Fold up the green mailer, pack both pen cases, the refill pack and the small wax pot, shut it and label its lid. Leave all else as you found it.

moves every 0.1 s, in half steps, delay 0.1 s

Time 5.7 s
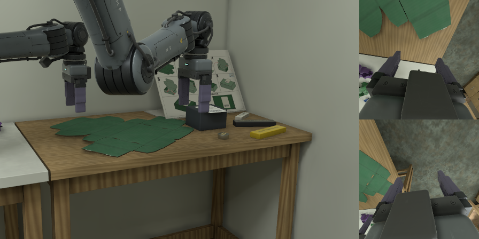C513 R511559534500600500548500412094e475524454 L424568567500600500548500412094e360523505

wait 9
B501498503
B503496509
B505494514
B508492519
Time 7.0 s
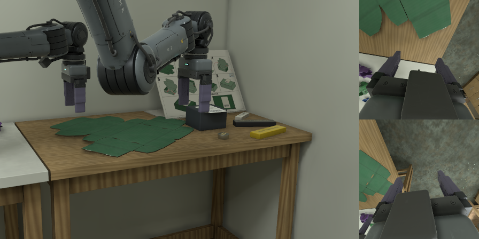C513 R511559536500600500550500414094e477524455 L424568566500600500550500414094e361523503

B510490525
B511487530
B513485534
B515483539
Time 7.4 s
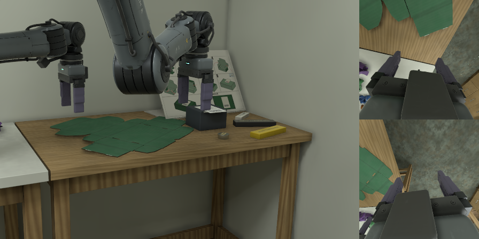C513 R512559542500600500558500419094e485524458 L422568564500600500558500418094e365523496

B517481544
B518480548
B520478553
B522477557
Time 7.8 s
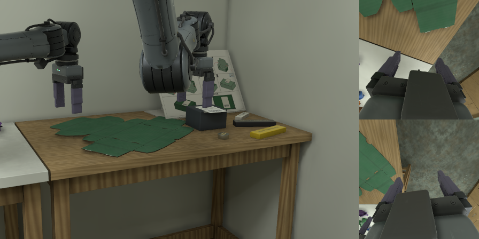C513 R512559552500600500569500428094e498524465 L419568561500600500569500428094e373523484

B524475560
B525473564
B526472567
B527471570
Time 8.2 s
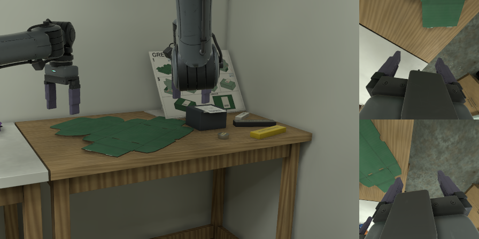C513 R509559565500600500582500443094e512524477 L417568555500600500582500443094e387523471

B529470573
B530469576
B531468578
B532467580
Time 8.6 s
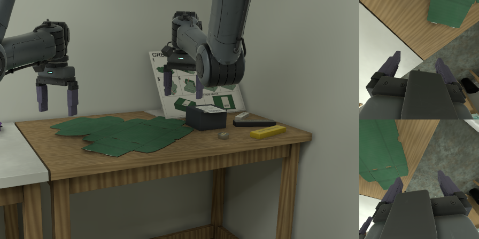C513 R503559579500600500593500464094e526524495 L415568548500600500593500464094e406523460

B532467581
B533467583
B533466584
B533466584
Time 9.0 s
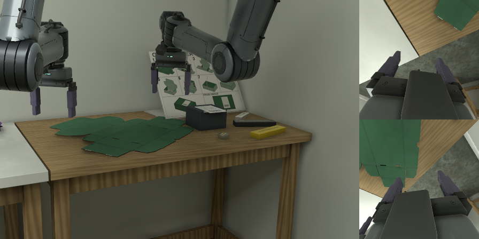C513 R492559593500600500599500489094e536524517 L415568541500600500599500489094e429523452

B533466584
B533466583
B533466583
B533466582
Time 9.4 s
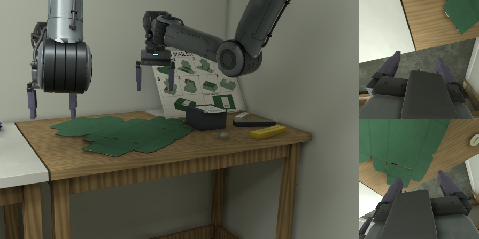C513 R478559603500600500599500515094e541524542 L418568533500600500599500515094e453523451

B533467581
B532468580
B531468578
B529469576
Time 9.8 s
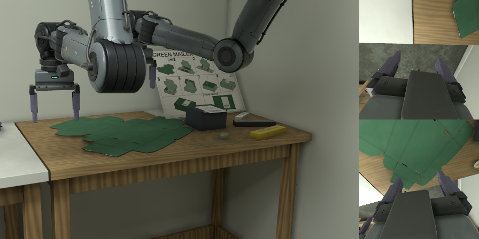C513 R463559610500600500592500539094e538524566 L421568527500600500592500539094e476523456

B529470574
B528471571
B526472568
B525473565
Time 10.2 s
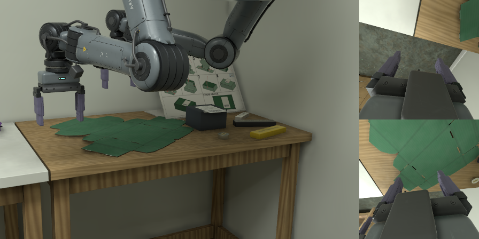C513 R448559612500600500581500558094e531524586 L426568522500600500581500558094e495523465

B524474561
B522476557
B520478553
B519480549
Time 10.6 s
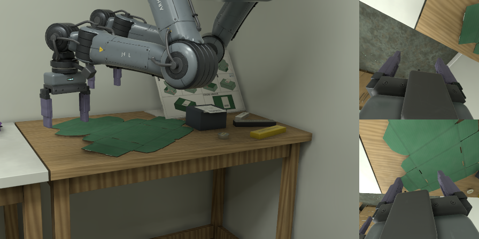C513 R436559612500600500569500572094e523524601 L431568519500600500569500572094e509523476

B517481544
B515483539
B513485535
B511487530
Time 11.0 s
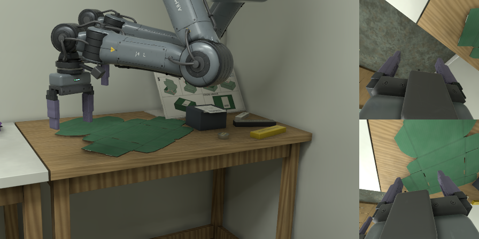C513 R428559610500600500560500580094e515524610 L434568518500600500560500580094e517523484

B509489525
B508492520
B506494515
B503496509
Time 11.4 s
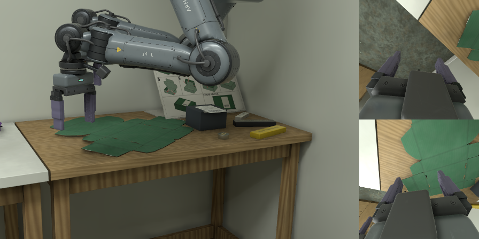C513 R423559609500600500554500584094e511524615 L435568517500600500554500584094e520523489

B501498504
hold
hold
hold
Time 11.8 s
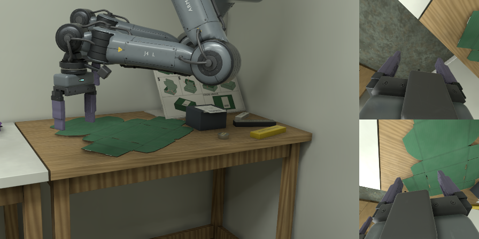C513 R423559609500600500554500584094e510524615 L436568517500600500554500584094e521523489

hold
hold
R526510520502500504460 L503504532504500503482
R553522542502500508460 L506508564505500504500
R579534561504500512460 L514514592505500506500
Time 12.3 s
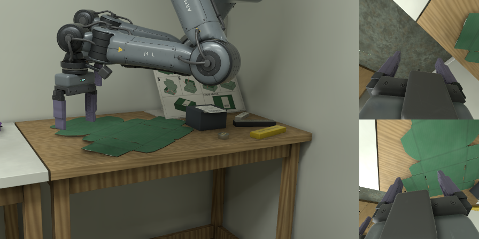C513 R429561613497600501554501584094e518527617 L437569524498600502554499584087e520523488

R589536567505500513500 L511514604509500509500
R594538573506500512460 L511514613510500511500
R592538574506500512460 L512514618510500511500
R590540573505500513460 L512514615511500508500
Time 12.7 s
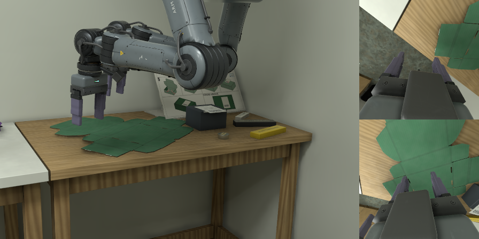C513 R449569629486599505554503584045e544533621 L439573548491599508554499584076e507525480

R587542577504500512469 L513516617511500508500
R563550587501500502500 L516516618509500509500
R530558593497498490500 L517518615507498505500
R491566590493496479500 L523524614505496502500
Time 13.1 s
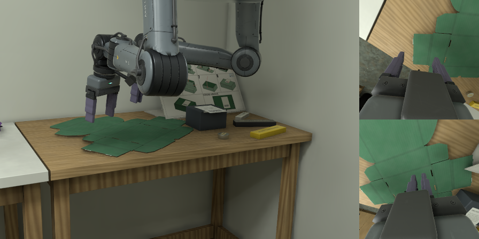C513 R463580647485599505553504585014e555534611 L443577573485598513553497584076e486530483

R465570581492498472500 L535530610501494497500
R464564548494498480500 L540536603494492492500
R478556514497498490500 L549542599490490489500
R495536498 L555550589489490488500
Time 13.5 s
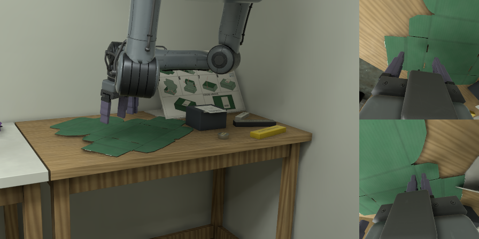C513 R457595659500600500551500586014e538533618 L452585596489599508548498588076e476533504

L546552580489490488500
L533552559494494492500
L519548533498498496500
L507530510
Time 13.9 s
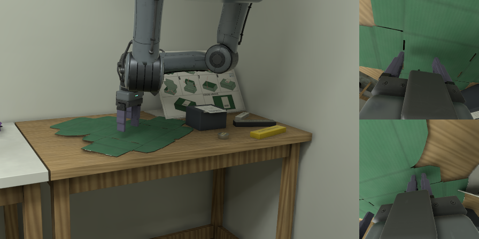C513 R457596659500600500551500586014e537533619 L460596609495600502543501590076e480533520

R499500498
hold
hold
L500512500
L501522502500498500500
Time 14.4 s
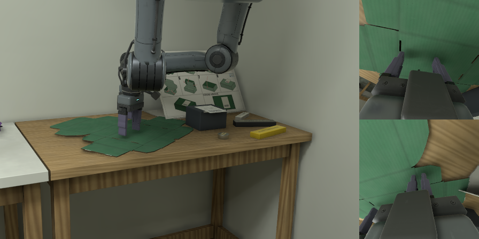C513 R456596659500600500551500586014e537533618 L460598610495600502543500590076e480533521

L503520501
L503512501
L502510499
L502512499
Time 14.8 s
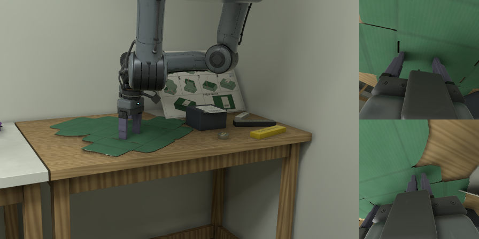C513 R456596659499600500551500586014e537533618 L460601610495600502543500590076e481533522

L498510496
L493510490500502500500
L482510482500504500500
L470510473500504500500
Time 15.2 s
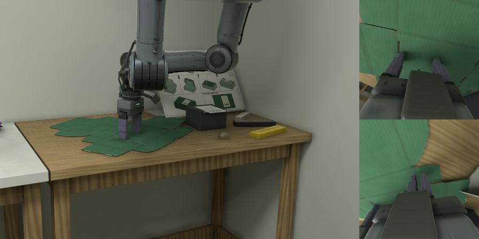C513 R457596659500600500552500586014e537533619 L460601610496600502543500590075e481533521

L462510466500504500500
L457510461500506500500
L454510459499508503500
L453510457499508503500
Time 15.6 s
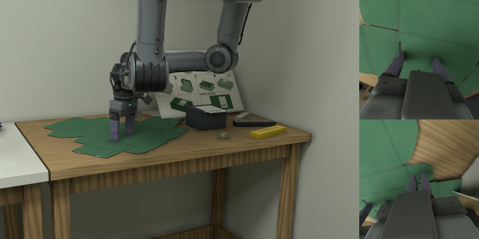C513 R457596659500600500551500586014e537533618 L452601603496600502547500588076e481533516

L454510459501506502500
L456510459500506500500
L461510464500506500500
L466510470
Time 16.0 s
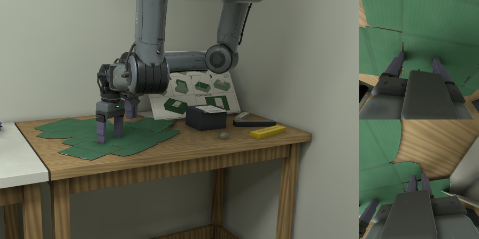C513 R457596659499600500551500586014e537533618 L443601596496600503551500586076e482534513

L476510476499504503500
L485510483
L492510488
hold
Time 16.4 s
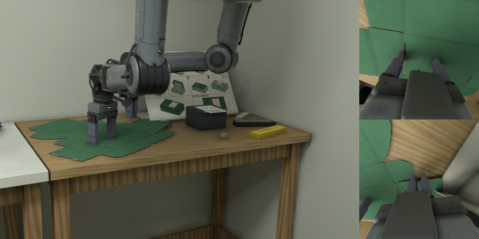C513 R457596659500600500551500586014e537533618 L439601593496600503553500585076e482534512

L495508491
L495508491500500500500
hold
hold
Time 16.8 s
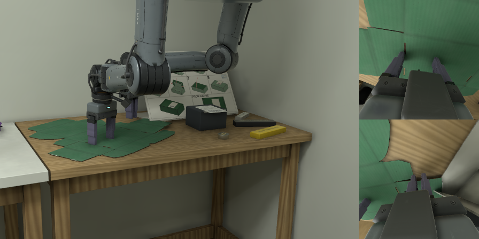C513 R456596659500600500551500586014e537533618 L439601593496600503553499585075e482534512

R512504496499516498500 L499514494
R526508493499532498500 L499516494
R537510490500544500500 L501520493
R540510490500548500500 L503522492
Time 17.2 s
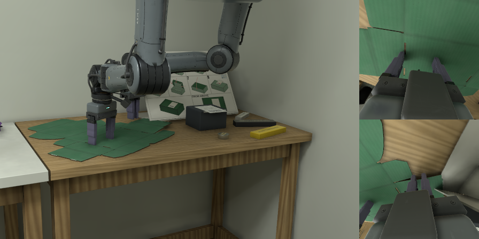C513 R460597658500600500565500576014e541533617 L439601593496600503553500585075e482534512

R535510493500542500500
R527508495500530500500
R513504495500516500500
R507502496
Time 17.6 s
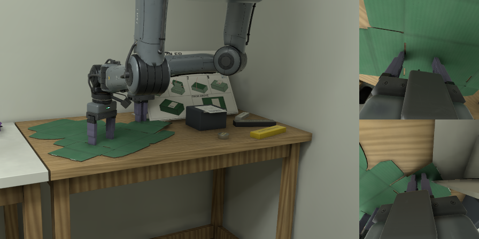C513 R466599657500600500584500555014e545534614 L439601593496600502553500585075e482534512

hold
hold
hold
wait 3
R505502502
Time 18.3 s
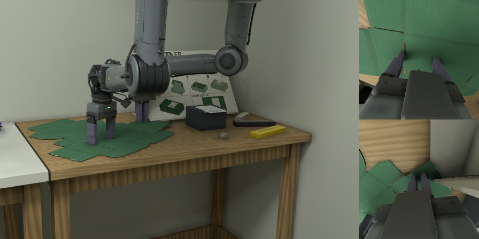C513 R467599657500600500584500554014e545534614 L439601593496600502553500585075e482534512

R509502504
R510500506
R510500506
R511500508
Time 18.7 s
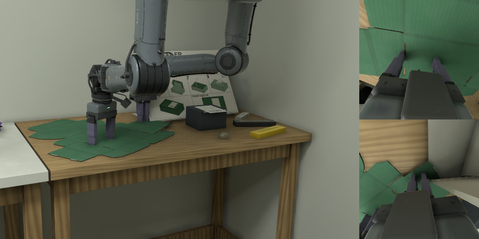C513 R468599658500600500584500554014e546534614 L439601593496600502553500585075e482534512

R511502508
R514502509
R515502512 L502524490
R518502513
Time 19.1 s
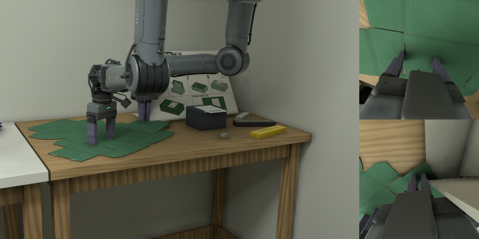C513 R469599658499600500584501555013e547534613 L439601593496600503553500585075e482534512

R519502515
R521504518
R522504520
R524502524
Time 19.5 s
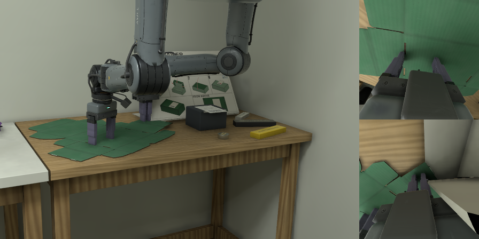C513 R470599659499600499584501555012e547534613 L439601593496600503553499585075e482534512

R525502526
R525502527
R503500501500500500500 L505502502500500500500
L504502500
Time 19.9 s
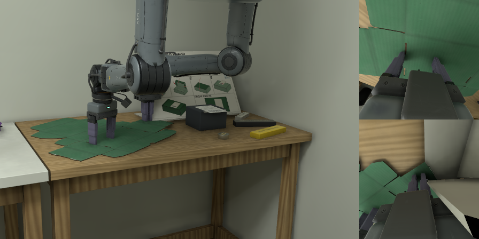C513 R472599659499600499584502554013e548534612 L439601594496600504553499585075e483534513

hold
hold
hold
hold
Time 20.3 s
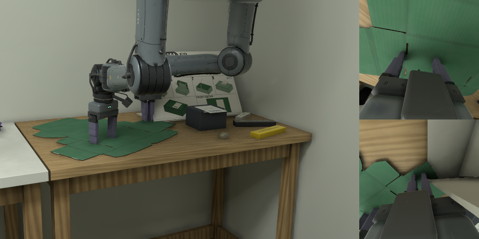C513 R472599659499600499584501555014e548534612 L440601594496600504553499585076e482534512

hold
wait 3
Le493500495
hold
Le487500496
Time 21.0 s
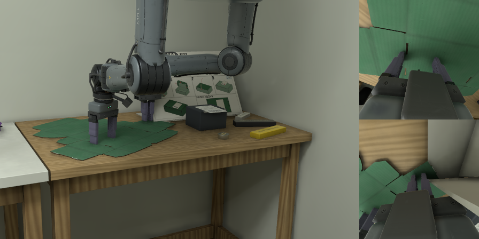C513 R472599659499600499584501555014e548534612 L440601594496600504553499585075e481534512

hold
Le486498498
R500500500502502499486 L497498508
R500500500502506499500 L492484533
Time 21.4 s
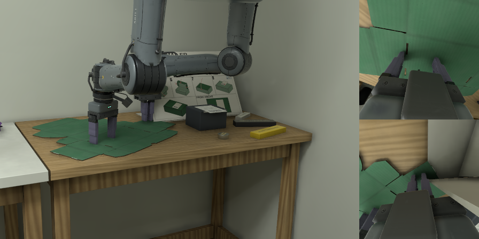C513 R472599659499600499584501554014e548534612 L440601594496600503553499585076e478533512

R502500504501506497500 L489474566
R503500505501504497500 L484482600500498500500
R503500505 L483494619
R505500504 L481498625e441458616
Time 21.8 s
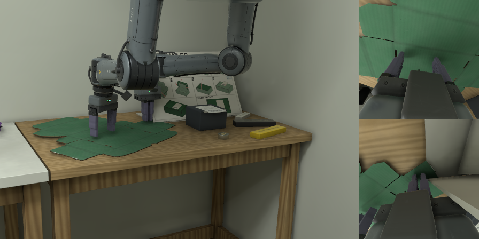C513 R472599660501600500586499551000e548534614 L437597611496600503552499585076e471530530

R504500503 L484504612501498502500
R501500502 L487518583
L495528552500500500500
L499526521e482476534
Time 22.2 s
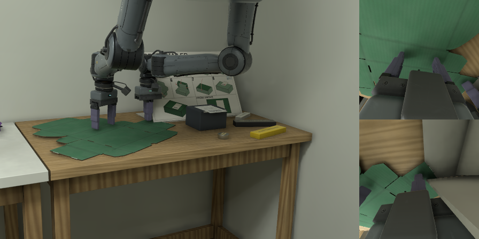C513 R473598661501600500586499551000e548534614 L434600633496600503552500586076e462520551

L502522504e487490509
L504524495
L507530492
L511536490
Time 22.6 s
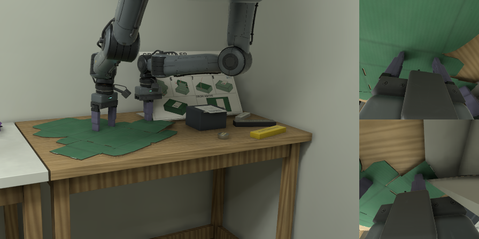C513 R473599660501600500586500551000e548534614 L434601635496600503552500585076e460518552

L511540490
hold
hold
R504500500
hold
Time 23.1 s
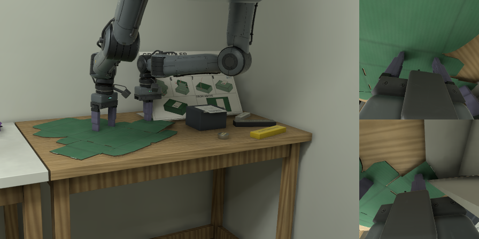C513 R472599660500600500586500551000e548534614 L434601635496600502552500585076e460518552

R509500500
hold
hold
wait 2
R508500503
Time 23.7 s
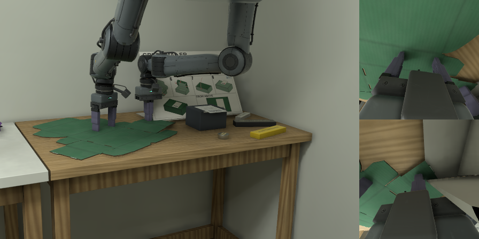C513 R473599660500600500586500551000e549534613 L434601635496600502552500585076e460518552

R512500505 L510540488
R513500504 L507540487
R513500504
R514500506 L504540487
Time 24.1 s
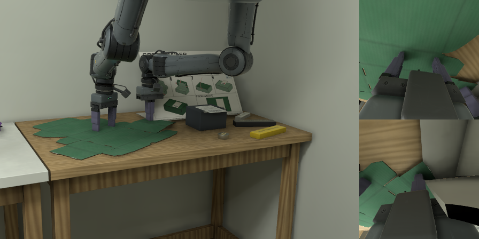C513 R474598661500600500586500552000e549534613 L434601635496600502552500585076e460518552

R517500507 L503540485
R521502510 L501540484
R524502512 L500540482
R527500513 L497540481
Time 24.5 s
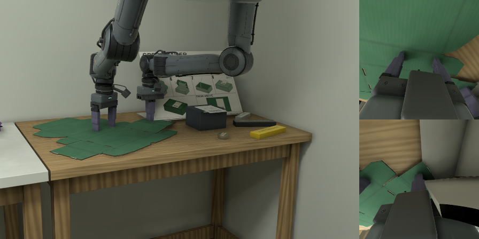C513 R475598662500600500585500553000e550534613 L434601635497600502552500585076e460518553

R528502515
R531502516 L496540479
R534502518
R535502520
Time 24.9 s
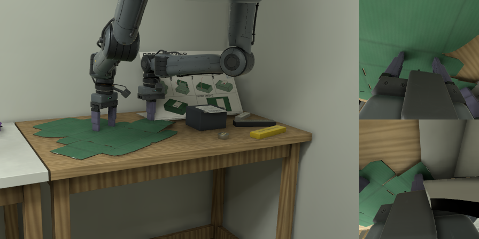C513 R476598662499600500585501553000e550534612 L434601636497600503552499585075e461518553

R537502519
R538502521
R539502523
hold
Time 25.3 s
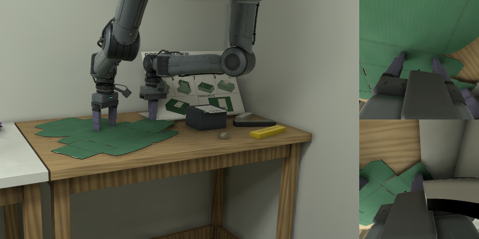C513 R477598663498600500585502553000e551534611 L434601636497600502552500586073e461518553

L491540473
hold
hold
hold
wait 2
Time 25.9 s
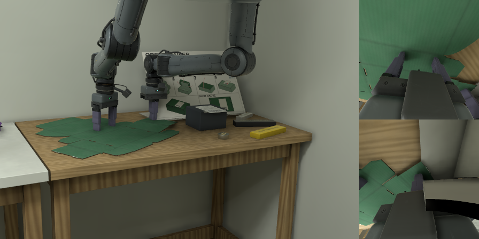C513 R477598663498600500585502552000e551534610 L434601636497600503551499586074e461518553

hold
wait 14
R529502517502502495500
R526502520
R524502524 L494542471501498502500
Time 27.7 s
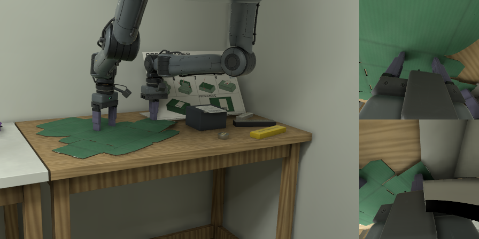C513 R478598663498600500585502552000e551534610 L434601636496600503551499586074e461518553

R521502527502500495500
R518502531 L494544471501498502500
R517500532 L494544471500496500500
R517500532500500496500 L493546470
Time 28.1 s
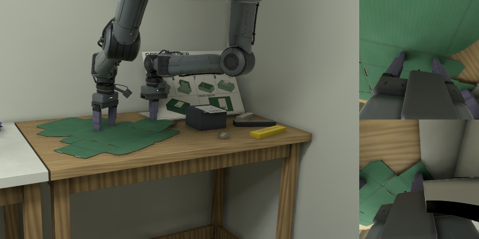C513 R477598665498600500585501553000e550534611 L434601637496600503549499587073e461517554

R515502533 L495546469500498500500
R515502533 L494546467500496500500
R513500534502500495500
R516502535 L495546464500498500500
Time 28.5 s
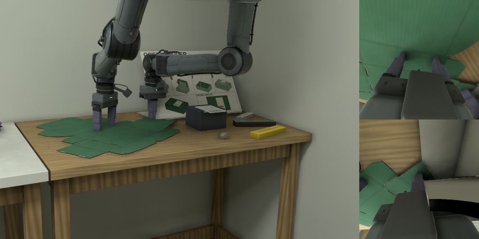C513 R476598667499600500584501555000e548534613 L434601637496600503546499589073e461517554

R516502535 L495546464500496500500
R515500533498502496500 L497546463498496501500
R513500534499500498500 L497546463498496501500
R514500536
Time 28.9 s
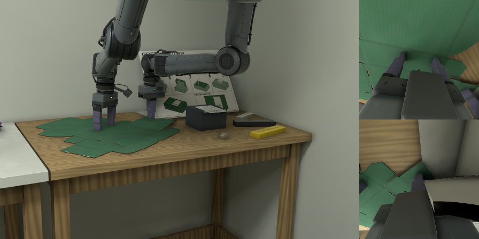C513 R475599670499600500583500556000e546534615 L434601637495600503543500590073e461517554

R513500534 L496546462500498500500
R511500535 L496546462499496498500
R511500535499502498500
hold
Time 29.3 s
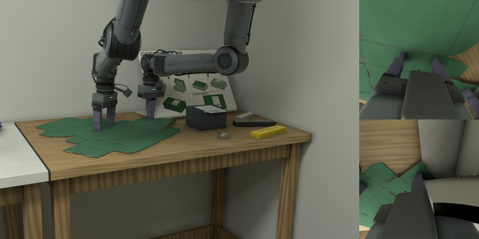C513 R474598671499600500582500557000e545534615 L433601637495600503542499591073e461517554

hold
L499546464
hold
hold
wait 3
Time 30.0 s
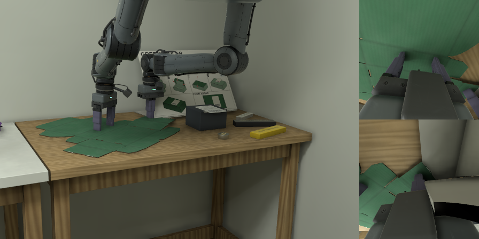C513 R474598671499600501582501557000e545534615 L433601637495600503542499591073e461517554

hold
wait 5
R513500529 L501546463498498501500
R510500533 L501546463498496501500
R509500534 L502546461499496498500
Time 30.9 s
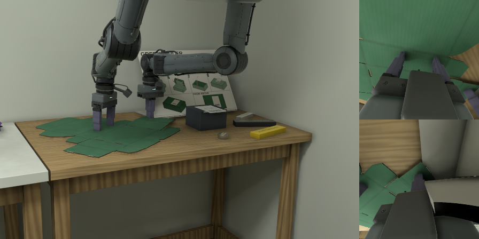C513 R474598672499600501582501557000e544534616 L433601637494600503541499591074e461517554

R506500537 L503546462498496496500
R506502537 L505546461496494497500
R512500532 L505546461
R514500527 L507546461499496498500
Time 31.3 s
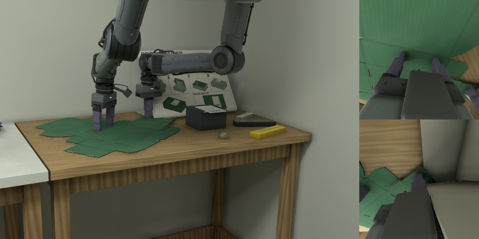C513 R472599674499600500583500557000e542533618 L433601637494600503538499592073e462518553

R512500528
L508546462496496497500
hold
L508546462
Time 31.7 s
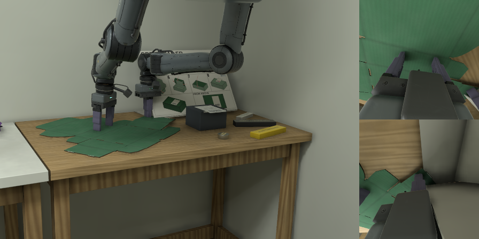C513 R471598675500600501583499556000e542533619 L433601636494600503537500593074e462518553

hold
hold
hold
hold
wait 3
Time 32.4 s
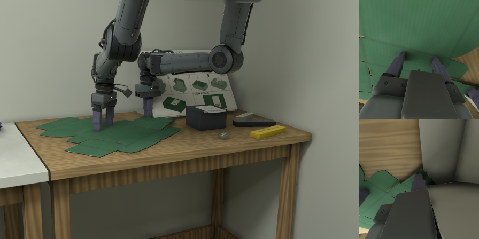C513 R471598676500600501583499556000e542533619 L433601636494600503537499593074e462518553

hold
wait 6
R505500504 L506546463
R497500490
R504502473 L506546463499500498500
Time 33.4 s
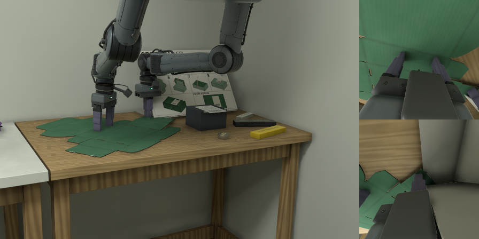C513 R471598676500600502583499555000e542533619 L433601636495600503536500593074e462518553

R516502458
R525504469
R526504493
R524504503 L506548463
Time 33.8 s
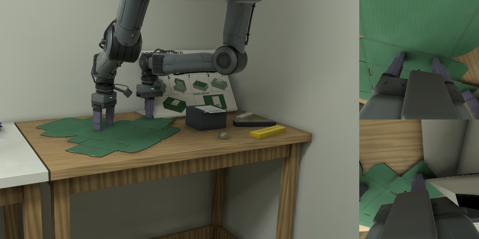C513 R474598672500600501583500556000e545534616 L433601636494600503536499593074e462518552

R525504505
R529504508 L506550463
R530504509 L504552464
R529504508501504497500 L503552462
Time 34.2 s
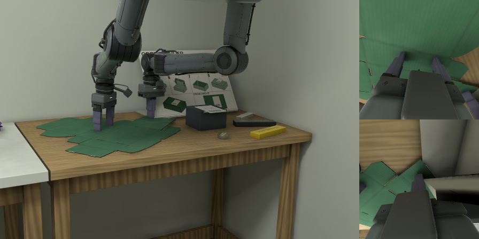C513 R475598672499600500582501557000e546534615 L433601636495600503537499593074e462518553

R526504507
L503552462
hold
hold
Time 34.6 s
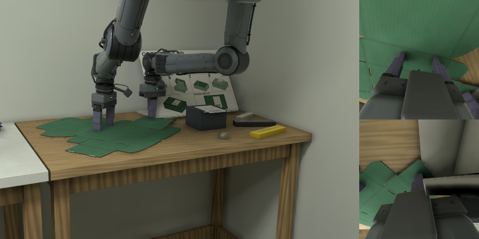C513 R476598671498600500582501557000e546534614 L433601636495600503537499593074e462518553

hold
hold
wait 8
R524506512
R528506515 L503554462
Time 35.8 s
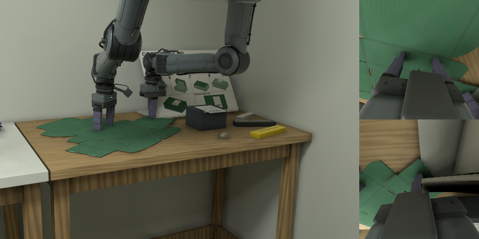C513 R476598672498600500582501557000e546534614 L433601636495600503537499593074e462518553

R532506517 L503556462
R534506518
hold
hold
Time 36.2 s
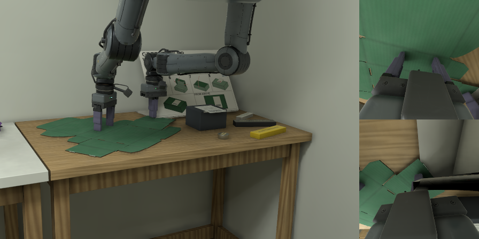C513 R477598672497600500582502557000e547534613 L433601637495600502537499593074e462518553

R531506516
hold
hold
hold
hold
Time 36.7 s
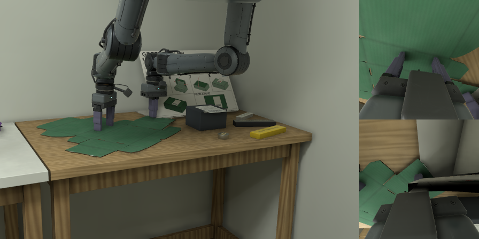C513 R476598672497600499582503557000e546534613 L433601637495600502537499593074e462518553

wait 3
R515506508 L502554461
R500506500 L502550461
R488506495
R480506492 L503548462
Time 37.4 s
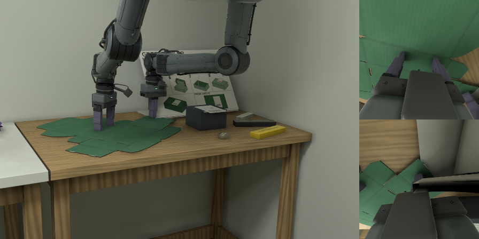C513 R476598672498600500583501555000e546534614 L433601637495600503537499593074e462518553

R477504503
R477502516
R491502522 L506550463
R521504510
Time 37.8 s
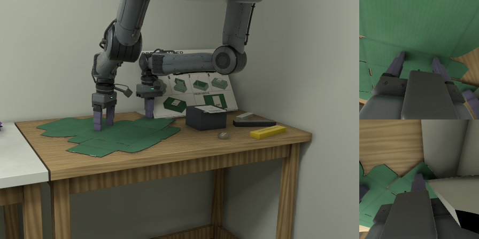C513 R472598674500600501583500555000e542533618 L433601637495600503536500593074e462518552

R524504503 L503552462
R528506506 L503554462
R531506507
R533506508 L502556461
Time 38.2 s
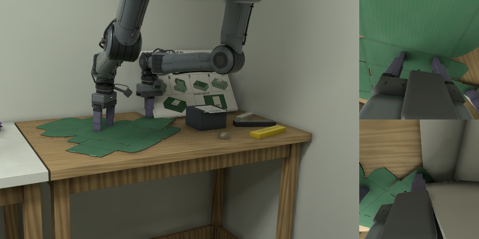C513 R473598675500600501582500557000e543533618 L433601637495600502537499593074e462518553

R532504510
hold
hold
hold
hold
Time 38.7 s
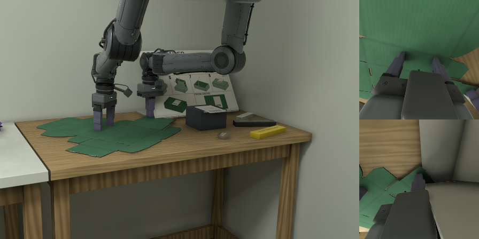C513 R474598675500600501582499557000e544533618 L434601637496600502537499593074e462518553

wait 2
R527504509
hold
R530504509
R531504511
R533504512 L500558462
R534504514
R534504514
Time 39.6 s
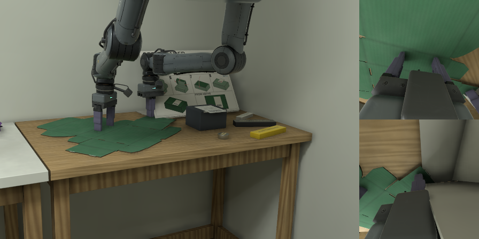C513 R474598675500600501582499557000e544533618 L434601637496600502537499593074e462518554

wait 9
L499558460
hold
hold
hold
hold
hold
R531504513
hold
hold
hold
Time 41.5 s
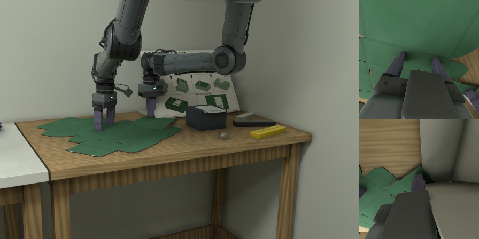C513 R475598675500600501582499557000e544533618 L434601637496600502537499593073e462518554

hold
hold
hold
hold
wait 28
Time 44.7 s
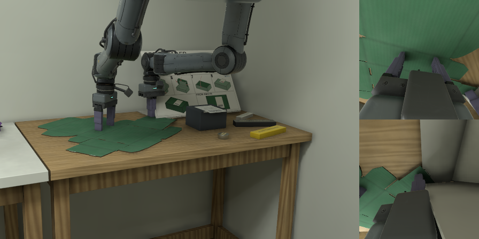C513 R475598676500600501582499557000e544533618 L434601637496600502536499593073e462518554

hold
hold
hold
hold
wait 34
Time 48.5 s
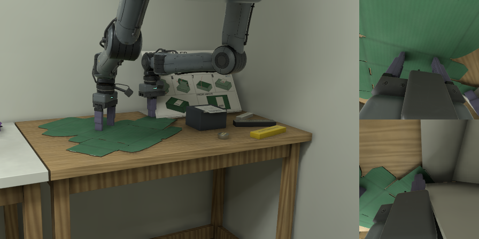C513 R475598676500600500582500557000e544533617 L434601638496600503536499593073e462517554

hold
hold
hold
hold
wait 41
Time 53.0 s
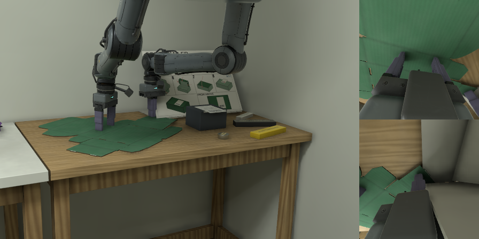C513 R476598676500600500582500557000e544533617 L434601638496600503536499593073e462517554

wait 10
R522504511
R523504513
R522504516
R523502518
hold
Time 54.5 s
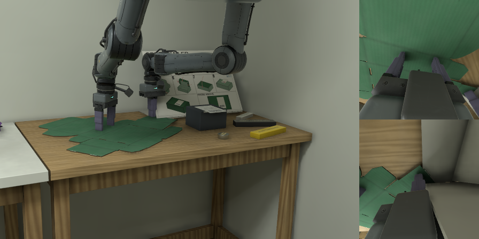C513 R476598676500600500582500557000e544533617 L434601638495600503536499593072e462517554

hold
hold
hold
hold
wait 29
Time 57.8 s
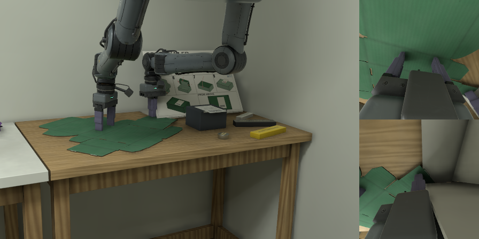C513 R476598676500600500583500556000e544533617 L434601638495600503536499593072e462517554

hold
hold
hold
hold
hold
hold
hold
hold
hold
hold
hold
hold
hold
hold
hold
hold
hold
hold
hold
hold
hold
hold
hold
R519502515
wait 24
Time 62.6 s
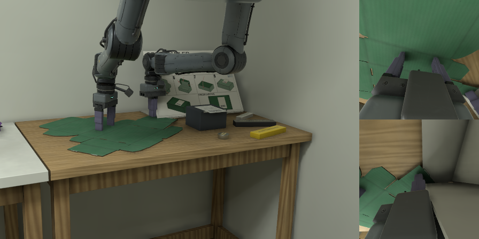C513 R476598677500600500583500556000e544533618 L434601638495600503536499593072e462517554

hold
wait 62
L495558451
hold
hold
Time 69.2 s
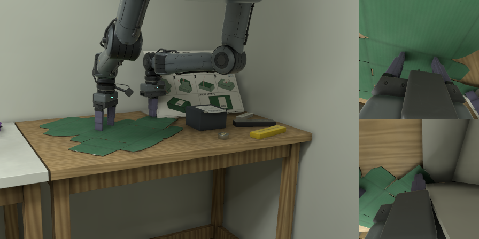C513 R476598677500600500583500556000e544533617 L434601638495600503536499593072e462517554

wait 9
L497558450
hold
hold
hold
hold
hold
hold
hold
hold
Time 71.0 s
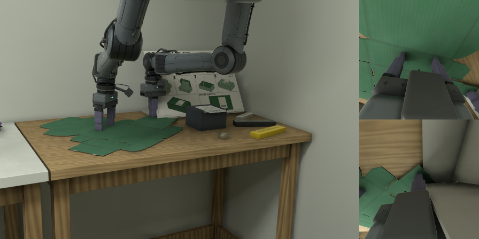C513 R476598677500600500583500556000e544533617 L434601637495600503536499593072e462518554

hold
hold
hold
hold
hold
L497558450
hold
hold
hold
hold
hold
hold
hold
hold
hold
hold
hold
hold
hold
hold
hold
hold
hold
L497558450
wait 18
L497558450
hold
hold
hold
hold
hold
hold
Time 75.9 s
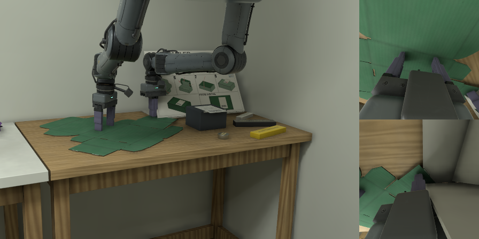C513 R476598678500600500583500556000e544533617 L434601637495600503536499593072e462518553

hold
hold
hold
hold
hold
hold
hold
hold
L497558450
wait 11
L497558450
hold
hold
hold
hold
hold
hold
hold
hold
hold
L497558450
hold
hold
hold
hold
hold
hold
hold
L497558450
hold
hold
hold
hold
hold
hold
hold
L497558450
hold
hold
hold
hold
hold
hold
hold
hold
L497558450
hold
hold
hold
hold
L496558448
hold
hold
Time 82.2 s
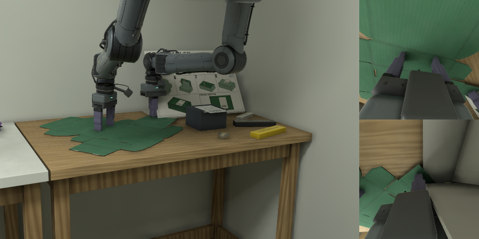C513 R477598678500600500583500556000e544533617 L434601636495600503536499593072e462519552

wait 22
L496558448
hold
hold
hold
hold
hold
hold
hold
hold
hold
hold
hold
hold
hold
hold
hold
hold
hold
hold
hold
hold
L496558448
hold
hold
hold
hold
hold
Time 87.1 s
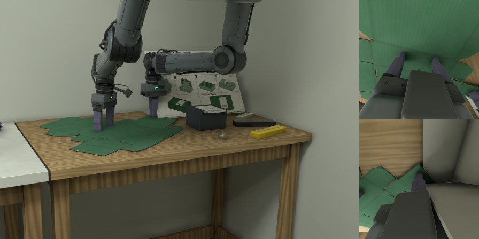C513 R477598678500600500583500556000e544533617 L433601636495600503536499593072e462519552

hold
hold
hold
hold
hold
hold
hold
hold
hold
hold
hold
hold
hold
hold
L496558448
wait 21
L496558448
hold
hold
hold
hold
hold
hold
hold
hold
hold
hold
hold
hold
hold
hold
hold
hold
hold
hold
L496558448
hold
hold
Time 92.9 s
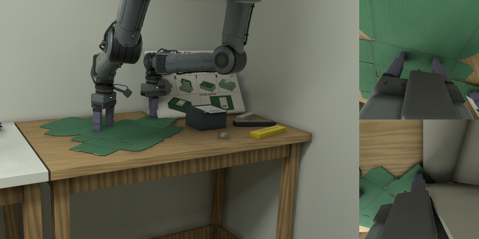C513 R477598678500600500583500556000e544533617 L433601635495600503536499593072e462519551

hold
hold
hold
hold
hold
hold
hold
hold
hold
hold
hold
hold
hold
hold
hold
hold
hold
L496558448
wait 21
L496558448
hold
hold
hold
hold
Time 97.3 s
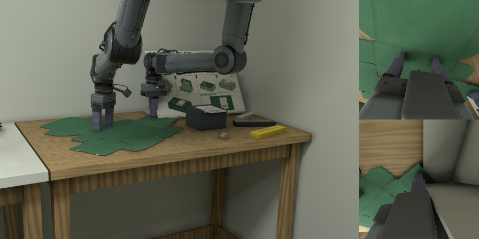C513 R477598678500600501583500556000e544533617 L433601635495600503536499593072e462520551

hold
hold
hold
hold
hold
hold
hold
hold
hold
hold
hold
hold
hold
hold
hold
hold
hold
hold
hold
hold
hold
L496558448
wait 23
L496558448
hold
hold
hold
hold
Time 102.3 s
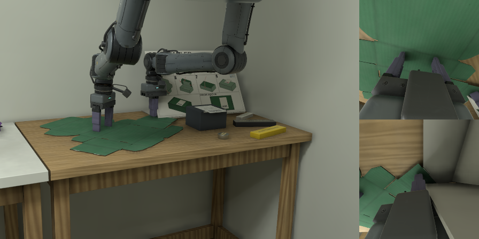C513 R477598678500600501583500556000e544533617 L433601634495600503536499593072e462520550

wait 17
L497558447
hold
hold
hold
hold
hold
hold
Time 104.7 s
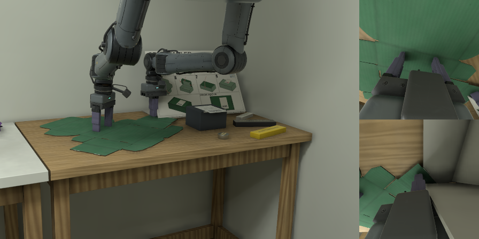C513 R477598678500600501583500555000e544533617 L432601634495600503536499593072e462520550

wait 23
L497558447
hold
hold
hold
hold
hold
hold
hold
hold
hold
hold
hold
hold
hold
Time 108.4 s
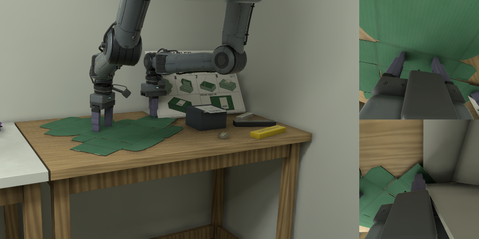C513 R477598678500600501583500555000e544533617 L432601633495600503536499593072e462520549

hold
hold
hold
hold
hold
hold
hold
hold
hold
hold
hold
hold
L497558447
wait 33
L498558449
hold
hold
R518504504
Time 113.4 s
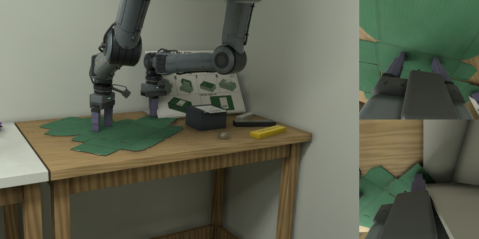C513 R477598678500600501583500555000e544533617 L432601633495600503536499593072e462521549

R519504506
R522504507
R524502508
R527502509
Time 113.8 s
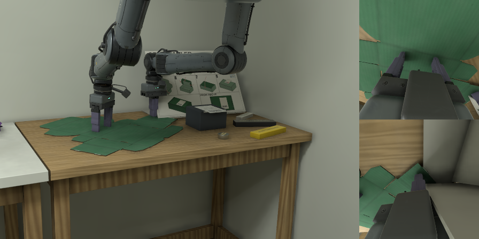C513 R477598678499600501583500556000e544533617 L432601633495600503536499593072e462521549

R528504510
R528504510
L498558452
hold
hold
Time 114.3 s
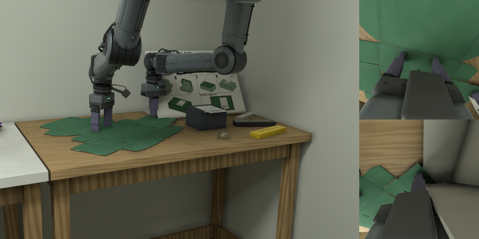C513 R477598678499600501583500556000e544534617 L432601633495600503536499593072e462521549

hold
R529502512
hold
hold
hold
hold
hold
hold
R529504512
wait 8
R529502512
hold
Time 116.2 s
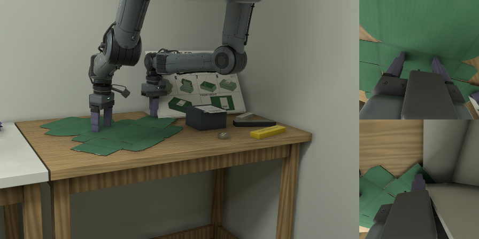C513 R477598678499600501583500556000e545534617 L432601633495600503536499593073e462521549

hold
hold
hold
hold
hold
hold
hold
R529504512
hold
hold
hold
hold
R530502514
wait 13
R530504514
hold
hold
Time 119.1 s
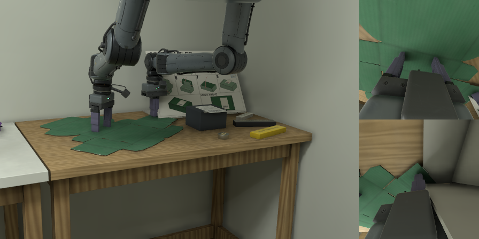C513 R477598678499600501583500556000e545534617 L432601633495600503536499593073e462521549

hold
hold
hold
R530502514
hold
hold
hold
hold
hold
hold
hold
hold
R531504513
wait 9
R532502515
hold
hold
hold
hold
hold
hold
hold
L499556455
hold
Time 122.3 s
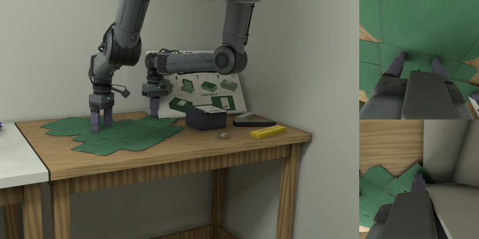C513 R478598678499600501583500556000e545534617 L432601632495600503536499593073e462521549

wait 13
R531504516
hold
hold
R531502516
hold
hold
hold
hold
hold
hold
hold
hold
hold
hold
R532502515
hold
hold
R532504517 L499556455
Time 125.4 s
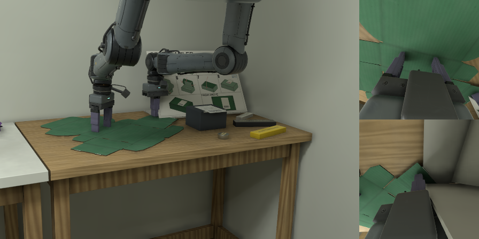C513 R478598678499600501583501556000e545534616 L432601632495600503536499593073e462521549

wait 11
R532502517
hold
hold
hold
hold
hold
hold
hold
hold
hold
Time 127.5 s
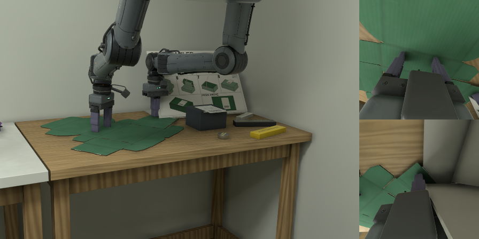C513 R478598678499600501583501556000e545534616 L432601632495600503536499593073e462521549

hold
hold
hold
R533502517
hold
hold
hold
hold
hold
hold
hold
R532504517
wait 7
R532502517
hold
hold
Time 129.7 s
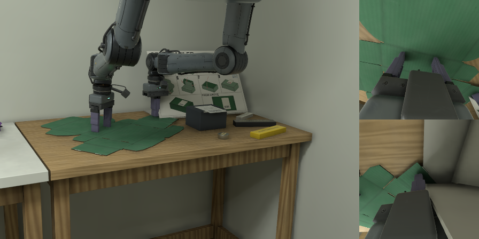C513 R479598679499600501583501556000e545534616 L432601632495600503536499593073e462521549

hold
hold
hold
hold
hold
hold
hold
hold
hold
R533502517
hold
hold
hold
hold
hold
hold
hold
hold
hold
hold
hold
hold
R534504518
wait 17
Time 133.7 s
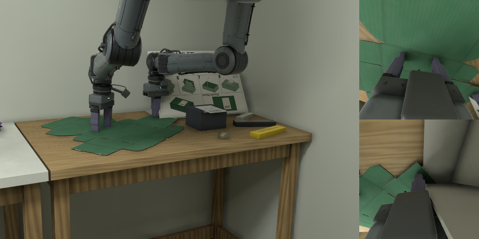C513 R479598679499600501583501556000e545534616 L432601632495600503536499593073e462521549

hold
R534502518
hold
hold
hold
hold
hold
hold
hold
hold
hold
hold
hold
hold
hold
hold
hold
R534502518
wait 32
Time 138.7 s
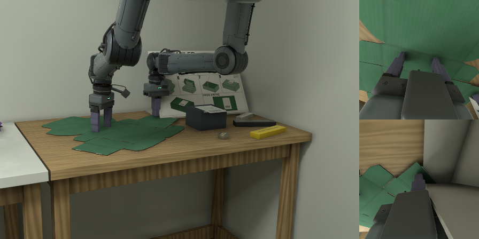C513 R479598679499600501583501556000e545534616 L432601632496600503536499593073e462521549

hold
hold
R534504518
hold
hold
hold
hold
hold
hold
hold
hold
hold
hold
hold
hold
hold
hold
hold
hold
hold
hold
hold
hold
R534502518
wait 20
R534504518
hold
hold
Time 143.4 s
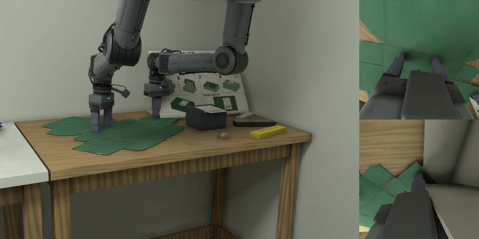C513 R479598679499600501583501556000e545534616 L432601632496600503536499593073e462521549

hold
hold
hold
hold
hold
hold
hold
hold
R535502520
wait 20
R535502520
hold
hold
hold
hold
R536504522
hold
hold
hold
hold
hold
hold
hold
hold
R536502522
hold
hold
hold
hold
hold
hold
hold
hold
hold
hold
hold
hold
hold
hold
hold
hold
hold
hold
R537502524
hold
hold
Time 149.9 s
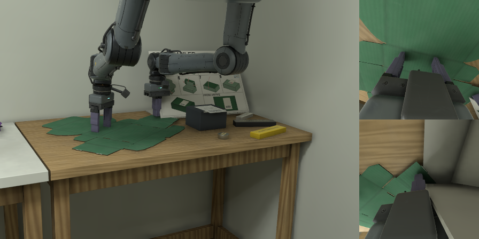C513 R480598679499600501583501556000e546534616 L432601632496600502536499593073e462521549

hold
hold
hold
hold
hold
hold
hold
R534504523
hold
hold
hold
hold
hold
hold
hold
hold
hold
hold
hold
hold
hold
hold
hold
R534502523
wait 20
R535502525
hold
hold
hold
hold
hold
hold
hold
hold
hold
hold
hold
hold
hold
hold
hold
hold
hold
R535504525
hold
hold
hold
hold
hold
R535502525
hold
hold
hold
hold
hold
hold
hold
R536502526
hold
hold
R522502516 L499552460
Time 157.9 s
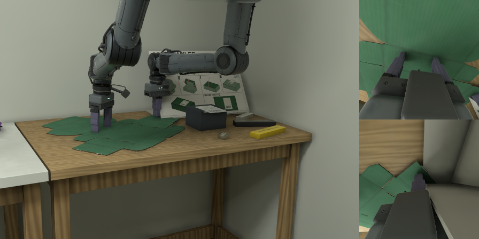C513 R480598679499600501583500556000e546534616 L432601632496600503536499593073e462521549

R506502508 L499550460
R490502498 L499548460
R478502491 L499546460
R478504489 L499546460
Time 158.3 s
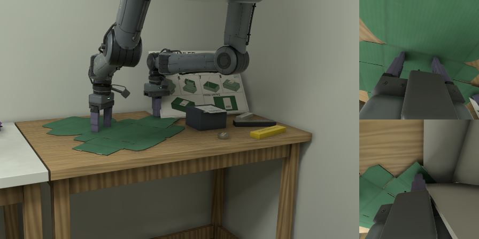C513 R479598679500600502584499554000e545534617 L432601632495600503536499593074e462521548

R486504487 L497546459
R487504484 L490546455
R481504481 L481546451
R474504475 L472546447
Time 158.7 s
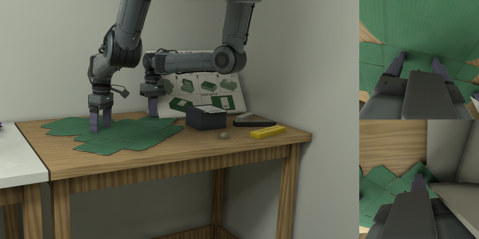C513 R475598677500600501583499555000e543533618 L431601630495600502536499593074e462522546

R470504473 L465546446
R467504472 L460546444
R465504471 L454546443
R462502470 L453546443
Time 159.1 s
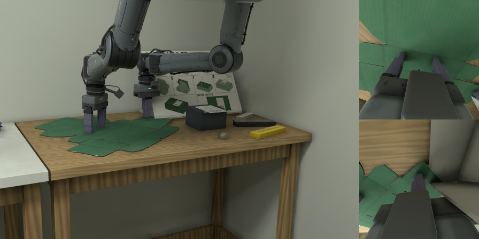C513 R468598673501600501583499556000e539533619 L425601626497600502536500593074e460522544

R463502472 L454546445
R467502475 L456546446
R467502476 L458546450
R475502477 L464546453
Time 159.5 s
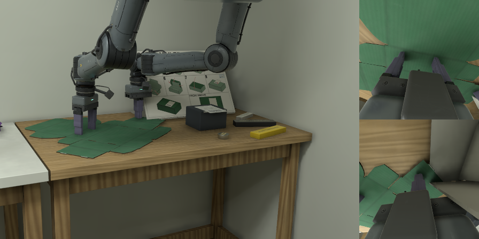C513 R460598668500600501583499556000e535532620 L418601621497600502536500593074e457522542

R479502482 L467546454
R484502486 L473546457
R489502488 L480546461
hold
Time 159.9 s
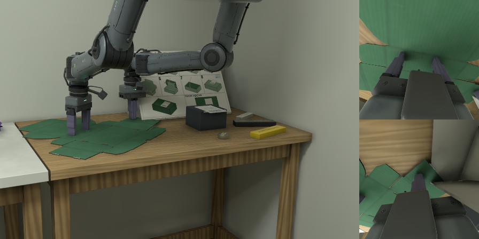C513 R456598666500600501583499556000e533532620 L414601619497600502536499593075e456522541

hold
hold
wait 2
R498504492
R497504490
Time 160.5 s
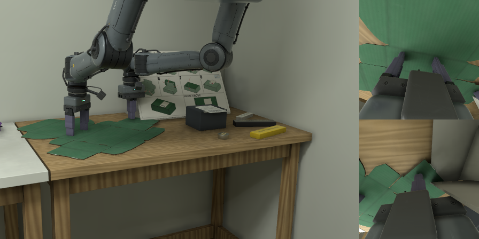C513 R456598666500600500583499556000e533532620 L413601619497600502536500593075e456522541

R497504490
hold
hold
L493542470
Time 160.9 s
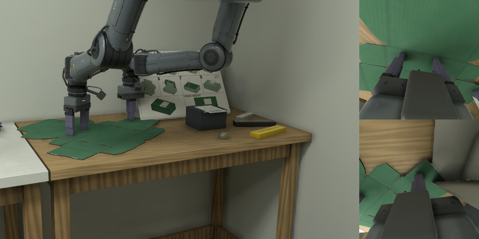C513 R455599665500600500583499556000e532532620 L413601619497600502536500593075e456522541

L496530479
L497514490
L506492503
L517472520501504502500
L542474555501508497500
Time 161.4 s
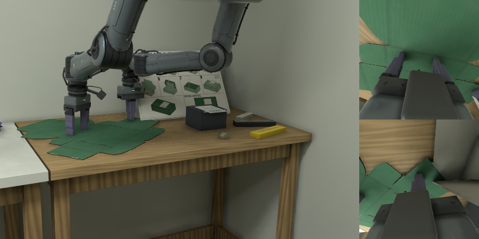C513 R455599664500600500583500556000e532532620 L414600619496600501536500593076e457522542

L559488580500508496500
L556504570498508496500
L538514543499506498500
L517512520
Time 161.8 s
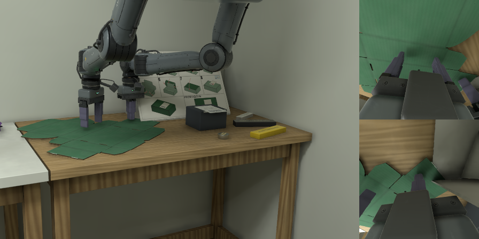C513 R456599664500600500583499556000e533532620 L425598634499600501542500591076e458516555

hold
L501500502500500500500
hold
L500502500
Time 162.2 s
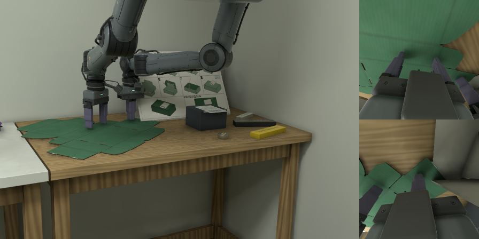C513 R455599664500600500583500556000e532532620 L427599635499600501542500591076e458515556

R508500507 L499512498
R516500514 L499520498
R519500515 L502520499
R514502509 L503520496
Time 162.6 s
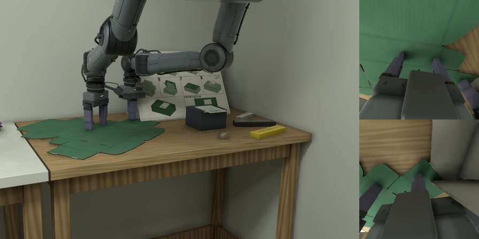C513 R458599666500600500583500556000e534532620 L427601635499600501542500591076e458514557

R509502504 L503522494
R507500505 L504528491
R512500505 L503532489
R514502506 L502534486
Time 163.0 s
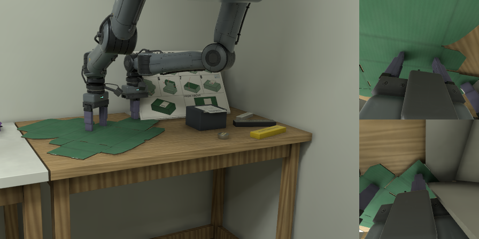C513 R459599667500600500583500556000e535532620 L427602635499600500542500591076e458514557

R517502507 L500536482e490498498
R521502510 L499538480e489500497
R524502512 L495538478
R530502514 L494538476
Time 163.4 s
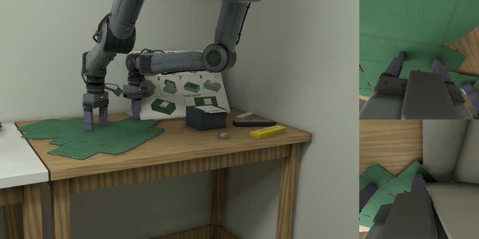C513 R460599668500600500583500556000e536532619 L427602635500600500542500591076e457513557

hold
L493538474
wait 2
R526502516
R529502517
L494540476
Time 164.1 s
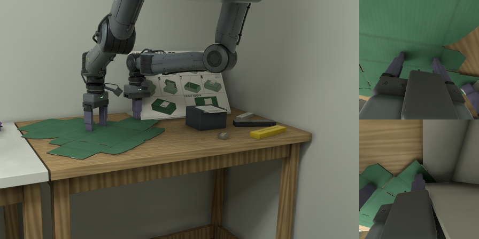C513 R461598668499600500582500557000e537532619 L427602635500600501543500590075e457513557

R530502518
R530502518
R532502517
hold
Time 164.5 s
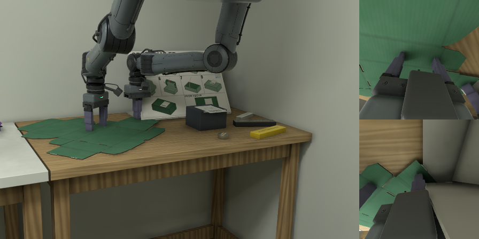C513 R461598668499600500582501557000e537532619 L427601636500600501543500590074e457513557

R530504518
hold
hold
R528502519
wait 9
R528502519
hold
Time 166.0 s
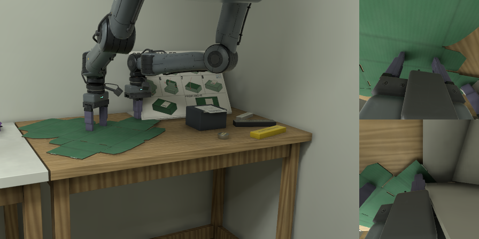C513 R462598668499600500582500557000e537533619 L427602636500600501543500590074e457513557

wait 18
R529502521
hold
hold
hold
hold
hold
hold
hold
hold
hold
hold
hold
hold
hold
hold
hold
L492540472
hold
hold
hold
hold
hold
hold
hold
hold
hold
hold
hold
hold
hold
hold
hold
hold
R530502523
hold
L492542472
R531502525
hold
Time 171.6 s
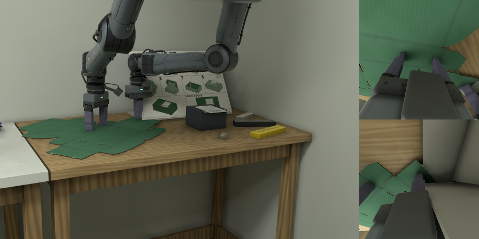C513 R462598668499600500582501557000e538533619 L427602636500600501542500591074e457513558

hold
R533502524
hold
hold
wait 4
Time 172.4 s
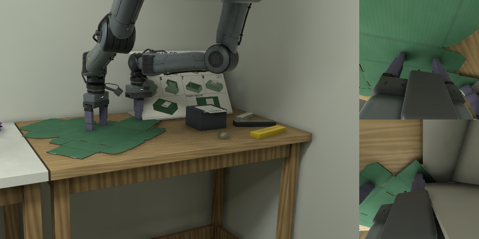C513 R463598668499600500582501557000e538533619 L427602636500600501542500591074e457513558

hold
hold
hold
hold
hold
hold
hold
hold
hold
hold
hold
hold
hold
hold
R531502525
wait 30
R529502526
hold
hold
hold
hold
hold
hold
hold
hold
hold
R529502526
hold
hold
hold
hold
hold
hold
R532502526 L493544470
hold
hold
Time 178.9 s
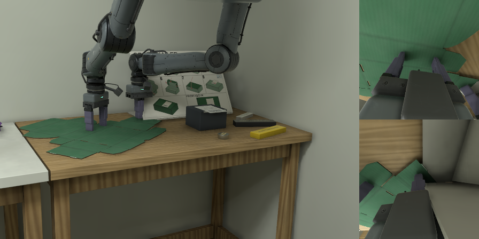C513 R463598668499600500582501557000e538533619 L427602636500600501542500591074e457513558

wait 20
R532504526
L493544470
hold
hold
hold
hold
hold
hold
hold
hold
hold
hold
hold
hold
hold
R532502526
hold
hold
hold
hold
hold
hold
hold
hold
hold
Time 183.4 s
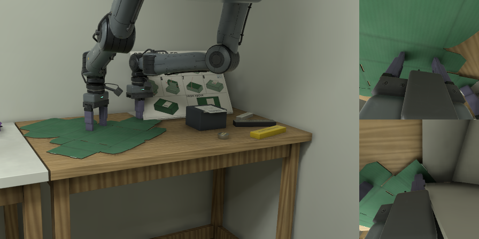C513 R464598668499600500582500557000e539533619 L427602636499600501542499591074e457513558

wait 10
R530502527
hold
hold
hold
hold
hold
hold
R533502528
hold
hold
hold
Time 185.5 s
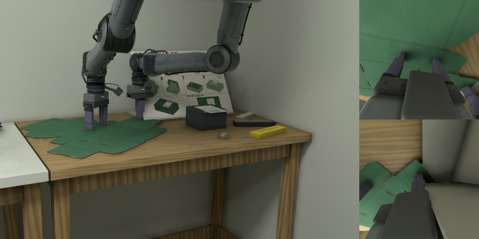C513 R464598668500600500582500557000e539533619 L427601636499600501542500591073e457513558

hold
R529502526
hold
hold
hold
hold
L493546470
R530502527
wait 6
R532502526
hold
hold
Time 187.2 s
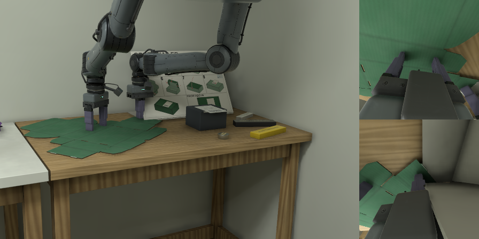C513 R464598668500600500582500557000e539533619 L427602636500600501542500591073e457512558

hold
hold
hold
hold
hold
hold
hold
hold
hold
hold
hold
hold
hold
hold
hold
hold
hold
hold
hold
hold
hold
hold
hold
R532502526
hold
hold
hold
hold
hold
hold
hold
hold
hold
R533502528
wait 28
L492548468
hold
R533502528
hold
hold
hold
hold
hold
hold
hold
hold
hold
hold
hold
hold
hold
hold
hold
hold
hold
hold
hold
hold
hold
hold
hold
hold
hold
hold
R533502528
hold
hold
hold
hold
hold
hold
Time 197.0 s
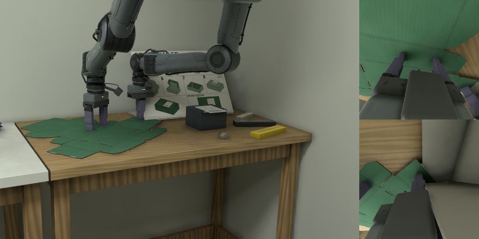C513 R464598669500600500582500557000e539533618 L427602636500600501542500591073e457512559

hold
hold
hold
R534502530
hold
hold
hold
hold
hold
hold
hold
hold
hold
hold
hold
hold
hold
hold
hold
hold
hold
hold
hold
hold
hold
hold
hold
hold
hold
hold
R534502530
hold
hold
hold
hold
hold
hold
hold
R531502529
hold
L494550467
hold
hold
hold
hold
hold
hold
hold
hold
hold
hold
hold
hold
hold
hold
hold
hold
hold
hold
hold
R533502528
hold
hold
hold
hold
hold
hold
hold
hold
hold
hold
hold
hold
hold
hold
hold
hold
hold
hold
hold
R534502530
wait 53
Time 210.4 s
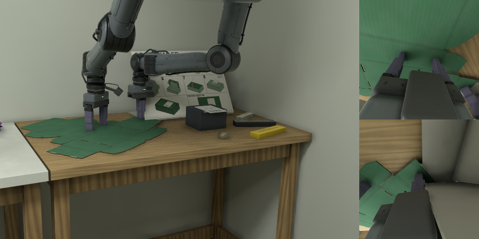C513 R465598669500600500582500557000e539533618 L427602637500600501542500591073e457512559

hold
hold
hold
hold
hold
hold
hold
hold
hold
hold
hold
R534502530
hold
hold
hold
hold
hold
hold
hold
hold
hold
hold
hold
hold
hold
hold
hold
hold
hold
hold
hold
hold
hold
R534502530
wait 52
R534502530
hold
hold
hold
hold
hold
hold
hold
hold
hold
hold
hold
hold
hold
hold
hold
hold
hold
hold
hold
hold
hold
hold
R534502532
hold
hold
hold
hold
hold
hold
hold
hold
hold
hold
R534502530
hold
hold
R531502529
hold
hold
hold
hold
hold
hold
hold
hold
hold
hold
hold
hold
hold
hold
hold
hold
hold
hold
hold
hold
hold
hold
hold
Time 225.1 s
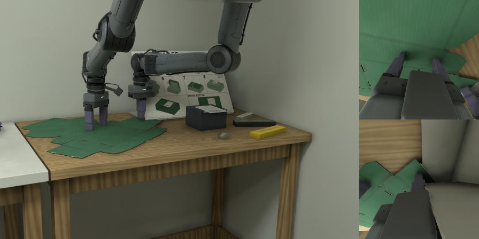C513 R465598669500600500582500557000e540533618 L427602637500600501542500591073e457512559

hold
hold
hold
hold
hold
R534502530
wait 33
R534502530
hold
hold
hold
hold
hold
hold
hold
hold
hold
hold
R531502529
hold
hold
hold
hold
hold
hold
hold
hold
hold
hold
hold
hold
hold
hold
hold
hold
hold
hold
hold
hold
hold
R532502531
hold
hold
hold
hold
hold
hold
R534502530
hold
hold
hold
hold
hold
hold
hold
hold
hold
hold
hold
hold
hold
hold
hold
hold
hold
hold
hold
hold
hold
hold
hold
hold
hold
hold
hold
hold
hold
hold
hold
R534502530
hold
hold
hold
hold
hold
hold
hold
hold
hold
hold
hold
R531502529
hold
hold
hold
hold
hold
hold
hold
hold
hold
hold
hold
hold
hold
hold
hold
hold
hold
hold
hold
R534502530
hold
hold
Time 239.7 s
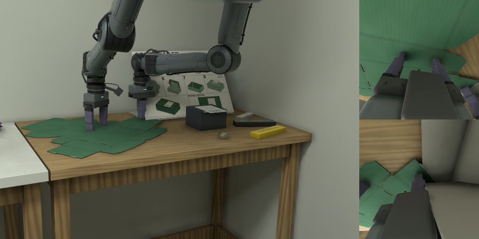C513 R466598669500600500582500557000e540533618 L427602637500600501542500591073e457512559

hold
hold
hold
hold
hold
hold
hold
hold
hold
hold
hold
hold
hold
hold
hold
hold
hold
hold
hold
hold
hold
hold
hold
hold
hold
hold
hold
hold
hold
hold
R534502530
hold
hold
hold
hold
hold
hold
hold
hold
hold
hold
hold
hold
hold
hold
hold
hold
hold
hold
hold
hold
R531502529
hold
hold
hold
hold
hold
hold
hold
hold
hold
hold
hold
hold
R534502530
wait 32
R534502530
hold
hold
hold
hold
hold
hold
hold
hold
hold
hold
hold
hold
hold
hold
hold
hold
hold
R534502532
hold
hold
hold
R534502530
hold
hold
hold
R531502529
hold
hold
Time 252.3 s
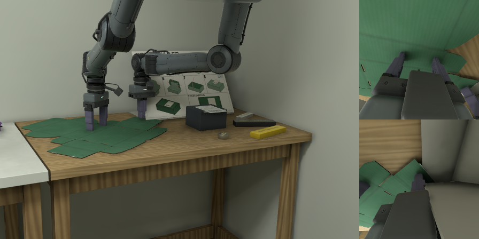C513 R466598669500600500582500557000e540533618 L427602637500600501542500591073e457512559

hold
hold
hold
hold
hold
hold
hold
hold
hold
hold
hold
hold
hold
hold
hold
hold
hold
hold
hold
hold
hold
R534502530
hold
hold
hold
hold
hold
hold
hold
hold
hold
hold
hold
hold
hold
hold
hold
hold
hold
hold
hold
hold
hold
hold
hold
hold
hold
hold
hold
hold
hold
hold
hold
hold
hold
R534502530
hold
hold
hold
hold
hold
hold
hold
hold
hold
hold
hold
hold
hold
hold
R531502529
hold
hold
hold
hold
hold
hold
hold
hold
hold
hold
hold
hold
hold
hold
hold
hold
hold
R534502530
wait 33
R534502530
hold
hold
hold
hold
hold
hold
hold
hold
hold
hold
hold
hold
hold
hold
hold
hold
R534502532
hold
hold
hold
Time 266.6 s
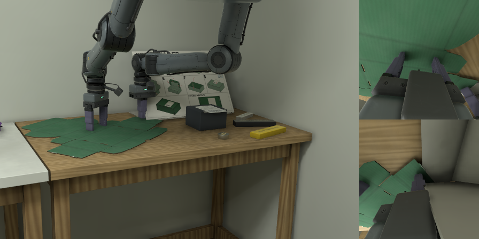C513 R466598669500600500582500557000e540533618 L427602637499600501542499591073e457512559

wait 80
R534502532
hold
hold
hold
hold
hold
hold
hold
hold
hold
hold
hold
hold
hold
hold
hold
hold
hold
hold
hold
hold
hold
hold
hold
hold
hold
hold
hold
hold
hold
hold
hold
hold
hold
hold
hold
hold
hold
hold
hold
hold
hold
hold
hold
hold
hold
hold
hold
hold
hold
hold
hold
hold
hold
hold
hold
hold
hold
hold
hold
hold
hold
L493552465
hold
hold
hold
hold
hold
hold
hold
hold
hold
hold
hold
hold
R534502530
hold
hold
hold
hold
hold
hold
hold
hold
hold
hold
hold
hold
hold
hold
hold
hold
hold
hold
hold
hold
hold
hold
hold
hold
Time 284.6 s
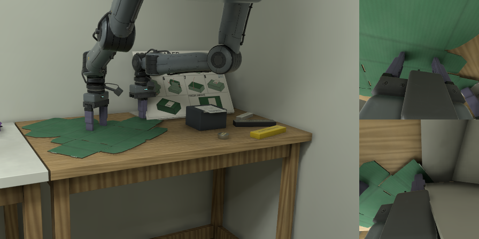C513 R466598670500600500582500557000e540533618 L427602637500600501542500591073e457512559

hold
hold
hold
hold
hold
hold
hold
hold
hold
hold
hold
R534502530
hold
hold
hold
hold
hold
hold
hold
hold
hold
hold
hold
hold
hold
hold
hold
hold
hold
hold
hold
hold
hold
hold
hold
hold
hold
R535502529
L493550465
hold
hold
hold
hold
hold
hold
hold
hold
hold
hold
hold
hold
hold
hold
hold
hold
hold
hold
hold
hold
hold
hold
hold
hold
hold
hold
R534502530
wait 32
R534504530
hold
hold
R534502530
hold
hold
hold
hold
hold
hold
hold
hold
hold
hold
hold
hold
hold
hold
hold
hold
hold
hold
R536502531
hold
hold
R534502530 L492550463
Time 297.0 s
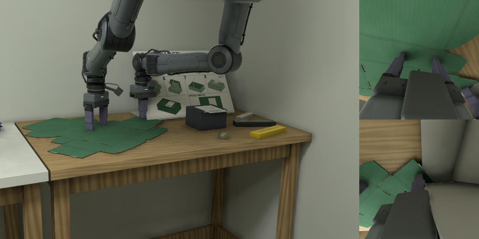C513 R467598670500600500582500557000e541533618 L427601637500600501542499591073e457512559

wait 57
R534502530
hold
hold
hold
hold
R535502529
hold
hold
hold
hold
hold
hold
hold
hold
hold
hold
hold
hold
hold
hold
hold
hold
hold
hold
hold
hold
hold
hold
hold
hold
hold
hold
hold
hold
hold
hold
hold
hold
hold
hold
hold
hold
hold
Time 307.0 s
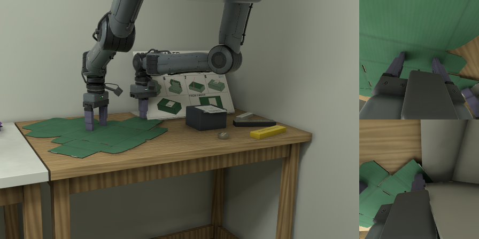C513 R467598670500600500582500557000e541533618 L427602637499600501542499591073e457512559

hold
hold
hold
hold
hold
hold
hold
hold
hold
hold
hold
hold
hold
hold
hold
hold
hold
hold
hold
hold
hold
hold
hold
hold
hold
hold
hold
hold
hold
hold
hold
R534502530
hold
hold
hold
hold
hold
hold
hold
hold
hold
hold
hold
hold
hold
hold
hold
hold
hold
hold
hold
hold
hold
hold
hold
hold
R535502529
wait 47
L495552464
hold
hold
hold
R534504530
hold
hold
hold
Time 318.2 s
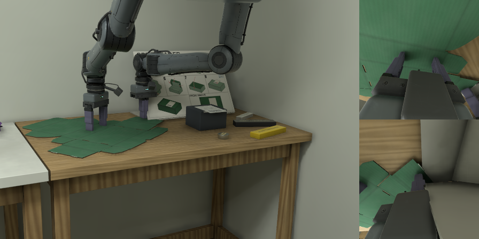C513 R467598670500600500582500557000e541533618 L427602637499600501542500591073e457512559

hold
hold
hold
hold
R534502530
hold
hold
hold
hold
hold
hold
hold
hold
hold
hold
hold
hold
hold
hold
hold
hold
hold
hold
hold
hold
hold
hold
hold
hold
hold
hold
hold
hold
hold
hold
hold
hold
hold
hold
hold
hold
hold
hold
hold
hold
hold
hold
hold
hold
R535502529
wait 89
R535502529 L495550464
hold
hold
hold
hold
hold
hold
hold
hold
hold
hold
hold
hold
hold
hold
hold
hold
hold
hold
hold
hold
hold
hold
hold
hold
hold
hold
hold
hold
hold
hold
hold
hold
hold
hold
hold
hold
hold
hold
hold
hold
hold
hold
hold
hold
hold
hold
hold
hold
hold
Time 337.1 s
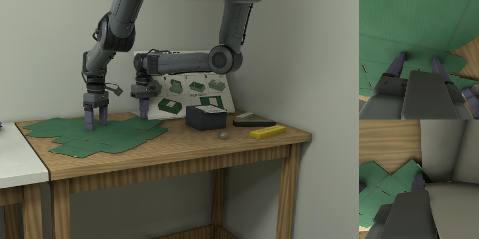C513 R468598670500600500582500557000e541533618 L427602637499600501542499591073e457512559

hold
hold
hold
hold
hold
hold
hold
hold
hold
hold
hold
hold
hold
R535502529
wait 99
R534504530
hold
hold
hold
hold
hold
hold
hold
hold
hold
hold
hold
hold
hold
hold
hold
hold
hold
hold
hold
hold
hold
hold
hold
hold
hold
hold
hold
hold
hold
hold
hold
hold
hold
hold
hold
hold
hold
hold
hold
R535502529
hold
hold
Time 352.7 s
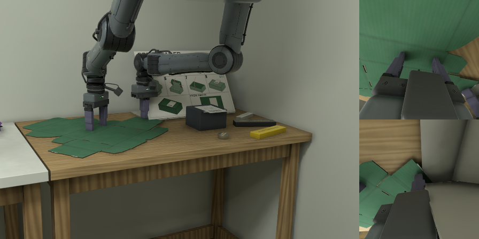C513 R468598671500600500582500557000e541533618 L427602637499600501542499591073e457512559

hold
hold
hold
hold
hold
hold
hold
hold
L495552464
hold
hold
hold
hold
L495550464
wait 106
R535502529
hold
hold
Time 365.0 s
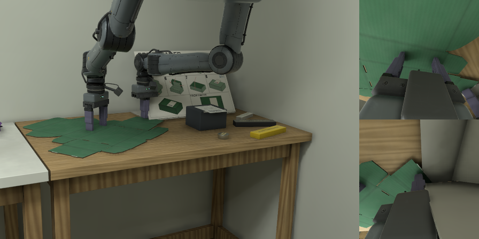C513 R468598671500600500582500557000e542533618 L427602637499600501542499591073e457512559

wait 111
R535502529 L494552463
hold
hold
hold
hold
hold
hold
hold
hold
hold
hold
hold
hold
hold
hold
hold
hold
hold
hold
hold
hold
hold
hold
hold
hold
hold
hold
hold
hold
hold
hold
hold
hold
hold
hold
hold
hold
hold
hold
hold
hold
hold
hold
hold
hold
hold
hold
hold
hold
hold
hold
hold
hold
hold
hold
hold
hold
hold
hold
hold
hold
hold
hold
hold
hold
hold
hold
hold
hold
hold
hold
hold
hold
L495550464
hold
hold
hold
hold
hold
hold
hold
hold
hold
hold
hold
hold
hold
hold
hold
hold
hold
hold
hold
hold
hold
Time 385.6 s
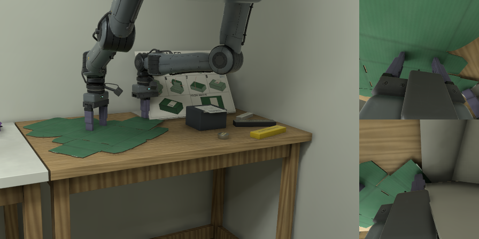C513 R469598671500600500582500557000e542533618 L427602637499600501542499591073e457512559

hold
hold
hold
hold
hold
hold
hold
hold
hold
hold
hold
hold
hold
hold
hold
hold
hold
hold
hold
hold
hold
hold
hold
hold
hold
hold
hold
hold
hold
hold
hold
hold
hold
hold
R535504529
hold
hold
hold
hold
hold
hold
hold
hold
hold
hold
hold
hold
hold
hold
hold
hold
hold
L495552464
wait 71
L495550464
hold
hold
hold
hold
hold
hold
hold
hold
hold
hold
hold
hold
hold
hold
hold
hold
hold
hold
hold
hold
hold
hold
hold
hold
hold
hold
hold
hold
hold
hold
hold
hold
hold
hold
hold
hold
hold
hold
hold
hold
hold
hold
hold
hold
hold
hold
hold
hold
R535502529
hold
hold
hold
hold
hold
hold
hold
hold
hold
hold
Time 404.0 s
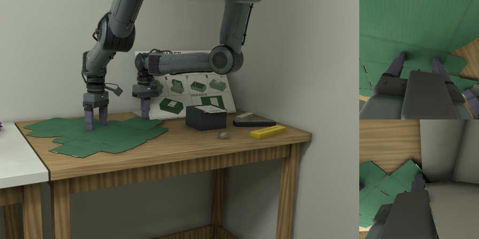C513 R469598671500600500582500557000e542533618 L427602637499600501542499591073e457512559

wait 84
L495552464
hold
hold
hold
hold
hold
hold
hold
hold
hold
hold
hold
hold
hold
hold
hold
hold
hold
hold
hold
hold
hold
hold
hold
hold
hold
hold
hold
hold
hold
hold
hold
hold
R534504527
hold
hold
hold
hold
hold
hold
hold
hold
hold
hold
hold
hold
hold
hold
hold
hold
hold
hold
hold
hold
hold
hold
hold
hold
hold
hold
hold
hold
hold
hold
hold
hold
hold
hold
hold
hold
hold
R535504529
hold
hold
hold
hold
hold
hold
hold
hold
hold
hold
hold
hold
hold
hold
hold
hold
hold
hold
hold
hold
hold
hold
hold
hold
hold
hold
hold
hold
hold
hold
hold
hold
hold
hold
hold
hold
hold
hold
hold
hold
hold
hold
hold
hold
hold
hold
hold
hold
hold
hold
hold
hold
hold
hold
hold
R535504529
hold
hold
hold
hold
hold
hold
hold
hold
hold
hold
hold
hold
hold
hold
hold
hold
hold
L494550463
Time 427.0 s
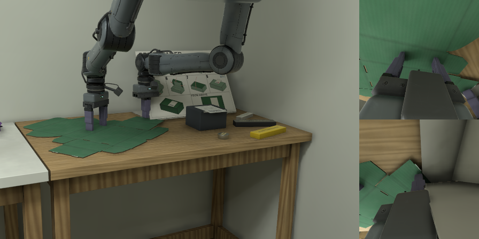C513 R470598672500600500582500557000e542533618 L427602637499600501542500591073e457512559

hold
hold
hold
L495550464
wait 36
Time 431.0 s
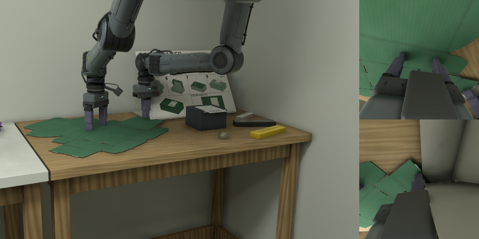C513 R470598672500600500582499557000e542533618 L427602637499600501542499591073e457512559

hold
hold
hold
hold
hold
hold
hold
hold
hold
hold
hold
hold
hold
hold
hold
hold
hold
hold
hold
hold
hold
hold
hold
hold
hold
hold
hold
R535504529
hold
hold
hold
hold
hold
hold
hold
hold
hold
hold
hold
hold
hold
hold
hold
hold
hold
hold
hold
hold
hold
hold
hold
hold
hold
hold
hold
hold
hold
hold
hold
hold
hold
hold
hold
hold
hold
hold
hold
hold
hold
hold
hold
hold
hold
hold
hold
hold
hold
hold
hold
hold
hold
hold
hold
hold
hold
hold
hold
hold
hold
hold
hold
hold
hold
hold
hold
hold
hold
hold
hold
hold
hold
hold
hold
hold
L495552464
hold
hold
hold
hold
hold
hold
hold
hold
hold
hold
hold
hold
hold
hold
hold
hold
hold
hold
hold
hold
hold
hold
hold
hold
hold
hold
R535504529
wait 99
R535504529
hold
hold
hold
hold
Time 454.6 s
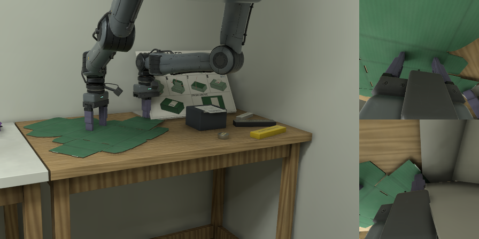C513 R470598672500600500582499557000e542533618 L427602637499600501542499591073e457512559

hold
hold
hold
hold
hold
hold
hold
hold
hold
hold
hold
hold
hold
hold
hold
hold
L495550464
hold
hold
R534504527
hold
hold
hold
hold
hold
hold
hold
hold
hold
hold
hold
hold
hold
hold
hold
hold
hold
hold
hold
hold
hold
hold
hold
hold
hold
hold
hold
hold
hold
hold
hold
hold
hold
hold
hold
R534504527
hold
hold
hold
hold
hold
hold
hold
hold
hold
hold
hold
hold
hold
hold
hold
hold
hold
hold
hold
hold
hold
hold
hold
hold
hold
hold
R534504527
hold
hold
hold
hold
hold
hold
hold
R535504529
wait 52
R537504528
hold
hold
hold
hold
hold
R534504527
hold
hold
hold
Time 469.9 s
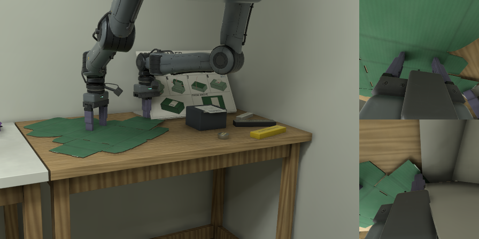C513 R470598672500600500582499557000e542533618 L427602637499600501542500591073e457512559

hold
hold
hold
hold
hold
hold
hold
hold
hold
hold
hold
L495552464
hold
hold
hold
hold
hold
hold
hold
hold
hold
hold
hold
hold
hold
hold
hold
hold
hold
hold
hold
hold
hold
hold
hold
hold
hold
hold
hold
R534504527
hold
hold
hold
hold
hold
hold
hold
hold
hold
hold
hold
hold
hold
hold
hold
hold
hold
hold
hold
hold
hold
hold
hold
R536504526
hold
hold
hold
hold
hold
hold
hold
hold
hold
hold
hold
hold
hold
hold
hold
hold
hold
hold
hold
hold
R534504527
hold
L495550464
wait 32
R534504527
hold
hold
hold
hold
hold
hold
hold
hold
hold
hold
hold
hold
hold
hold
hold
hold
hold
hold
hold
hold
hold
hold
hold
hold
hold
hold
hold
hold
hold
R534504527
hold
hold
hold
hold
hold
hold
hold
hold
R537504528
hold
hold
hold
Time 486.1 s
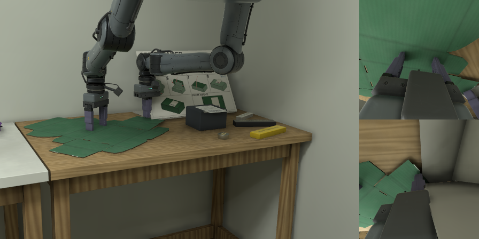C513 R471598672501600500582499557000e543533618 L427602637499600501542499591073e457512559

R534504527
hold
hold
hold
hold
hold
hold
hold
hold
hold
hold
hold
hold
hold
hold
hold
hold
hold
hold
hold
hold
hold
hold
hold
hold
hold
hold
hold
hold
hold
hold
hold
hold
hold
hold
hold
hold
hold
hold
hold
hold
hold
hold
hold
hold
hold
R534504527
hold
hold
hold
hold
hold
hold
hold
hold
hold
hold
hold
hold
hold
hold
hold
hold
hold
hold
hold
L494552463
hold
hold
R537504528
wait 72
R534504527
L495550464
hold
hold
hold
hold
hold
hold
hold
hold
hold
hold
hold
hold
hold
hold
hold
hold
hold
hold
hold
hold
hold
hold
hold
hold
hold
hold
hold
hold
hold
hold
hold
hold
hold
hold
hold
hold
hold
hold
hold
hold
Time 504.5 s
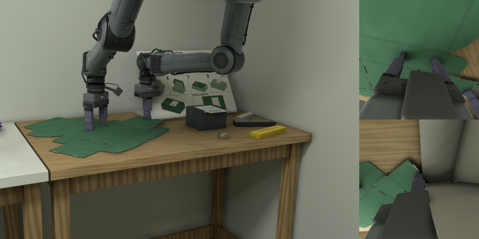C513 R471598673501600500582499557000e543533618 L427602637499600501542499591073e457512559

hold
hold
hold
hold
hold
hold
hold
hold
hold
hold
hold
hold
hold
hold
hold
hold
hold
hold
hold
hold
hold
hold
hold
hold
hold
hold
R534506527
hold
hold
hold
hold
hold
hold
hold
hold
hold
R536504526
hold
hold
hold
hold
hold
hold
hold
hold
hold
hold
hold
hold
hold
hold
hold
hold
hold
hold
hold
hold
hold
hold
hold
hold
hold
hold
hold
R534506527
hold
hold
hold
hold
hold
hold
hold
hold
hold
hold
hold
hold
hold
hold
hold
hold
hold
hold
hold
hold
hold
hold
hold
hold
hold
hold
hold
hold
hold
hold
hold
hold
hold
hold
L494552463
hold
R534504527
hold
hold
hold
hold
hold
hold
R537506528
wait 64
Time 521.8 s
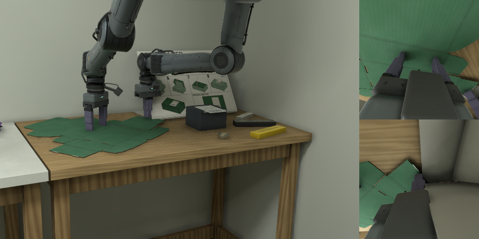C513 R471598673501600501582499557000e543533618 L427602637499600501542499591073e457512559

hold
hold
hold
L495550464
R534506527
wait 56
R534506527
hold
hold
hold
hold
hold
hold
hold
hold
hold
hold
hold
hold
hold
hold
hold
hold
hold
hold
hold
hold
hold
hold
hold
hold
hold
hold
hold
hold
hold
R534506527
hold
hold
hold
hold
hold
hold
hold
hold
hold
hold
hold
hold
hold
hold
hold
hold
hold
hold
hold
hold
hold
R536506526
hold
hold
hold
hold
hold
hold
hold
hold
hold
hold
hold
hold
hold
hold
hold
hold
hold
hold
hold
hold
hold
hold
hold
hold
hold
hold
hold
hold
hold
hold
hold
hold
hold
L494552463
hold
hold
hold
hold
hold
hold
hold
hold
hold
hold
hold
hold
hold
R534506527
hold
hold
hold
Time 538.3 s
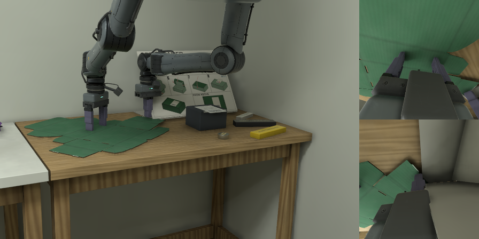C513 R472598673501600501582499557000e543533618 L427602637499600501542499591073e457512559

hold
hold
hold
hold
hold
hold
hold
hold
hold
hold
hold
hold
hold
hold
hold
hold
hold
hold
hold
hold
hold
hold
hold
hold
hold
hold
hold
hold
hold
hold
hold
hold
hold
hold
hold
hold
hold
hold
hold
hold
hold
R534506527
hold
hold
hold
hold
hold
hold
hold
hold
hold
hold
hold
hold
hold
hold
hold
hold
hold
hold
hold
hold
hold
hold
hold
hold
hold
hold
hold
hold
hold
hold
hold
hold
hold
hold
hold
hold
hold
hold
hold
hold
R534506527
hold
hold
hold
hold
hold
hold
hold
hold
hold
hold
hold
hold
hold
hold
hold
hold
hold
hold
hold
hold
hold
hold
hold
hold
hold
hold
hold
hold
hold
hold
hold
R536506526
hold
hold
hold
hold
hold
hold
hold
hold
hold
hold
hold
hold
L494550463
hold
R534506527
hold
hold
hold
hold
L497550463
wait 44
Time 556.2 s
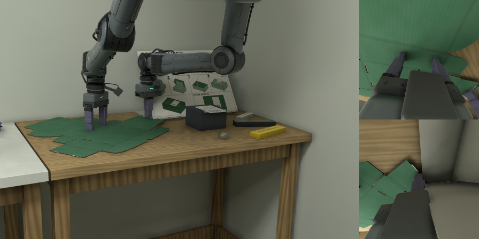C513 R472598673501600501582499557000e543533618 L426602637499600501542499591073e457512559

hold
hold
hold
hold
hold
hold
hold
hold
hold
hold
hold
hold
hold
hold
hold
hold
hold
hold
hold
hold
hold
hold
R534506527
hold
hold
hold
hold
hold
hold
hold
hold
hold
hold
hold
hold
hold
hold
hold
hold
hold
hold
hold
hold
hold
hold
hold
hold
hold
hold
R536506526
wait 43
L497552463
hold
hold
hold
hold
hold
hold
hold
hold
hold
hold
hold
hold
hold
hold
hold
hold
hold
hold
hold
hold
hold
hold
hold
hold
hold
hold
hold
R534506527
hold
hold
hold
hold
hold
hold
hold
hold
hold
hold
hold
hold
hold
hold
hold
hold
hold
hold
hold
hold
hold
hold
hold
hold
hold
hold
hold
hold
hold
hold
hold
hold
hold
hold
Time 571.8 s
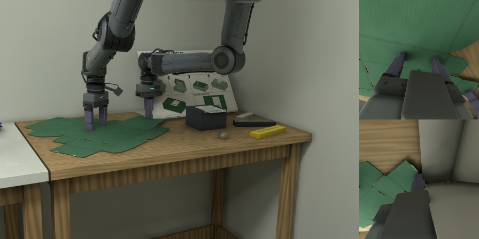C513 R473598673501600501582499557000e544533618 L427602637499600501542499591073e457512559

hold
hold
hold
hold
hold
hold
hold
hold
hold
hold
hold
R536506526
hold
hold
hold
hold
hold
hold
hold
hold
hold
hold
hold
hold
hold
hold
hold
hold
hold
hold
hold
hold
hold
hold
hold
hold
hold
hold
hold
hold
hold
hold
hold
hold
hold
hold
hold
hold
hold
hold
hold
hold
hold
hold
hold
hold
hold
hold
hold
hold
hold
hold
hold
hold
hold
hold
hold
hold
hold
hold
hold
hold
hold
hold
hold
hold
R536506526
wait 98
R536508526
hold
hold
hold
hold
hold
hold
hold
hold
hold
hold
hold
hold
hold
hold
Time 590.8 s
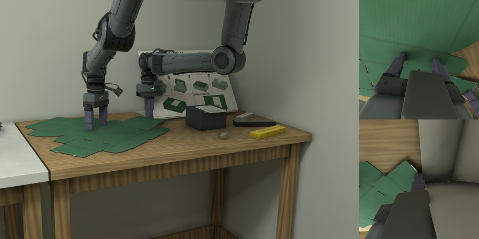C513 R473598674501600501582499557000e544533618 L427602637499600501542499591073e457512559

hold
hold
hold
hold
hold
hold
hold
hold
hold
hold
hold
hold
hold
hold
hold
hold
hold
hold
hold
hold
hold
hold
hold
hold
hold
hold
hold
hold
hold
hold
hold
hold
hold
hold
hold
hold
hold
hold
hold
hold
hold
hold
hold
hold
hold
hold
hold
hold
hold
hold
R536508526
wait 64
R536508526
hold
L494550463
hold
hold
hold
hold
hold
hold
hold
hold
hold
hold
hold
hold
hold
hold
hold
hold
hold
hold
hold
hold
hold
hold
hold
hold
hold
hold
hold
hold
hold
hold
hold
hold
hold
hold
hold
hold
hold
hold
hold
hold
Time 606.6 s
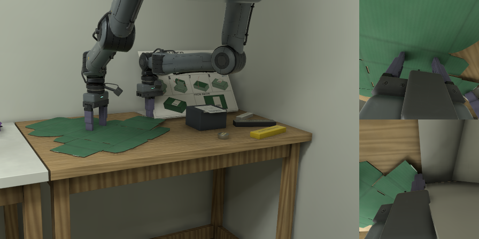C513 R473598674501600501582499558000e544533618 L426602637499600501542499591073e457512559

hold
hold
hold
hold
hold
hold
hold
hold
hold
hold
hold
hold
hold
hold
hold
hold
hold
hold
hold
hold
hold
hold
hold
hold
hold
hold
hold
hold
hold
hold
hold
L496552462
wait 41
R536506526
hold
hold
hold
hold
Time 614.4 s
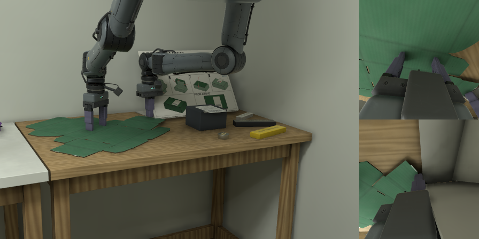C513 R473598674501600501582499558000e544533619 L426602637499600501542499591073e457512559

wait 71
R536508526
hold
hold
hold
hold
hold
hold
hold
hold
hold
hold
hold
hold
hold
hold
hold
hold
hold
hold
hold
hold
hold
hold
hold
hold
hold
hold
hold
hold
L496550462
hold
hold
hold
hold
hold
hold
hold
hold
hold
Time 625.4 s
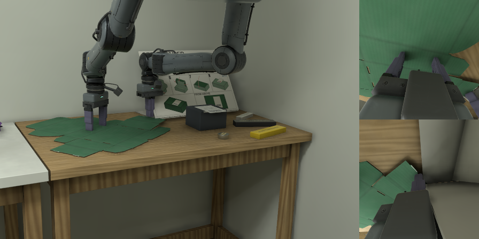C513 R474598674501600501582498558000e544533619 L426602637499600501542499591073e457512559

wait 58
R535508525
L497552463
hold
hold
hold
hold
R536508526
hold
hold
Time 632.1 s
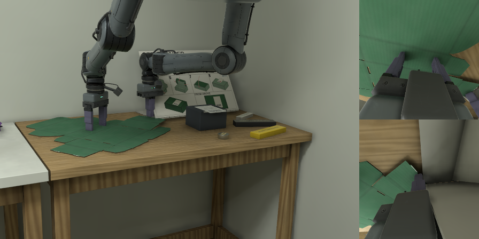C513 R474598674501600501582498558000e544533618 L426602637499600501542499591073e457512559

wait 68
R536508526
hold
hold
hold
hold
hold
hold
hold
hold
hold
hold
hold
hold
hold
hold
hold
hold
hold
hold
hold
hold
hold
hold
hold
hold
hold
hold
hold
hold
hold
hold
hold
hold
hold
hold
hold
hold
R538508525
hold
hold
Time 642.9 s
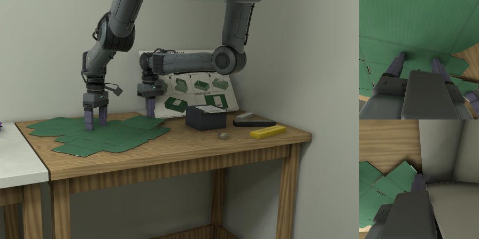C513 R474598675501600501582498558000e544533619 L426602637499600501542499591073e457512559

hold
hold
hold
hold
hold
hold
hold
hold
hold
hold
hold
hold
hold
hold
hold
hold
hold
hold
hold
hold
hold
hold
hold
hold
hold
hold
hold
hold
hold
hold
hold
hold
R535508525
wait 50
R537508524
hold
hold
hold
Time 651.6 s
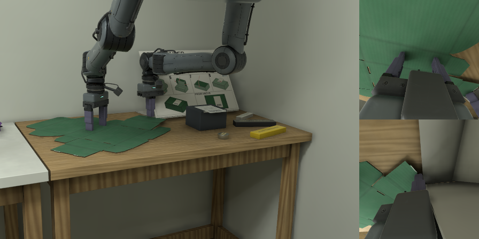C513 R474598675501600501582498558000e544533619 L426602637499600501542499591073e457512559

hold
hold
hold
hold
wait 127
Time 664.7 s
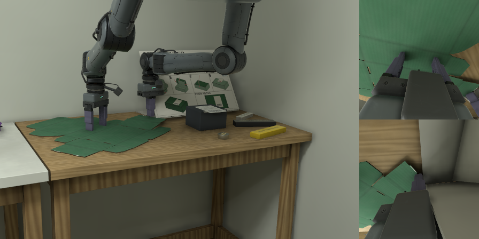C513 R474598675501600501582498558000e545533618 L427601637500600501542499591073e457512559

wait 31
L496550462
hold
hold
hold
hold
hold
hold
hold
hold
hold
hold
hold
hold
hold
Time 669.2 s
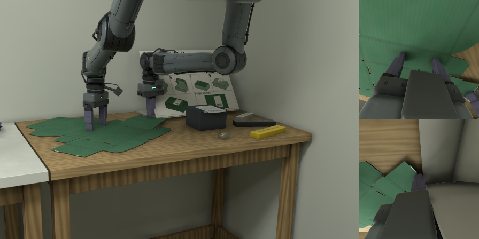C513 R474598675501600501582498558000e545533618 L426601637499600501542499591073e457512559

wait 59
R534510523
hold
hold
L497552463
hold
hold
hold
hold
hold
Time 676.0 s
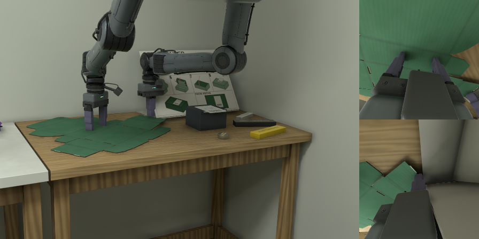C513 R474598675501600501582498558000e545533618 L426601637500600501542500591073e457512559

hold
hold
hold
hold
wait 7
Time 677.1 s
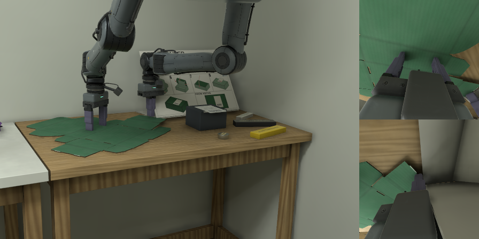C513 R474598675501600501582498558000e545533619 L426601637500600501542500591073e457512559

hold
hold
hold
hold
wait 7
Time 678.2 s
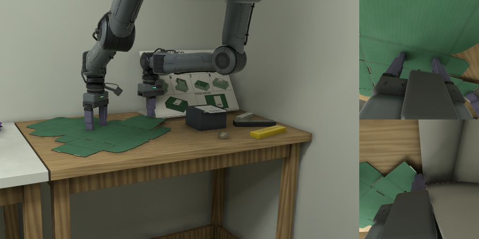C513 R474598675501600501582498558000e545533619 L426601637500600501542500591073e457512559

hold
hold
hold
hold
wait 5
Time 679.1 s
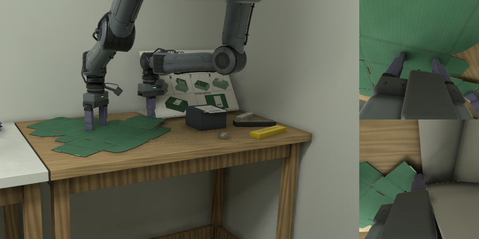C513 R474598675501600501582498558000e544533619 L427601637500600501542499591073e457512559

hold
hold
R535510520
hold
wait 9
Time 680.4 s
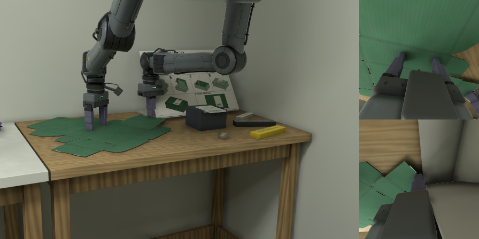C513 R475598675501600501582498558000e545533619 L427601637500600501542499591073e457512559

hold
R535510520
hold
hold
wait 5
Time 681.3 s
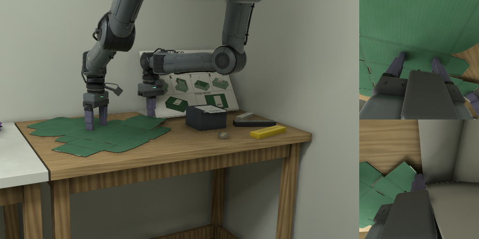C513 R475598675502600501582498558000e545533619 L427601637500600501542499591073e457512559

hold
hold
hold
hold
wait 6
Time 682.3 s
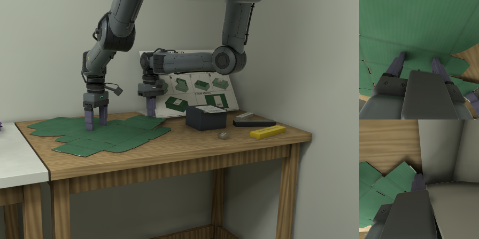C513 R475598675502600501582498558000e544533619 L427601637500600501542499591073e457512559

hold
hold
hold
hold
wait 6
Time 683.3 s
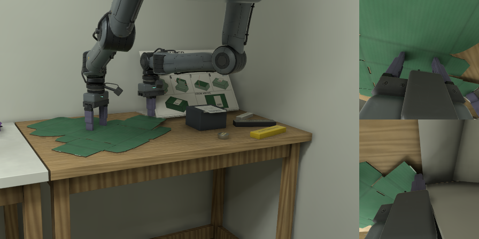C513 R475598675502600501582498558000e544533619 L427601637500600501542499591073e457512559

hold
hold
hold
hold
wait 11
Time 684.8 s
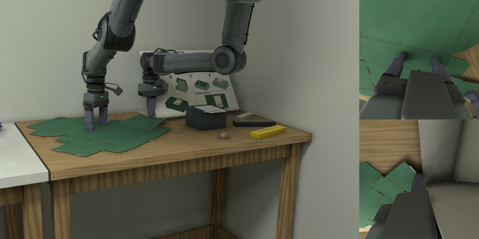C513 R475598676502600501582498558000e544533619 L427601637500600501542499591073e457512559

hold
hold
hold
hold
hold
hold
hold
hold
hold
R534510518
L493552461
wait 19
R534510518
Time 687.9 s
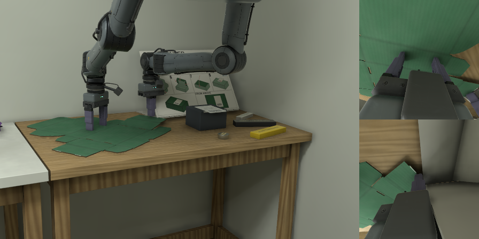C513 R475597676502600501582498558000e544533619 L427601637500600501542499591073e457512559

hold
hold
hold
hold
hold
hold
hold
hold
hold
hold
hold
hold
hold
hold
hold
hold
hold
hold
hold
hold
R534510518
hold
hold
L494550463
hold
R535510520
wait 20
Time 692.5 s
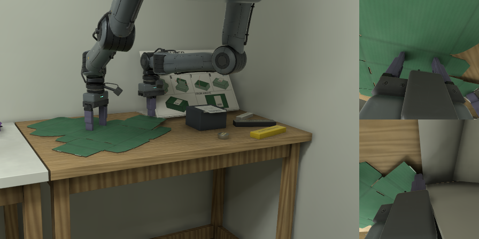C513 R475598676502600501582498558000e545533619 L426601637500600501542499591073e457512559

hold
hold
hold
hold
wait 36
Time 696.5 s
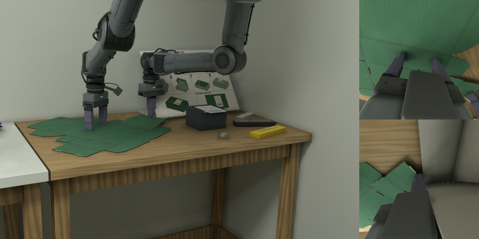C513 R475598676502600501582498558000e545533619 L427601637500600501542499591073e457512559

hold
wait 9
R535510520 L496552462
hold
hold
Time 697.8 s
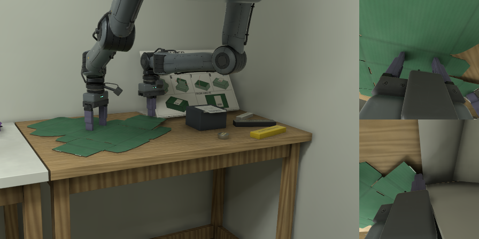C513 R475597676502600501582498558000e545533619 L427601637500600501542499591073e457512559

hold
hold
hold
hold
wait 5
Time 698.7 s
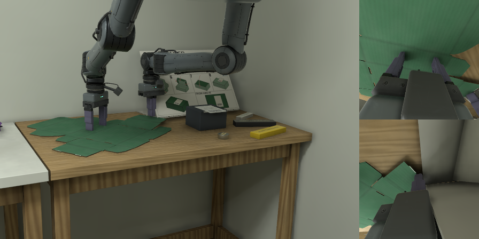C513 R475597676502600501582498558000e545533619 L427601637500600501542499591073e457512559

hold
hold
hold
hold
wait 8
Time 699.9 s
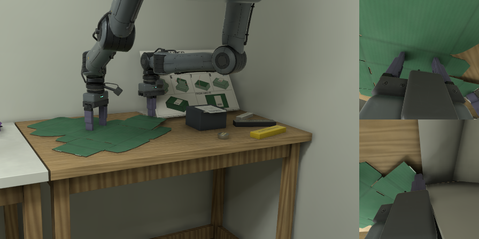C513 R475597676502600501582498558000e545533619 L427601637500600501542499591073e457512559

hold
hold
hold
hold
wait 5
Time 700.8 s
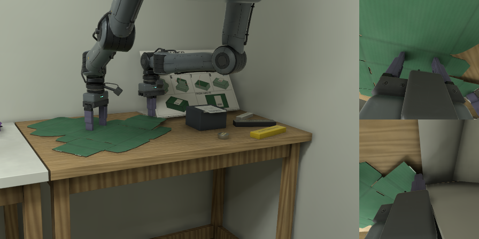C513 R475597676502600501582498558000e545533619 L427601637500600501542499591073e457512559

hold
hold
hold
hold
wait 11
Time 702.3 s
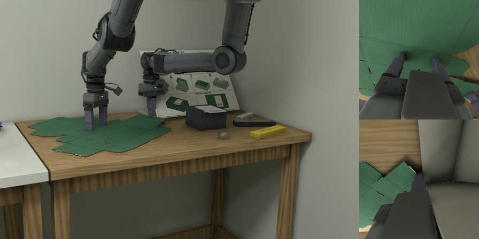C513 R475597676502600501582498558000e545533619 L427601637500600501542499591073e457512559

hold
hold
R534510518
hold
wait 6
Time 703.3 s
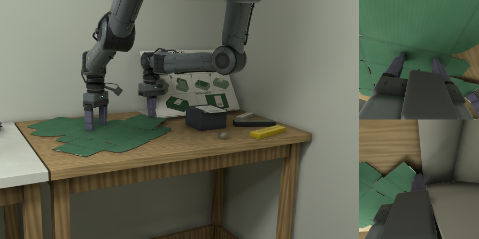C513 R475597676502600501582498558000e545533619 L427601637500600501542499591073e457512559

hold
hold
hold
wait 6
R534510518
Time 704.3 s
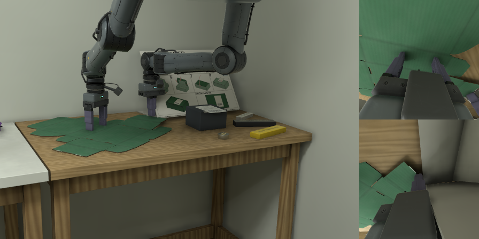C513 R475597676502600501582498558000e545533619 L427601637500600501542499591073e457512559

hold
hold
hold
hold
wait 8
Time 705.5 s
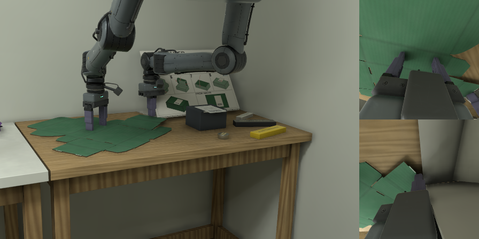C513 R475597676502600501582498558000e545533619 L427601637500600501542499591073e457512559

hold
hold
R534510518
hold
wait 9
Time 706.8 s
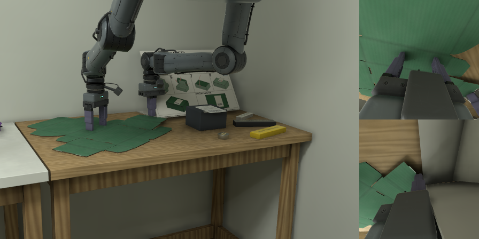C513 R475597676502600501582498558000e545533619 L427601637500600501542499591073e457512559

hold
hold
hold
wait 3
R534510518
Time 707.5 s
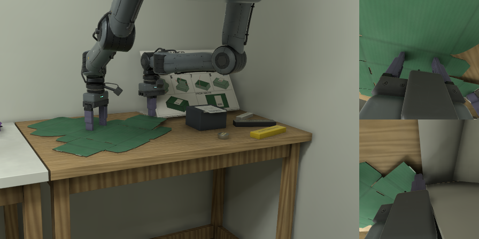C513 R475597676502600501582498558000e545533619 L427601637500600501542499591073e457512559

hold
hold
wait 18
R534510518
hold
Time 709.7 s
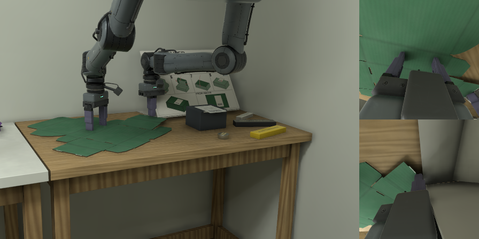C513 R475597676502600501582498558000e545533619 L427601637500600501542499591073e457512559

hold
hold
hold
hold
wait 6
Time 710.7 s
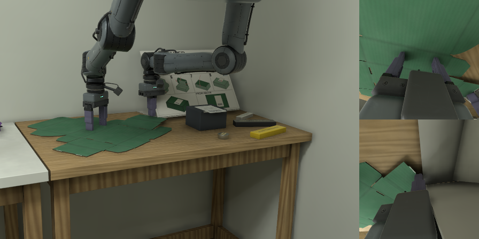C513 R475597676502600501582498558000e545533619 L427601637500600501542499591073e457512559

hold
hold
hold
hold
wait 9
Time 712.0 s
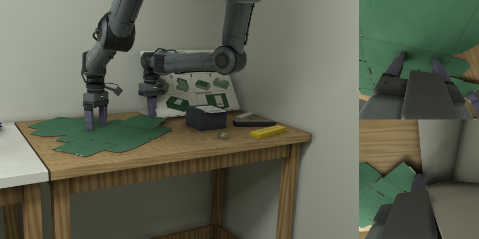C513 R475597676502600501582498558000e545533619 L427601637500600501542499591073e457512559

R534510518
hold
L494552463
hold
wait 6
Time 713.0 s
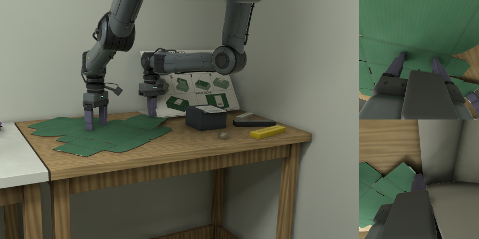C513 R476597676502600500582498558000e545533619 L427601637500600500542500591073e457512559

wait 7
R534510518
hold
hold
hold
hold
hold
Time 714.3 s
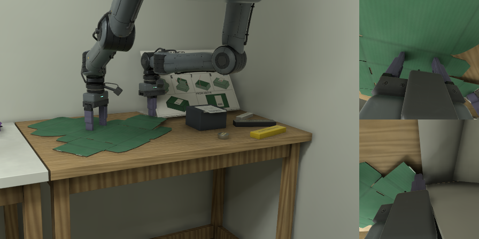C513 R476597676502600500582498558000e545533619 L427601637500600500542499591073e457512559

hold
hold
hold
hold
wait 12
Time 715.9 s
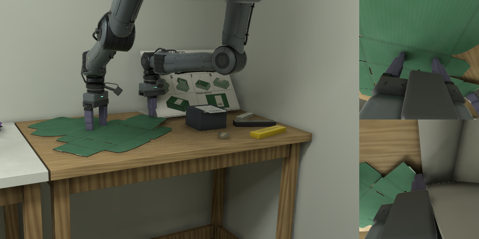C513 R476597676502600500582498558000e545533619 L427601637500600500542500591073e457512559

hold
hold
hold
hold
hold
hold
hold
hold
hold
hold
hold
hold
R534512518
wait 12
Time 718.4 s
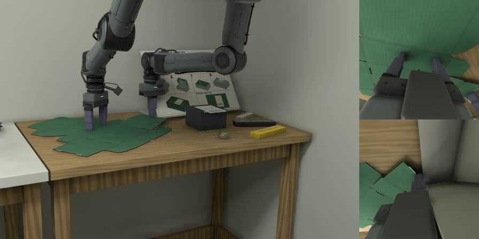C513 R476597676502600501582498557000e545533619 L427601637500600500542499591073e457512559

hold
hold
hold
hold
hold
hold
hold
hold
R534510518
hold
L494550463
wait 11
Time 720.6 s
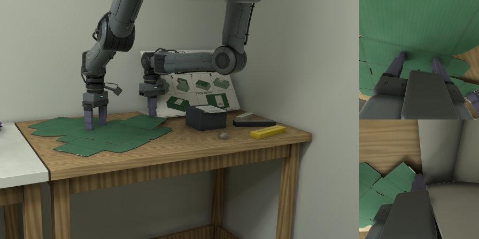C513 R476597676502600501582498557000e545533619 L426601637500600500542500591074e457512559

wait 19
R534510518
hold
hold
hold
hold
hold
hold
hold
hold
hold
hold
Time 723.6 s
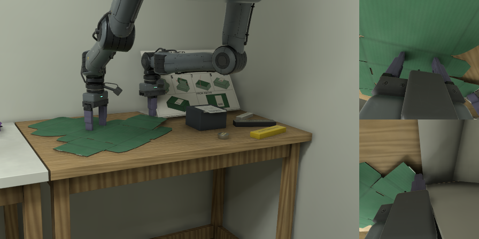C513 R476597676502600501582498557000e545533619 L426601637500600500542500591074e457512559

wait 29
R534510518
hold
L497552463
hold
hold
hold
hold
hold
hold
hold
hold
hold
hold
hold
hold
hold
hold
hold
hold
R534510518
hold
hold
hold
hold
hold
hold
hold
hold
hold
hold
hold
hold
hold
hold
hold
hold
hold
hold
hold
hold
R534512518
hold
hold
hold
hold
R534510518
hold
hold
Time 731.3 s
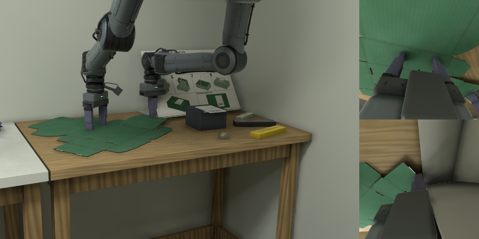C513 R476597676502600500582498557000e545533619 L427601637500600500542500591073e457512559

hold
hold
hold
hold
hold
hold
hold
hold
hold
hold
hold
hold
L495552464
hold
hold
hold
hold
hold
hold
hold
hold
hold
hold
hold
hold
hold
R534512518
hold
hold
hold
hold
hold
hold
hold
hold
R535510520
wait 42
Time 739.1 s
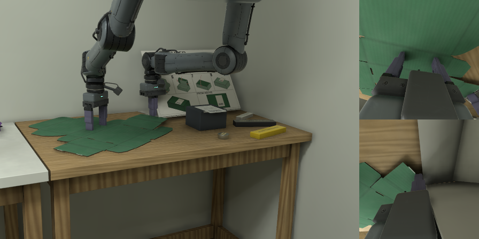C513 R477597677502600500582498557000e545533619 L427601637500600500542500591074e457512559

hold
hold
hold
hold
hold
hold
hold
hold
hold
hold
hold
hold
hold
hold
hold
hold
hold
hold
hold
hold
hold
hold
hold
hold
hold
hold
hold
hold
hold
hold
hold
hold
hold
R534512518
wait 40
R532510519
hold
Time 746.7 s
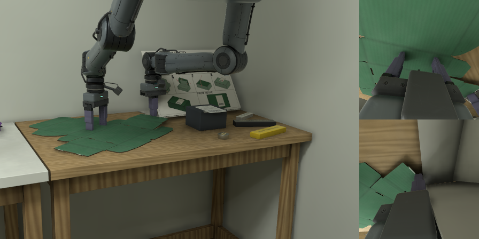C513 R477597677502600501582498557000e545533619 L427601637501600500541500591074e457512559

hold
hold
hold
hold
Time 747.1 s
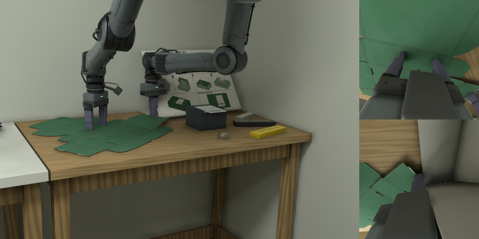C513 R477597677502600501582498557000e545533619 L427601637501600500541499591074e457512559

hold
hold
hold
hold
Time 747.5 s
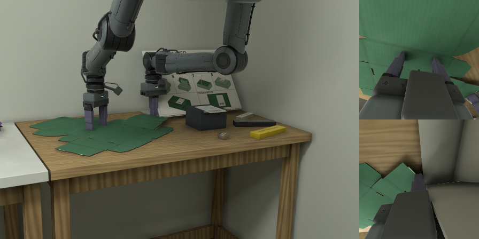C513 R477597677501600501582498557000e545533618 L427601637501600500541500591073e457512559

hold
hold
hold
hold
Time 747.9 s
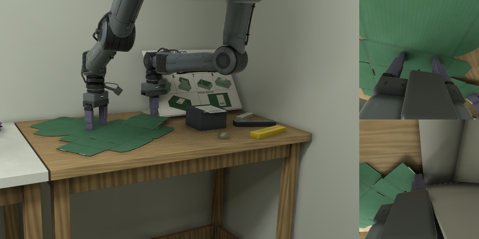C513 R478597678501600501582499557000e545533618 L427601637500600500541500591073e457512559

L493550465
hold
R526512507
hold
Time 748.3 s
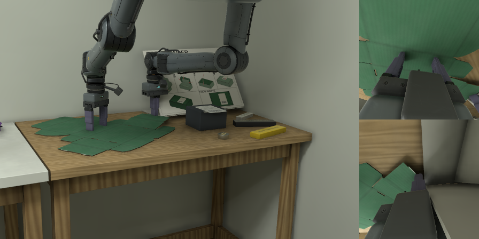C513 R478597678500600502582499557000e546534618 L427601637500600500542500591074e457512559

R504502495500500500500 L505504497500500500500
L504502495
hold
R497500499
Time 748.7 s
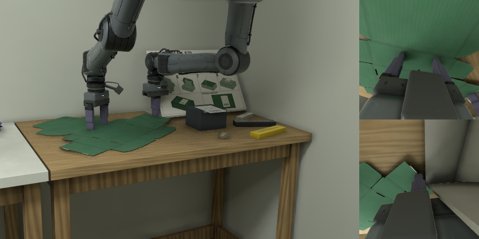C513 R479598678501600503582498557000e546534618 L428601636501600499541500591076e457512559

hold
hold
L499506498500500500497
hold
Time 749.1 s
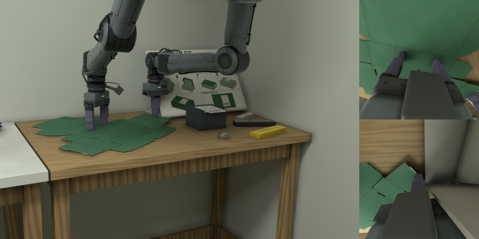C513 R479597678500600502582499557000e546534618 L428601636501600499541500591076e457512559

hold
hold
hold
hold
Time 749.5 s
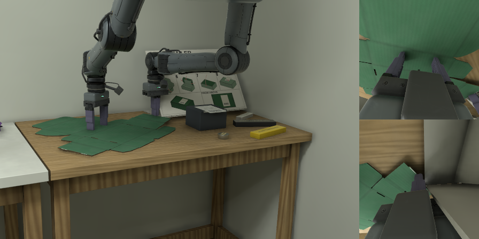C513 R479597678500600502582498557000e546534618 L428601637501600499541500591073e457512559

hold
hold
hold
hold
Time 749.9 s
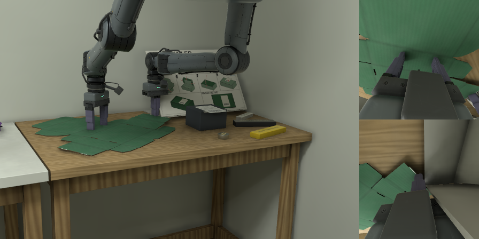C513 R479597678500600503582498556000e546534618 L428601637501600499541500591073e457512559

hold
hold
hold
hold
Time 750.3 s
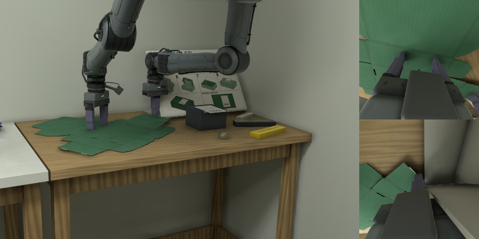C513 R478597678500600503583498556000e546534618 L428601637501600499541500591073e457512559

hold
hold
hold
hold
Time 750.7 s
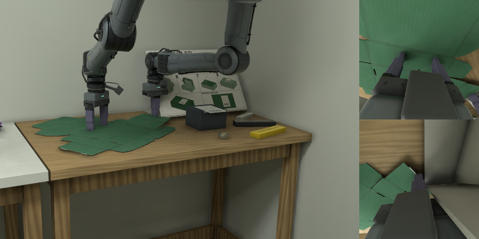C513 R479597678500600503582498557000e546534618 L428601637501600499541500591073e457512559

L500506496
hold
hold
hold
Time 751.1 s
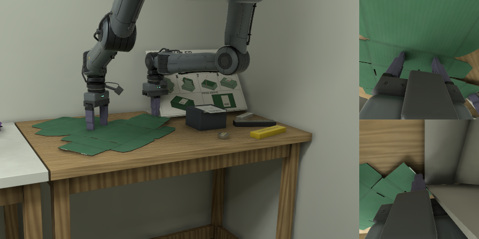C513 R479597678500600503583498556000e546534618 L428601636501600499541500591073e457512559

hold
hold
hold
hold
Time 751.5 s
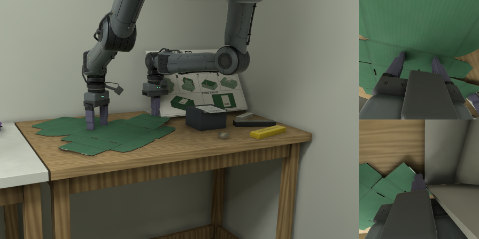C513 R479597678500600502582498557000e546534618 L428601636501600499541500591073e457512559

hold
hold
hold
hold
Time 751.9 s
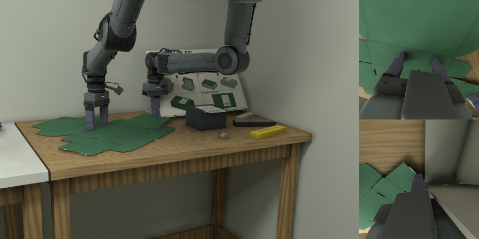C513 R479597678500600502582498557000e546534618 L428601636501600499541500591073e457512559

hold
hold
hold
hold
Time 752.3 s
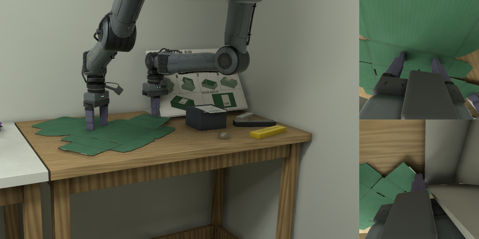C513 R479597678500600502582498557000e546534618 L428601636501600499541500591073e457512559

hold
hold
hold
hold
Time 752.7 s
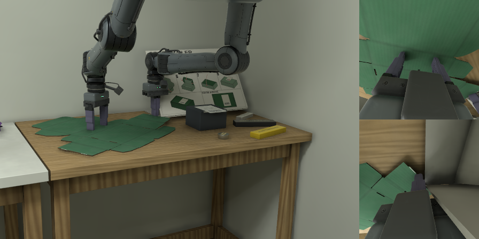C513 R479597678500600502582498557000e546534618 L428601636501600499541500591073e457512559

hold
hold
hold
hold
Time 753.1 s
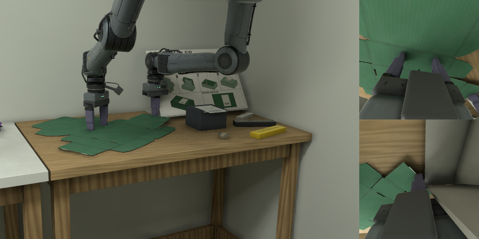C513 R479597678500600502582498557000e546534618 L428601636501600499541500591073e457512559

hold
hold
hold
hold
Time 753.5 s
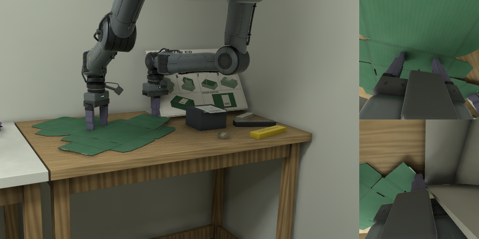C513 R479597678500600502582499557000e546534618 L428601636501600499541500591073e457512559

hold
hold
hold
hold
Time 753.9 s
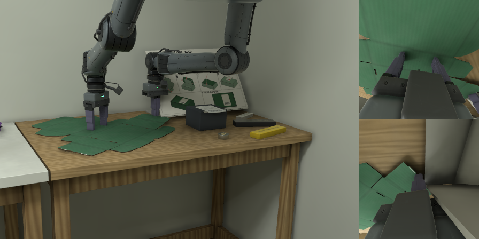C513 R479597678500600502582498557000e546534618 L428601636501600499541500591073e457512559

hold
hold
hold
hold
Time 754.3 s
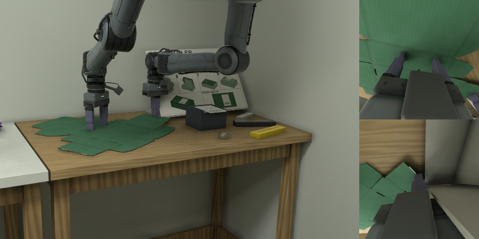C513 R479597678500600502582498557000e546534618 L428601636501600499541500591073e457512559

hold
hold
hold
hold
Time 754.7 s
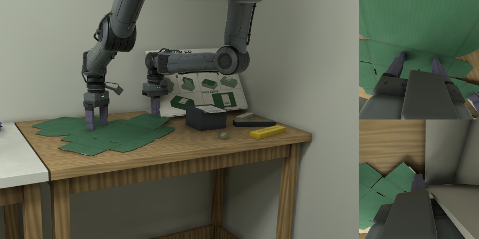C513 R479597678500600502582499557000e546534618 L428601636501600499541500591073e457512559

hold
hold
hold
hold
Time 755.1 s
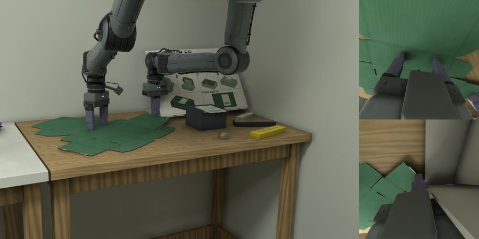C513 R479597678500600502582498557000e546534618 L428601636501600499541500591073e457512559

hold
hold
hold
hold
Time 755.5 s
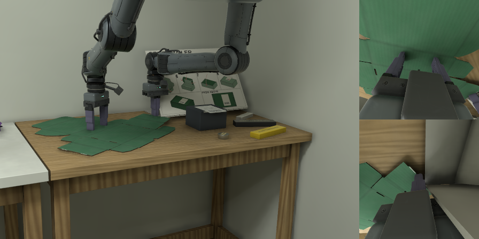C513 R479597678500600502582498557000e546534618 L428601636501600499541500591073e457512559

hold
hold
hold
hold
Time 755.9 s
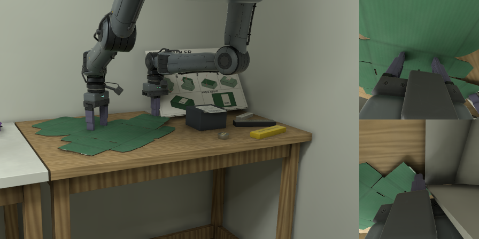C513 R479598678500600502582499557000e546534618 L428601636501600499541500591073e457512559

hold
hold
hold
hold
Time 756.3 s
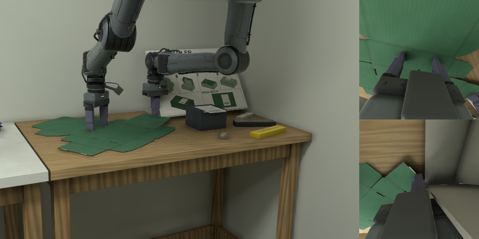C513 R479598678500600502582499557000e546534618 L428601636501600499541500591073e457512559

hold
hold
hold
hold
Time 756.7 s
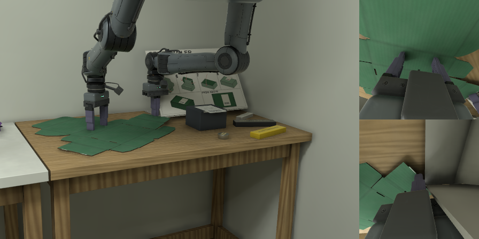C513 R479597678500600502582498557000e546534618 L428601636501600499541500591073e457512559

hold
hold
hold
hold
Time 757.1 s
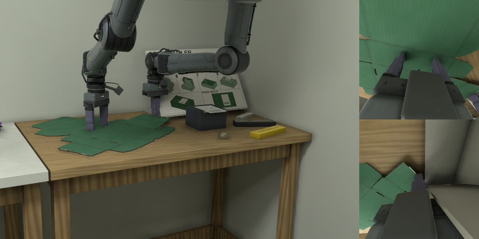C513 R479598678500600502582498557000e546534618 L428601636501600499541500591073e457512559

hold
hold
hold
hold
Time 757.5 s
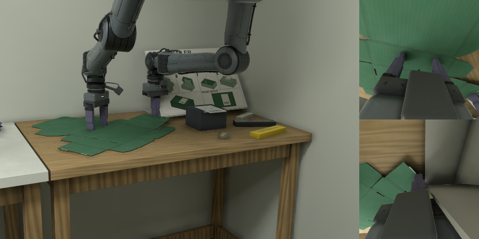C513 R479597678500600502582498557000e546534618 L428601636501600499541500591073e457512559

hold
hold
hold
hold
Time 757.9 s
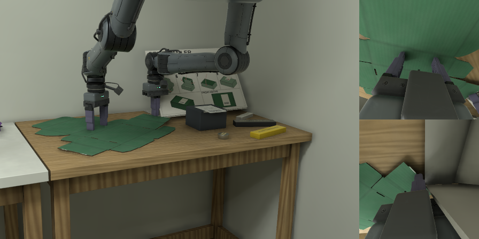C513 R479598678500600502582498557000e546534618 L428601636501600499541500591073e457512559

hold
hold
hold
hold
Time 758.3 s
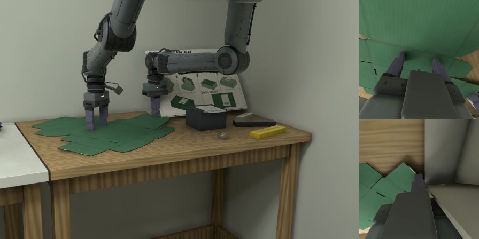C513 R479598678500600502582499557000e546534618 L428601636501600499541500591073e457512559

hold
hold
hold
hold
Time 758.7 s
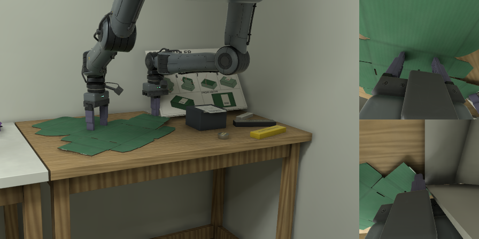C513 R479597678500600503582498557000e546534618 L428601636501600499541500591073e457512559

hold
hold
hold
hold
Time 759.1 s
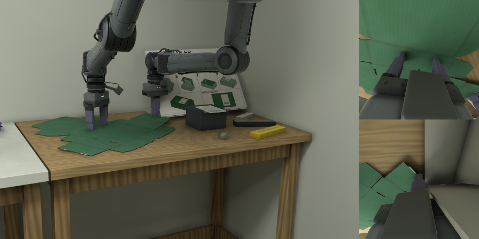C513 R479597678500600502582499557000e546534618 L428601636501600499541500591073e457512559

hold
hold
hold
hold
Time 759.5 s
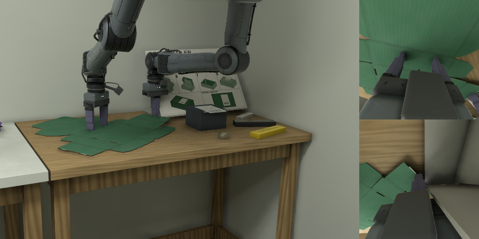C513 R479597678500600502582498557000e546534618 L428601636501600499541500591073e457512559

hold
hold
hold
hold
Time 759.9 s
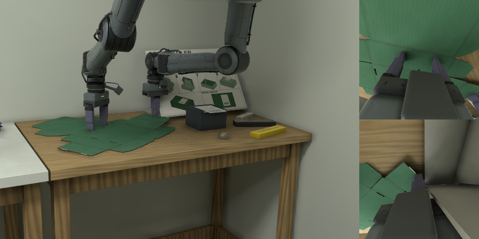C513 R479597678500600502582498557000e546534618 L428601636501600499541500591073e457512559

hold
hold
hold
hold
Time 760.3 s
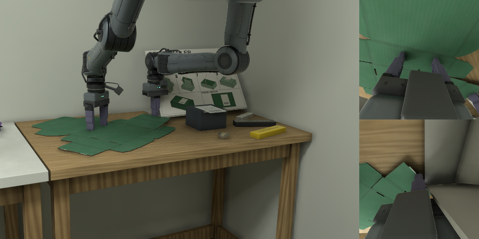C513 R479597678500600502582499557000e546534618 L428601636501600499541500591073e457512559

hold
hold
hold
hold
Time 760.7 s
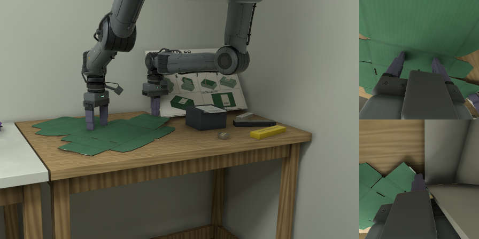C513 R479598678500600502582499557000e546534618 L428601636501600499541500591073e457512559

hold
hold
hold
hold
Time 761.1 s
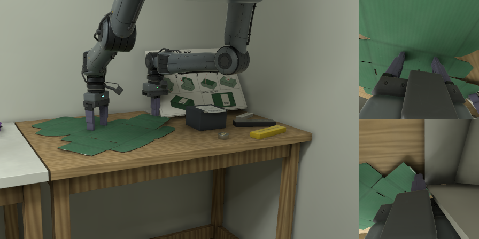C513 R479597678500600502582499557000e546534618 L428601636501600499541500591073e457512559

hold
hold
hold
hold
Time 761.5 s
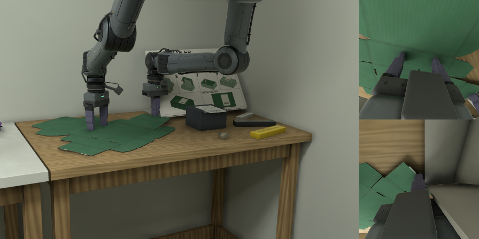C513 R479597678500600502582499557000e546534618 L428601636501600499541500591073e457512559

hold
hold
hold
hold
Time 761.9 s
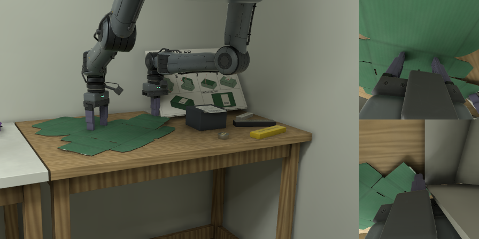C513 R479597678500600502582499557000e546534618 L428601636501600499541500591073e457512559

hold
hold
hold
R499500494 L496504493 B500497500
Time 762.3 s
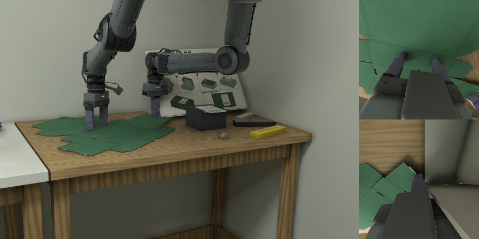C513 R479597678500600502583498556000e546534618 L428601636501600499541500591073e457512559

R494500488 L493506486 B500494500
R492500484 L492506484 B500491500
R490502480 L489506479 B500489500
R489502479 L488504477 B500488500
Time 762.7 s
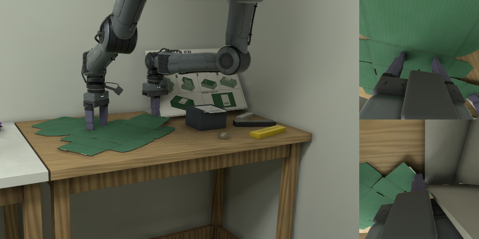C513 R478597678500600502582499557000e548534620 L427601636501600499541500591073e459514559

R490502480 L489506479 B501488500
R491500482 L490506480 B501490500
R494500488 L493506486 B500492500
L495504491
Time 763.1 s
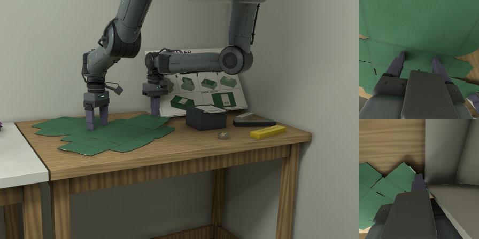C513 R478597678500600502582499557000e551534624 L428601636501600499541500591073e461517559

hold
hold
hold
L499506498
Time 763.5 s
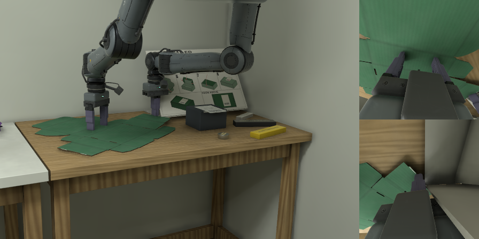C513 R479597678500600502582499557000e551534624 L428601636501600499541500591073e461517559

hold
hold
R500500500500500500500 L500500500500500500500
hold
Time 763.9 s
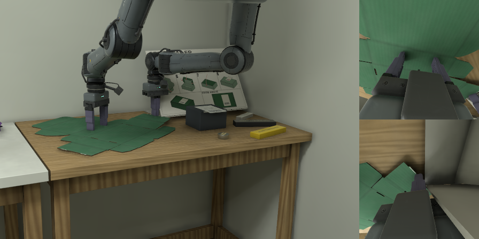C513 R479597678500600503583498556000e551534624 L428601636501600499541500591073e461517559

hold
hold
Le489494501
L500502500500500500503
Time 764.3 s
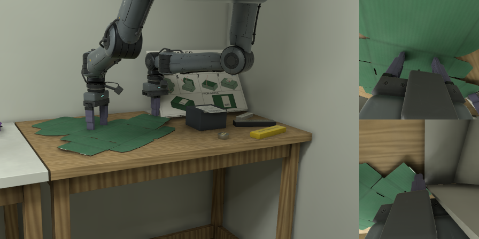C513 R479597678500600503583498556000e551534624 L428601636501600499541500591073e460516559

R498500496 L500492500e492498497
R499502494 L505482504e498502496
R499502489 L528484528502504504500e508496512
R502502486 L554494553503508505500
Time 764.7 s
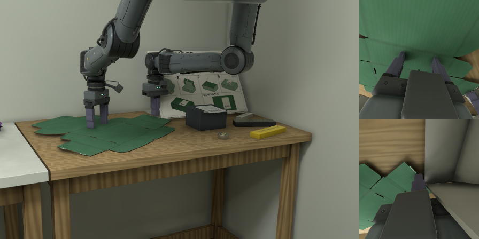C513 R478598677500600503583498556000e551534623 L429599637501600499541500591075e460516560

R504502491 L545504544502506504500
R504502498 L517510516
R500502500 L498512501
R503502501 L500514500
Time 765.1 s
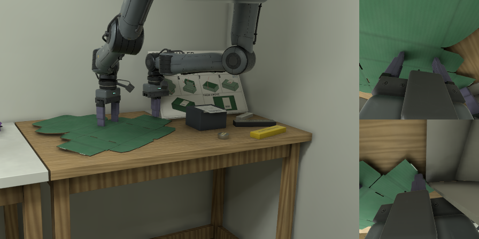C513 R479598675500600502582499557000e552534623 L436599644499600500545500589076e462513564

R504502503 L501518497
L501522493
R503500501 L500524491
R505502502 L501526488
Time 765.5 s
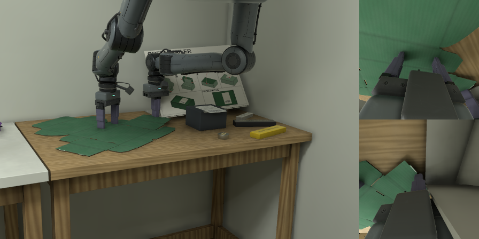C513 R479598676500600502582499557000e552534623 L436601644499600500545500589076e461512566

R511502503 L499530485
R514502506 L497534481
R521502510 L495538478
R524504512 L493540474
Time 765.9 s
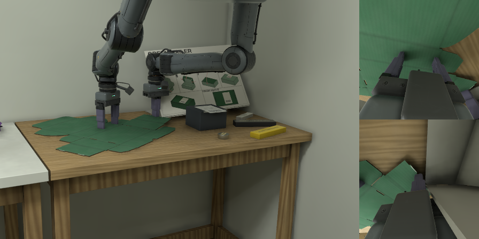C513 R479598676499600502582499557000e553534622 L436602644500600500545500589076e462512566

R527504513 L490542472
R529504512 L488542468
L486544469
R526506511
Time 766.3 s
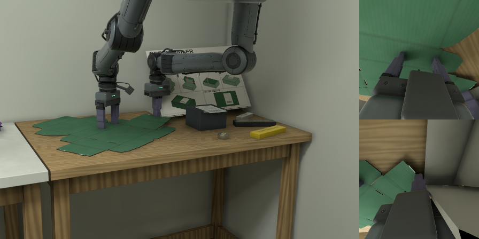C513 R480597677499600503582499557000e553534622 L436601644500600500544500590074e462512566

L489544470
hold
R527506509
R508502498500500500500 L509502500500500500500
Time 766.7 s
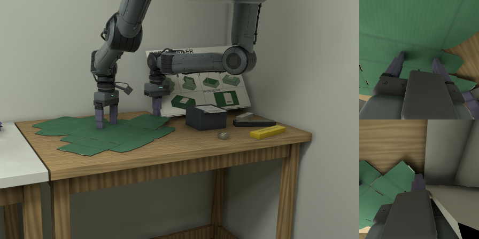C513 R480597677499600503582499557000e553534622 L435601644500600500544500590075e461512565

hold
hold
R507500505
hold
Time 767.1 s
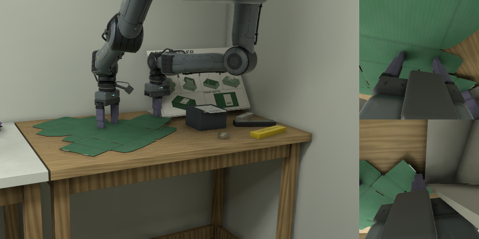C513 R481597676499600503582499558000e554534622 L436601644501600500544500590076e462513566

hold
hold
hold
hold
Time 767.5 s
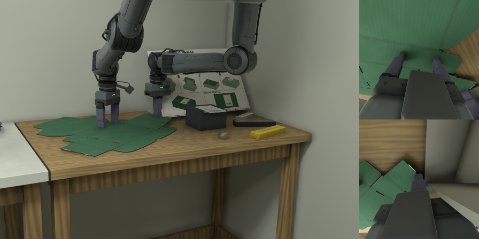C513 R481597677499600503582499557000e554534622 L436601644500600500544500590076e462512566

hold
hold
hold
hold
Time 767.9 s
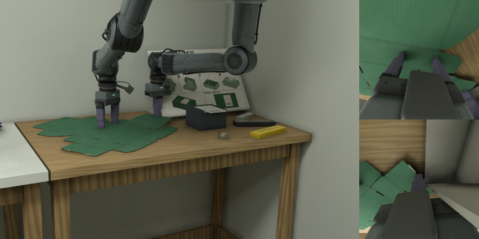C513 R481597677499600503582499557000e554534622 L436601644500600500544500590076e462512566

hold
hold
hold
hold
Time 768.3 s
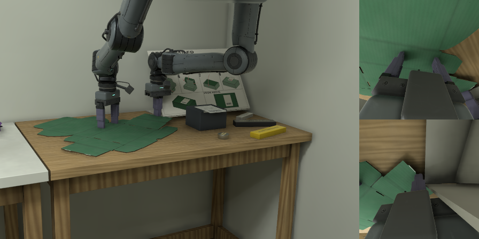C513 R481598677499600503582499557000e554534622 L436601644500600500544500590076e462512566

hold
hold
hold
hold
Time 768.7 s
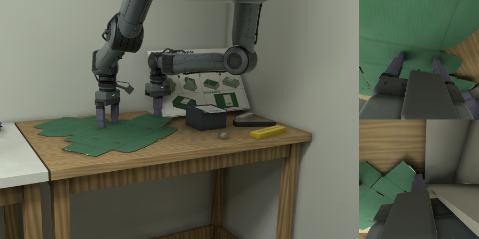C513 R481597677499600503582499557000e554534622 L436601644500600500544500590076e462512566

L499506498
hold
hold
hold
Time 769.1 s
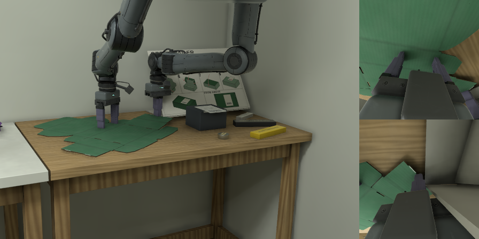C513 R481598677499600503582499557000e554534622 L436601644500600500544500590076e462512566

hold
hold
hold
hold
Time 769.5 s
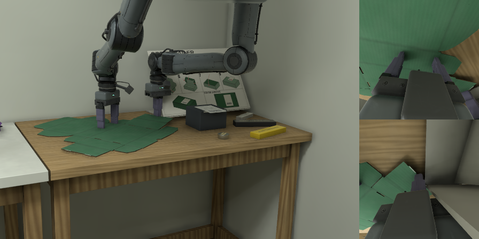C513 R481598677499600503582499557000e554534622 L436601644500600500544500590076e462512566

hold
hold
hold
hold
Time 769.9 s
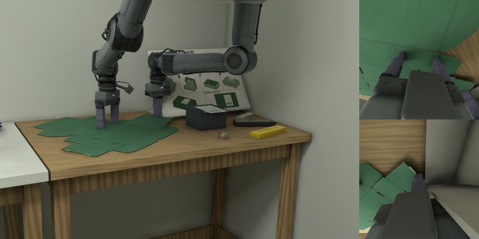C513 R481598677499600503582499557000e554534622 L436601644500600500544500590076e462512566

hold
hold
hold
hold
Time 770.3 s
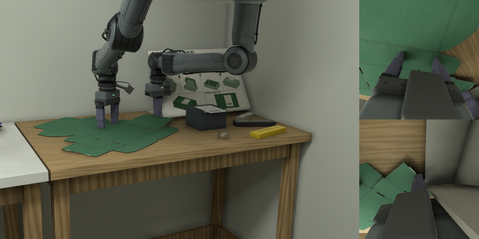C513 R481597677499600503582499557000e554534622 L436601644500600500544500590076e462512566

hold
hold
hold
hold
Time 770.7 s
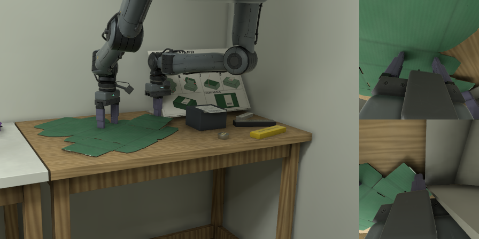C513 R481597677499600503582499557000e554534622 L436601644500600500544500590076e462512566

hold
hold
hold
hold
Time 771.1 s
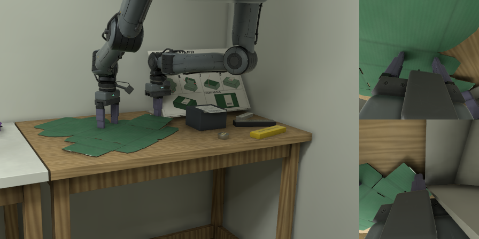C513 R481597677499600503582499557000e554534622 L436601644500600500544500590076e462512566

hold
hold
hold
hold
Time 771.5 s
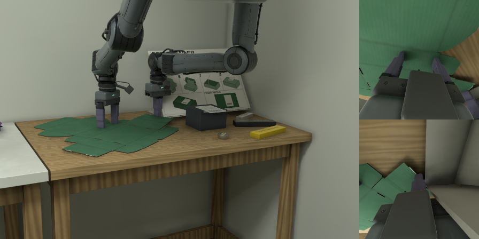C513 R481597677499600503582499557000e554534622 L436601644500600500544500590076e462512566

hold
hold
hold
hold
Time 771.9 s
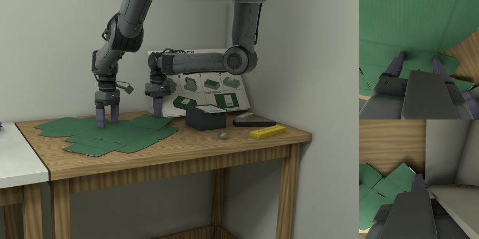C513 R481597677499600503582499557000e554534622 L436601644500600500544500590076e461512566

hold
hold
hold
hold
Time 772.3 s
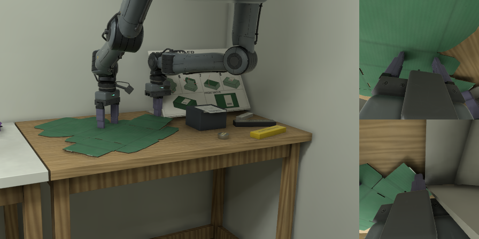C513 R481597677499600503582499557000e554534622 L436601644500600500544500590076e461512566

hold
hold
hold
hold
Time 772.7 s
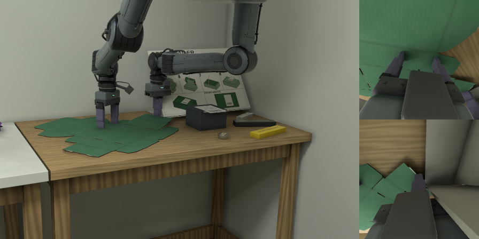C513 R481598677499600503582499557000e554534622 L436601644500600500544500590076e461512566

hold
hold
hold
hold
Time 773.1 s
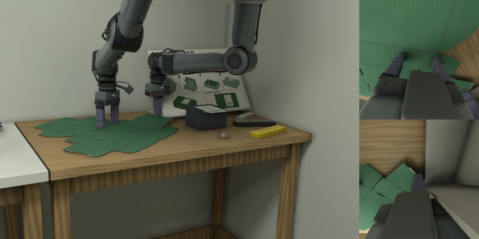C513 R481597677499600503582499557000e554534622 L436601644500600500544500590076e462512566

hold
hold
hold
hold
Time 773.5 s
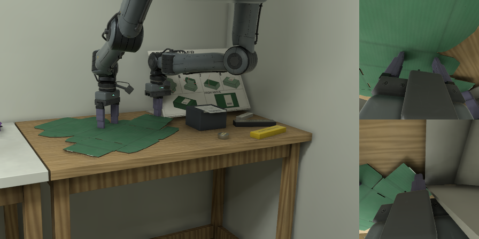C513 R481597677499600503582499557000e554534622 L436601644500600500544500590076e462512566

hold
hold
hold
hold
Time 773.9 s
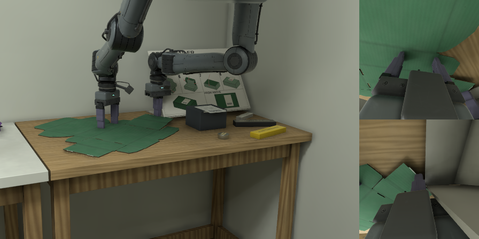C513 R481598677499600503582499557000e554534622 L436601644500600500544500590076e462512566

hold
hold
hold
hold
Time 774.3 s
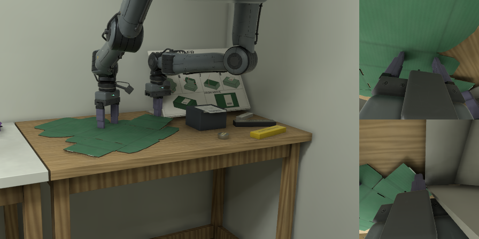C513 R481597677499600504582499557000e554534622 L436601644500600500544500590076e461512566

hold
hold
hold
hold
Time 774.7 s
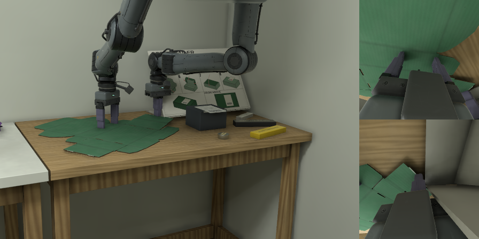C513 R481597677499600504582499557000e554534622 L436601644500600500544500590076e461512566

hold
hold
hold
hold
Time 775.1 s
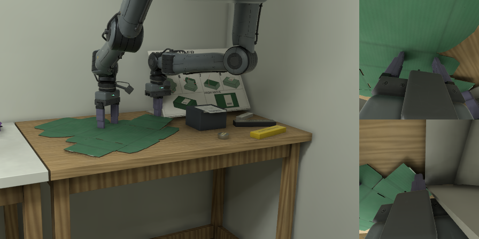C513 R481597677499600503582499557000e554534622 L436601644500600500544500590076e461512566

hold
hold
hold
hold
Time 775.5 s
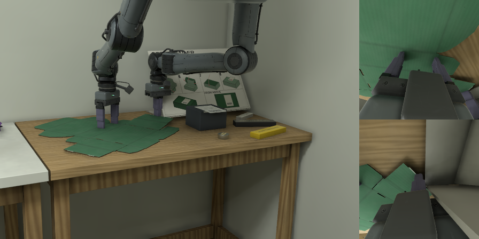C513 R481597677499600504582499557000e554534622 L436601644500600500544500590076e461512566

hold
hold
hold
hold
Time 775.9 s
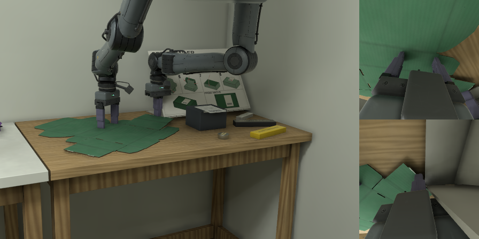C513 R481597677499600503582499557000e554534622 L436601644501600500544500590076e461512566

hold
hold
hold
R491500491495500498500
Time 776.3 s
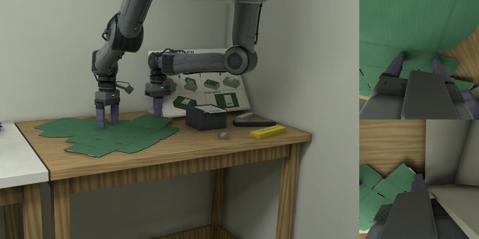C513 R481597677499600503582499557000e554534622 L436601644500600500544500590076e461512566

R482500482492500497500
R475500474
R475502473
R480502479
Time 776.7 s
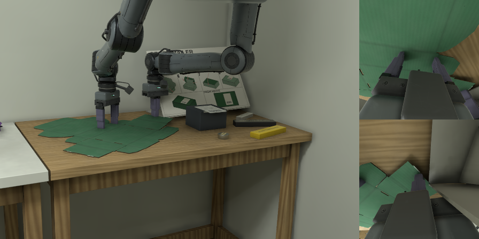C513 R477597673500600500582500557000e551534622 L436601644500600500544500590076e461512566

R488502486
R496502493
hold
R499500498
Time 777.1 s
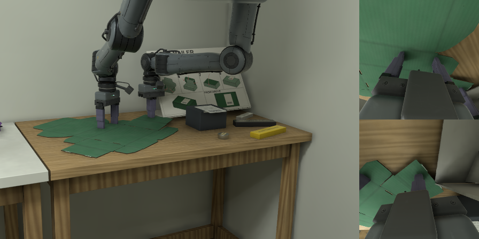C513 R475598671500600500582500557000e550534622 L436601644500600500544500590076e461512566

hold
hold
hold
R501502502
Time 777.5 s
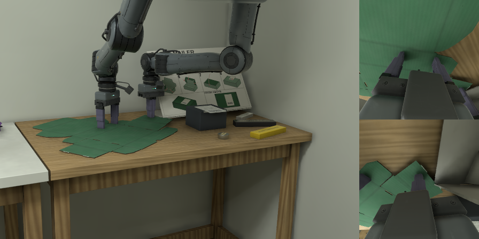C513 R475598670500600500582500557000e550534622 L436601644500600500544500590076e461512566

R500500504
R500500504
hold
hold
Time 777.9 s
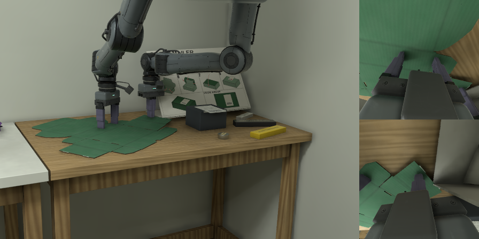C513 R475598671500600501582499557000e550534623 L436601644500600500544500590076e461512566

hold
hold
hold
hold
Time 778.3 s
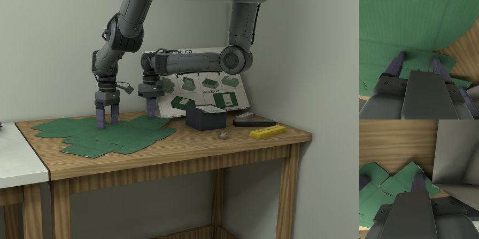C513 R475598671500600501582500557000e550534623 L436601644500600500544500590076e461512566

L502506499
L502512499
L501516497
R500500500500500500500 L500500500
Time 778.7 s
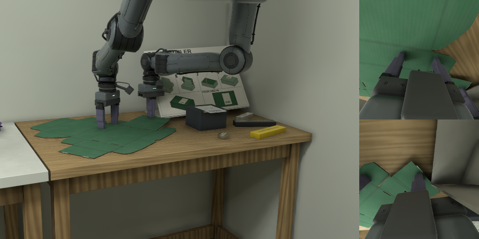C513 R475598671500600500582500557000e550534623 L436601644500600500544500590076e462512566

hold
L500502500
hold
hold
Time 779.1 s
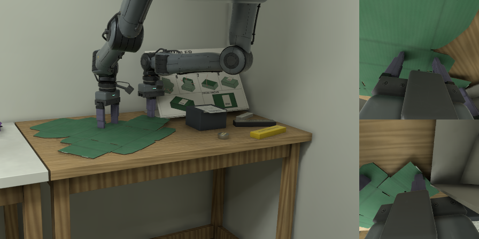C513 R475597671500600501582499557000e550534623 L436601644500600500544500590076e462512566

hold
hold
hold
hold
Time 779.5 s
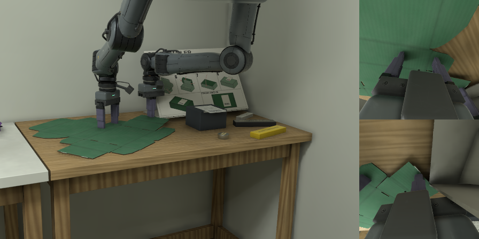C513 R475597671500600501582499557000e550534623 L436601644500600500544500590076e462512566

hold
hold
hold
hold
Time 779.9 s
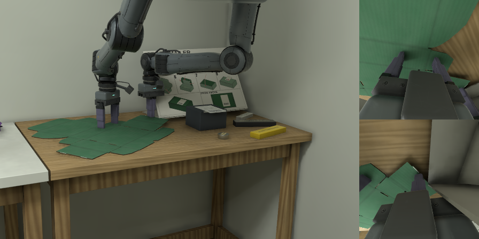C513 R475597671500600501582499557000e550534623 L436601644500600500544500590076e462512566

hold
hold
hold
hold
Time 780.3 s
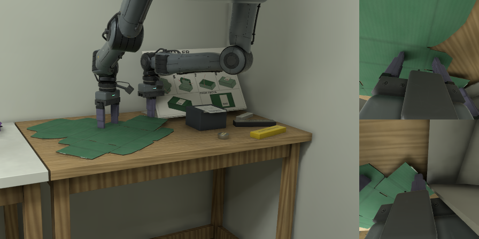C513 R475597671500600501582499557000e550534623 L436601644500600500544500590076e462512566

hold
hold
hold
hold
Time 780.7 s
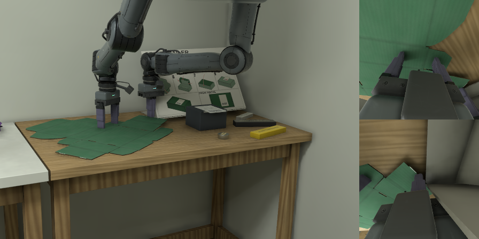C513 R475597671500600501582499557000e550534623 L436601644500600500544500590076e462512566

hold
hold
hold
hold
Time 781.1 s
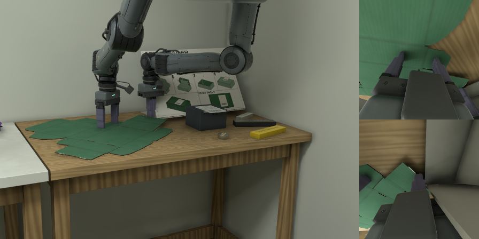C513 R475597671500600501582499557000e550534623 L436601644500600500544500590076e462512566

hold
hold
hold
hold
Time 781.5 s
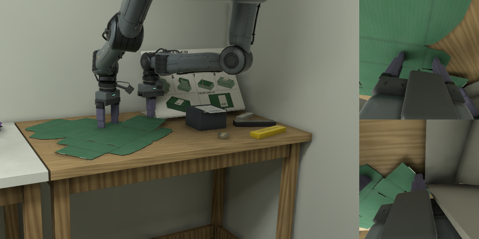C513 R475597671500600501582499557000e550534623 L436601644500600500544500590076e462512566

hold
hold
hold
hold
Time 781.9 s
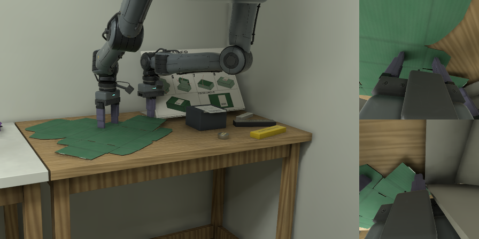C513 R474597671500600501582499557000e550534623 L436601644500600499544500590076e462512566

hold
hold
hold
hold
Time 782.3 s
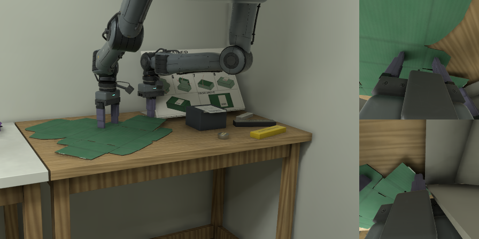C513 R475597671500600501582499557000e550534623 L436601644500600499544500590076e462512566

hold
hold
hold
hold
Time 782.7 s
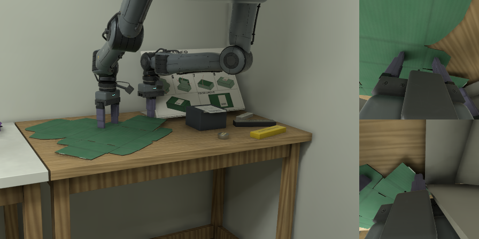C513 R475597671500600501582499557000e550534623 L436601644500600500544500590076e462512566

R502502499
hold
hold
hold
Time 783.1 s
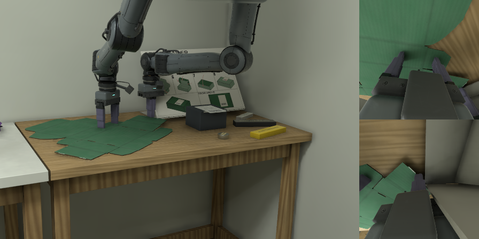C513 R475598671500600501582499557000e550534623 L436601644500600499544500590076e462512566

hold
hold
hold
hold
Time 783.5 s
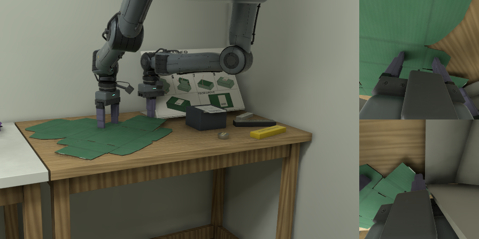C513 R475597671500600501582499557000e550534623 L436601644500600500544500590076e462512566

hold
hold
hold
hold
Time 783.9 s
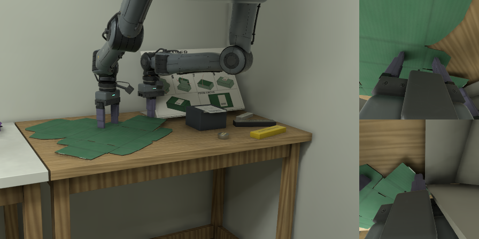C513 R475597671500600501582499557000e550534623 L436601644500600500544500590076e462512566

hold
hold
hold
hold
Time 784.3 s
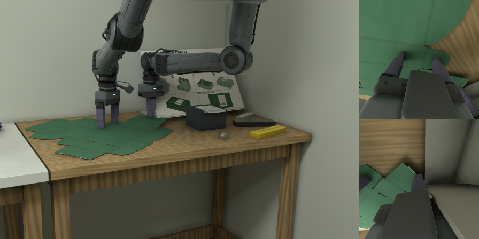C513 R475597671500600501582499557000e550534623 L436601644500600500544500590076e462512566

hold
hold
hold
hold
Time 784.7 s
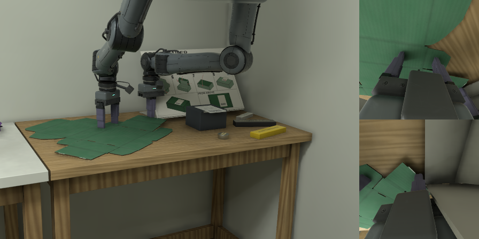C513 R475597671500600501582499557000e550534623 L436601644500600499544500590076e462512566

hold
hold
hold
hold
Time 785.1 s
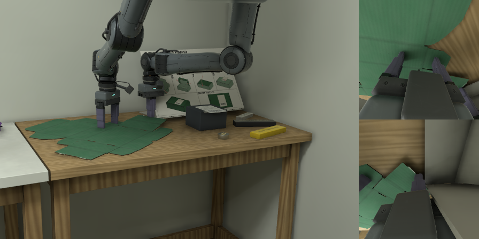C513 R475597671500600501582499557000e550534623 L436601644500600500544500590076e462512566

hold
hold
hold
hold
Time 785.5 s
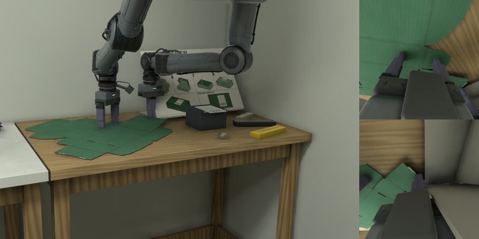C513 R475597671500600501582499557000e550534623 L436601644500600499544500590076e462512566

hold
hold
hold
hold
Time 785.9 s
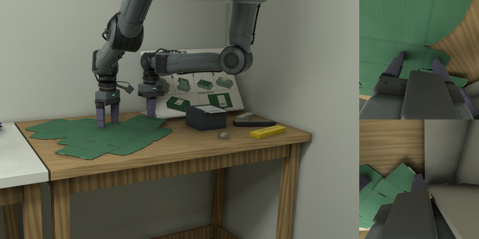C513 R475597671500600501582499557000e550534623 L436601644500600500544500590076e462512566

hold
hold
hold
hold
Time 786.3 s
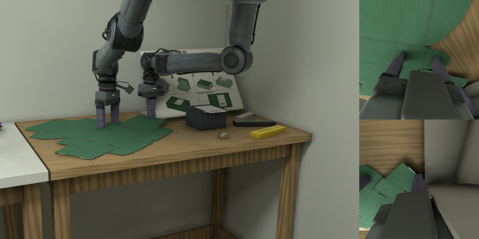C513 R475597671500600501582499557000e550534623 L436601644500600499544500590076e462512566

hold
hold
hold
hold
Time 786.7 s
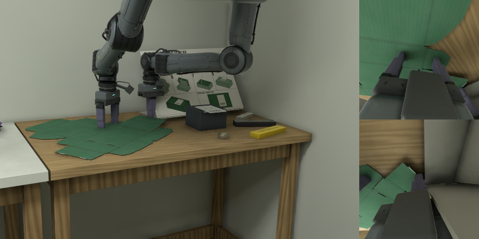C513 R475597671500600501582499557000e550534623 L436601644500600500544500590076e462512566

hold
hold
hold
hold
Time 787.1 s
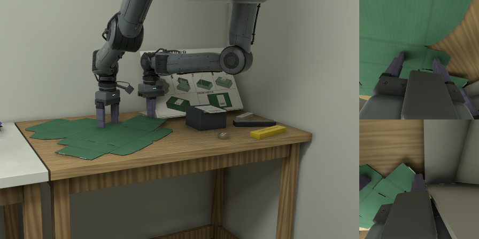C513 R475597671500600501582499557000e550534623 L436601644500600500544500590076e462512566

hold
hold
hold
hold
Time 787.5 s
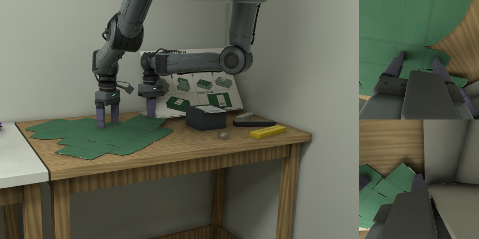C513 R475597671500600501582499557000e550534623 L436601644500600500544500590076e462512566

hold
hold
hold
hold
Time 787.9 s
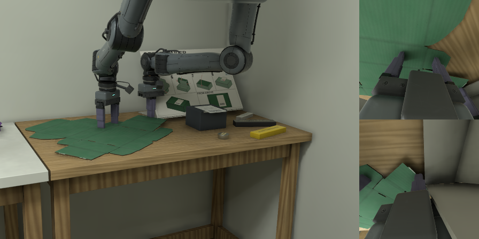C513 R475597671500600501582499557000e550534623 L436601644500600500544500590076e462512566

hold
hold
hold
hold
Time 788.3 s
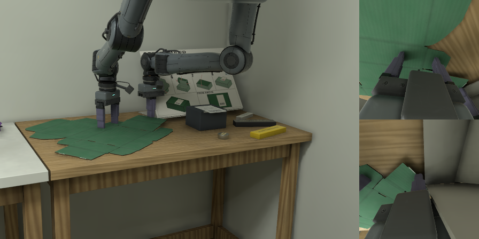C513 R475597671500600501582499557000e550534623 L436601645500600500544500590076e462512566

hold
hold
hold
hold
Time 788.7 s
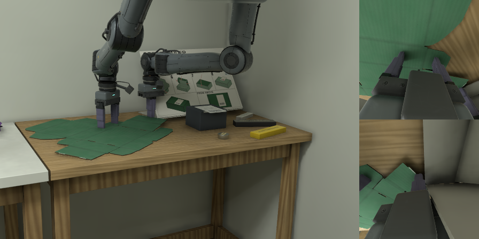C513 R475597671500600501582499557000e550534623 L436601644500600500544500590076e462512566

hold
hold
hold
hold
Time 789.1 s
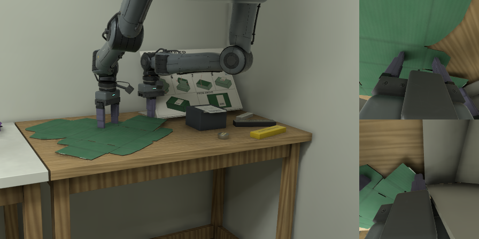C513 R475597671500600501582499557000e550534623 L436601644500600499544500590076e462512566

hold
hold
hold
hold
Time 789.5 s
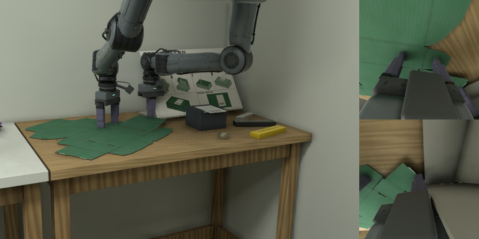C513 R475597671500600501582499557000e550534623 L436601644500600500544500590076e462512566

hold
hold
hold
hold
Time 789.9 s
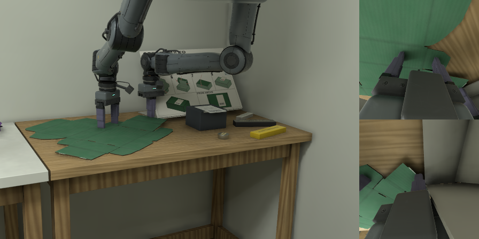C513 R475597671500600501582499557000e550534623 L436601644500600499544500590076e462512566

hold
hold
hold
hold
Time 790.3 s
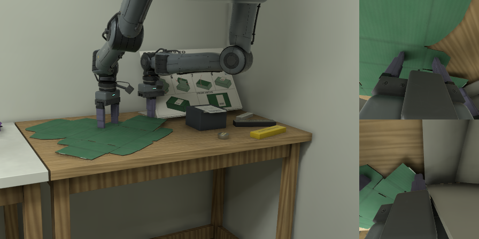C513 R475597671500600501582499557000e550534623 L436601644500600500544500590076e462512566

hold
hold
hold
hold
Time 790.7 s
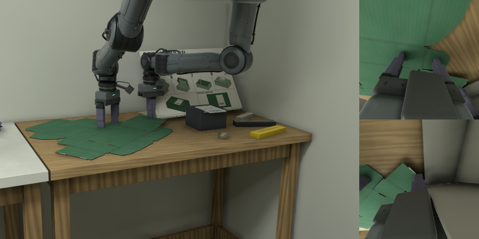C513 R475597671500600501582499557000e550534623 L436601644500600499544500590076e462512566

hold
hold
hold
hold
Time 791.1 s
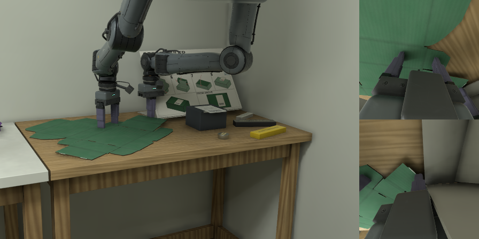C513 R475597671500600501582499557000e550534623 L436601644500600500544500590076e462512566

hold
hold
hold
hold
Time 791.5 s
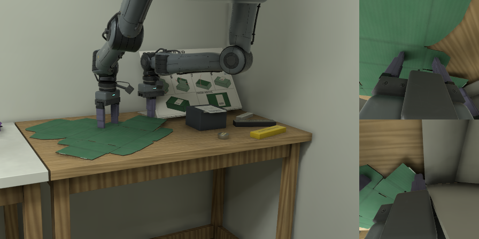C513 R475597671500600501582499557000e550534623 L436601644500600500544500590076e462512566

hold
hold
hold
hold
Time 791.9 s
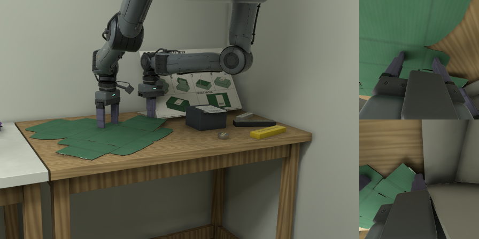C513 R475597671500600501582499557000e550534623 L436601644500600500544500590076e462512566

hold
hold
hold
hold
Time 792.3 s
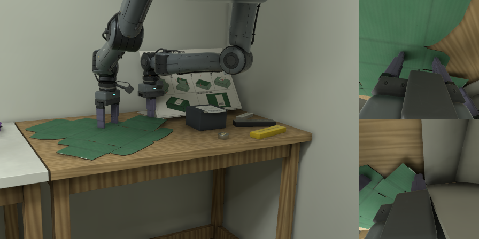C513 R475597671500600501582499557000e550534623 L436601644500600500544500590076e462512566

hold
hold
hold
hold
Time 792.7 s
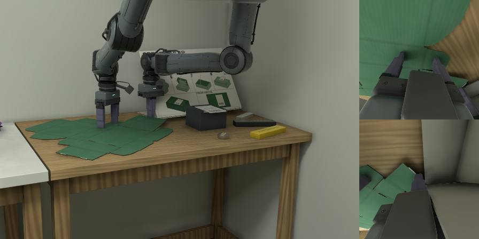C513 R475597671500600501582499557000e550534623 L436601644500600500544500590076e462512566

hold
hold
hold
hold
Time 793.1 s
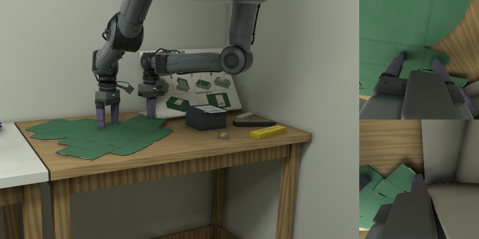C513 R475597671500600501582499557000e550534623 L436601644500600500544500590076e462512566

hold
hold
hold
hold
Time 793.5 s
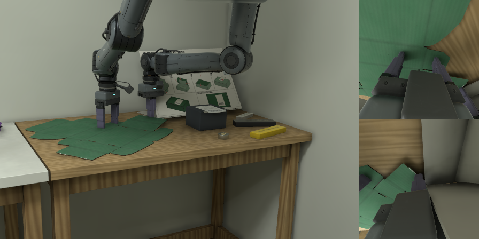C513 R475597671500600501582499557000e550534623 L436601645500600500544500590076e462512566

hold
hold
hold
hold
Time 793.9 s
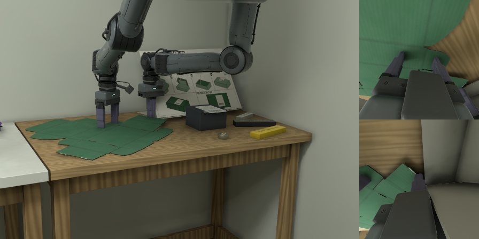C513 R475597671500600501582499557000e550534623 L436601644500600500544500590076e462512566

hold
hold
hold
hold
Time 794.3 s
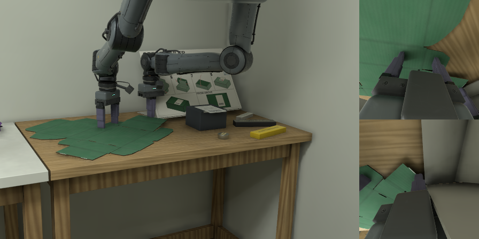C513 R475597671500600501582499557000e550534623 L436601645500600500544500590076e462512566

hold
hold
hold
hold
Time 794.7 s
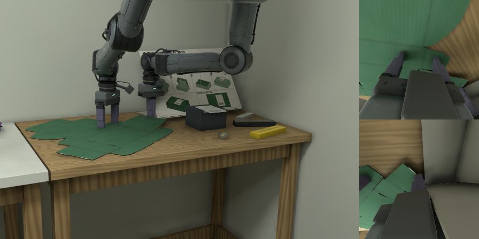C513 R475597671500600501582499557000e550534623 L436601645500600500544500590076e462512566

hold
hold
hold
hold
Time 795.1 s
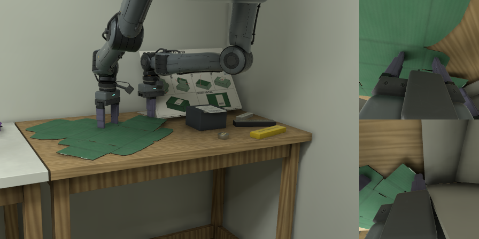C513 R475597671500600501582499557000e550534623 L436601644500600500544500590076e462512566

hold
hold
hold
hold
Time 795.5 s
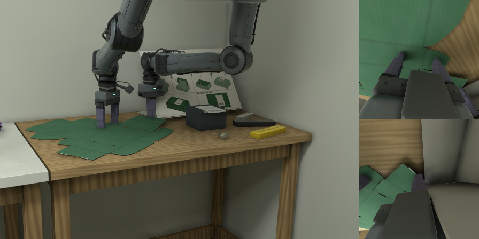C513 R475597671500600501582499557000e550534623 L436601645500600500544500590076e462512566

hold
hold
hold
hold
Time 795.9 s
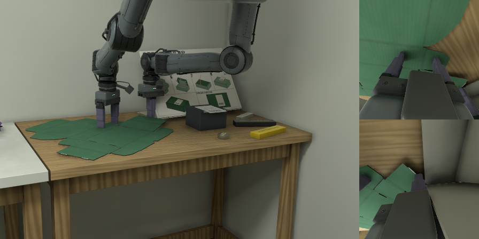C513 R475597671500600501582499557000e550534623 L436601644500600500544500590076e462512566

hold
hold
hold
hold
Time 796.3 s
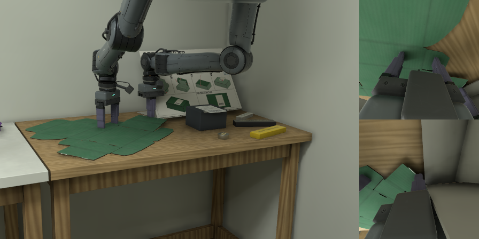C513 R475597671500600501582499557000e550534623 L436601644500600499544500590076e462512566

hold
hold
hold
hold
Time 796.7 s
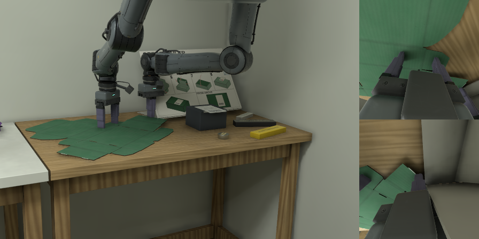C513 R475597671500600501582499557000e550534623 L436601645500600500544500590076e462512566

R500494500 L500492500
R499486498 L500484496
R496488497 L496486479502498499500
R495496496 L490494460503496501500
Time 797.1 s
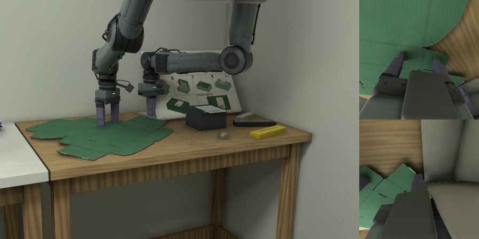C513 R475596671500600501582499557000e550534623 L436599644500600500544500590076e462515562

R497500495 L489500452501496502500
R502500495 L490502455501496502500
R501500497 L493506474
L497514490
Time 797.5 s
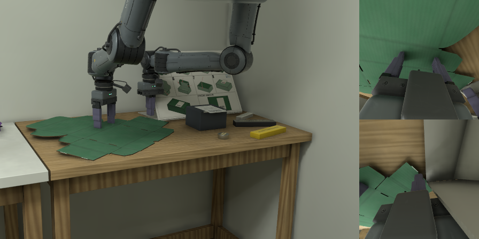C513 R474595670500600501582500557000e551534623 L434599634499600501541500591076e464522552

L498516501
L500514500
L501516497
L502518495
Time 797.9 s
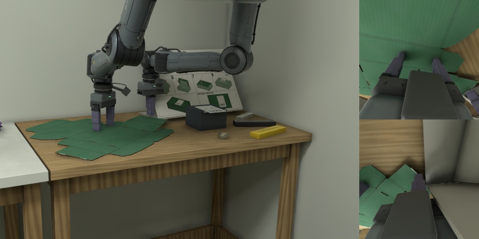C513 R474595670500600501582499557000e551534623 L434601634499600501541500591076e463521553

L503520492
L503524492
hold
L503524489
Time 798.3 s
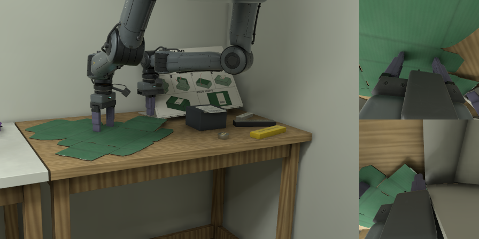C513 R474595670500600501582499557000e551534623 L434601634499600501541500591076e463521553

hold
hold
hold
hold
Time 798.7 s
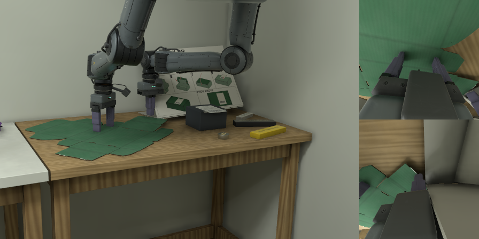C513 R474595670500600501582499557000e551534623 L434601634499600501541500591076e463521553

hold
R503500496
R503500496
hold
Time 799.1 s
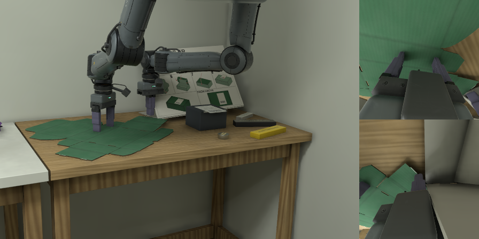C513 R474595670500600501582499557000e551534623 L434601634499600501541500591076e463521553

hold
hold
hold
hold
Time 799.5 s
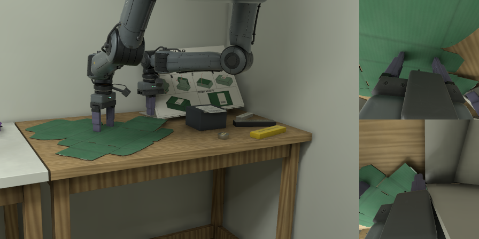C513 R474595670500600501582500557000e551534623 L434601634499600501541500591076e463521553

hold
hold
hold
hold
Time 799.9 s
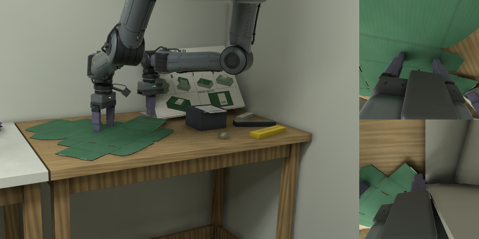C513 R474595670500600501582500557000e551534623 L434601634499600501541500591076e463521553

hold
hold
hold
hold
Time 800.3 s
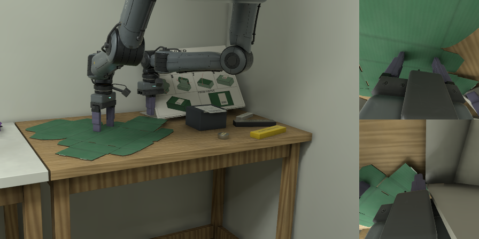C513 R474595670500600501582499557000e551534623 L434601634499600501541500591076e463521553

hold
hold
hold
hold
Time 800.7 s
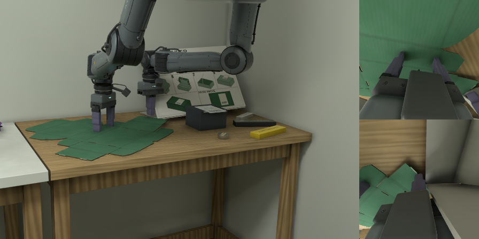C513 R474595670500600501582499557000e551534623 L434601634499600501541500591076e463521553

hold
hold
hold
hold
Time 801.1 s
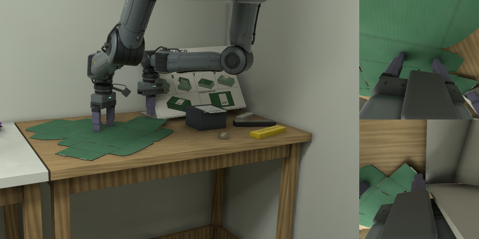C513 R474595670500600501582499557000e551534623 L434601634499600501541500591076e463521553

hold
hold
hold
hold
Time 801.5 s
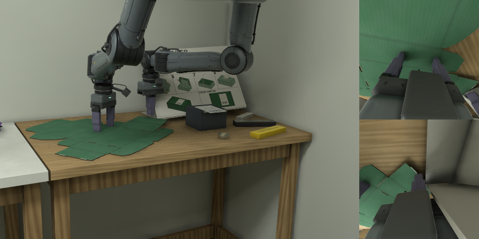C513 R474595670500600501582499557000e551534623 L434601634499600501541500591076e463521553

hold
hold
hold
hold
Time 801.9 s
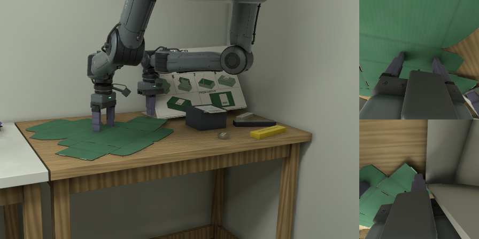C513 R474595670500600501582499557000e551534623 L434601634499600501541500591075e463521553

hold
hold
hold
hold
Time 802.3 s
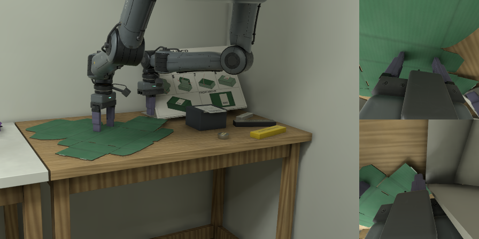C513 R474595670500600501582499557000e551534623 L434601634499600501541500591076e463521553

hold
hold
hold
R503504489
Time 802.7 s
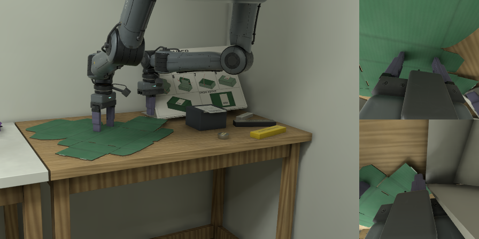C513 R474595670500600501582499557000e551534623 L434601634499600501541500591075e463521553

R504504482
R506504481 L502526486
R508502489
R509502495 L502528483
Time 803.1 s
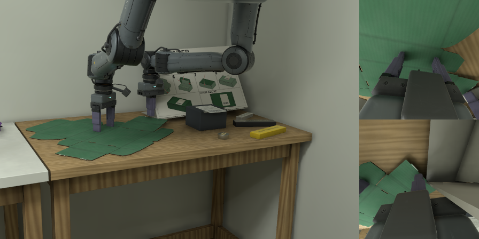C513 R475596667500600501582499557000e553534622 L434601634499600501541500591075e463521553

R512500501 L500530482
R513500503 L499532480
R513502503 L498532479
R516504505 L496534475
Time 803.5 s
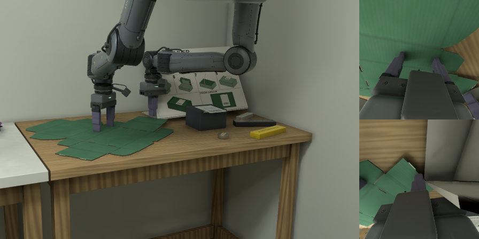C513 R477595668500600501582500557000e554534621 L434601634499600501541500591075e463521553

R520504508 L496536475
hold
R501500497500500500500 L504502500500500500500
hold
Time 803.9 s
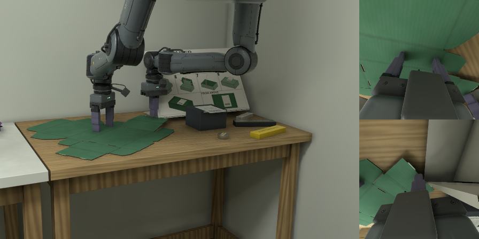C513 R478596668500600500582500558000e554534621 L433601633500600500541500591076e463521554

hold
hold
L499504498
hold
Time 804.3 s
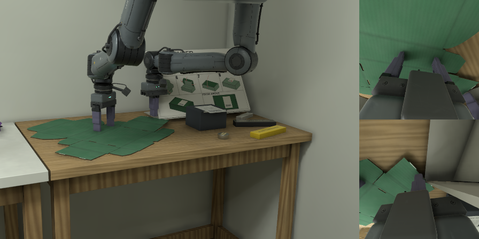C513 R478595668500600500582500558000e554534621 L434601634500600500541500591076e464521554

hold
hold
hold
hold
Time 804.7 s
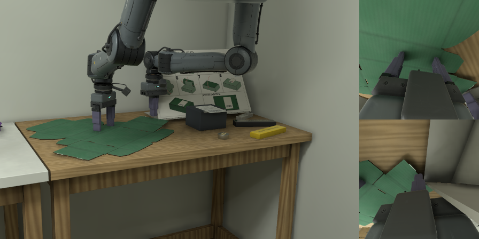C513 R477595667500600500582500558000e554534621 L434601634500600500541500591076e464521554

hold
hold
hold
hold
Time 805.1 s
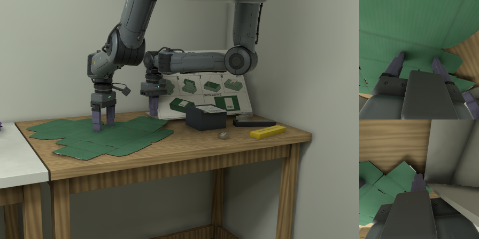C513 R477596667500600500582500558000e554534621 L434601634500600500541500591076e464521554

hold
hold
L499504498500500500497
hold
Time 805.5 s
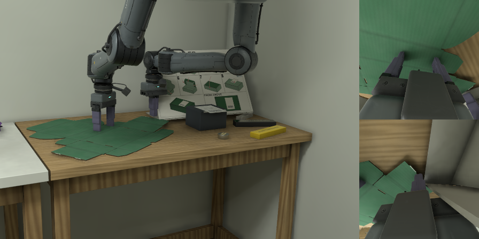C513 R477595667500600501582500558000e554534621 L434601634500600500541500591076e464521554

hold
L499506498501500502500
hold
hold
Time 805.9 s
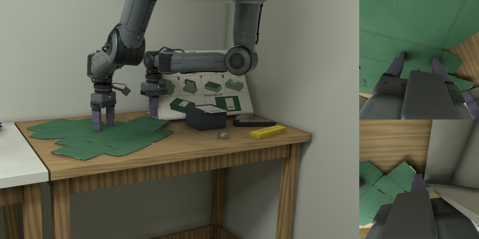C513 R477595667500600501582500557000e554534621 L434601634500600500541500591073e464521554

hold
hold
hold
hold
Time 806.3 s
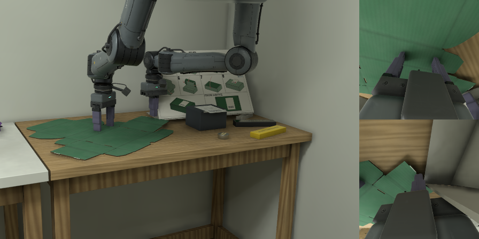C513 R477595667500600501582500558000e554534621 L434601634500600500541500591073e464521554

hold
hold
hold
hold
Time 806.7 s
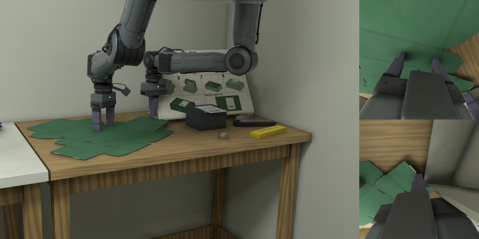C513 R477595667500600501582500558000e554534621 L434601634500600500541500591073e464521554

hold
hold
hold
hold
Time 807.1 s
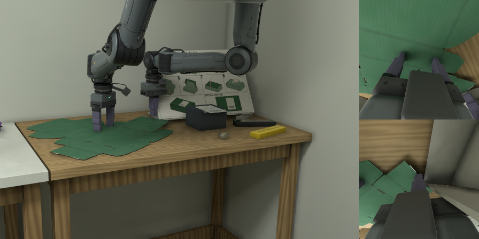C513 R477595667500600501582500558000e554534621 L434601634500600500541500591073e464521554

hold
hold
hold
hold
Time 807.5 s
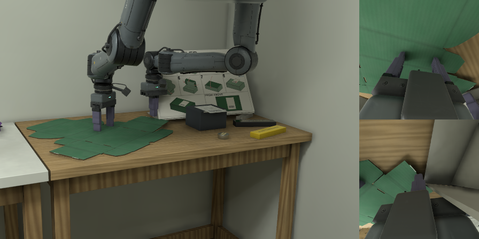C513 R477595667500600501582500558000e554534621 L434601634500600500541500591073e464521553

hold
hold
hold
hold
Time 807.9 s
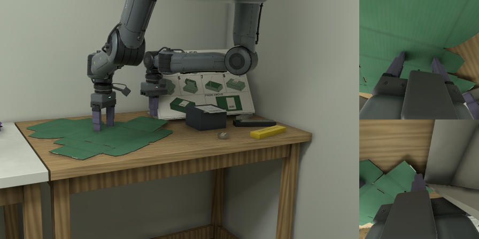C513 R477595667500600501582500558000e554534621 L434601634500600500541500591073e464521554

L500504500
hold
hold
hold
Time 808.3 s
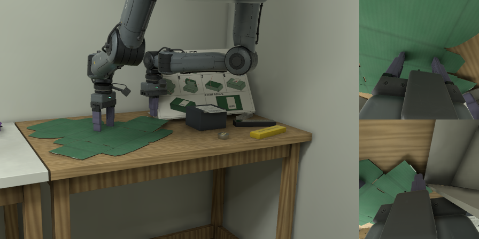C513 R477596667500600501582500558000e554534621 L434601634500600500541500591073e464521554

hold
hold
hold
hold
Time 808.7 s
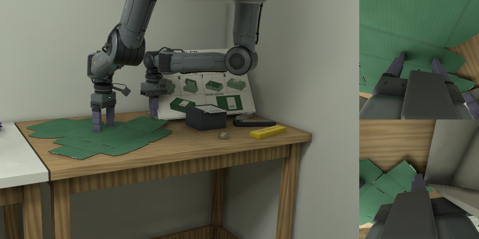C513 R477595667500600501582500558000e554534621 L434601634500600500541500591073e464521554

hold
hold
hold
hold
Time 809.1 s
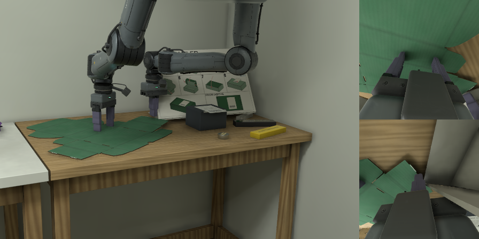C513 R477596667500600501582500558000e554534621 L434601634500600500541500591073e464521554

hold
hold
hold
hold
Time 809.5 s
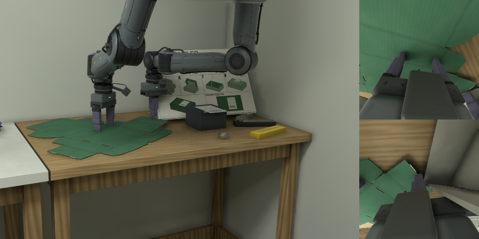C513 R477595667500600501582500558000e554534621 L434601634500600500541500591073e464521554

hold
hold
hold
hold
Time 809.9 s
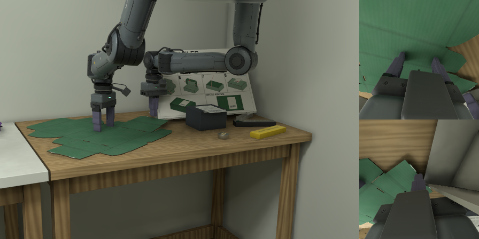C513 R477595667500600501582500558000e554534621 L434601634500600500541500591073e464521554

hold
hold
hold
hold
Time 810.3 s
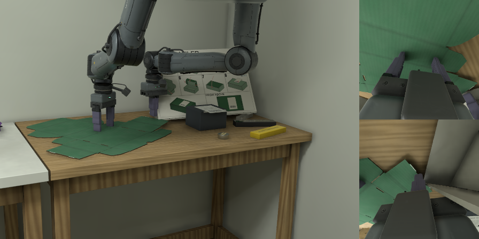C513 R477595667500600501582500558000e554534621 L434601633500600500541500591073e464521554

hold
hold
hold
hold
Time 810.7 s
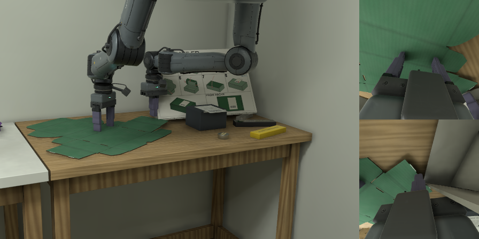C513 R477595667500600501582500558000e554534621 L434601634500600500541500591073e464521554

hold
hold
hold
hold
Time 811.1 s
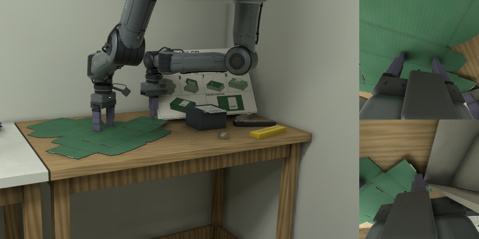C513 R477596667500600501582500558000e554534621 L434601634500600500541500591073e464521554

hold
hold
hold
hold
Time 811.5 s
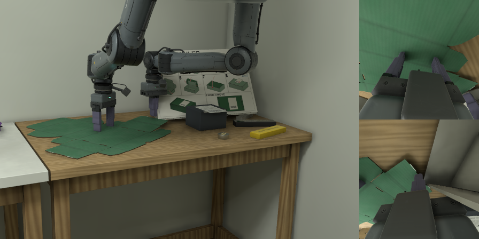C513 R477596667500600501582500558000e554534621 L434601634500600500541500591073e464521554

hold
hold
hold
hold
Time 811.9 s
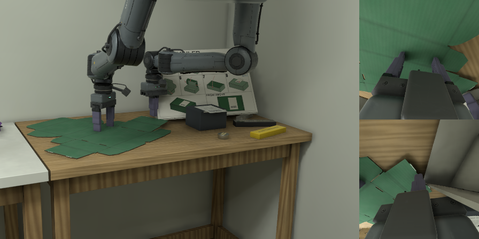C513 R477596667500600501582500558000e554534621 L434601634500600500541500591073e464521554

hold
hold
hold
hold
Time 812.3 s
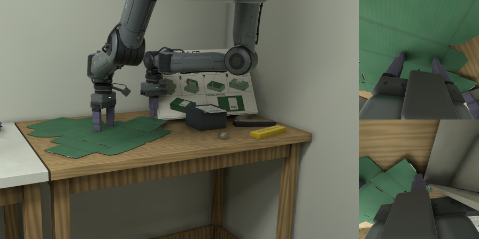C513 R477595668500600501582500558000e554534621 L434601634500600500541500591073e464521554

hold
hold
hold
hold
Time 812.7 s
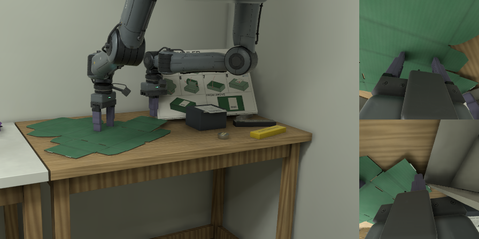C513 R477596667500600500582500558000e554534621 L434601634500600500541500591073e464521554

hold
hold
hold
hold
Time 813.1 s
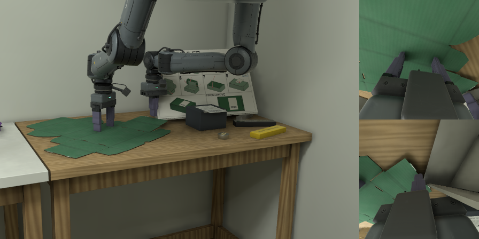C513 R477596668500600500582500558000e554534621 L434601634500600500541500591073e464521554

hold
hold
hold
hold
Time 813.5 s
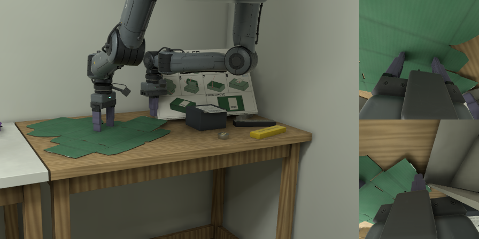C513 R477596667500600500582500558000e554534621 L434601634500600500541500591073e464521554

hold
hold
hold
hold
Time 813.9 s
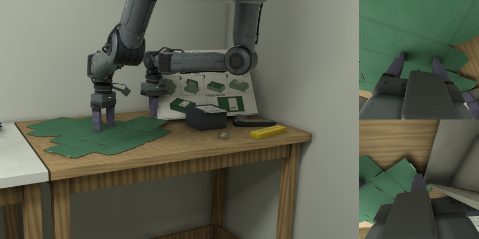C513 R477596667500600500582500558000e554534621 L434601634500600500541500591073e464521554

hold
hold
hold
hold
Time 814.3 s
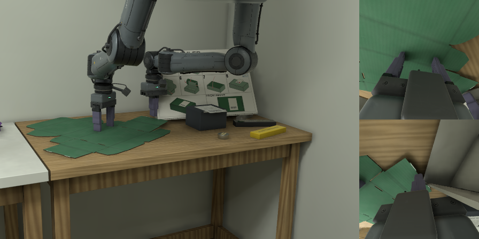C513 R477596668500600500582500558000e554534621 L434601634500600500541500591073e464521554

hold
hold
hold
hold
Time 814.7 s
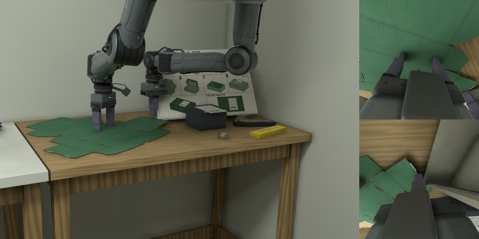C513 R477596668500600500582500558000e554534621 L434601634500600500541500591073e464521553

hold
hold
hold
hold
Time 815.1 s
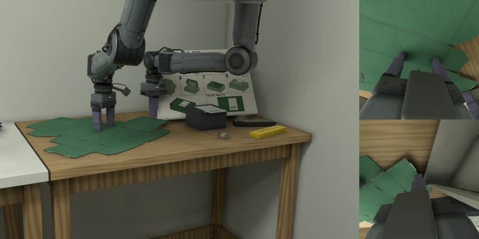C513 R477596668500600500582500558000e554534621 L434601634500600500541500591073e464521553

R502500499
hold
hold
hold
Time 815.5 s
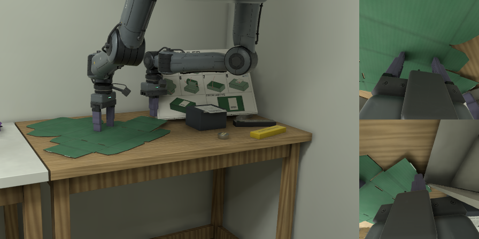C513 R477596667500600500582500558000e554534621 L434601634500600500541500591073e464521554

hold
hold
hold
hold
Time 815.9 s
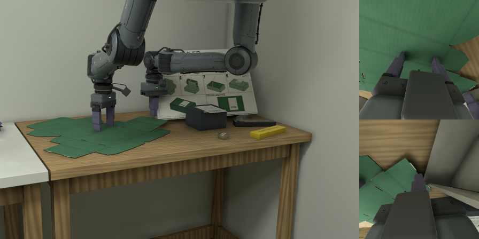C513 R477596667500600500582500558000e554534621 L434601634500600500541500591073e464521553

hold
hold
hold
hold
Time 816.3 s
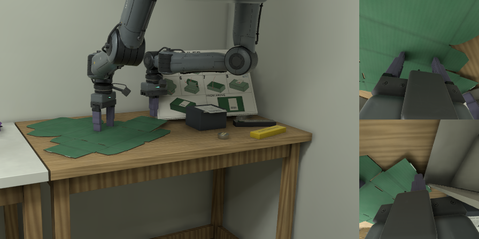C513 R477596667500600500582500558000e554534621 L434601634500600500541500591073e464521554

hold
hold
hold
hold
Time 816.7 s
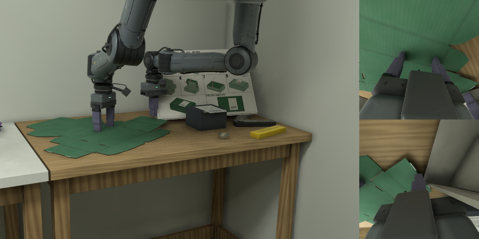C513 R477596667500600500582500558000e554534621 L434601634500600500541500591073e464521554

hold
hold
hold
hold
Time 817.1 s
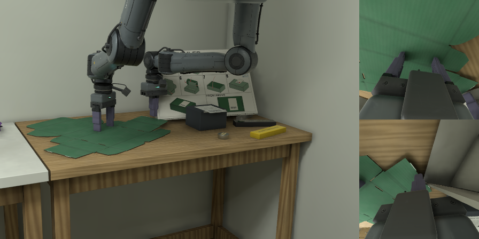C513 R477596667500600500582500558000e554534621 L434601634500600500541500591073e464521554

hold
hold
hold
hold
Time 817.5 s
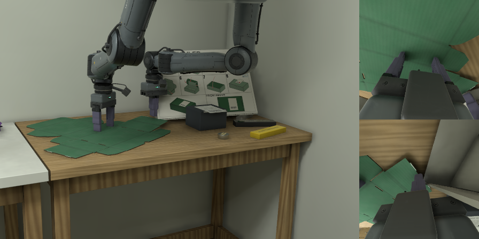C513 R477596667500600500582500558000e554534621 L434601634500600500541500591073e464521554

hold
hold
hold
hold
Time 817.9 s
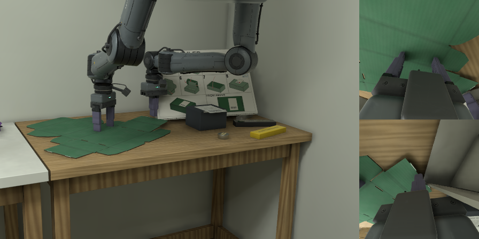C513 R477596667500600500582500558000e554534621 L434601634500600500541500591073e464521554

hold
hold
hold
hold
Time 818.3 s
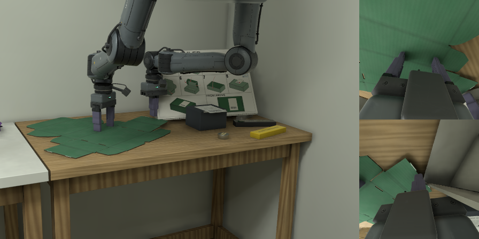C513 R477596667500600500582500558000e554534621 L434601634500600500541500591073e464521554

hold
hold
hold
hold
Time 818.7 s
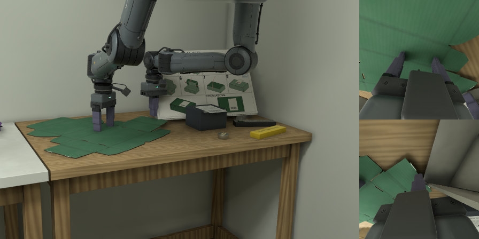C513 R477596667500600500582500558000e554534621 L434601634500600500541500591073e464521554

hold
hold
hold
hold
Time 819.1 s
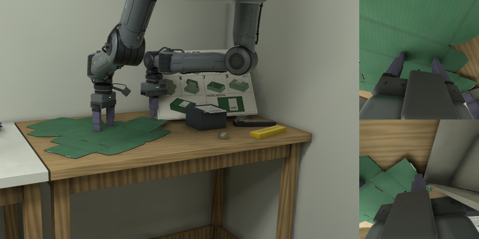C513 R477596667500600500582500558000e554534621 L434601634500600500541500591073e464521554

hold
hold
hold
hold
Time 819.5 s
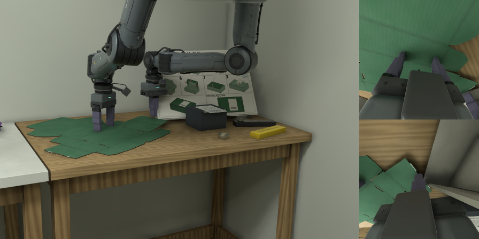C513 R477596667500600500582500558000e554534621 L434601634500600500541500591073e464521554

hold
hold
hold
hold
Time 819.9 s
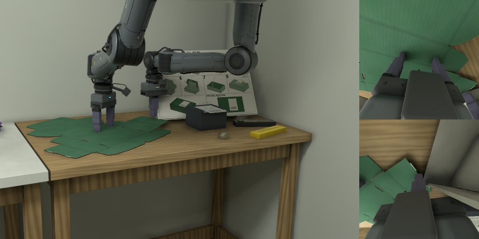C513 R477596667500600500582500558000e554534621 L434601634500600500541500591073e464521554

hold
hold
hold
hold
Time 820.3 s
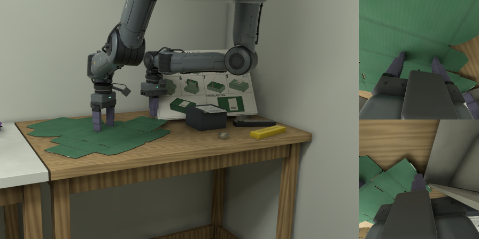C513 R477596667500600500582500558000e554534621 L434601634500600500541500591073e464521553

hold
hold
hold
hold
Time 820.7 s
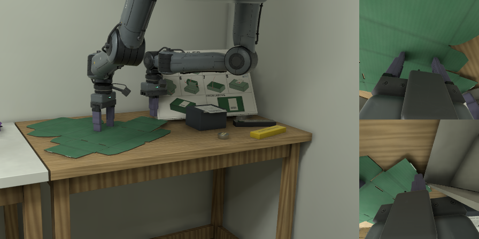C513 R477596667500600500582500558000e554534621 L434601634500600500541500591073e464521554

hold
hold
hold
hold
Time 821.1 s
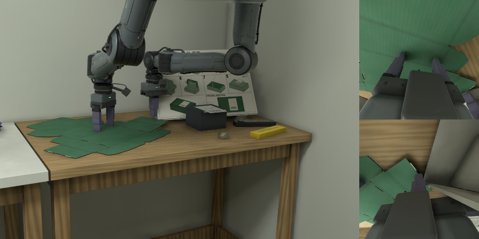C513 R477596667500600500582500558000e554534621 L434601634500600500541500591073e464521554

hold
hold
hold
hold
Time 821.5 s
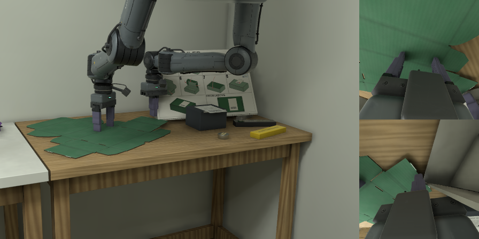C513 R477596667500600500582500558000e554534621 L434601634500600500541500591073e464521554

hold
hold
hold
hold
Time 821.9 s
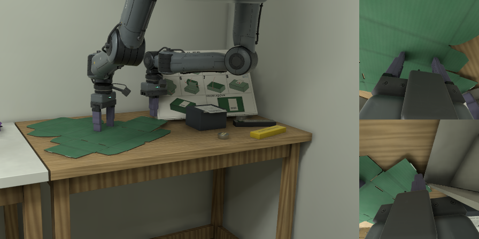C513 R477596667500600500582500558000e554534621 L434601634500600500541500591073e464521554

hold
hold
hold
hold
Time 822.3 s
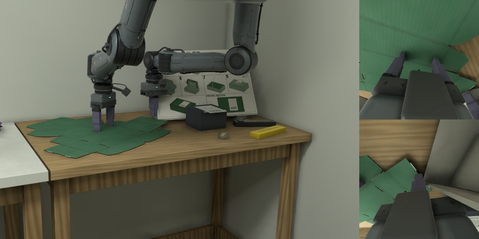C513 R477596667500600500582500558000e554534621 L434601634500600500541500591073e464521554

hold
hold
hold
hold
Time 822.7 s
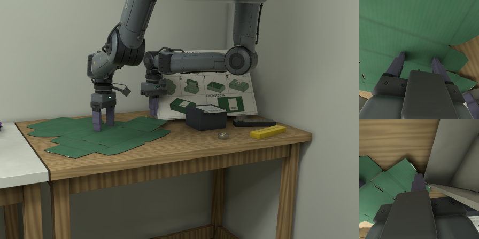C513 R477596667500600500582500558000e554534621 L434601634500600500541500591073e464521554

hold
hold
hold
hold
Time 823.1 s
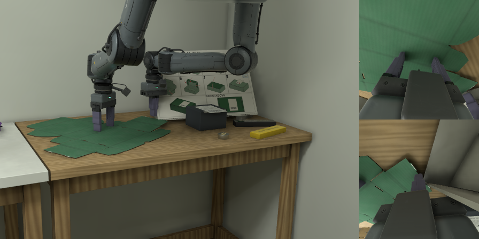C513 R477596667500600500582500558000e554534621 L434601634500600500541500591073e464521554

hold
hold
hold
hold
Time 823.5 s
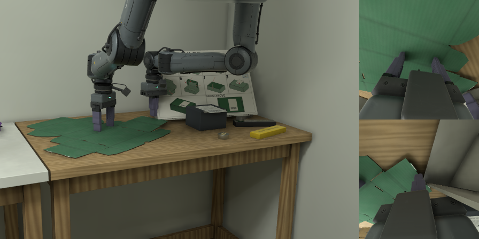C513 R477595667500600500582500558000e554534621 L434601634500600500541500591073e464521554

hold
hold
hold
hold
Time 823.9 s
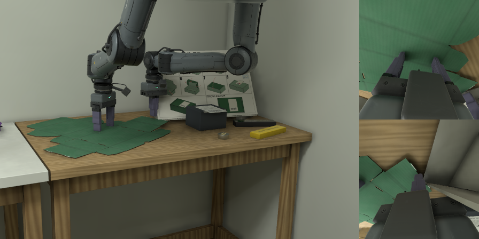C513 R477596667500600500582500558000e554534621 L434601634500600500541500591073e464521554

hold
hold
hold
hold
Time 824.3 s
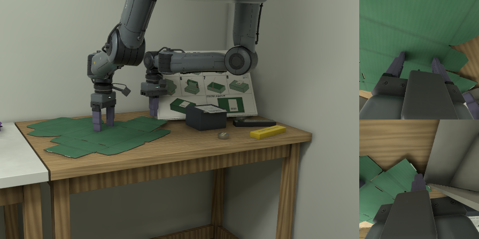C513 R477596667500600500582500558000e554534621 L434601634500600500541500591073e464521554

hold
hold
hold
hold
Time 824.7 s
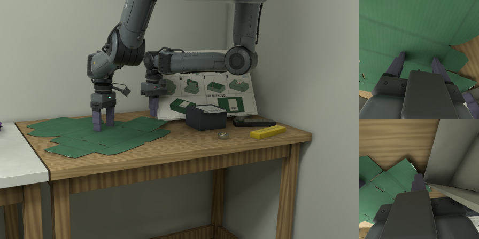C513 R477596667500600500582500558000e554534621 L434601634500600500541500591073e464521554

L501506497500500500503
R501498497 L502512495
R504486482 L502514495
R510468463 L503516492
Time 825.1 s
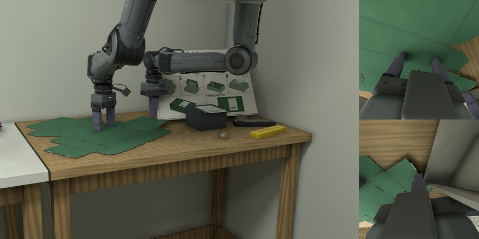C513 R477595667500600501582500558000e555534621 L434601634500600500541500591073e464521554

R534448449
R501504502 L502504499
L501500502500500500497
R483512511
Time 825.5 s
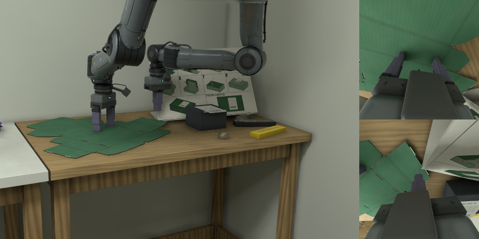C513 R479593664500600501582500558000e557534621 L434601633500600500541500591076e464521553

hold
hold
hold
hold
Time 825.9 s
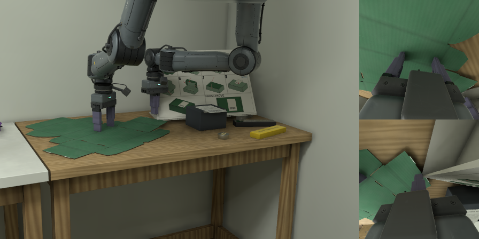C513 R478593664500600500582500558000e557534621 L434601634500600500541500591073e464521554

hold
hold
hold
hold
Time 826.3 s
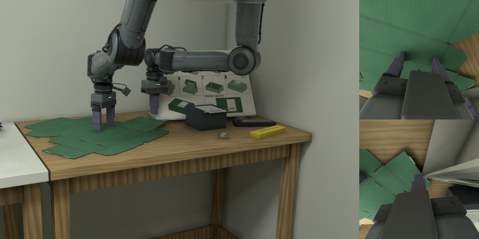C513 R478593664500600500582500558000e557534621 L434601634500600500541500591073e464521554

hold
hold
hold
hold
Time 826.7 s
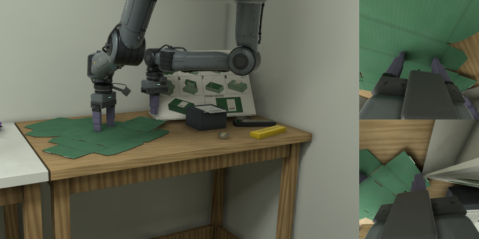C513 R478593664499600500582500558000e557534620 L434601634500600500541500591073e464521554

hold
hold
hold
L500504500
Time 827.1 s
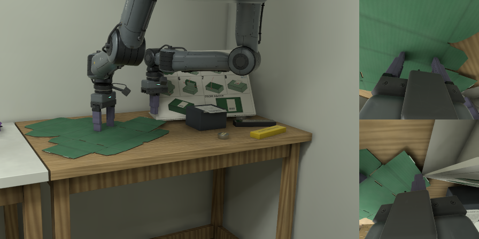C513 R478593664500600500582500558000e557534620 L434601633500600500541500591073e464521554

hold
hold
hold
hold
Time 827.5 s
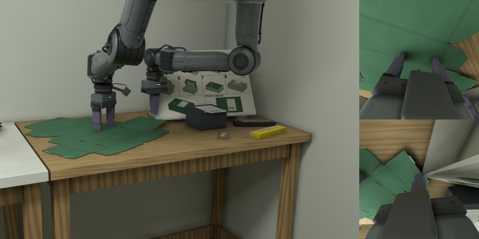C513 R478593664500600500582500558000e557534620 L434601634500600500541500591073e464521554

hold
hold
hold
hold
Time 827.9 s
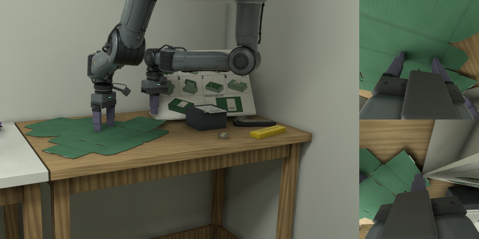C513 R478593664499600500582500558000e557534620 L434601634500600500541500591073e464521554

hold
hold
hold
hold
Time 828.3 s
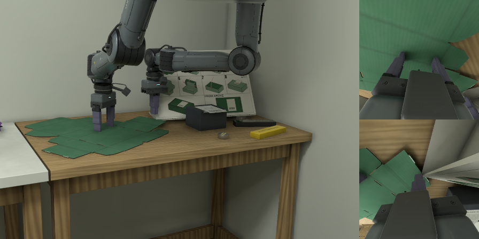C513 R478593664499600500582500558000e557534620 L434601634500600500541500591073e464521554

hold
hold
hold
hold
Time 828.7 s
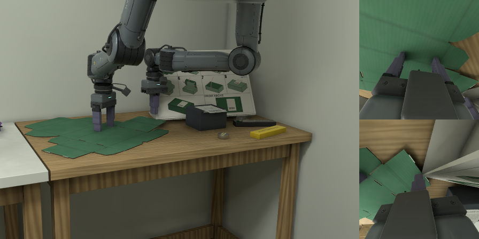C513 R478593664500600500582500558000e557534621 L434601634500600500541500591073e464521554

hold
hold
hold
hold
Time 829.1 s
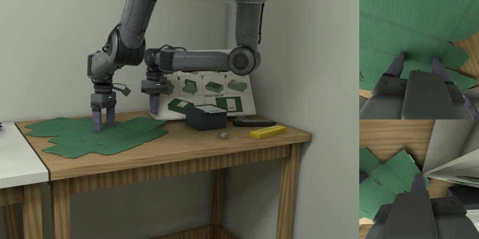C513 R478593664499600500582500558000e557534620 L434601634500600500541500591073e464521554

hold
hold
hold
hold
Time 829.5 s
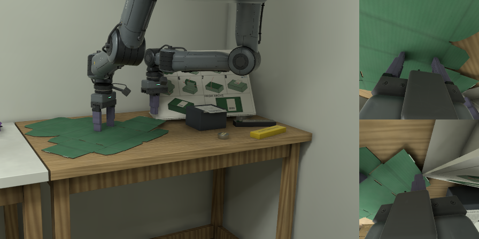C513 R478593664500600500582500558000e557534620 L434601634500600500541500591073e464521554

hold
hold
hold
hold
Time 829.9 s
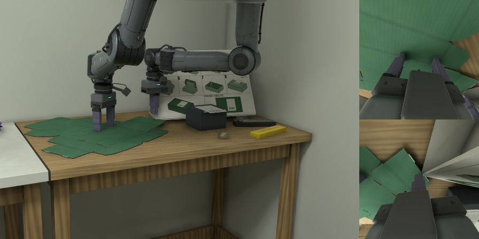C513 R478593664499600500582500558000e557534620 L434601634500600500541500591073e464521554

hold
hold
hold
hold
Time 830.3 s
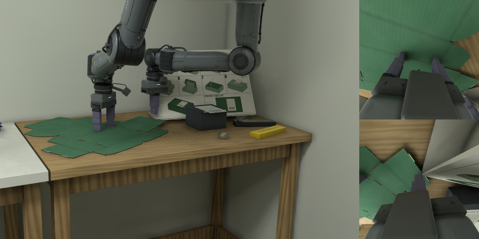C513 R478593664499600500582500558000e557534620 L434601634500600500541500591073e464521554

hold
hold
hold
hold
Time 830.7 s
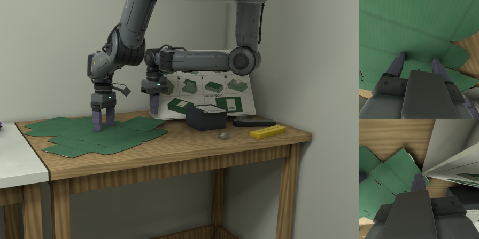C513 R478593664500600500582500558000e557534621 L434601634500600500541500591073e464521554

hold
L502504499500500500503
L501506497
L501506497
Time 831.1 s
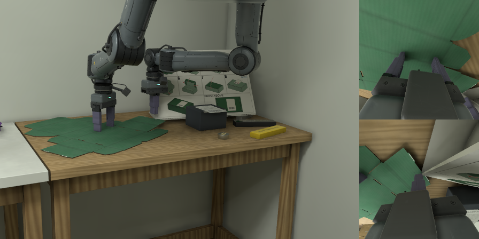C513 R478593664500600500582500558000e557534620 L434601633500600500541500591073e464521554

hold
hold
hold
hold
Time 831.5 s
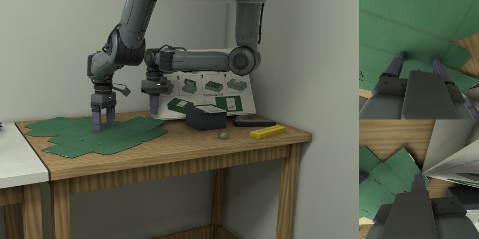C513 R478593664500600500582500558000e557534620 L434601633500600500541500591076e464521554

hold
hold
hold
R503500501
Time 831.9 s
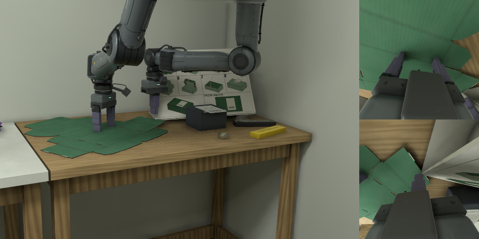C513 R478593664500600500582500558000e557534620 L434601633500600500541500591076e464521554

hold
L502508499
L501508497
hold
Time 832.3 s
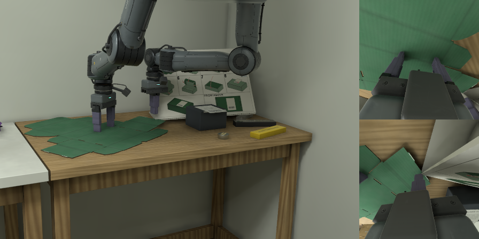C513 R478593664499600500582500558000e557534620 L434601633500600500541500591076e464521553

hold
L501510497
L500504500
hold
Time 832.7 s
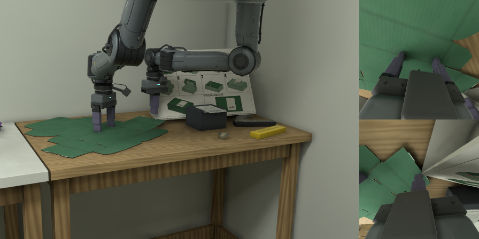C513 R478592664500600500582500558000e557534620 L434601633500600500541500591076e464521553

R500500500
hold
hold
L500502500
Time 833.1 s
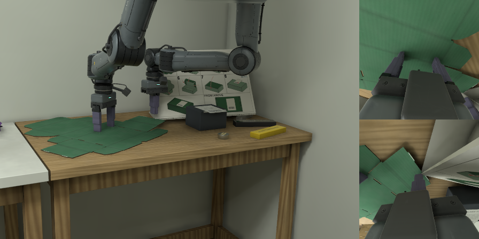C513 R478593664500600500582500558000e557534621 L434601633500600500541500591076e464521553

hold
hold
hold
hold
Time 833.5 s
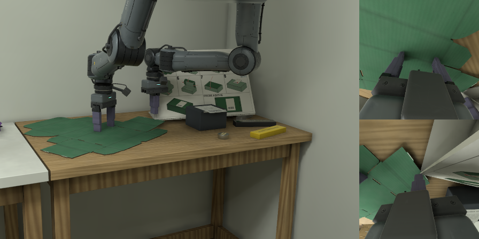C513 R478592664500600500582500558000e557534621 L434601633500600500541500591076e464521553

hold
hold
hold
hold
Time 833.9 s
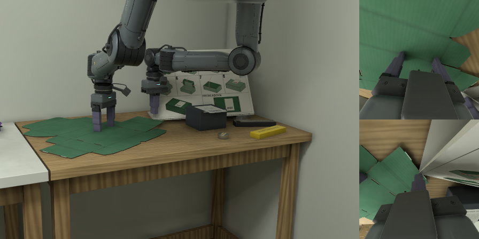C513 R478592664500600500582500558000e557534621 L434601633500600500541500591076e464521553

hold
hold
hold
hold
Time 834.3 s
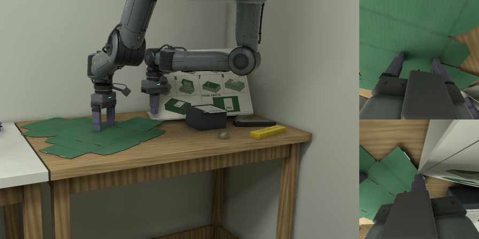C513 R478592664500600500582500558000e557534621 L434601633500600500541500591076e464521553

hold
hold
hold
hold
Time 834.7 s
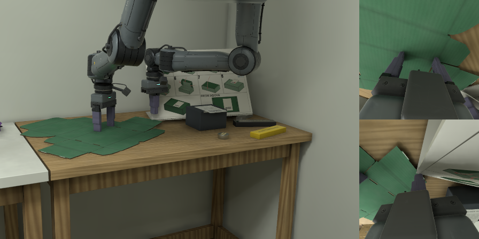C513 R478592664500600500582500558000e557534621 L434601633500600500541500591076e464521553

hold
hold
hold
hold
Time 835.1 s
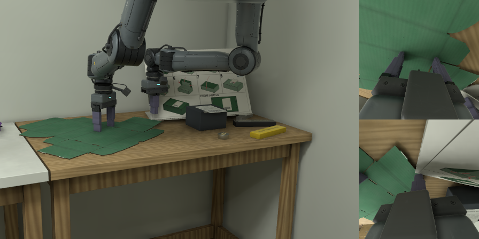C513 R478592664500600500582500558000e557534621 L434601633500600500541500591076e464521553

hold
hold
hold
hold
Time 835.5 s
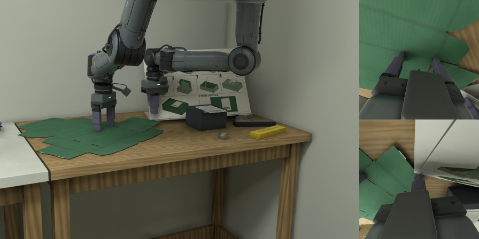C513 R478592664500600500582500558000e557534621 L434601633500600500541500591076e464521553

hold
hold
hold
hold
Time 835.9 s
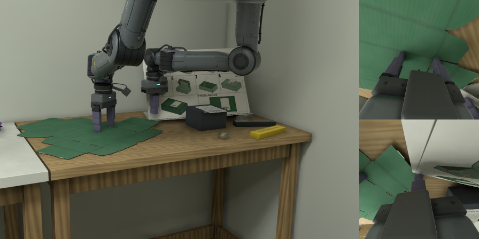C513 R478592664500600500582500558000e557534621 L434601633500600500541500591076e464521553

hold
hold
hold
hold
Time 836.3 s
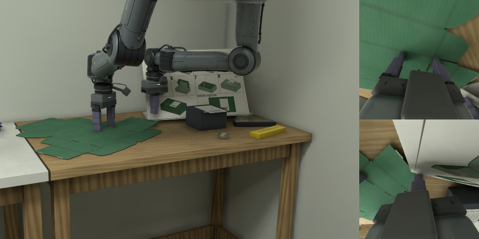C513 R478593664500600500582500558000e557534621 L434601633500600500541500591076e464521553

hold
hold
R513480482 L502490499
R531456464 L504478495
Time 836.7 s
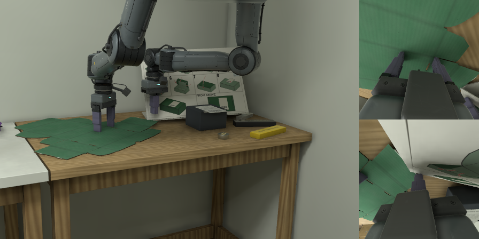C513 R478592663500600500582500558000e559534621 L434601633500600500541500591076e464521553

R561444462501502497500 L526472480
R586440471502504495500 L549470464501502502500
R609448489503506494500 L573480444503506505500
R618460506503506494500 L585490429504508507500
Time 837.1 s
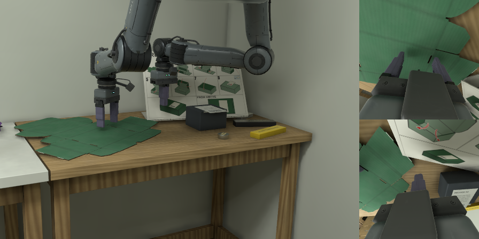C513 R494579656502600502583497556000e578531622 L442595628499600501542499591076e473528542

R622478522504508491500 L594496420504508507500
R623492533504508491500 L593498418503508510500
R621498539504508491500 L591500419505508509500
R621500539504506491500 L585502425504508507500
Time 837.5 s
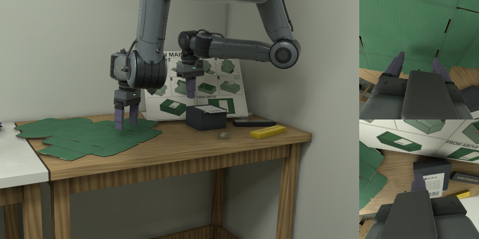C513 R521575662507600505586491551000e595523614 L462594610492600504547500588076e481533517

R622502540504506491500 L563516447502506504500
R615510539505508493500 L536528470501504502500
R586546532505506493500 L514522488
R555584519
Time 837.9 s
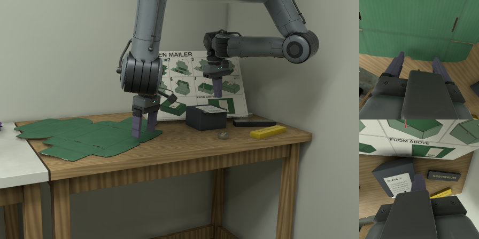C513 R546577670513599507588485546000e597519599 L473598599489599506551500586076e477532508

R525590509 L500500500
R505574502502500499500
R500542500
hold
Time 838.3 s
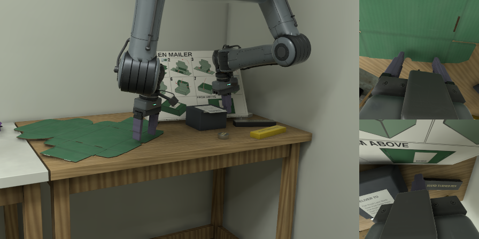C513 R551594672515599508588483545000e588522592 L474598599490599506551500586076e477533508

hold
hold
hold
R498500501
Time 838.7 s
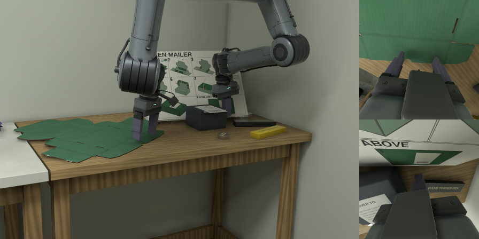C513 R551594672515599508587483545000e588522592 L474598599490599506551500586076e477533508

R497500504
hold
hold
hold
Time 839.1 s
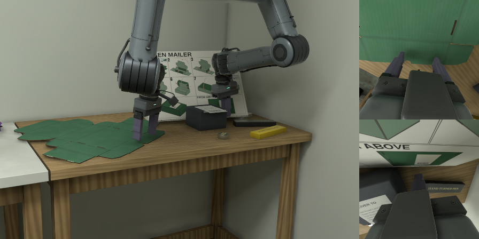C513 R551594672515599508587483545000e588522593 L474598599490599506551500586076e477533508

hold
hold
hold
hold
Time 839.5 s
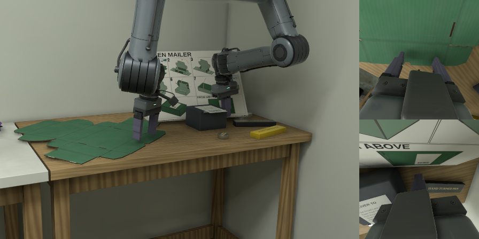C513 R551594672515599508587483545000e588522593 L474598599490599506551500586076e477533508

hold
hold
hold
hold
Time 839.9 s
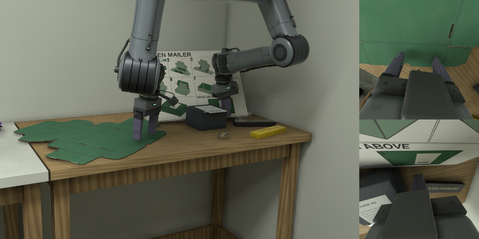C513 R551594672515599508587483545000e588522593 L474598599490599506551500586076e477533508

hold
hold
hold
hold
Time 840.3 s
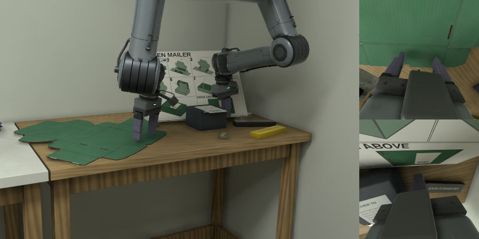C513 R551594672515599508587483545000e588522593 L474598599490599506551500586076e477533508

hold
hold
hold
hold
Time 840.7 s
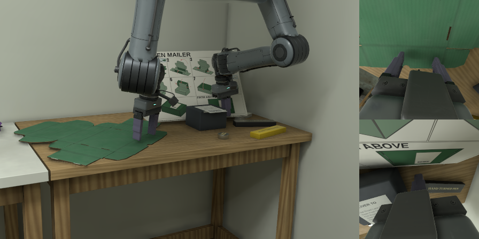C513 R551594672515599508587483545000e588522593 L474598599490599506551500586076e477533508

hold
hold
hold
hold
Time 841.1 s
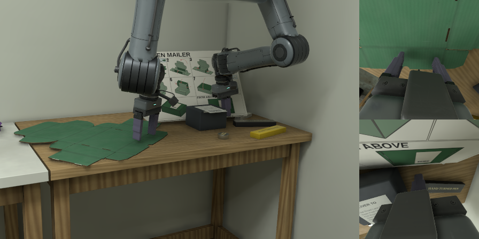C513 R551594672515599508587483545000e588522593 L474598599490599506551500586076e477533508

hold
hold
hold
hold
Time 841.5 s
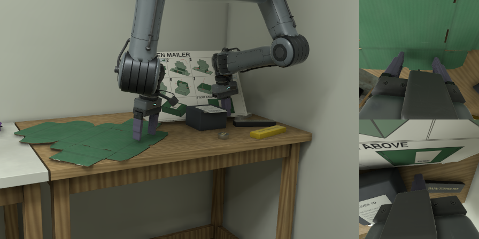C513 R551594672515599508587483545000e588522593 L474598599490599506551500586076e477533508

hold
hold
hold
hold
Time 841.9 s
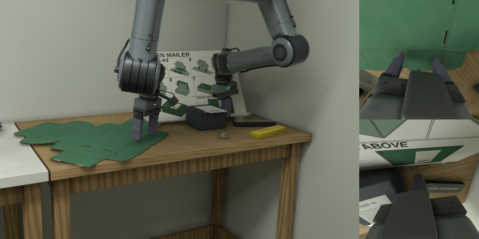C513 R551594672515599508587483545000e588522593 L474598599490599506551500586076e477533508

L500510500
L500518500
L499516498
L500510500
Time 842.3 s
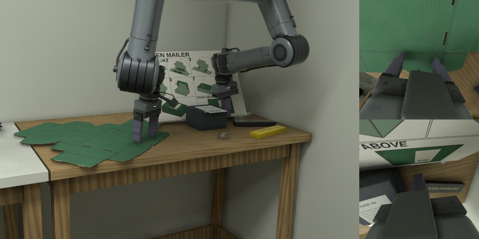C513 R551594672515599508587483545000e588522593 L474601599490599506551500586076e476532508

L500508500
hold
L500502500
hold
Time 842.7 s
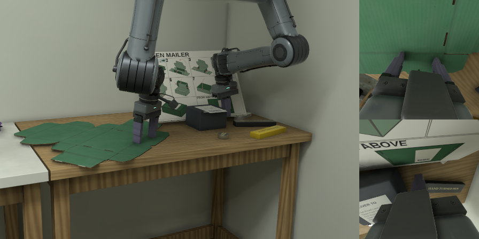C513 R551594672515599508587483545000e587522593 L474601599490599506551500586076e476532508

hold
hold
hold
hold
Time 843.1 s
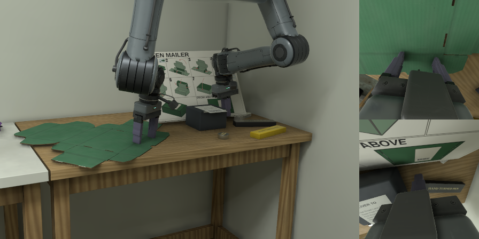C513 R551594672515599508587483545000e588522593 L474601599490599506551500586076e476532508

hold
hold
hold
hold
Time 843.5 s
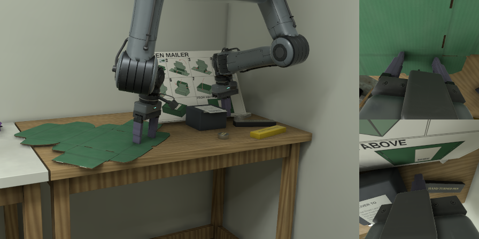C513 R551594672515599508587483545000e588522593 L474601599490599506551500586076e476532508

hold
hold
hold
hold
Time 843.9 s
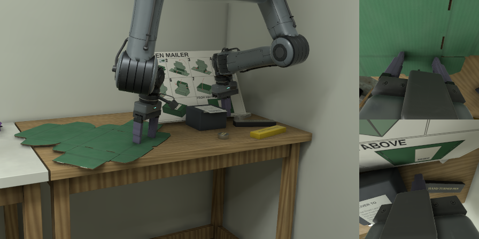C513 R551594672515599508587483545000e588522593 L474601599490599506551500586076e476532508

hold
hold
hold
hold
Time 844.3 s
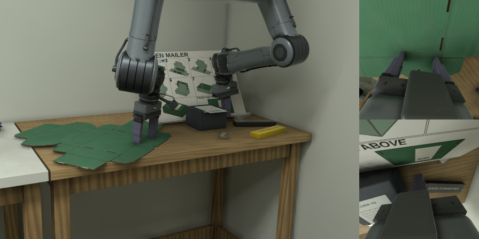C513 R551594672515599508587483545000e588522593 L474601599490599506551500586076e476532508

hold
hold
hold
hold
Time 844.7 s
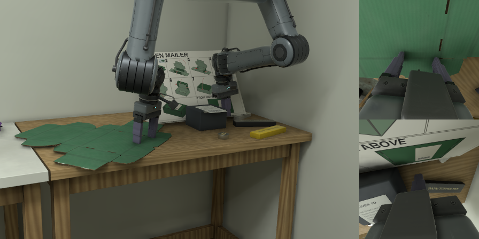C513 R551594672515599508587483545000e588522593 L474601599490599506551500586076e476532508

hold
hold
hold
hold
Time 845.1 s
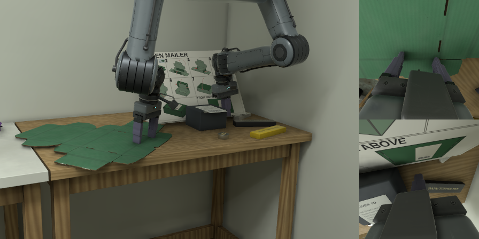C513 R551594672515599508587483545000e588522593 L474601599490599506551500586076e476532508

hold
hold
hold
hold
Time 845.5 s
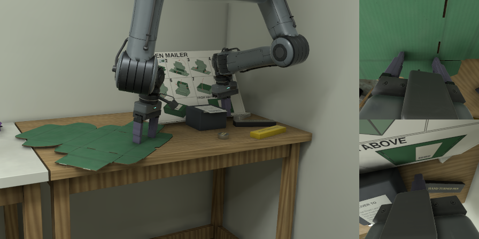C513 R551594672515599508587483545000e588522593 L474601599490599506551500586076e476532508

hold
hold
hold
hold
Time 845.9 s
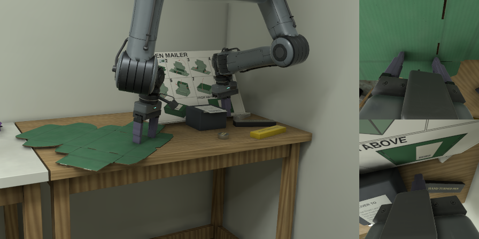C513 R551594672515599508587483545000e588522593 L474601599490599506551500586076e476532508

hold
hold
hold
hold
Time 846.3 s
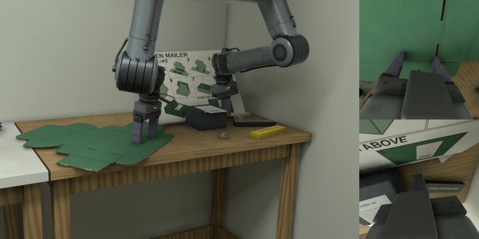C513 R551594672515599508587483545000e588522593 L474601599490599506551500586076e476532508

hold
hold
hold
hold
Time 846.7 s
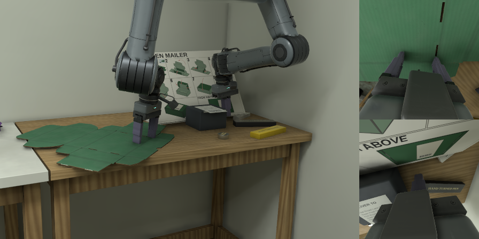C513 R551594672515599508587483545000e588522593 L474601599490599506551500586076e476532508

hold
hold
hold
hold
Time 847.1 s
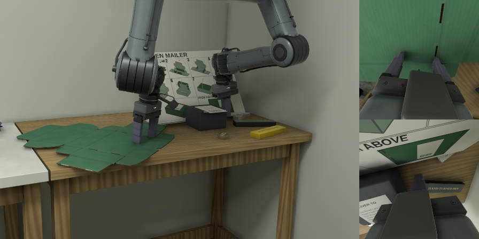C513 R551594672515599508587483545000e588522593 L474601599490599506551500586076e476532508

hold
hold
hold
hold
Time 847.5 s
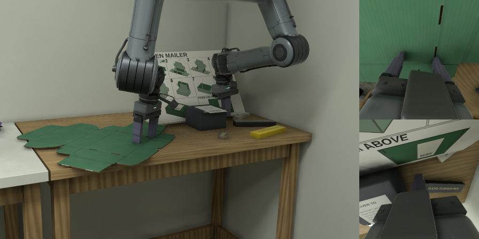C513 R551594672515599508587483545000e588522593 L474601599490599506551500586076e476532508

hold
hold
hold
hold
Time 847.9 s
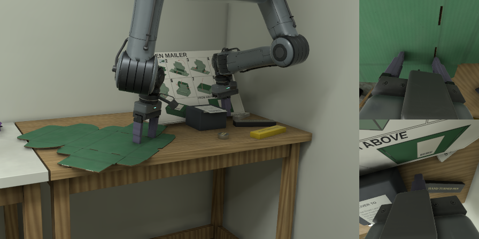C513 R551594672515599508587483545000e588522593 L474601599490599506551500586076e476532508

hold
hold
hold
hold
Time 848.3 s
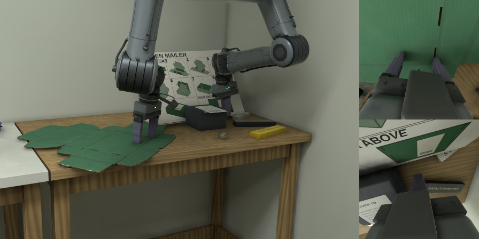C513 R551594672515599508587483545000e588522593 L474601599490599506551500586076e476532508

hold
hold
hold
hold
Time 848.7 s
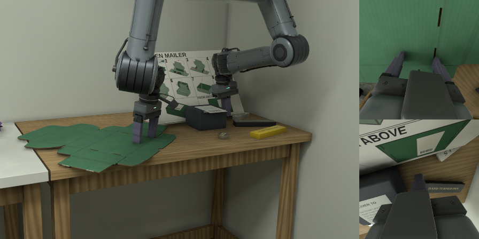C513 R551594672515599508587483545000e588522593 L474601599490599506551500586076e476532508

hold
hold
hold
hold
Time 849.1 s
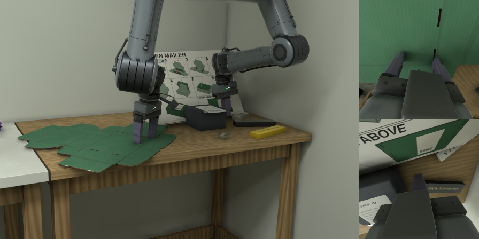C513 R551594672515599508587483545000e588522593 L474601599490599506551500586076e476532508

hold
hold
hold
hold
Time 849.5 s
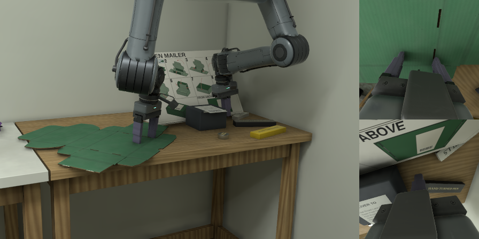C513 R551594672515599508587483545000e588522593 L474601599490599506551500586076e476532508

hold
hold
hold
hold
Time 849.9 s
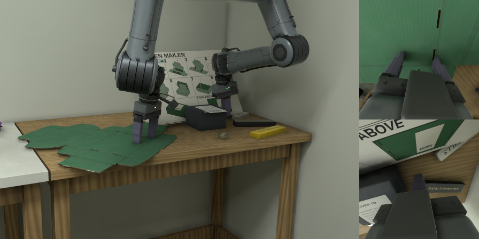C513 R551594672515599508587483545000e588522593 L474601599490599506551500586076e476532508

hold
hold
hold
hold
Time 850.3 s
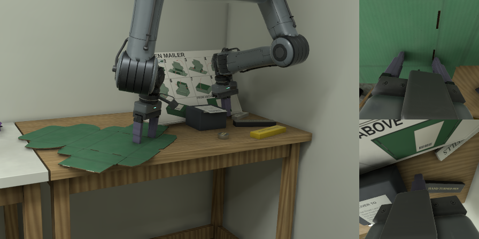C513 R551594672515599508587483545000e588522593 L474601599490599506551500586076e476532508

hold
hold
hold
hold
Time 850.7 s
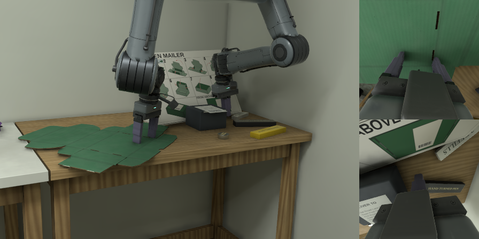C513 R551594672515599508587483545000e588522593 L474601599490599506551500586076e476532508

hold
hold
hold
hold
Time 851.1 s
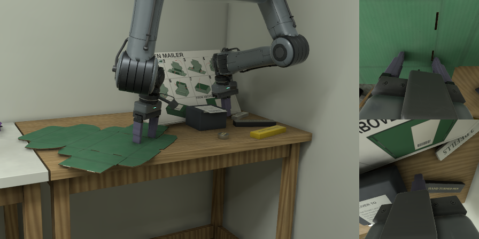C513 R551594672515599508587483545000e588522593 L474601599490599506551500586076e476532508

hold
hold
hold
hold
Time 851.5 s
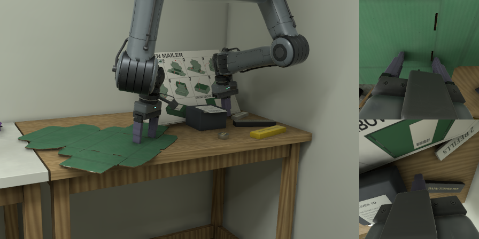C513 R551594672515599508587483545000e588522593 L474601599490599506551500586076e476532508

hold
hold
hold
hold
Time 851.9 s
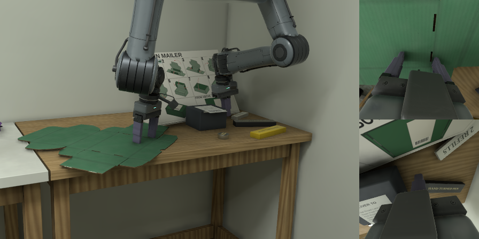C513 R551594672515599508587483545000e588522593 L474601599490599506551500586076e476532508

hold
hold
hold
L500488500
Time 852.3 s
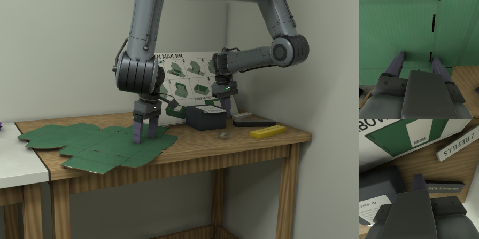C513 R551594672515599508587483545000e588522593 L474601599490599506551500586076e476532508

L496474500
L467466501
L435468500500496500500
L403480501499492498500
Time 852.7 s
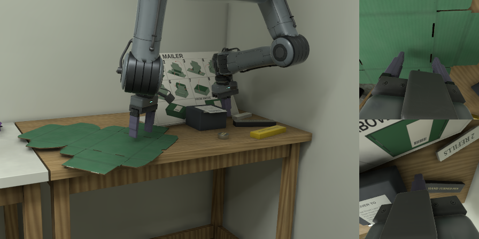C513 R551594672515599508587483545000e588522593 L466594599490599506550500587076e480533508

L388494502499490498500
L379500502499488498500
L377500501500488500500
L377502501500488500500
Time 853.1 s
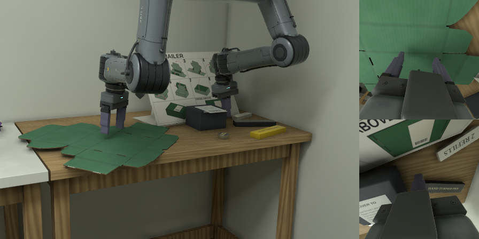C513 R551594672515599509587483545000e588522593 L440594600491599505542500591076e480533516

L377502503499488498500
L382500503499490498500
L391504502498490501500
L425522498498492501500
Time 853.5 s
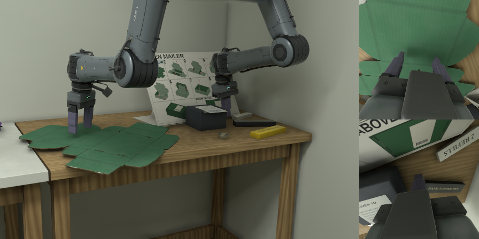C513 R551594672515599509587483545000e588522593 L414595600492600503534500594076e469531527

L462538500
L490534498e473492496
L497518499
L499510498
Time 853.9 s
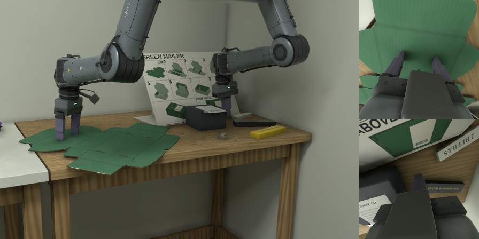C513 R551594672515599508587483545000e587522593 L409601600492600503533500594076e463529528

L501510497
L503510496
L503512496
hold
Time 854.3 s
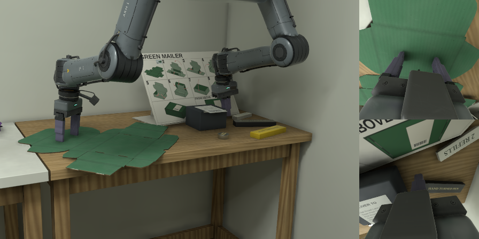C513 R551594672515599508587483545000e587522593 L409601600492600503533500594076e463529528

hold
hold
hold
hold
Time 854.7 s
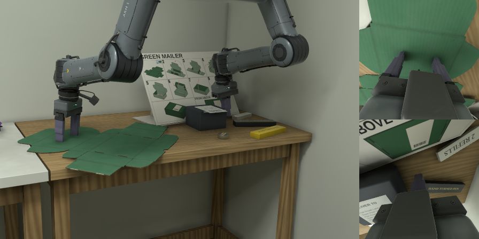C513 R551594672515599508587483545000e587522593 L409601600492600503533500594076e463529528

R492516515 L504514495
R482530534 L503516494
R478526541 L505518493
R483518536 L505520493
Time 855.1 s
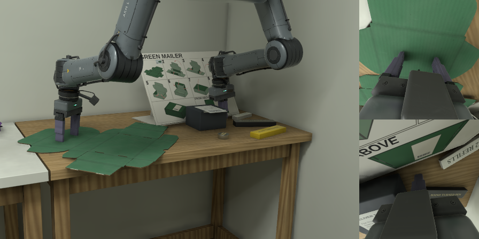C513 R547599678515599508588483545000e582526598 L409601600492600503533500594076e463529528

R488510524500498500500
R495502512
R498500505500498500500
R498500505499496498500
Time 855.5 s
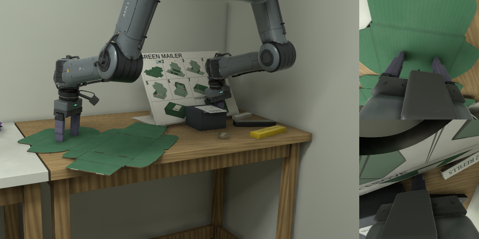C513 R545600682515599509587483546000e580528601 L409601600492600503533500594076e463529528

R498500505499496498500
R497498506500496500500
R496498509500496500500
R496500509
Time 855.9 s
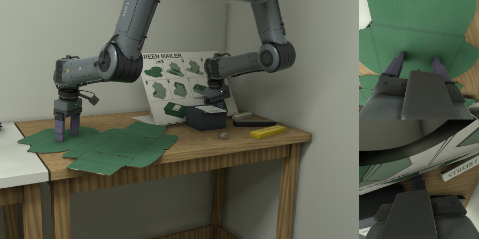C513 R544600683515598508585483549000e580528603 L409601600492600503532500595076e463529528

R497500508500496500500
R498500505
R498500505500498500500
R497500506500496500500
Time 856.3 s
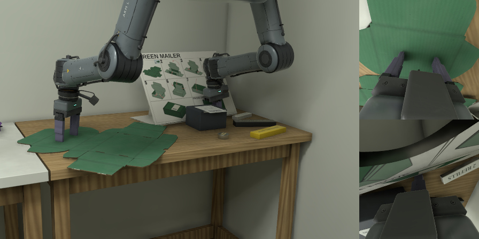C513 R544600685515598509584483551000e579529604 L408601600492600503532500595076e463529528

R497500508
R497500508498496501500
R497500508
R497500506499498498500
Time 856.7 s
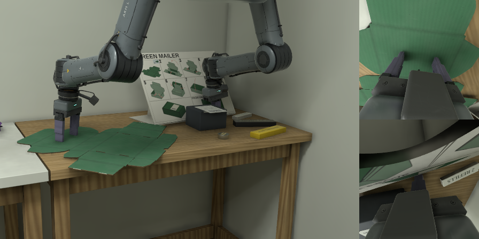C513 R543600687514599508583484554000e578529606 L408601600492600503532500595076e463529528

R498500505499496498500
R499500507500496500500
R497500508
R497500508500498500500
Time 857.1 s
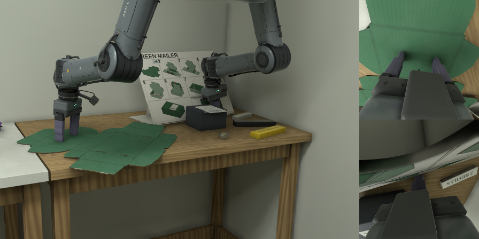C513 R542600688515599508582483555000e578530607 L408601600492600503532500595076e463529528

R497500508500496500500
R497500508500496500500
R497500508500496500500
R499500507499496498500
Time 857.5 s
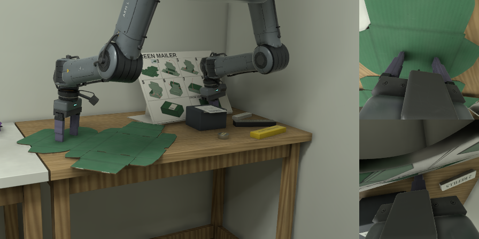C513 R541600690515599508580483558000e577530609 L408601600492600503532500595076e463529528

R499500507
R499500507500498500500
R497500506500496500500
R497500506500496500500
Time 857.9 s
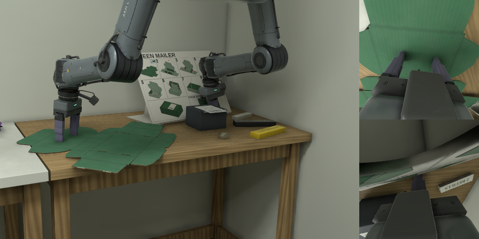C513 R540600692515598508578483560000e576530611 L408601600492600503532500595076e463529528

R497500508500496500500
R497500508
R497500508500496500500
R498500505
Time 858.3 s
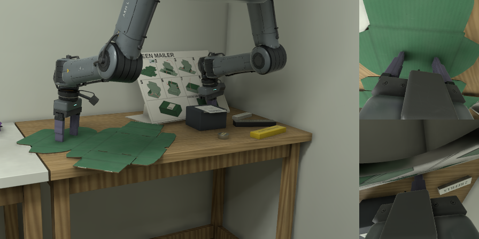C513 R539600693515599508577483562000e575531612 L408601600492600503532500595076e463529528

hold
R501502502
hold
hold
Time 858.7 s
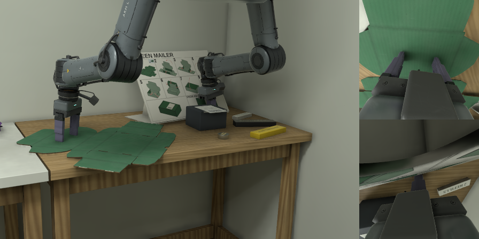C513 R539600694515599508576483562000e575531613 L408601600492600503532500595076e463529528

hold
hold
hold
hold
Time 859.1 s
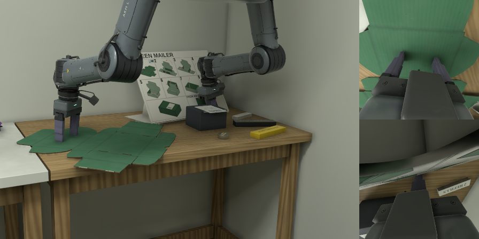C513 R539600694515599508576483562000e575531613 L408601600492600503532500595076e463529528

hold
hold
hold
hold
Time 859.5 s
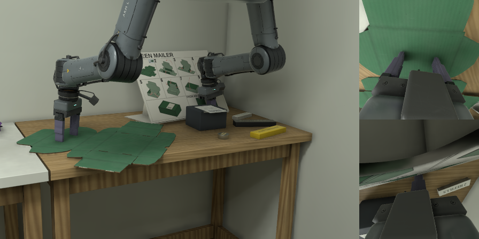C513 R539600694515599508576483562000e575531613 L408601600492600503532500595076e463529528

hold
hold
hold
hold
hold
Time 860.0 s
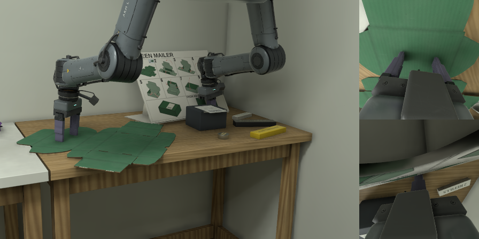C513 R539600694515599508576483562000e575531613 L408601600492600503532500595076e463529528

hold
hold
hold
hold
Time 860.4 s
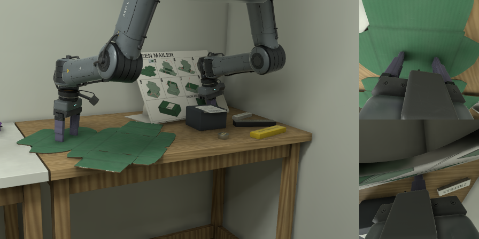C513 R539600694515599508576483562000e575531613 L408601600492600503532500595076e463529528

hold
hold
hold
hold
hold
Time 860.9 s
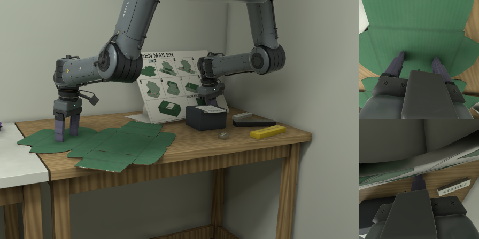C513 R539600694515599508576483562000e575531613 L408601600492600503532500595076e463529528

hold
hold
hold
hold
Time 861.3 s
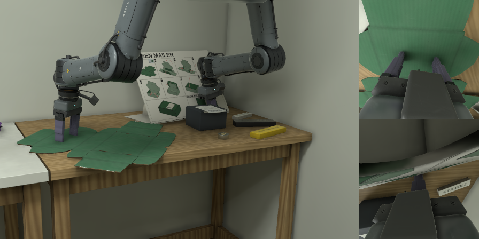C513 R539600694515599508576483562000e575531613 L408601600492600503532500595076e463529528

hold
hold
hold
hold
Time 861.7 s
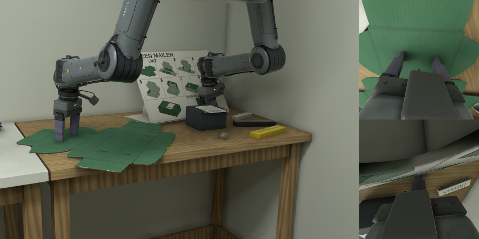C513 R539600694515599508576483562000e575531613 L408601600492600503532500595076e463529528

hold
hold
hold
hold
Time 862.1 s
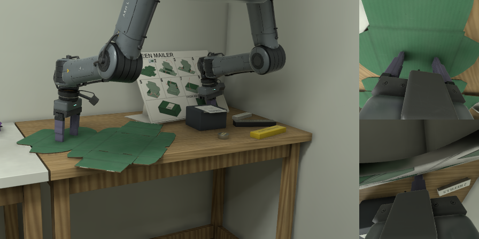C513 R539600694515599508576483562000e575531613 L408601600492600503532500595076e463529528

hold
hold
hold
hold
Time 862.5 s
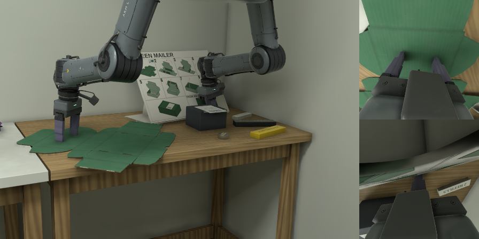C513 R539600694515599508576483562000e575531613 L408601600492600503532500595076e463529528

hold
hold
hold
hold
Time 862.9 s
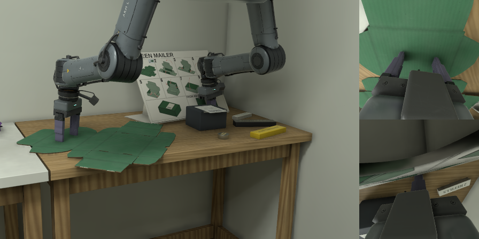C513 R539600694515599508576483562000e575531613 L408601600492600503532500595076e463529528

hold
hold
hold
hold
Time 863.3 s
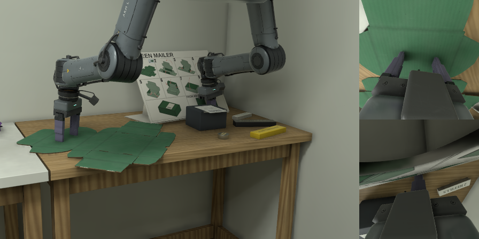C513 R539600694515599508576483562000e575531613 L408601600492600503532500595076e463529528

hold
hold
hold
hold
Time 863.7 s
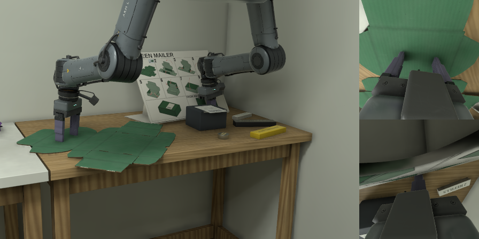C513 R539600694515599508576483562000e575531613 L408601600492600503532500595076e463529528

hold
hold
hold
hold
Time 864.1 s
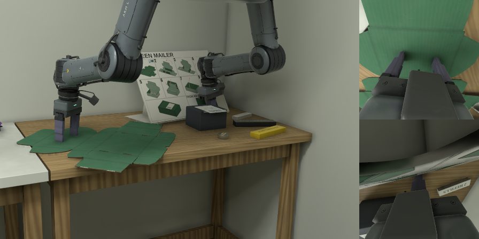C513 R539600694515599508576483562000e575531613 L408601600492600503532500595076e463529528

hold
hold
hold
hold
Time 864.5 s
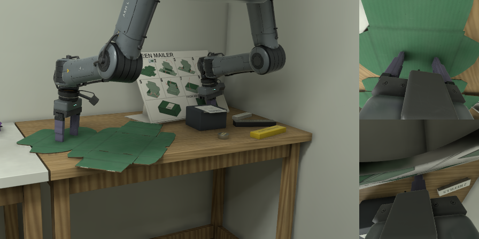C513 R539600694515599508576483562000e575531613 L408601600492600503532500595076e463529528

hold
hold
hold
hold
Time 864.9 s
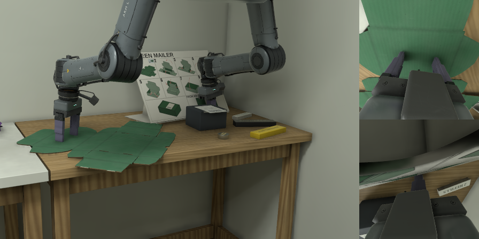C513 R539600694515599508576483562000e575531613 L408601600492600503532500595076e463529528

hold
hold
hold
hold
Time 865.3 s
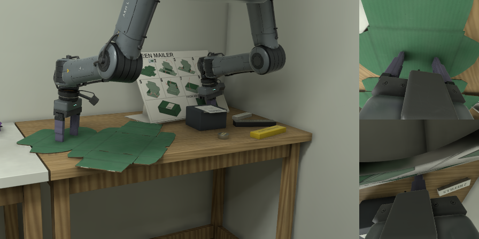C513 R539600694515599508576483562000e575531613 L408601600492600503532500595076e463529528

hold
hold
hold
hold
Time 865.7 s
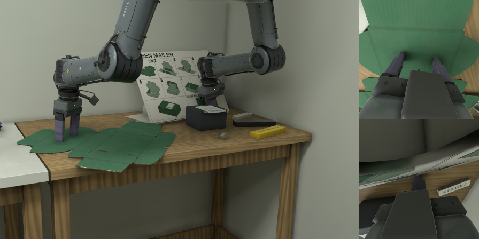C513 R539600694515599508576483562000e575531613 L408601600492600503532500595076e463529528

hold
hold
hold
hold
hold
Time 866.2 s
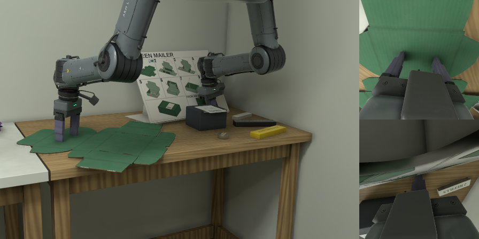C513 R539600694515599508576483562000e575531613 L408601600492600503532500595076e463529528

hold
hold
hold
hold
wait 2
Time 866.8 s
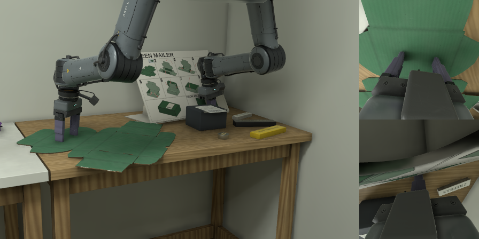C513 R539600694515599508576483562000e575531613 L408601600492600503532500595076e463529528

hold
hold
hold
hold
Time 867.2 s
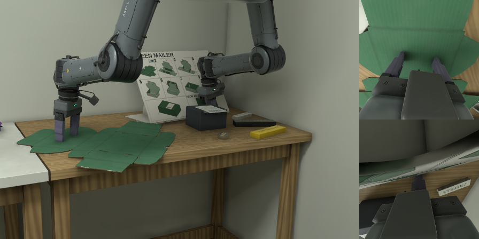C513 R539600694515599508576483562000e575531613 L408601600492600503532500595076e463529528

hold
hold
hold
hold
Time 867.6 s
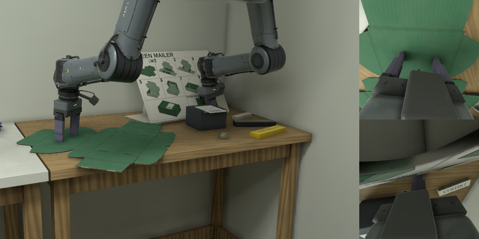C513 R539600694515599508576483562000e575531613 L408601600492600503532500595076e463529528

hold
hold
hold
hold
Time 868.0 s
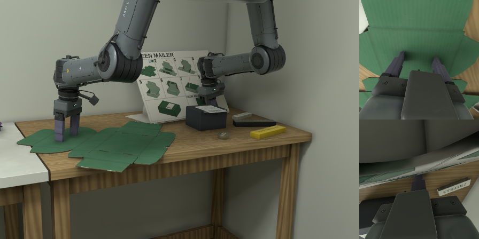C513 R539600694515599508576483562000e575531613 L408601600492600503532500595076e463529528

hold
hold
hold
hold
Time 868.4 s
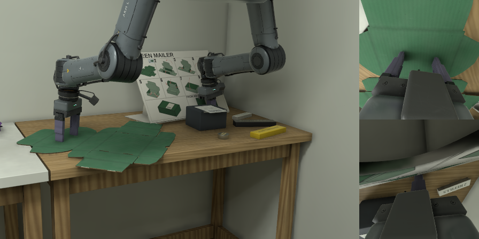C513 R539600694515599508576483562000e575531613 L408601600492600503532500595076e463529528

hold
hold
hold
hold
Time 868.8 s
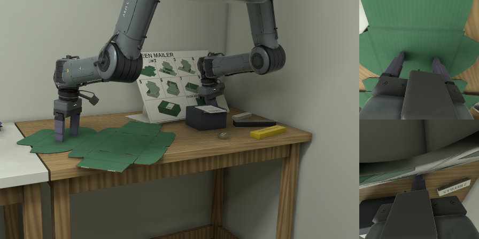C513 R539600694515599508576483562000e575531613 L408601600492600503532500595076e463529528

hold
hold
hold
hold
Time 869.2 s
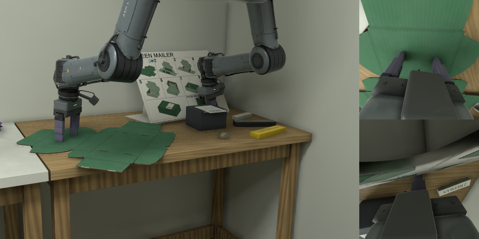C513 R539600694515599508576483562000e575531613 L408601600492600503532500595076e463529528

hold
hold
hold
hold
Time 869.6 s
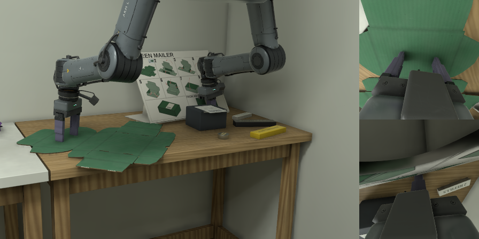C513 R539600694515599508576483562000e575531613 L408601600492600503532500595076e463529528

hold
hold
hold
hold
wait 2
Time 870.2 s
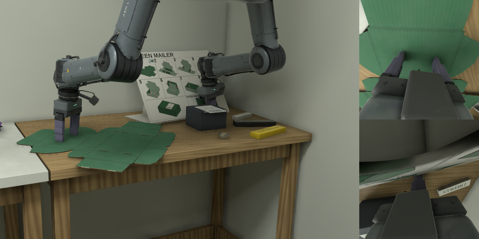C513 R539600694515599508576483562000e575531613 L408601600492600503532500595076e463529528

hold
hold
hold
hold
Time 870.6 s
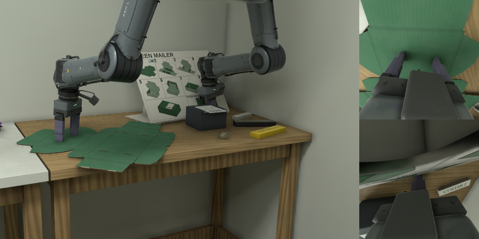C513 R539600694515599508576483562000e575531613 L408601600492600503532500595076e463529528

Re508498498
R503494496
R503472489 L508516494
R494446480 L506512495499502498500
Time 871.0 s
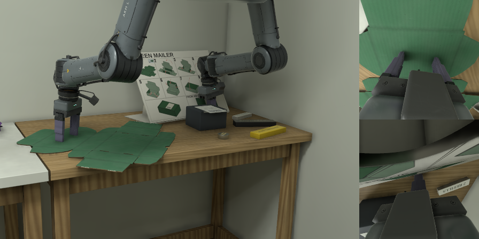C513 R539597693515598509576483562000e577530612 L408601600492600503532500595076e463529528

R473420483e512498501 L504512495496502493500
R451412483498500501500 L506514495495502487500
R426430466497500504500 L506516495
R412458444495502507500 L504516495
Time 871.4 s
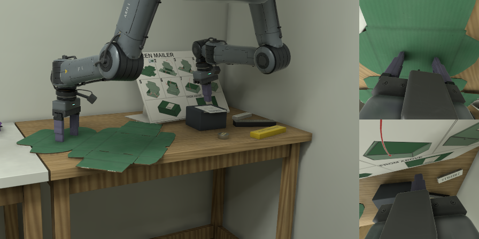C513 R528580688514599508576484562000e578530614 L409601600498600501533500594076e463528532

R409484432492504511500 L504516495500500500500
R404496428491504514500
R404500424493504513500
R406504423493502513500
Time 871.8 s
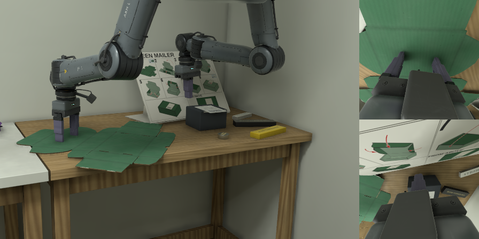C513 R507578672505600503579494561000e574531613 L409601600499600501533500594076e463528532

R409514423494502510500
R410524423497502506500
R411532424
R413540428
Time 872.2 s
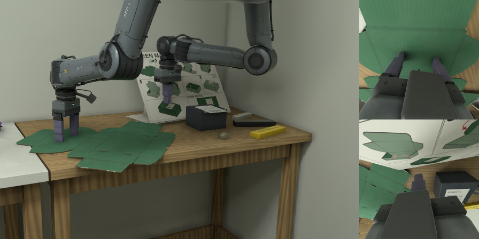C513 R486583655500600500580500560000e568533616 L409601600498600501533500594076e463528532

R415548440
R422550462
R442546496
R466536522
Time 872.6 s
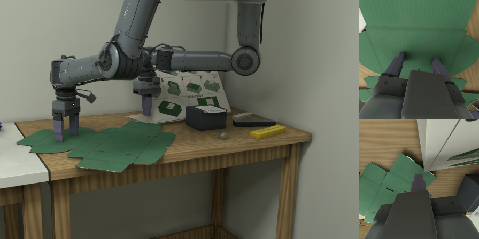C513 R469593647500600500580500560000e556534621 L409601600498600501533500594076e463528532

R488520520
hold
R503502501
hold
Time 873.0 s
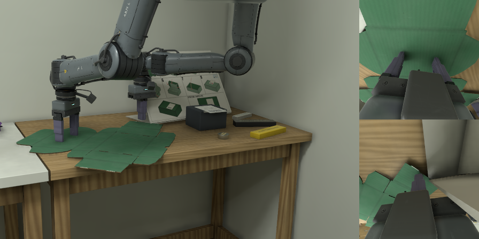C513 R467595650500600500580500560000e553534621 L409601600498600501533500594076e463528532

hold
hold
R504500498
hold
R504502498
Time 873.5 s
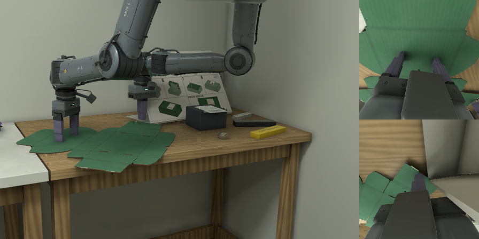C513 R468595650500600500580500560000e553534621 L409601600498600501534500594076e463528532

hold
hold
hold
hold
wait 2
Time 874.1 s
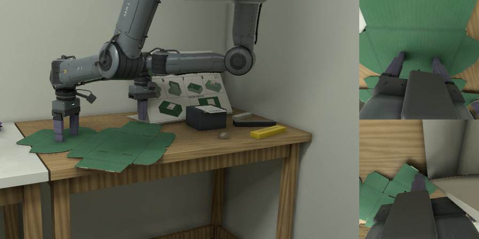C513 R468596650500600500580500560000e553534620 L409601600498600501534500594076e463528532

hold
hold
hold
hold
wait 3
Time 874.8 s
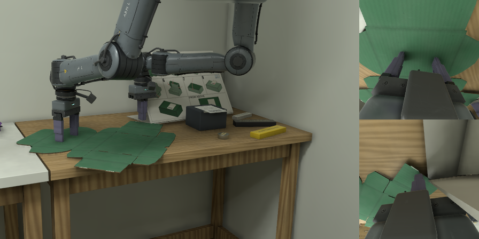C513 R468595650500600500580500560000e553534620 L409601600498600501534500594076e463528532

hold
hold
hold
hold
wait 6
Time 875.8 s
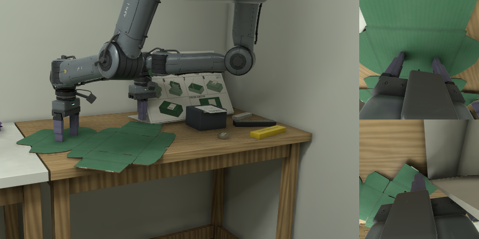C513 R468595650500600500580500560000e553534620 L409601600498600501534500594076e463528532

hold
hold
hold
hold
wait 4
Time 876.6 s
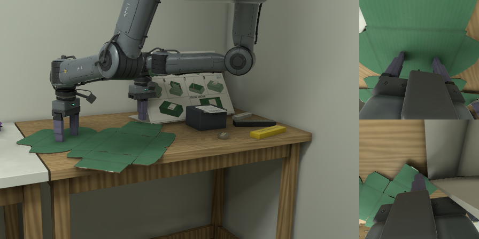C513 R468595650500600500580500560000e553534620 L409601600498600501534500594076e463528532

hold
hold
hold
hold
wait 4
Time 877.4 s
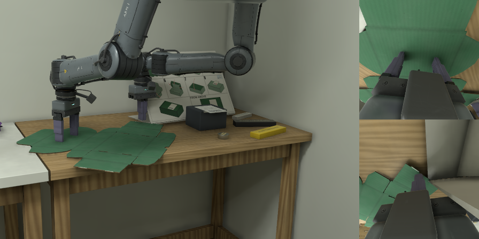C513 R468595650500600500580500560000e553534620 L409601600498600501534500594076e463528532

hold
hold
R510502497500508500500 L505518493
R516502496500514500500
R514502497500510500500
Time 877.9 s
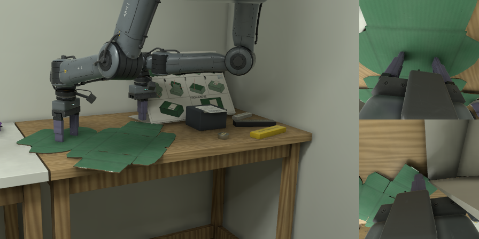C513 R469596649500600500582500557000e555534620 L409601600498600501534500594076e463528532

R512502501 L505520493
R512502501
R512500501 L506522490
R511500499
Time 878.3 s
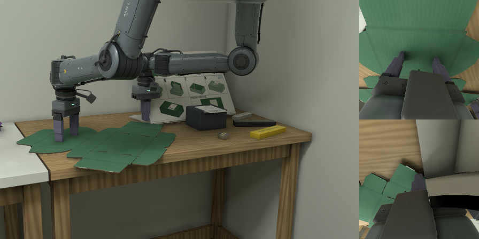C513 R471596649500600500584500554000e557534619 L409601600498600501534500594076e463528532

R514502497 L503524489
R519502497 L503524487
R520504499 L502526486
R521504498 L499526485
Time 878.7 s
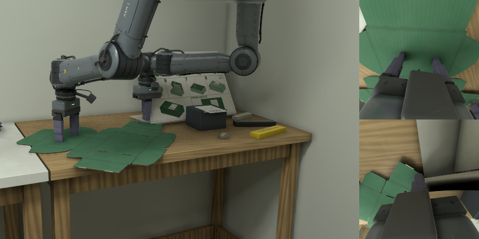C513 R472596648499600500583501555000e558534619 L409601600499600501534500594075e463528532

R522502500 L499528485
hold
R502500499500500500500 L504502500500500500500
hold
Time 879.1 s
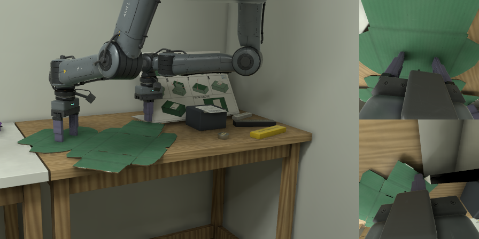C513 R474596648499600500583501555000e559534618 L408601600499600500533500595076e463528533

hold
L499504498
hold
hold
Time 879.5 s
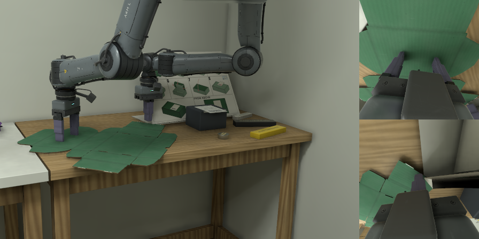C513 R473596647499600500583501555000e559534618 L409601600500600500533500594076e463528533

hold
hold
hold
hold
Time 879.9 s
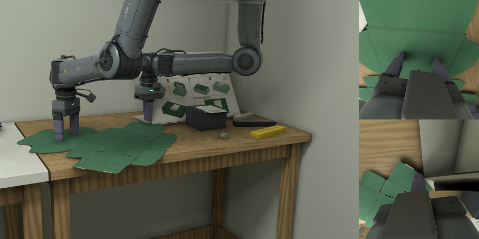C513 R473596647499600500583501555000e559534618 L409601600499600500533500594076e463528533

hold
hold
hold
hold
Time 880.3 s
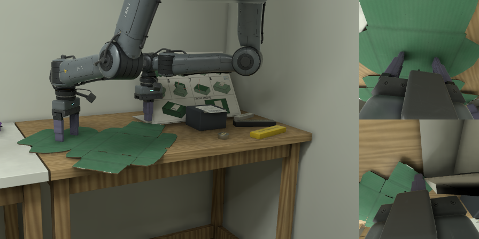C513 R473596647499600500583501555000e559534618 L409601600499600500533500594076e463528533

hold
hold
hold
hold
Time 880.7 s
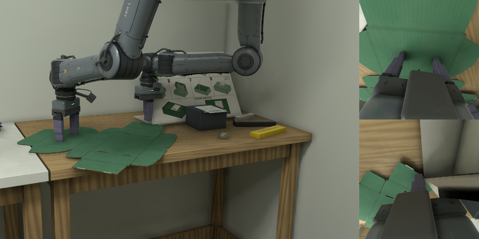C513 R473596647499600500583501555000e559534618 L409601600499600500533500594076e463528533

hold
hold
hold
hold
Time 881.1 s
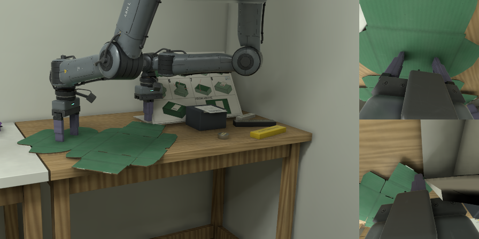C513 R473596647499600500583501555000e559534618 L409601600499600500533500594076e463528533

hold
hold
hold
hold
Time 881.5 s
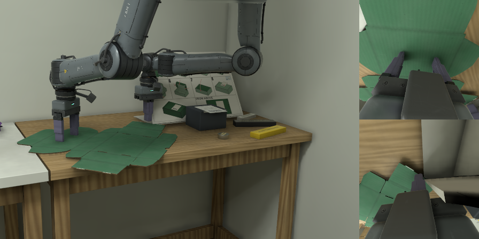C513 R473596647499600500583501555000e559534618 L409601600499600500533500594076e463528533

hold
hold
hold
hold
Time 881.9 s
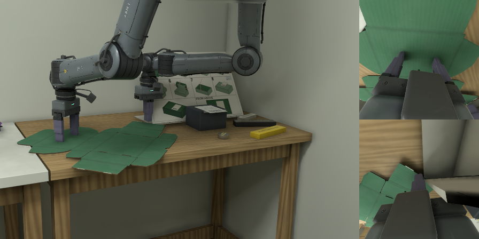C513 R473596647499600500583501555000e559534618 L409601600499600500533500594076e463528533

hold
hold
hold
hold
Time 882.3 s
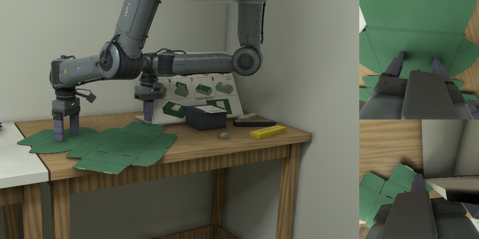C513 R473596647499600500583501555000e559534618 L409601600500600500533500594076e463528533

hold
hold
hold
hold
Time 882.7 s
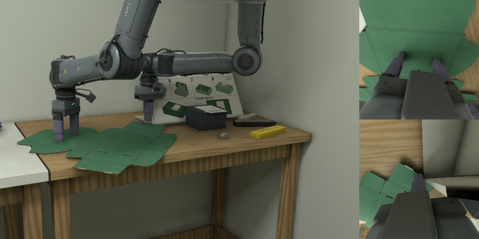C513 R473596647499600500583501555000e559534618 L409601600499600500533500594076e463528533

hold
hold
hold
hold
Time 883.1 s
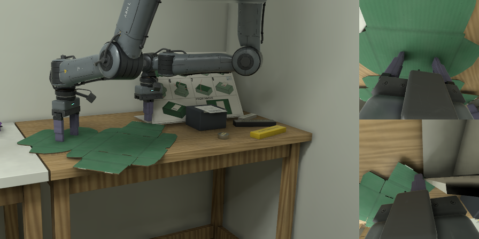C513 R473596647499600500583501555000e559534618 L409601600499600500533500594076e463528533

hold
R496494484499502498500 L499502498505496513500
R496488466 L500500500507492523500
R519486459 L504504498505494518500
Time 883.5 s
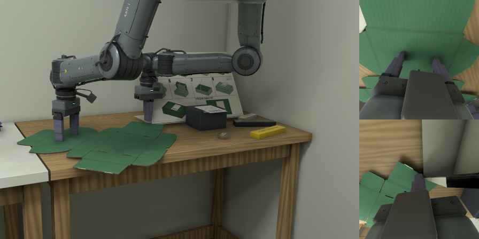C513 R473595645500600500584500555000e559534619 L409601600493600502531500595076e463529527

R549490468502502499500 L502508499
R568496496 L502510499
R572502521 L503512496
R574508534 L503514496
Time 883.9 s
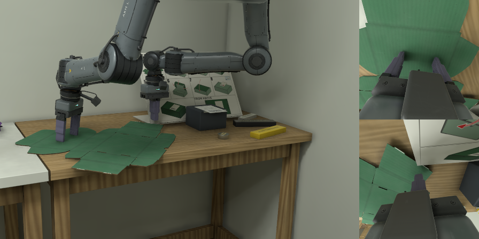C513 R484593642500600500584500554000e572532616 L409601600488599504530500595076e463529525

R568514532
R545528522
R520538512
R505528506
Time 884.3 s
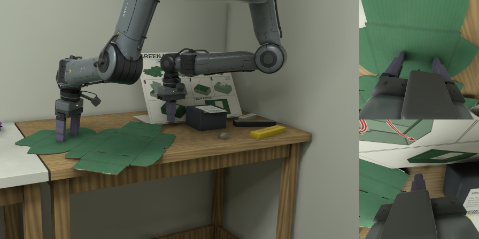C513 R496598647500600500584500554000e577530610 L409601600488599504530500595076e463529525

R501510502
hold
hold
hold
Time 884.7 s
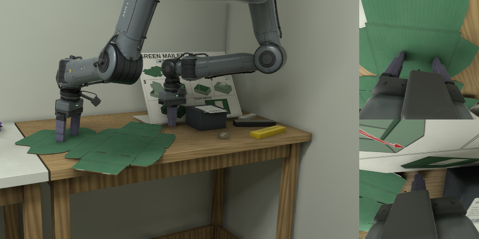C513 R496600648500600500584500554000e577530610 L409601600488599504530500595076e463529525

hold
hold
hold
hold
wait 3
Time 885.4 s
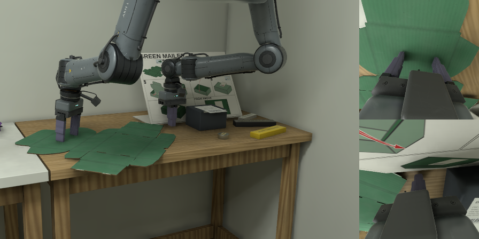C513 R496600648500600500584500554000e577530610 L409601600488599504530500595076e463529525

hold
hold
hold
hold
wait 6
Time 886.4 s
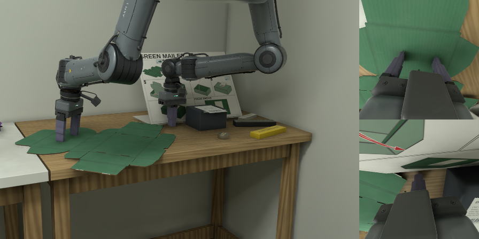C513 R496600648500600500584500554000e577530610 L409601600488599504530500595076e463529525

hold
hold
hold
hold
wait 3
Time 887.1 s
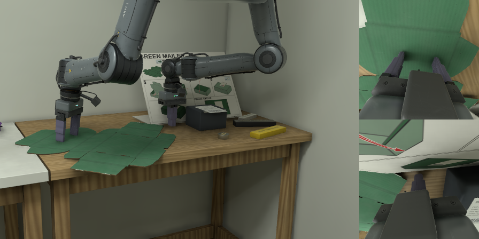C513 R496600648500600500584500554000e577530610 L409601600488599504530500595076e463529525

R502500499
hold
hold
hold
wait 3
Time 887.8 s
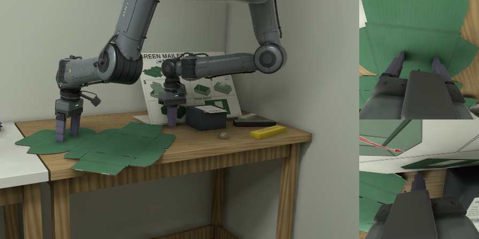C513 R496600648500600500584500554000e577530610 L409601600488599504530500595076e463529525

hold
hold
L500500500
L500500500500500500500
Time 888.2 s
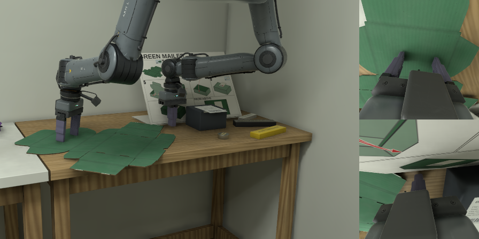C513 R496600648500600500584500554000e577530610 L409601600488599504530500595076e464530525

hold
hold
hold
hold
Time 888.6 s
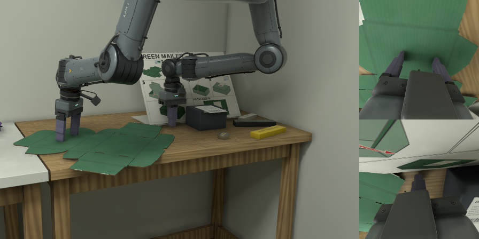C513 R496600648500600500584500554000e577530610 L409601600489599504530500595076e464530525

hold
hold
hold
hold
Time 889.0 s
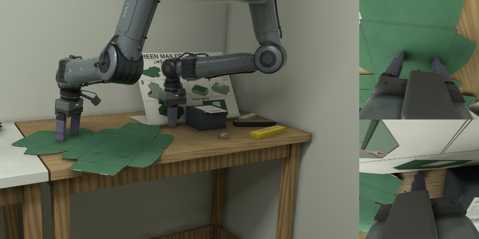C513 R496600648500600500584500554000e577530610 L409601600489599504530500595076e464530525

hold
hold
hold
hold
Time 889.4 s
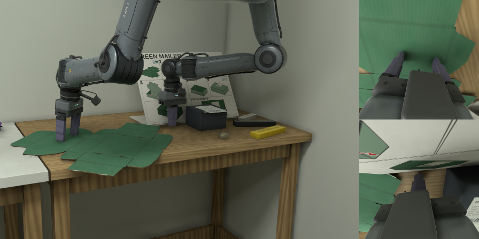C513 R496600648500600500584500554000e577530610 L409601600489599504530500595076e464530525

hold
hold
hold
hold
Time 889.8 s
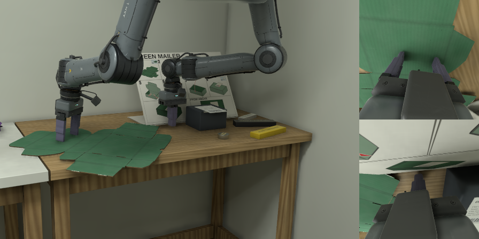C513 R496600648500600500584500554000e577530610 L409601600489599504530500595076e464530525

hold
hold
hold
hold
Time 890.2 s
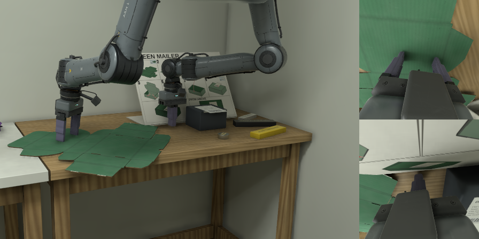C513 R496600648500600500584500554000e577530610 L409601600489599504530500595076e464530525

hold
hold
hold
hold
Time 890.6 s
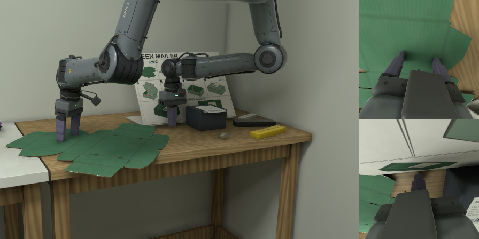C513 R496600648500600500584500554000e577530610 L409601600489599504530500595076e464530525

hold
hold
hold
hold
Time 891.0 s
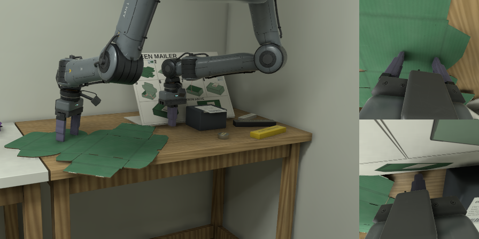C513 R496600648500600500584500554000e577530610 L409601600489599504530500595076e464530525

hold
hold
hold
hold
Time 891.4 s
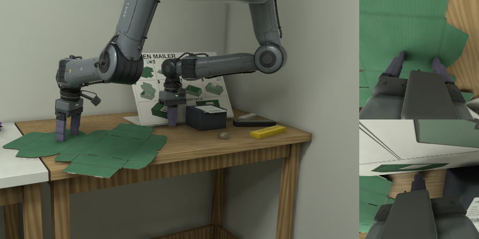C513 R496600648500600500584500554000e577530610 L409601600489599504530500595076e464530525

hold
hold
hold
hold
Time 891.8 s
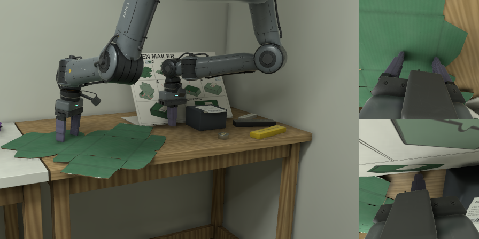C513 R496600648500600500584500554000e577530610 L409601600489599504530500595076e464530525

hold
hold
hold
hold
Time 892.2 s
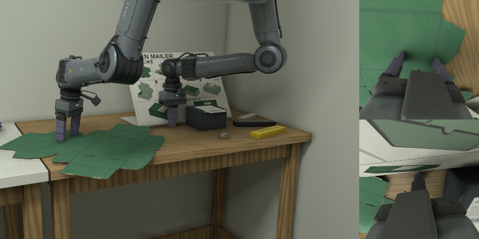C513 R496600648500600500584500554000e577530610 L409601600488599504530500595076e464530525

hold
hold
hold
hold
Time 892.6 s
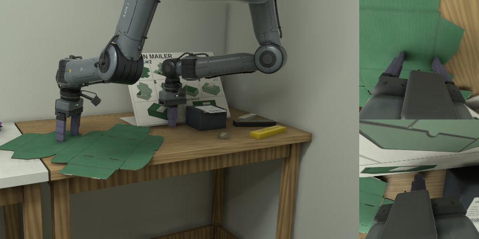C513 R496600648500600500584500554000e577530610 L409601600489599504530500595076e464530525

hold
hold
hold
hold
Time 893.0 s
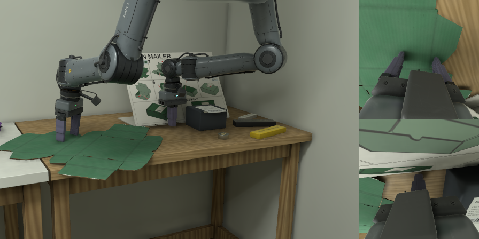C513 R496600648500600500584500554000e577530610 L409601600489599504530500595076e464530525

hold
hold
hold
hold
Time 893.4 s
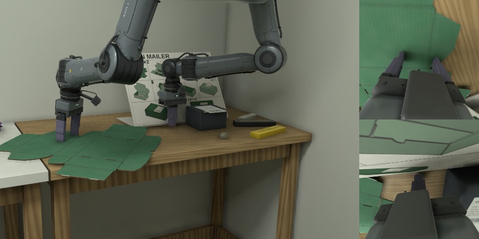C513 R496600648500600500584500554000e577530610 L409601600489599504530500595076e464530525

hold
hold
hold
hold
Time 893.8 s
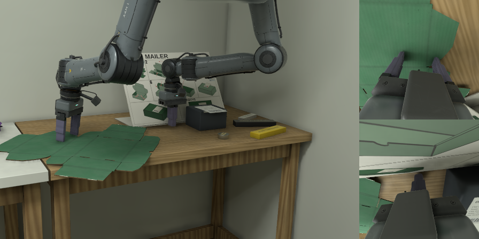C513 R496600648500600500584500554000e577530610 L409601600489599504530500595076e464530525

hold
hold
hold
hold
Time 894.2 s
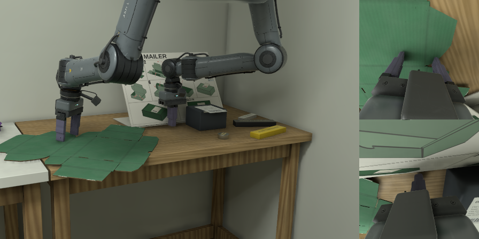C513 R496600648500600500584500554000e577530610 L409601600488599503530500595076e463530525

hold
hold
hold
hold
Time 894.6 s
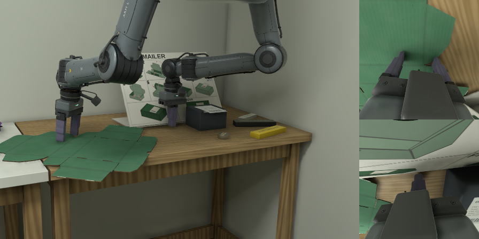C513 R496600648500600500584500554000e577530610 L409601600488599503530500595076e463529525

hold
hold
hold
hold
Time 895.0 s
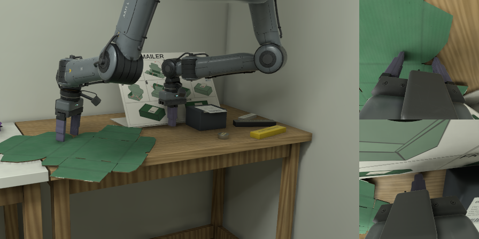C513 R496600648500600500584500554000e577530610 L409601600488599503530500595076e463529525

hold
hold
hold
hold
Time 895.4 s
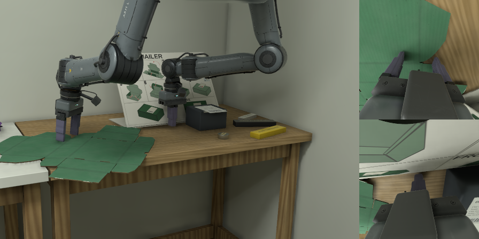C513 R496600648500600500584500554000e577530610 L409601600488599503530500595076e463530525

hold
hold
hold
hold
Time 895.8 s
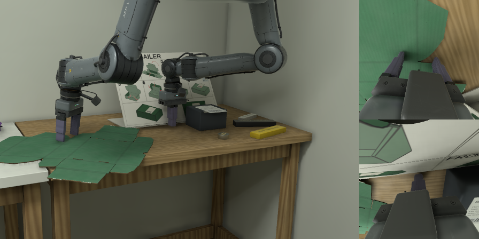C513 R496600648500600500584500554000e577530610 L409601600488599503530500595076e463530525

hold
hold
R497500506
R493500513
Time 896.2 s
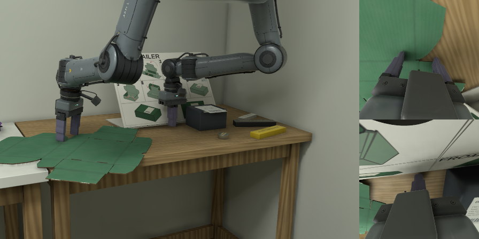C513 R496600648500600500584500554000e576530610 L409601600488599503530500595076e463530525

R490500516
R490500516
R490498516 L500502500500498500500
R490500516 L500502500500494500500
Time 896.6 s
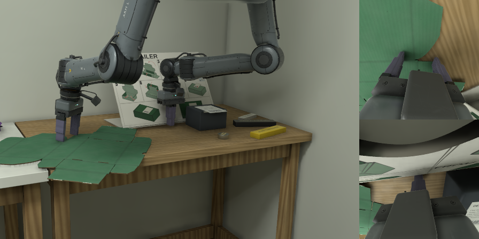C513 R494600651500600500584500554000e573531611 L409601600488599503530500595076e463529525

R488500515 L501502502500494500500
R488500515 L503502501500494500500
R487500514 L500502500501492502500
R487500514 L500502500501492502500
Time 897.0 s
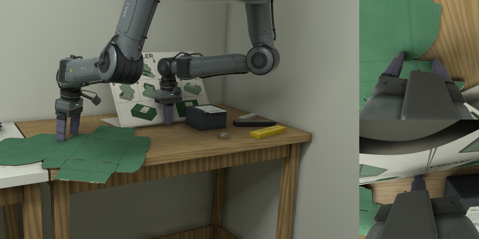C513 R492600655500600500584500554000e570532612 L409601600488599503525500597076e464530525

R487500514 L500502500500494500500
R487500514 L500502500500494500500
R487500514 L500502500500494500500
R487500514 L500504500500494500500
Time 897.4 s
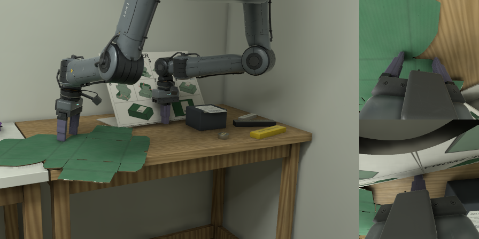C513 R489600657500600500584500554000e566533614 L409601600488599502520501598076e464530526

R487500514 L500504500502492499500
R487500514 L500504500502492499500
R489500510
R494500505 L502502499501498502500
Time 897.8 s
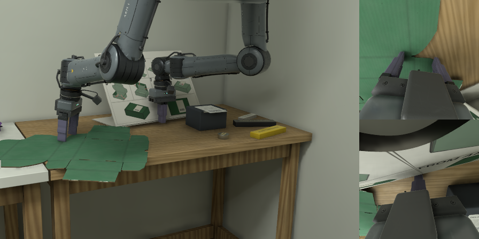C513 R486600660500600500584500554000e563533615 L409601600488599502515500599076e464530526

R496500505 L500502500501498502500
R496500505 L500504500500496500500
R494500505
R494500505 L500504500500498500500
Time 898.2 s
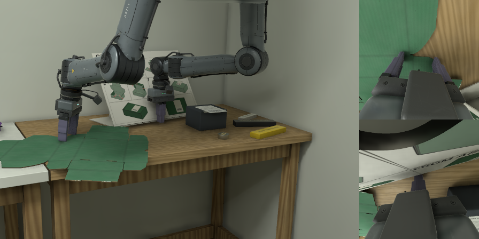C513 R484600661500600500584500554000e562533616 L409601600488599501513500599076e464530526

R494500505 L499504498501498502500
R494500505 L499504498501498502500
R493500508 L499504498500498500500
R491498509 L500504500502496499500
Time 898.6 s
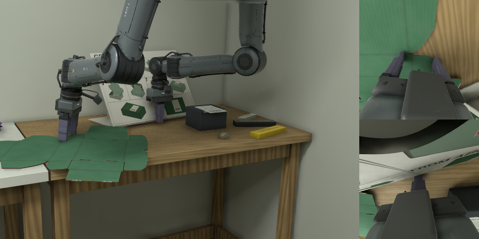C513 R483600662501600500584500554000e560534617 L409601600488599501511501599076e464530526

R492498511
R490498512 L501504502501498502500
R489498514 L499504503500498500500
R489498514 L500504500500498500500
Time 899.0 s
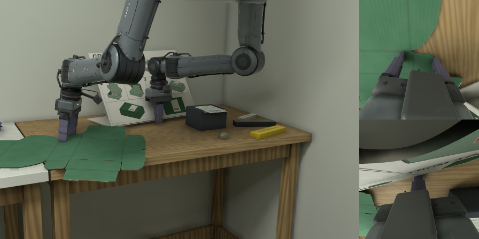C513 R482601662501600499584500554000e559534617 L409600599488599501509501600076e465530526

R489498514
R489496514 L501506502502496499500
R489496514
R488498515 L501506502500498500500
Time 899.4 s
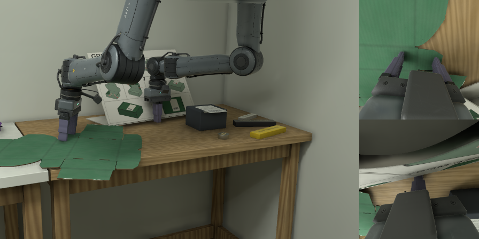C513 R481600663501600499584500554000e558534618 L409600600488599500507500600076e465530527

R488498515 L500506500501498502500
R488496515 L500506500501496502500
R488498515 L503506501500496500500
R488498515 L502506504502496499500
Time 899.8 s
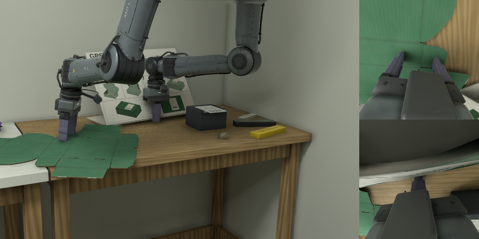C513 R480600664501600499584499554000e556534619 L409600599487599500505501600076e465530526

R489498514 L501506502
R489498514
R489498514 L501504502502496499500
R488498515
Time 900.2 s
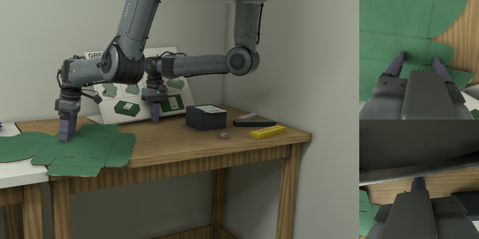C513 R479601665501600499584499554000e555534620 L409600599488599500503501600076e465530527

R488496515 L502506504500498500500
R488496515 L505506504
L507504501502498499500
R491496514 L512506498502498499500
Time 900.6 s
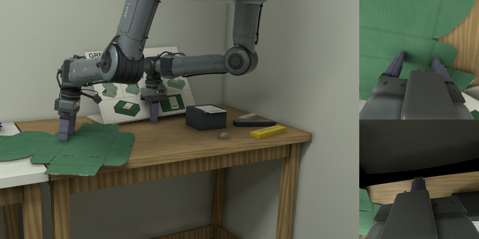C513 R478601666501600499584499554000e554534620 L408600599487599499500501600076e465530526

L512506498502498499500
L514506497
L513506495499500498500
L512504496500498500500
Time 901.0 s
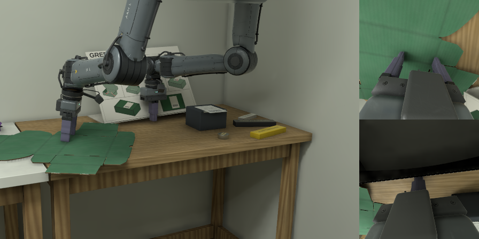C513 R477600667501600500584499554000e553534621 L411601598487599500498500600076e467531525

L510504497500496500500
L509504495500496500500
R497500504 L509504495500496500500
L509504495500496500500
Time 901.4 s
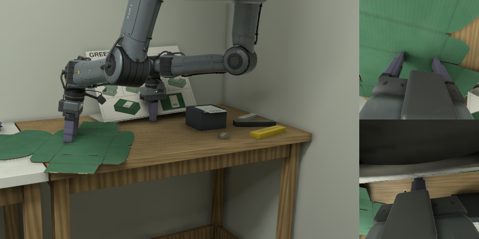C513 R477600667500600500584500554000e553534621 L413601597487599499495500600076e468531523

L509504495500496500500
L509504495500496500500
L509502495
L509504495500496500500
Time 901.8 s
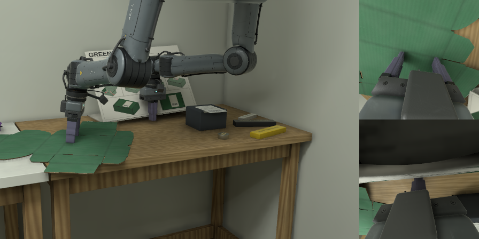C513 R477600668500600500584500554000e553534621 L414601596487599499492500600076e470532522

L511504494
L511504494500496500500
L509504495500496500500
L509502495500496500500
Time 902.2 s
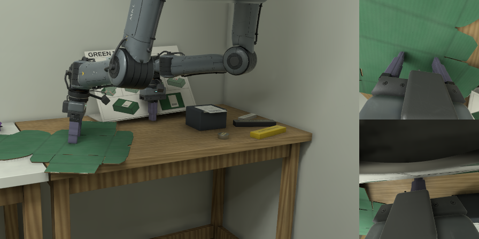C513 R477600668500600500584500554000e553534621 L416601595488599499489500599076e471532520

L509502495500496500500
L511504494500496500500
L511504494500496500500
L511504494500496500500
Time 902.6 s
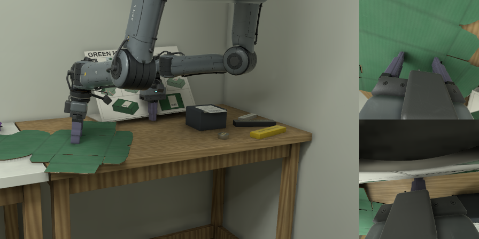C513 R477600668500600500584500554000e553534621 L418601593488599498486500599076e473532519

L509504495500496500500
L509504495500496500500
L509504495500496500500
L511504494500496500500
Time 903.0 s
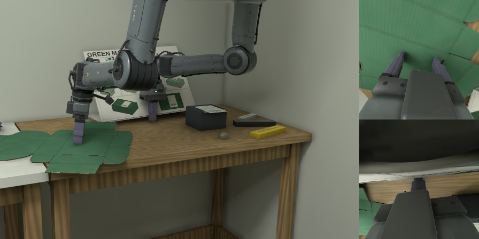C513 R476600668500600500584500554000e553534621 L420601592488599498483500599076e474533518

L511504494500496500500
L511504494
L508504498498498501500
hold
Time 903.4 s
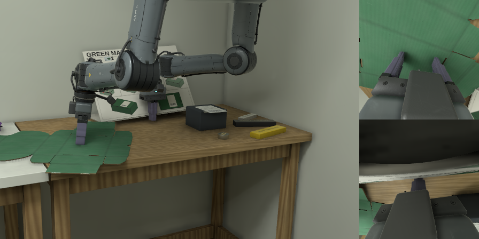C513 R477600668500600500584500554000e553534621 L422601591488599498481500598076e475533516

hold
L498504501500500500500
hold
hold
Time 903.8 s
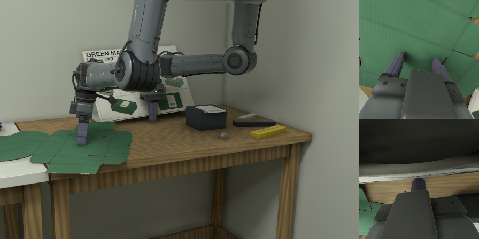C513 R477600668500600500584500554000e553534621 L422601592488599498480500598076e475533516

hold
hold
hold
L500504500
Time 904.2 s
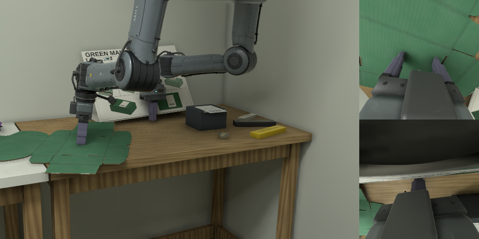C513 R477600668500600500584500554000e553534621 L422601592488599498480500598076e475533516

hold
hold
hold
hold
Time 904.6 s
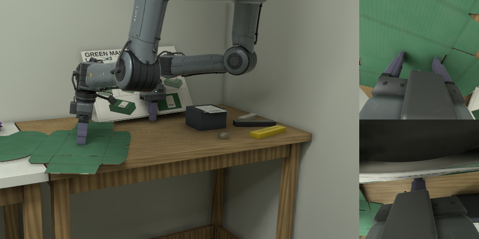C513 R477600668500600500584500554000e553534621 L422601592488599498480500598076e475533516

hold
hold
hold
hold
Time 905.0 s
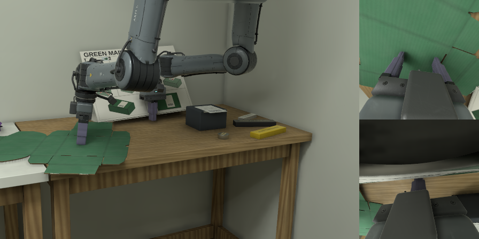C513 R477600668500600500584500554000e553534621 L422601592488599498480500598076e475533516

hold
hold
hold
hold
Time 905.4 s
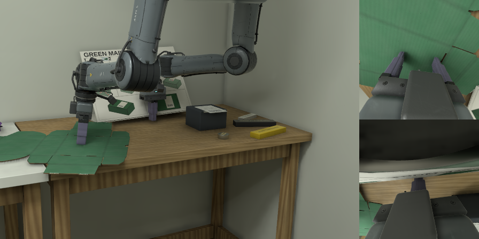C513 R477600668500600500584500554000e553534621 L422601592488599498480500598076e475533516

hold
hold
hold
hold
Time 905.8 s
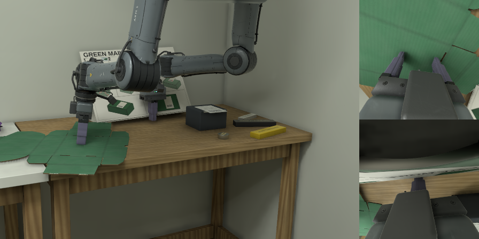C513 R477600668500600500584500554000e553534621 L422601592488599498480500598076e475533516

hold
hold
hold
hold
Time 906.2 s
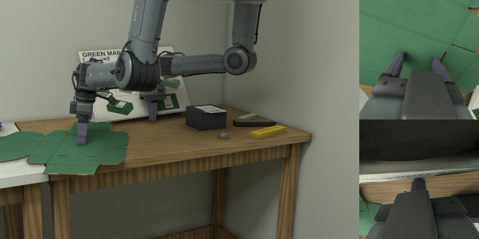C513 R477600668500600500584500554000e553534621 L422601592488599498480500598076e475533516

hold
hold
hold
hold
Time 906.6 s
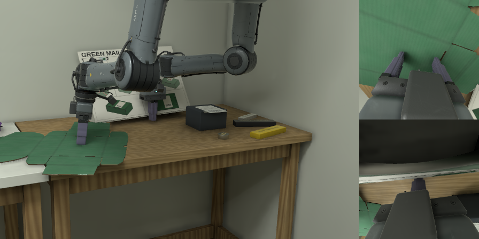C513 R477600668500600500584500554000e553534621 L422601592488599498480500598076e475533516

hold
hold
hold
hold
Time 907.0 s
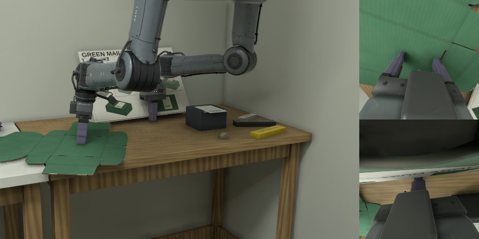C513 R477600668500600500584500554000e553534621 L422600592488599498480500598076e475533516

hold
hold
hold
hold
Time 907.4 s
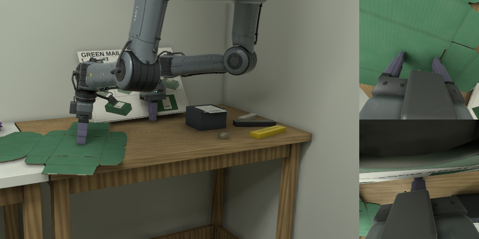C513 R477600668500600500584500554000e553534621 L422601592488599498480500598076e475533516

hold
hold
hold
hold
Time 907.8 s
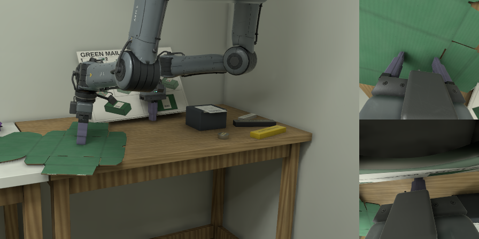C513 R477600668500600500584500554000e553534621 L422600592488599498480500598076e475533516

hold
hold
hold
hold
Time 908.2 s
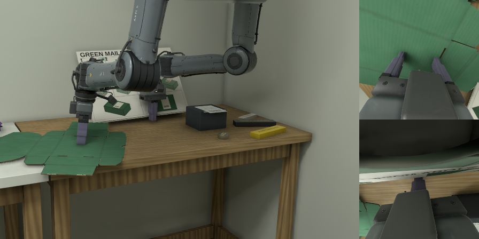C513 R477600668500600500584500554000e553534621 L422601592488599498480500598076e475533516

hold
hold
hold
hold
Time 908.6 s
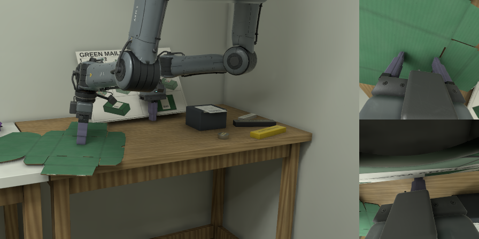C513 R477600668500600500584500554000e553534621 L422600592488599498480500598076e475533516

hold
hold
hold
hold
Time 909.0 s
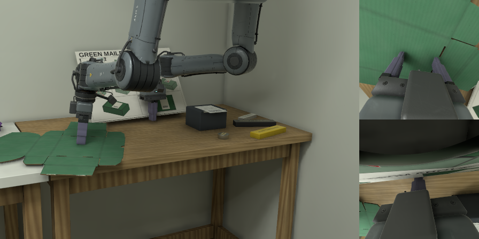C513 R477600668500600500584500554000e553534621 L422601592488599498480500598076e475533516

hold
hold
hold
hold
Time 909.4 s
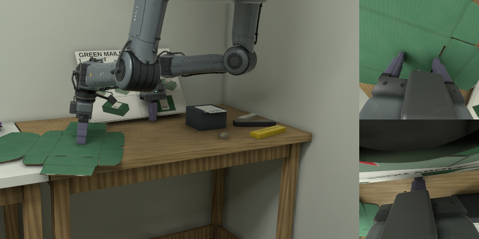C513 R477600668500600500584500554000e553534621 L422600592488599498480500598076e475533516

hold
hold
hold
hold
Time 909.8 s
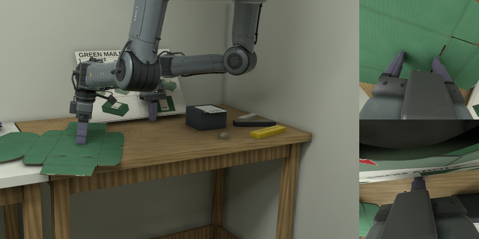C513 R477600668500600500584500554000e553534621 L422600592488599498480500598076e475533516

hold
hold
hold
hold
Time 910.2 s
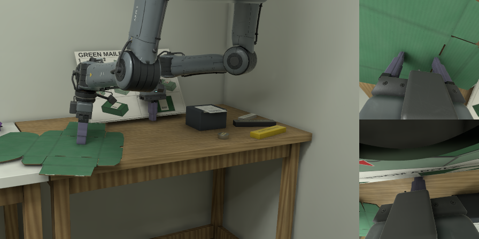C513 R477600668500600500584500554000e553534621 L422600592488599498480500598076e475533516

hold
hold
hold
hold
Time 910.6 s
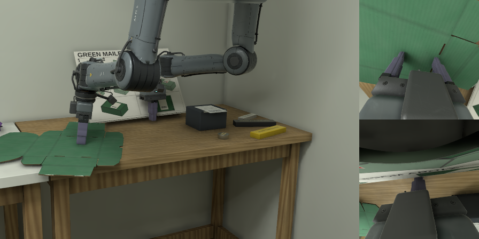C513 R477600668500600500584500554000e553534621 L422600592488599498480500598076e475533516

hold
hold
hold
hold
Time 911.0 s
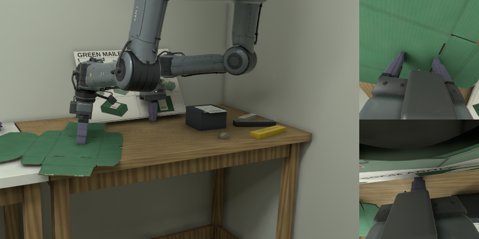C513 R477600668500600500584500554000e553534621 L422600592488599498480500598076e475533517

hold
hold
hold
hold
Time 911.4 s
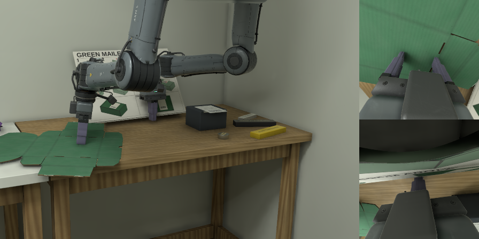C513 R477600668500600500584500554000e553534621 L422600592488599498480500598076e475533516

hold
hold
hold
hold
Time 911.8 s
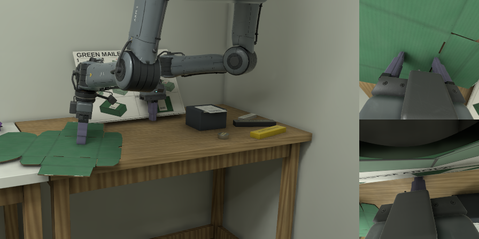C513 R477600668500600500584500554000e553534621 L422600592488599498480500598076e475533516

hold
R491500496 L494476480498500501460
R481500490 L485450458498504501460
R475500486 L470448425499522498460
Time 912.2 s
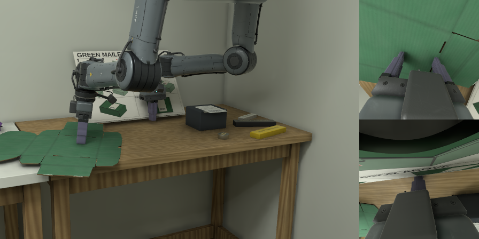C513 R475600667500600500584500554000e552534621 L422597589488599497481500598076e478533514

R476500488 L458466398498542496460
R477500487 L451484379497552495460
R477500487 L448494374497554495460
R477500487 L448498374497556495464
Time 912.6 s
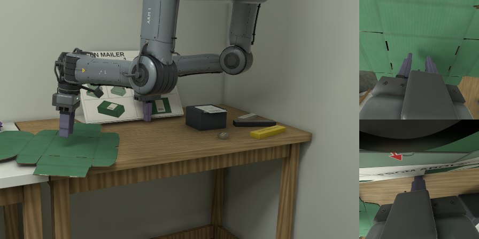C513 R470600664500600500584500554000e549534623 L412590565491600500513501599035e489534512

R476500488 L447498372495558496500
R476500488 L448498374495558496500e475500535
R476500488 L448498374497556495500e454498533
R476500488 L448498374497556495500e438496519
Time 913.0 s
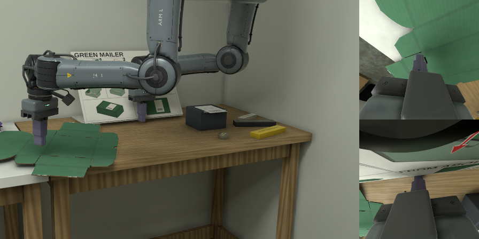C513 R465600662500600500584500554000e546533623 L401590537495600501554502584000e485534520

R476500488 L449500376495556496500e426492496
R477502487 L450512382495554496500
R477500487 L455530395498546496500
R477500487 L470554432499528498500
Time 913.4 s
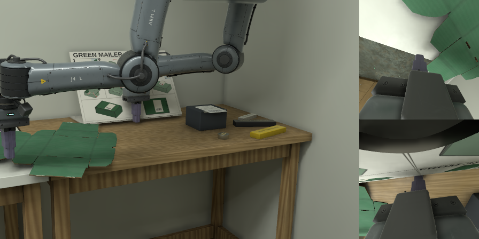C513 R460600659500600500584500554000e542533624 L390592510499600501584500555000e469532512

R478500489 L492566475
R488500495 L516548505
L530518518
L538504525
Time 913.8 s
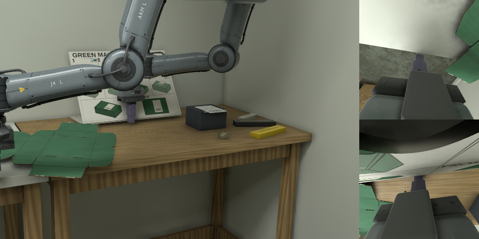C513 R456600657500600500584500554000e540532625 L390603505500600500588500548000e471531501

L540500524
L538500521500500500500
L534500518
L526500516
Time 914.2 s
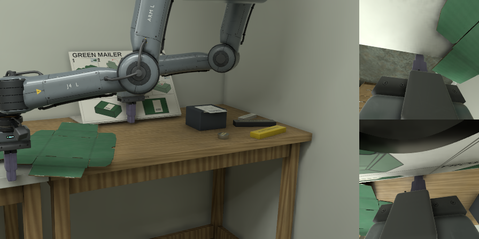C513 R456600657500600500584500554000e540532624 L398603510500600500588500548000e479533504

L517500511
L514500509
L513500507
L514502509
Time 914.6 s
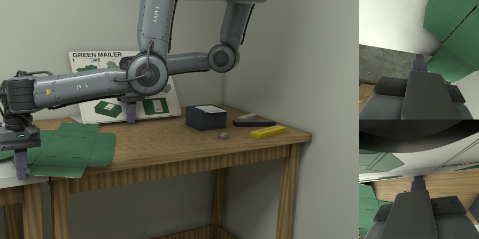C513 R456600657500600500584500554000e540532624 L402603512500600500588500548000e483533505

L514500509
L514500506
L515500508
L514500509
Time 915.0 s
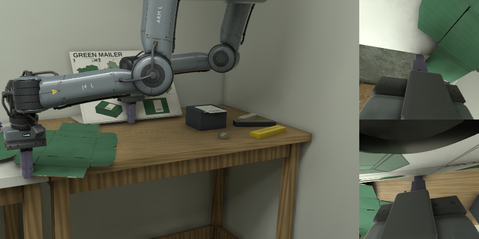C513 R456600656500600500584500554000e540532624 L405603513500600500588500548000e486533505

L514502511
L516502510
L514500511
L513500511
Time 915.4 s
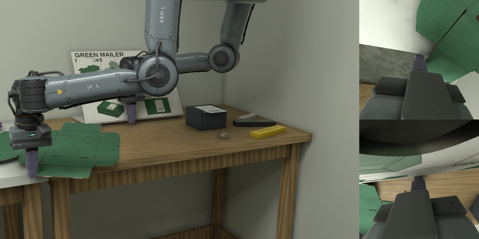C513 R457600656501600500584499554000e540532624 L408603515500600500588500548000e489533506

L514502511
L516502510
L516500510
L515500512
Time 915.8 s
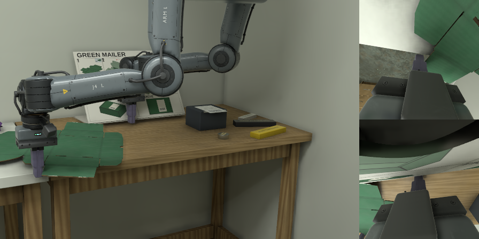C513 R457600656501600500584499554000e540532624 L411603517499600500588501548000e492533506

R495500507 L515502512
R493498508 L515502512
R492498511 L515502512
L515502512
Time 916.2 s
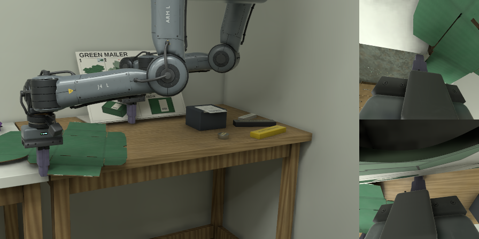C513 R457601656501600499584499554000e540532624 L414603518499600500588501548000e495533506

R490496512 L515500512
R490496512 L515500512
R489496514 L516502514
L516502514
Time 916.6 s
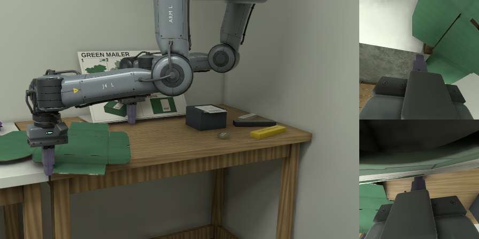C513 R457601656501600499584499554000e539532624 L417603520499600500588501548000e498533506

R488496515 L516502514
L516502514
R487494518 L517502516
R485494519 L517502516
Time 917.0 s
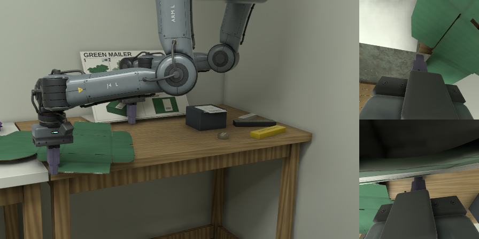C513 R457601656502600499584499554000e539532625 L420603521499600500588501548000e500532505

L517502516
R487496518 L516502514
L517502516
R487494518 L517502516
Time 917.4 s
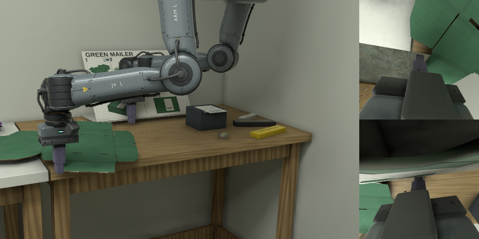C513 R457601657502600499584499554000e539532625 L424603523499600500588501548000e503532504

R487494518 L517502516
R485494519 L517504516
L517504516
R485492519 L517502516
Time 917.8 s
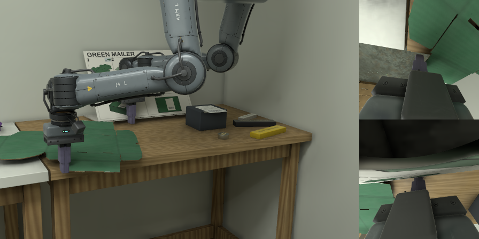C513 R457601657502600499584499554000e538532625 L427603525499600500588501548000e505531502

R483492520 L519502515
R483492520 L517502516
R484492522 L518502518
L518502518
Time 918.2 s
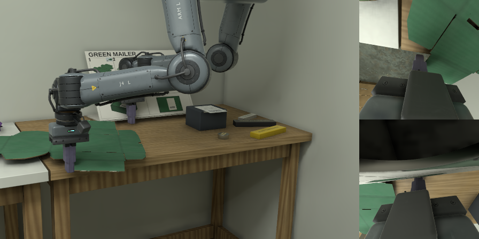C513 R457601657502600499584499554000e538532625 L429603526499600500588501548000e508530501

R483492520 L520504517
L520502517
L519502519
L519504519
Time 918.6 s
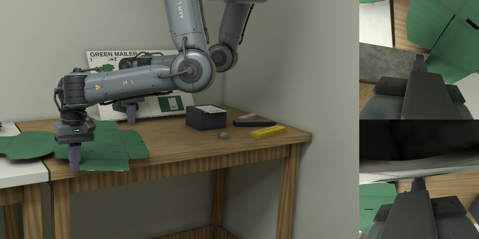C513 R457601657502600499584499554000e538532625 L433603528499600500588501548000e510529499

L518504518
L520502517
L520502517
L520502517
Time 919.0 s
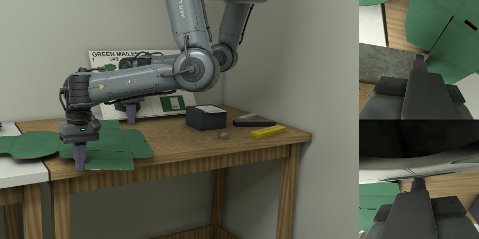C513 R457601658502600499584499554000e538532625 L436603530499600500588501548000e511528496

L518502518
hold
hold
hold
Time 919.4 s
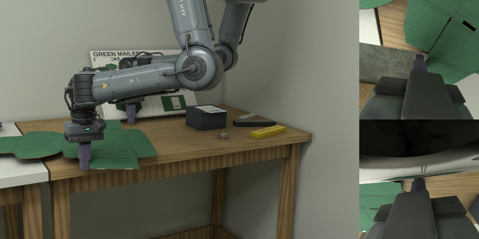C513 R456601658502600499584499554000e538532625 L438603531499600500588501548000e512528495

hold
hold
hold
hold
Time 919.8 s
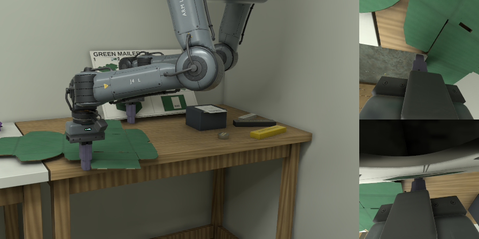C513 R456601658502600499584499554000e538532625 L439603532500600500588500548000e512528496

hold
hold
L497500504
hold
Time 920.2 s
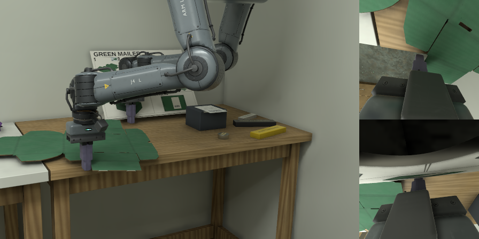C513 R456601658502600499584499554000e538532625 L439603531500600500588500548000e513528496

hold
hold
hold
hold
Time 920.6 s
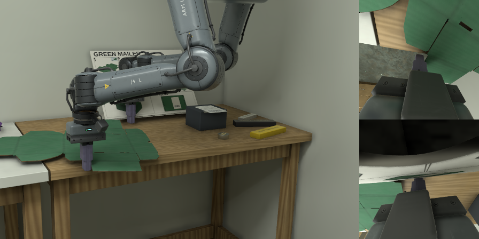C513 R456601658502600499584499554000e538532625 L439603531500600500588500548000e513528495

hold
hold
hold
hold
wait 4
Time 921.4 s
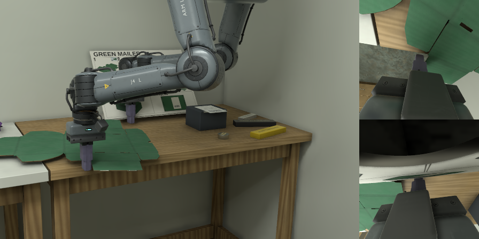C513 R456601658502600499584499554000e538532625 L439603531500600500588500548000e513528496

hold
hold
hold
hold
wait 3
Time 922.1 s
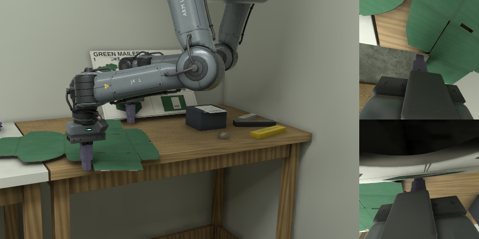C513 R456601658502600499584499554000e538532625 L439603531500600500588500548000e513528496

hold
hold
hold
hold
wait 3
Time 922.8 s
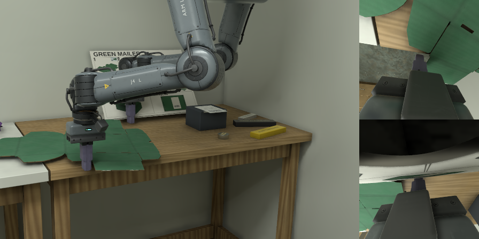C513 R456601658502600499584499554000e538532625 L439603531500600500588500548000e513528496

hold
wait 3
L502500508
L506502511
L507502510
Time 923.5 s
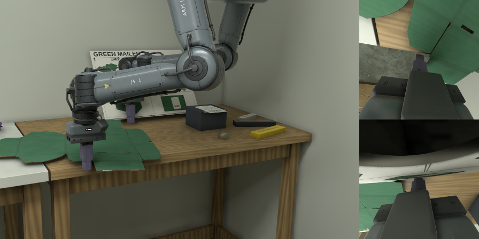C513 R456601658502600499584499554000e538532625 L440603532500600500588500548000e513527494

L506500512
L506500512
L508502512
L510502511
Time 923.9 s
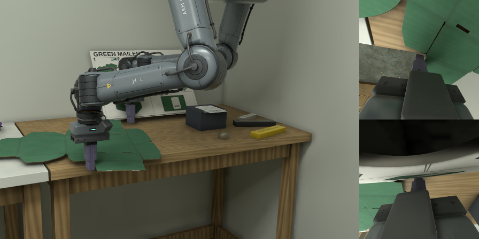C513 R456601658502600499584499554000e538532625 L442603533500600500588500548000e513527492

L512502510
L514504511
L515504512
L518502513
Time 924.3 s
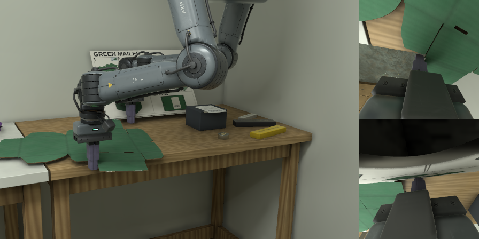C513 R456601658502600499584499554000e538532625 L443604534499600500588501548000e513526489

L519502515
L519502515
L511500512
L506500511
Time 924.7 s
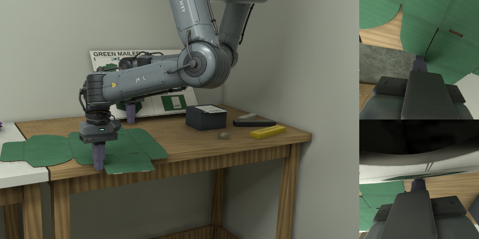C513 R456601658502600499584499554000e538532625 L447604536500600500588500548000e514525487

L506500512
L508500512
L508500512
L508500512
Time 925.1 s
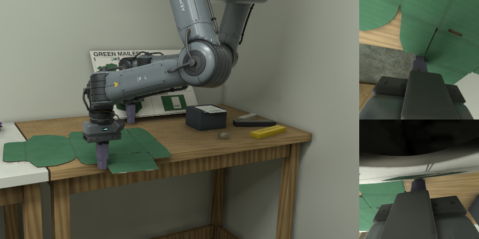C513 R456601658502600499584499554000e538532625 L450604537500600500588500548000e514524485

L506498511
L506498511
L508500512
L508500512
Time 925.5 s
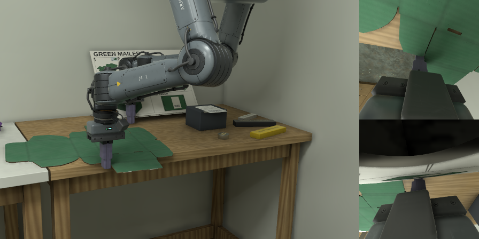C513 R456601658502600499584499554000e538532625 L452604538500600500588500548000e514523483

L508500512
L506500511
L507500510
L508500512
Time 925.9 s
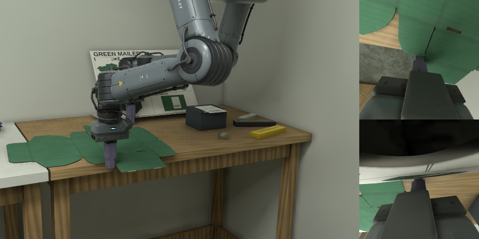C513 R456601658502600499584499554000e538532625 L455604539500600500588500548000e513522481

L508500512
L508500512
L507500510
L506500512
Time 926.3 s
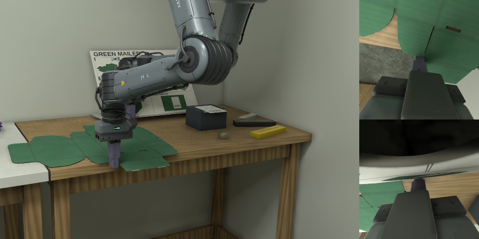C513 R456601658502600499584499554000e538532625 L457604541500600500588500548000e512521479

L506498512
L506498512
L507500510
L507500510
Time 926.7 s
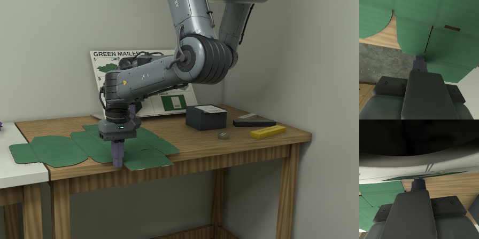C513 R456601658502600499584499554000e538532625 L460604542500600500588500548000e511521477

L508500512
hold
hold
hold
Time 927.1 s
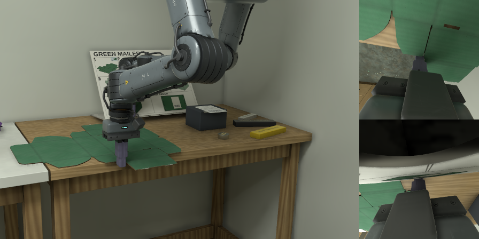C513 R456601658502600499584499554000e538532625 L462604543500600500588500548000e510520476

hold
hold
L493498508
L492498511
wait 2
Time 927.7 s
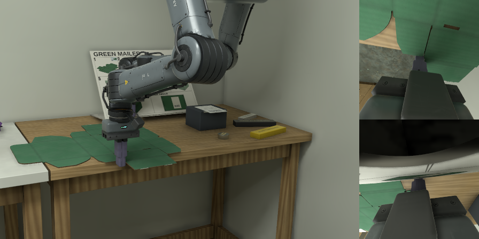C513 R456601658502600499584499554000e538532625 L461604544500600500588500548000e510521477

L488468504500500500540
L479438502500496500540
L459438512501476502540
L440452524501456502540
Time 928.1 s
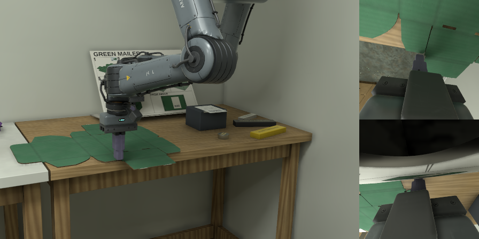C513 R456601658501600499584499554000e538532625 L458595543500600500586500551000e521522488

L432472533501446502540
L432488538499442503540
L430496539499442503540
L431496540502442504531
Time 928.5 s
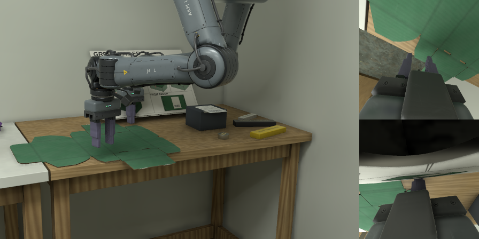C513 R456601658502600499584499554000e538532625 L444590550498600500558501582052e515528500

L433496539502442504500
L433496539501442502500
L433498539501442502500
L433498539500442504500
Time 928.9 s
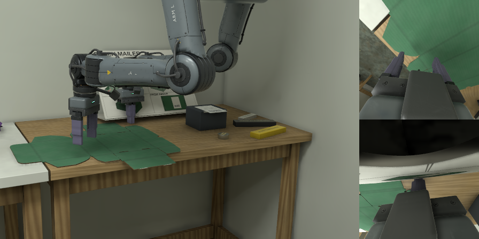C513 R456601658501600499584499554000e538532625 L430590558497600499516501599076e502532507

L433496539500442504500
L433498539502442504500
L434508539502442504500
L440520536501448502500
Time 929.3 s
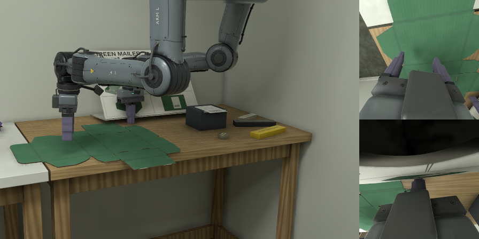C513 R456601658501600499584499554000e538532625 L415590566496600498471501596076e487534513

L461538525501468502500
L482550514501488502500
L496540505
L498522505
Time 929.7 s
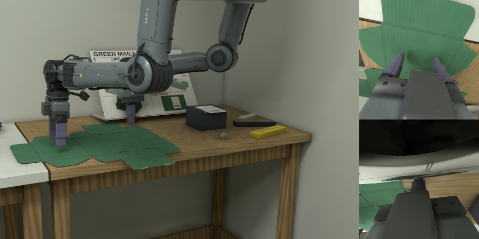C513 R456601658502600499584499554000e538532625 L409599569496600497451501587076e482534516

L498514505
L498510505
L498508505
L501510506
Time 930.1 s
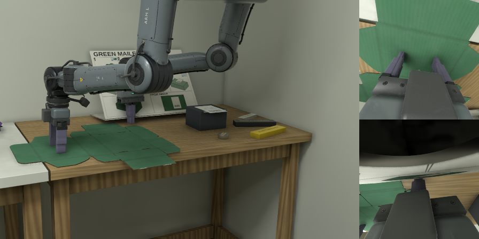C513 R456601658502600499584499554000e538532625 L409601569495600497452500588075e482534516

L502512504
L504512500
L508512494500500500500
L511512486
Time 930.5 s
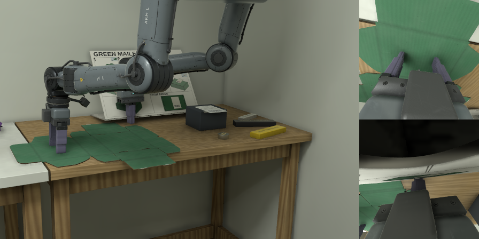C513 R456601658502600499584499554000e538532625 L409601569495600498452500588075e483534516

L514512479
L515512477
L515512477
L514512479
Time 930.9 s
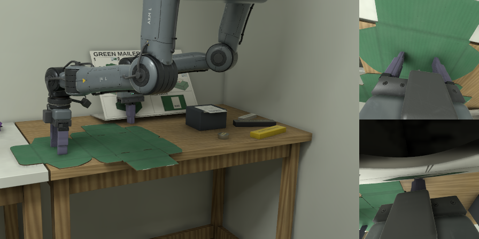C513 R456601658502600499584499554000e538532625 L411601565495600497452500588075e486534514

L512512485
L508512489
L505512493
hold
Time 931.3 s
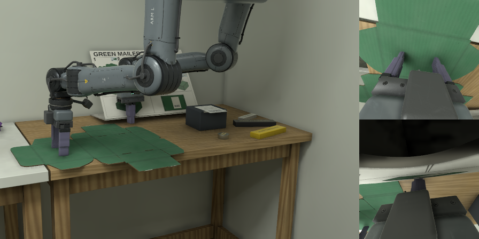C513 R456601658502600499584499554000e538532625 L412601563495600498452500587075e488534512

hold
L505512493
L508512489
L511512486
L512512480
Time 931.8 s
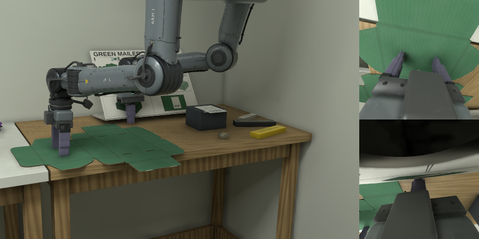C513 R456601658502600499584499554000e538532625 L413601562495600498451500587075e489534511

L513512477
L514512479
L511512483
L510512488
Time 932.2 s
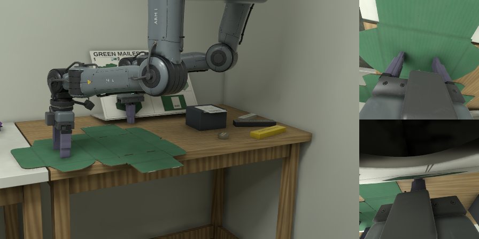C513 R456601658502600499584499554000e538532625 L415601558495600497451500587075e492534509

L507512492
R489494517
R492494511
R496494505
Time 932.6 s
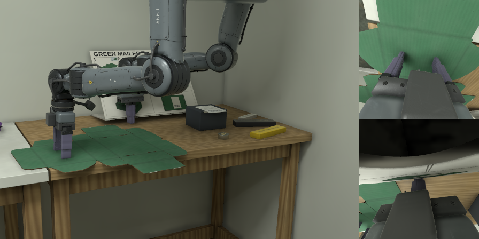C513 R456601658501600499584499554000e538532625 L416601557495600498451500587075e493534509

R498498501
R500502496
R503504494
R507502492
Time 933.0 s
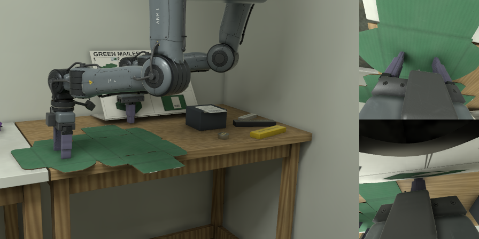C513 R456601657500600500584500554000e539532624 L416601557495600498451500587075e493534509

R507500492
R503496487
R487480475
R466466461504500503500
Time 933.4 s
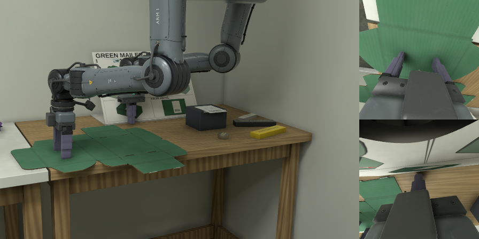C513 R456600654500600500584500554000e540533624 L416601557495600498451500587075e493534509

R440474454509500504500
R420492454512500505500
R411500454513500507500
R411500454513500507500
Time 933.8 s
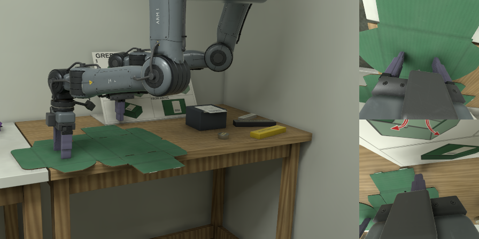C513 R441596645497600507584499554000e530530626 L416601557495600498451500587075e493534509

R423500461511500508500
R437500470508500507500
R468502483506500503500
R490500494
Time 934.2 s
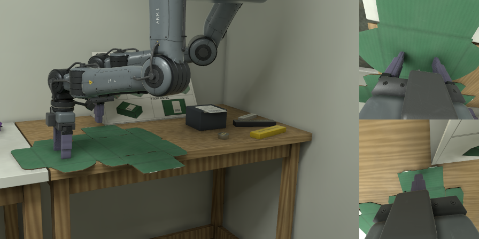C513 R426596637492599515584498554000e518525625 L416601557496600498451500587075e493534509

hold
hold
R498504519
R497508538
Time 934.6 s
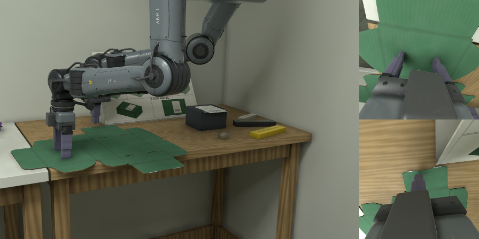C513 R425596637492598516584498554000e518525626 L416601557495600498451500587075e493534509

R498508544
R502508542
R513506538
R526506529
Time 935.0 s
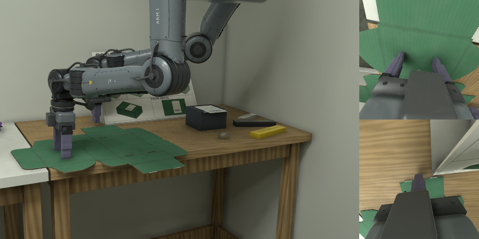C513 R425598646492598516584499553000e518525628 L416601557495600498451500587075e493533509

R528506519
R525502514
R526500516
R532502517
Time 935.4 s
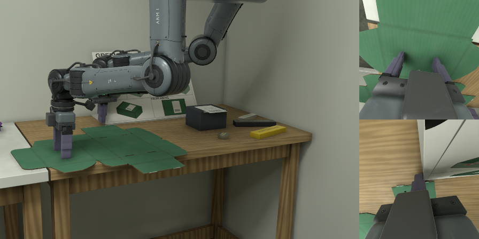C513 R430598651491598516584499554000e524527629 L416601557495600498451500587075e493534509

R538502521
R544502524499500498500
R550500528
R553500529
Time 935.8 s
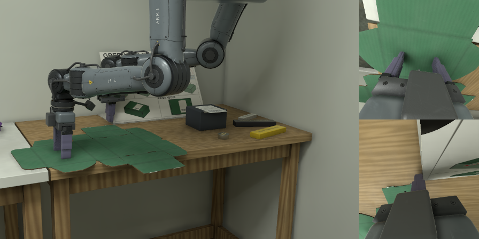C513 R439598655492598515584499554000e532530630 L416601557496600498451500587075e493534509

R556502530
R558502529
R559502530
R559502530
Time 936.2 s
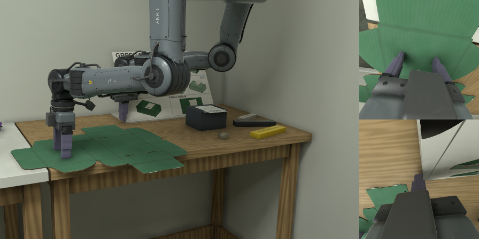C513 R451598661492598515584499554000e543533630 L416601557495600498451500587075e493534509

R558502529
R558502529
R559500530
R556500530
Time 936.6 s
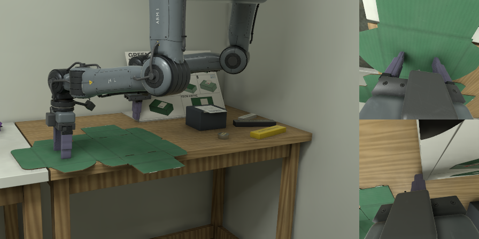C513 R463598668492598515584499554000e554534628 L416601557495600498451500587075e493534509

R552500527
R550500526 L504512498
R544502524 L501512502500502500500
R538502521 L498512505500504500500
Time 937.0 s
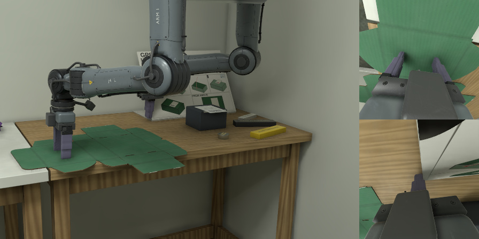C513 R475598674492598515584499554000e560534625 L416601557496600498451500587075e493534509

R530502518 L490512512501508502500
R525500514 L484512522499512503500
R520500512 L480512531499516503500
R511498508 L476512537500520500500
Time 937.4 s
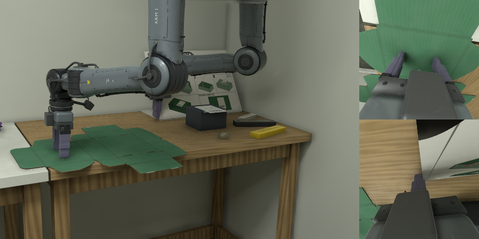C513 R481598677492598515584499554000e563533623 L413601560495600498457500590076e489534511

R494488485 L471512544500522500500
R482474460 L469512550499524503500
R485458440 L470512556499528503500
R497446434 L470512560500530500500
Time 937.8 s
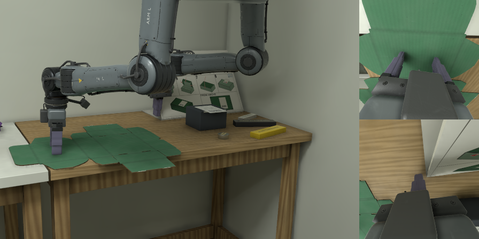C513 R479594671492598515584498554000e566533625 L407601569495600498472500596075e480533518

R504450442 L473512566500530500500
R504462455 L475512569501530502500
R503478476 L479512572501530502500
L482512575501530502500
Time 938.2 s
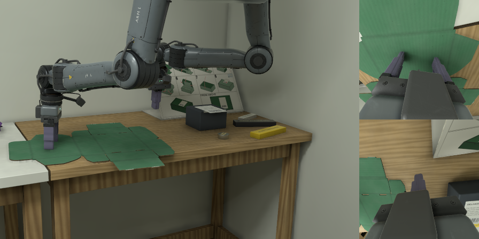C513 R479585659492598516584498554000e572532628 L400601582495600500494500600076e470531526

L486512573501530502500
L490512568500530500500
L496512565500528500500
R501500502 L496512563501524502500e462476535
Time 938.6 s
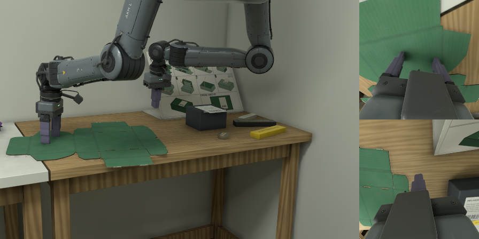C513 R479584659492598515584498554000e571532628 L396601597495600501516500599075e461527536

L502512555501522502500
L502512548500520500500
L505512540500516500500
L506512533501512502500
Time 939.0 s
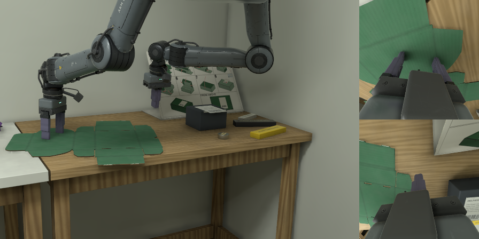C513 R479585659492598515584498554000e571532628 L395601608495600501531500595075e455522543

L507512521501510502500
L506512515
hold
L507512505500502500500
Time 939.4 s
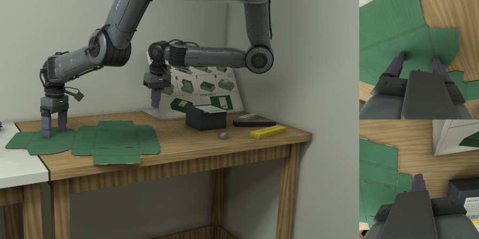C513 R479584659492598515584498554000e571532628 L395601612495600502536500593076e454521545

hold
hold
R468504499497506499500 L505502502
R432510499495514498500 L509492500
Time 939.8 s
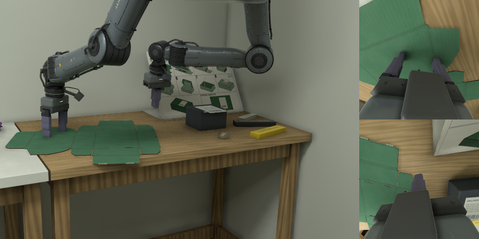C513 R479585659492599515585498553000e568532628 L395601612495600502536500593076e454521545

R405512500493520499500 L520478492501496502500
R394516496492522497500 L539468484501488502500
R392516495492522497500 L567480472500480500500
R391514498490522498500 L585492465500474500500
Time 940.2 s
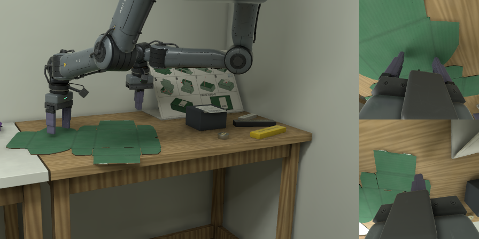C513 R457588658496599510592499540000e543532630 L402596610494600502530500595076e463527538

R391516498490522498500 L597500461499472498500
R390516496493522499500 L597500461499472498500
R391516498493522499500 L597500461500474500500
R400522498492520497500e380432508 L598500458500474500500
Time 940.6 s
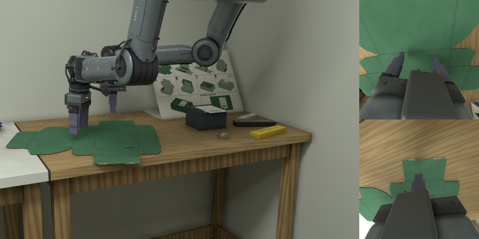C513 R432591658499600504597500523000e514523630 L423596601494600501510500600076e478533524

R434536498495514498500e413442514 L596500459500472500500
R469548500e447460511 L592502464500474500500
R493536499498502501500e479480507 L571516472499480498500
R500514500e496496502 L541526483499488498500
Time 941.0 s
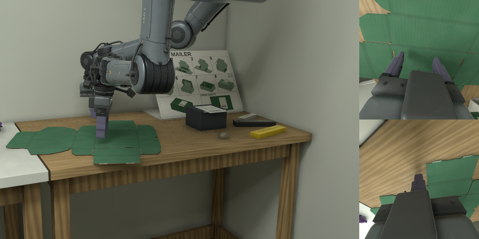C513 R420599657501600500599499515000e500513632 L444596593494600500490500599076e486534511

R500508504 L518524495500494500500
R504514500 L505518497
R503510501 L500512500
R503508501 L501508502
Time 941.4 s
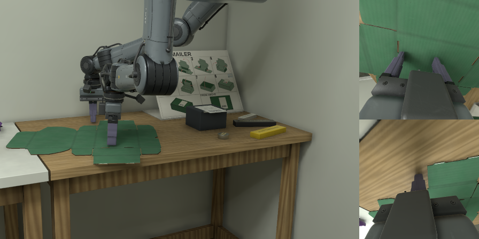C513 R420601657500600500599500514000e500513632 L447601591494600499486500599076e487534509

R505504502 L501504502
R511502503
R515500503
R515500503
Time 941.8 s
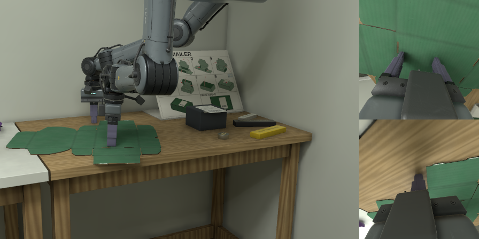C513 R422602658500600500599500514000e502515632 L447601591494600499486500599076e487534510

R511500503500502500500 L501504502500502500500
R506500503 L501504502500504500500
R509500504500506500500 L498504501500506500500
R517502507500508500500 L496504502500508500500
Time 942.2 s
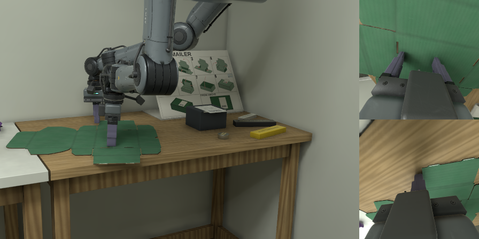C513 R424602659500600500599500513000e505517631 L447601591495600499487500599076e487534510

R523502510500510500500 L494504501500512500500
R529500512500514500500 L491504500500514500500
R533500512500516500500 L491504500500516500500
R536500513500518500500 L489504501501518502500
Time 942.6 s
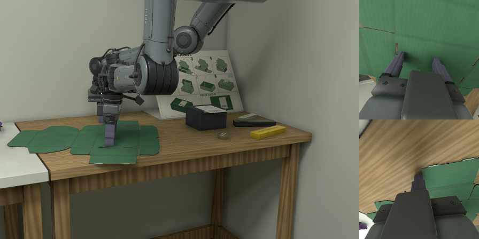C513 R429602661500600500600500503000e511521630 L446601592495600500496500600076e487534511

R538502512500520500500 L489504501501520502500
R541502510500522500500 L488504502500522500500
R546500510500522500500 L486504503500524500500
R548500509501522497500 L489504506501524502500
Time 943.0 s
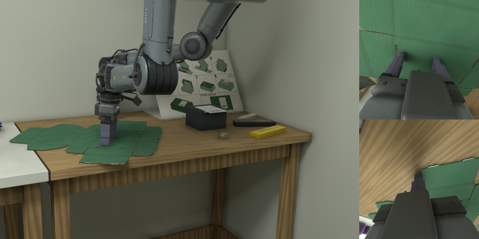C513 R438602663499600500599501487000e519526628 L444601592495600501512500599076e486534512

R547502507501522497500 L489504506501522502500
R547500505500524500500 L488504506500524500500
R548500502500522500500 L489504506500524500500
R546502501500520500500 L489504506501522502500
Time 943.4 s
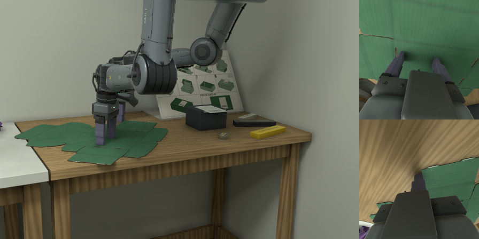C513 R448602665500600500595500470000e528529626 L442601594495600501530500595076e485534514

R542502498500520500500 L489504506501520502500
R539502498499520498500 L492504506500518500500
R534500496499518498500 L494504505500516500500
R529500496500514500500 L494504505501514502500
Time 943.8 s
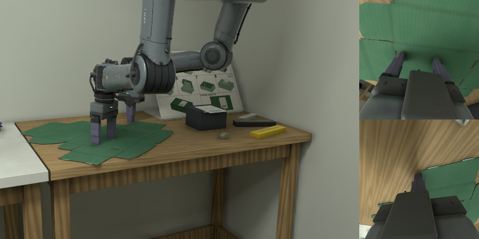C513 R457602664500600500590500456000e535532623 L440601595496600502544500590076e484534515

R525502496500512500500 L496504505501512502500
R519500497500510500500 L495504503500510500500
R514500497 L495504503500506500500
R508500498502502499500 L496504502501504502500
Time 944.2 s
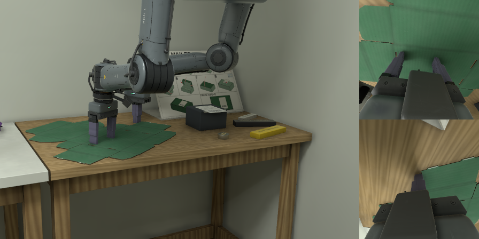C513 R462602663499600500586501449000e539532621 L439601596496600502552500586076e484534516

R499492503 L498498501
R494482505 L498490501
R487466505 L499480503
R486458503 L501478502
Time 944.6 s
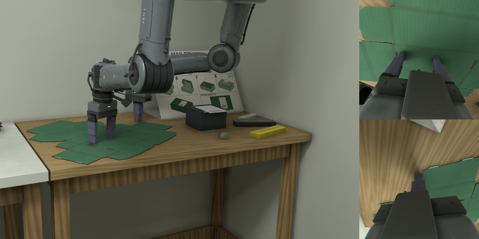C513 R462599664500600501585501448000e539532624 L438600596495600503553500585076e484534516

R492472502 L500486500
hold
hold
hold
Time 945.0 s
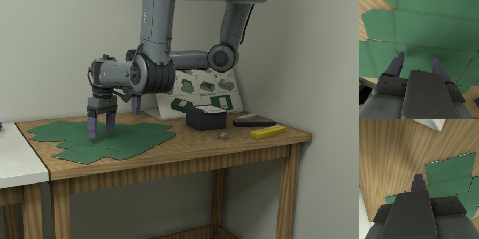C513 R461594664500600501585501448000e539532626 L438597596495600503553500585076e484534516

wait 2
R498500501 L502500499
L503500496
R498500501 L503500496
hold
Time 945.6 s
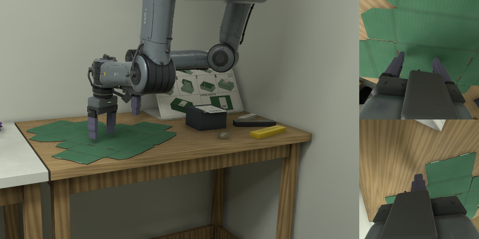C513 R460594664500600501585501448000e539532626 L439597595495600503553500585076e485534516

hold
B500500501
B501500509
B502500524
B503501534
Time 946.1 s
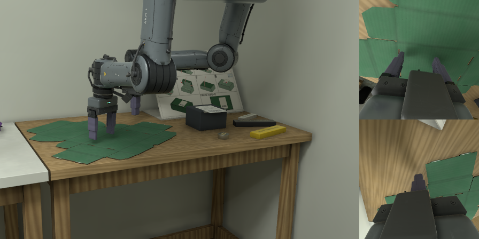C513 R458594663500600501586501450000e537532626 L438597594495600503551500586076e486534514

B503501531
B502500517
R502500504
hold
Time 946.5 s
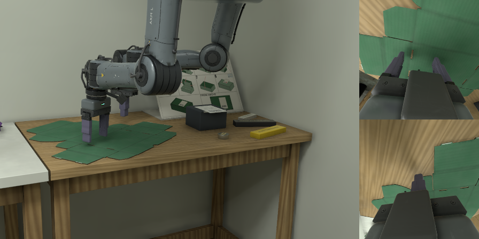C513 R450594658500600501590501456000e532532627 L435597587495600502544500590076e488534512

hold
hold
hold
R503500501500482500514 L531500520500502500500
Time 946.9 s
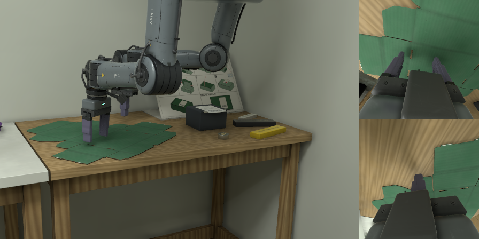C513 R450594658500600501590501456000e532532627 L435597587495600502545500590076e488534512

R503502501500462500500 L556502534
R507504501500448500500 L542502525500502500500
R506504499500440500500 L511500508
R504502500500436500500
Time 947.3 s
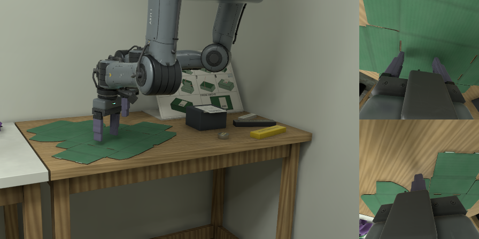C513 R451595658500600500599501486012e534533627 L443598592495600502546500589076e488534512

R505502502500436500500 L500500500
R505504502500436500500
R506504499499436498500
R507502501499436498500
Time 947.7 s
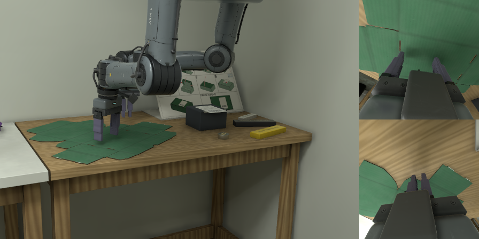C513 R452595658500600500594500535014e537533627 L443598592495600502546500589076e488534512

R505502502500436500500
R504504500500436500500
R504504500500440500500
R504502500500450500500
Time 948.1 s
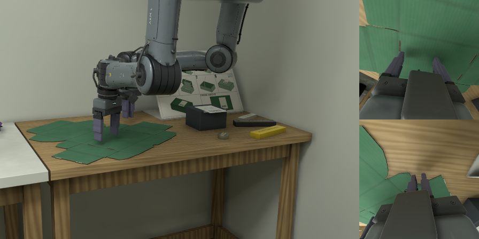C513 R453596658500600500565500576014e538533627 L443597592495600503546500589076e488534512

R504502500500462500500
R503502501500480500500
hold
hold
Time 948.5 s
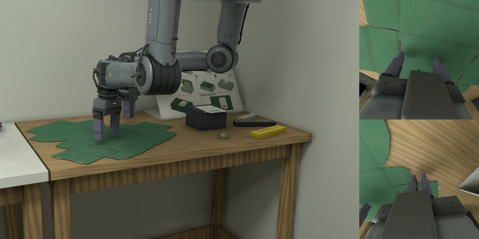C513 R454596659500600501546500589014e539533627 L443598592495600503546500589076e488534512

R501516497497500499500 L502514499
R500532496 L504528498499498498500
R498530496500500500500 L503528496
R499520498 L504520498
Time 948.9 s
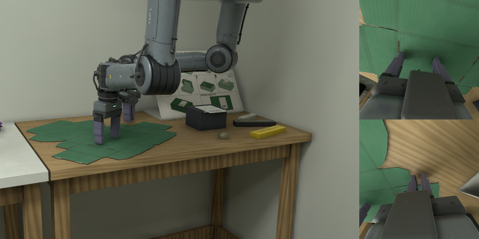C513 R454601658500600499546500589014e538533627 L443601592496600502545500589076e488534512

R496510493 L505524497
R494504489 L509530495
R493504486
R494504485
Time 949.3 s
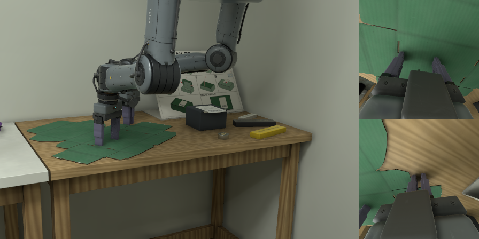C513 R453602657500600500546500589013e538533627 L443601592496600502545500589076e488534512

R496494488 L509530495
R499484489
R496474488
R495468487
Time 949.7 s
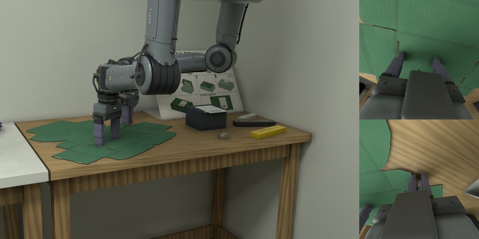C513 R453600656500600501546499589013e538533627 L443601592496600502545500589076e488534512

R493464481
R490462476
R489464470
R485468463
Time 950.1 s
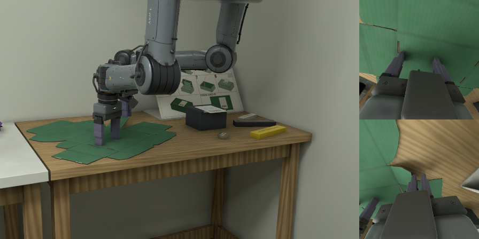C513 R451592654501600501546499589013e538533626 L443601592496600502545500589076e488534512

R481474456
R479482450
R475494448
R476502449
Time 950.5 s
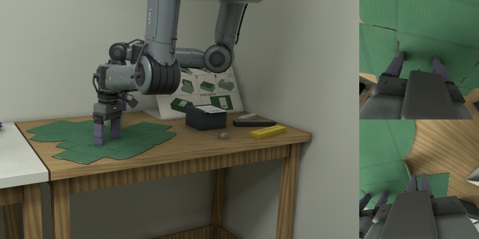C513 R447587644500600500546500589014e535533625 L443601592496600502545500589076e488534512

R479516450
R481528456
R486536464
R491542473
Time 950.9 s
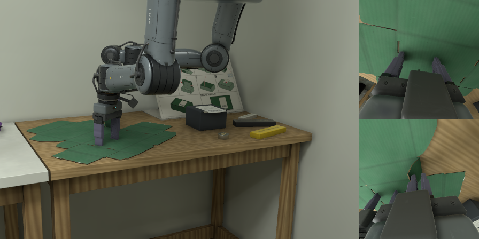C513 R441591634500600500546500589014e531532624 L443601592496600502545500589076e488534512

R496544484
R498540492
R501524497
R503506501
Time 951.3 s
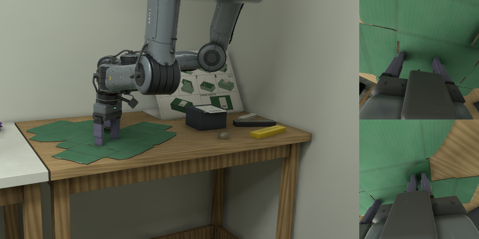C513 R439600631500600500546500589014e529532624 L443601592496600502545500589076e488534512

R506484508
R512466514
R516458523
R519458533
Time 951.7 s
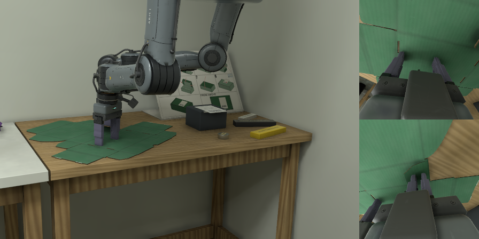C513 R441595633500600500546500589014e531532624 L443601592496600502545500589076e488534512

R524464542
R531474542500496500500
R551482530501480502500
R575488511504462503500
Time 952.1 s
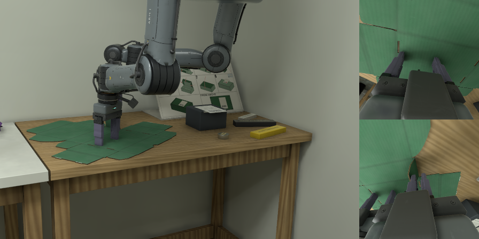C513 R446587641499600500543501590014e538533624 L443601592496600502545500589076e488534512

R593496483504448503500
R598502458504436503500
R597506443503432501500
R595506440502432499500
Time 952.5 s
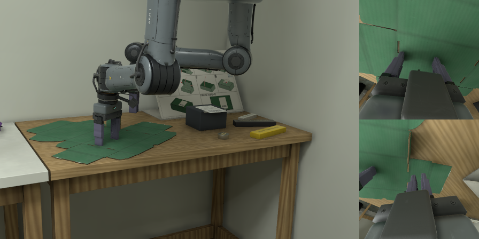C513 R466586636496600502501498600014e560533619 L443601592496600502545500589076e488534512

R591506437501432497500
R589508433501432497500
R579512427501432497500
R569516419500432496500
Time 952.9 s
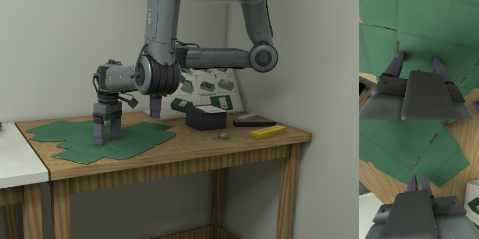C513 R485588621497600501450497587014e578528621 L443601592496600502545500589076e488534512

R553522412500434496500
R539526410498438496500
R522532430498454496500
R508534451498472496500
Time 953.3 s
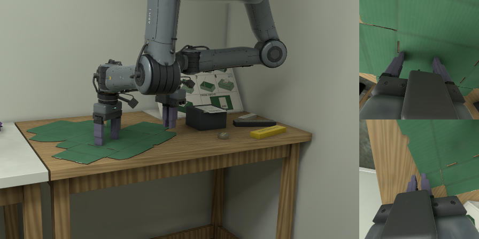C513 R496593602499600500415499553014e578528633 L443601592496600502545500589076e488534512

R501522477499488498500
hold
R503502501
hold
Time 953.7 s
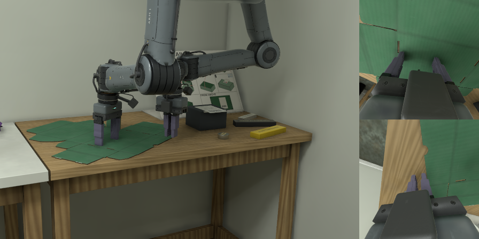C513 R496596597500600500411500546014e575529634 L443601592496600502545500589076e488534512

hold
hold
R505500502
hold
hold
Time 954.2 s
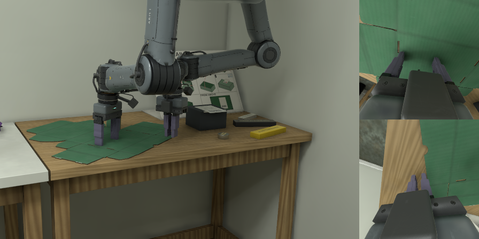C513 R496596597500600500411500546014e576529634 L443601592496600502545500589076e488534512

hold
R505516497
R507532496
R504530500
R504520503
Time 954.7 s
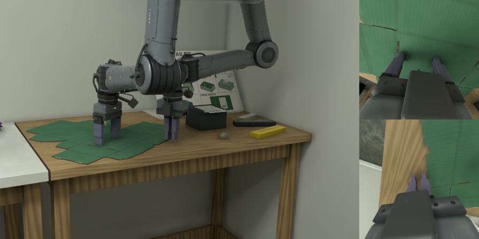C513 R497601597500600500411500546014e573529638 L443601592496600502545500589076e488534512

R496510505
R490504507
R488504508
R487502509
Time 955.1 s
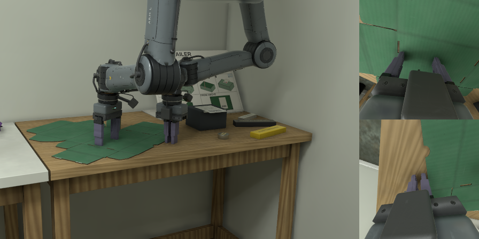C513 R496602597500600500411500546013e572529637 L443601592496600502545500589076e488534512

R490496507
R493486504
R491476505
R489472506
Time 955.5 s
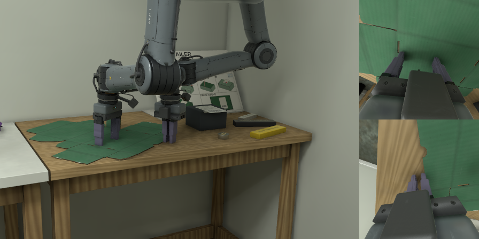C513 R495601598501600500411501546013e573529634 L443601592496600502545500589076e488534512

R489472506
R488472506
R485470510
R481468512
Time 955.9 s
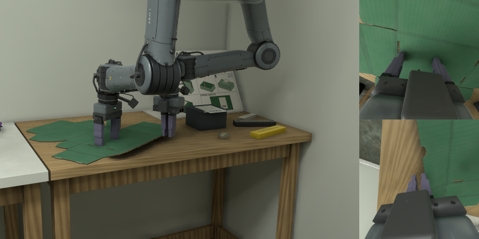C513 R493595599501600500411501546013e575529628 L443601592496600502545500589076e488534512

R475468513
R472470515
R466474517
R463480519
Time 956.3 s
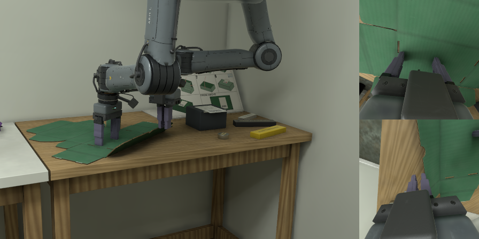C513 R489589601501600500411501546013e573530620 L443601592496600502545500589076e488534512

R461488520
R459496521
R462502522
R464508521
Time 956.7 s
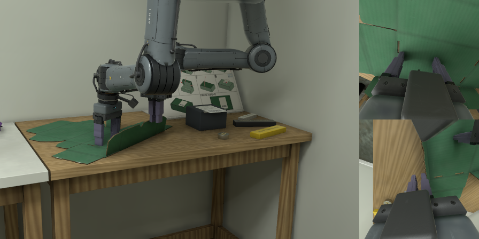C513 R481586605500600499411500546013e567532616 L443601592496600502545500589076e488534512

R465514520
R467518519
R475524517
R481530515
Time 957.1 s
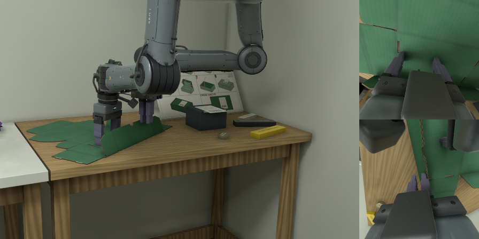C513 R473589609500600500411500546014e560533618 L443601592496600502545500589076e488534512

R484534513
R489534510
R493534508
R495538507
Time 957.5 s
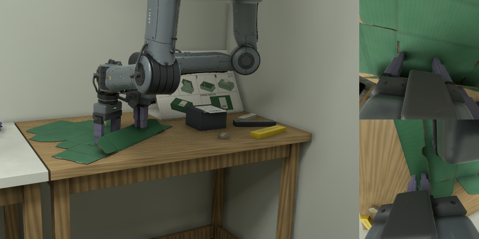C513 R469594611499600500411500546013e556533621 L443601592496600502545500589076e488534512

R498532505
R502524504
R509508500
R518488495
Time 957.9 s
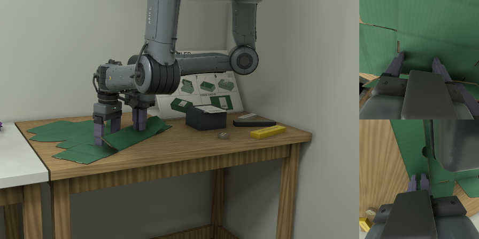C513 R469595611499600500411499546013e556534622 L443601592496600502545500589076e488534512

R528476490
R537470485
R544472480
R547478478e537492485
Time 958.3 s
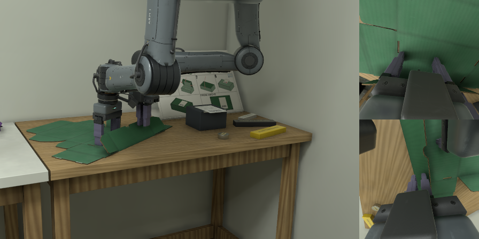C513 R474589609500600500411500546014e563533618 L443601592496600502545500589076e488534512

R549486477
R554492479500500500540
R569502494500500500540
R584512510499500498540
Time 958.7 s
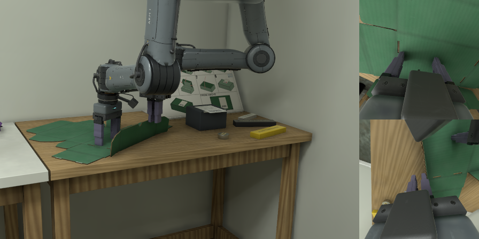C513 R485586604499600500411499546014e574530620 L443601592496600502545500589076e488534512

R597520531499500498540
R597522544500500500540
R577518553502500499540
R546514550500500500540
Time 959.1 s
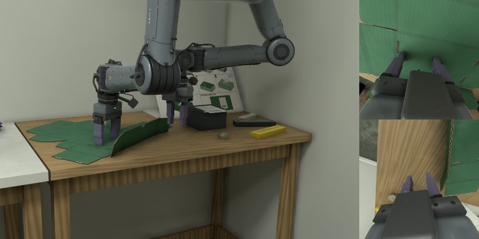C513 R505590611500600500411500546051e591522628 L443601592496600502545500589076e488534512

R523510531499500498528
hold
hold
hold
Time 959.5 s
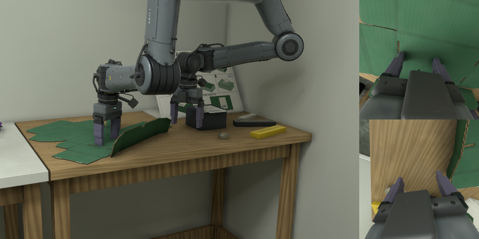C513 R509592617500600500411500546086e594521626 L443601592496600502545500589076e488534512

R481500516
R460500532
R451502536
R452500534
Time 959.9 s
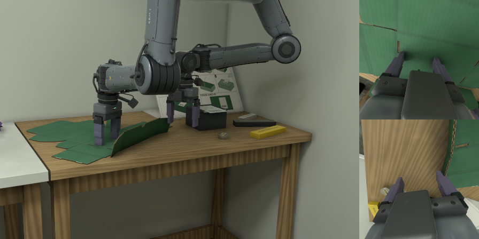C513 R503592621500600500411500546086e587524617 L443601592496600502545500589076e488534512

R452500520
R451500505501500502504
R450500490501500502500
R450500477
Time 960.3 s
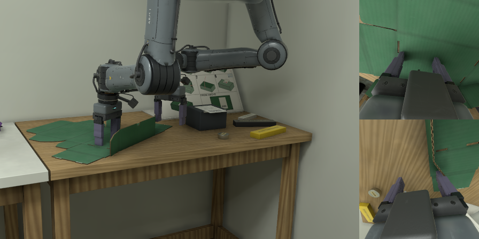C513 R492592624500600500411500546086e576529615 L443601592496600502545500589076e488534512

R457500464
R466500457500500500484
R477500456
R482500460500500500460
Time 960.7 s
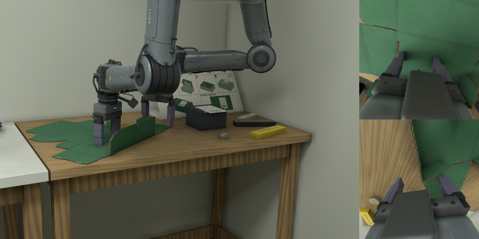C513 R482592616500600500411500546090e568531618 L443601592496600502545500589076e488534512

R487502466500500500460
R491502473500500500460
R493500483500500500460
R493500490500498500460
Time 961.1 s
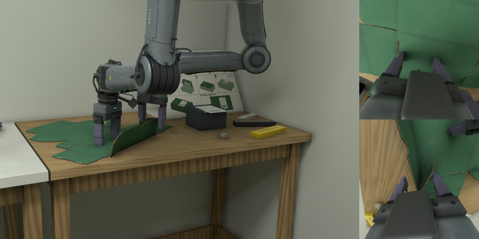C513 R479592610500600501411500546052e565532620 L443601592496600502545500589076e488534512

R491502496498500501465
R490502498
hold
R502506495499498498523
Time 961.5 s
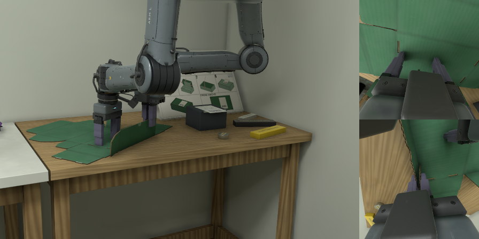C513 R476591610500600500411499546011e563533620 L443601592496600502545500589076e488534512

R506506503
R512506514500500500540
R523506531500500500540
R534506543500500500540
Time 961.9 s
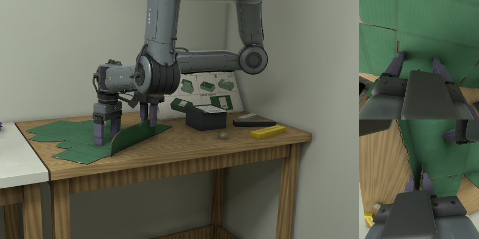C513 R477591611500600500411500546037e565532619 L443601592496600502545500589076e488534512

R546502541500500500540
R549500542500500500536
R518498552
R473496561
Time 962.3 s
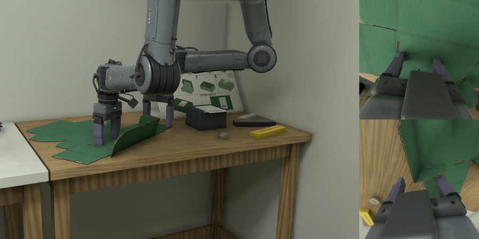C513 R486592621500600500411500546093e572530616 L443601592496600502545500589076e488534512

R434500564
R411506559
R400506559
R399506557
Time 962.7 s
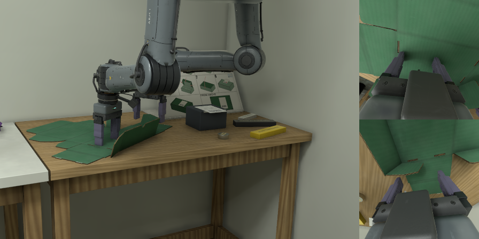C513 R470592635500600500411500546094e551534617 L443601592496600502545500589076e488534512

R400508545
R407510525
R435508491
R465506464
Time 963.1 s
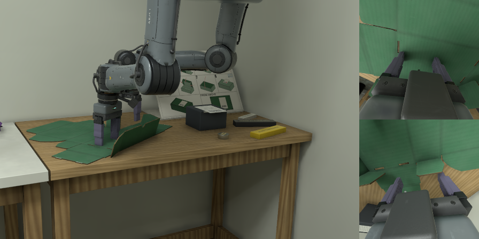C513 R448594643500600500411500546094e533532627 L443601592496600502545500589076e488534512

R491506469
R499502489
hold
hold
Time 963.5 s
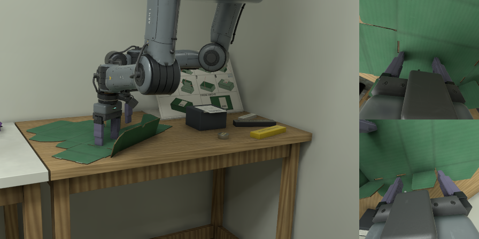C513 R445594638500600500411500546094e532532627 L443601592496600502545500589076e488534512

R508504498
R512506496499498498500
R512500496
R511492494500500500500
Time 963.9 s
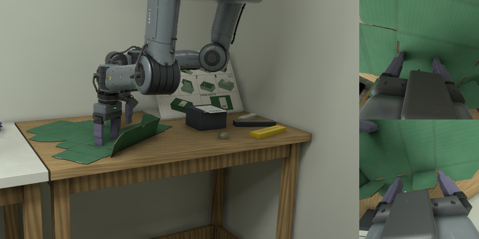C513 R446595637500600500411500545094e532532626 L443601592496600502545500589076e488534512

R517488493
R522484491
R526482489
R531482486497500495500
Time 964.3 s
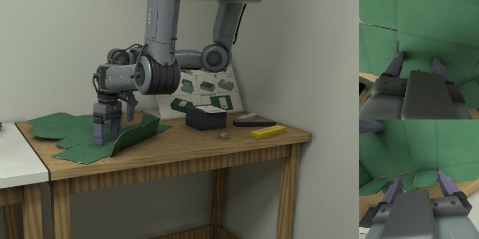C513 R447591636499600500411499545094e535533623 L443601592496600502545500589076e488534512

R537482485497500490500
R542484481497500490500
R544490480497500490500
R546496481494500489500
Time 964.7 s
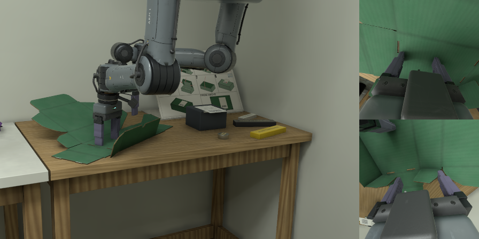C513 R453585633501600499411501545094e538533616 L444601592496600502546500589075e488534512

R546498481494500488500
R547502478494500485500
R545508479494500485500
R544514480494500488500
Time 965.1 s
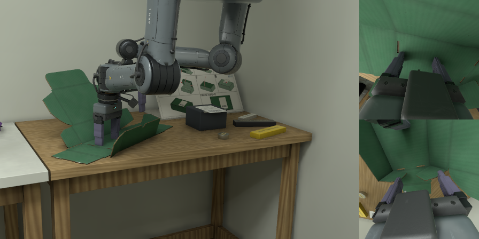C513 R460583630506600497411507545094e541533609 L444601592496600502546500589075e488534512

R540518482
R539522484
R534522487
R527522491496498493496
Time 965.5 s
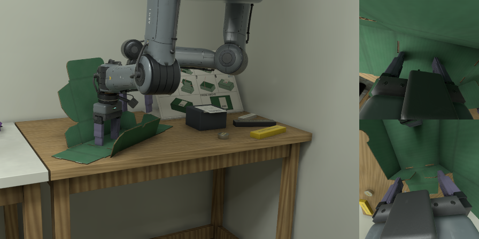C513 R466583626508600496411509545094e546532607 L444601592496600502546500589075e488534512

R518522495501500497500
R508522498504500503487
R503524501503500505500 L504522495
R501526502503500505482 L501512497
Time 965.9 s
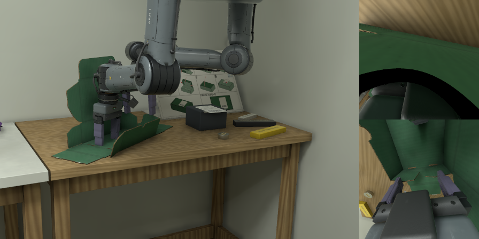C513 R467585626504600498411504545085e550533610 L444601592496600502546500589075e488534512

R504524500502500504500 L499500498
R506522499501500502500 L498484496502498504518
R506522499 L504450482504500507500
R508524498500500500500 L514424461505500509500
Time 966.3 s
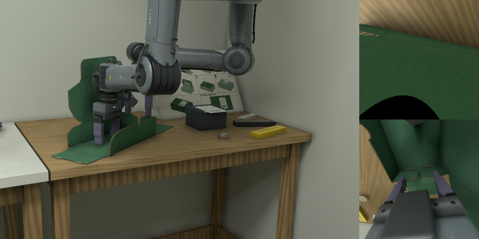C513 R466585627500600500411500545074e552533613 L443598592495600503545500589076e489534510

L518422439505500509500
L520430422505500509500
R510522497498500496500 L524452402
L526476390
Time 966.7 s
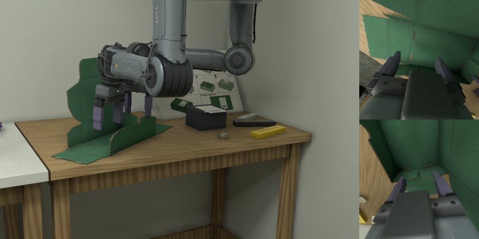C513 R465585627499600500411499545074e552533613 L447582577488599507545499589093e500531493

L526490385
L525498388
L527522400495500496500
L527546418493500490500
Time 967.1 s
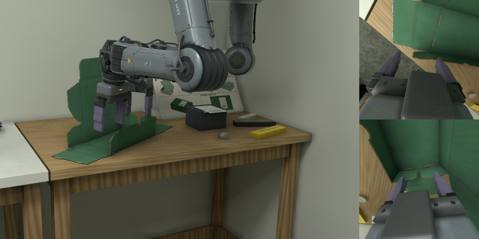C513 R466585627499600500411499545074e552533613 L452580553489599506545499589093e520523482

L514556450495500491500
L502554478
L499532494497500499500
L499510498
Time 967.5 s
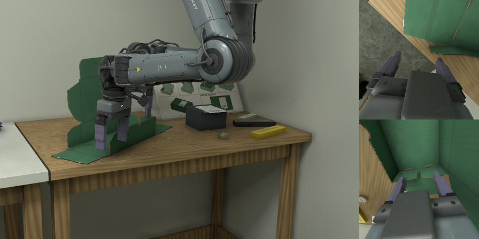C513 R466585627499600500411499545074e552533613 L454591544494600504545500589093e523522482

hold
hold
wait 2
L503500496
hold
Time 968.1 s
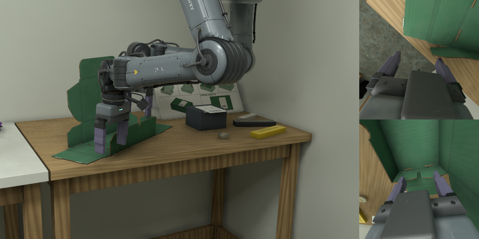C513 R466585627499600500411499545074e552533613 L454592544494600503545500589093e522522482

L504502498
L504502498
hold
hold
hold
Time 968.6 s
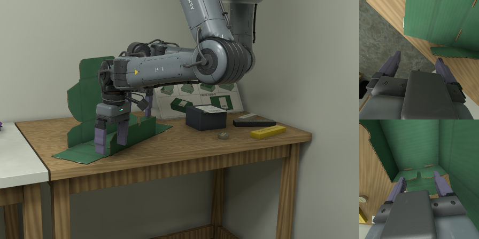C513 R466585627499600500411499545074e552533613 L454592544494600503545500589093e522522481

hold
Le496504505
L499500498
L487500497
L476502501
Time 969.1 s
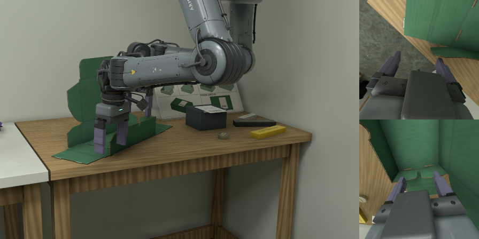C513 R466585627499600500411499545074e552533613 L453592544494600503545500589093e522523483

L458502506
L450500517
L451500536
L461500554500500500500
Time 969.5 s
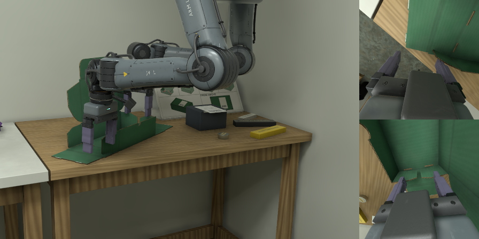C513 R466585627499600500411499545073e552533613 L443592548494600503546500589093e517528494

L477500564
L493500565
L507500553
L518500543
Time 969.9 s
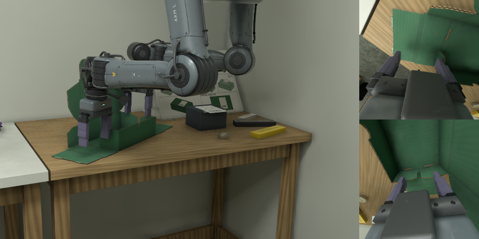C513 R466585627499600500411499545073e552533613 L440592562494600503546500589093e506531497

L527500535
L533500528
L538502521
L538502512
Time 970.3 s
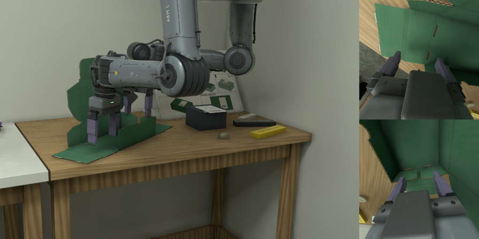C513 R466585627499600500411499545074e552533613 L446592569494600503545500589093e503531495

L534500505
L525500501
L513502500
L501502497
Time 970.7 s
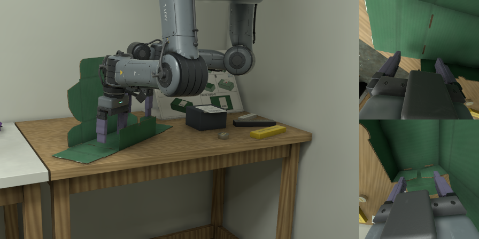C513 R466585627499600500411499545074e552533613 L451592570493600503545500589093e502531492

L481502494
L463500490
L459500481
L459500465501502502500
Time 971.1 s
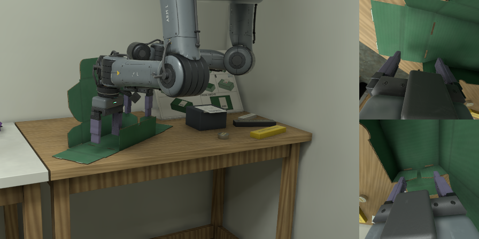C513 R466585627499600500411499545074e552533613 L444592568494600503545500589093e504531496

L456496451505508504500
L450488452511514508500
L445478468519524515500e534496532
L438470485523534522500e525500548
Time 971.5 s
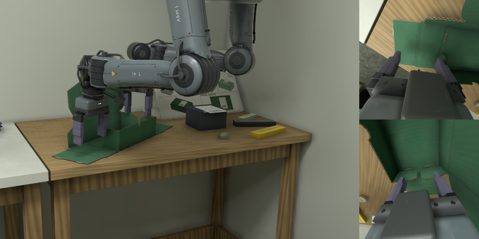C513 R466585627499600500411499545074e552533613 L433589559488598513556495583093e512531501

L433470496525534523500e513504572
L426476509526530520500e484508587
L414488525524520517500e447510568
L407502537522510511500e425512534
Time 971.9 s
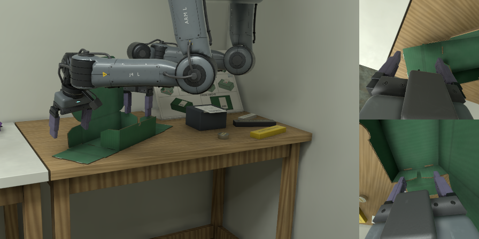C513 R466585627499600500411499545074e552533613 L416584561479591536573491567093e508532517

L408514543518504509500e422510511
L425526539514500506500
L466546529508500503500
L498550514
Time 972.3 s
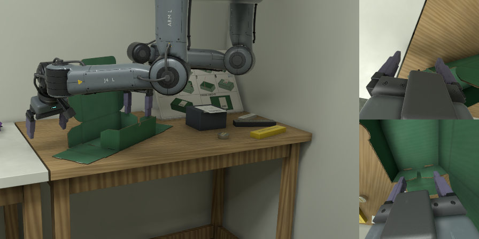C513 R466585627499600500411499545074e552533613 L400590570476585546575486564093e494534518

L517530498
L528510485500496500500
L540502473500492500500
L552502471497488499500
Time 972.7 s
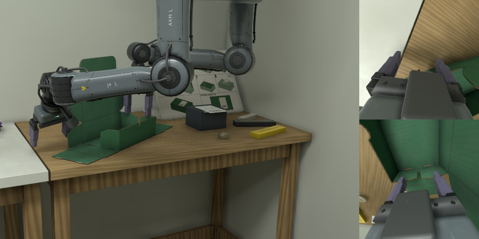C513 R466585627499600500411499545074e552533613 L405593568474585546574486566093e500533515

L564502480494484501500
L572500496490482503500
L572496512487482505500
L562494524485484506500
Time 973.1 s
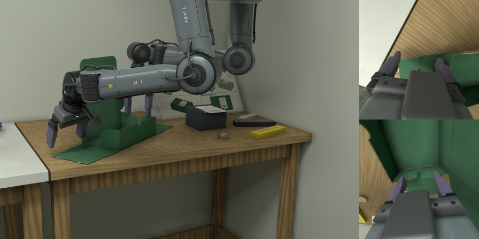C513 R466585627499600500411499545073e552533613 L419593567467587536564493576093e516530506

L548496527488490506500
L533498528491496505500
L525500535
L514500540
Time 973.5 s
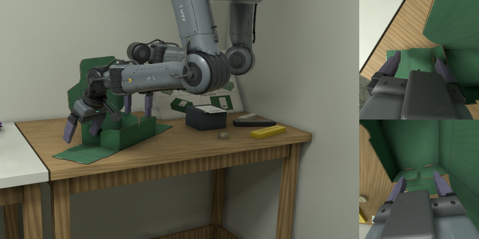C513 R466585627499600500411499545074e552533613 L427592574463588529560500580093e515530499

L502500542
L493500539
L489500531
L491500518
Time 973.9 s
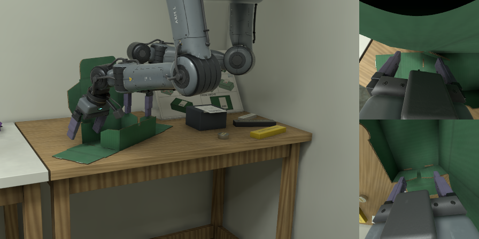C513 R466585627499600500411499545074e552533613 L426592582463588529561500579093e510531503

L495500507
L502500495500498500500
L510500477
L516502458
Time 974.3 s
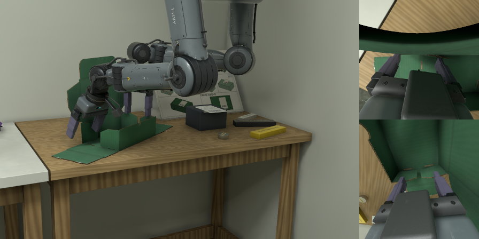C513 R466585627499600500411499545074e552533613 L426592581463588528560500580093e510531503

L509502448
L495502446
L482500448
L479500441499500498460e522494504
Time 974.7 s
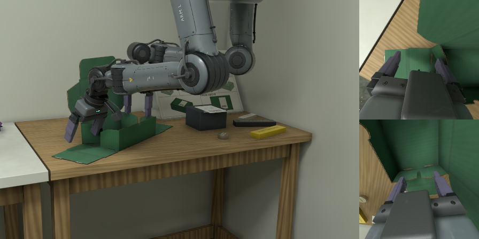C513 R466585627499600500411499545074e552533613 L425592570463588528560500580093e516529498

L483496423499500498460
L492500412495496491460
L496508410485490476500
L495516421476486463460
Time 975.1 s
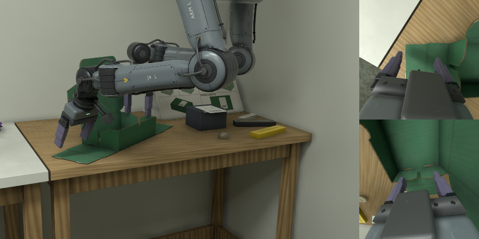C513 R466585627499600500411499545074e552533613 L422592552470593523557499582071e520528501

L496520437473484457460
L498518452475484461460
L499512464479486468466
L500508473484490479500
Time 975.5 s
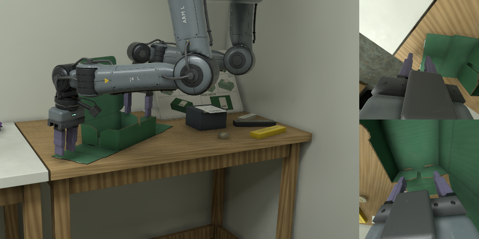C513 R466585627499600500411499545074e552533613 L422596541495600503547499588019e509532508

L500504487493496490500
L503502496498500496500
hold
hold
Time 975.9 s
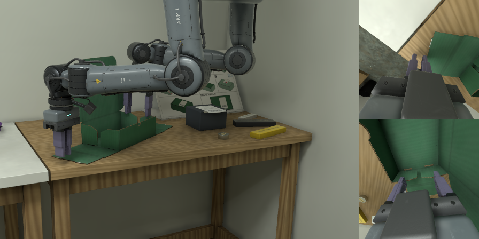C513 R466585627499600500411499545074e552533613 L422596539500600500546500589014e506533509

L500520500
L500536500
L502532499
L503518501
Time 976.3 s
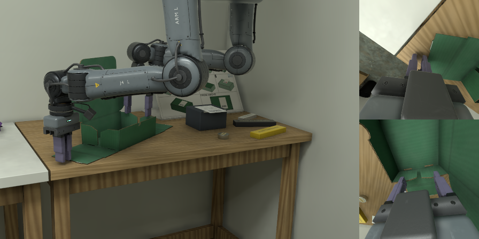C513 R466585627499600500411499545074e552533613 L421601539500600500546500589014e505533508

L505508506
L509504509
L510504511
L510502511
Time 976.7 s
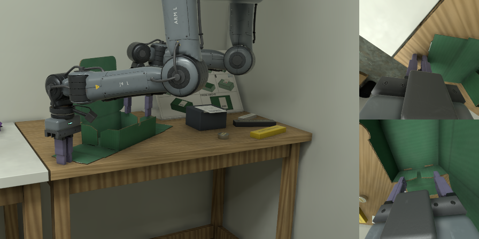C513 R466585627499600500411499545074e552533613 L422602541500600500546500589013e505533507

L509494509
L508484507
L509474509
L509470513
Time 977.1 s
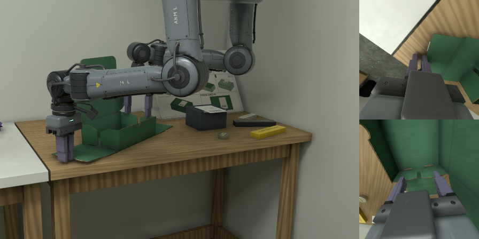C513 R466585627499600501411499545074e552533613 L422599542500600499546501589013e505533507

L512468519
L515468524503500501500
L512466532508500512500
L510466542516500523500
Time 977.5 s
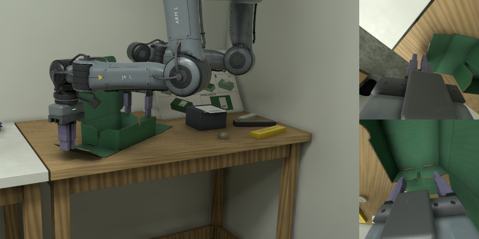C513 R466585627499600501411499545074e552533613 L424591545496600501545501589013e508532506

L508476554526500532500
L508494563535500538500
L505512558547496534500e585476530
L499526541552494527500e578480559
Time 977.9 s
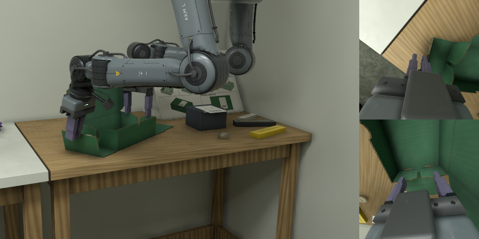C513 R466585627499600500411499545074e552533613 L424589557471593525545490589014e521528503

L496542522543494523500e540486520
L493544504530494518508e512494489
L500514504520496508500
L508476512515500499526
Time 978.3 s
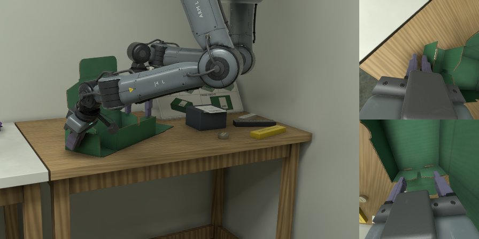C513 R466585627499600500411499545074e552533613 L423595560459580545544474586019e526527506

L513460520515500494500
L515464524516500492517
L514472527518500491500
L515480528520500490500
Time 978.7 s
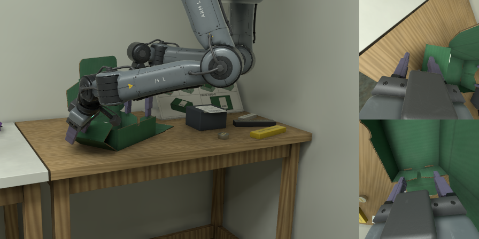C513 R466585627499600500411499545074e552533613 L425587564463576554542462582050e526527507

L518486536520500490500
L523490544516500492500
L528492553509500495500e506496503
L530498559e514494497
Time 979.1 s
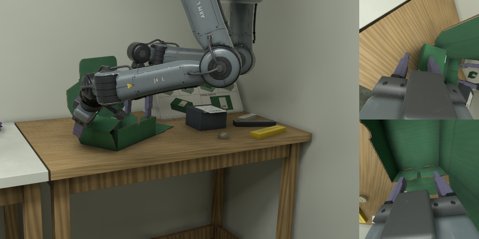C513 R466585627499600500411499545074e552533613 L430584574468571563539450577050e527526509

L528508553491500505500e518492495
L523516544482500509497e516492492
L519514528476500510500e513492495
L514508518474500511500
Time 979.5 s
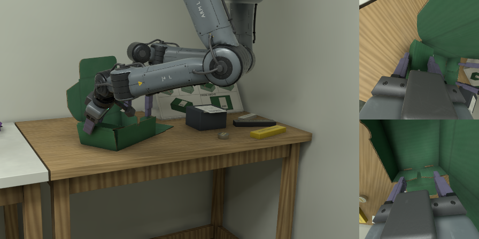C513 R466585627499600500411499545074e552533613 L435586583464575555542461582051e530525508

L509510509473500514500
L504514500473500514484
L501520493471500513500
L503524496471500513490
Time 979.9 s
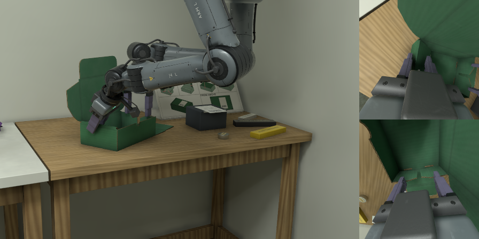C513 R466585627499600501411499545074e552533613 L435588584455581539545483588034e529525507

L501528493474500511500
L504530495480502508494
L503532494488500504495
L503538494496500500490
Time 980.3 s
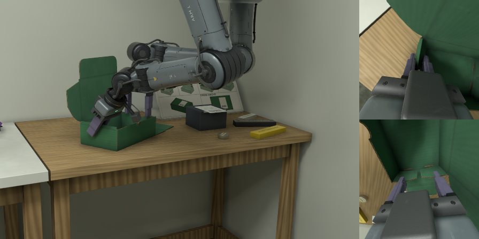C513 R466585627499600501411499545074e552533614 L434592583449582527546499589022e525527509

L502538490497500499490
L498532488498498501488
L499522489
L501520493
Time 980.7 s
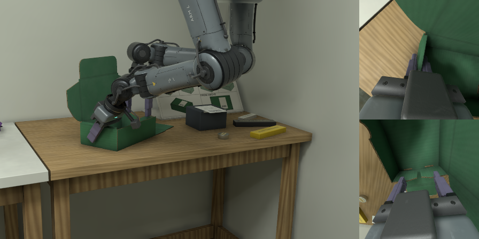C513 R466585627499600500411499545074e552533613 L434596582449582527546499589014e524527508

L501520493497498499500
L501520493
L501522493
L501524493
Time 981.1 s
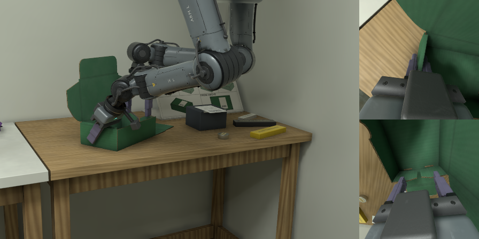C513 R466585627499600500411499545073e552533613 L434597582449582527547499589014e524527508

R509522495 L501526493
L501530493
L501532493
L501534493
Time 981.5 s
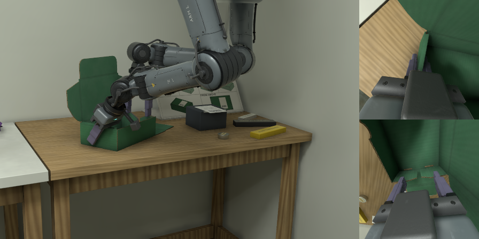C513 R466585627499600501411499545073e552533614 L434598582450583526546500589014e524528509

L501534493
L502532495
hold
hold
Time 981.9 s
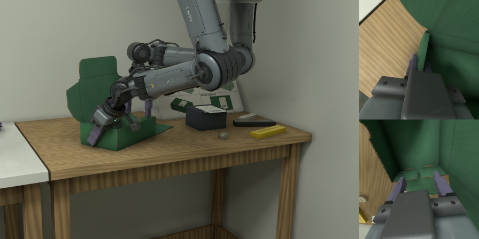C513 R466585627499600501411499545073e552533614 L434599582451583526546500589014e523528509

R521494501498504496460 L496526497502502504500
R536470513499512498460e510494454 L494522501502504504500
R553466545500534500460e523490454 L495520503
R564482575500556500460e535490468
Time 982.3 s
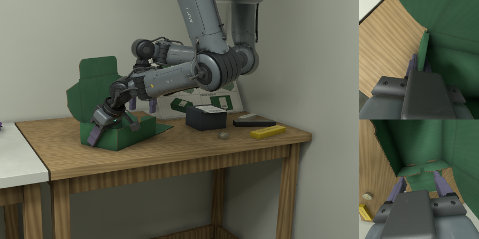C513 R473581631500600500418500557063e555532606 L434599582452583526547499588014e523528509

R558500581499568498460e532494488
R543510575500574500465e520498503
R529516568502574499500
R524522564502572499500
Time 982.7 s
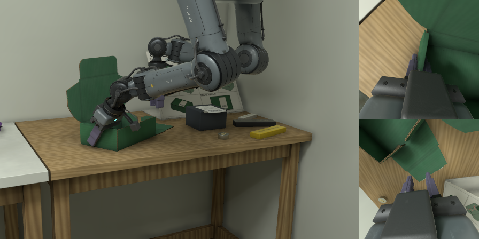C513 R483582648500600499459501591023e560531605 L434599582452583526547500588013e523528509

R518524561502574499500
R515528555500574500500
R511536546500572500500
R507544539502568499500
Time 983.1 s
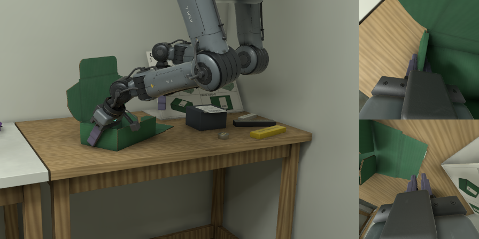C513 R487589660500600499515501599014e560532609 L434599582452583526547500588013e523528509

R502542530502558499500
R501536520500544500500
R500538509501526502500
R499538503
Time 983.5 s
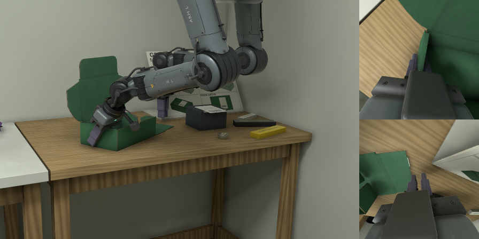C513 R487598664500600500548500588014e561533613 L434599582452583526547500588013e523528509

R500530500
R498518501
R497508495
R494502489
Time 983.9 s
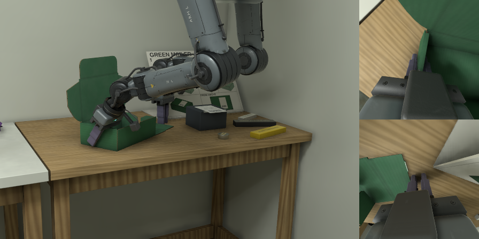C513 R487602664500600500548500588013e561533615 L434599582452583526547500588013e523528509

R493502486
R494502488
R495492491
R495482491
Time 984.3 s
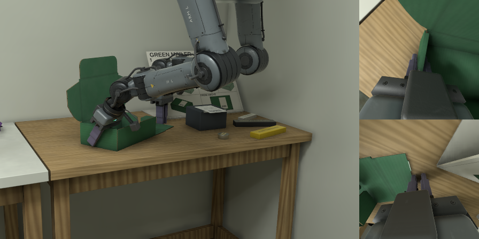C513 R486601662500600501548499588013e562533615 L434599582452584526547500588013e523528509

R494474489
R493472486
R491468482
R486466478499498503500
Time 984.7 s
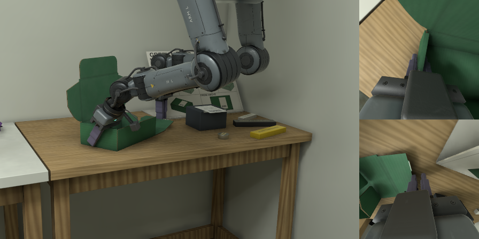C513 R485595661500600501548499588013e562532614 L434599582452584526547500588013e523528509

R478464475504498512500
R469464471510498524500
R459476465512500541500 L495520503503502505500
R452492460511502553500
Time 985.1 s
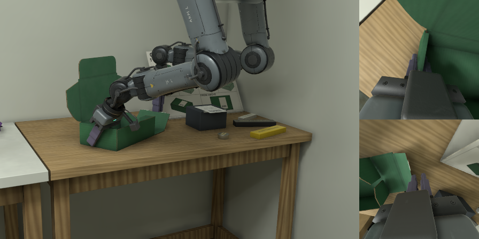C513 R479588656483598508548501588013e570531613 L434599581451584525546500589013e523528509

R455512465501504558500e539478437
R465524480492504558500
R477538490494506548500
R490548503500506534500
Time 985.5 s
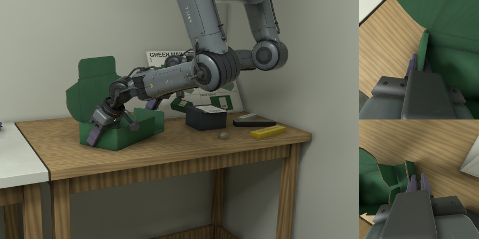C513 R472592651447584508547521586014e574526599 L433599581451584525546500589013e523528509

R497536508503502519500
hold
hold
R500502500
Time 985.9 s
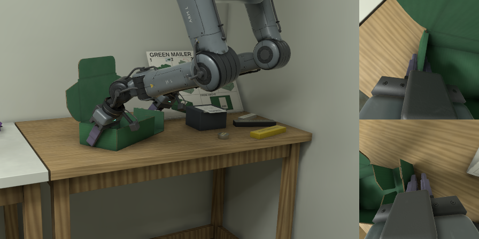C513 R471597652440579510546524585014e575526599 L433599581451584525546500589013e523528509

R499498498500500500508
R496482493495500503500
R492464488489500506526
R488458481486500507500
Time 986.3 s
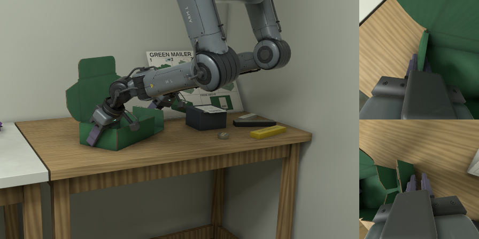C513 R471593651439579507546528584030e575526599 L433599581451584525546500589013e523528509

R484462474484500508520
R484472473482500509500
R483480471480500510500
R478486466481500512500
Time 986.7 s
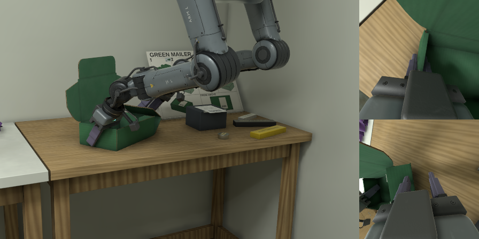C513 R468586645434575497543542580050e574526598 L433599581451584525546500589013e523528509

R474490459485500510500
R470494450491500505500e499496489
R466500443e507494487
R471510448509500495500e511492487
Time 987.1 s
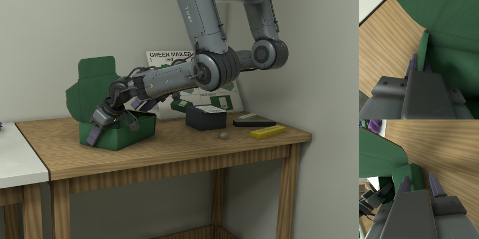C513 R462584635430571491541550576051e573526596 L433599581451584525546500589013e523528509

R476516458518500491497e513494491
R486514469522502486500e512494492
R493508481524502485492e504494491
R497508490527500486500
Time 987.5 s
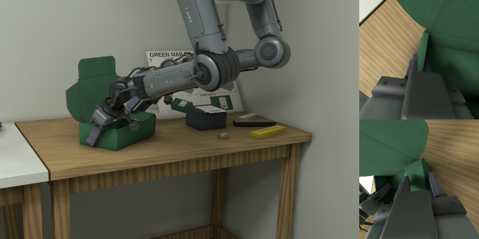C513 R458586627436577502545535582043e575524594 L433599581451584526547500588013e523528509

R500514500528500485490
R502520504527500484491
R502524499526498484492
R504528503524498485500
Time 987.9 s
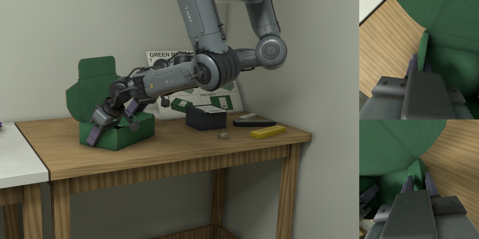C513 R458589628445581519547511587033e573526596 L433599581451584526547500588013e523528509

R505530506521500489488
R505528509
R506528511504500498477
R506526512
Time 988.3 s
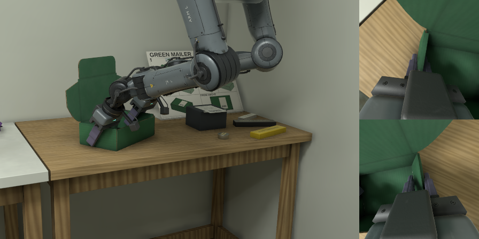C513 R459595630449582527547500588016e571527598 L433599581451584526547500588013e522528509

R503524505499500498500
R505526504
R505522504
R505518504
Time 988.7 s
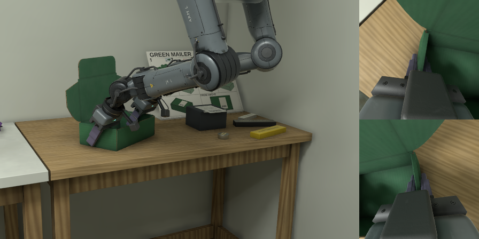C513 R459597630449582527547500588014e571527599 L433599581451584526547500588013e523528509

R505516504
R505518504
R505522504
R505524504
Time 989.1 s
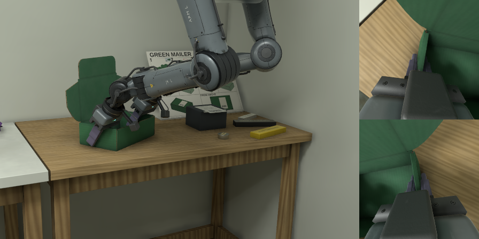C513 R459598630450582527547500588013e570527599 L433599581451584526547500588013e523528509

R505528504
R505530504
R504532503
R502532504
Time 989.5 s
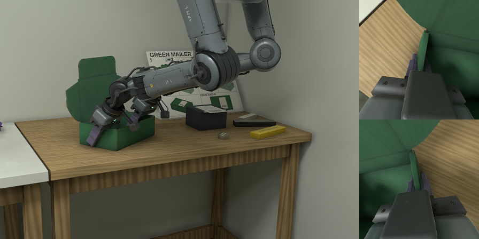C513 R459599630451583526548500588014e569528599 L433599581451584526547500588013e523528509

L497518504
R503516505 L497510504
R503504505 L499502503
R502500504 L497500504
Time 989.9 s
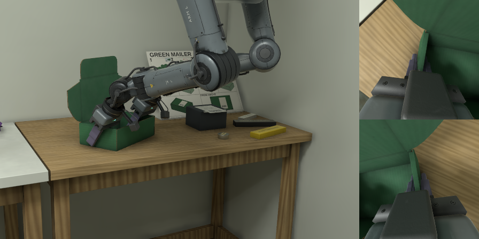C513 R459599630452584526547500588014e569528599 L433599581451583526547500588013e523528509

hold
L499502503
hold
R500500500500500500500 L500500500500500500500
hold
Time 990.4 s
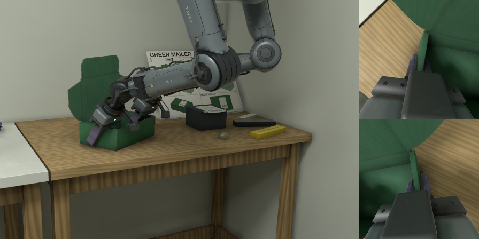C513 R460599630451583527548500588013e570528599 L433599582451583526547500588013e523528509

hold
hold
R498502501500500500516 L500502500500500500516
hold
hold
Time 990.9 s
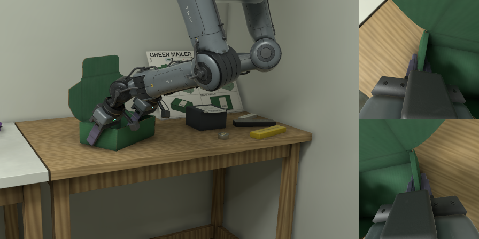C513 R460598630451583526547500588013e570528599 L434598582451583526547500588013e523528509

hold
hold
hold
hold
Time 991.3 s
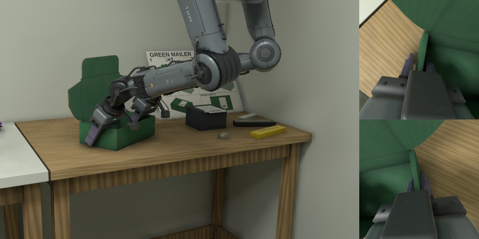C513 R460598630451583526547500588025e570528599 L433598582451583526547500588029e523528509

R502502499
R502500499501500502511 L500500500501500502511
R515480494502500504500 L512482494502500504500
R533454485502500504503 L528456485502502504500
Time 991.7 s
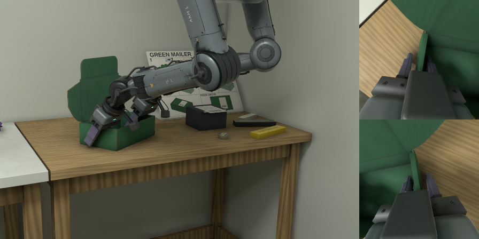C513 R460598630451583526547500588040e572527598 L434598581451583527547500588040e524527508

R553428484501496497500 L541430470497506499500
R562408493499488489500 L541412458492510493503
R561420527498474474500 L520422447481524485500
R555446566497458459500 L491446435471542474500
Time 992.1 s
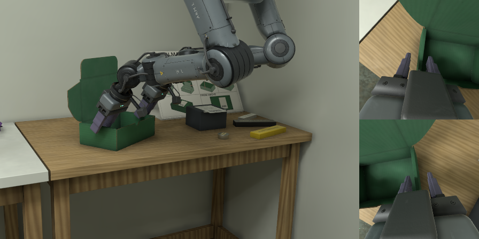C513 R472581628454586523541498591044e582523599 L442582574455585526553502585043e529524499

R543462595498448456500 L464462431467552475500
R543474609501444459500e474526615 L454474429465554480500
R545482614508440469500 L452482421468556490500
R545484617515438481500 L449486418474558502500
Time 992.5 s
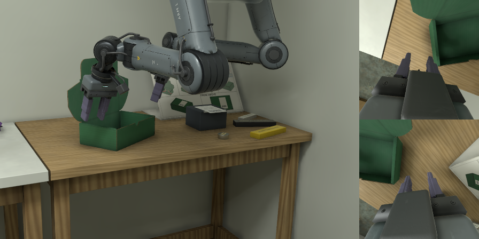C513 R483573649476597510501490600044e577529617 L435574558478596516582510556043e509529490

R544492599515448490500 L462492432483550507500
R533496577513460495500 L470494450488538508500e526500529
R516498544508476498500 L480496470492522506500e511500512
R507500517 Le503500501
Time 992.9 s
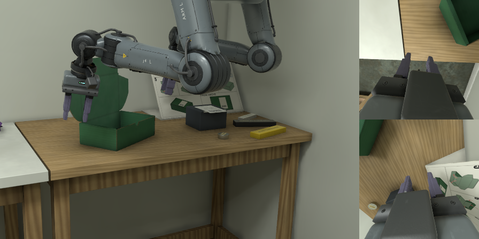C513 R491571668478597510465482592044e568530605 L427571545478597512595519524043e516529496

hold
R501502502502500499500
hold
hold
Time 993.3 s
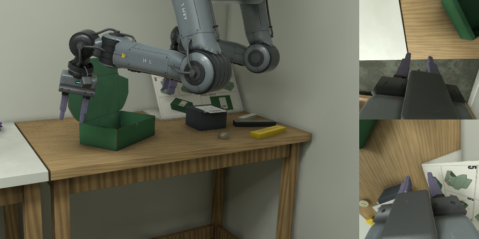C513 R491571669479597511463481591044e569530606 L427571544478597512595519522043e516529495

B494502500
B482508499
B467514498
L503502494 B456518498
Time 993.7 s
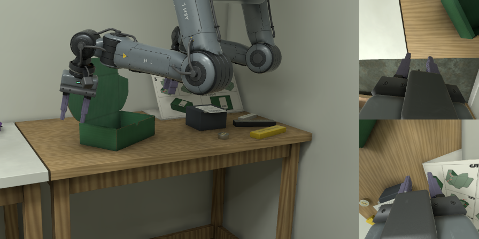C513 R495571665479597511463481591044e574530600 L430571541478597512595519522043e520529489

B451520498
B452519498
B458517498
B469513498
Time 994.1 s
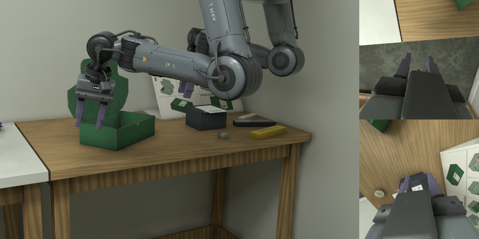C513 R510571647479597511464482591044e589530582 L445572523478597512596519522043e535529472

B484507499
hold
hold
hold
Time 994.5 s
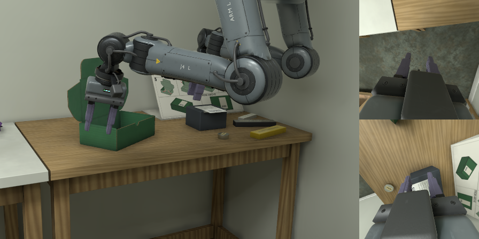C513 R515571642479597511464481592044e592530578 L449572519478597512596519522043e538529469

hold
hold
hold
R499500498 L499500498 B500499500
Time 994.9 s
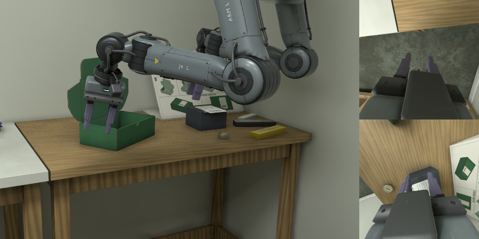C513 R515571643479597511464481592044e592530579 L449572519478597512596519522043e538529469

R497500495 L497500495 B500497500
R495500491 L495500491 B500495500
R493500486 L493500486 B500492500
R490500480 L490500480 B500489500
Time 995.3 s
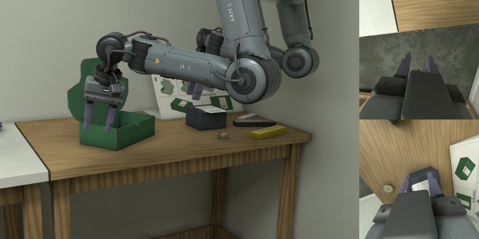C513 R514571642479597511464482592044e595530582 L449572519478597512596519522043e540529474

R490500480 L489500479 B500487500
R488500477 L488500477 B500487500
R484500474 L487500475 B500486500
R487500475 L487500475 B500486500
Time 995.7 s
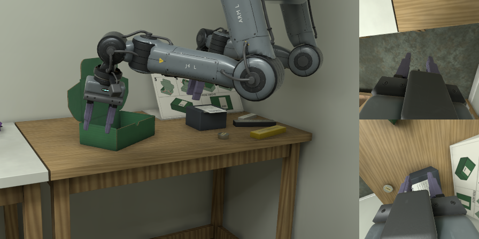C513 R514571642479597511464481592044e602529593 L449571519478597512596519522043e545529486

R489498479 L488502477 B500487500
R489500479 L488500477 B500488500
R490500480 L490500480 B500490500
R494500488 L494500488 B500492500
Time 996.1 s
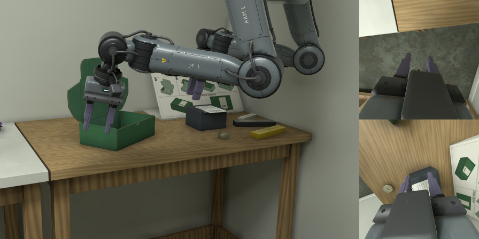C513 R515571643479597512464481592044e607529603 L449572519478597512596519522043e548529497

R495500491 L495500491 B500495500
hold
hold
R515508481497516499523
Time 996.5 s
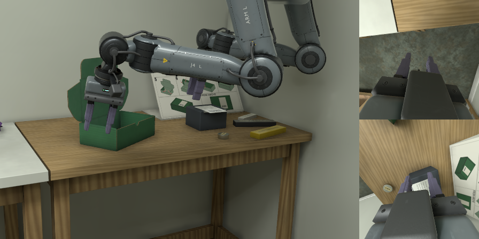C513 R515571643479597511464481592044e608529605 L449572519478597512596519522043e548530499

R534516462495534498500
R552516448493548499500
R563510438489558501500
R570508435488562506500
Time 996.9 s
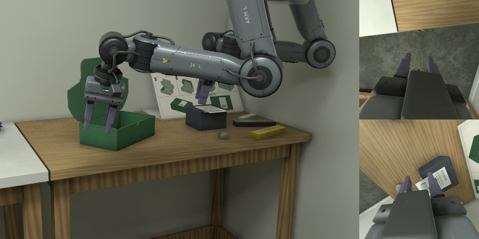C513 R525574632483598513498487599059e620522619 L449572519478597512596519522043e548530498

R567510434489560513500
R505498504500502500500 L508504507
hold
hold
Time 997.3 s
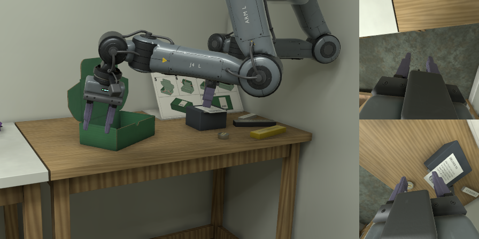C513 R526574628482598512505489599067e622521620 L448572518478597512596520522043e548529498

hold
hold
R505500504 B500501499
B500508492
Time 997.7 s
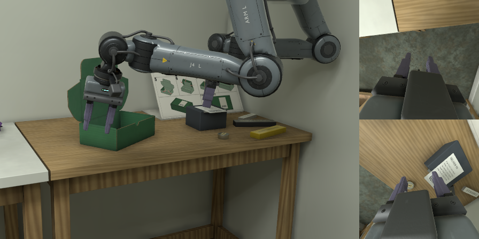C513 R526574629482598512505489599067e622521620 L448572519478597512596520522043e548529498

B499522479
B499536465
B499548455
R497500499 B499555448
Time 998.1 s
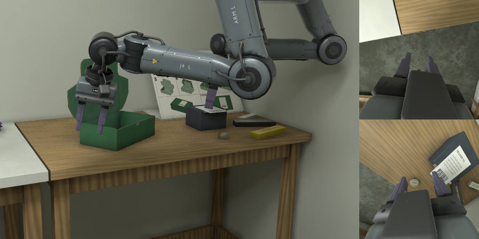C513 R528574619484598514514488598067e622521601 L440572517479597514597519512043e537530486

B500556446
B500553449
B499546456
R501500502 B499534467
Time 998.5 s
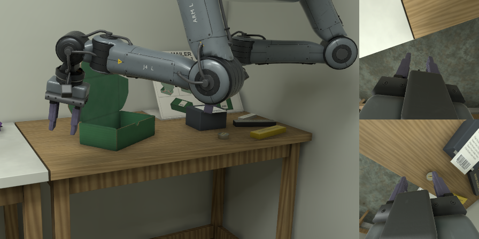C513 R528574602486598516529489595067e618521570 L425572515481597517598519497043e516529470

B500519480
hold
hold
hold
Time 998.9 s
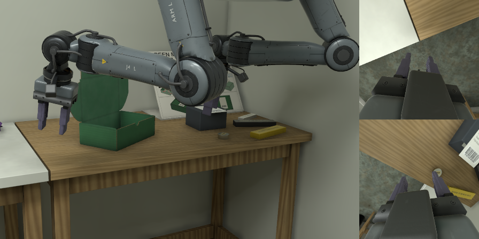C513 R528574599487598517533488594067e617521564 L422572516482597518598519493043e511529467

L499500498
hold
hold
hold
Re503498489
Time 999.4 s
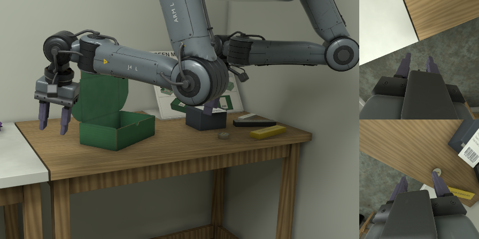C513 R528574599487598517533488594067e617521564 L422572516482597518598519493043e511529468

Re506496477
Re505494470
Re504496469
Re502496470
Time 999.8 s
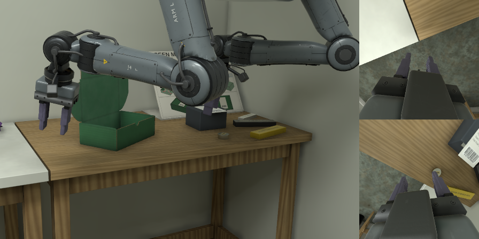C513 R528574599487598517533488594067e618520559 L422572516482597518598519493043e511529468

Re499498471
Re497498472
Re495498473
Re493500474
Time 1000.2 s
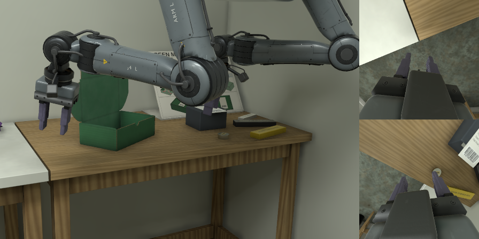C513 R528574599487598517533488594067e617519553 L422572516482597518598519493043e511529468

R502500504500502500500e488502468
R512500519497516504500e469504435
R525500535493534508500e442504402
R538502548493552508500e420508402
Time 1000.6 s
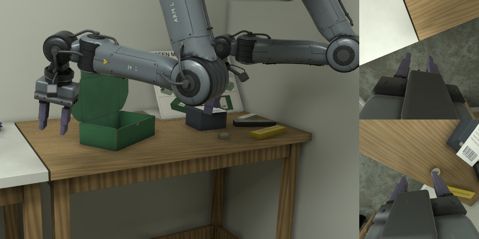C513 R530574602487598516541490591067e610520539 L422572516482597518598519493043e511529468

R546506559496562509500e415508427
R540522556507560517500e443494437
R528538537517552525500e480476445
R524538524522542520500e518472466
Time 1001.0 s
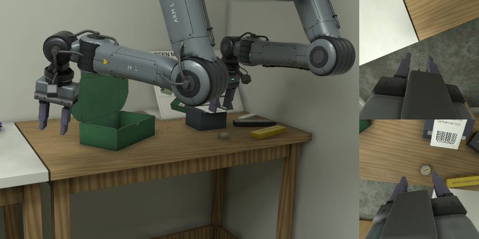C513 R538578613484596523577498564067e595519523 L422572516482597518598519493043e511529468

R516528519518528518500e534478487
R507516510512514510500e525488496
Re511496499
hold
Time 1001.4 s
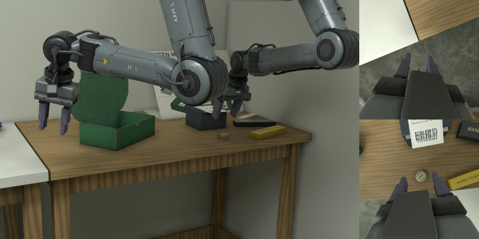C513 R541583616479591537587500549067e600516521 L422572516482597518598519493043e511529468

hold
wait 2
R498500501
hold
R498500501
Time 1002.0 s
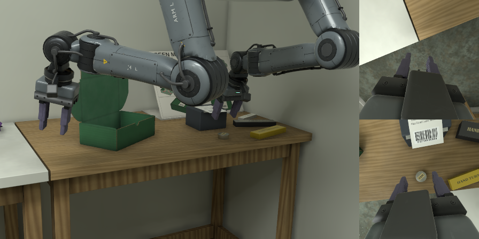C513 R541583616479591537587500549067e600516521 L422572516482597518598519493043e511529468

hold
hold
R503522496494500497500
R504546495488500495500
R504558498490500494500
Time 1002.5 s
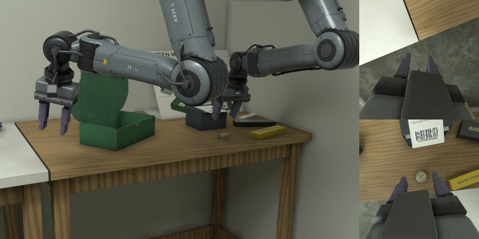C513 R541586616481592534587500549067e598518523 L422572516482597518598519493043e511529468

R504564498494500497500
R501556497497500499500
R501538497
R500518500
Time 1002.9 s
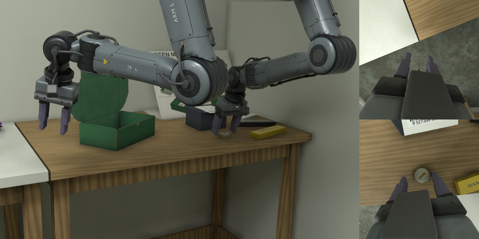C513 R541598616483594530587500549066e597520526 L422572516482597518598519493043e511529468

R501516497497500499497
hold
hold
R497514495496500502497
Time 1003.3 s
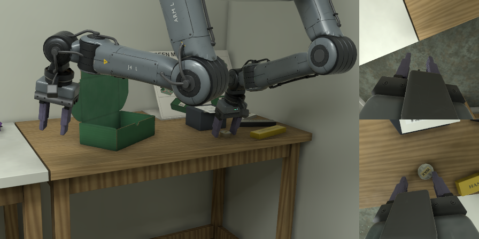C513 R542599616484594531587498549063e598520526 L422572516482597518598519493043e511529468

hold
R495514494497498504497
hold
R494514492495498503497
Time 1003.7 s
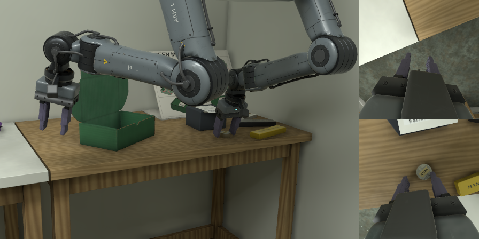C513 R542599616484593532587498549058e598520526 L422572516482597518598519493043e511529468

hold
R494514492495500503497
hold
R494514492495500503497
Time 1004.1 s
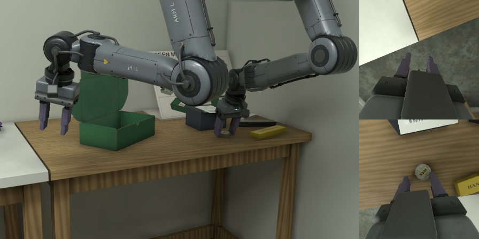C513 R542599617484594532587498549053e598520526 L422572516482597518598519493043e511529468

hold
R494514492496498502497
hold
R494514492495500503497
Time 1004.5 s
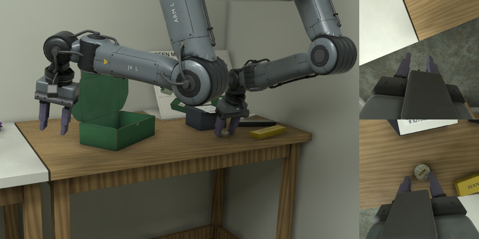C513 R542599617484594532587498549048e598520526 L422572516482597518598519493043e511529468

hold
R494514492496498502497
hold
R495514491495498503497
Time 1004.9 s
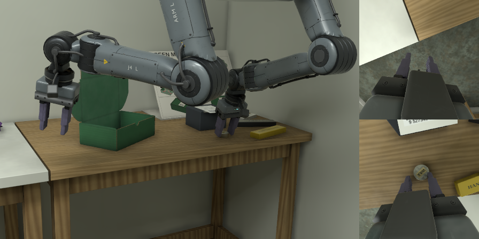C513 R542599617484593532587498549044e598520526 L422572516482597518598519493043e511529468

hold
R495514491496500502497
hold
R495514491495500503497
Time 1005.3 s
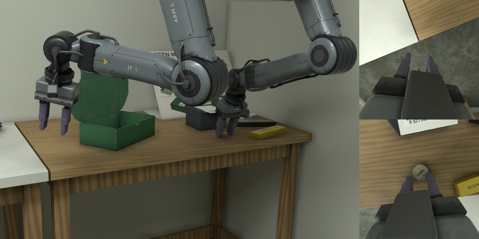C513 R542599617484593532587498549039e598520526 L422572516482597518598519493043e511529468

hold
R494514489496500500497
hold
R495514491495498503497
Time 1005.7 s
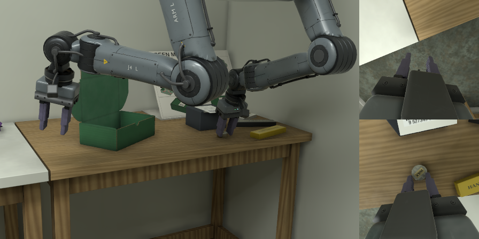C513 R542599617484593532587498549034e598520526 L422572516482597518598519493043e511529468

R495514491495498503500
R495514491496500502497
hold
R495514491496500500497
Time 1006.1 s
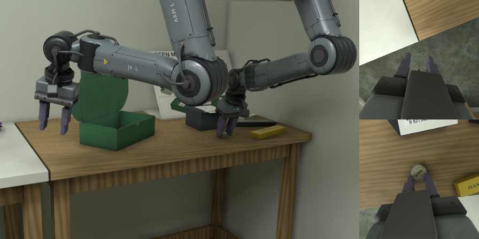C513 R542599617483593532587499549029e597520526 L422572516482597518598519493043e511529468

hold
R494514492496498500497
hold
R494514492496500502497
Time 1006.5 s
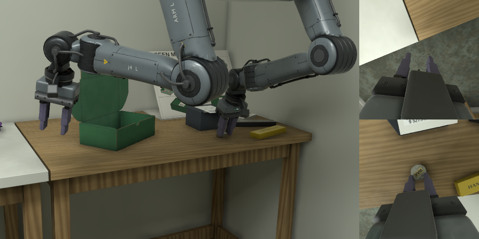C513 R542599617484594531587499549026e597520526 L422572516482597518598519493043e511529468

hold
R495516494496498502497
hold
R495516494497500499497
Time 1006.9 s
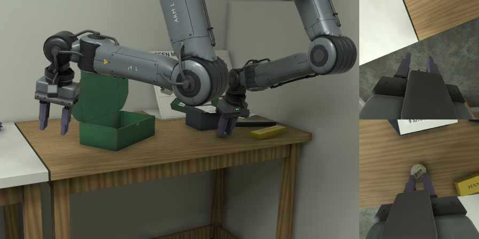C513 R542598616483594531587500549023e597520526 L422572516482597518598519493043e511529468

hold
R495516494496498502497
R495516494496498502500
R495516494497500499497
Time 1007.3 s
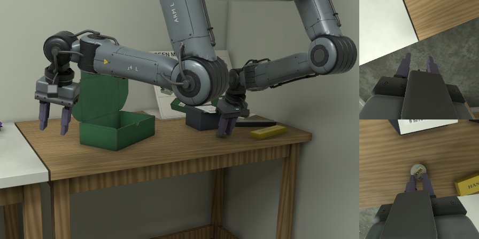C513 R542598616483594531587500549020e597520526 L422572516482597518598519493043e511529468

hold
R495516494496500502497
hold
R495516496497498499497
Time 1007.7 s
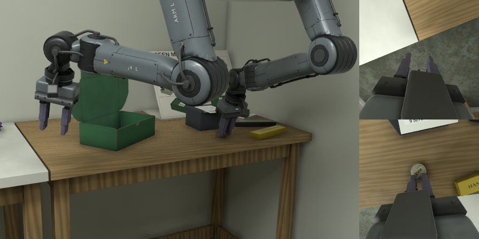C513 R542598616483594531587500549016e597520525 L422572516482597518598519493043e511529468

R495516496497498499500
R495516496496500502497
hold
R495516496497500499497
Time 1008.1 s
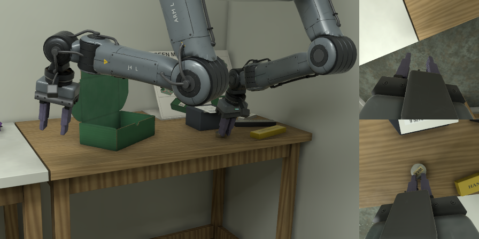C513 R542598616483594531587500549012e597520525 L422572516482597518598519493043e511529468

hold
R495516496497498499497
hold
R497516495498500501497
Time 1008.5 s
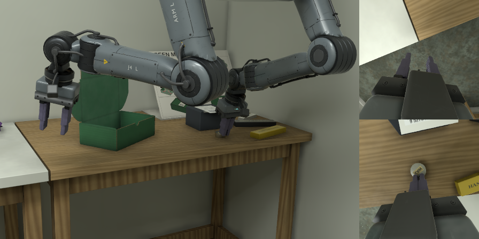C513 R542598616483594531587499549005e597520526 L422572516482597518598519493043e511529468

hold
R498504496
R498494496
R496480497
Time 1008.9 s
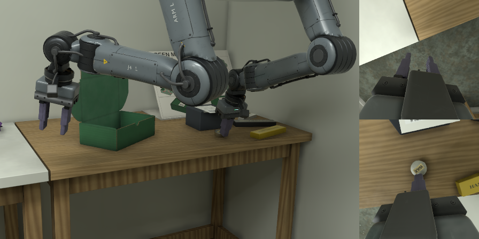C513 R542599616483594530587500549000e597520525 L422572516482597518598519493043e511530468

R498468501500500500540
R499464507501500502540
R497460515504500503540
R492458520506498503540
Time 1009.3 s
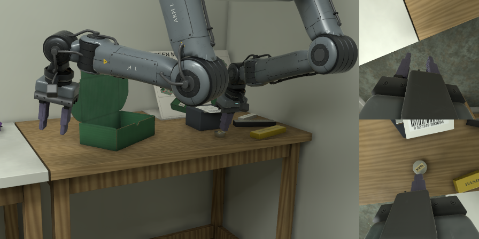C513 R541592617482593531587500549010e597519524 L422572516482597518598519493043e511529468

R493462522506500503540
R496474513505500502535
R498490505503500501500
hold
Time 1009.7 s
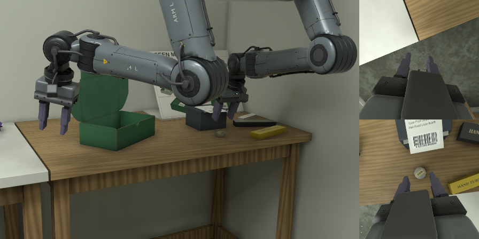C513 R540585620480592535587500549067e597519525 L422572516482597518598519493043e511529468

hold
R497536506494500497500
R494568510490500494500
R493570508494500497500
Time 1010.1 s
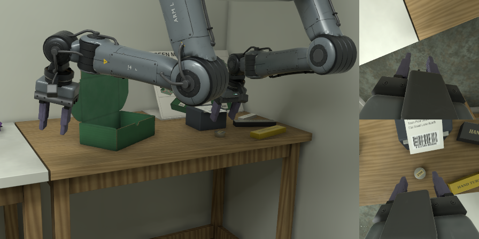C513 R540590621482593532587500549067e595522528 L422572516482597518598519493043e511529468

R498560501
R500536500
R500512500
hold
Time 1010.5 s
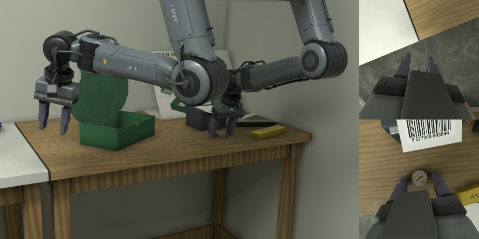C513 R539600622483594530587500549067e594524531 L422572516482597518598519493043e511529468

R502500499498500501497
hold
R500500500500500500500
hold
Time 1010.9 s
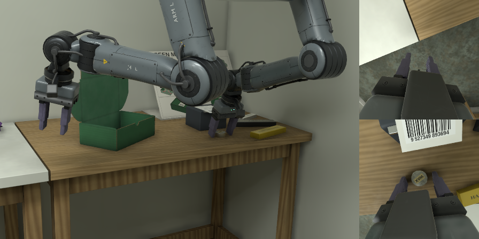C513 R539600622483594530587501549065e593524530 L422572516482597518598519493043e511529468

R500500500500500500497
hold
R500500500500500500497
hold
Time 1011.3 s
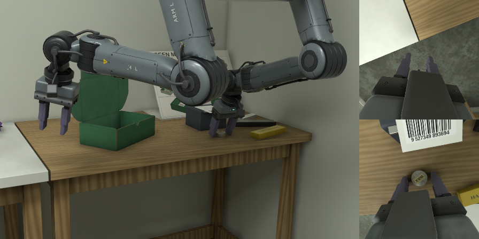C513 R539600622483594530587501549058e593524530 L422572516482597518598519493043e511529468

R500500500500500500497
hold
R500500500500500500497
hold
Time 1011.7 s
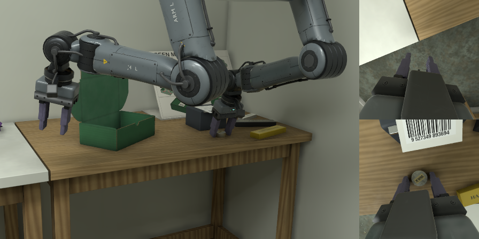C513 R539600622483594530587501549052e593524530 L422572516482597518598519493043e511529468

R500500500500500500497
hold
R500500500500500500497
hold
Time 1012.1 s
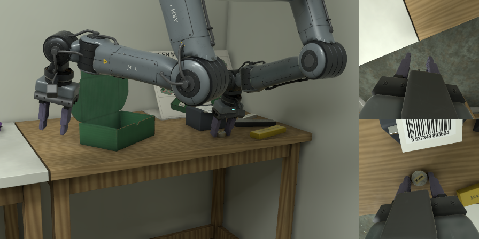C513 R539600622483594530587501549046e593524530 L422572516482597518598519493043e511529468

R500500500500500500497
hold
R500500500500500500497
hold
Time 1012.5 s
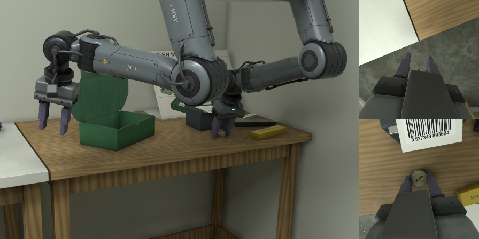C513 R539600622483594530587501549040e593524530 L422572516482597518598519493043e511529468

R500500500500500500497
hold
R500500500500500500497
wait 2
R500466500503500501497
R497428499505500502500
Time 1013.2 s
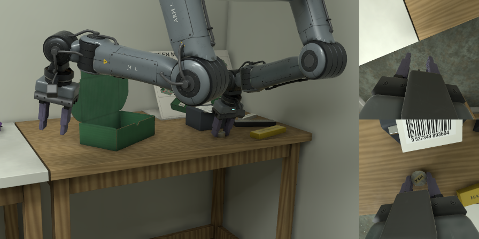C513 R539597622482594531587500549039e594523530 L422572516482597518598519493043e511529468

R484404499505496502500
R461398498501492502500
R424422497491486496500
R391454494481480490500
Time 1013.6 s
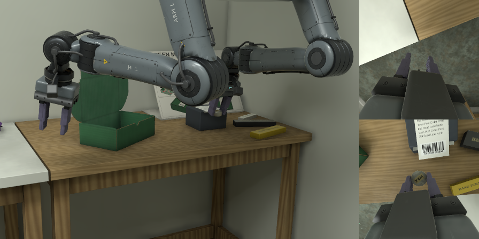C513 R530578621481594529584501554039e598524535 L422572516482597518598519493043e511529468

R376476495480476488500
R370488493484474490500
R369496491490476494500
R369498491495476498500
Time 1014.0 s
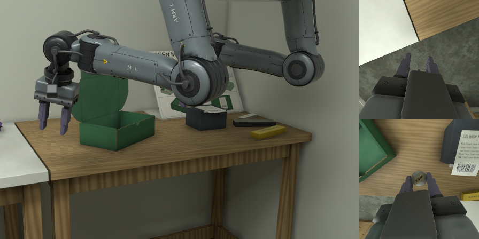C513 R502574619484598514573502569039e584533560 L422572516482597518598519493043e511529467

R372500492499476503500
R371500490505476504500
R371504490508476507500
R374510491510476511500
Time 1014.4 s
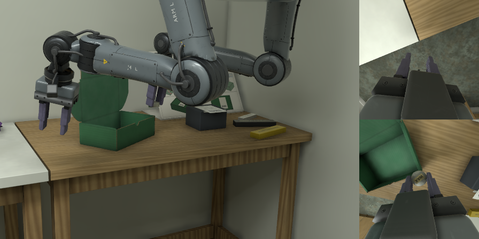C513 R473574618479597514559501581039e565534571 L422572516482597518598519493043e511529467

R379530493509480513500
R392552500508482512500
R425580507506490508500
R458598510503496505500
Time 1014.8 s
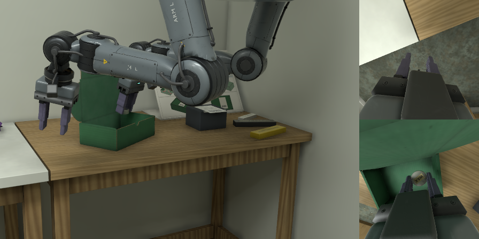C513 R450586618471594516548499588039e551531576 L421572516482597518598520493043e511529467

R483588507
R495562503
R501532502
hold
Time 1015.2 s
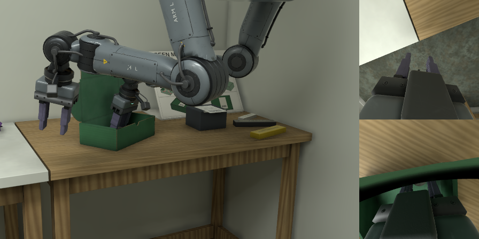C513 R448600619470594516547500588039e547530577 L422572516482597518598519493043e511529468

hold
hold
R500500500500500500515
hold
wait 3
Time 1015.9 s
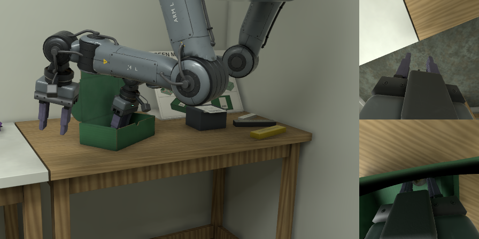C513 R448600619470594516547500588052e547530577 L422572516482597518598519493043e511529468

hold
R502496499
R507470496
R519440493
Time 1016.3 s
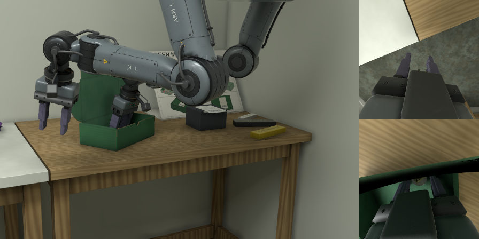C513 R449597618470594516547500588054e549530576 L422572516482597518598519493043e511529468

R532416492499500498500
R550408497500496496513
R577424514500492491500
R603450530499488485500
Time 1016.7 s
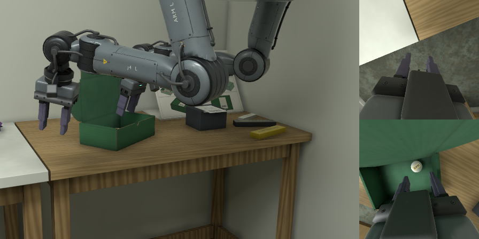C513 R460578618472595515545499589054e558533573 L422572516482597518598519493043e511529468

R613474540500486482500
R616488546501486484500
R620496548501486484500
R620498548502484486500
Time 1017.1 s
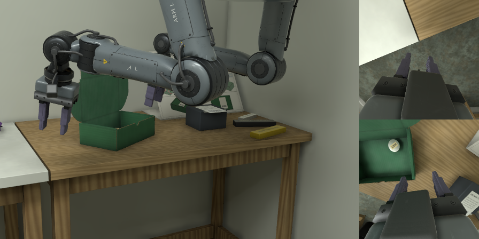C513 R486574628482598513534494594067e567534567 L422572516482597518598519493043e511529468

R617500548505484488500
R617502548506484490500
R617502548506484490500
R616500546503486489500
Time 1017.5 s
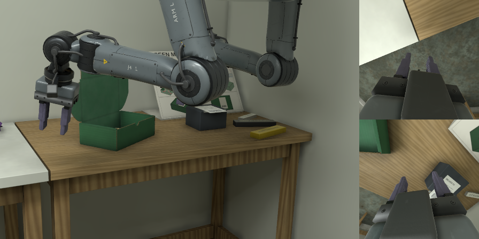C513 R512574638488598515521488597067e572534559 L422572516482597518598519493043e511529468

R617500548503486489500
R617502548504486487500
R616504546503484485500
R615508548500484482500
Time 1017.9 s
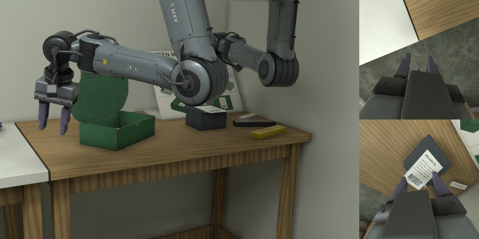C513 R538575648495599516509484598067e571534556 L422572516482597518598519493043e511529468

R614516547498486479500
R614520547497486477500
R611524544494486476500
R601526542494488476500
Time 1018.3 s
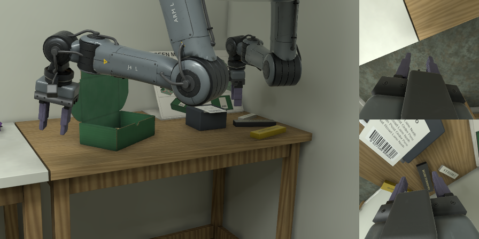C513 R563579658510599513495487599067e578534565 L422572516482597518598519493043e511529468

R583522534493490479500
R561516522496494484500
R530508514498496492500
R509502504
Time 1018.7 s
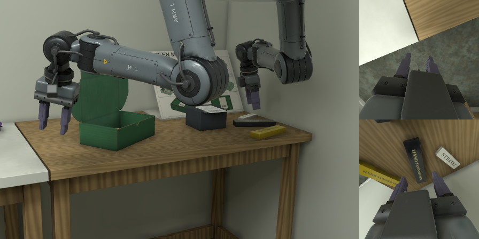C513 R577583664521597511488492599067e587532572 L422572516482597518598519493043e511529468

hold
R499500498
R499504498
R502524499494500501500
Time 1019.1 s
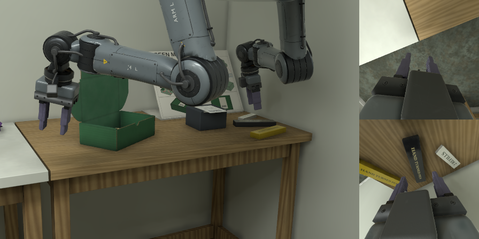C513 R577583664521597511488492599067e587532572 L422572516482597518598519493043e511529468

R505546502487500500500
R504560503489500501500
R501564502494498501500
R501556497
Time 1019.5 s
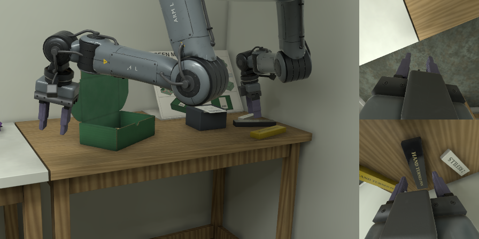C513 R578595664521598503487500599067e587532577 L422572516482597518598519493043e511529468

R500540500500500500500
R500522500
hold
hold
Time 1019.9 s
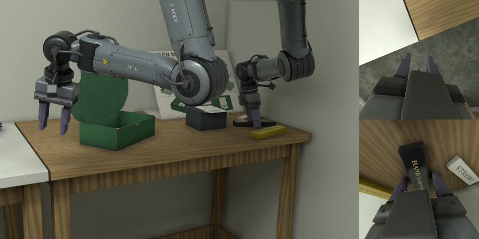C513 R578601664521598503487500599067e589531578 L422572516482597518598519493043e511529468

R500498500500500500497
hold
hold
hold
R500500500500500500497
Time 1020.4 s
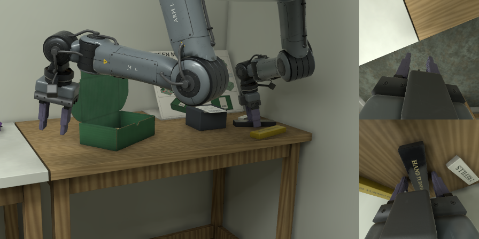C513 R578601664521598503487500599064e589531578 L422572516482597518598519493043e511529468

hold
R500500500500500500497
hold
R500500500500500500497
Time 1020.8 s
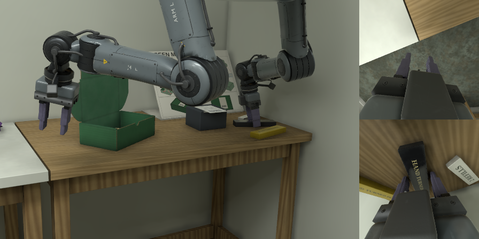C513 R578601664521598503487500599058e589531578 L422572516482597518598519493043e511529468

hold
R500500500500500500497
hold
R500500500500500500497
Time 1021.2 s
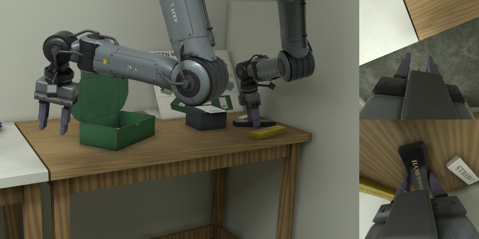C513 R578601664521598503487500599052e589531578 L422572516482597518598519493043e511529468

hold
R500500500500500500497
hold
R500500500500500500497
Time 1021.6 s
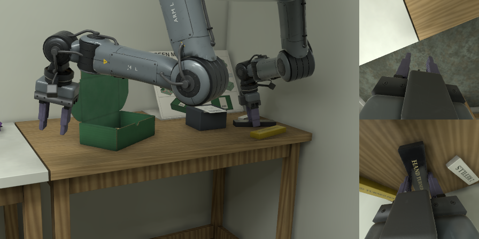C513 R578601664521598503487500599046e589531578 L422572516482597518598519493043e511529468

hold
R500500500500500500497
hold
R500500500500500500497
hold
R500500500500500500497
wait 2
R500468500503500501500
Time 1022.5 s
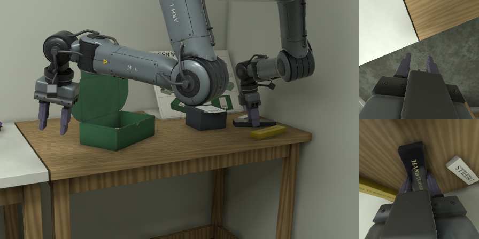C513 R578601664521598503487500599041e589531578 L422572516482597518598519493043e511529468

R497432499507500501500
R488406495510498502500
R472400485511494503500
R439424469509486509500
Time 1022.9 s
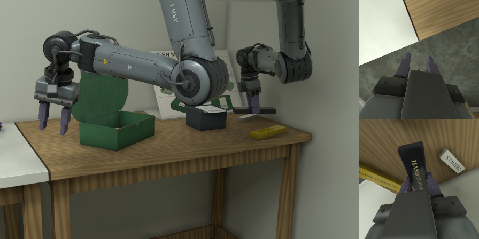C513 R575582663519598511485492599041e584533571 L422572516482597518598519493043e511529468

R408456453506478515500
R393476445505474518500
R390482444504474516500
R392488443501474515500
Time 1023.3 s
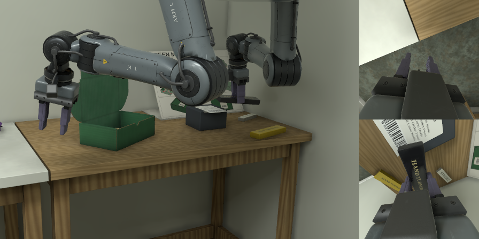C513 R553575651505598517469485594041e573534558 L422572516482597518598519493043e511529467

R390494444500476513500
R390498444499476512500
R390500444498474510500
R387500443499474507500
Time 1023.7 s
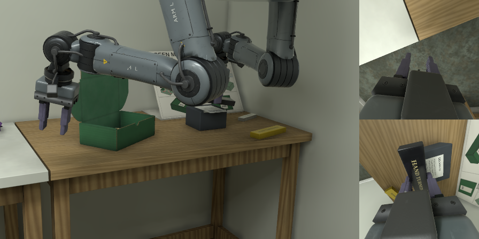C513 R528574639493598516452482586041e570533552 L422572516482597518598519493043e511529467

R389500443500476504500
R392502443499476503500
R390500444498476501500
R390500444498476496500
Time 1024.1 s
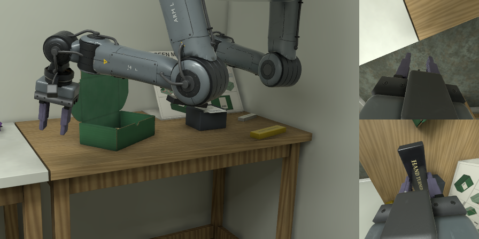C513 R503574626488598514437481576041e571534558 L422572516482597518598519493043e511529467

R390500444500476496500
R390502444503476492500
R390504444506476490500
R388506445507478487500
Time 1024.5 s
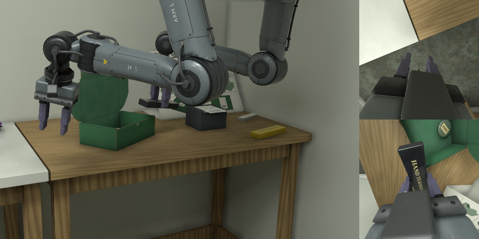C513 R479574614492599515423484562041e563533571 L422572516482597518598519493043e511529467

R393510445508478485500
R399530449508480485500
R416554456504482482500
R451582476500490482500
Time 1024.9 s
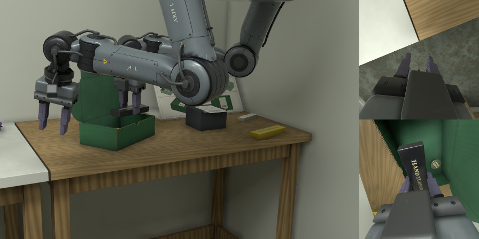C513 R457582602502598520413492549041e543527583 L422572516482597518598519493043e511529467

R483596493497496486500
R502584499497500490500
R502558499
R500528500498500501500
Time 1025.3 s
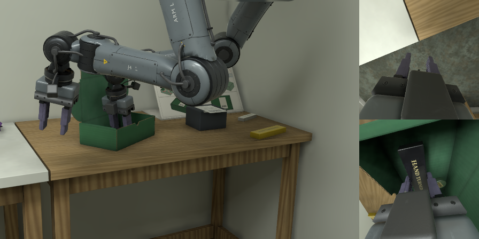C513 R455599601510598519412500548041e535523587 L422572516482597518598519493043e511529467

R501508502
hold
hold
R502500499500500500514
hold
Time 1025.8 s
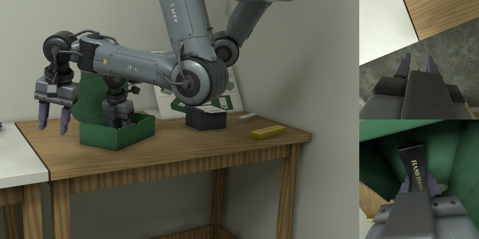C513 R455600602510598518412500548041e535523587 L422572516482597518598519493043e511529468

hold
hold
hold
hold
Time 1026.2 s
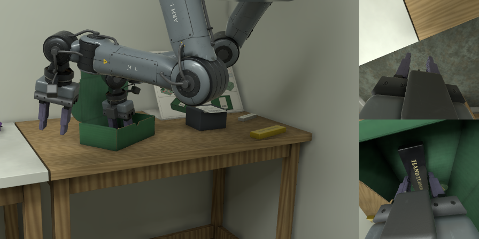C513 R455600602510598518412500548055e535523587 L422572516482597518598519493043e511529468

R499496498
R499468498
R500436500
R513412504499500503500
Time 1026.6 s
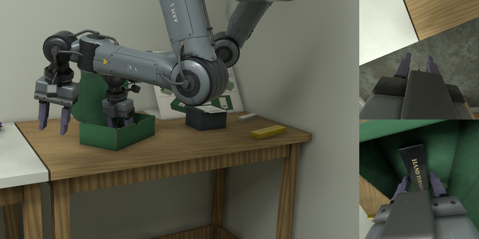C513 R455595601510598518412500548055e536524585 L422572516482597518598519493043e511529468

R533402508498502505512
R569424516495504512500
R601452524493506517500
R624476530496508518500
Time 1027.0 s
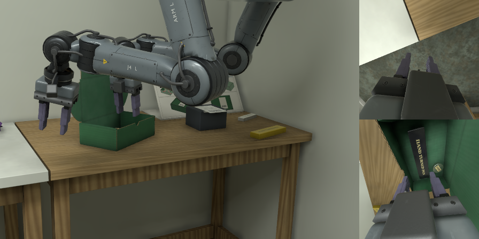C513 R465577604502599515413494550066e552531574 L421572516482597518598519493043e511529468

R624490530496508518500
R624496530497508515500
R626498529497508511500
R623500529499508507500
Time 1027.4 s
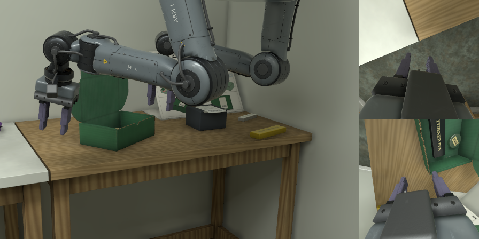C513 R493574611490599512418485555067e572534556 L422572516482597518598519493043e511529468

R620500528502508504500
R624500530504508500500
R621500530504510498500
R621500530503510494500
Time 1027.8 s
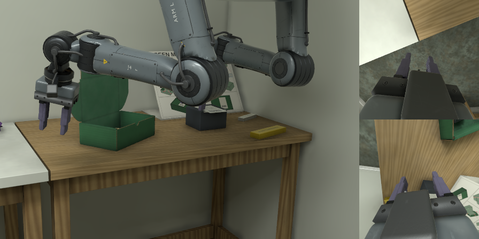C513 R521574617489598514422482560067e578530539 L422572516482597518598519493043e511529468

R620502528506510490500e523484461
R621506530506510486500e543486475
R624510530505510484500e539488484
R619514530506510486500e537490492
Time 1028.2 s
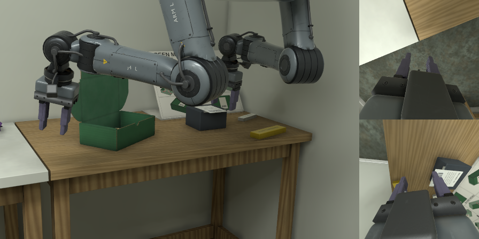C513 R548575623497598518425486565067e583527532 L422572516482597518598519493043e511530468

R619520530506510486500e547492503
R617524530505510484500e560492512
R609524527505510484500
R588522522504508487500
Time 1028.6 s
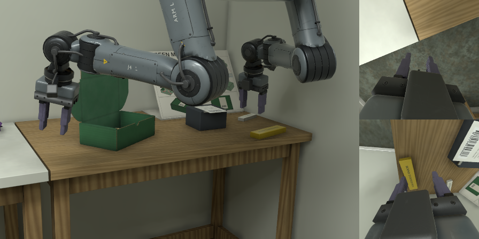C513 R574580629510597522429492570067e594525534 L422572516482597518598519493043e511529468

R564516514502506490500
R531508508
R508502503
hold
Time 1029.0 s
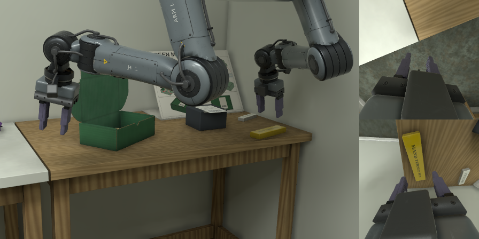C513 R585583632516596522431495573067e599524535 L422572516482597518598519493043e511529468

hold
R500522500494502501500
R499548498488502502500
R496562497488502502500
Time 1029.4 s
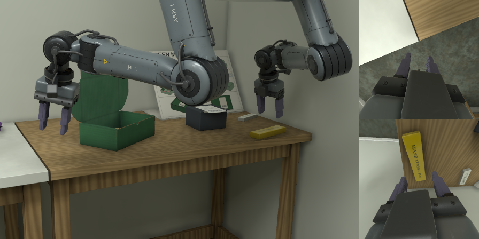C513 R585586632516597519432497573067e597525538 L422572516482597518598519493043e511529468

R499566498492500502500
R502556499
R502540499
R500520500
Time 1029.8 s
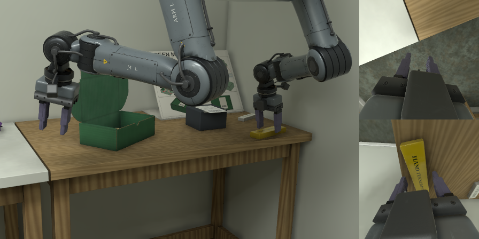C513 R585599632515598514432500573067e604524543 L422572516482597518598519493043e511529468

hold
hold
R500500500500500500497
hold
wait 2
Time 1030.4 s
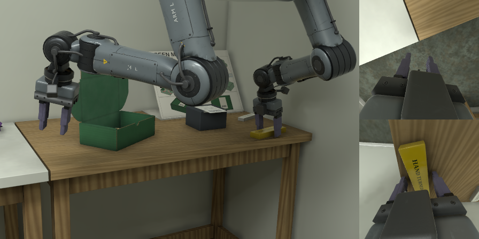C513 R585601632515598514432500573067e605524543 L422572516482597518598519493043e511529468

hold
R500500500500500500497
hold
R500500500500500500497
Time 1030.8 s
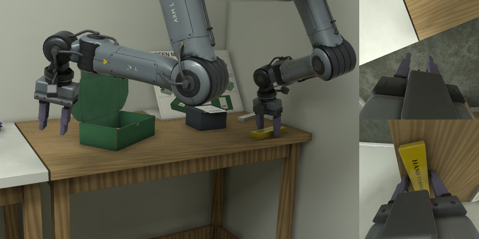C513 R585601632515598514432500573061e605524543 L422572516482597518598519493043e511529468

hold
R500500500500500500497
hold
R500500500500500500497
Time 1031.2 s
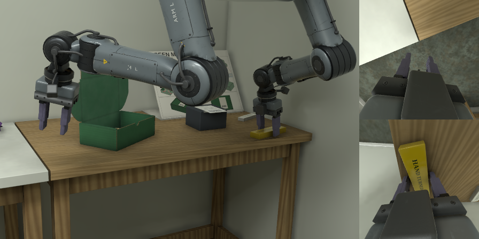C513 R585601632515598514432500573055e605524543 L422572516482597518598519493043e511529468

hold
R500500500500500500497
hold
R500500500500500500497
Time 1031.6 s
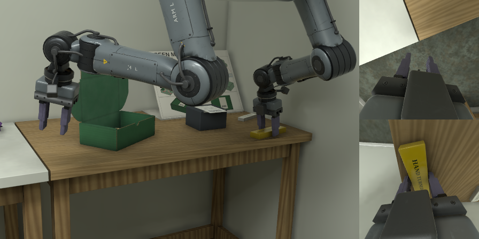C513 R585601632515598514432500573049e605524543 L422572516482597518598519493043e511529468

hold
R500500500500500500497
hold
R500500500500500500497
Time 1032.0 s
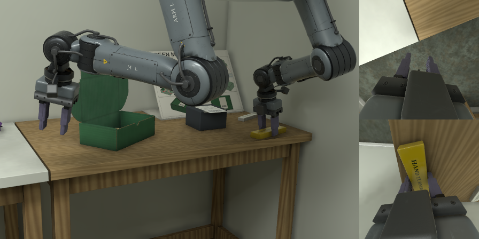C513 R585601632515598514432500573041e605524543 L422572516482597518598519493043e511529468

hold
R500500500500500500497
hold
hold
R500500500500500500497
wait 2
R500466500504500498500
R497428499506500499500
R484404495509500500500
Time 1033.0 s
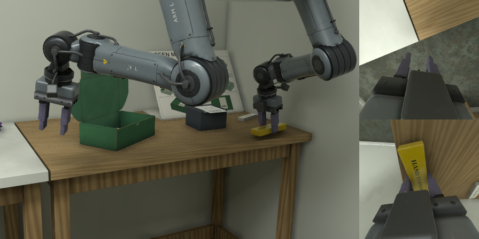C513 R585593632516597517432498573041e602524540 L422572516482597518598519493043e511529468

R464398492508498503500
R429424485505494509500
R393458476501492515500e440504475
R380474472498490517500e475498482
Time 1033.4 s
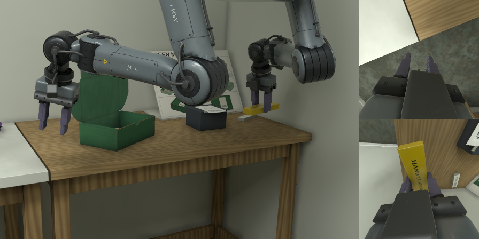C513 R570577628508597521430491571041e586526532 L422572516482597518598519493043e511529468

R377482471495488516500e494498492
R376490470495488516500e502504508
R376496470497490515500e500508522
R375498472496490513500e497514533
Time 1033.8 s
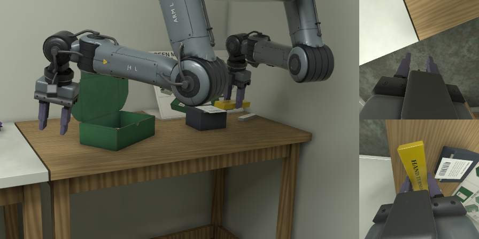C513 R542574622495598518425484565041e587527534 L422572516482597518598519493043e511529467

R375500472495490512500
R374500471494490510500
R374500471497490506500
R373500471497492504500
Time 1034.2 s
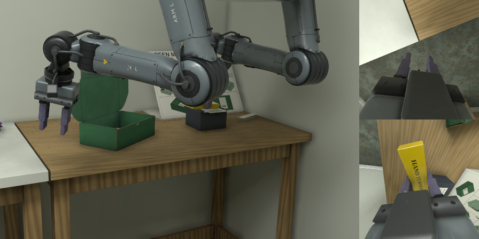C513 R515574615488598514422482560041e586531547 L422572516482597518598519493043e511530467

R377500471497492499500
R374500471501490497500
R375502472502492495500
R375504472504492491500
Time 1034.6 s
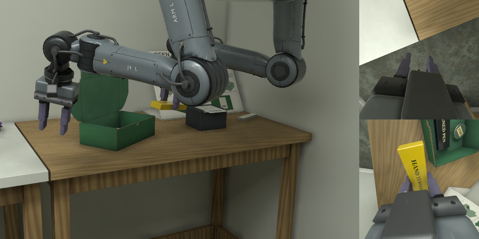C513 R487575609490599514418484555041e574534566 L422572516482597518598519493043e511530467

R373504471508492489500
R377512471509492486500
R386524471508492485500
R420556481503496480500
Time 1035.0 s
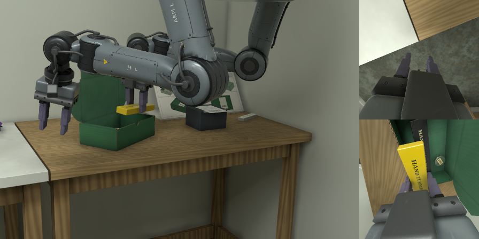C513 R460578602500598520413490548041e549530582 L422572516482597518598520493043e511530467

R460586492499498480500
R489582497495498487500
R499558498
R502532499
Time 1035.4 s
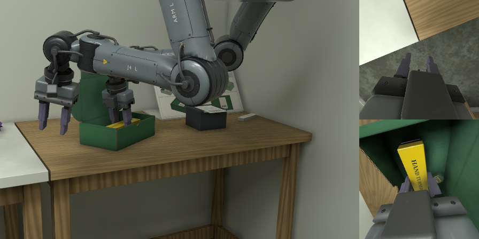C513 R455594602510598519412500548041e537525584 L422572516482597518598519493043e511530467

hold
R500500500500500500500
hold
R500500500500500500514
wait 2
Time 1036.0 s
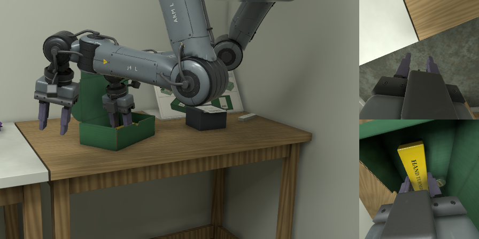C513 R455595602510598518412500548041e537525584 L422572516482597518598519493043e511530467

hold
hold
hold
R500494500
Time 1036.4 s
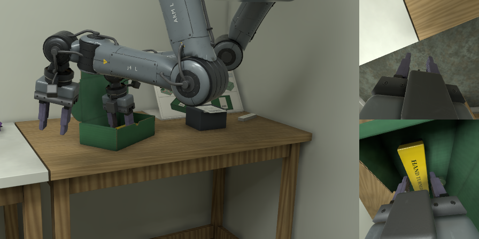C513 R455595602510598518412500548055e537525584 L422572516482597518598519493043e511530468

R499466498
R504436503499504503500
R525420518499520507500
R552422539498540514500
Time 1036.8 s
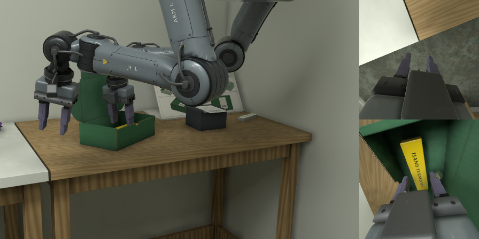C513 R457583603508598517415498553055e542527582 L422572516482597518598519493043e511530468

R573446554497554520500
R585474564496564522500
R589490567497568524500
R589496567497568524500
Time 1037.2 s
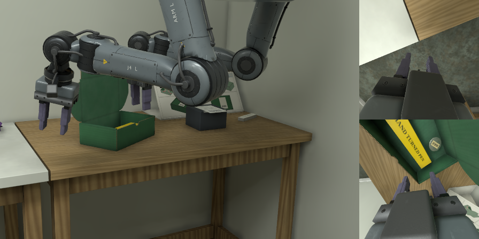C513 R475575616498599513450488585055e559533577 L422572516482597518598519493043e511530468

R587498568497568520500
R587498568498568517500
R587498568497570515500
R589498567496570513500
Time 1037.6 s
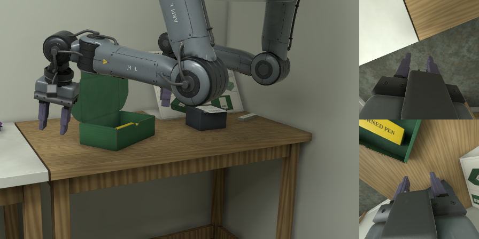C513 R494574631490599513502487599055e571534569 L422572516482597518598519493043e511530468

R589498567497570513500
R590500568498570510500
R590502568497570508500
R588500569497570508500
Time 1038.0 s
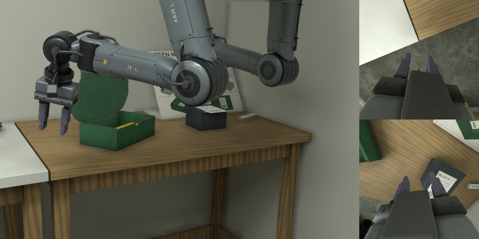C513 R514574646490598516554492584055e573534565 L422572516482597518598519493043e511530468

R588500569498570505500
R588500569500570504500
R590502568500572504500
R589504567500572504500
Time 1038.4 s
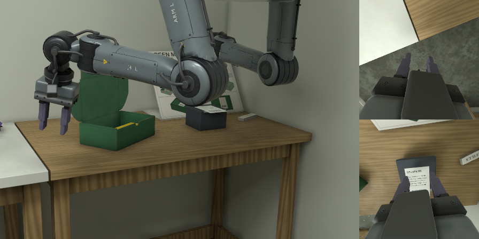C513 R534575661495598519590496543055e574534570 L422572516482597518598519493043e511530468

R588506569502570504500
R590512568505570504500
R589518567506570503500
R585520564508570503500
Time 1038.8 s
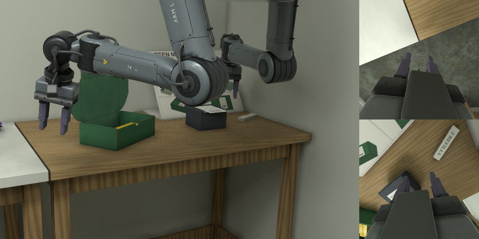C513 R554577676503597522599500489055e575533578 L422572516482597518598519493043e511530468

R583520565509568504500
R581522561509564504500
R566518549506554503500
R548512536504538500500
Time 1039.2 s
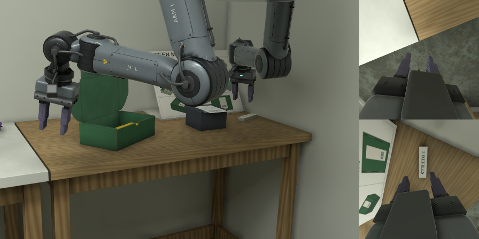C513 R572582689511596525583505444055e573531588 L422572516482597518598519493043e511530468

R523508518502520499500
hold
R500500500
R500500500
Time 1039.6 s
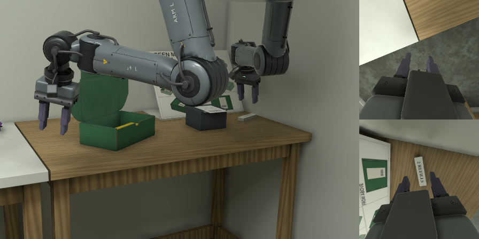C513 R575583692514596524577505437055e573530591 L422572516482597518598519493043e511530467

R500504500
R500524500494500501500
R501546502487500500500
R500560504488500499500
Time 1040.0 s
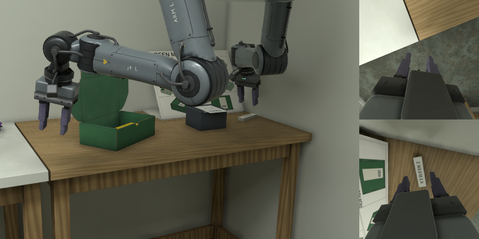C513 R575588692513597519577502436055e571529594 L422572516482597518598519493043e511530467

R501564502494500501500
R499556498
R497540499
R498520501
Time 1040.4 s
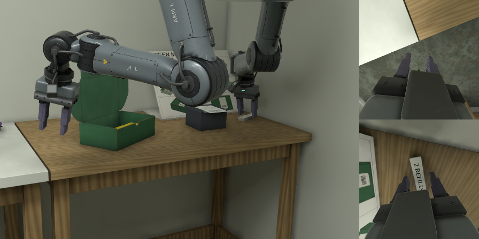C513 R575600692513598516577500436055e567528597 L422572516482597518598519493043e511530467

R500506500
hold
R500500500500500500497
hold
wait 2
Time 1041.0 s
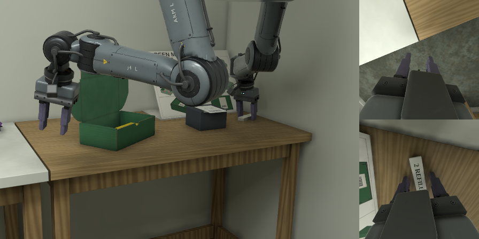C513 R575601692513598517577500436055e567528597 L422572516482597518598519493043e511530467

hold
R500500500500500500497
hold
R500500500500500500497
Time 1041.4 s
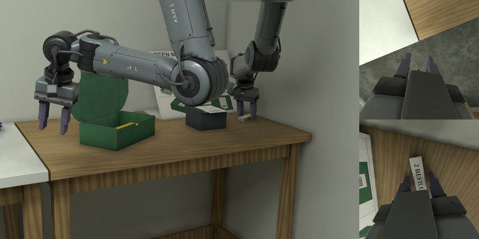C513 R575601692513598517577500436049e567528597 L422572516482597518598519493043e511530467

hold
R500500500500500500497
hold
R500500500500500500497
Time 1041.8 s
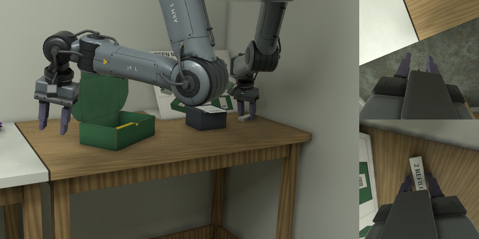C513 R575601692513598517577500436043e567528597 L422572516482597518598519493043e511530467

hold
R500500500500500500497
hold
R500500500500500500497
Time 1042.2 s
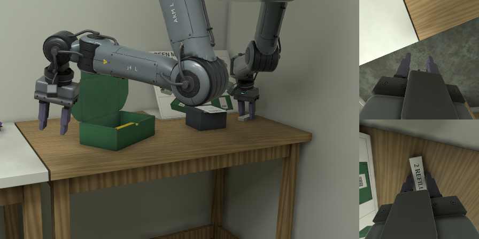C513 R575601692513598517577500436037e567528597 L422572516482597518598519493043e511530467

hold
R500500500500500500497
hold
R500500500500500500497
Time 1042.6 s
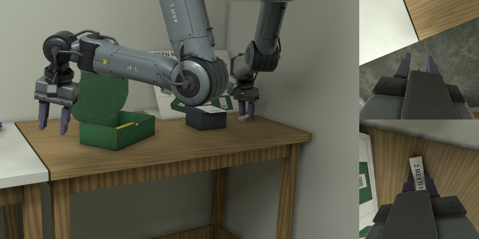C513 R575601692513598517577500436031e567528597 L422572516482597518598519493043e511530467

hold
R500500500500500500497
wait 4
R502466499502500499500
R499430498506500499500
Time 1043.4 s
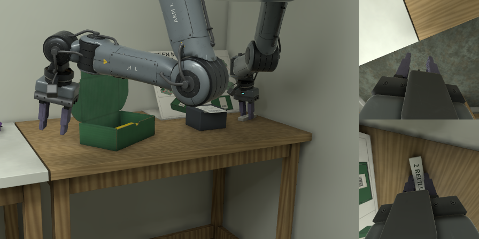C513 R575600692513598517577500436027e568528596 L422572516482597518598519493043e511530467

R490406494509498500500
R474398480508498503500
R443424455505496509500
R414458434499496512500
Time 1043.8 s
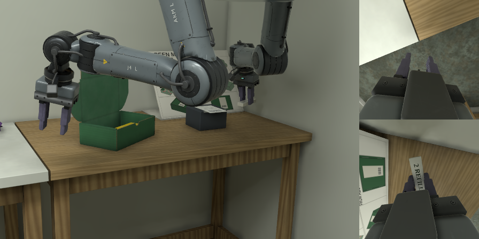C513 R571579689512597523578506437027e575531588 L422572516482597518598519493043e511530468

R399480422496496513500
R400486424496494513500
R399490422495494512500
R396494421495494512500
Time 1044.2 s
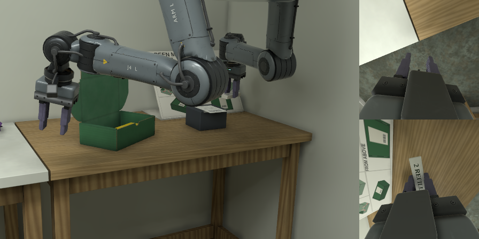C513 R549575673501598521579512440027e577533579 L422572516482597518598519493043e511530467

R400498424495494512500
R400500424494494510500
R399500422496494509500
R400500424497494508500
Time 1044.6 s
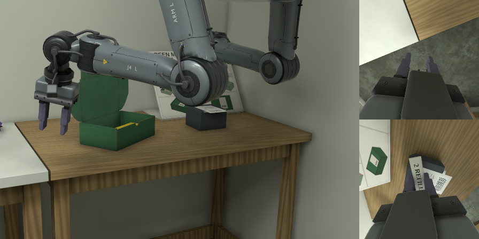C513 R526574656493598518581516444027e576534575 L422572516482597518598519493043e511530467

R400500424497496506500
R400500424497496504500
R400500424498494501500
R400500424497494499500
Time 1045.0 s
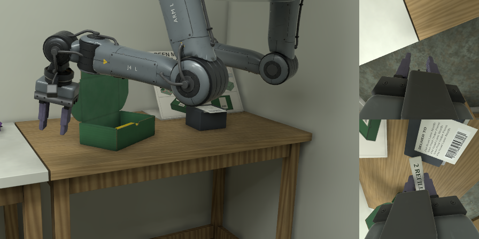C513 R504574638489598516582518446027e575533578 L422572516482597518598519493043e511530467

R398500425497496499500
R398502425499496498500
R400502424503496494500
R400504424504496491500
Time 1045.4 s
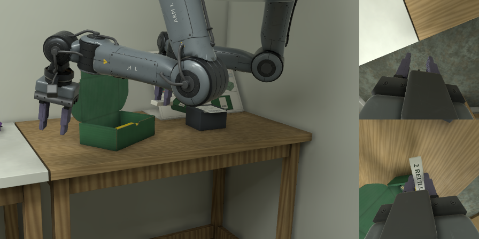C513 R481575621491598515585516449027e564531587 L422572516482597518598519493043e511530467

R399506426506496490500
R401512427505496488500
R423536443502498481500
R448560460499498476500
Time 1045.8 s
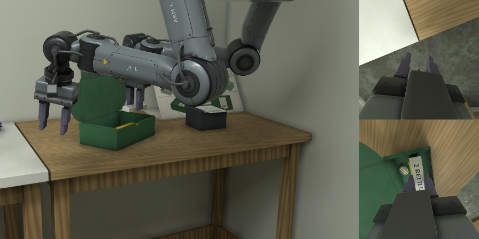C513 R460577605500598520587510452027e542526586 L422572516482597518598519493043e511530467

R474564480498498483500
R493552495e470494459
R504532500e492500475
R502510499498500501500e501500493
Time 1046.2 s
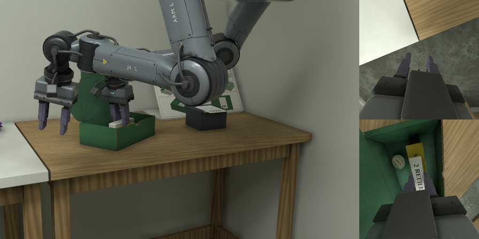C513 R455590601510598519588500452027e533524578 L422572516482597518598519493043e511530467

hold
hold
R500500500500500500514
hold
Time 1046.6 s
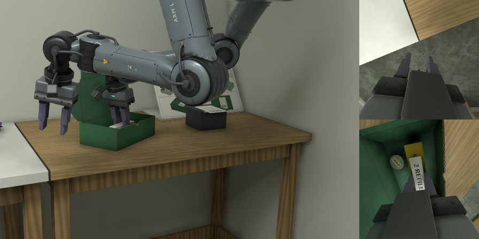C513 R455590601510598518588500452027e533524578 L422572516482597518598519493043e511529468

hold
hold
hold
hold
R500494500
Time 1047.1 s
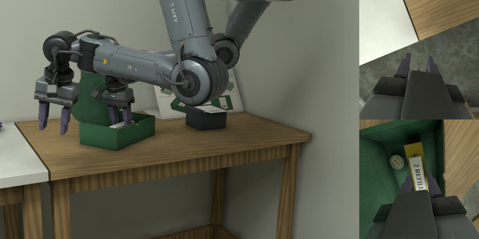C513 R455590601510598518588500452041e533524578 L422572516482597518598519493043e511529468

R501466502
R503440505500494500497
R509440518500468500500
R519456528502444499500
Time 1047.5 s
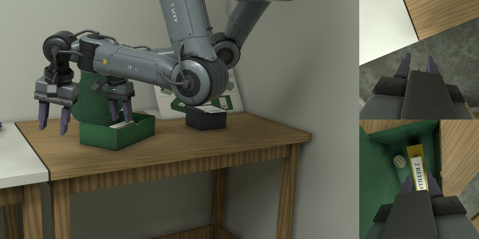C513 R455581602509598519590500457041e536524585 L422572516482597518598519493043e511529468

R523476535502432499500
R523494535500430500497
R521502536501430502500
R522502538503430501497
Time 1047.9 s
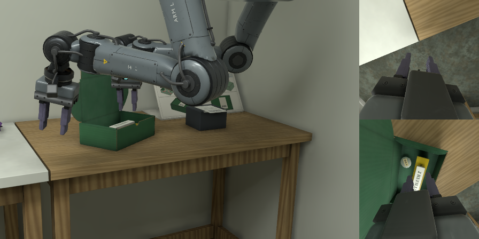C513 R460577610498598522600500508035e549528587 L422572516482597518598519493043e511529468

R522500538503430501500
R522502538503430501500
R521506536503430501500
R519510537500432500500
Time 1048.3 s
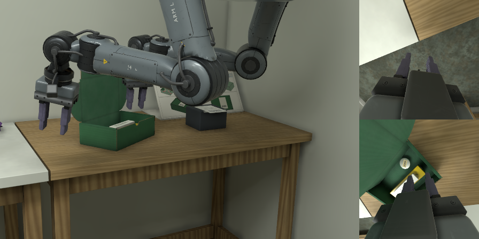C513 R465577618486597519581500558032e558532579 L422572516482597518598519493043e511529468

R514532536500438500500
R509554531503446501500
R501562520503468501500
R496556509500490500497
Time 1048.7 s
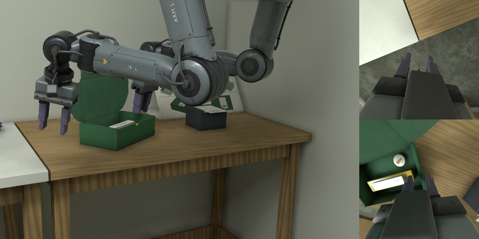C513 R468586626479597512549500587032e557532572 L422572516482597518598519493043e511529468

R495532503500500500500
R498510501
R500500500
hold
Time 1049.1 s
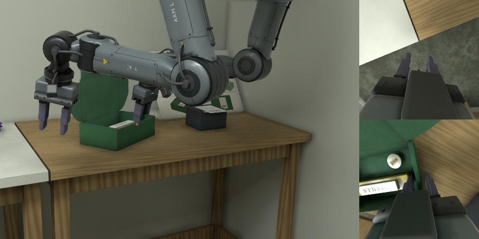C513 R467592626479597511548500588029e556532572 L422572516482597518598519493043e511529468

R500500500500500500497
hold
R500500500500500500497
hold
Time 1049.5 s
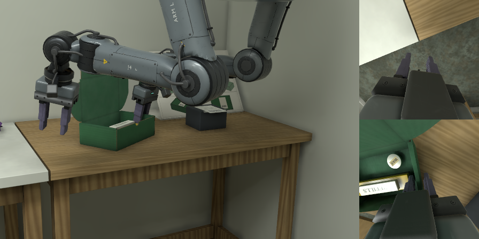C513 R467592626479597511548500588023e556532572 L422572516482597518598519493043e511529468

R500500500500500500497
hold
R500500500500500500497
hold
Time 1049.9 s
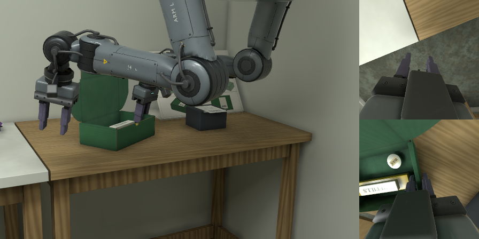C513 R467592626479597511548500588017e556532572 L422572516482597518598519493043e511529468

R500500500500500500497
hold
R500500500500500500497
hold
R500500500500500500497
hold
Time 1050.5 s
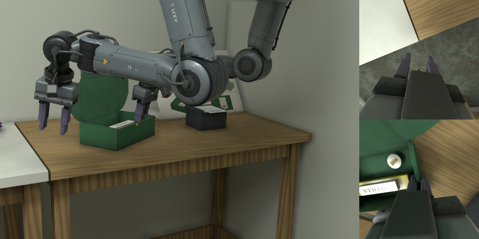C513 R467592626479597511548500588013e556532572 L422572516482597518598519493043e511529468

hold
R501500497500502500500
R503500496500504500500
R505500493500508500500
R506500490500514500500
R509500486500518500500
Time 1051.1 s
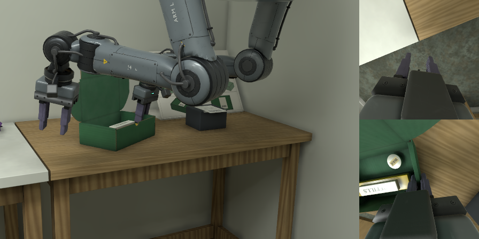C513 R468592625479597512552500586014e557533572 L422572516482597518598519493043e511529468

R510500484500520500500
R511500483500524500500
R510500481500526500500
R510500479500526500500
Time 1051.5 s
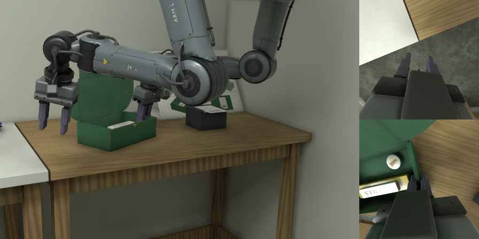C513 R470592621481597516565500576014e561533572 L422572516482597518598519493043e511529468

R509500478499524498500
R510500479499524498500
R508502480500522500500
R505502484500520500500
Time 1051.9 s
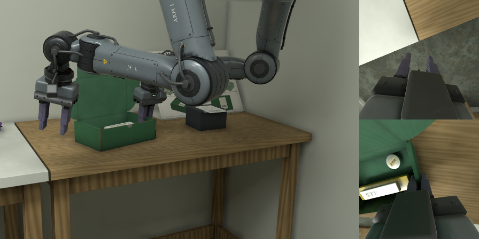C513 R472592617485597519577500563014e564533573 L422572516482597518598519493043e511529468

R503502485500516500500
R503502487499510498500
R503502492499506498500
R501502497500504500500
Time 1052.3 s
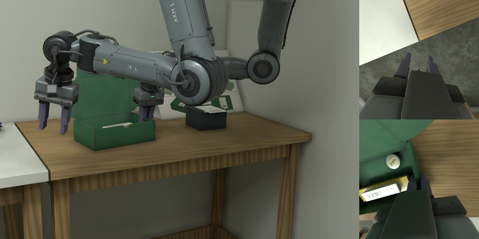C513 R473592614487597520583500556014e564533575 L422572516482597518598519493043e511529468

hold
hold
R500502500499500498516
hold
hold
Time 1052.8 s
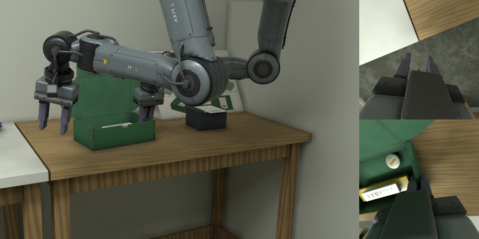C513 R473592614487597521584500555014e564533575 L422572516482597518598519493043e511529468

hold
hold
hold
R503484496500500500510
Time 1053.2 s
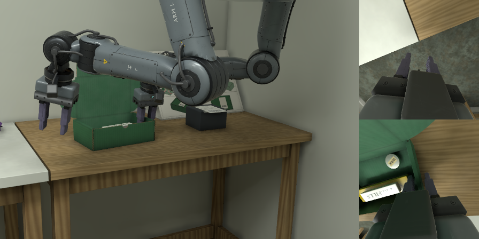C513 R473592614487597520584500555030e564533575 L422572516482597518598519493043e511529468

R506454490
R527436491500488500504
R559432496499466498500
R585446503499448494500
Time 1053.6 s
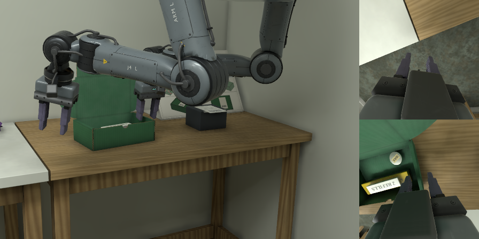C513 R477581612486597519579500561044e573533577 L421572516482597518598519493043e511529468

R595464509501438493500
R599478512503434492500
R601484513507434492500
R599488514513436491500
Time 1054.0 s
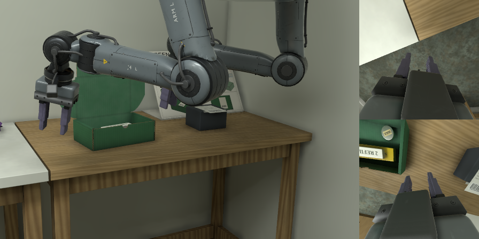C513 R498573614483598513543495590044e586533559 L422572516482597518598519493043e511529468

R597490513515438490500
R583492513515446490500
R561496509512460494500
R539498507507474496500
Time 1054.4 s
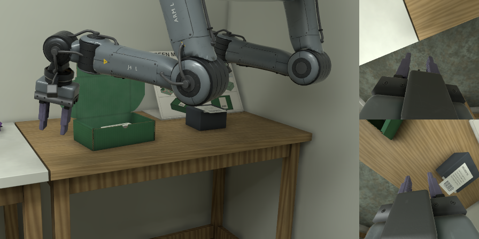C513 R518571617483597516500484599044e591529544 L422572516482597518598519493043e511529468

hold
R501498502502498499500
hold
hold
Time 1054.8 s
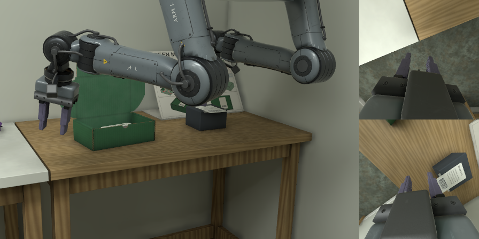C513 R521571617483597517492481598044e591528542 L422572516482597518598519493043e511529468

B499504495
B495516482
B492531465
B490541454
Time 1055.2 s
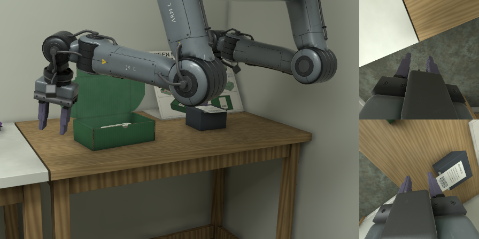C513 R523571614484597518496481598044e589528532 L420572517483597519598519490043e505529463

B489543452
B490535461
R503500501 B494520477
hold
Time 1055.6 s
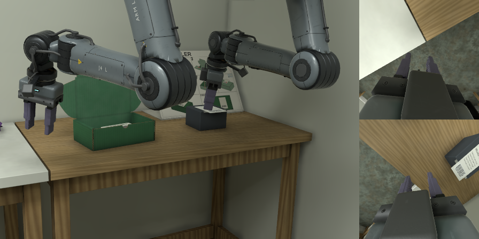C513 R526571599486597520508482598044e583528512 L411572516485597520595519477043e491529453

hold
hold
hold
hold
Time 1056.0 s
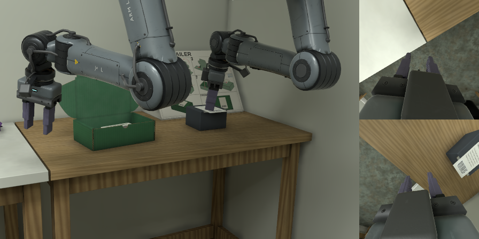C513 R527571599486597520509481598044e583528513 L412572517485597520595519477043e492529454

hold
R477494521499492498503 L496494536497508499503
R451488544498482496500 L491488574496518497500
R424482566498476496500 L483480601495524498500
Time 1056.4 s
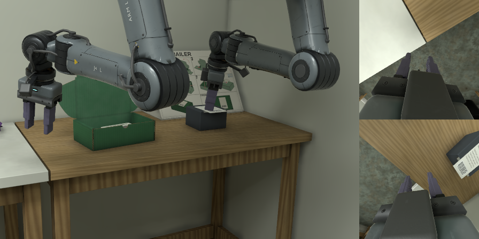C513 R524570602486597519504482598044e578531519 L412571522487597520594519472043e483532454

R419482574495472496500 L488480616495528498500
R413480576495470494500 L485478623495528498500
R412478577495468494500 L484476625494530497500
R413478579495468496500 L484478625494532497500
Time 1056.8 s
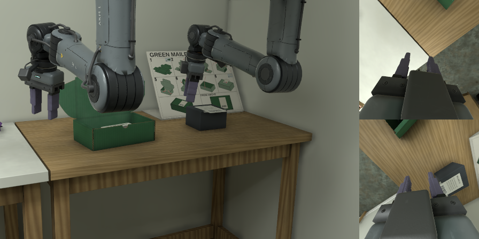C513 R505566619487598512482485597047e559534542 L408567547492598517587516453046e463534471

R412480577494466497500 L483478624493532495500
R413480575487462497500 L476480618492536488500
R414480569483460498500 L467480614493540486500
R429484555486464498500 L470482594494536485500
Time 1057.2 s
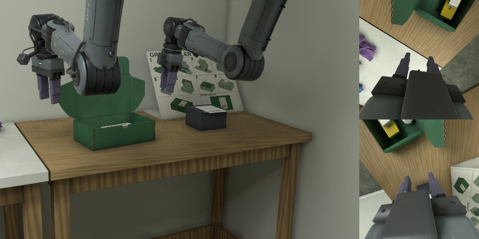C513 R486562636488599501455494589047e538525564 L403562575502599512571507430046e451526500

R448488538488472499500 L480488569495528487500
R473496518493486499500 L491496534496516493500
hold
R504502498500500500500
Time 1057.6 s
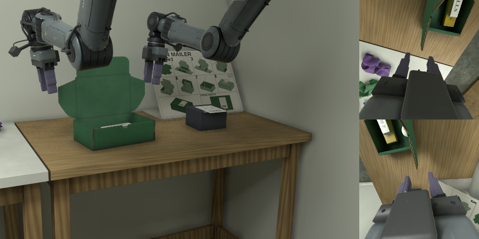C513 R476559643489599491440501580047e531518573 L399559588512599507558499418046e446519512

L499502498
R496500500 L499498503
R486502491 L513500507
R477500482 L525500514500498500500
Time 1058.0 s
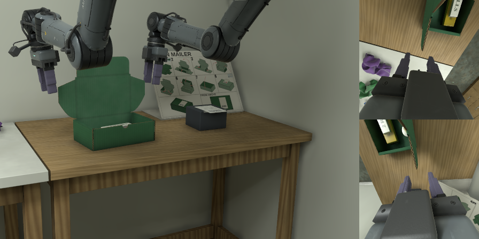C513 R476560642489599491441501580047e530518572 L400560587512599507558499419046e447519512

R475500477 L530500518
R472500476 L530500518
R472500476 L532500517502500499500
R473500478500500500496 L529500517502498499496
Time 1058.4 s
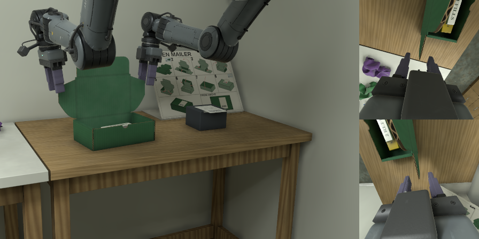C513 R470560637489599491441501580047e529518570 L406560591512599507559499419046e450519513

R484500486 L516500510
hold
hold
hold
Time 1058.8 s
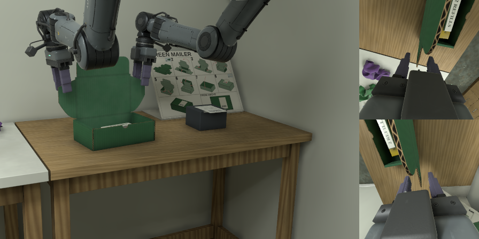C513 R467560635489599491441501580044e528518570 L409560593512599508560499420042e451519513

R500500500500500500496 L500500500500500500496
hold
R500500500500500500496 L500500500500500500496
hold
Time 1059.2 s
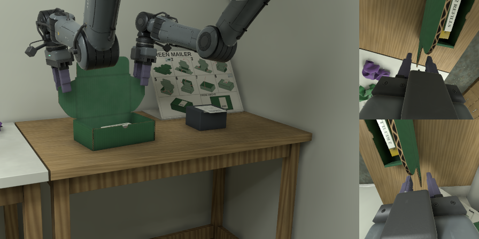C513 R467560635489599491441501580035e528518570 L409560593512599508560499420034e451519513

R500500500500500500496 L500500500500500500496
hold
R500500500500500500496 L500500500500500500496
hold
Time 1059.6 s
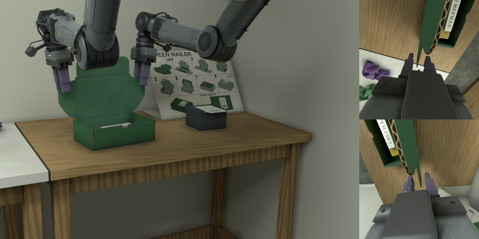C513 R467560635489599491441501580027e528518570 L409560593512599508560499420026e451519513

R500500500500500500496 L500500500500500500496
hold
R500500500500500500496 L500498500500500500496
hold
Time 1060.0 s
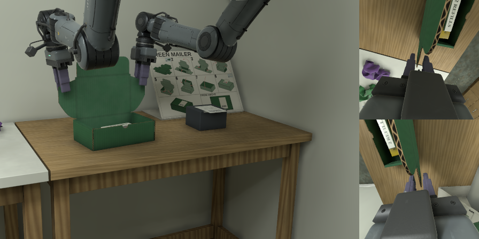C513 R467560635489599491441501580019e528518570 L409560593512599508560499420018e451519513

R500500500500500500496 L498500501500500500496
hold
R500500500500500500496 L500500500500500500496
hold
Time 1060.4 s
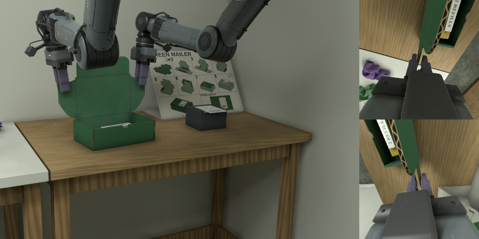C513 R467560635489599491441501580011e528518570 L409560593512599508560499420010e450519513

R500500500500500500497 L500500500500500500497
L500500500
R500500500500500500497 L500500500500500500497
hold
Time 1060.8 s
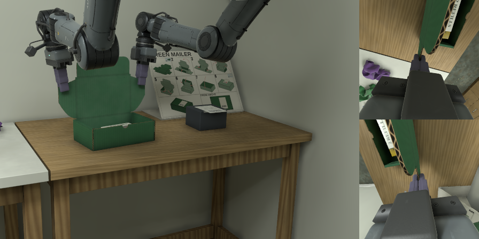C513 R467560635489599491441501580003e528518570 L409560593512599508560499420002e450519513

hold
R502500499500502500500 L502500499
R504500495501512502500 L504500495501488502500
R506500490504526503506 L509500491504474503506
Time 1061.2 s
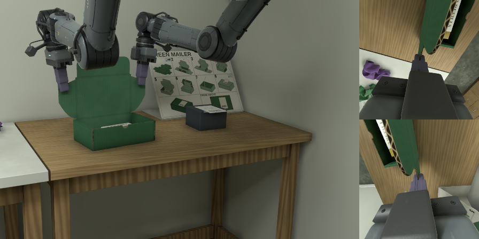C513 R467560635488599492444500583002e529519569 L410560593511599509562500422002e451519512

R510502481505540506500 L514502484506460503500
R512504476508552507500 L519502481509448504500
R513504469507560510500 L525504478512440505500
R512506467506566512500 L527506479513436504500
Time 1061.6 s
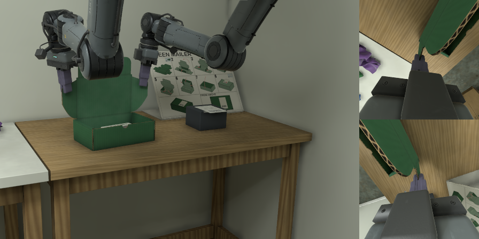C513 R470560630482598503479493597002e536525560 L414560589502598519587507451002e456526502

R508508467506566512500 L529506483514434502500
R503508471505566513500 L528506488513434500500
R498506474499564512500 L524504494509436495500e488506477
R494504476493564508500 L522504500507436492500e477498494
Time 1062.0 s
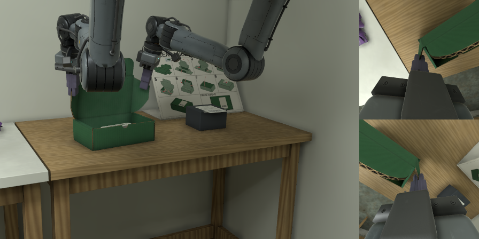C513 R471561623477596517530490595002e548530555 L420561586491596527600510500002e456530492

R490502480493562508500 L521502505504438491500e474496502
R488502481493560508500 L519502506504440491500e476494506
R488502486495556507500 L518500509505444493500e475492513
R489502488495548507500 L515502508506452495500
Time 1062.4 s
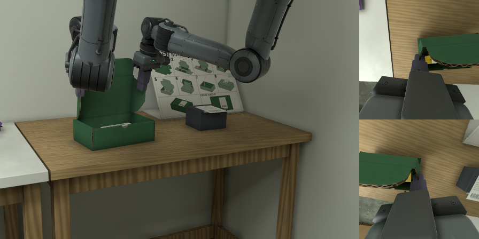C513 R468562619481596523570497571002e552530560 L424562587484596525589503545002e450528493

R494506488501536511500 L513504503511464499500
R499510485509524513500 L513508495516476505500
R509516482518512518500 L516516487522488511500
R516522478526504520500 L518520482527498517500
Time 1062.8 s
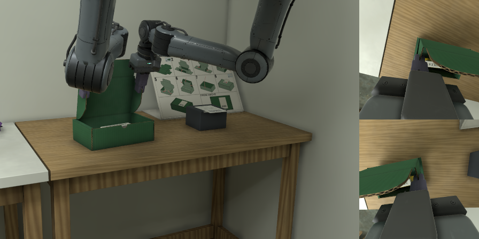C513 R468563616477591533583501556002e559531560 L427563586476591533579499562002e454530489

R519528476532498522500e574514460 L517526476531502525500
R518532477535496525500e575510450 L514532475533502528500
R516538478539498527500 L512536476537502528500
R515540481539500527500 L512538480540500529500
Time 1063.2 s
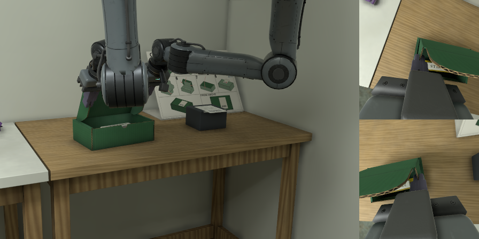C513 R472570611460573555582501558002e575533551 L431570581460573555580499560002e477534468

R514540484539498527500 L511538483538500530500
R512540489537498524500 L509536486534502527500
R509532491530498518500 L506530490527502522500
R505524493521500514500 L503522494520502517500
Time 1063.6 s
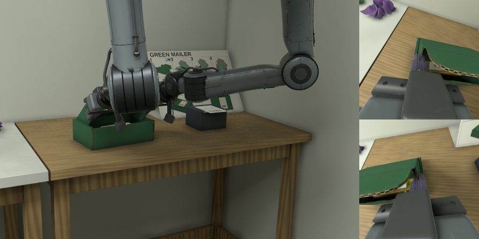C513 R474578608448547571581500559002e583532546 L433578578448548571581500559002e478532455

R504514498511500508500 L502512499511500508500
hold
hold
L500500500500500500500
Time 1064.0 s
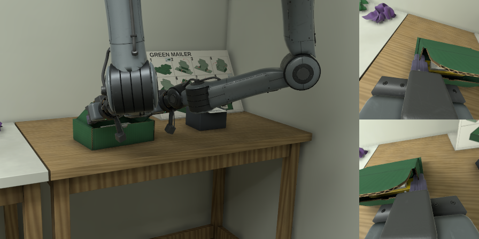C513 R474579608447542573581500559002e584532545 L433579578447542573581500559002e478532454

R500500500500500500490 L500500500500500500518
hold
L500500500
hold
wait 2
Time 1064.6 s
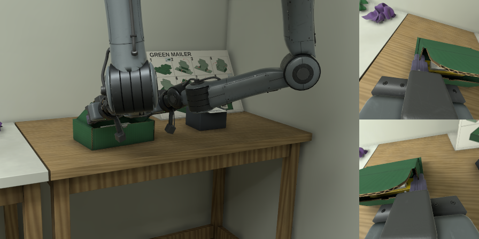C513 R474579608447542573581499559002e584532545 L433579578447542573581500559002e478532454

hold
hold
hold
hold
L503498496
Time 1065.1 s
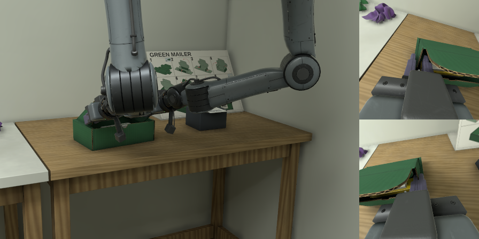C513 R474579608447542573581499559002e583532545 L433579578447542573581500559020e478532454

L512484476
L515472454495502496500
L478476435478506484500
L436480429467512475540e432490438
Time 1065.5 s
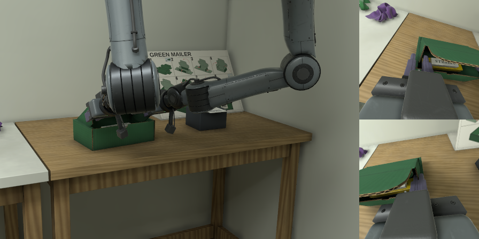C513 R475579608447542573581499559002e583532545 L433575569451551571582500557020e477530445

L432484461468514474540e419496470
L451490496473516478540e424502506
L461492516476516479540e440508531
L458492515476514479540e459512551
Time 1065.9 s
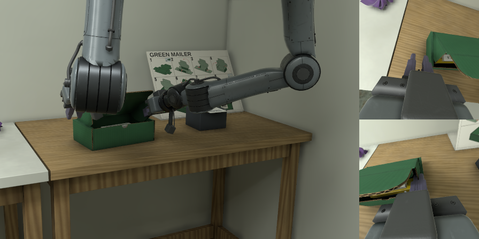C513 R474579608447542573581499559002e584532545 L421572565470572562588496548031e461530444

L461494520478514480540e484516583
L464494530480514479540
L469494536479516477534
L473494539479518477500
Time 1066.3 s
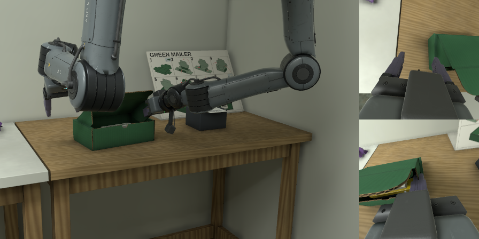C513 R474579608447542573581499559002e583532545 L412571571488585551591489540089e462534468

L482494552480520474500
L497494581482526469500
L515492607484530465500
L540494617490528467500
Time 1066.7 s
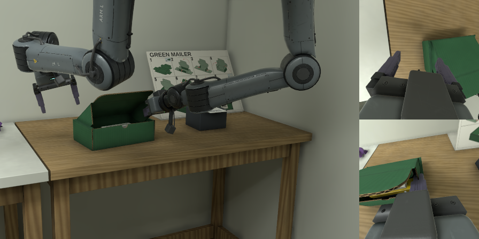C513 R474579608447542573581499559002e584532545 L411570588517590539593472525094e456523508

L562502610495522473500
L580514598500514482500
L588524587503508487500
L590536573504506491500
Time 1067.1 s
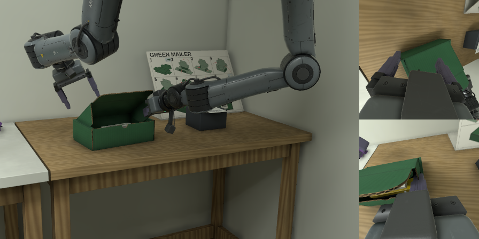C513 R474579608447542573581499559002e583532545 L427572610536587534589458514094e448513519

L580544560503504494500
L560548532
L537544510
L521530493
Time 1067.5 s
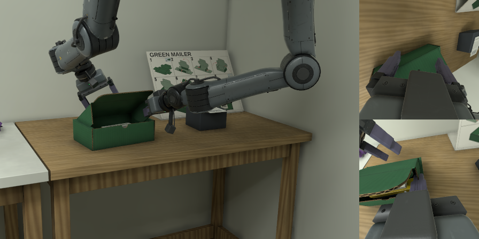C513 R474579608447542573581499559002e583532545 L441581618539585534588455512094e449512522

R499500498501500502518 L512510489501502502500
hold
hold
R500500500 L500500500
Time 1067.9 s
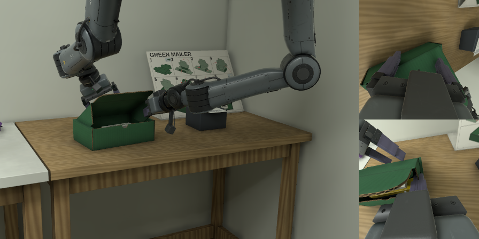C513 R474579608447542574581500559002e583532545 L443582617539586534589455511094e451513520

hold
hold
R503496494
R521478471497500499500
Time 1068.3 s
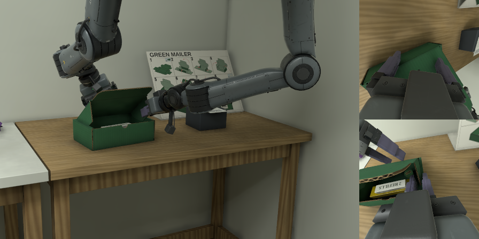C513 R475579607447542574581500559020e584532545 L443582617539585534589455511094e451513520

R541460445496500497480
R553450425492500493500e557486466
R546442415486500489500e544486459
R506430425482500487500e491500448
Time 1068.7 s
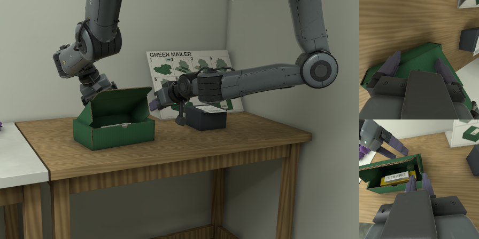C513 R485568592449549570581500559017e595529537 L443582617539585534589455511094e451513520

R460424435482500487500e428516440
R419434452485502488500 L497502499501500502500
R403452465486502489500
R411478472486500491500
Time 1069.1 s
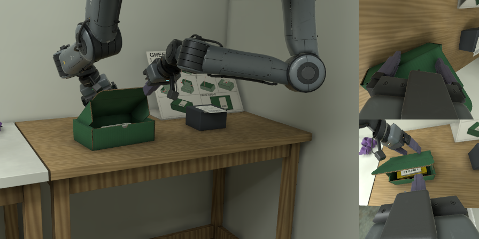C513 R470554581454562563581500559000e572533525 L442582617539585535589455511094e451514520

R435500479489500492500
R468506490495500496500
R489502497
hold
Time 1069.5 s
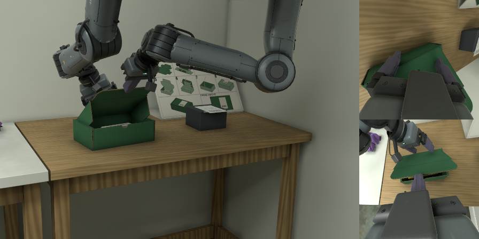C513 R461555578456567560581500559000e560532522 L443582617539585535589455511094e451514520

hold
R502484499e495496487
R503476501e489494483
R495500507 L503502496499498498500
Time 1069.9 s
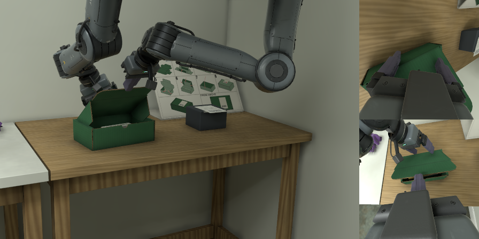C513 R461552578456567560581500559000e559531520 L443582617539585535589455511094e451514520

R490528516 L504502495498496496500
R496534509503500501500
R504530495505500504500
R507542492507500505500
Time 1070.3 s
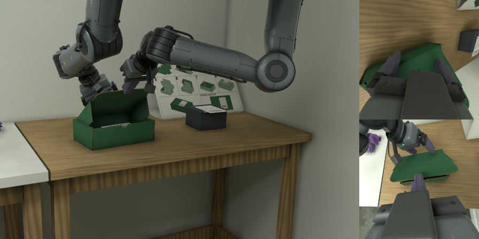C513 R461557579455565561581500559000e562532521 L443582617539585535588454512094e451514520

R505550493510500506500 L503502496497498499500
R500552500511500508500 L504502495
R497554506508498507500
R491552514505498504500
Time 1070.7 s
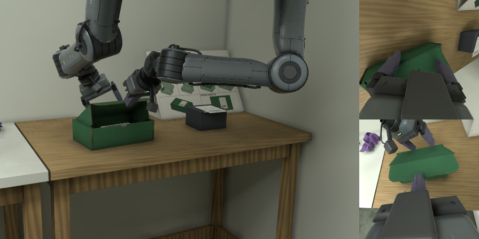C513 R462568577452559565581500559000e569532522 L442582617539585536588455512094e451514520

R489548517
R484542522496500497500 L506502495499500498500
R483536524489500492500 L506502495500502500500
R483526524477500482500
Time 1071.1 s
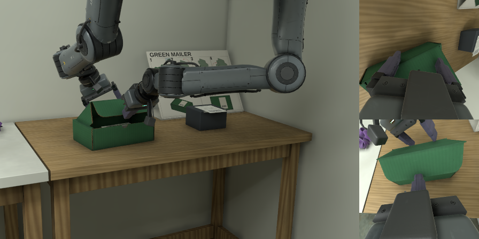C513 R459577581453562563581500559000e566533525 L443582616539585535589455511094e451514520

R486520521463500472500e434500521 L504502498
R488518515457500468500e420496528 L504504498499502503500
R492518511457500468500e423492542 L505504497498506505500
R496518502465500475500e442492544 L506506495499508507500
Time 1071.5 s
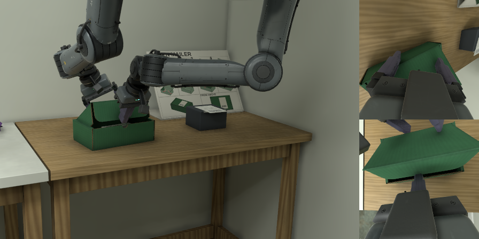C513 R457581584470586541581500559000e551532531 L443582616538586534590457509094e452514519

R501518502478500484500e471496535 L506508495497510511500
R520514508e504502521 L509514491493510517500
R539504518 L508514494491512522500
R555502519501500502500 L508518494488512524500
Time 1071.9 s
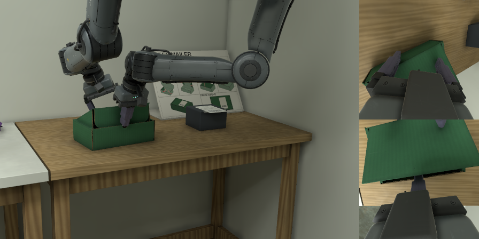C513 R461584586476592532581500559000e551532536 L444583616530591529595468504094e452515519

R558498513504500503500 L507518496484510526500
R555490494504500503500 L507518496483506524500
R552480475504496500530 L504516500485502523500
R565470482513480495500 L503514501488502520500
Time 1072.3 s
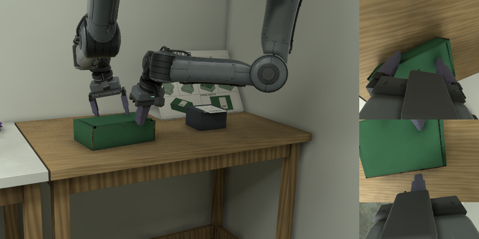C513 R473582585475590534580499560000e563534535 L445586615515597517599485502094e451512522

R580462502522464491500 L503510501489500514500
R583464518528456488500
R572468526530456489500 L504512498
R556476525525464492500 L504508498506500495500
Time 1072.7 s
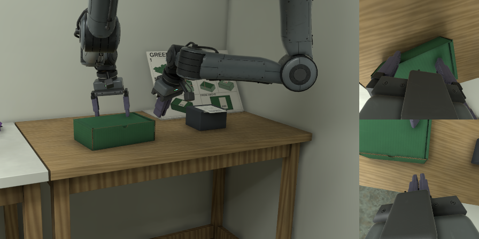C513 R490574588469585544557480579022e586532544 L445586616510599512599490502093e451510524

R540482520517472493500 L501500497513500486500
R521490510510484497500 L481472494512502494500
L468446490509508504460
L470440473511524517460
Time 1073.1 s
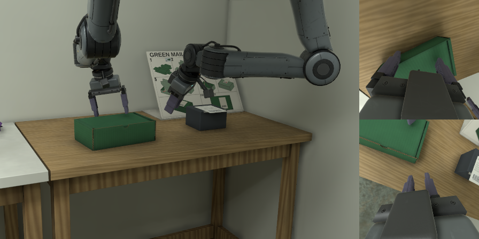C513 R495571590466582546546472584030e596529546 L442580614515597520599485498094e451514520

R501500502 L482450457516540526460
L491466457517540525500
L496478471514530518460
L499488485507516510460
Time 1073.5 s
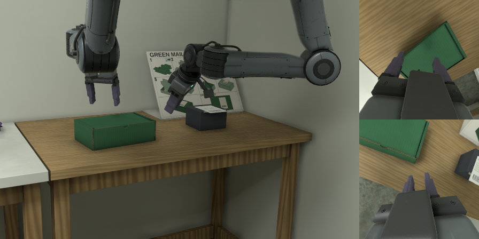C513 R495571590466582546546472584030e596529546 L439571606505596529596504471062e451522508

L500496496502506504460
L500500500498502501460
L500500500499500498460
hold
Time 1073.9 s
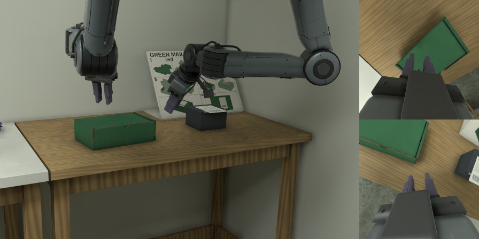C513 R495571590466582546546472584030e596529546 L439571606504596529595505468012e451522507

L500502500
hold
hold
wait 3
L499500503
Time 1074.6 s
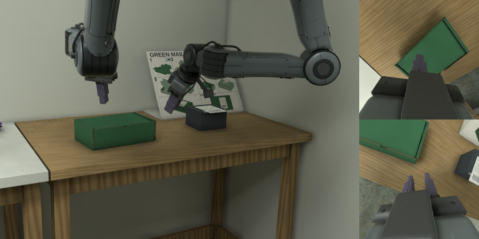C513 R495571590466582546546472584030e596529546 L439571606505596529595505468000e451522507

hold
hold
hold
R519498515514494493500
R541498531529486487500
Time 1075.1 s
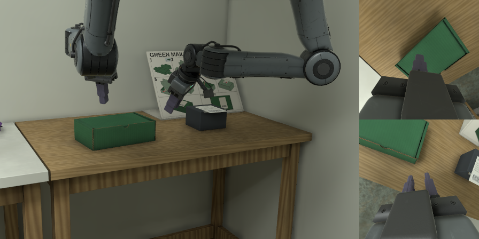C513 R496571591466581547545470584030e597528548 L439571606505596529595505468000e451522507

R561498543539480484500
R570498549547478482500
R573496554552476482500
R574496556552476480500
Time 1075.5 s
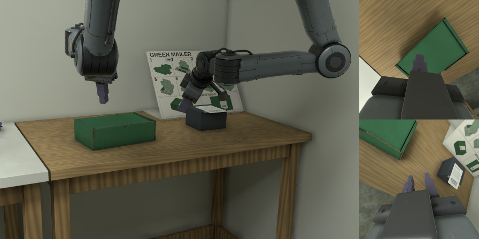C513 R510570601467567566527439575030e611520555 L439571606505596529595505468000e451522507

R576496555552476480500
R575496553551476480500
R573496554551476480500
R569496550549476481500
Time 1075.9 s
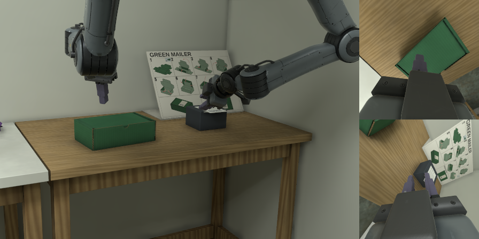C513 R526569613461543582503412548030e622510562 L439571606505596529595505468000e451522507

R557496540539480484500
R541496531528486490500
R520498517515494494500
hold
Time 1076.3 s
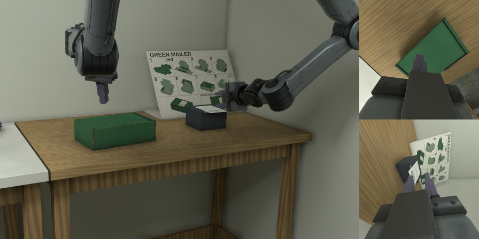C513 R538569621453525585488403522030e626505566 L439571606505596529595505468000e451522507

R500500500500500500500
hold
R504506503501500502500
R514530513511500508500e480524492
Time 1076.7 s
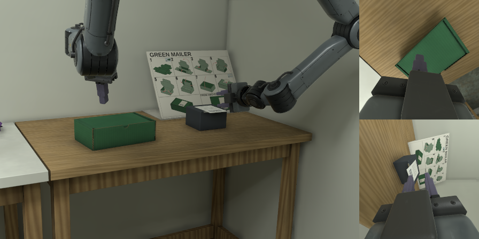C513 R538569621453524585488403521030e626505565 L439571606505596529595505468000e451522507

R520554530522500511500
R511562555524500512500
R497556576520502512500
R481536573511502508500
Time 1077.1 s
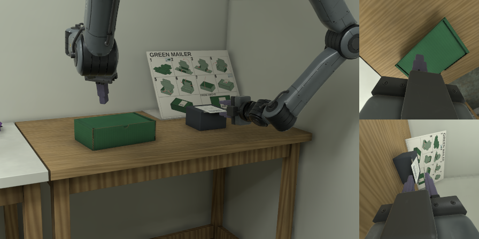C513 R541580631452507587497400506030e613517562 L439571606505596529595505468000e451522507

R478514554
R489504531
hold
R499502498499500498500
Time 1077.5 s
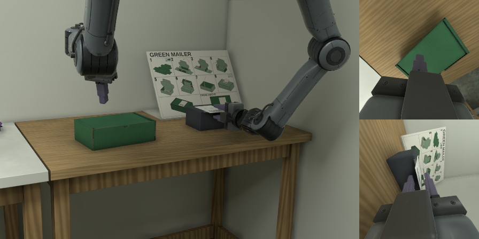C513 R537583641452503588499400503030e608520564 L439571606505596529595505468000e451522507

R501500497499500498470
hold
hold
hold
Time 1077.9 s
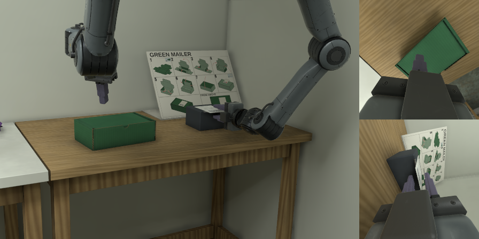C513 R537583640452504588498400503022e608519564 L439571606505596529595505468000e451522507

hold
hold
hold
hold
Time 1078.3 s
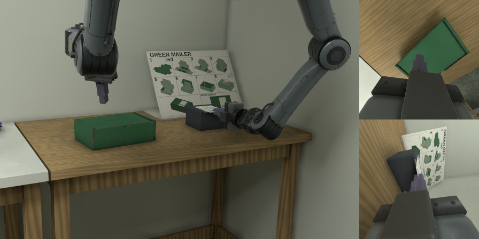C513 R537583640452504588498400503000e608519564 L439571606505596529595505468000e451522507

R502470495500500500500
R499442485
R470444464500498500500
R429458449500496500500
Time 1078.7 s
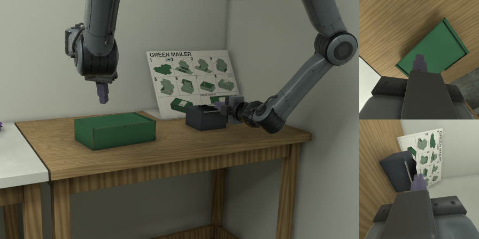C513 R535574636452504588498400503000e614515565 L440571606505596529595505468000e451522507

R403478444497496499500e473520496
R397492445497494499500
R395498446499494498500
R395500446499494498500
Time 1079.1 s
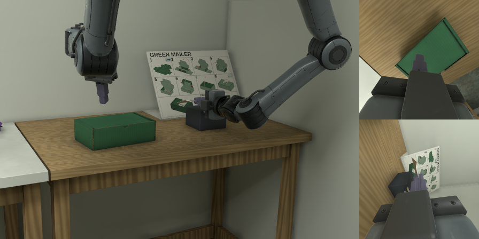C513 R512571624449506586497400505000e606522562 L439571606505596529595505468000e451522507

R395500446
R397500445498496501500
R396502443497494499500e429528480
R397500445497494499500
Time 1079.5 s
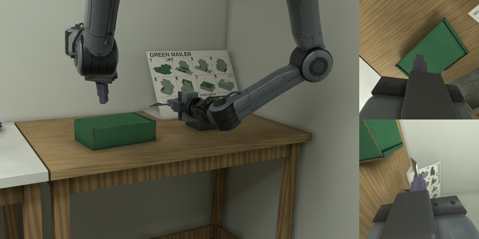C513 R489571612446507584496400506000e590529556 L439571606505596529595505468000e451522507

R396500448497494499500
R397506445 L504502503
R404516446499496498500 L523512522
R415528449 L539524541500502500500
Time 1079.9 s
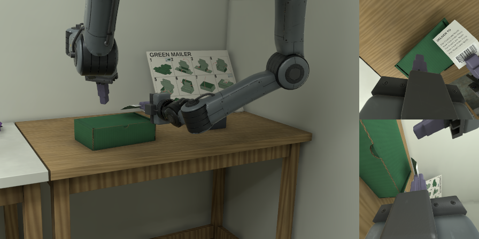C513 R466573600443508582495400507000e571534549 L441572608505596529595505468000e451522508

R448538469 L540540542
R476540483 L530548532500502500500
R495526494 L517542516
L505528504
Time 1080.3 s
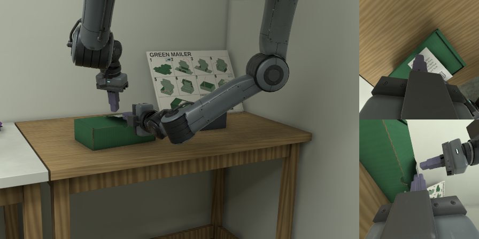C513 R459580595443508581495400507000e560534543 L448581615505596528594505467000e448518513

L498518501
L500512500
hold
hold
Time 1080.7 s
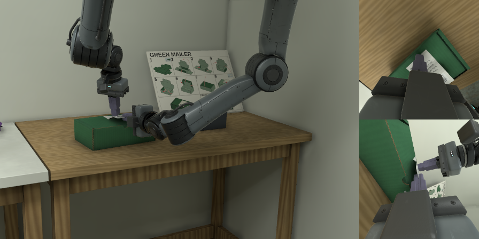C513 R459580595443509581495400507000e560534543 L448583615505596529594505467000e448518513

hold
R500500500500500500512
hold
hold
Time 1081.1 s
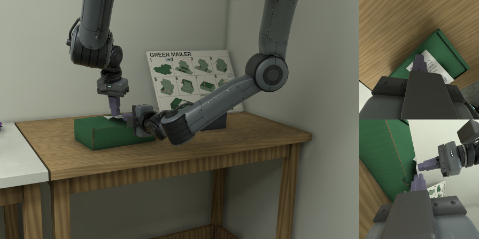C513 R459580595443509581495400507000e560534543 L448583615505596529594505467000e448518513

hold
R500500500
hold
R504500495
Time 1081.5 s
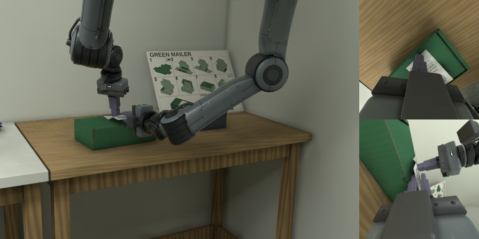C513 R459580595443509581495400507012e560534543 L448583615505596529594505467000e448518513

R510500488
R516500478
R524500467
R535496459500500500538
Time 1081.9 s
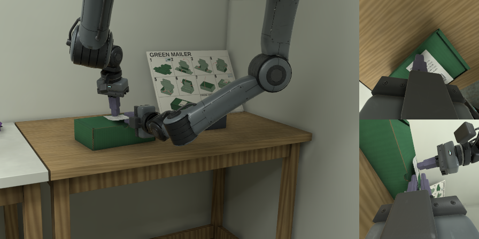C513 R462580591443509581495400507012e564534541 L448583615505596529594505467000e448518513

R546492454497500499500e545500490
R563486470489502501500 L503500496
R581478501480502501500 L504488491
R592474522476502501500 L515482481
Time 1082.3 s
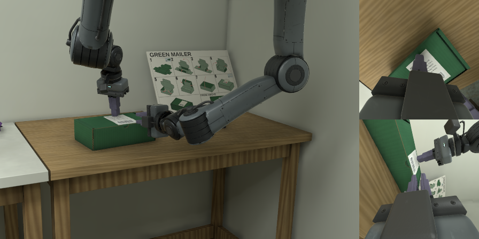C513 R476577585443516581495401516023e580533542 L448582614505596529594505467000e448519512

R593474531474504502500 L527488466
R576476526476504501500 L527504461
R558480522482502500500 L516514474
R535486516489500501500 L506514490
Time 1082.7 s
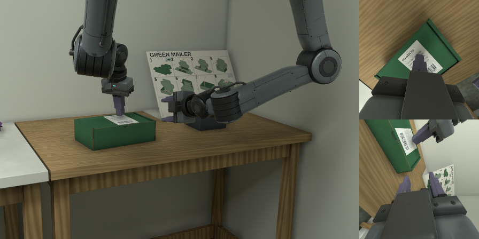C513 R493572590445530578496406533050e600527549 L453582607505596529594505467000e451523505

R515496508e515492515 L503514496
L501512497
hold
L501498497
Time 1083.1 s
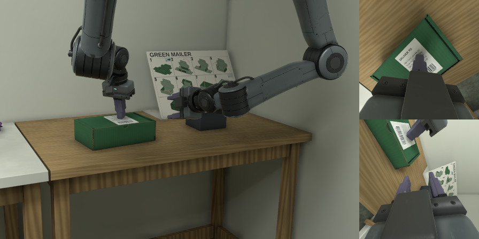C513 R495571592445531577496406535050e602526551 L454584607505596529594505467000e451523505

L503486492
L513480482
L527488466
L530502462
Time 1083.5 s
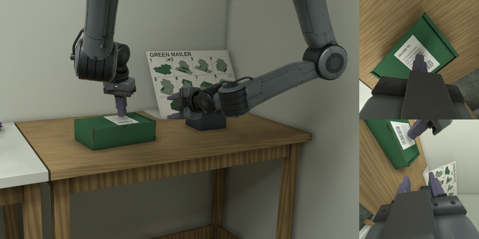C513 R495571592445531577497406535050e602526551 L457581602505596529594505467000e454526501

L517514473
L505516488
L501514497
L501510502
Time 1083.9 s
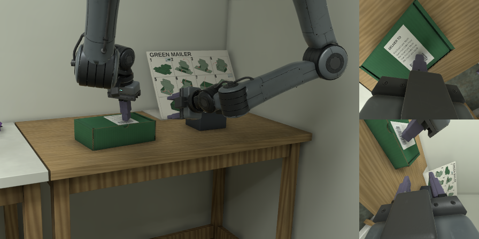C513 R495571591445531577496406535050e602526551 L459584599505596529594505467000e454528497

hold
L500488500
L500462496
L500456496
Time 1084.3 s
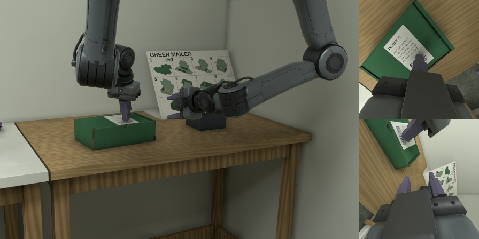C513 R495571591445531577496406535050e602526551 L459580598505596529594505467000e456528497

L499478498e532506492
Le534508487
R502500499 Le528508485
Le525506487
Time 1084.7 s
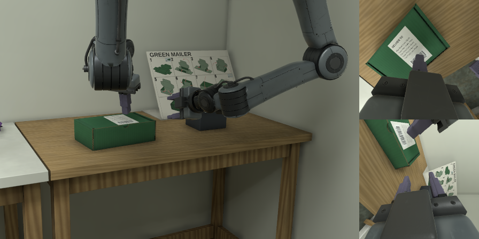C513 R495571591445531577496406535050e602526551 L459577598505596529594505467000e462529495

L499500498e527506486
Le523504488
Le520502492
Le518502495
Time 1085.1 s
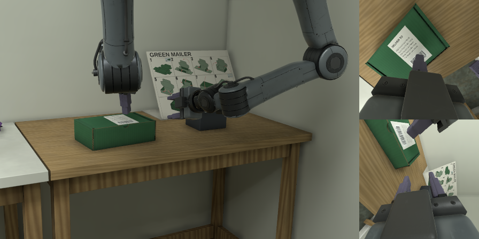C513 R495571591445531577496406535050e602526551 L459577598505596529594505467000e468530493

L486492487501498502540
L460476462501496502540
L435468439499494503540
L426476430499494503540
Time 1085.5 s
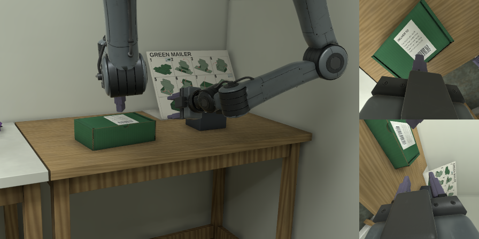C513 R495571591445531577496406535050e602526551 L451573590504596529595506470003e471532488

L423484430501494502540
L426486430501494502532
L432488438499494503500
L448490452499494503500
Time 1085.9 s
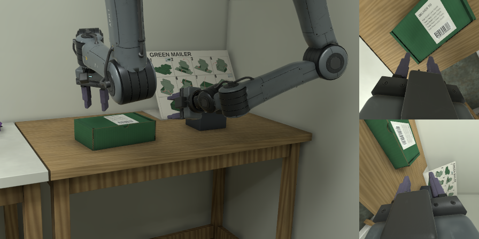C513 R495571591445531577496406535050e602526551 L434569575501596530596507474050e476533481

L466494470
L485498485
hold
hold
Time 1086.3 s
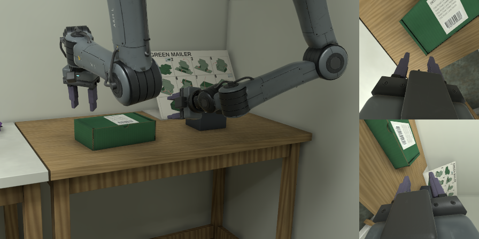C513 R495571591445531577496406535050e602526551 L430568571500595530597508475050e477533480

hold
hold
hold
hold
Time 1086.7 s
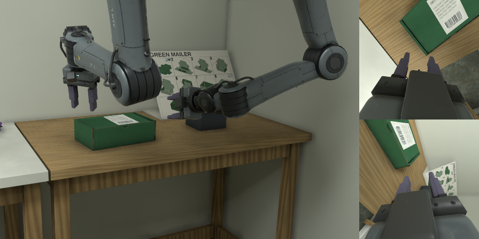C513 R495571591445531577496406535050e602526551 L430568571500596530597508475050e477533480

hold
hold
hold
hold
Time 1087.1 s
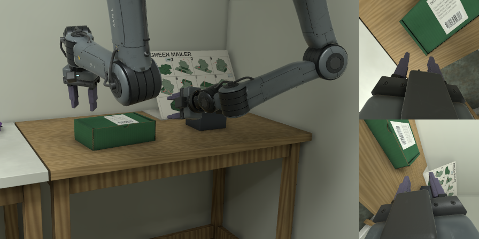C513 R495571591445531577496406535050e602526551 L430568571500596530597508475050e477533480

done
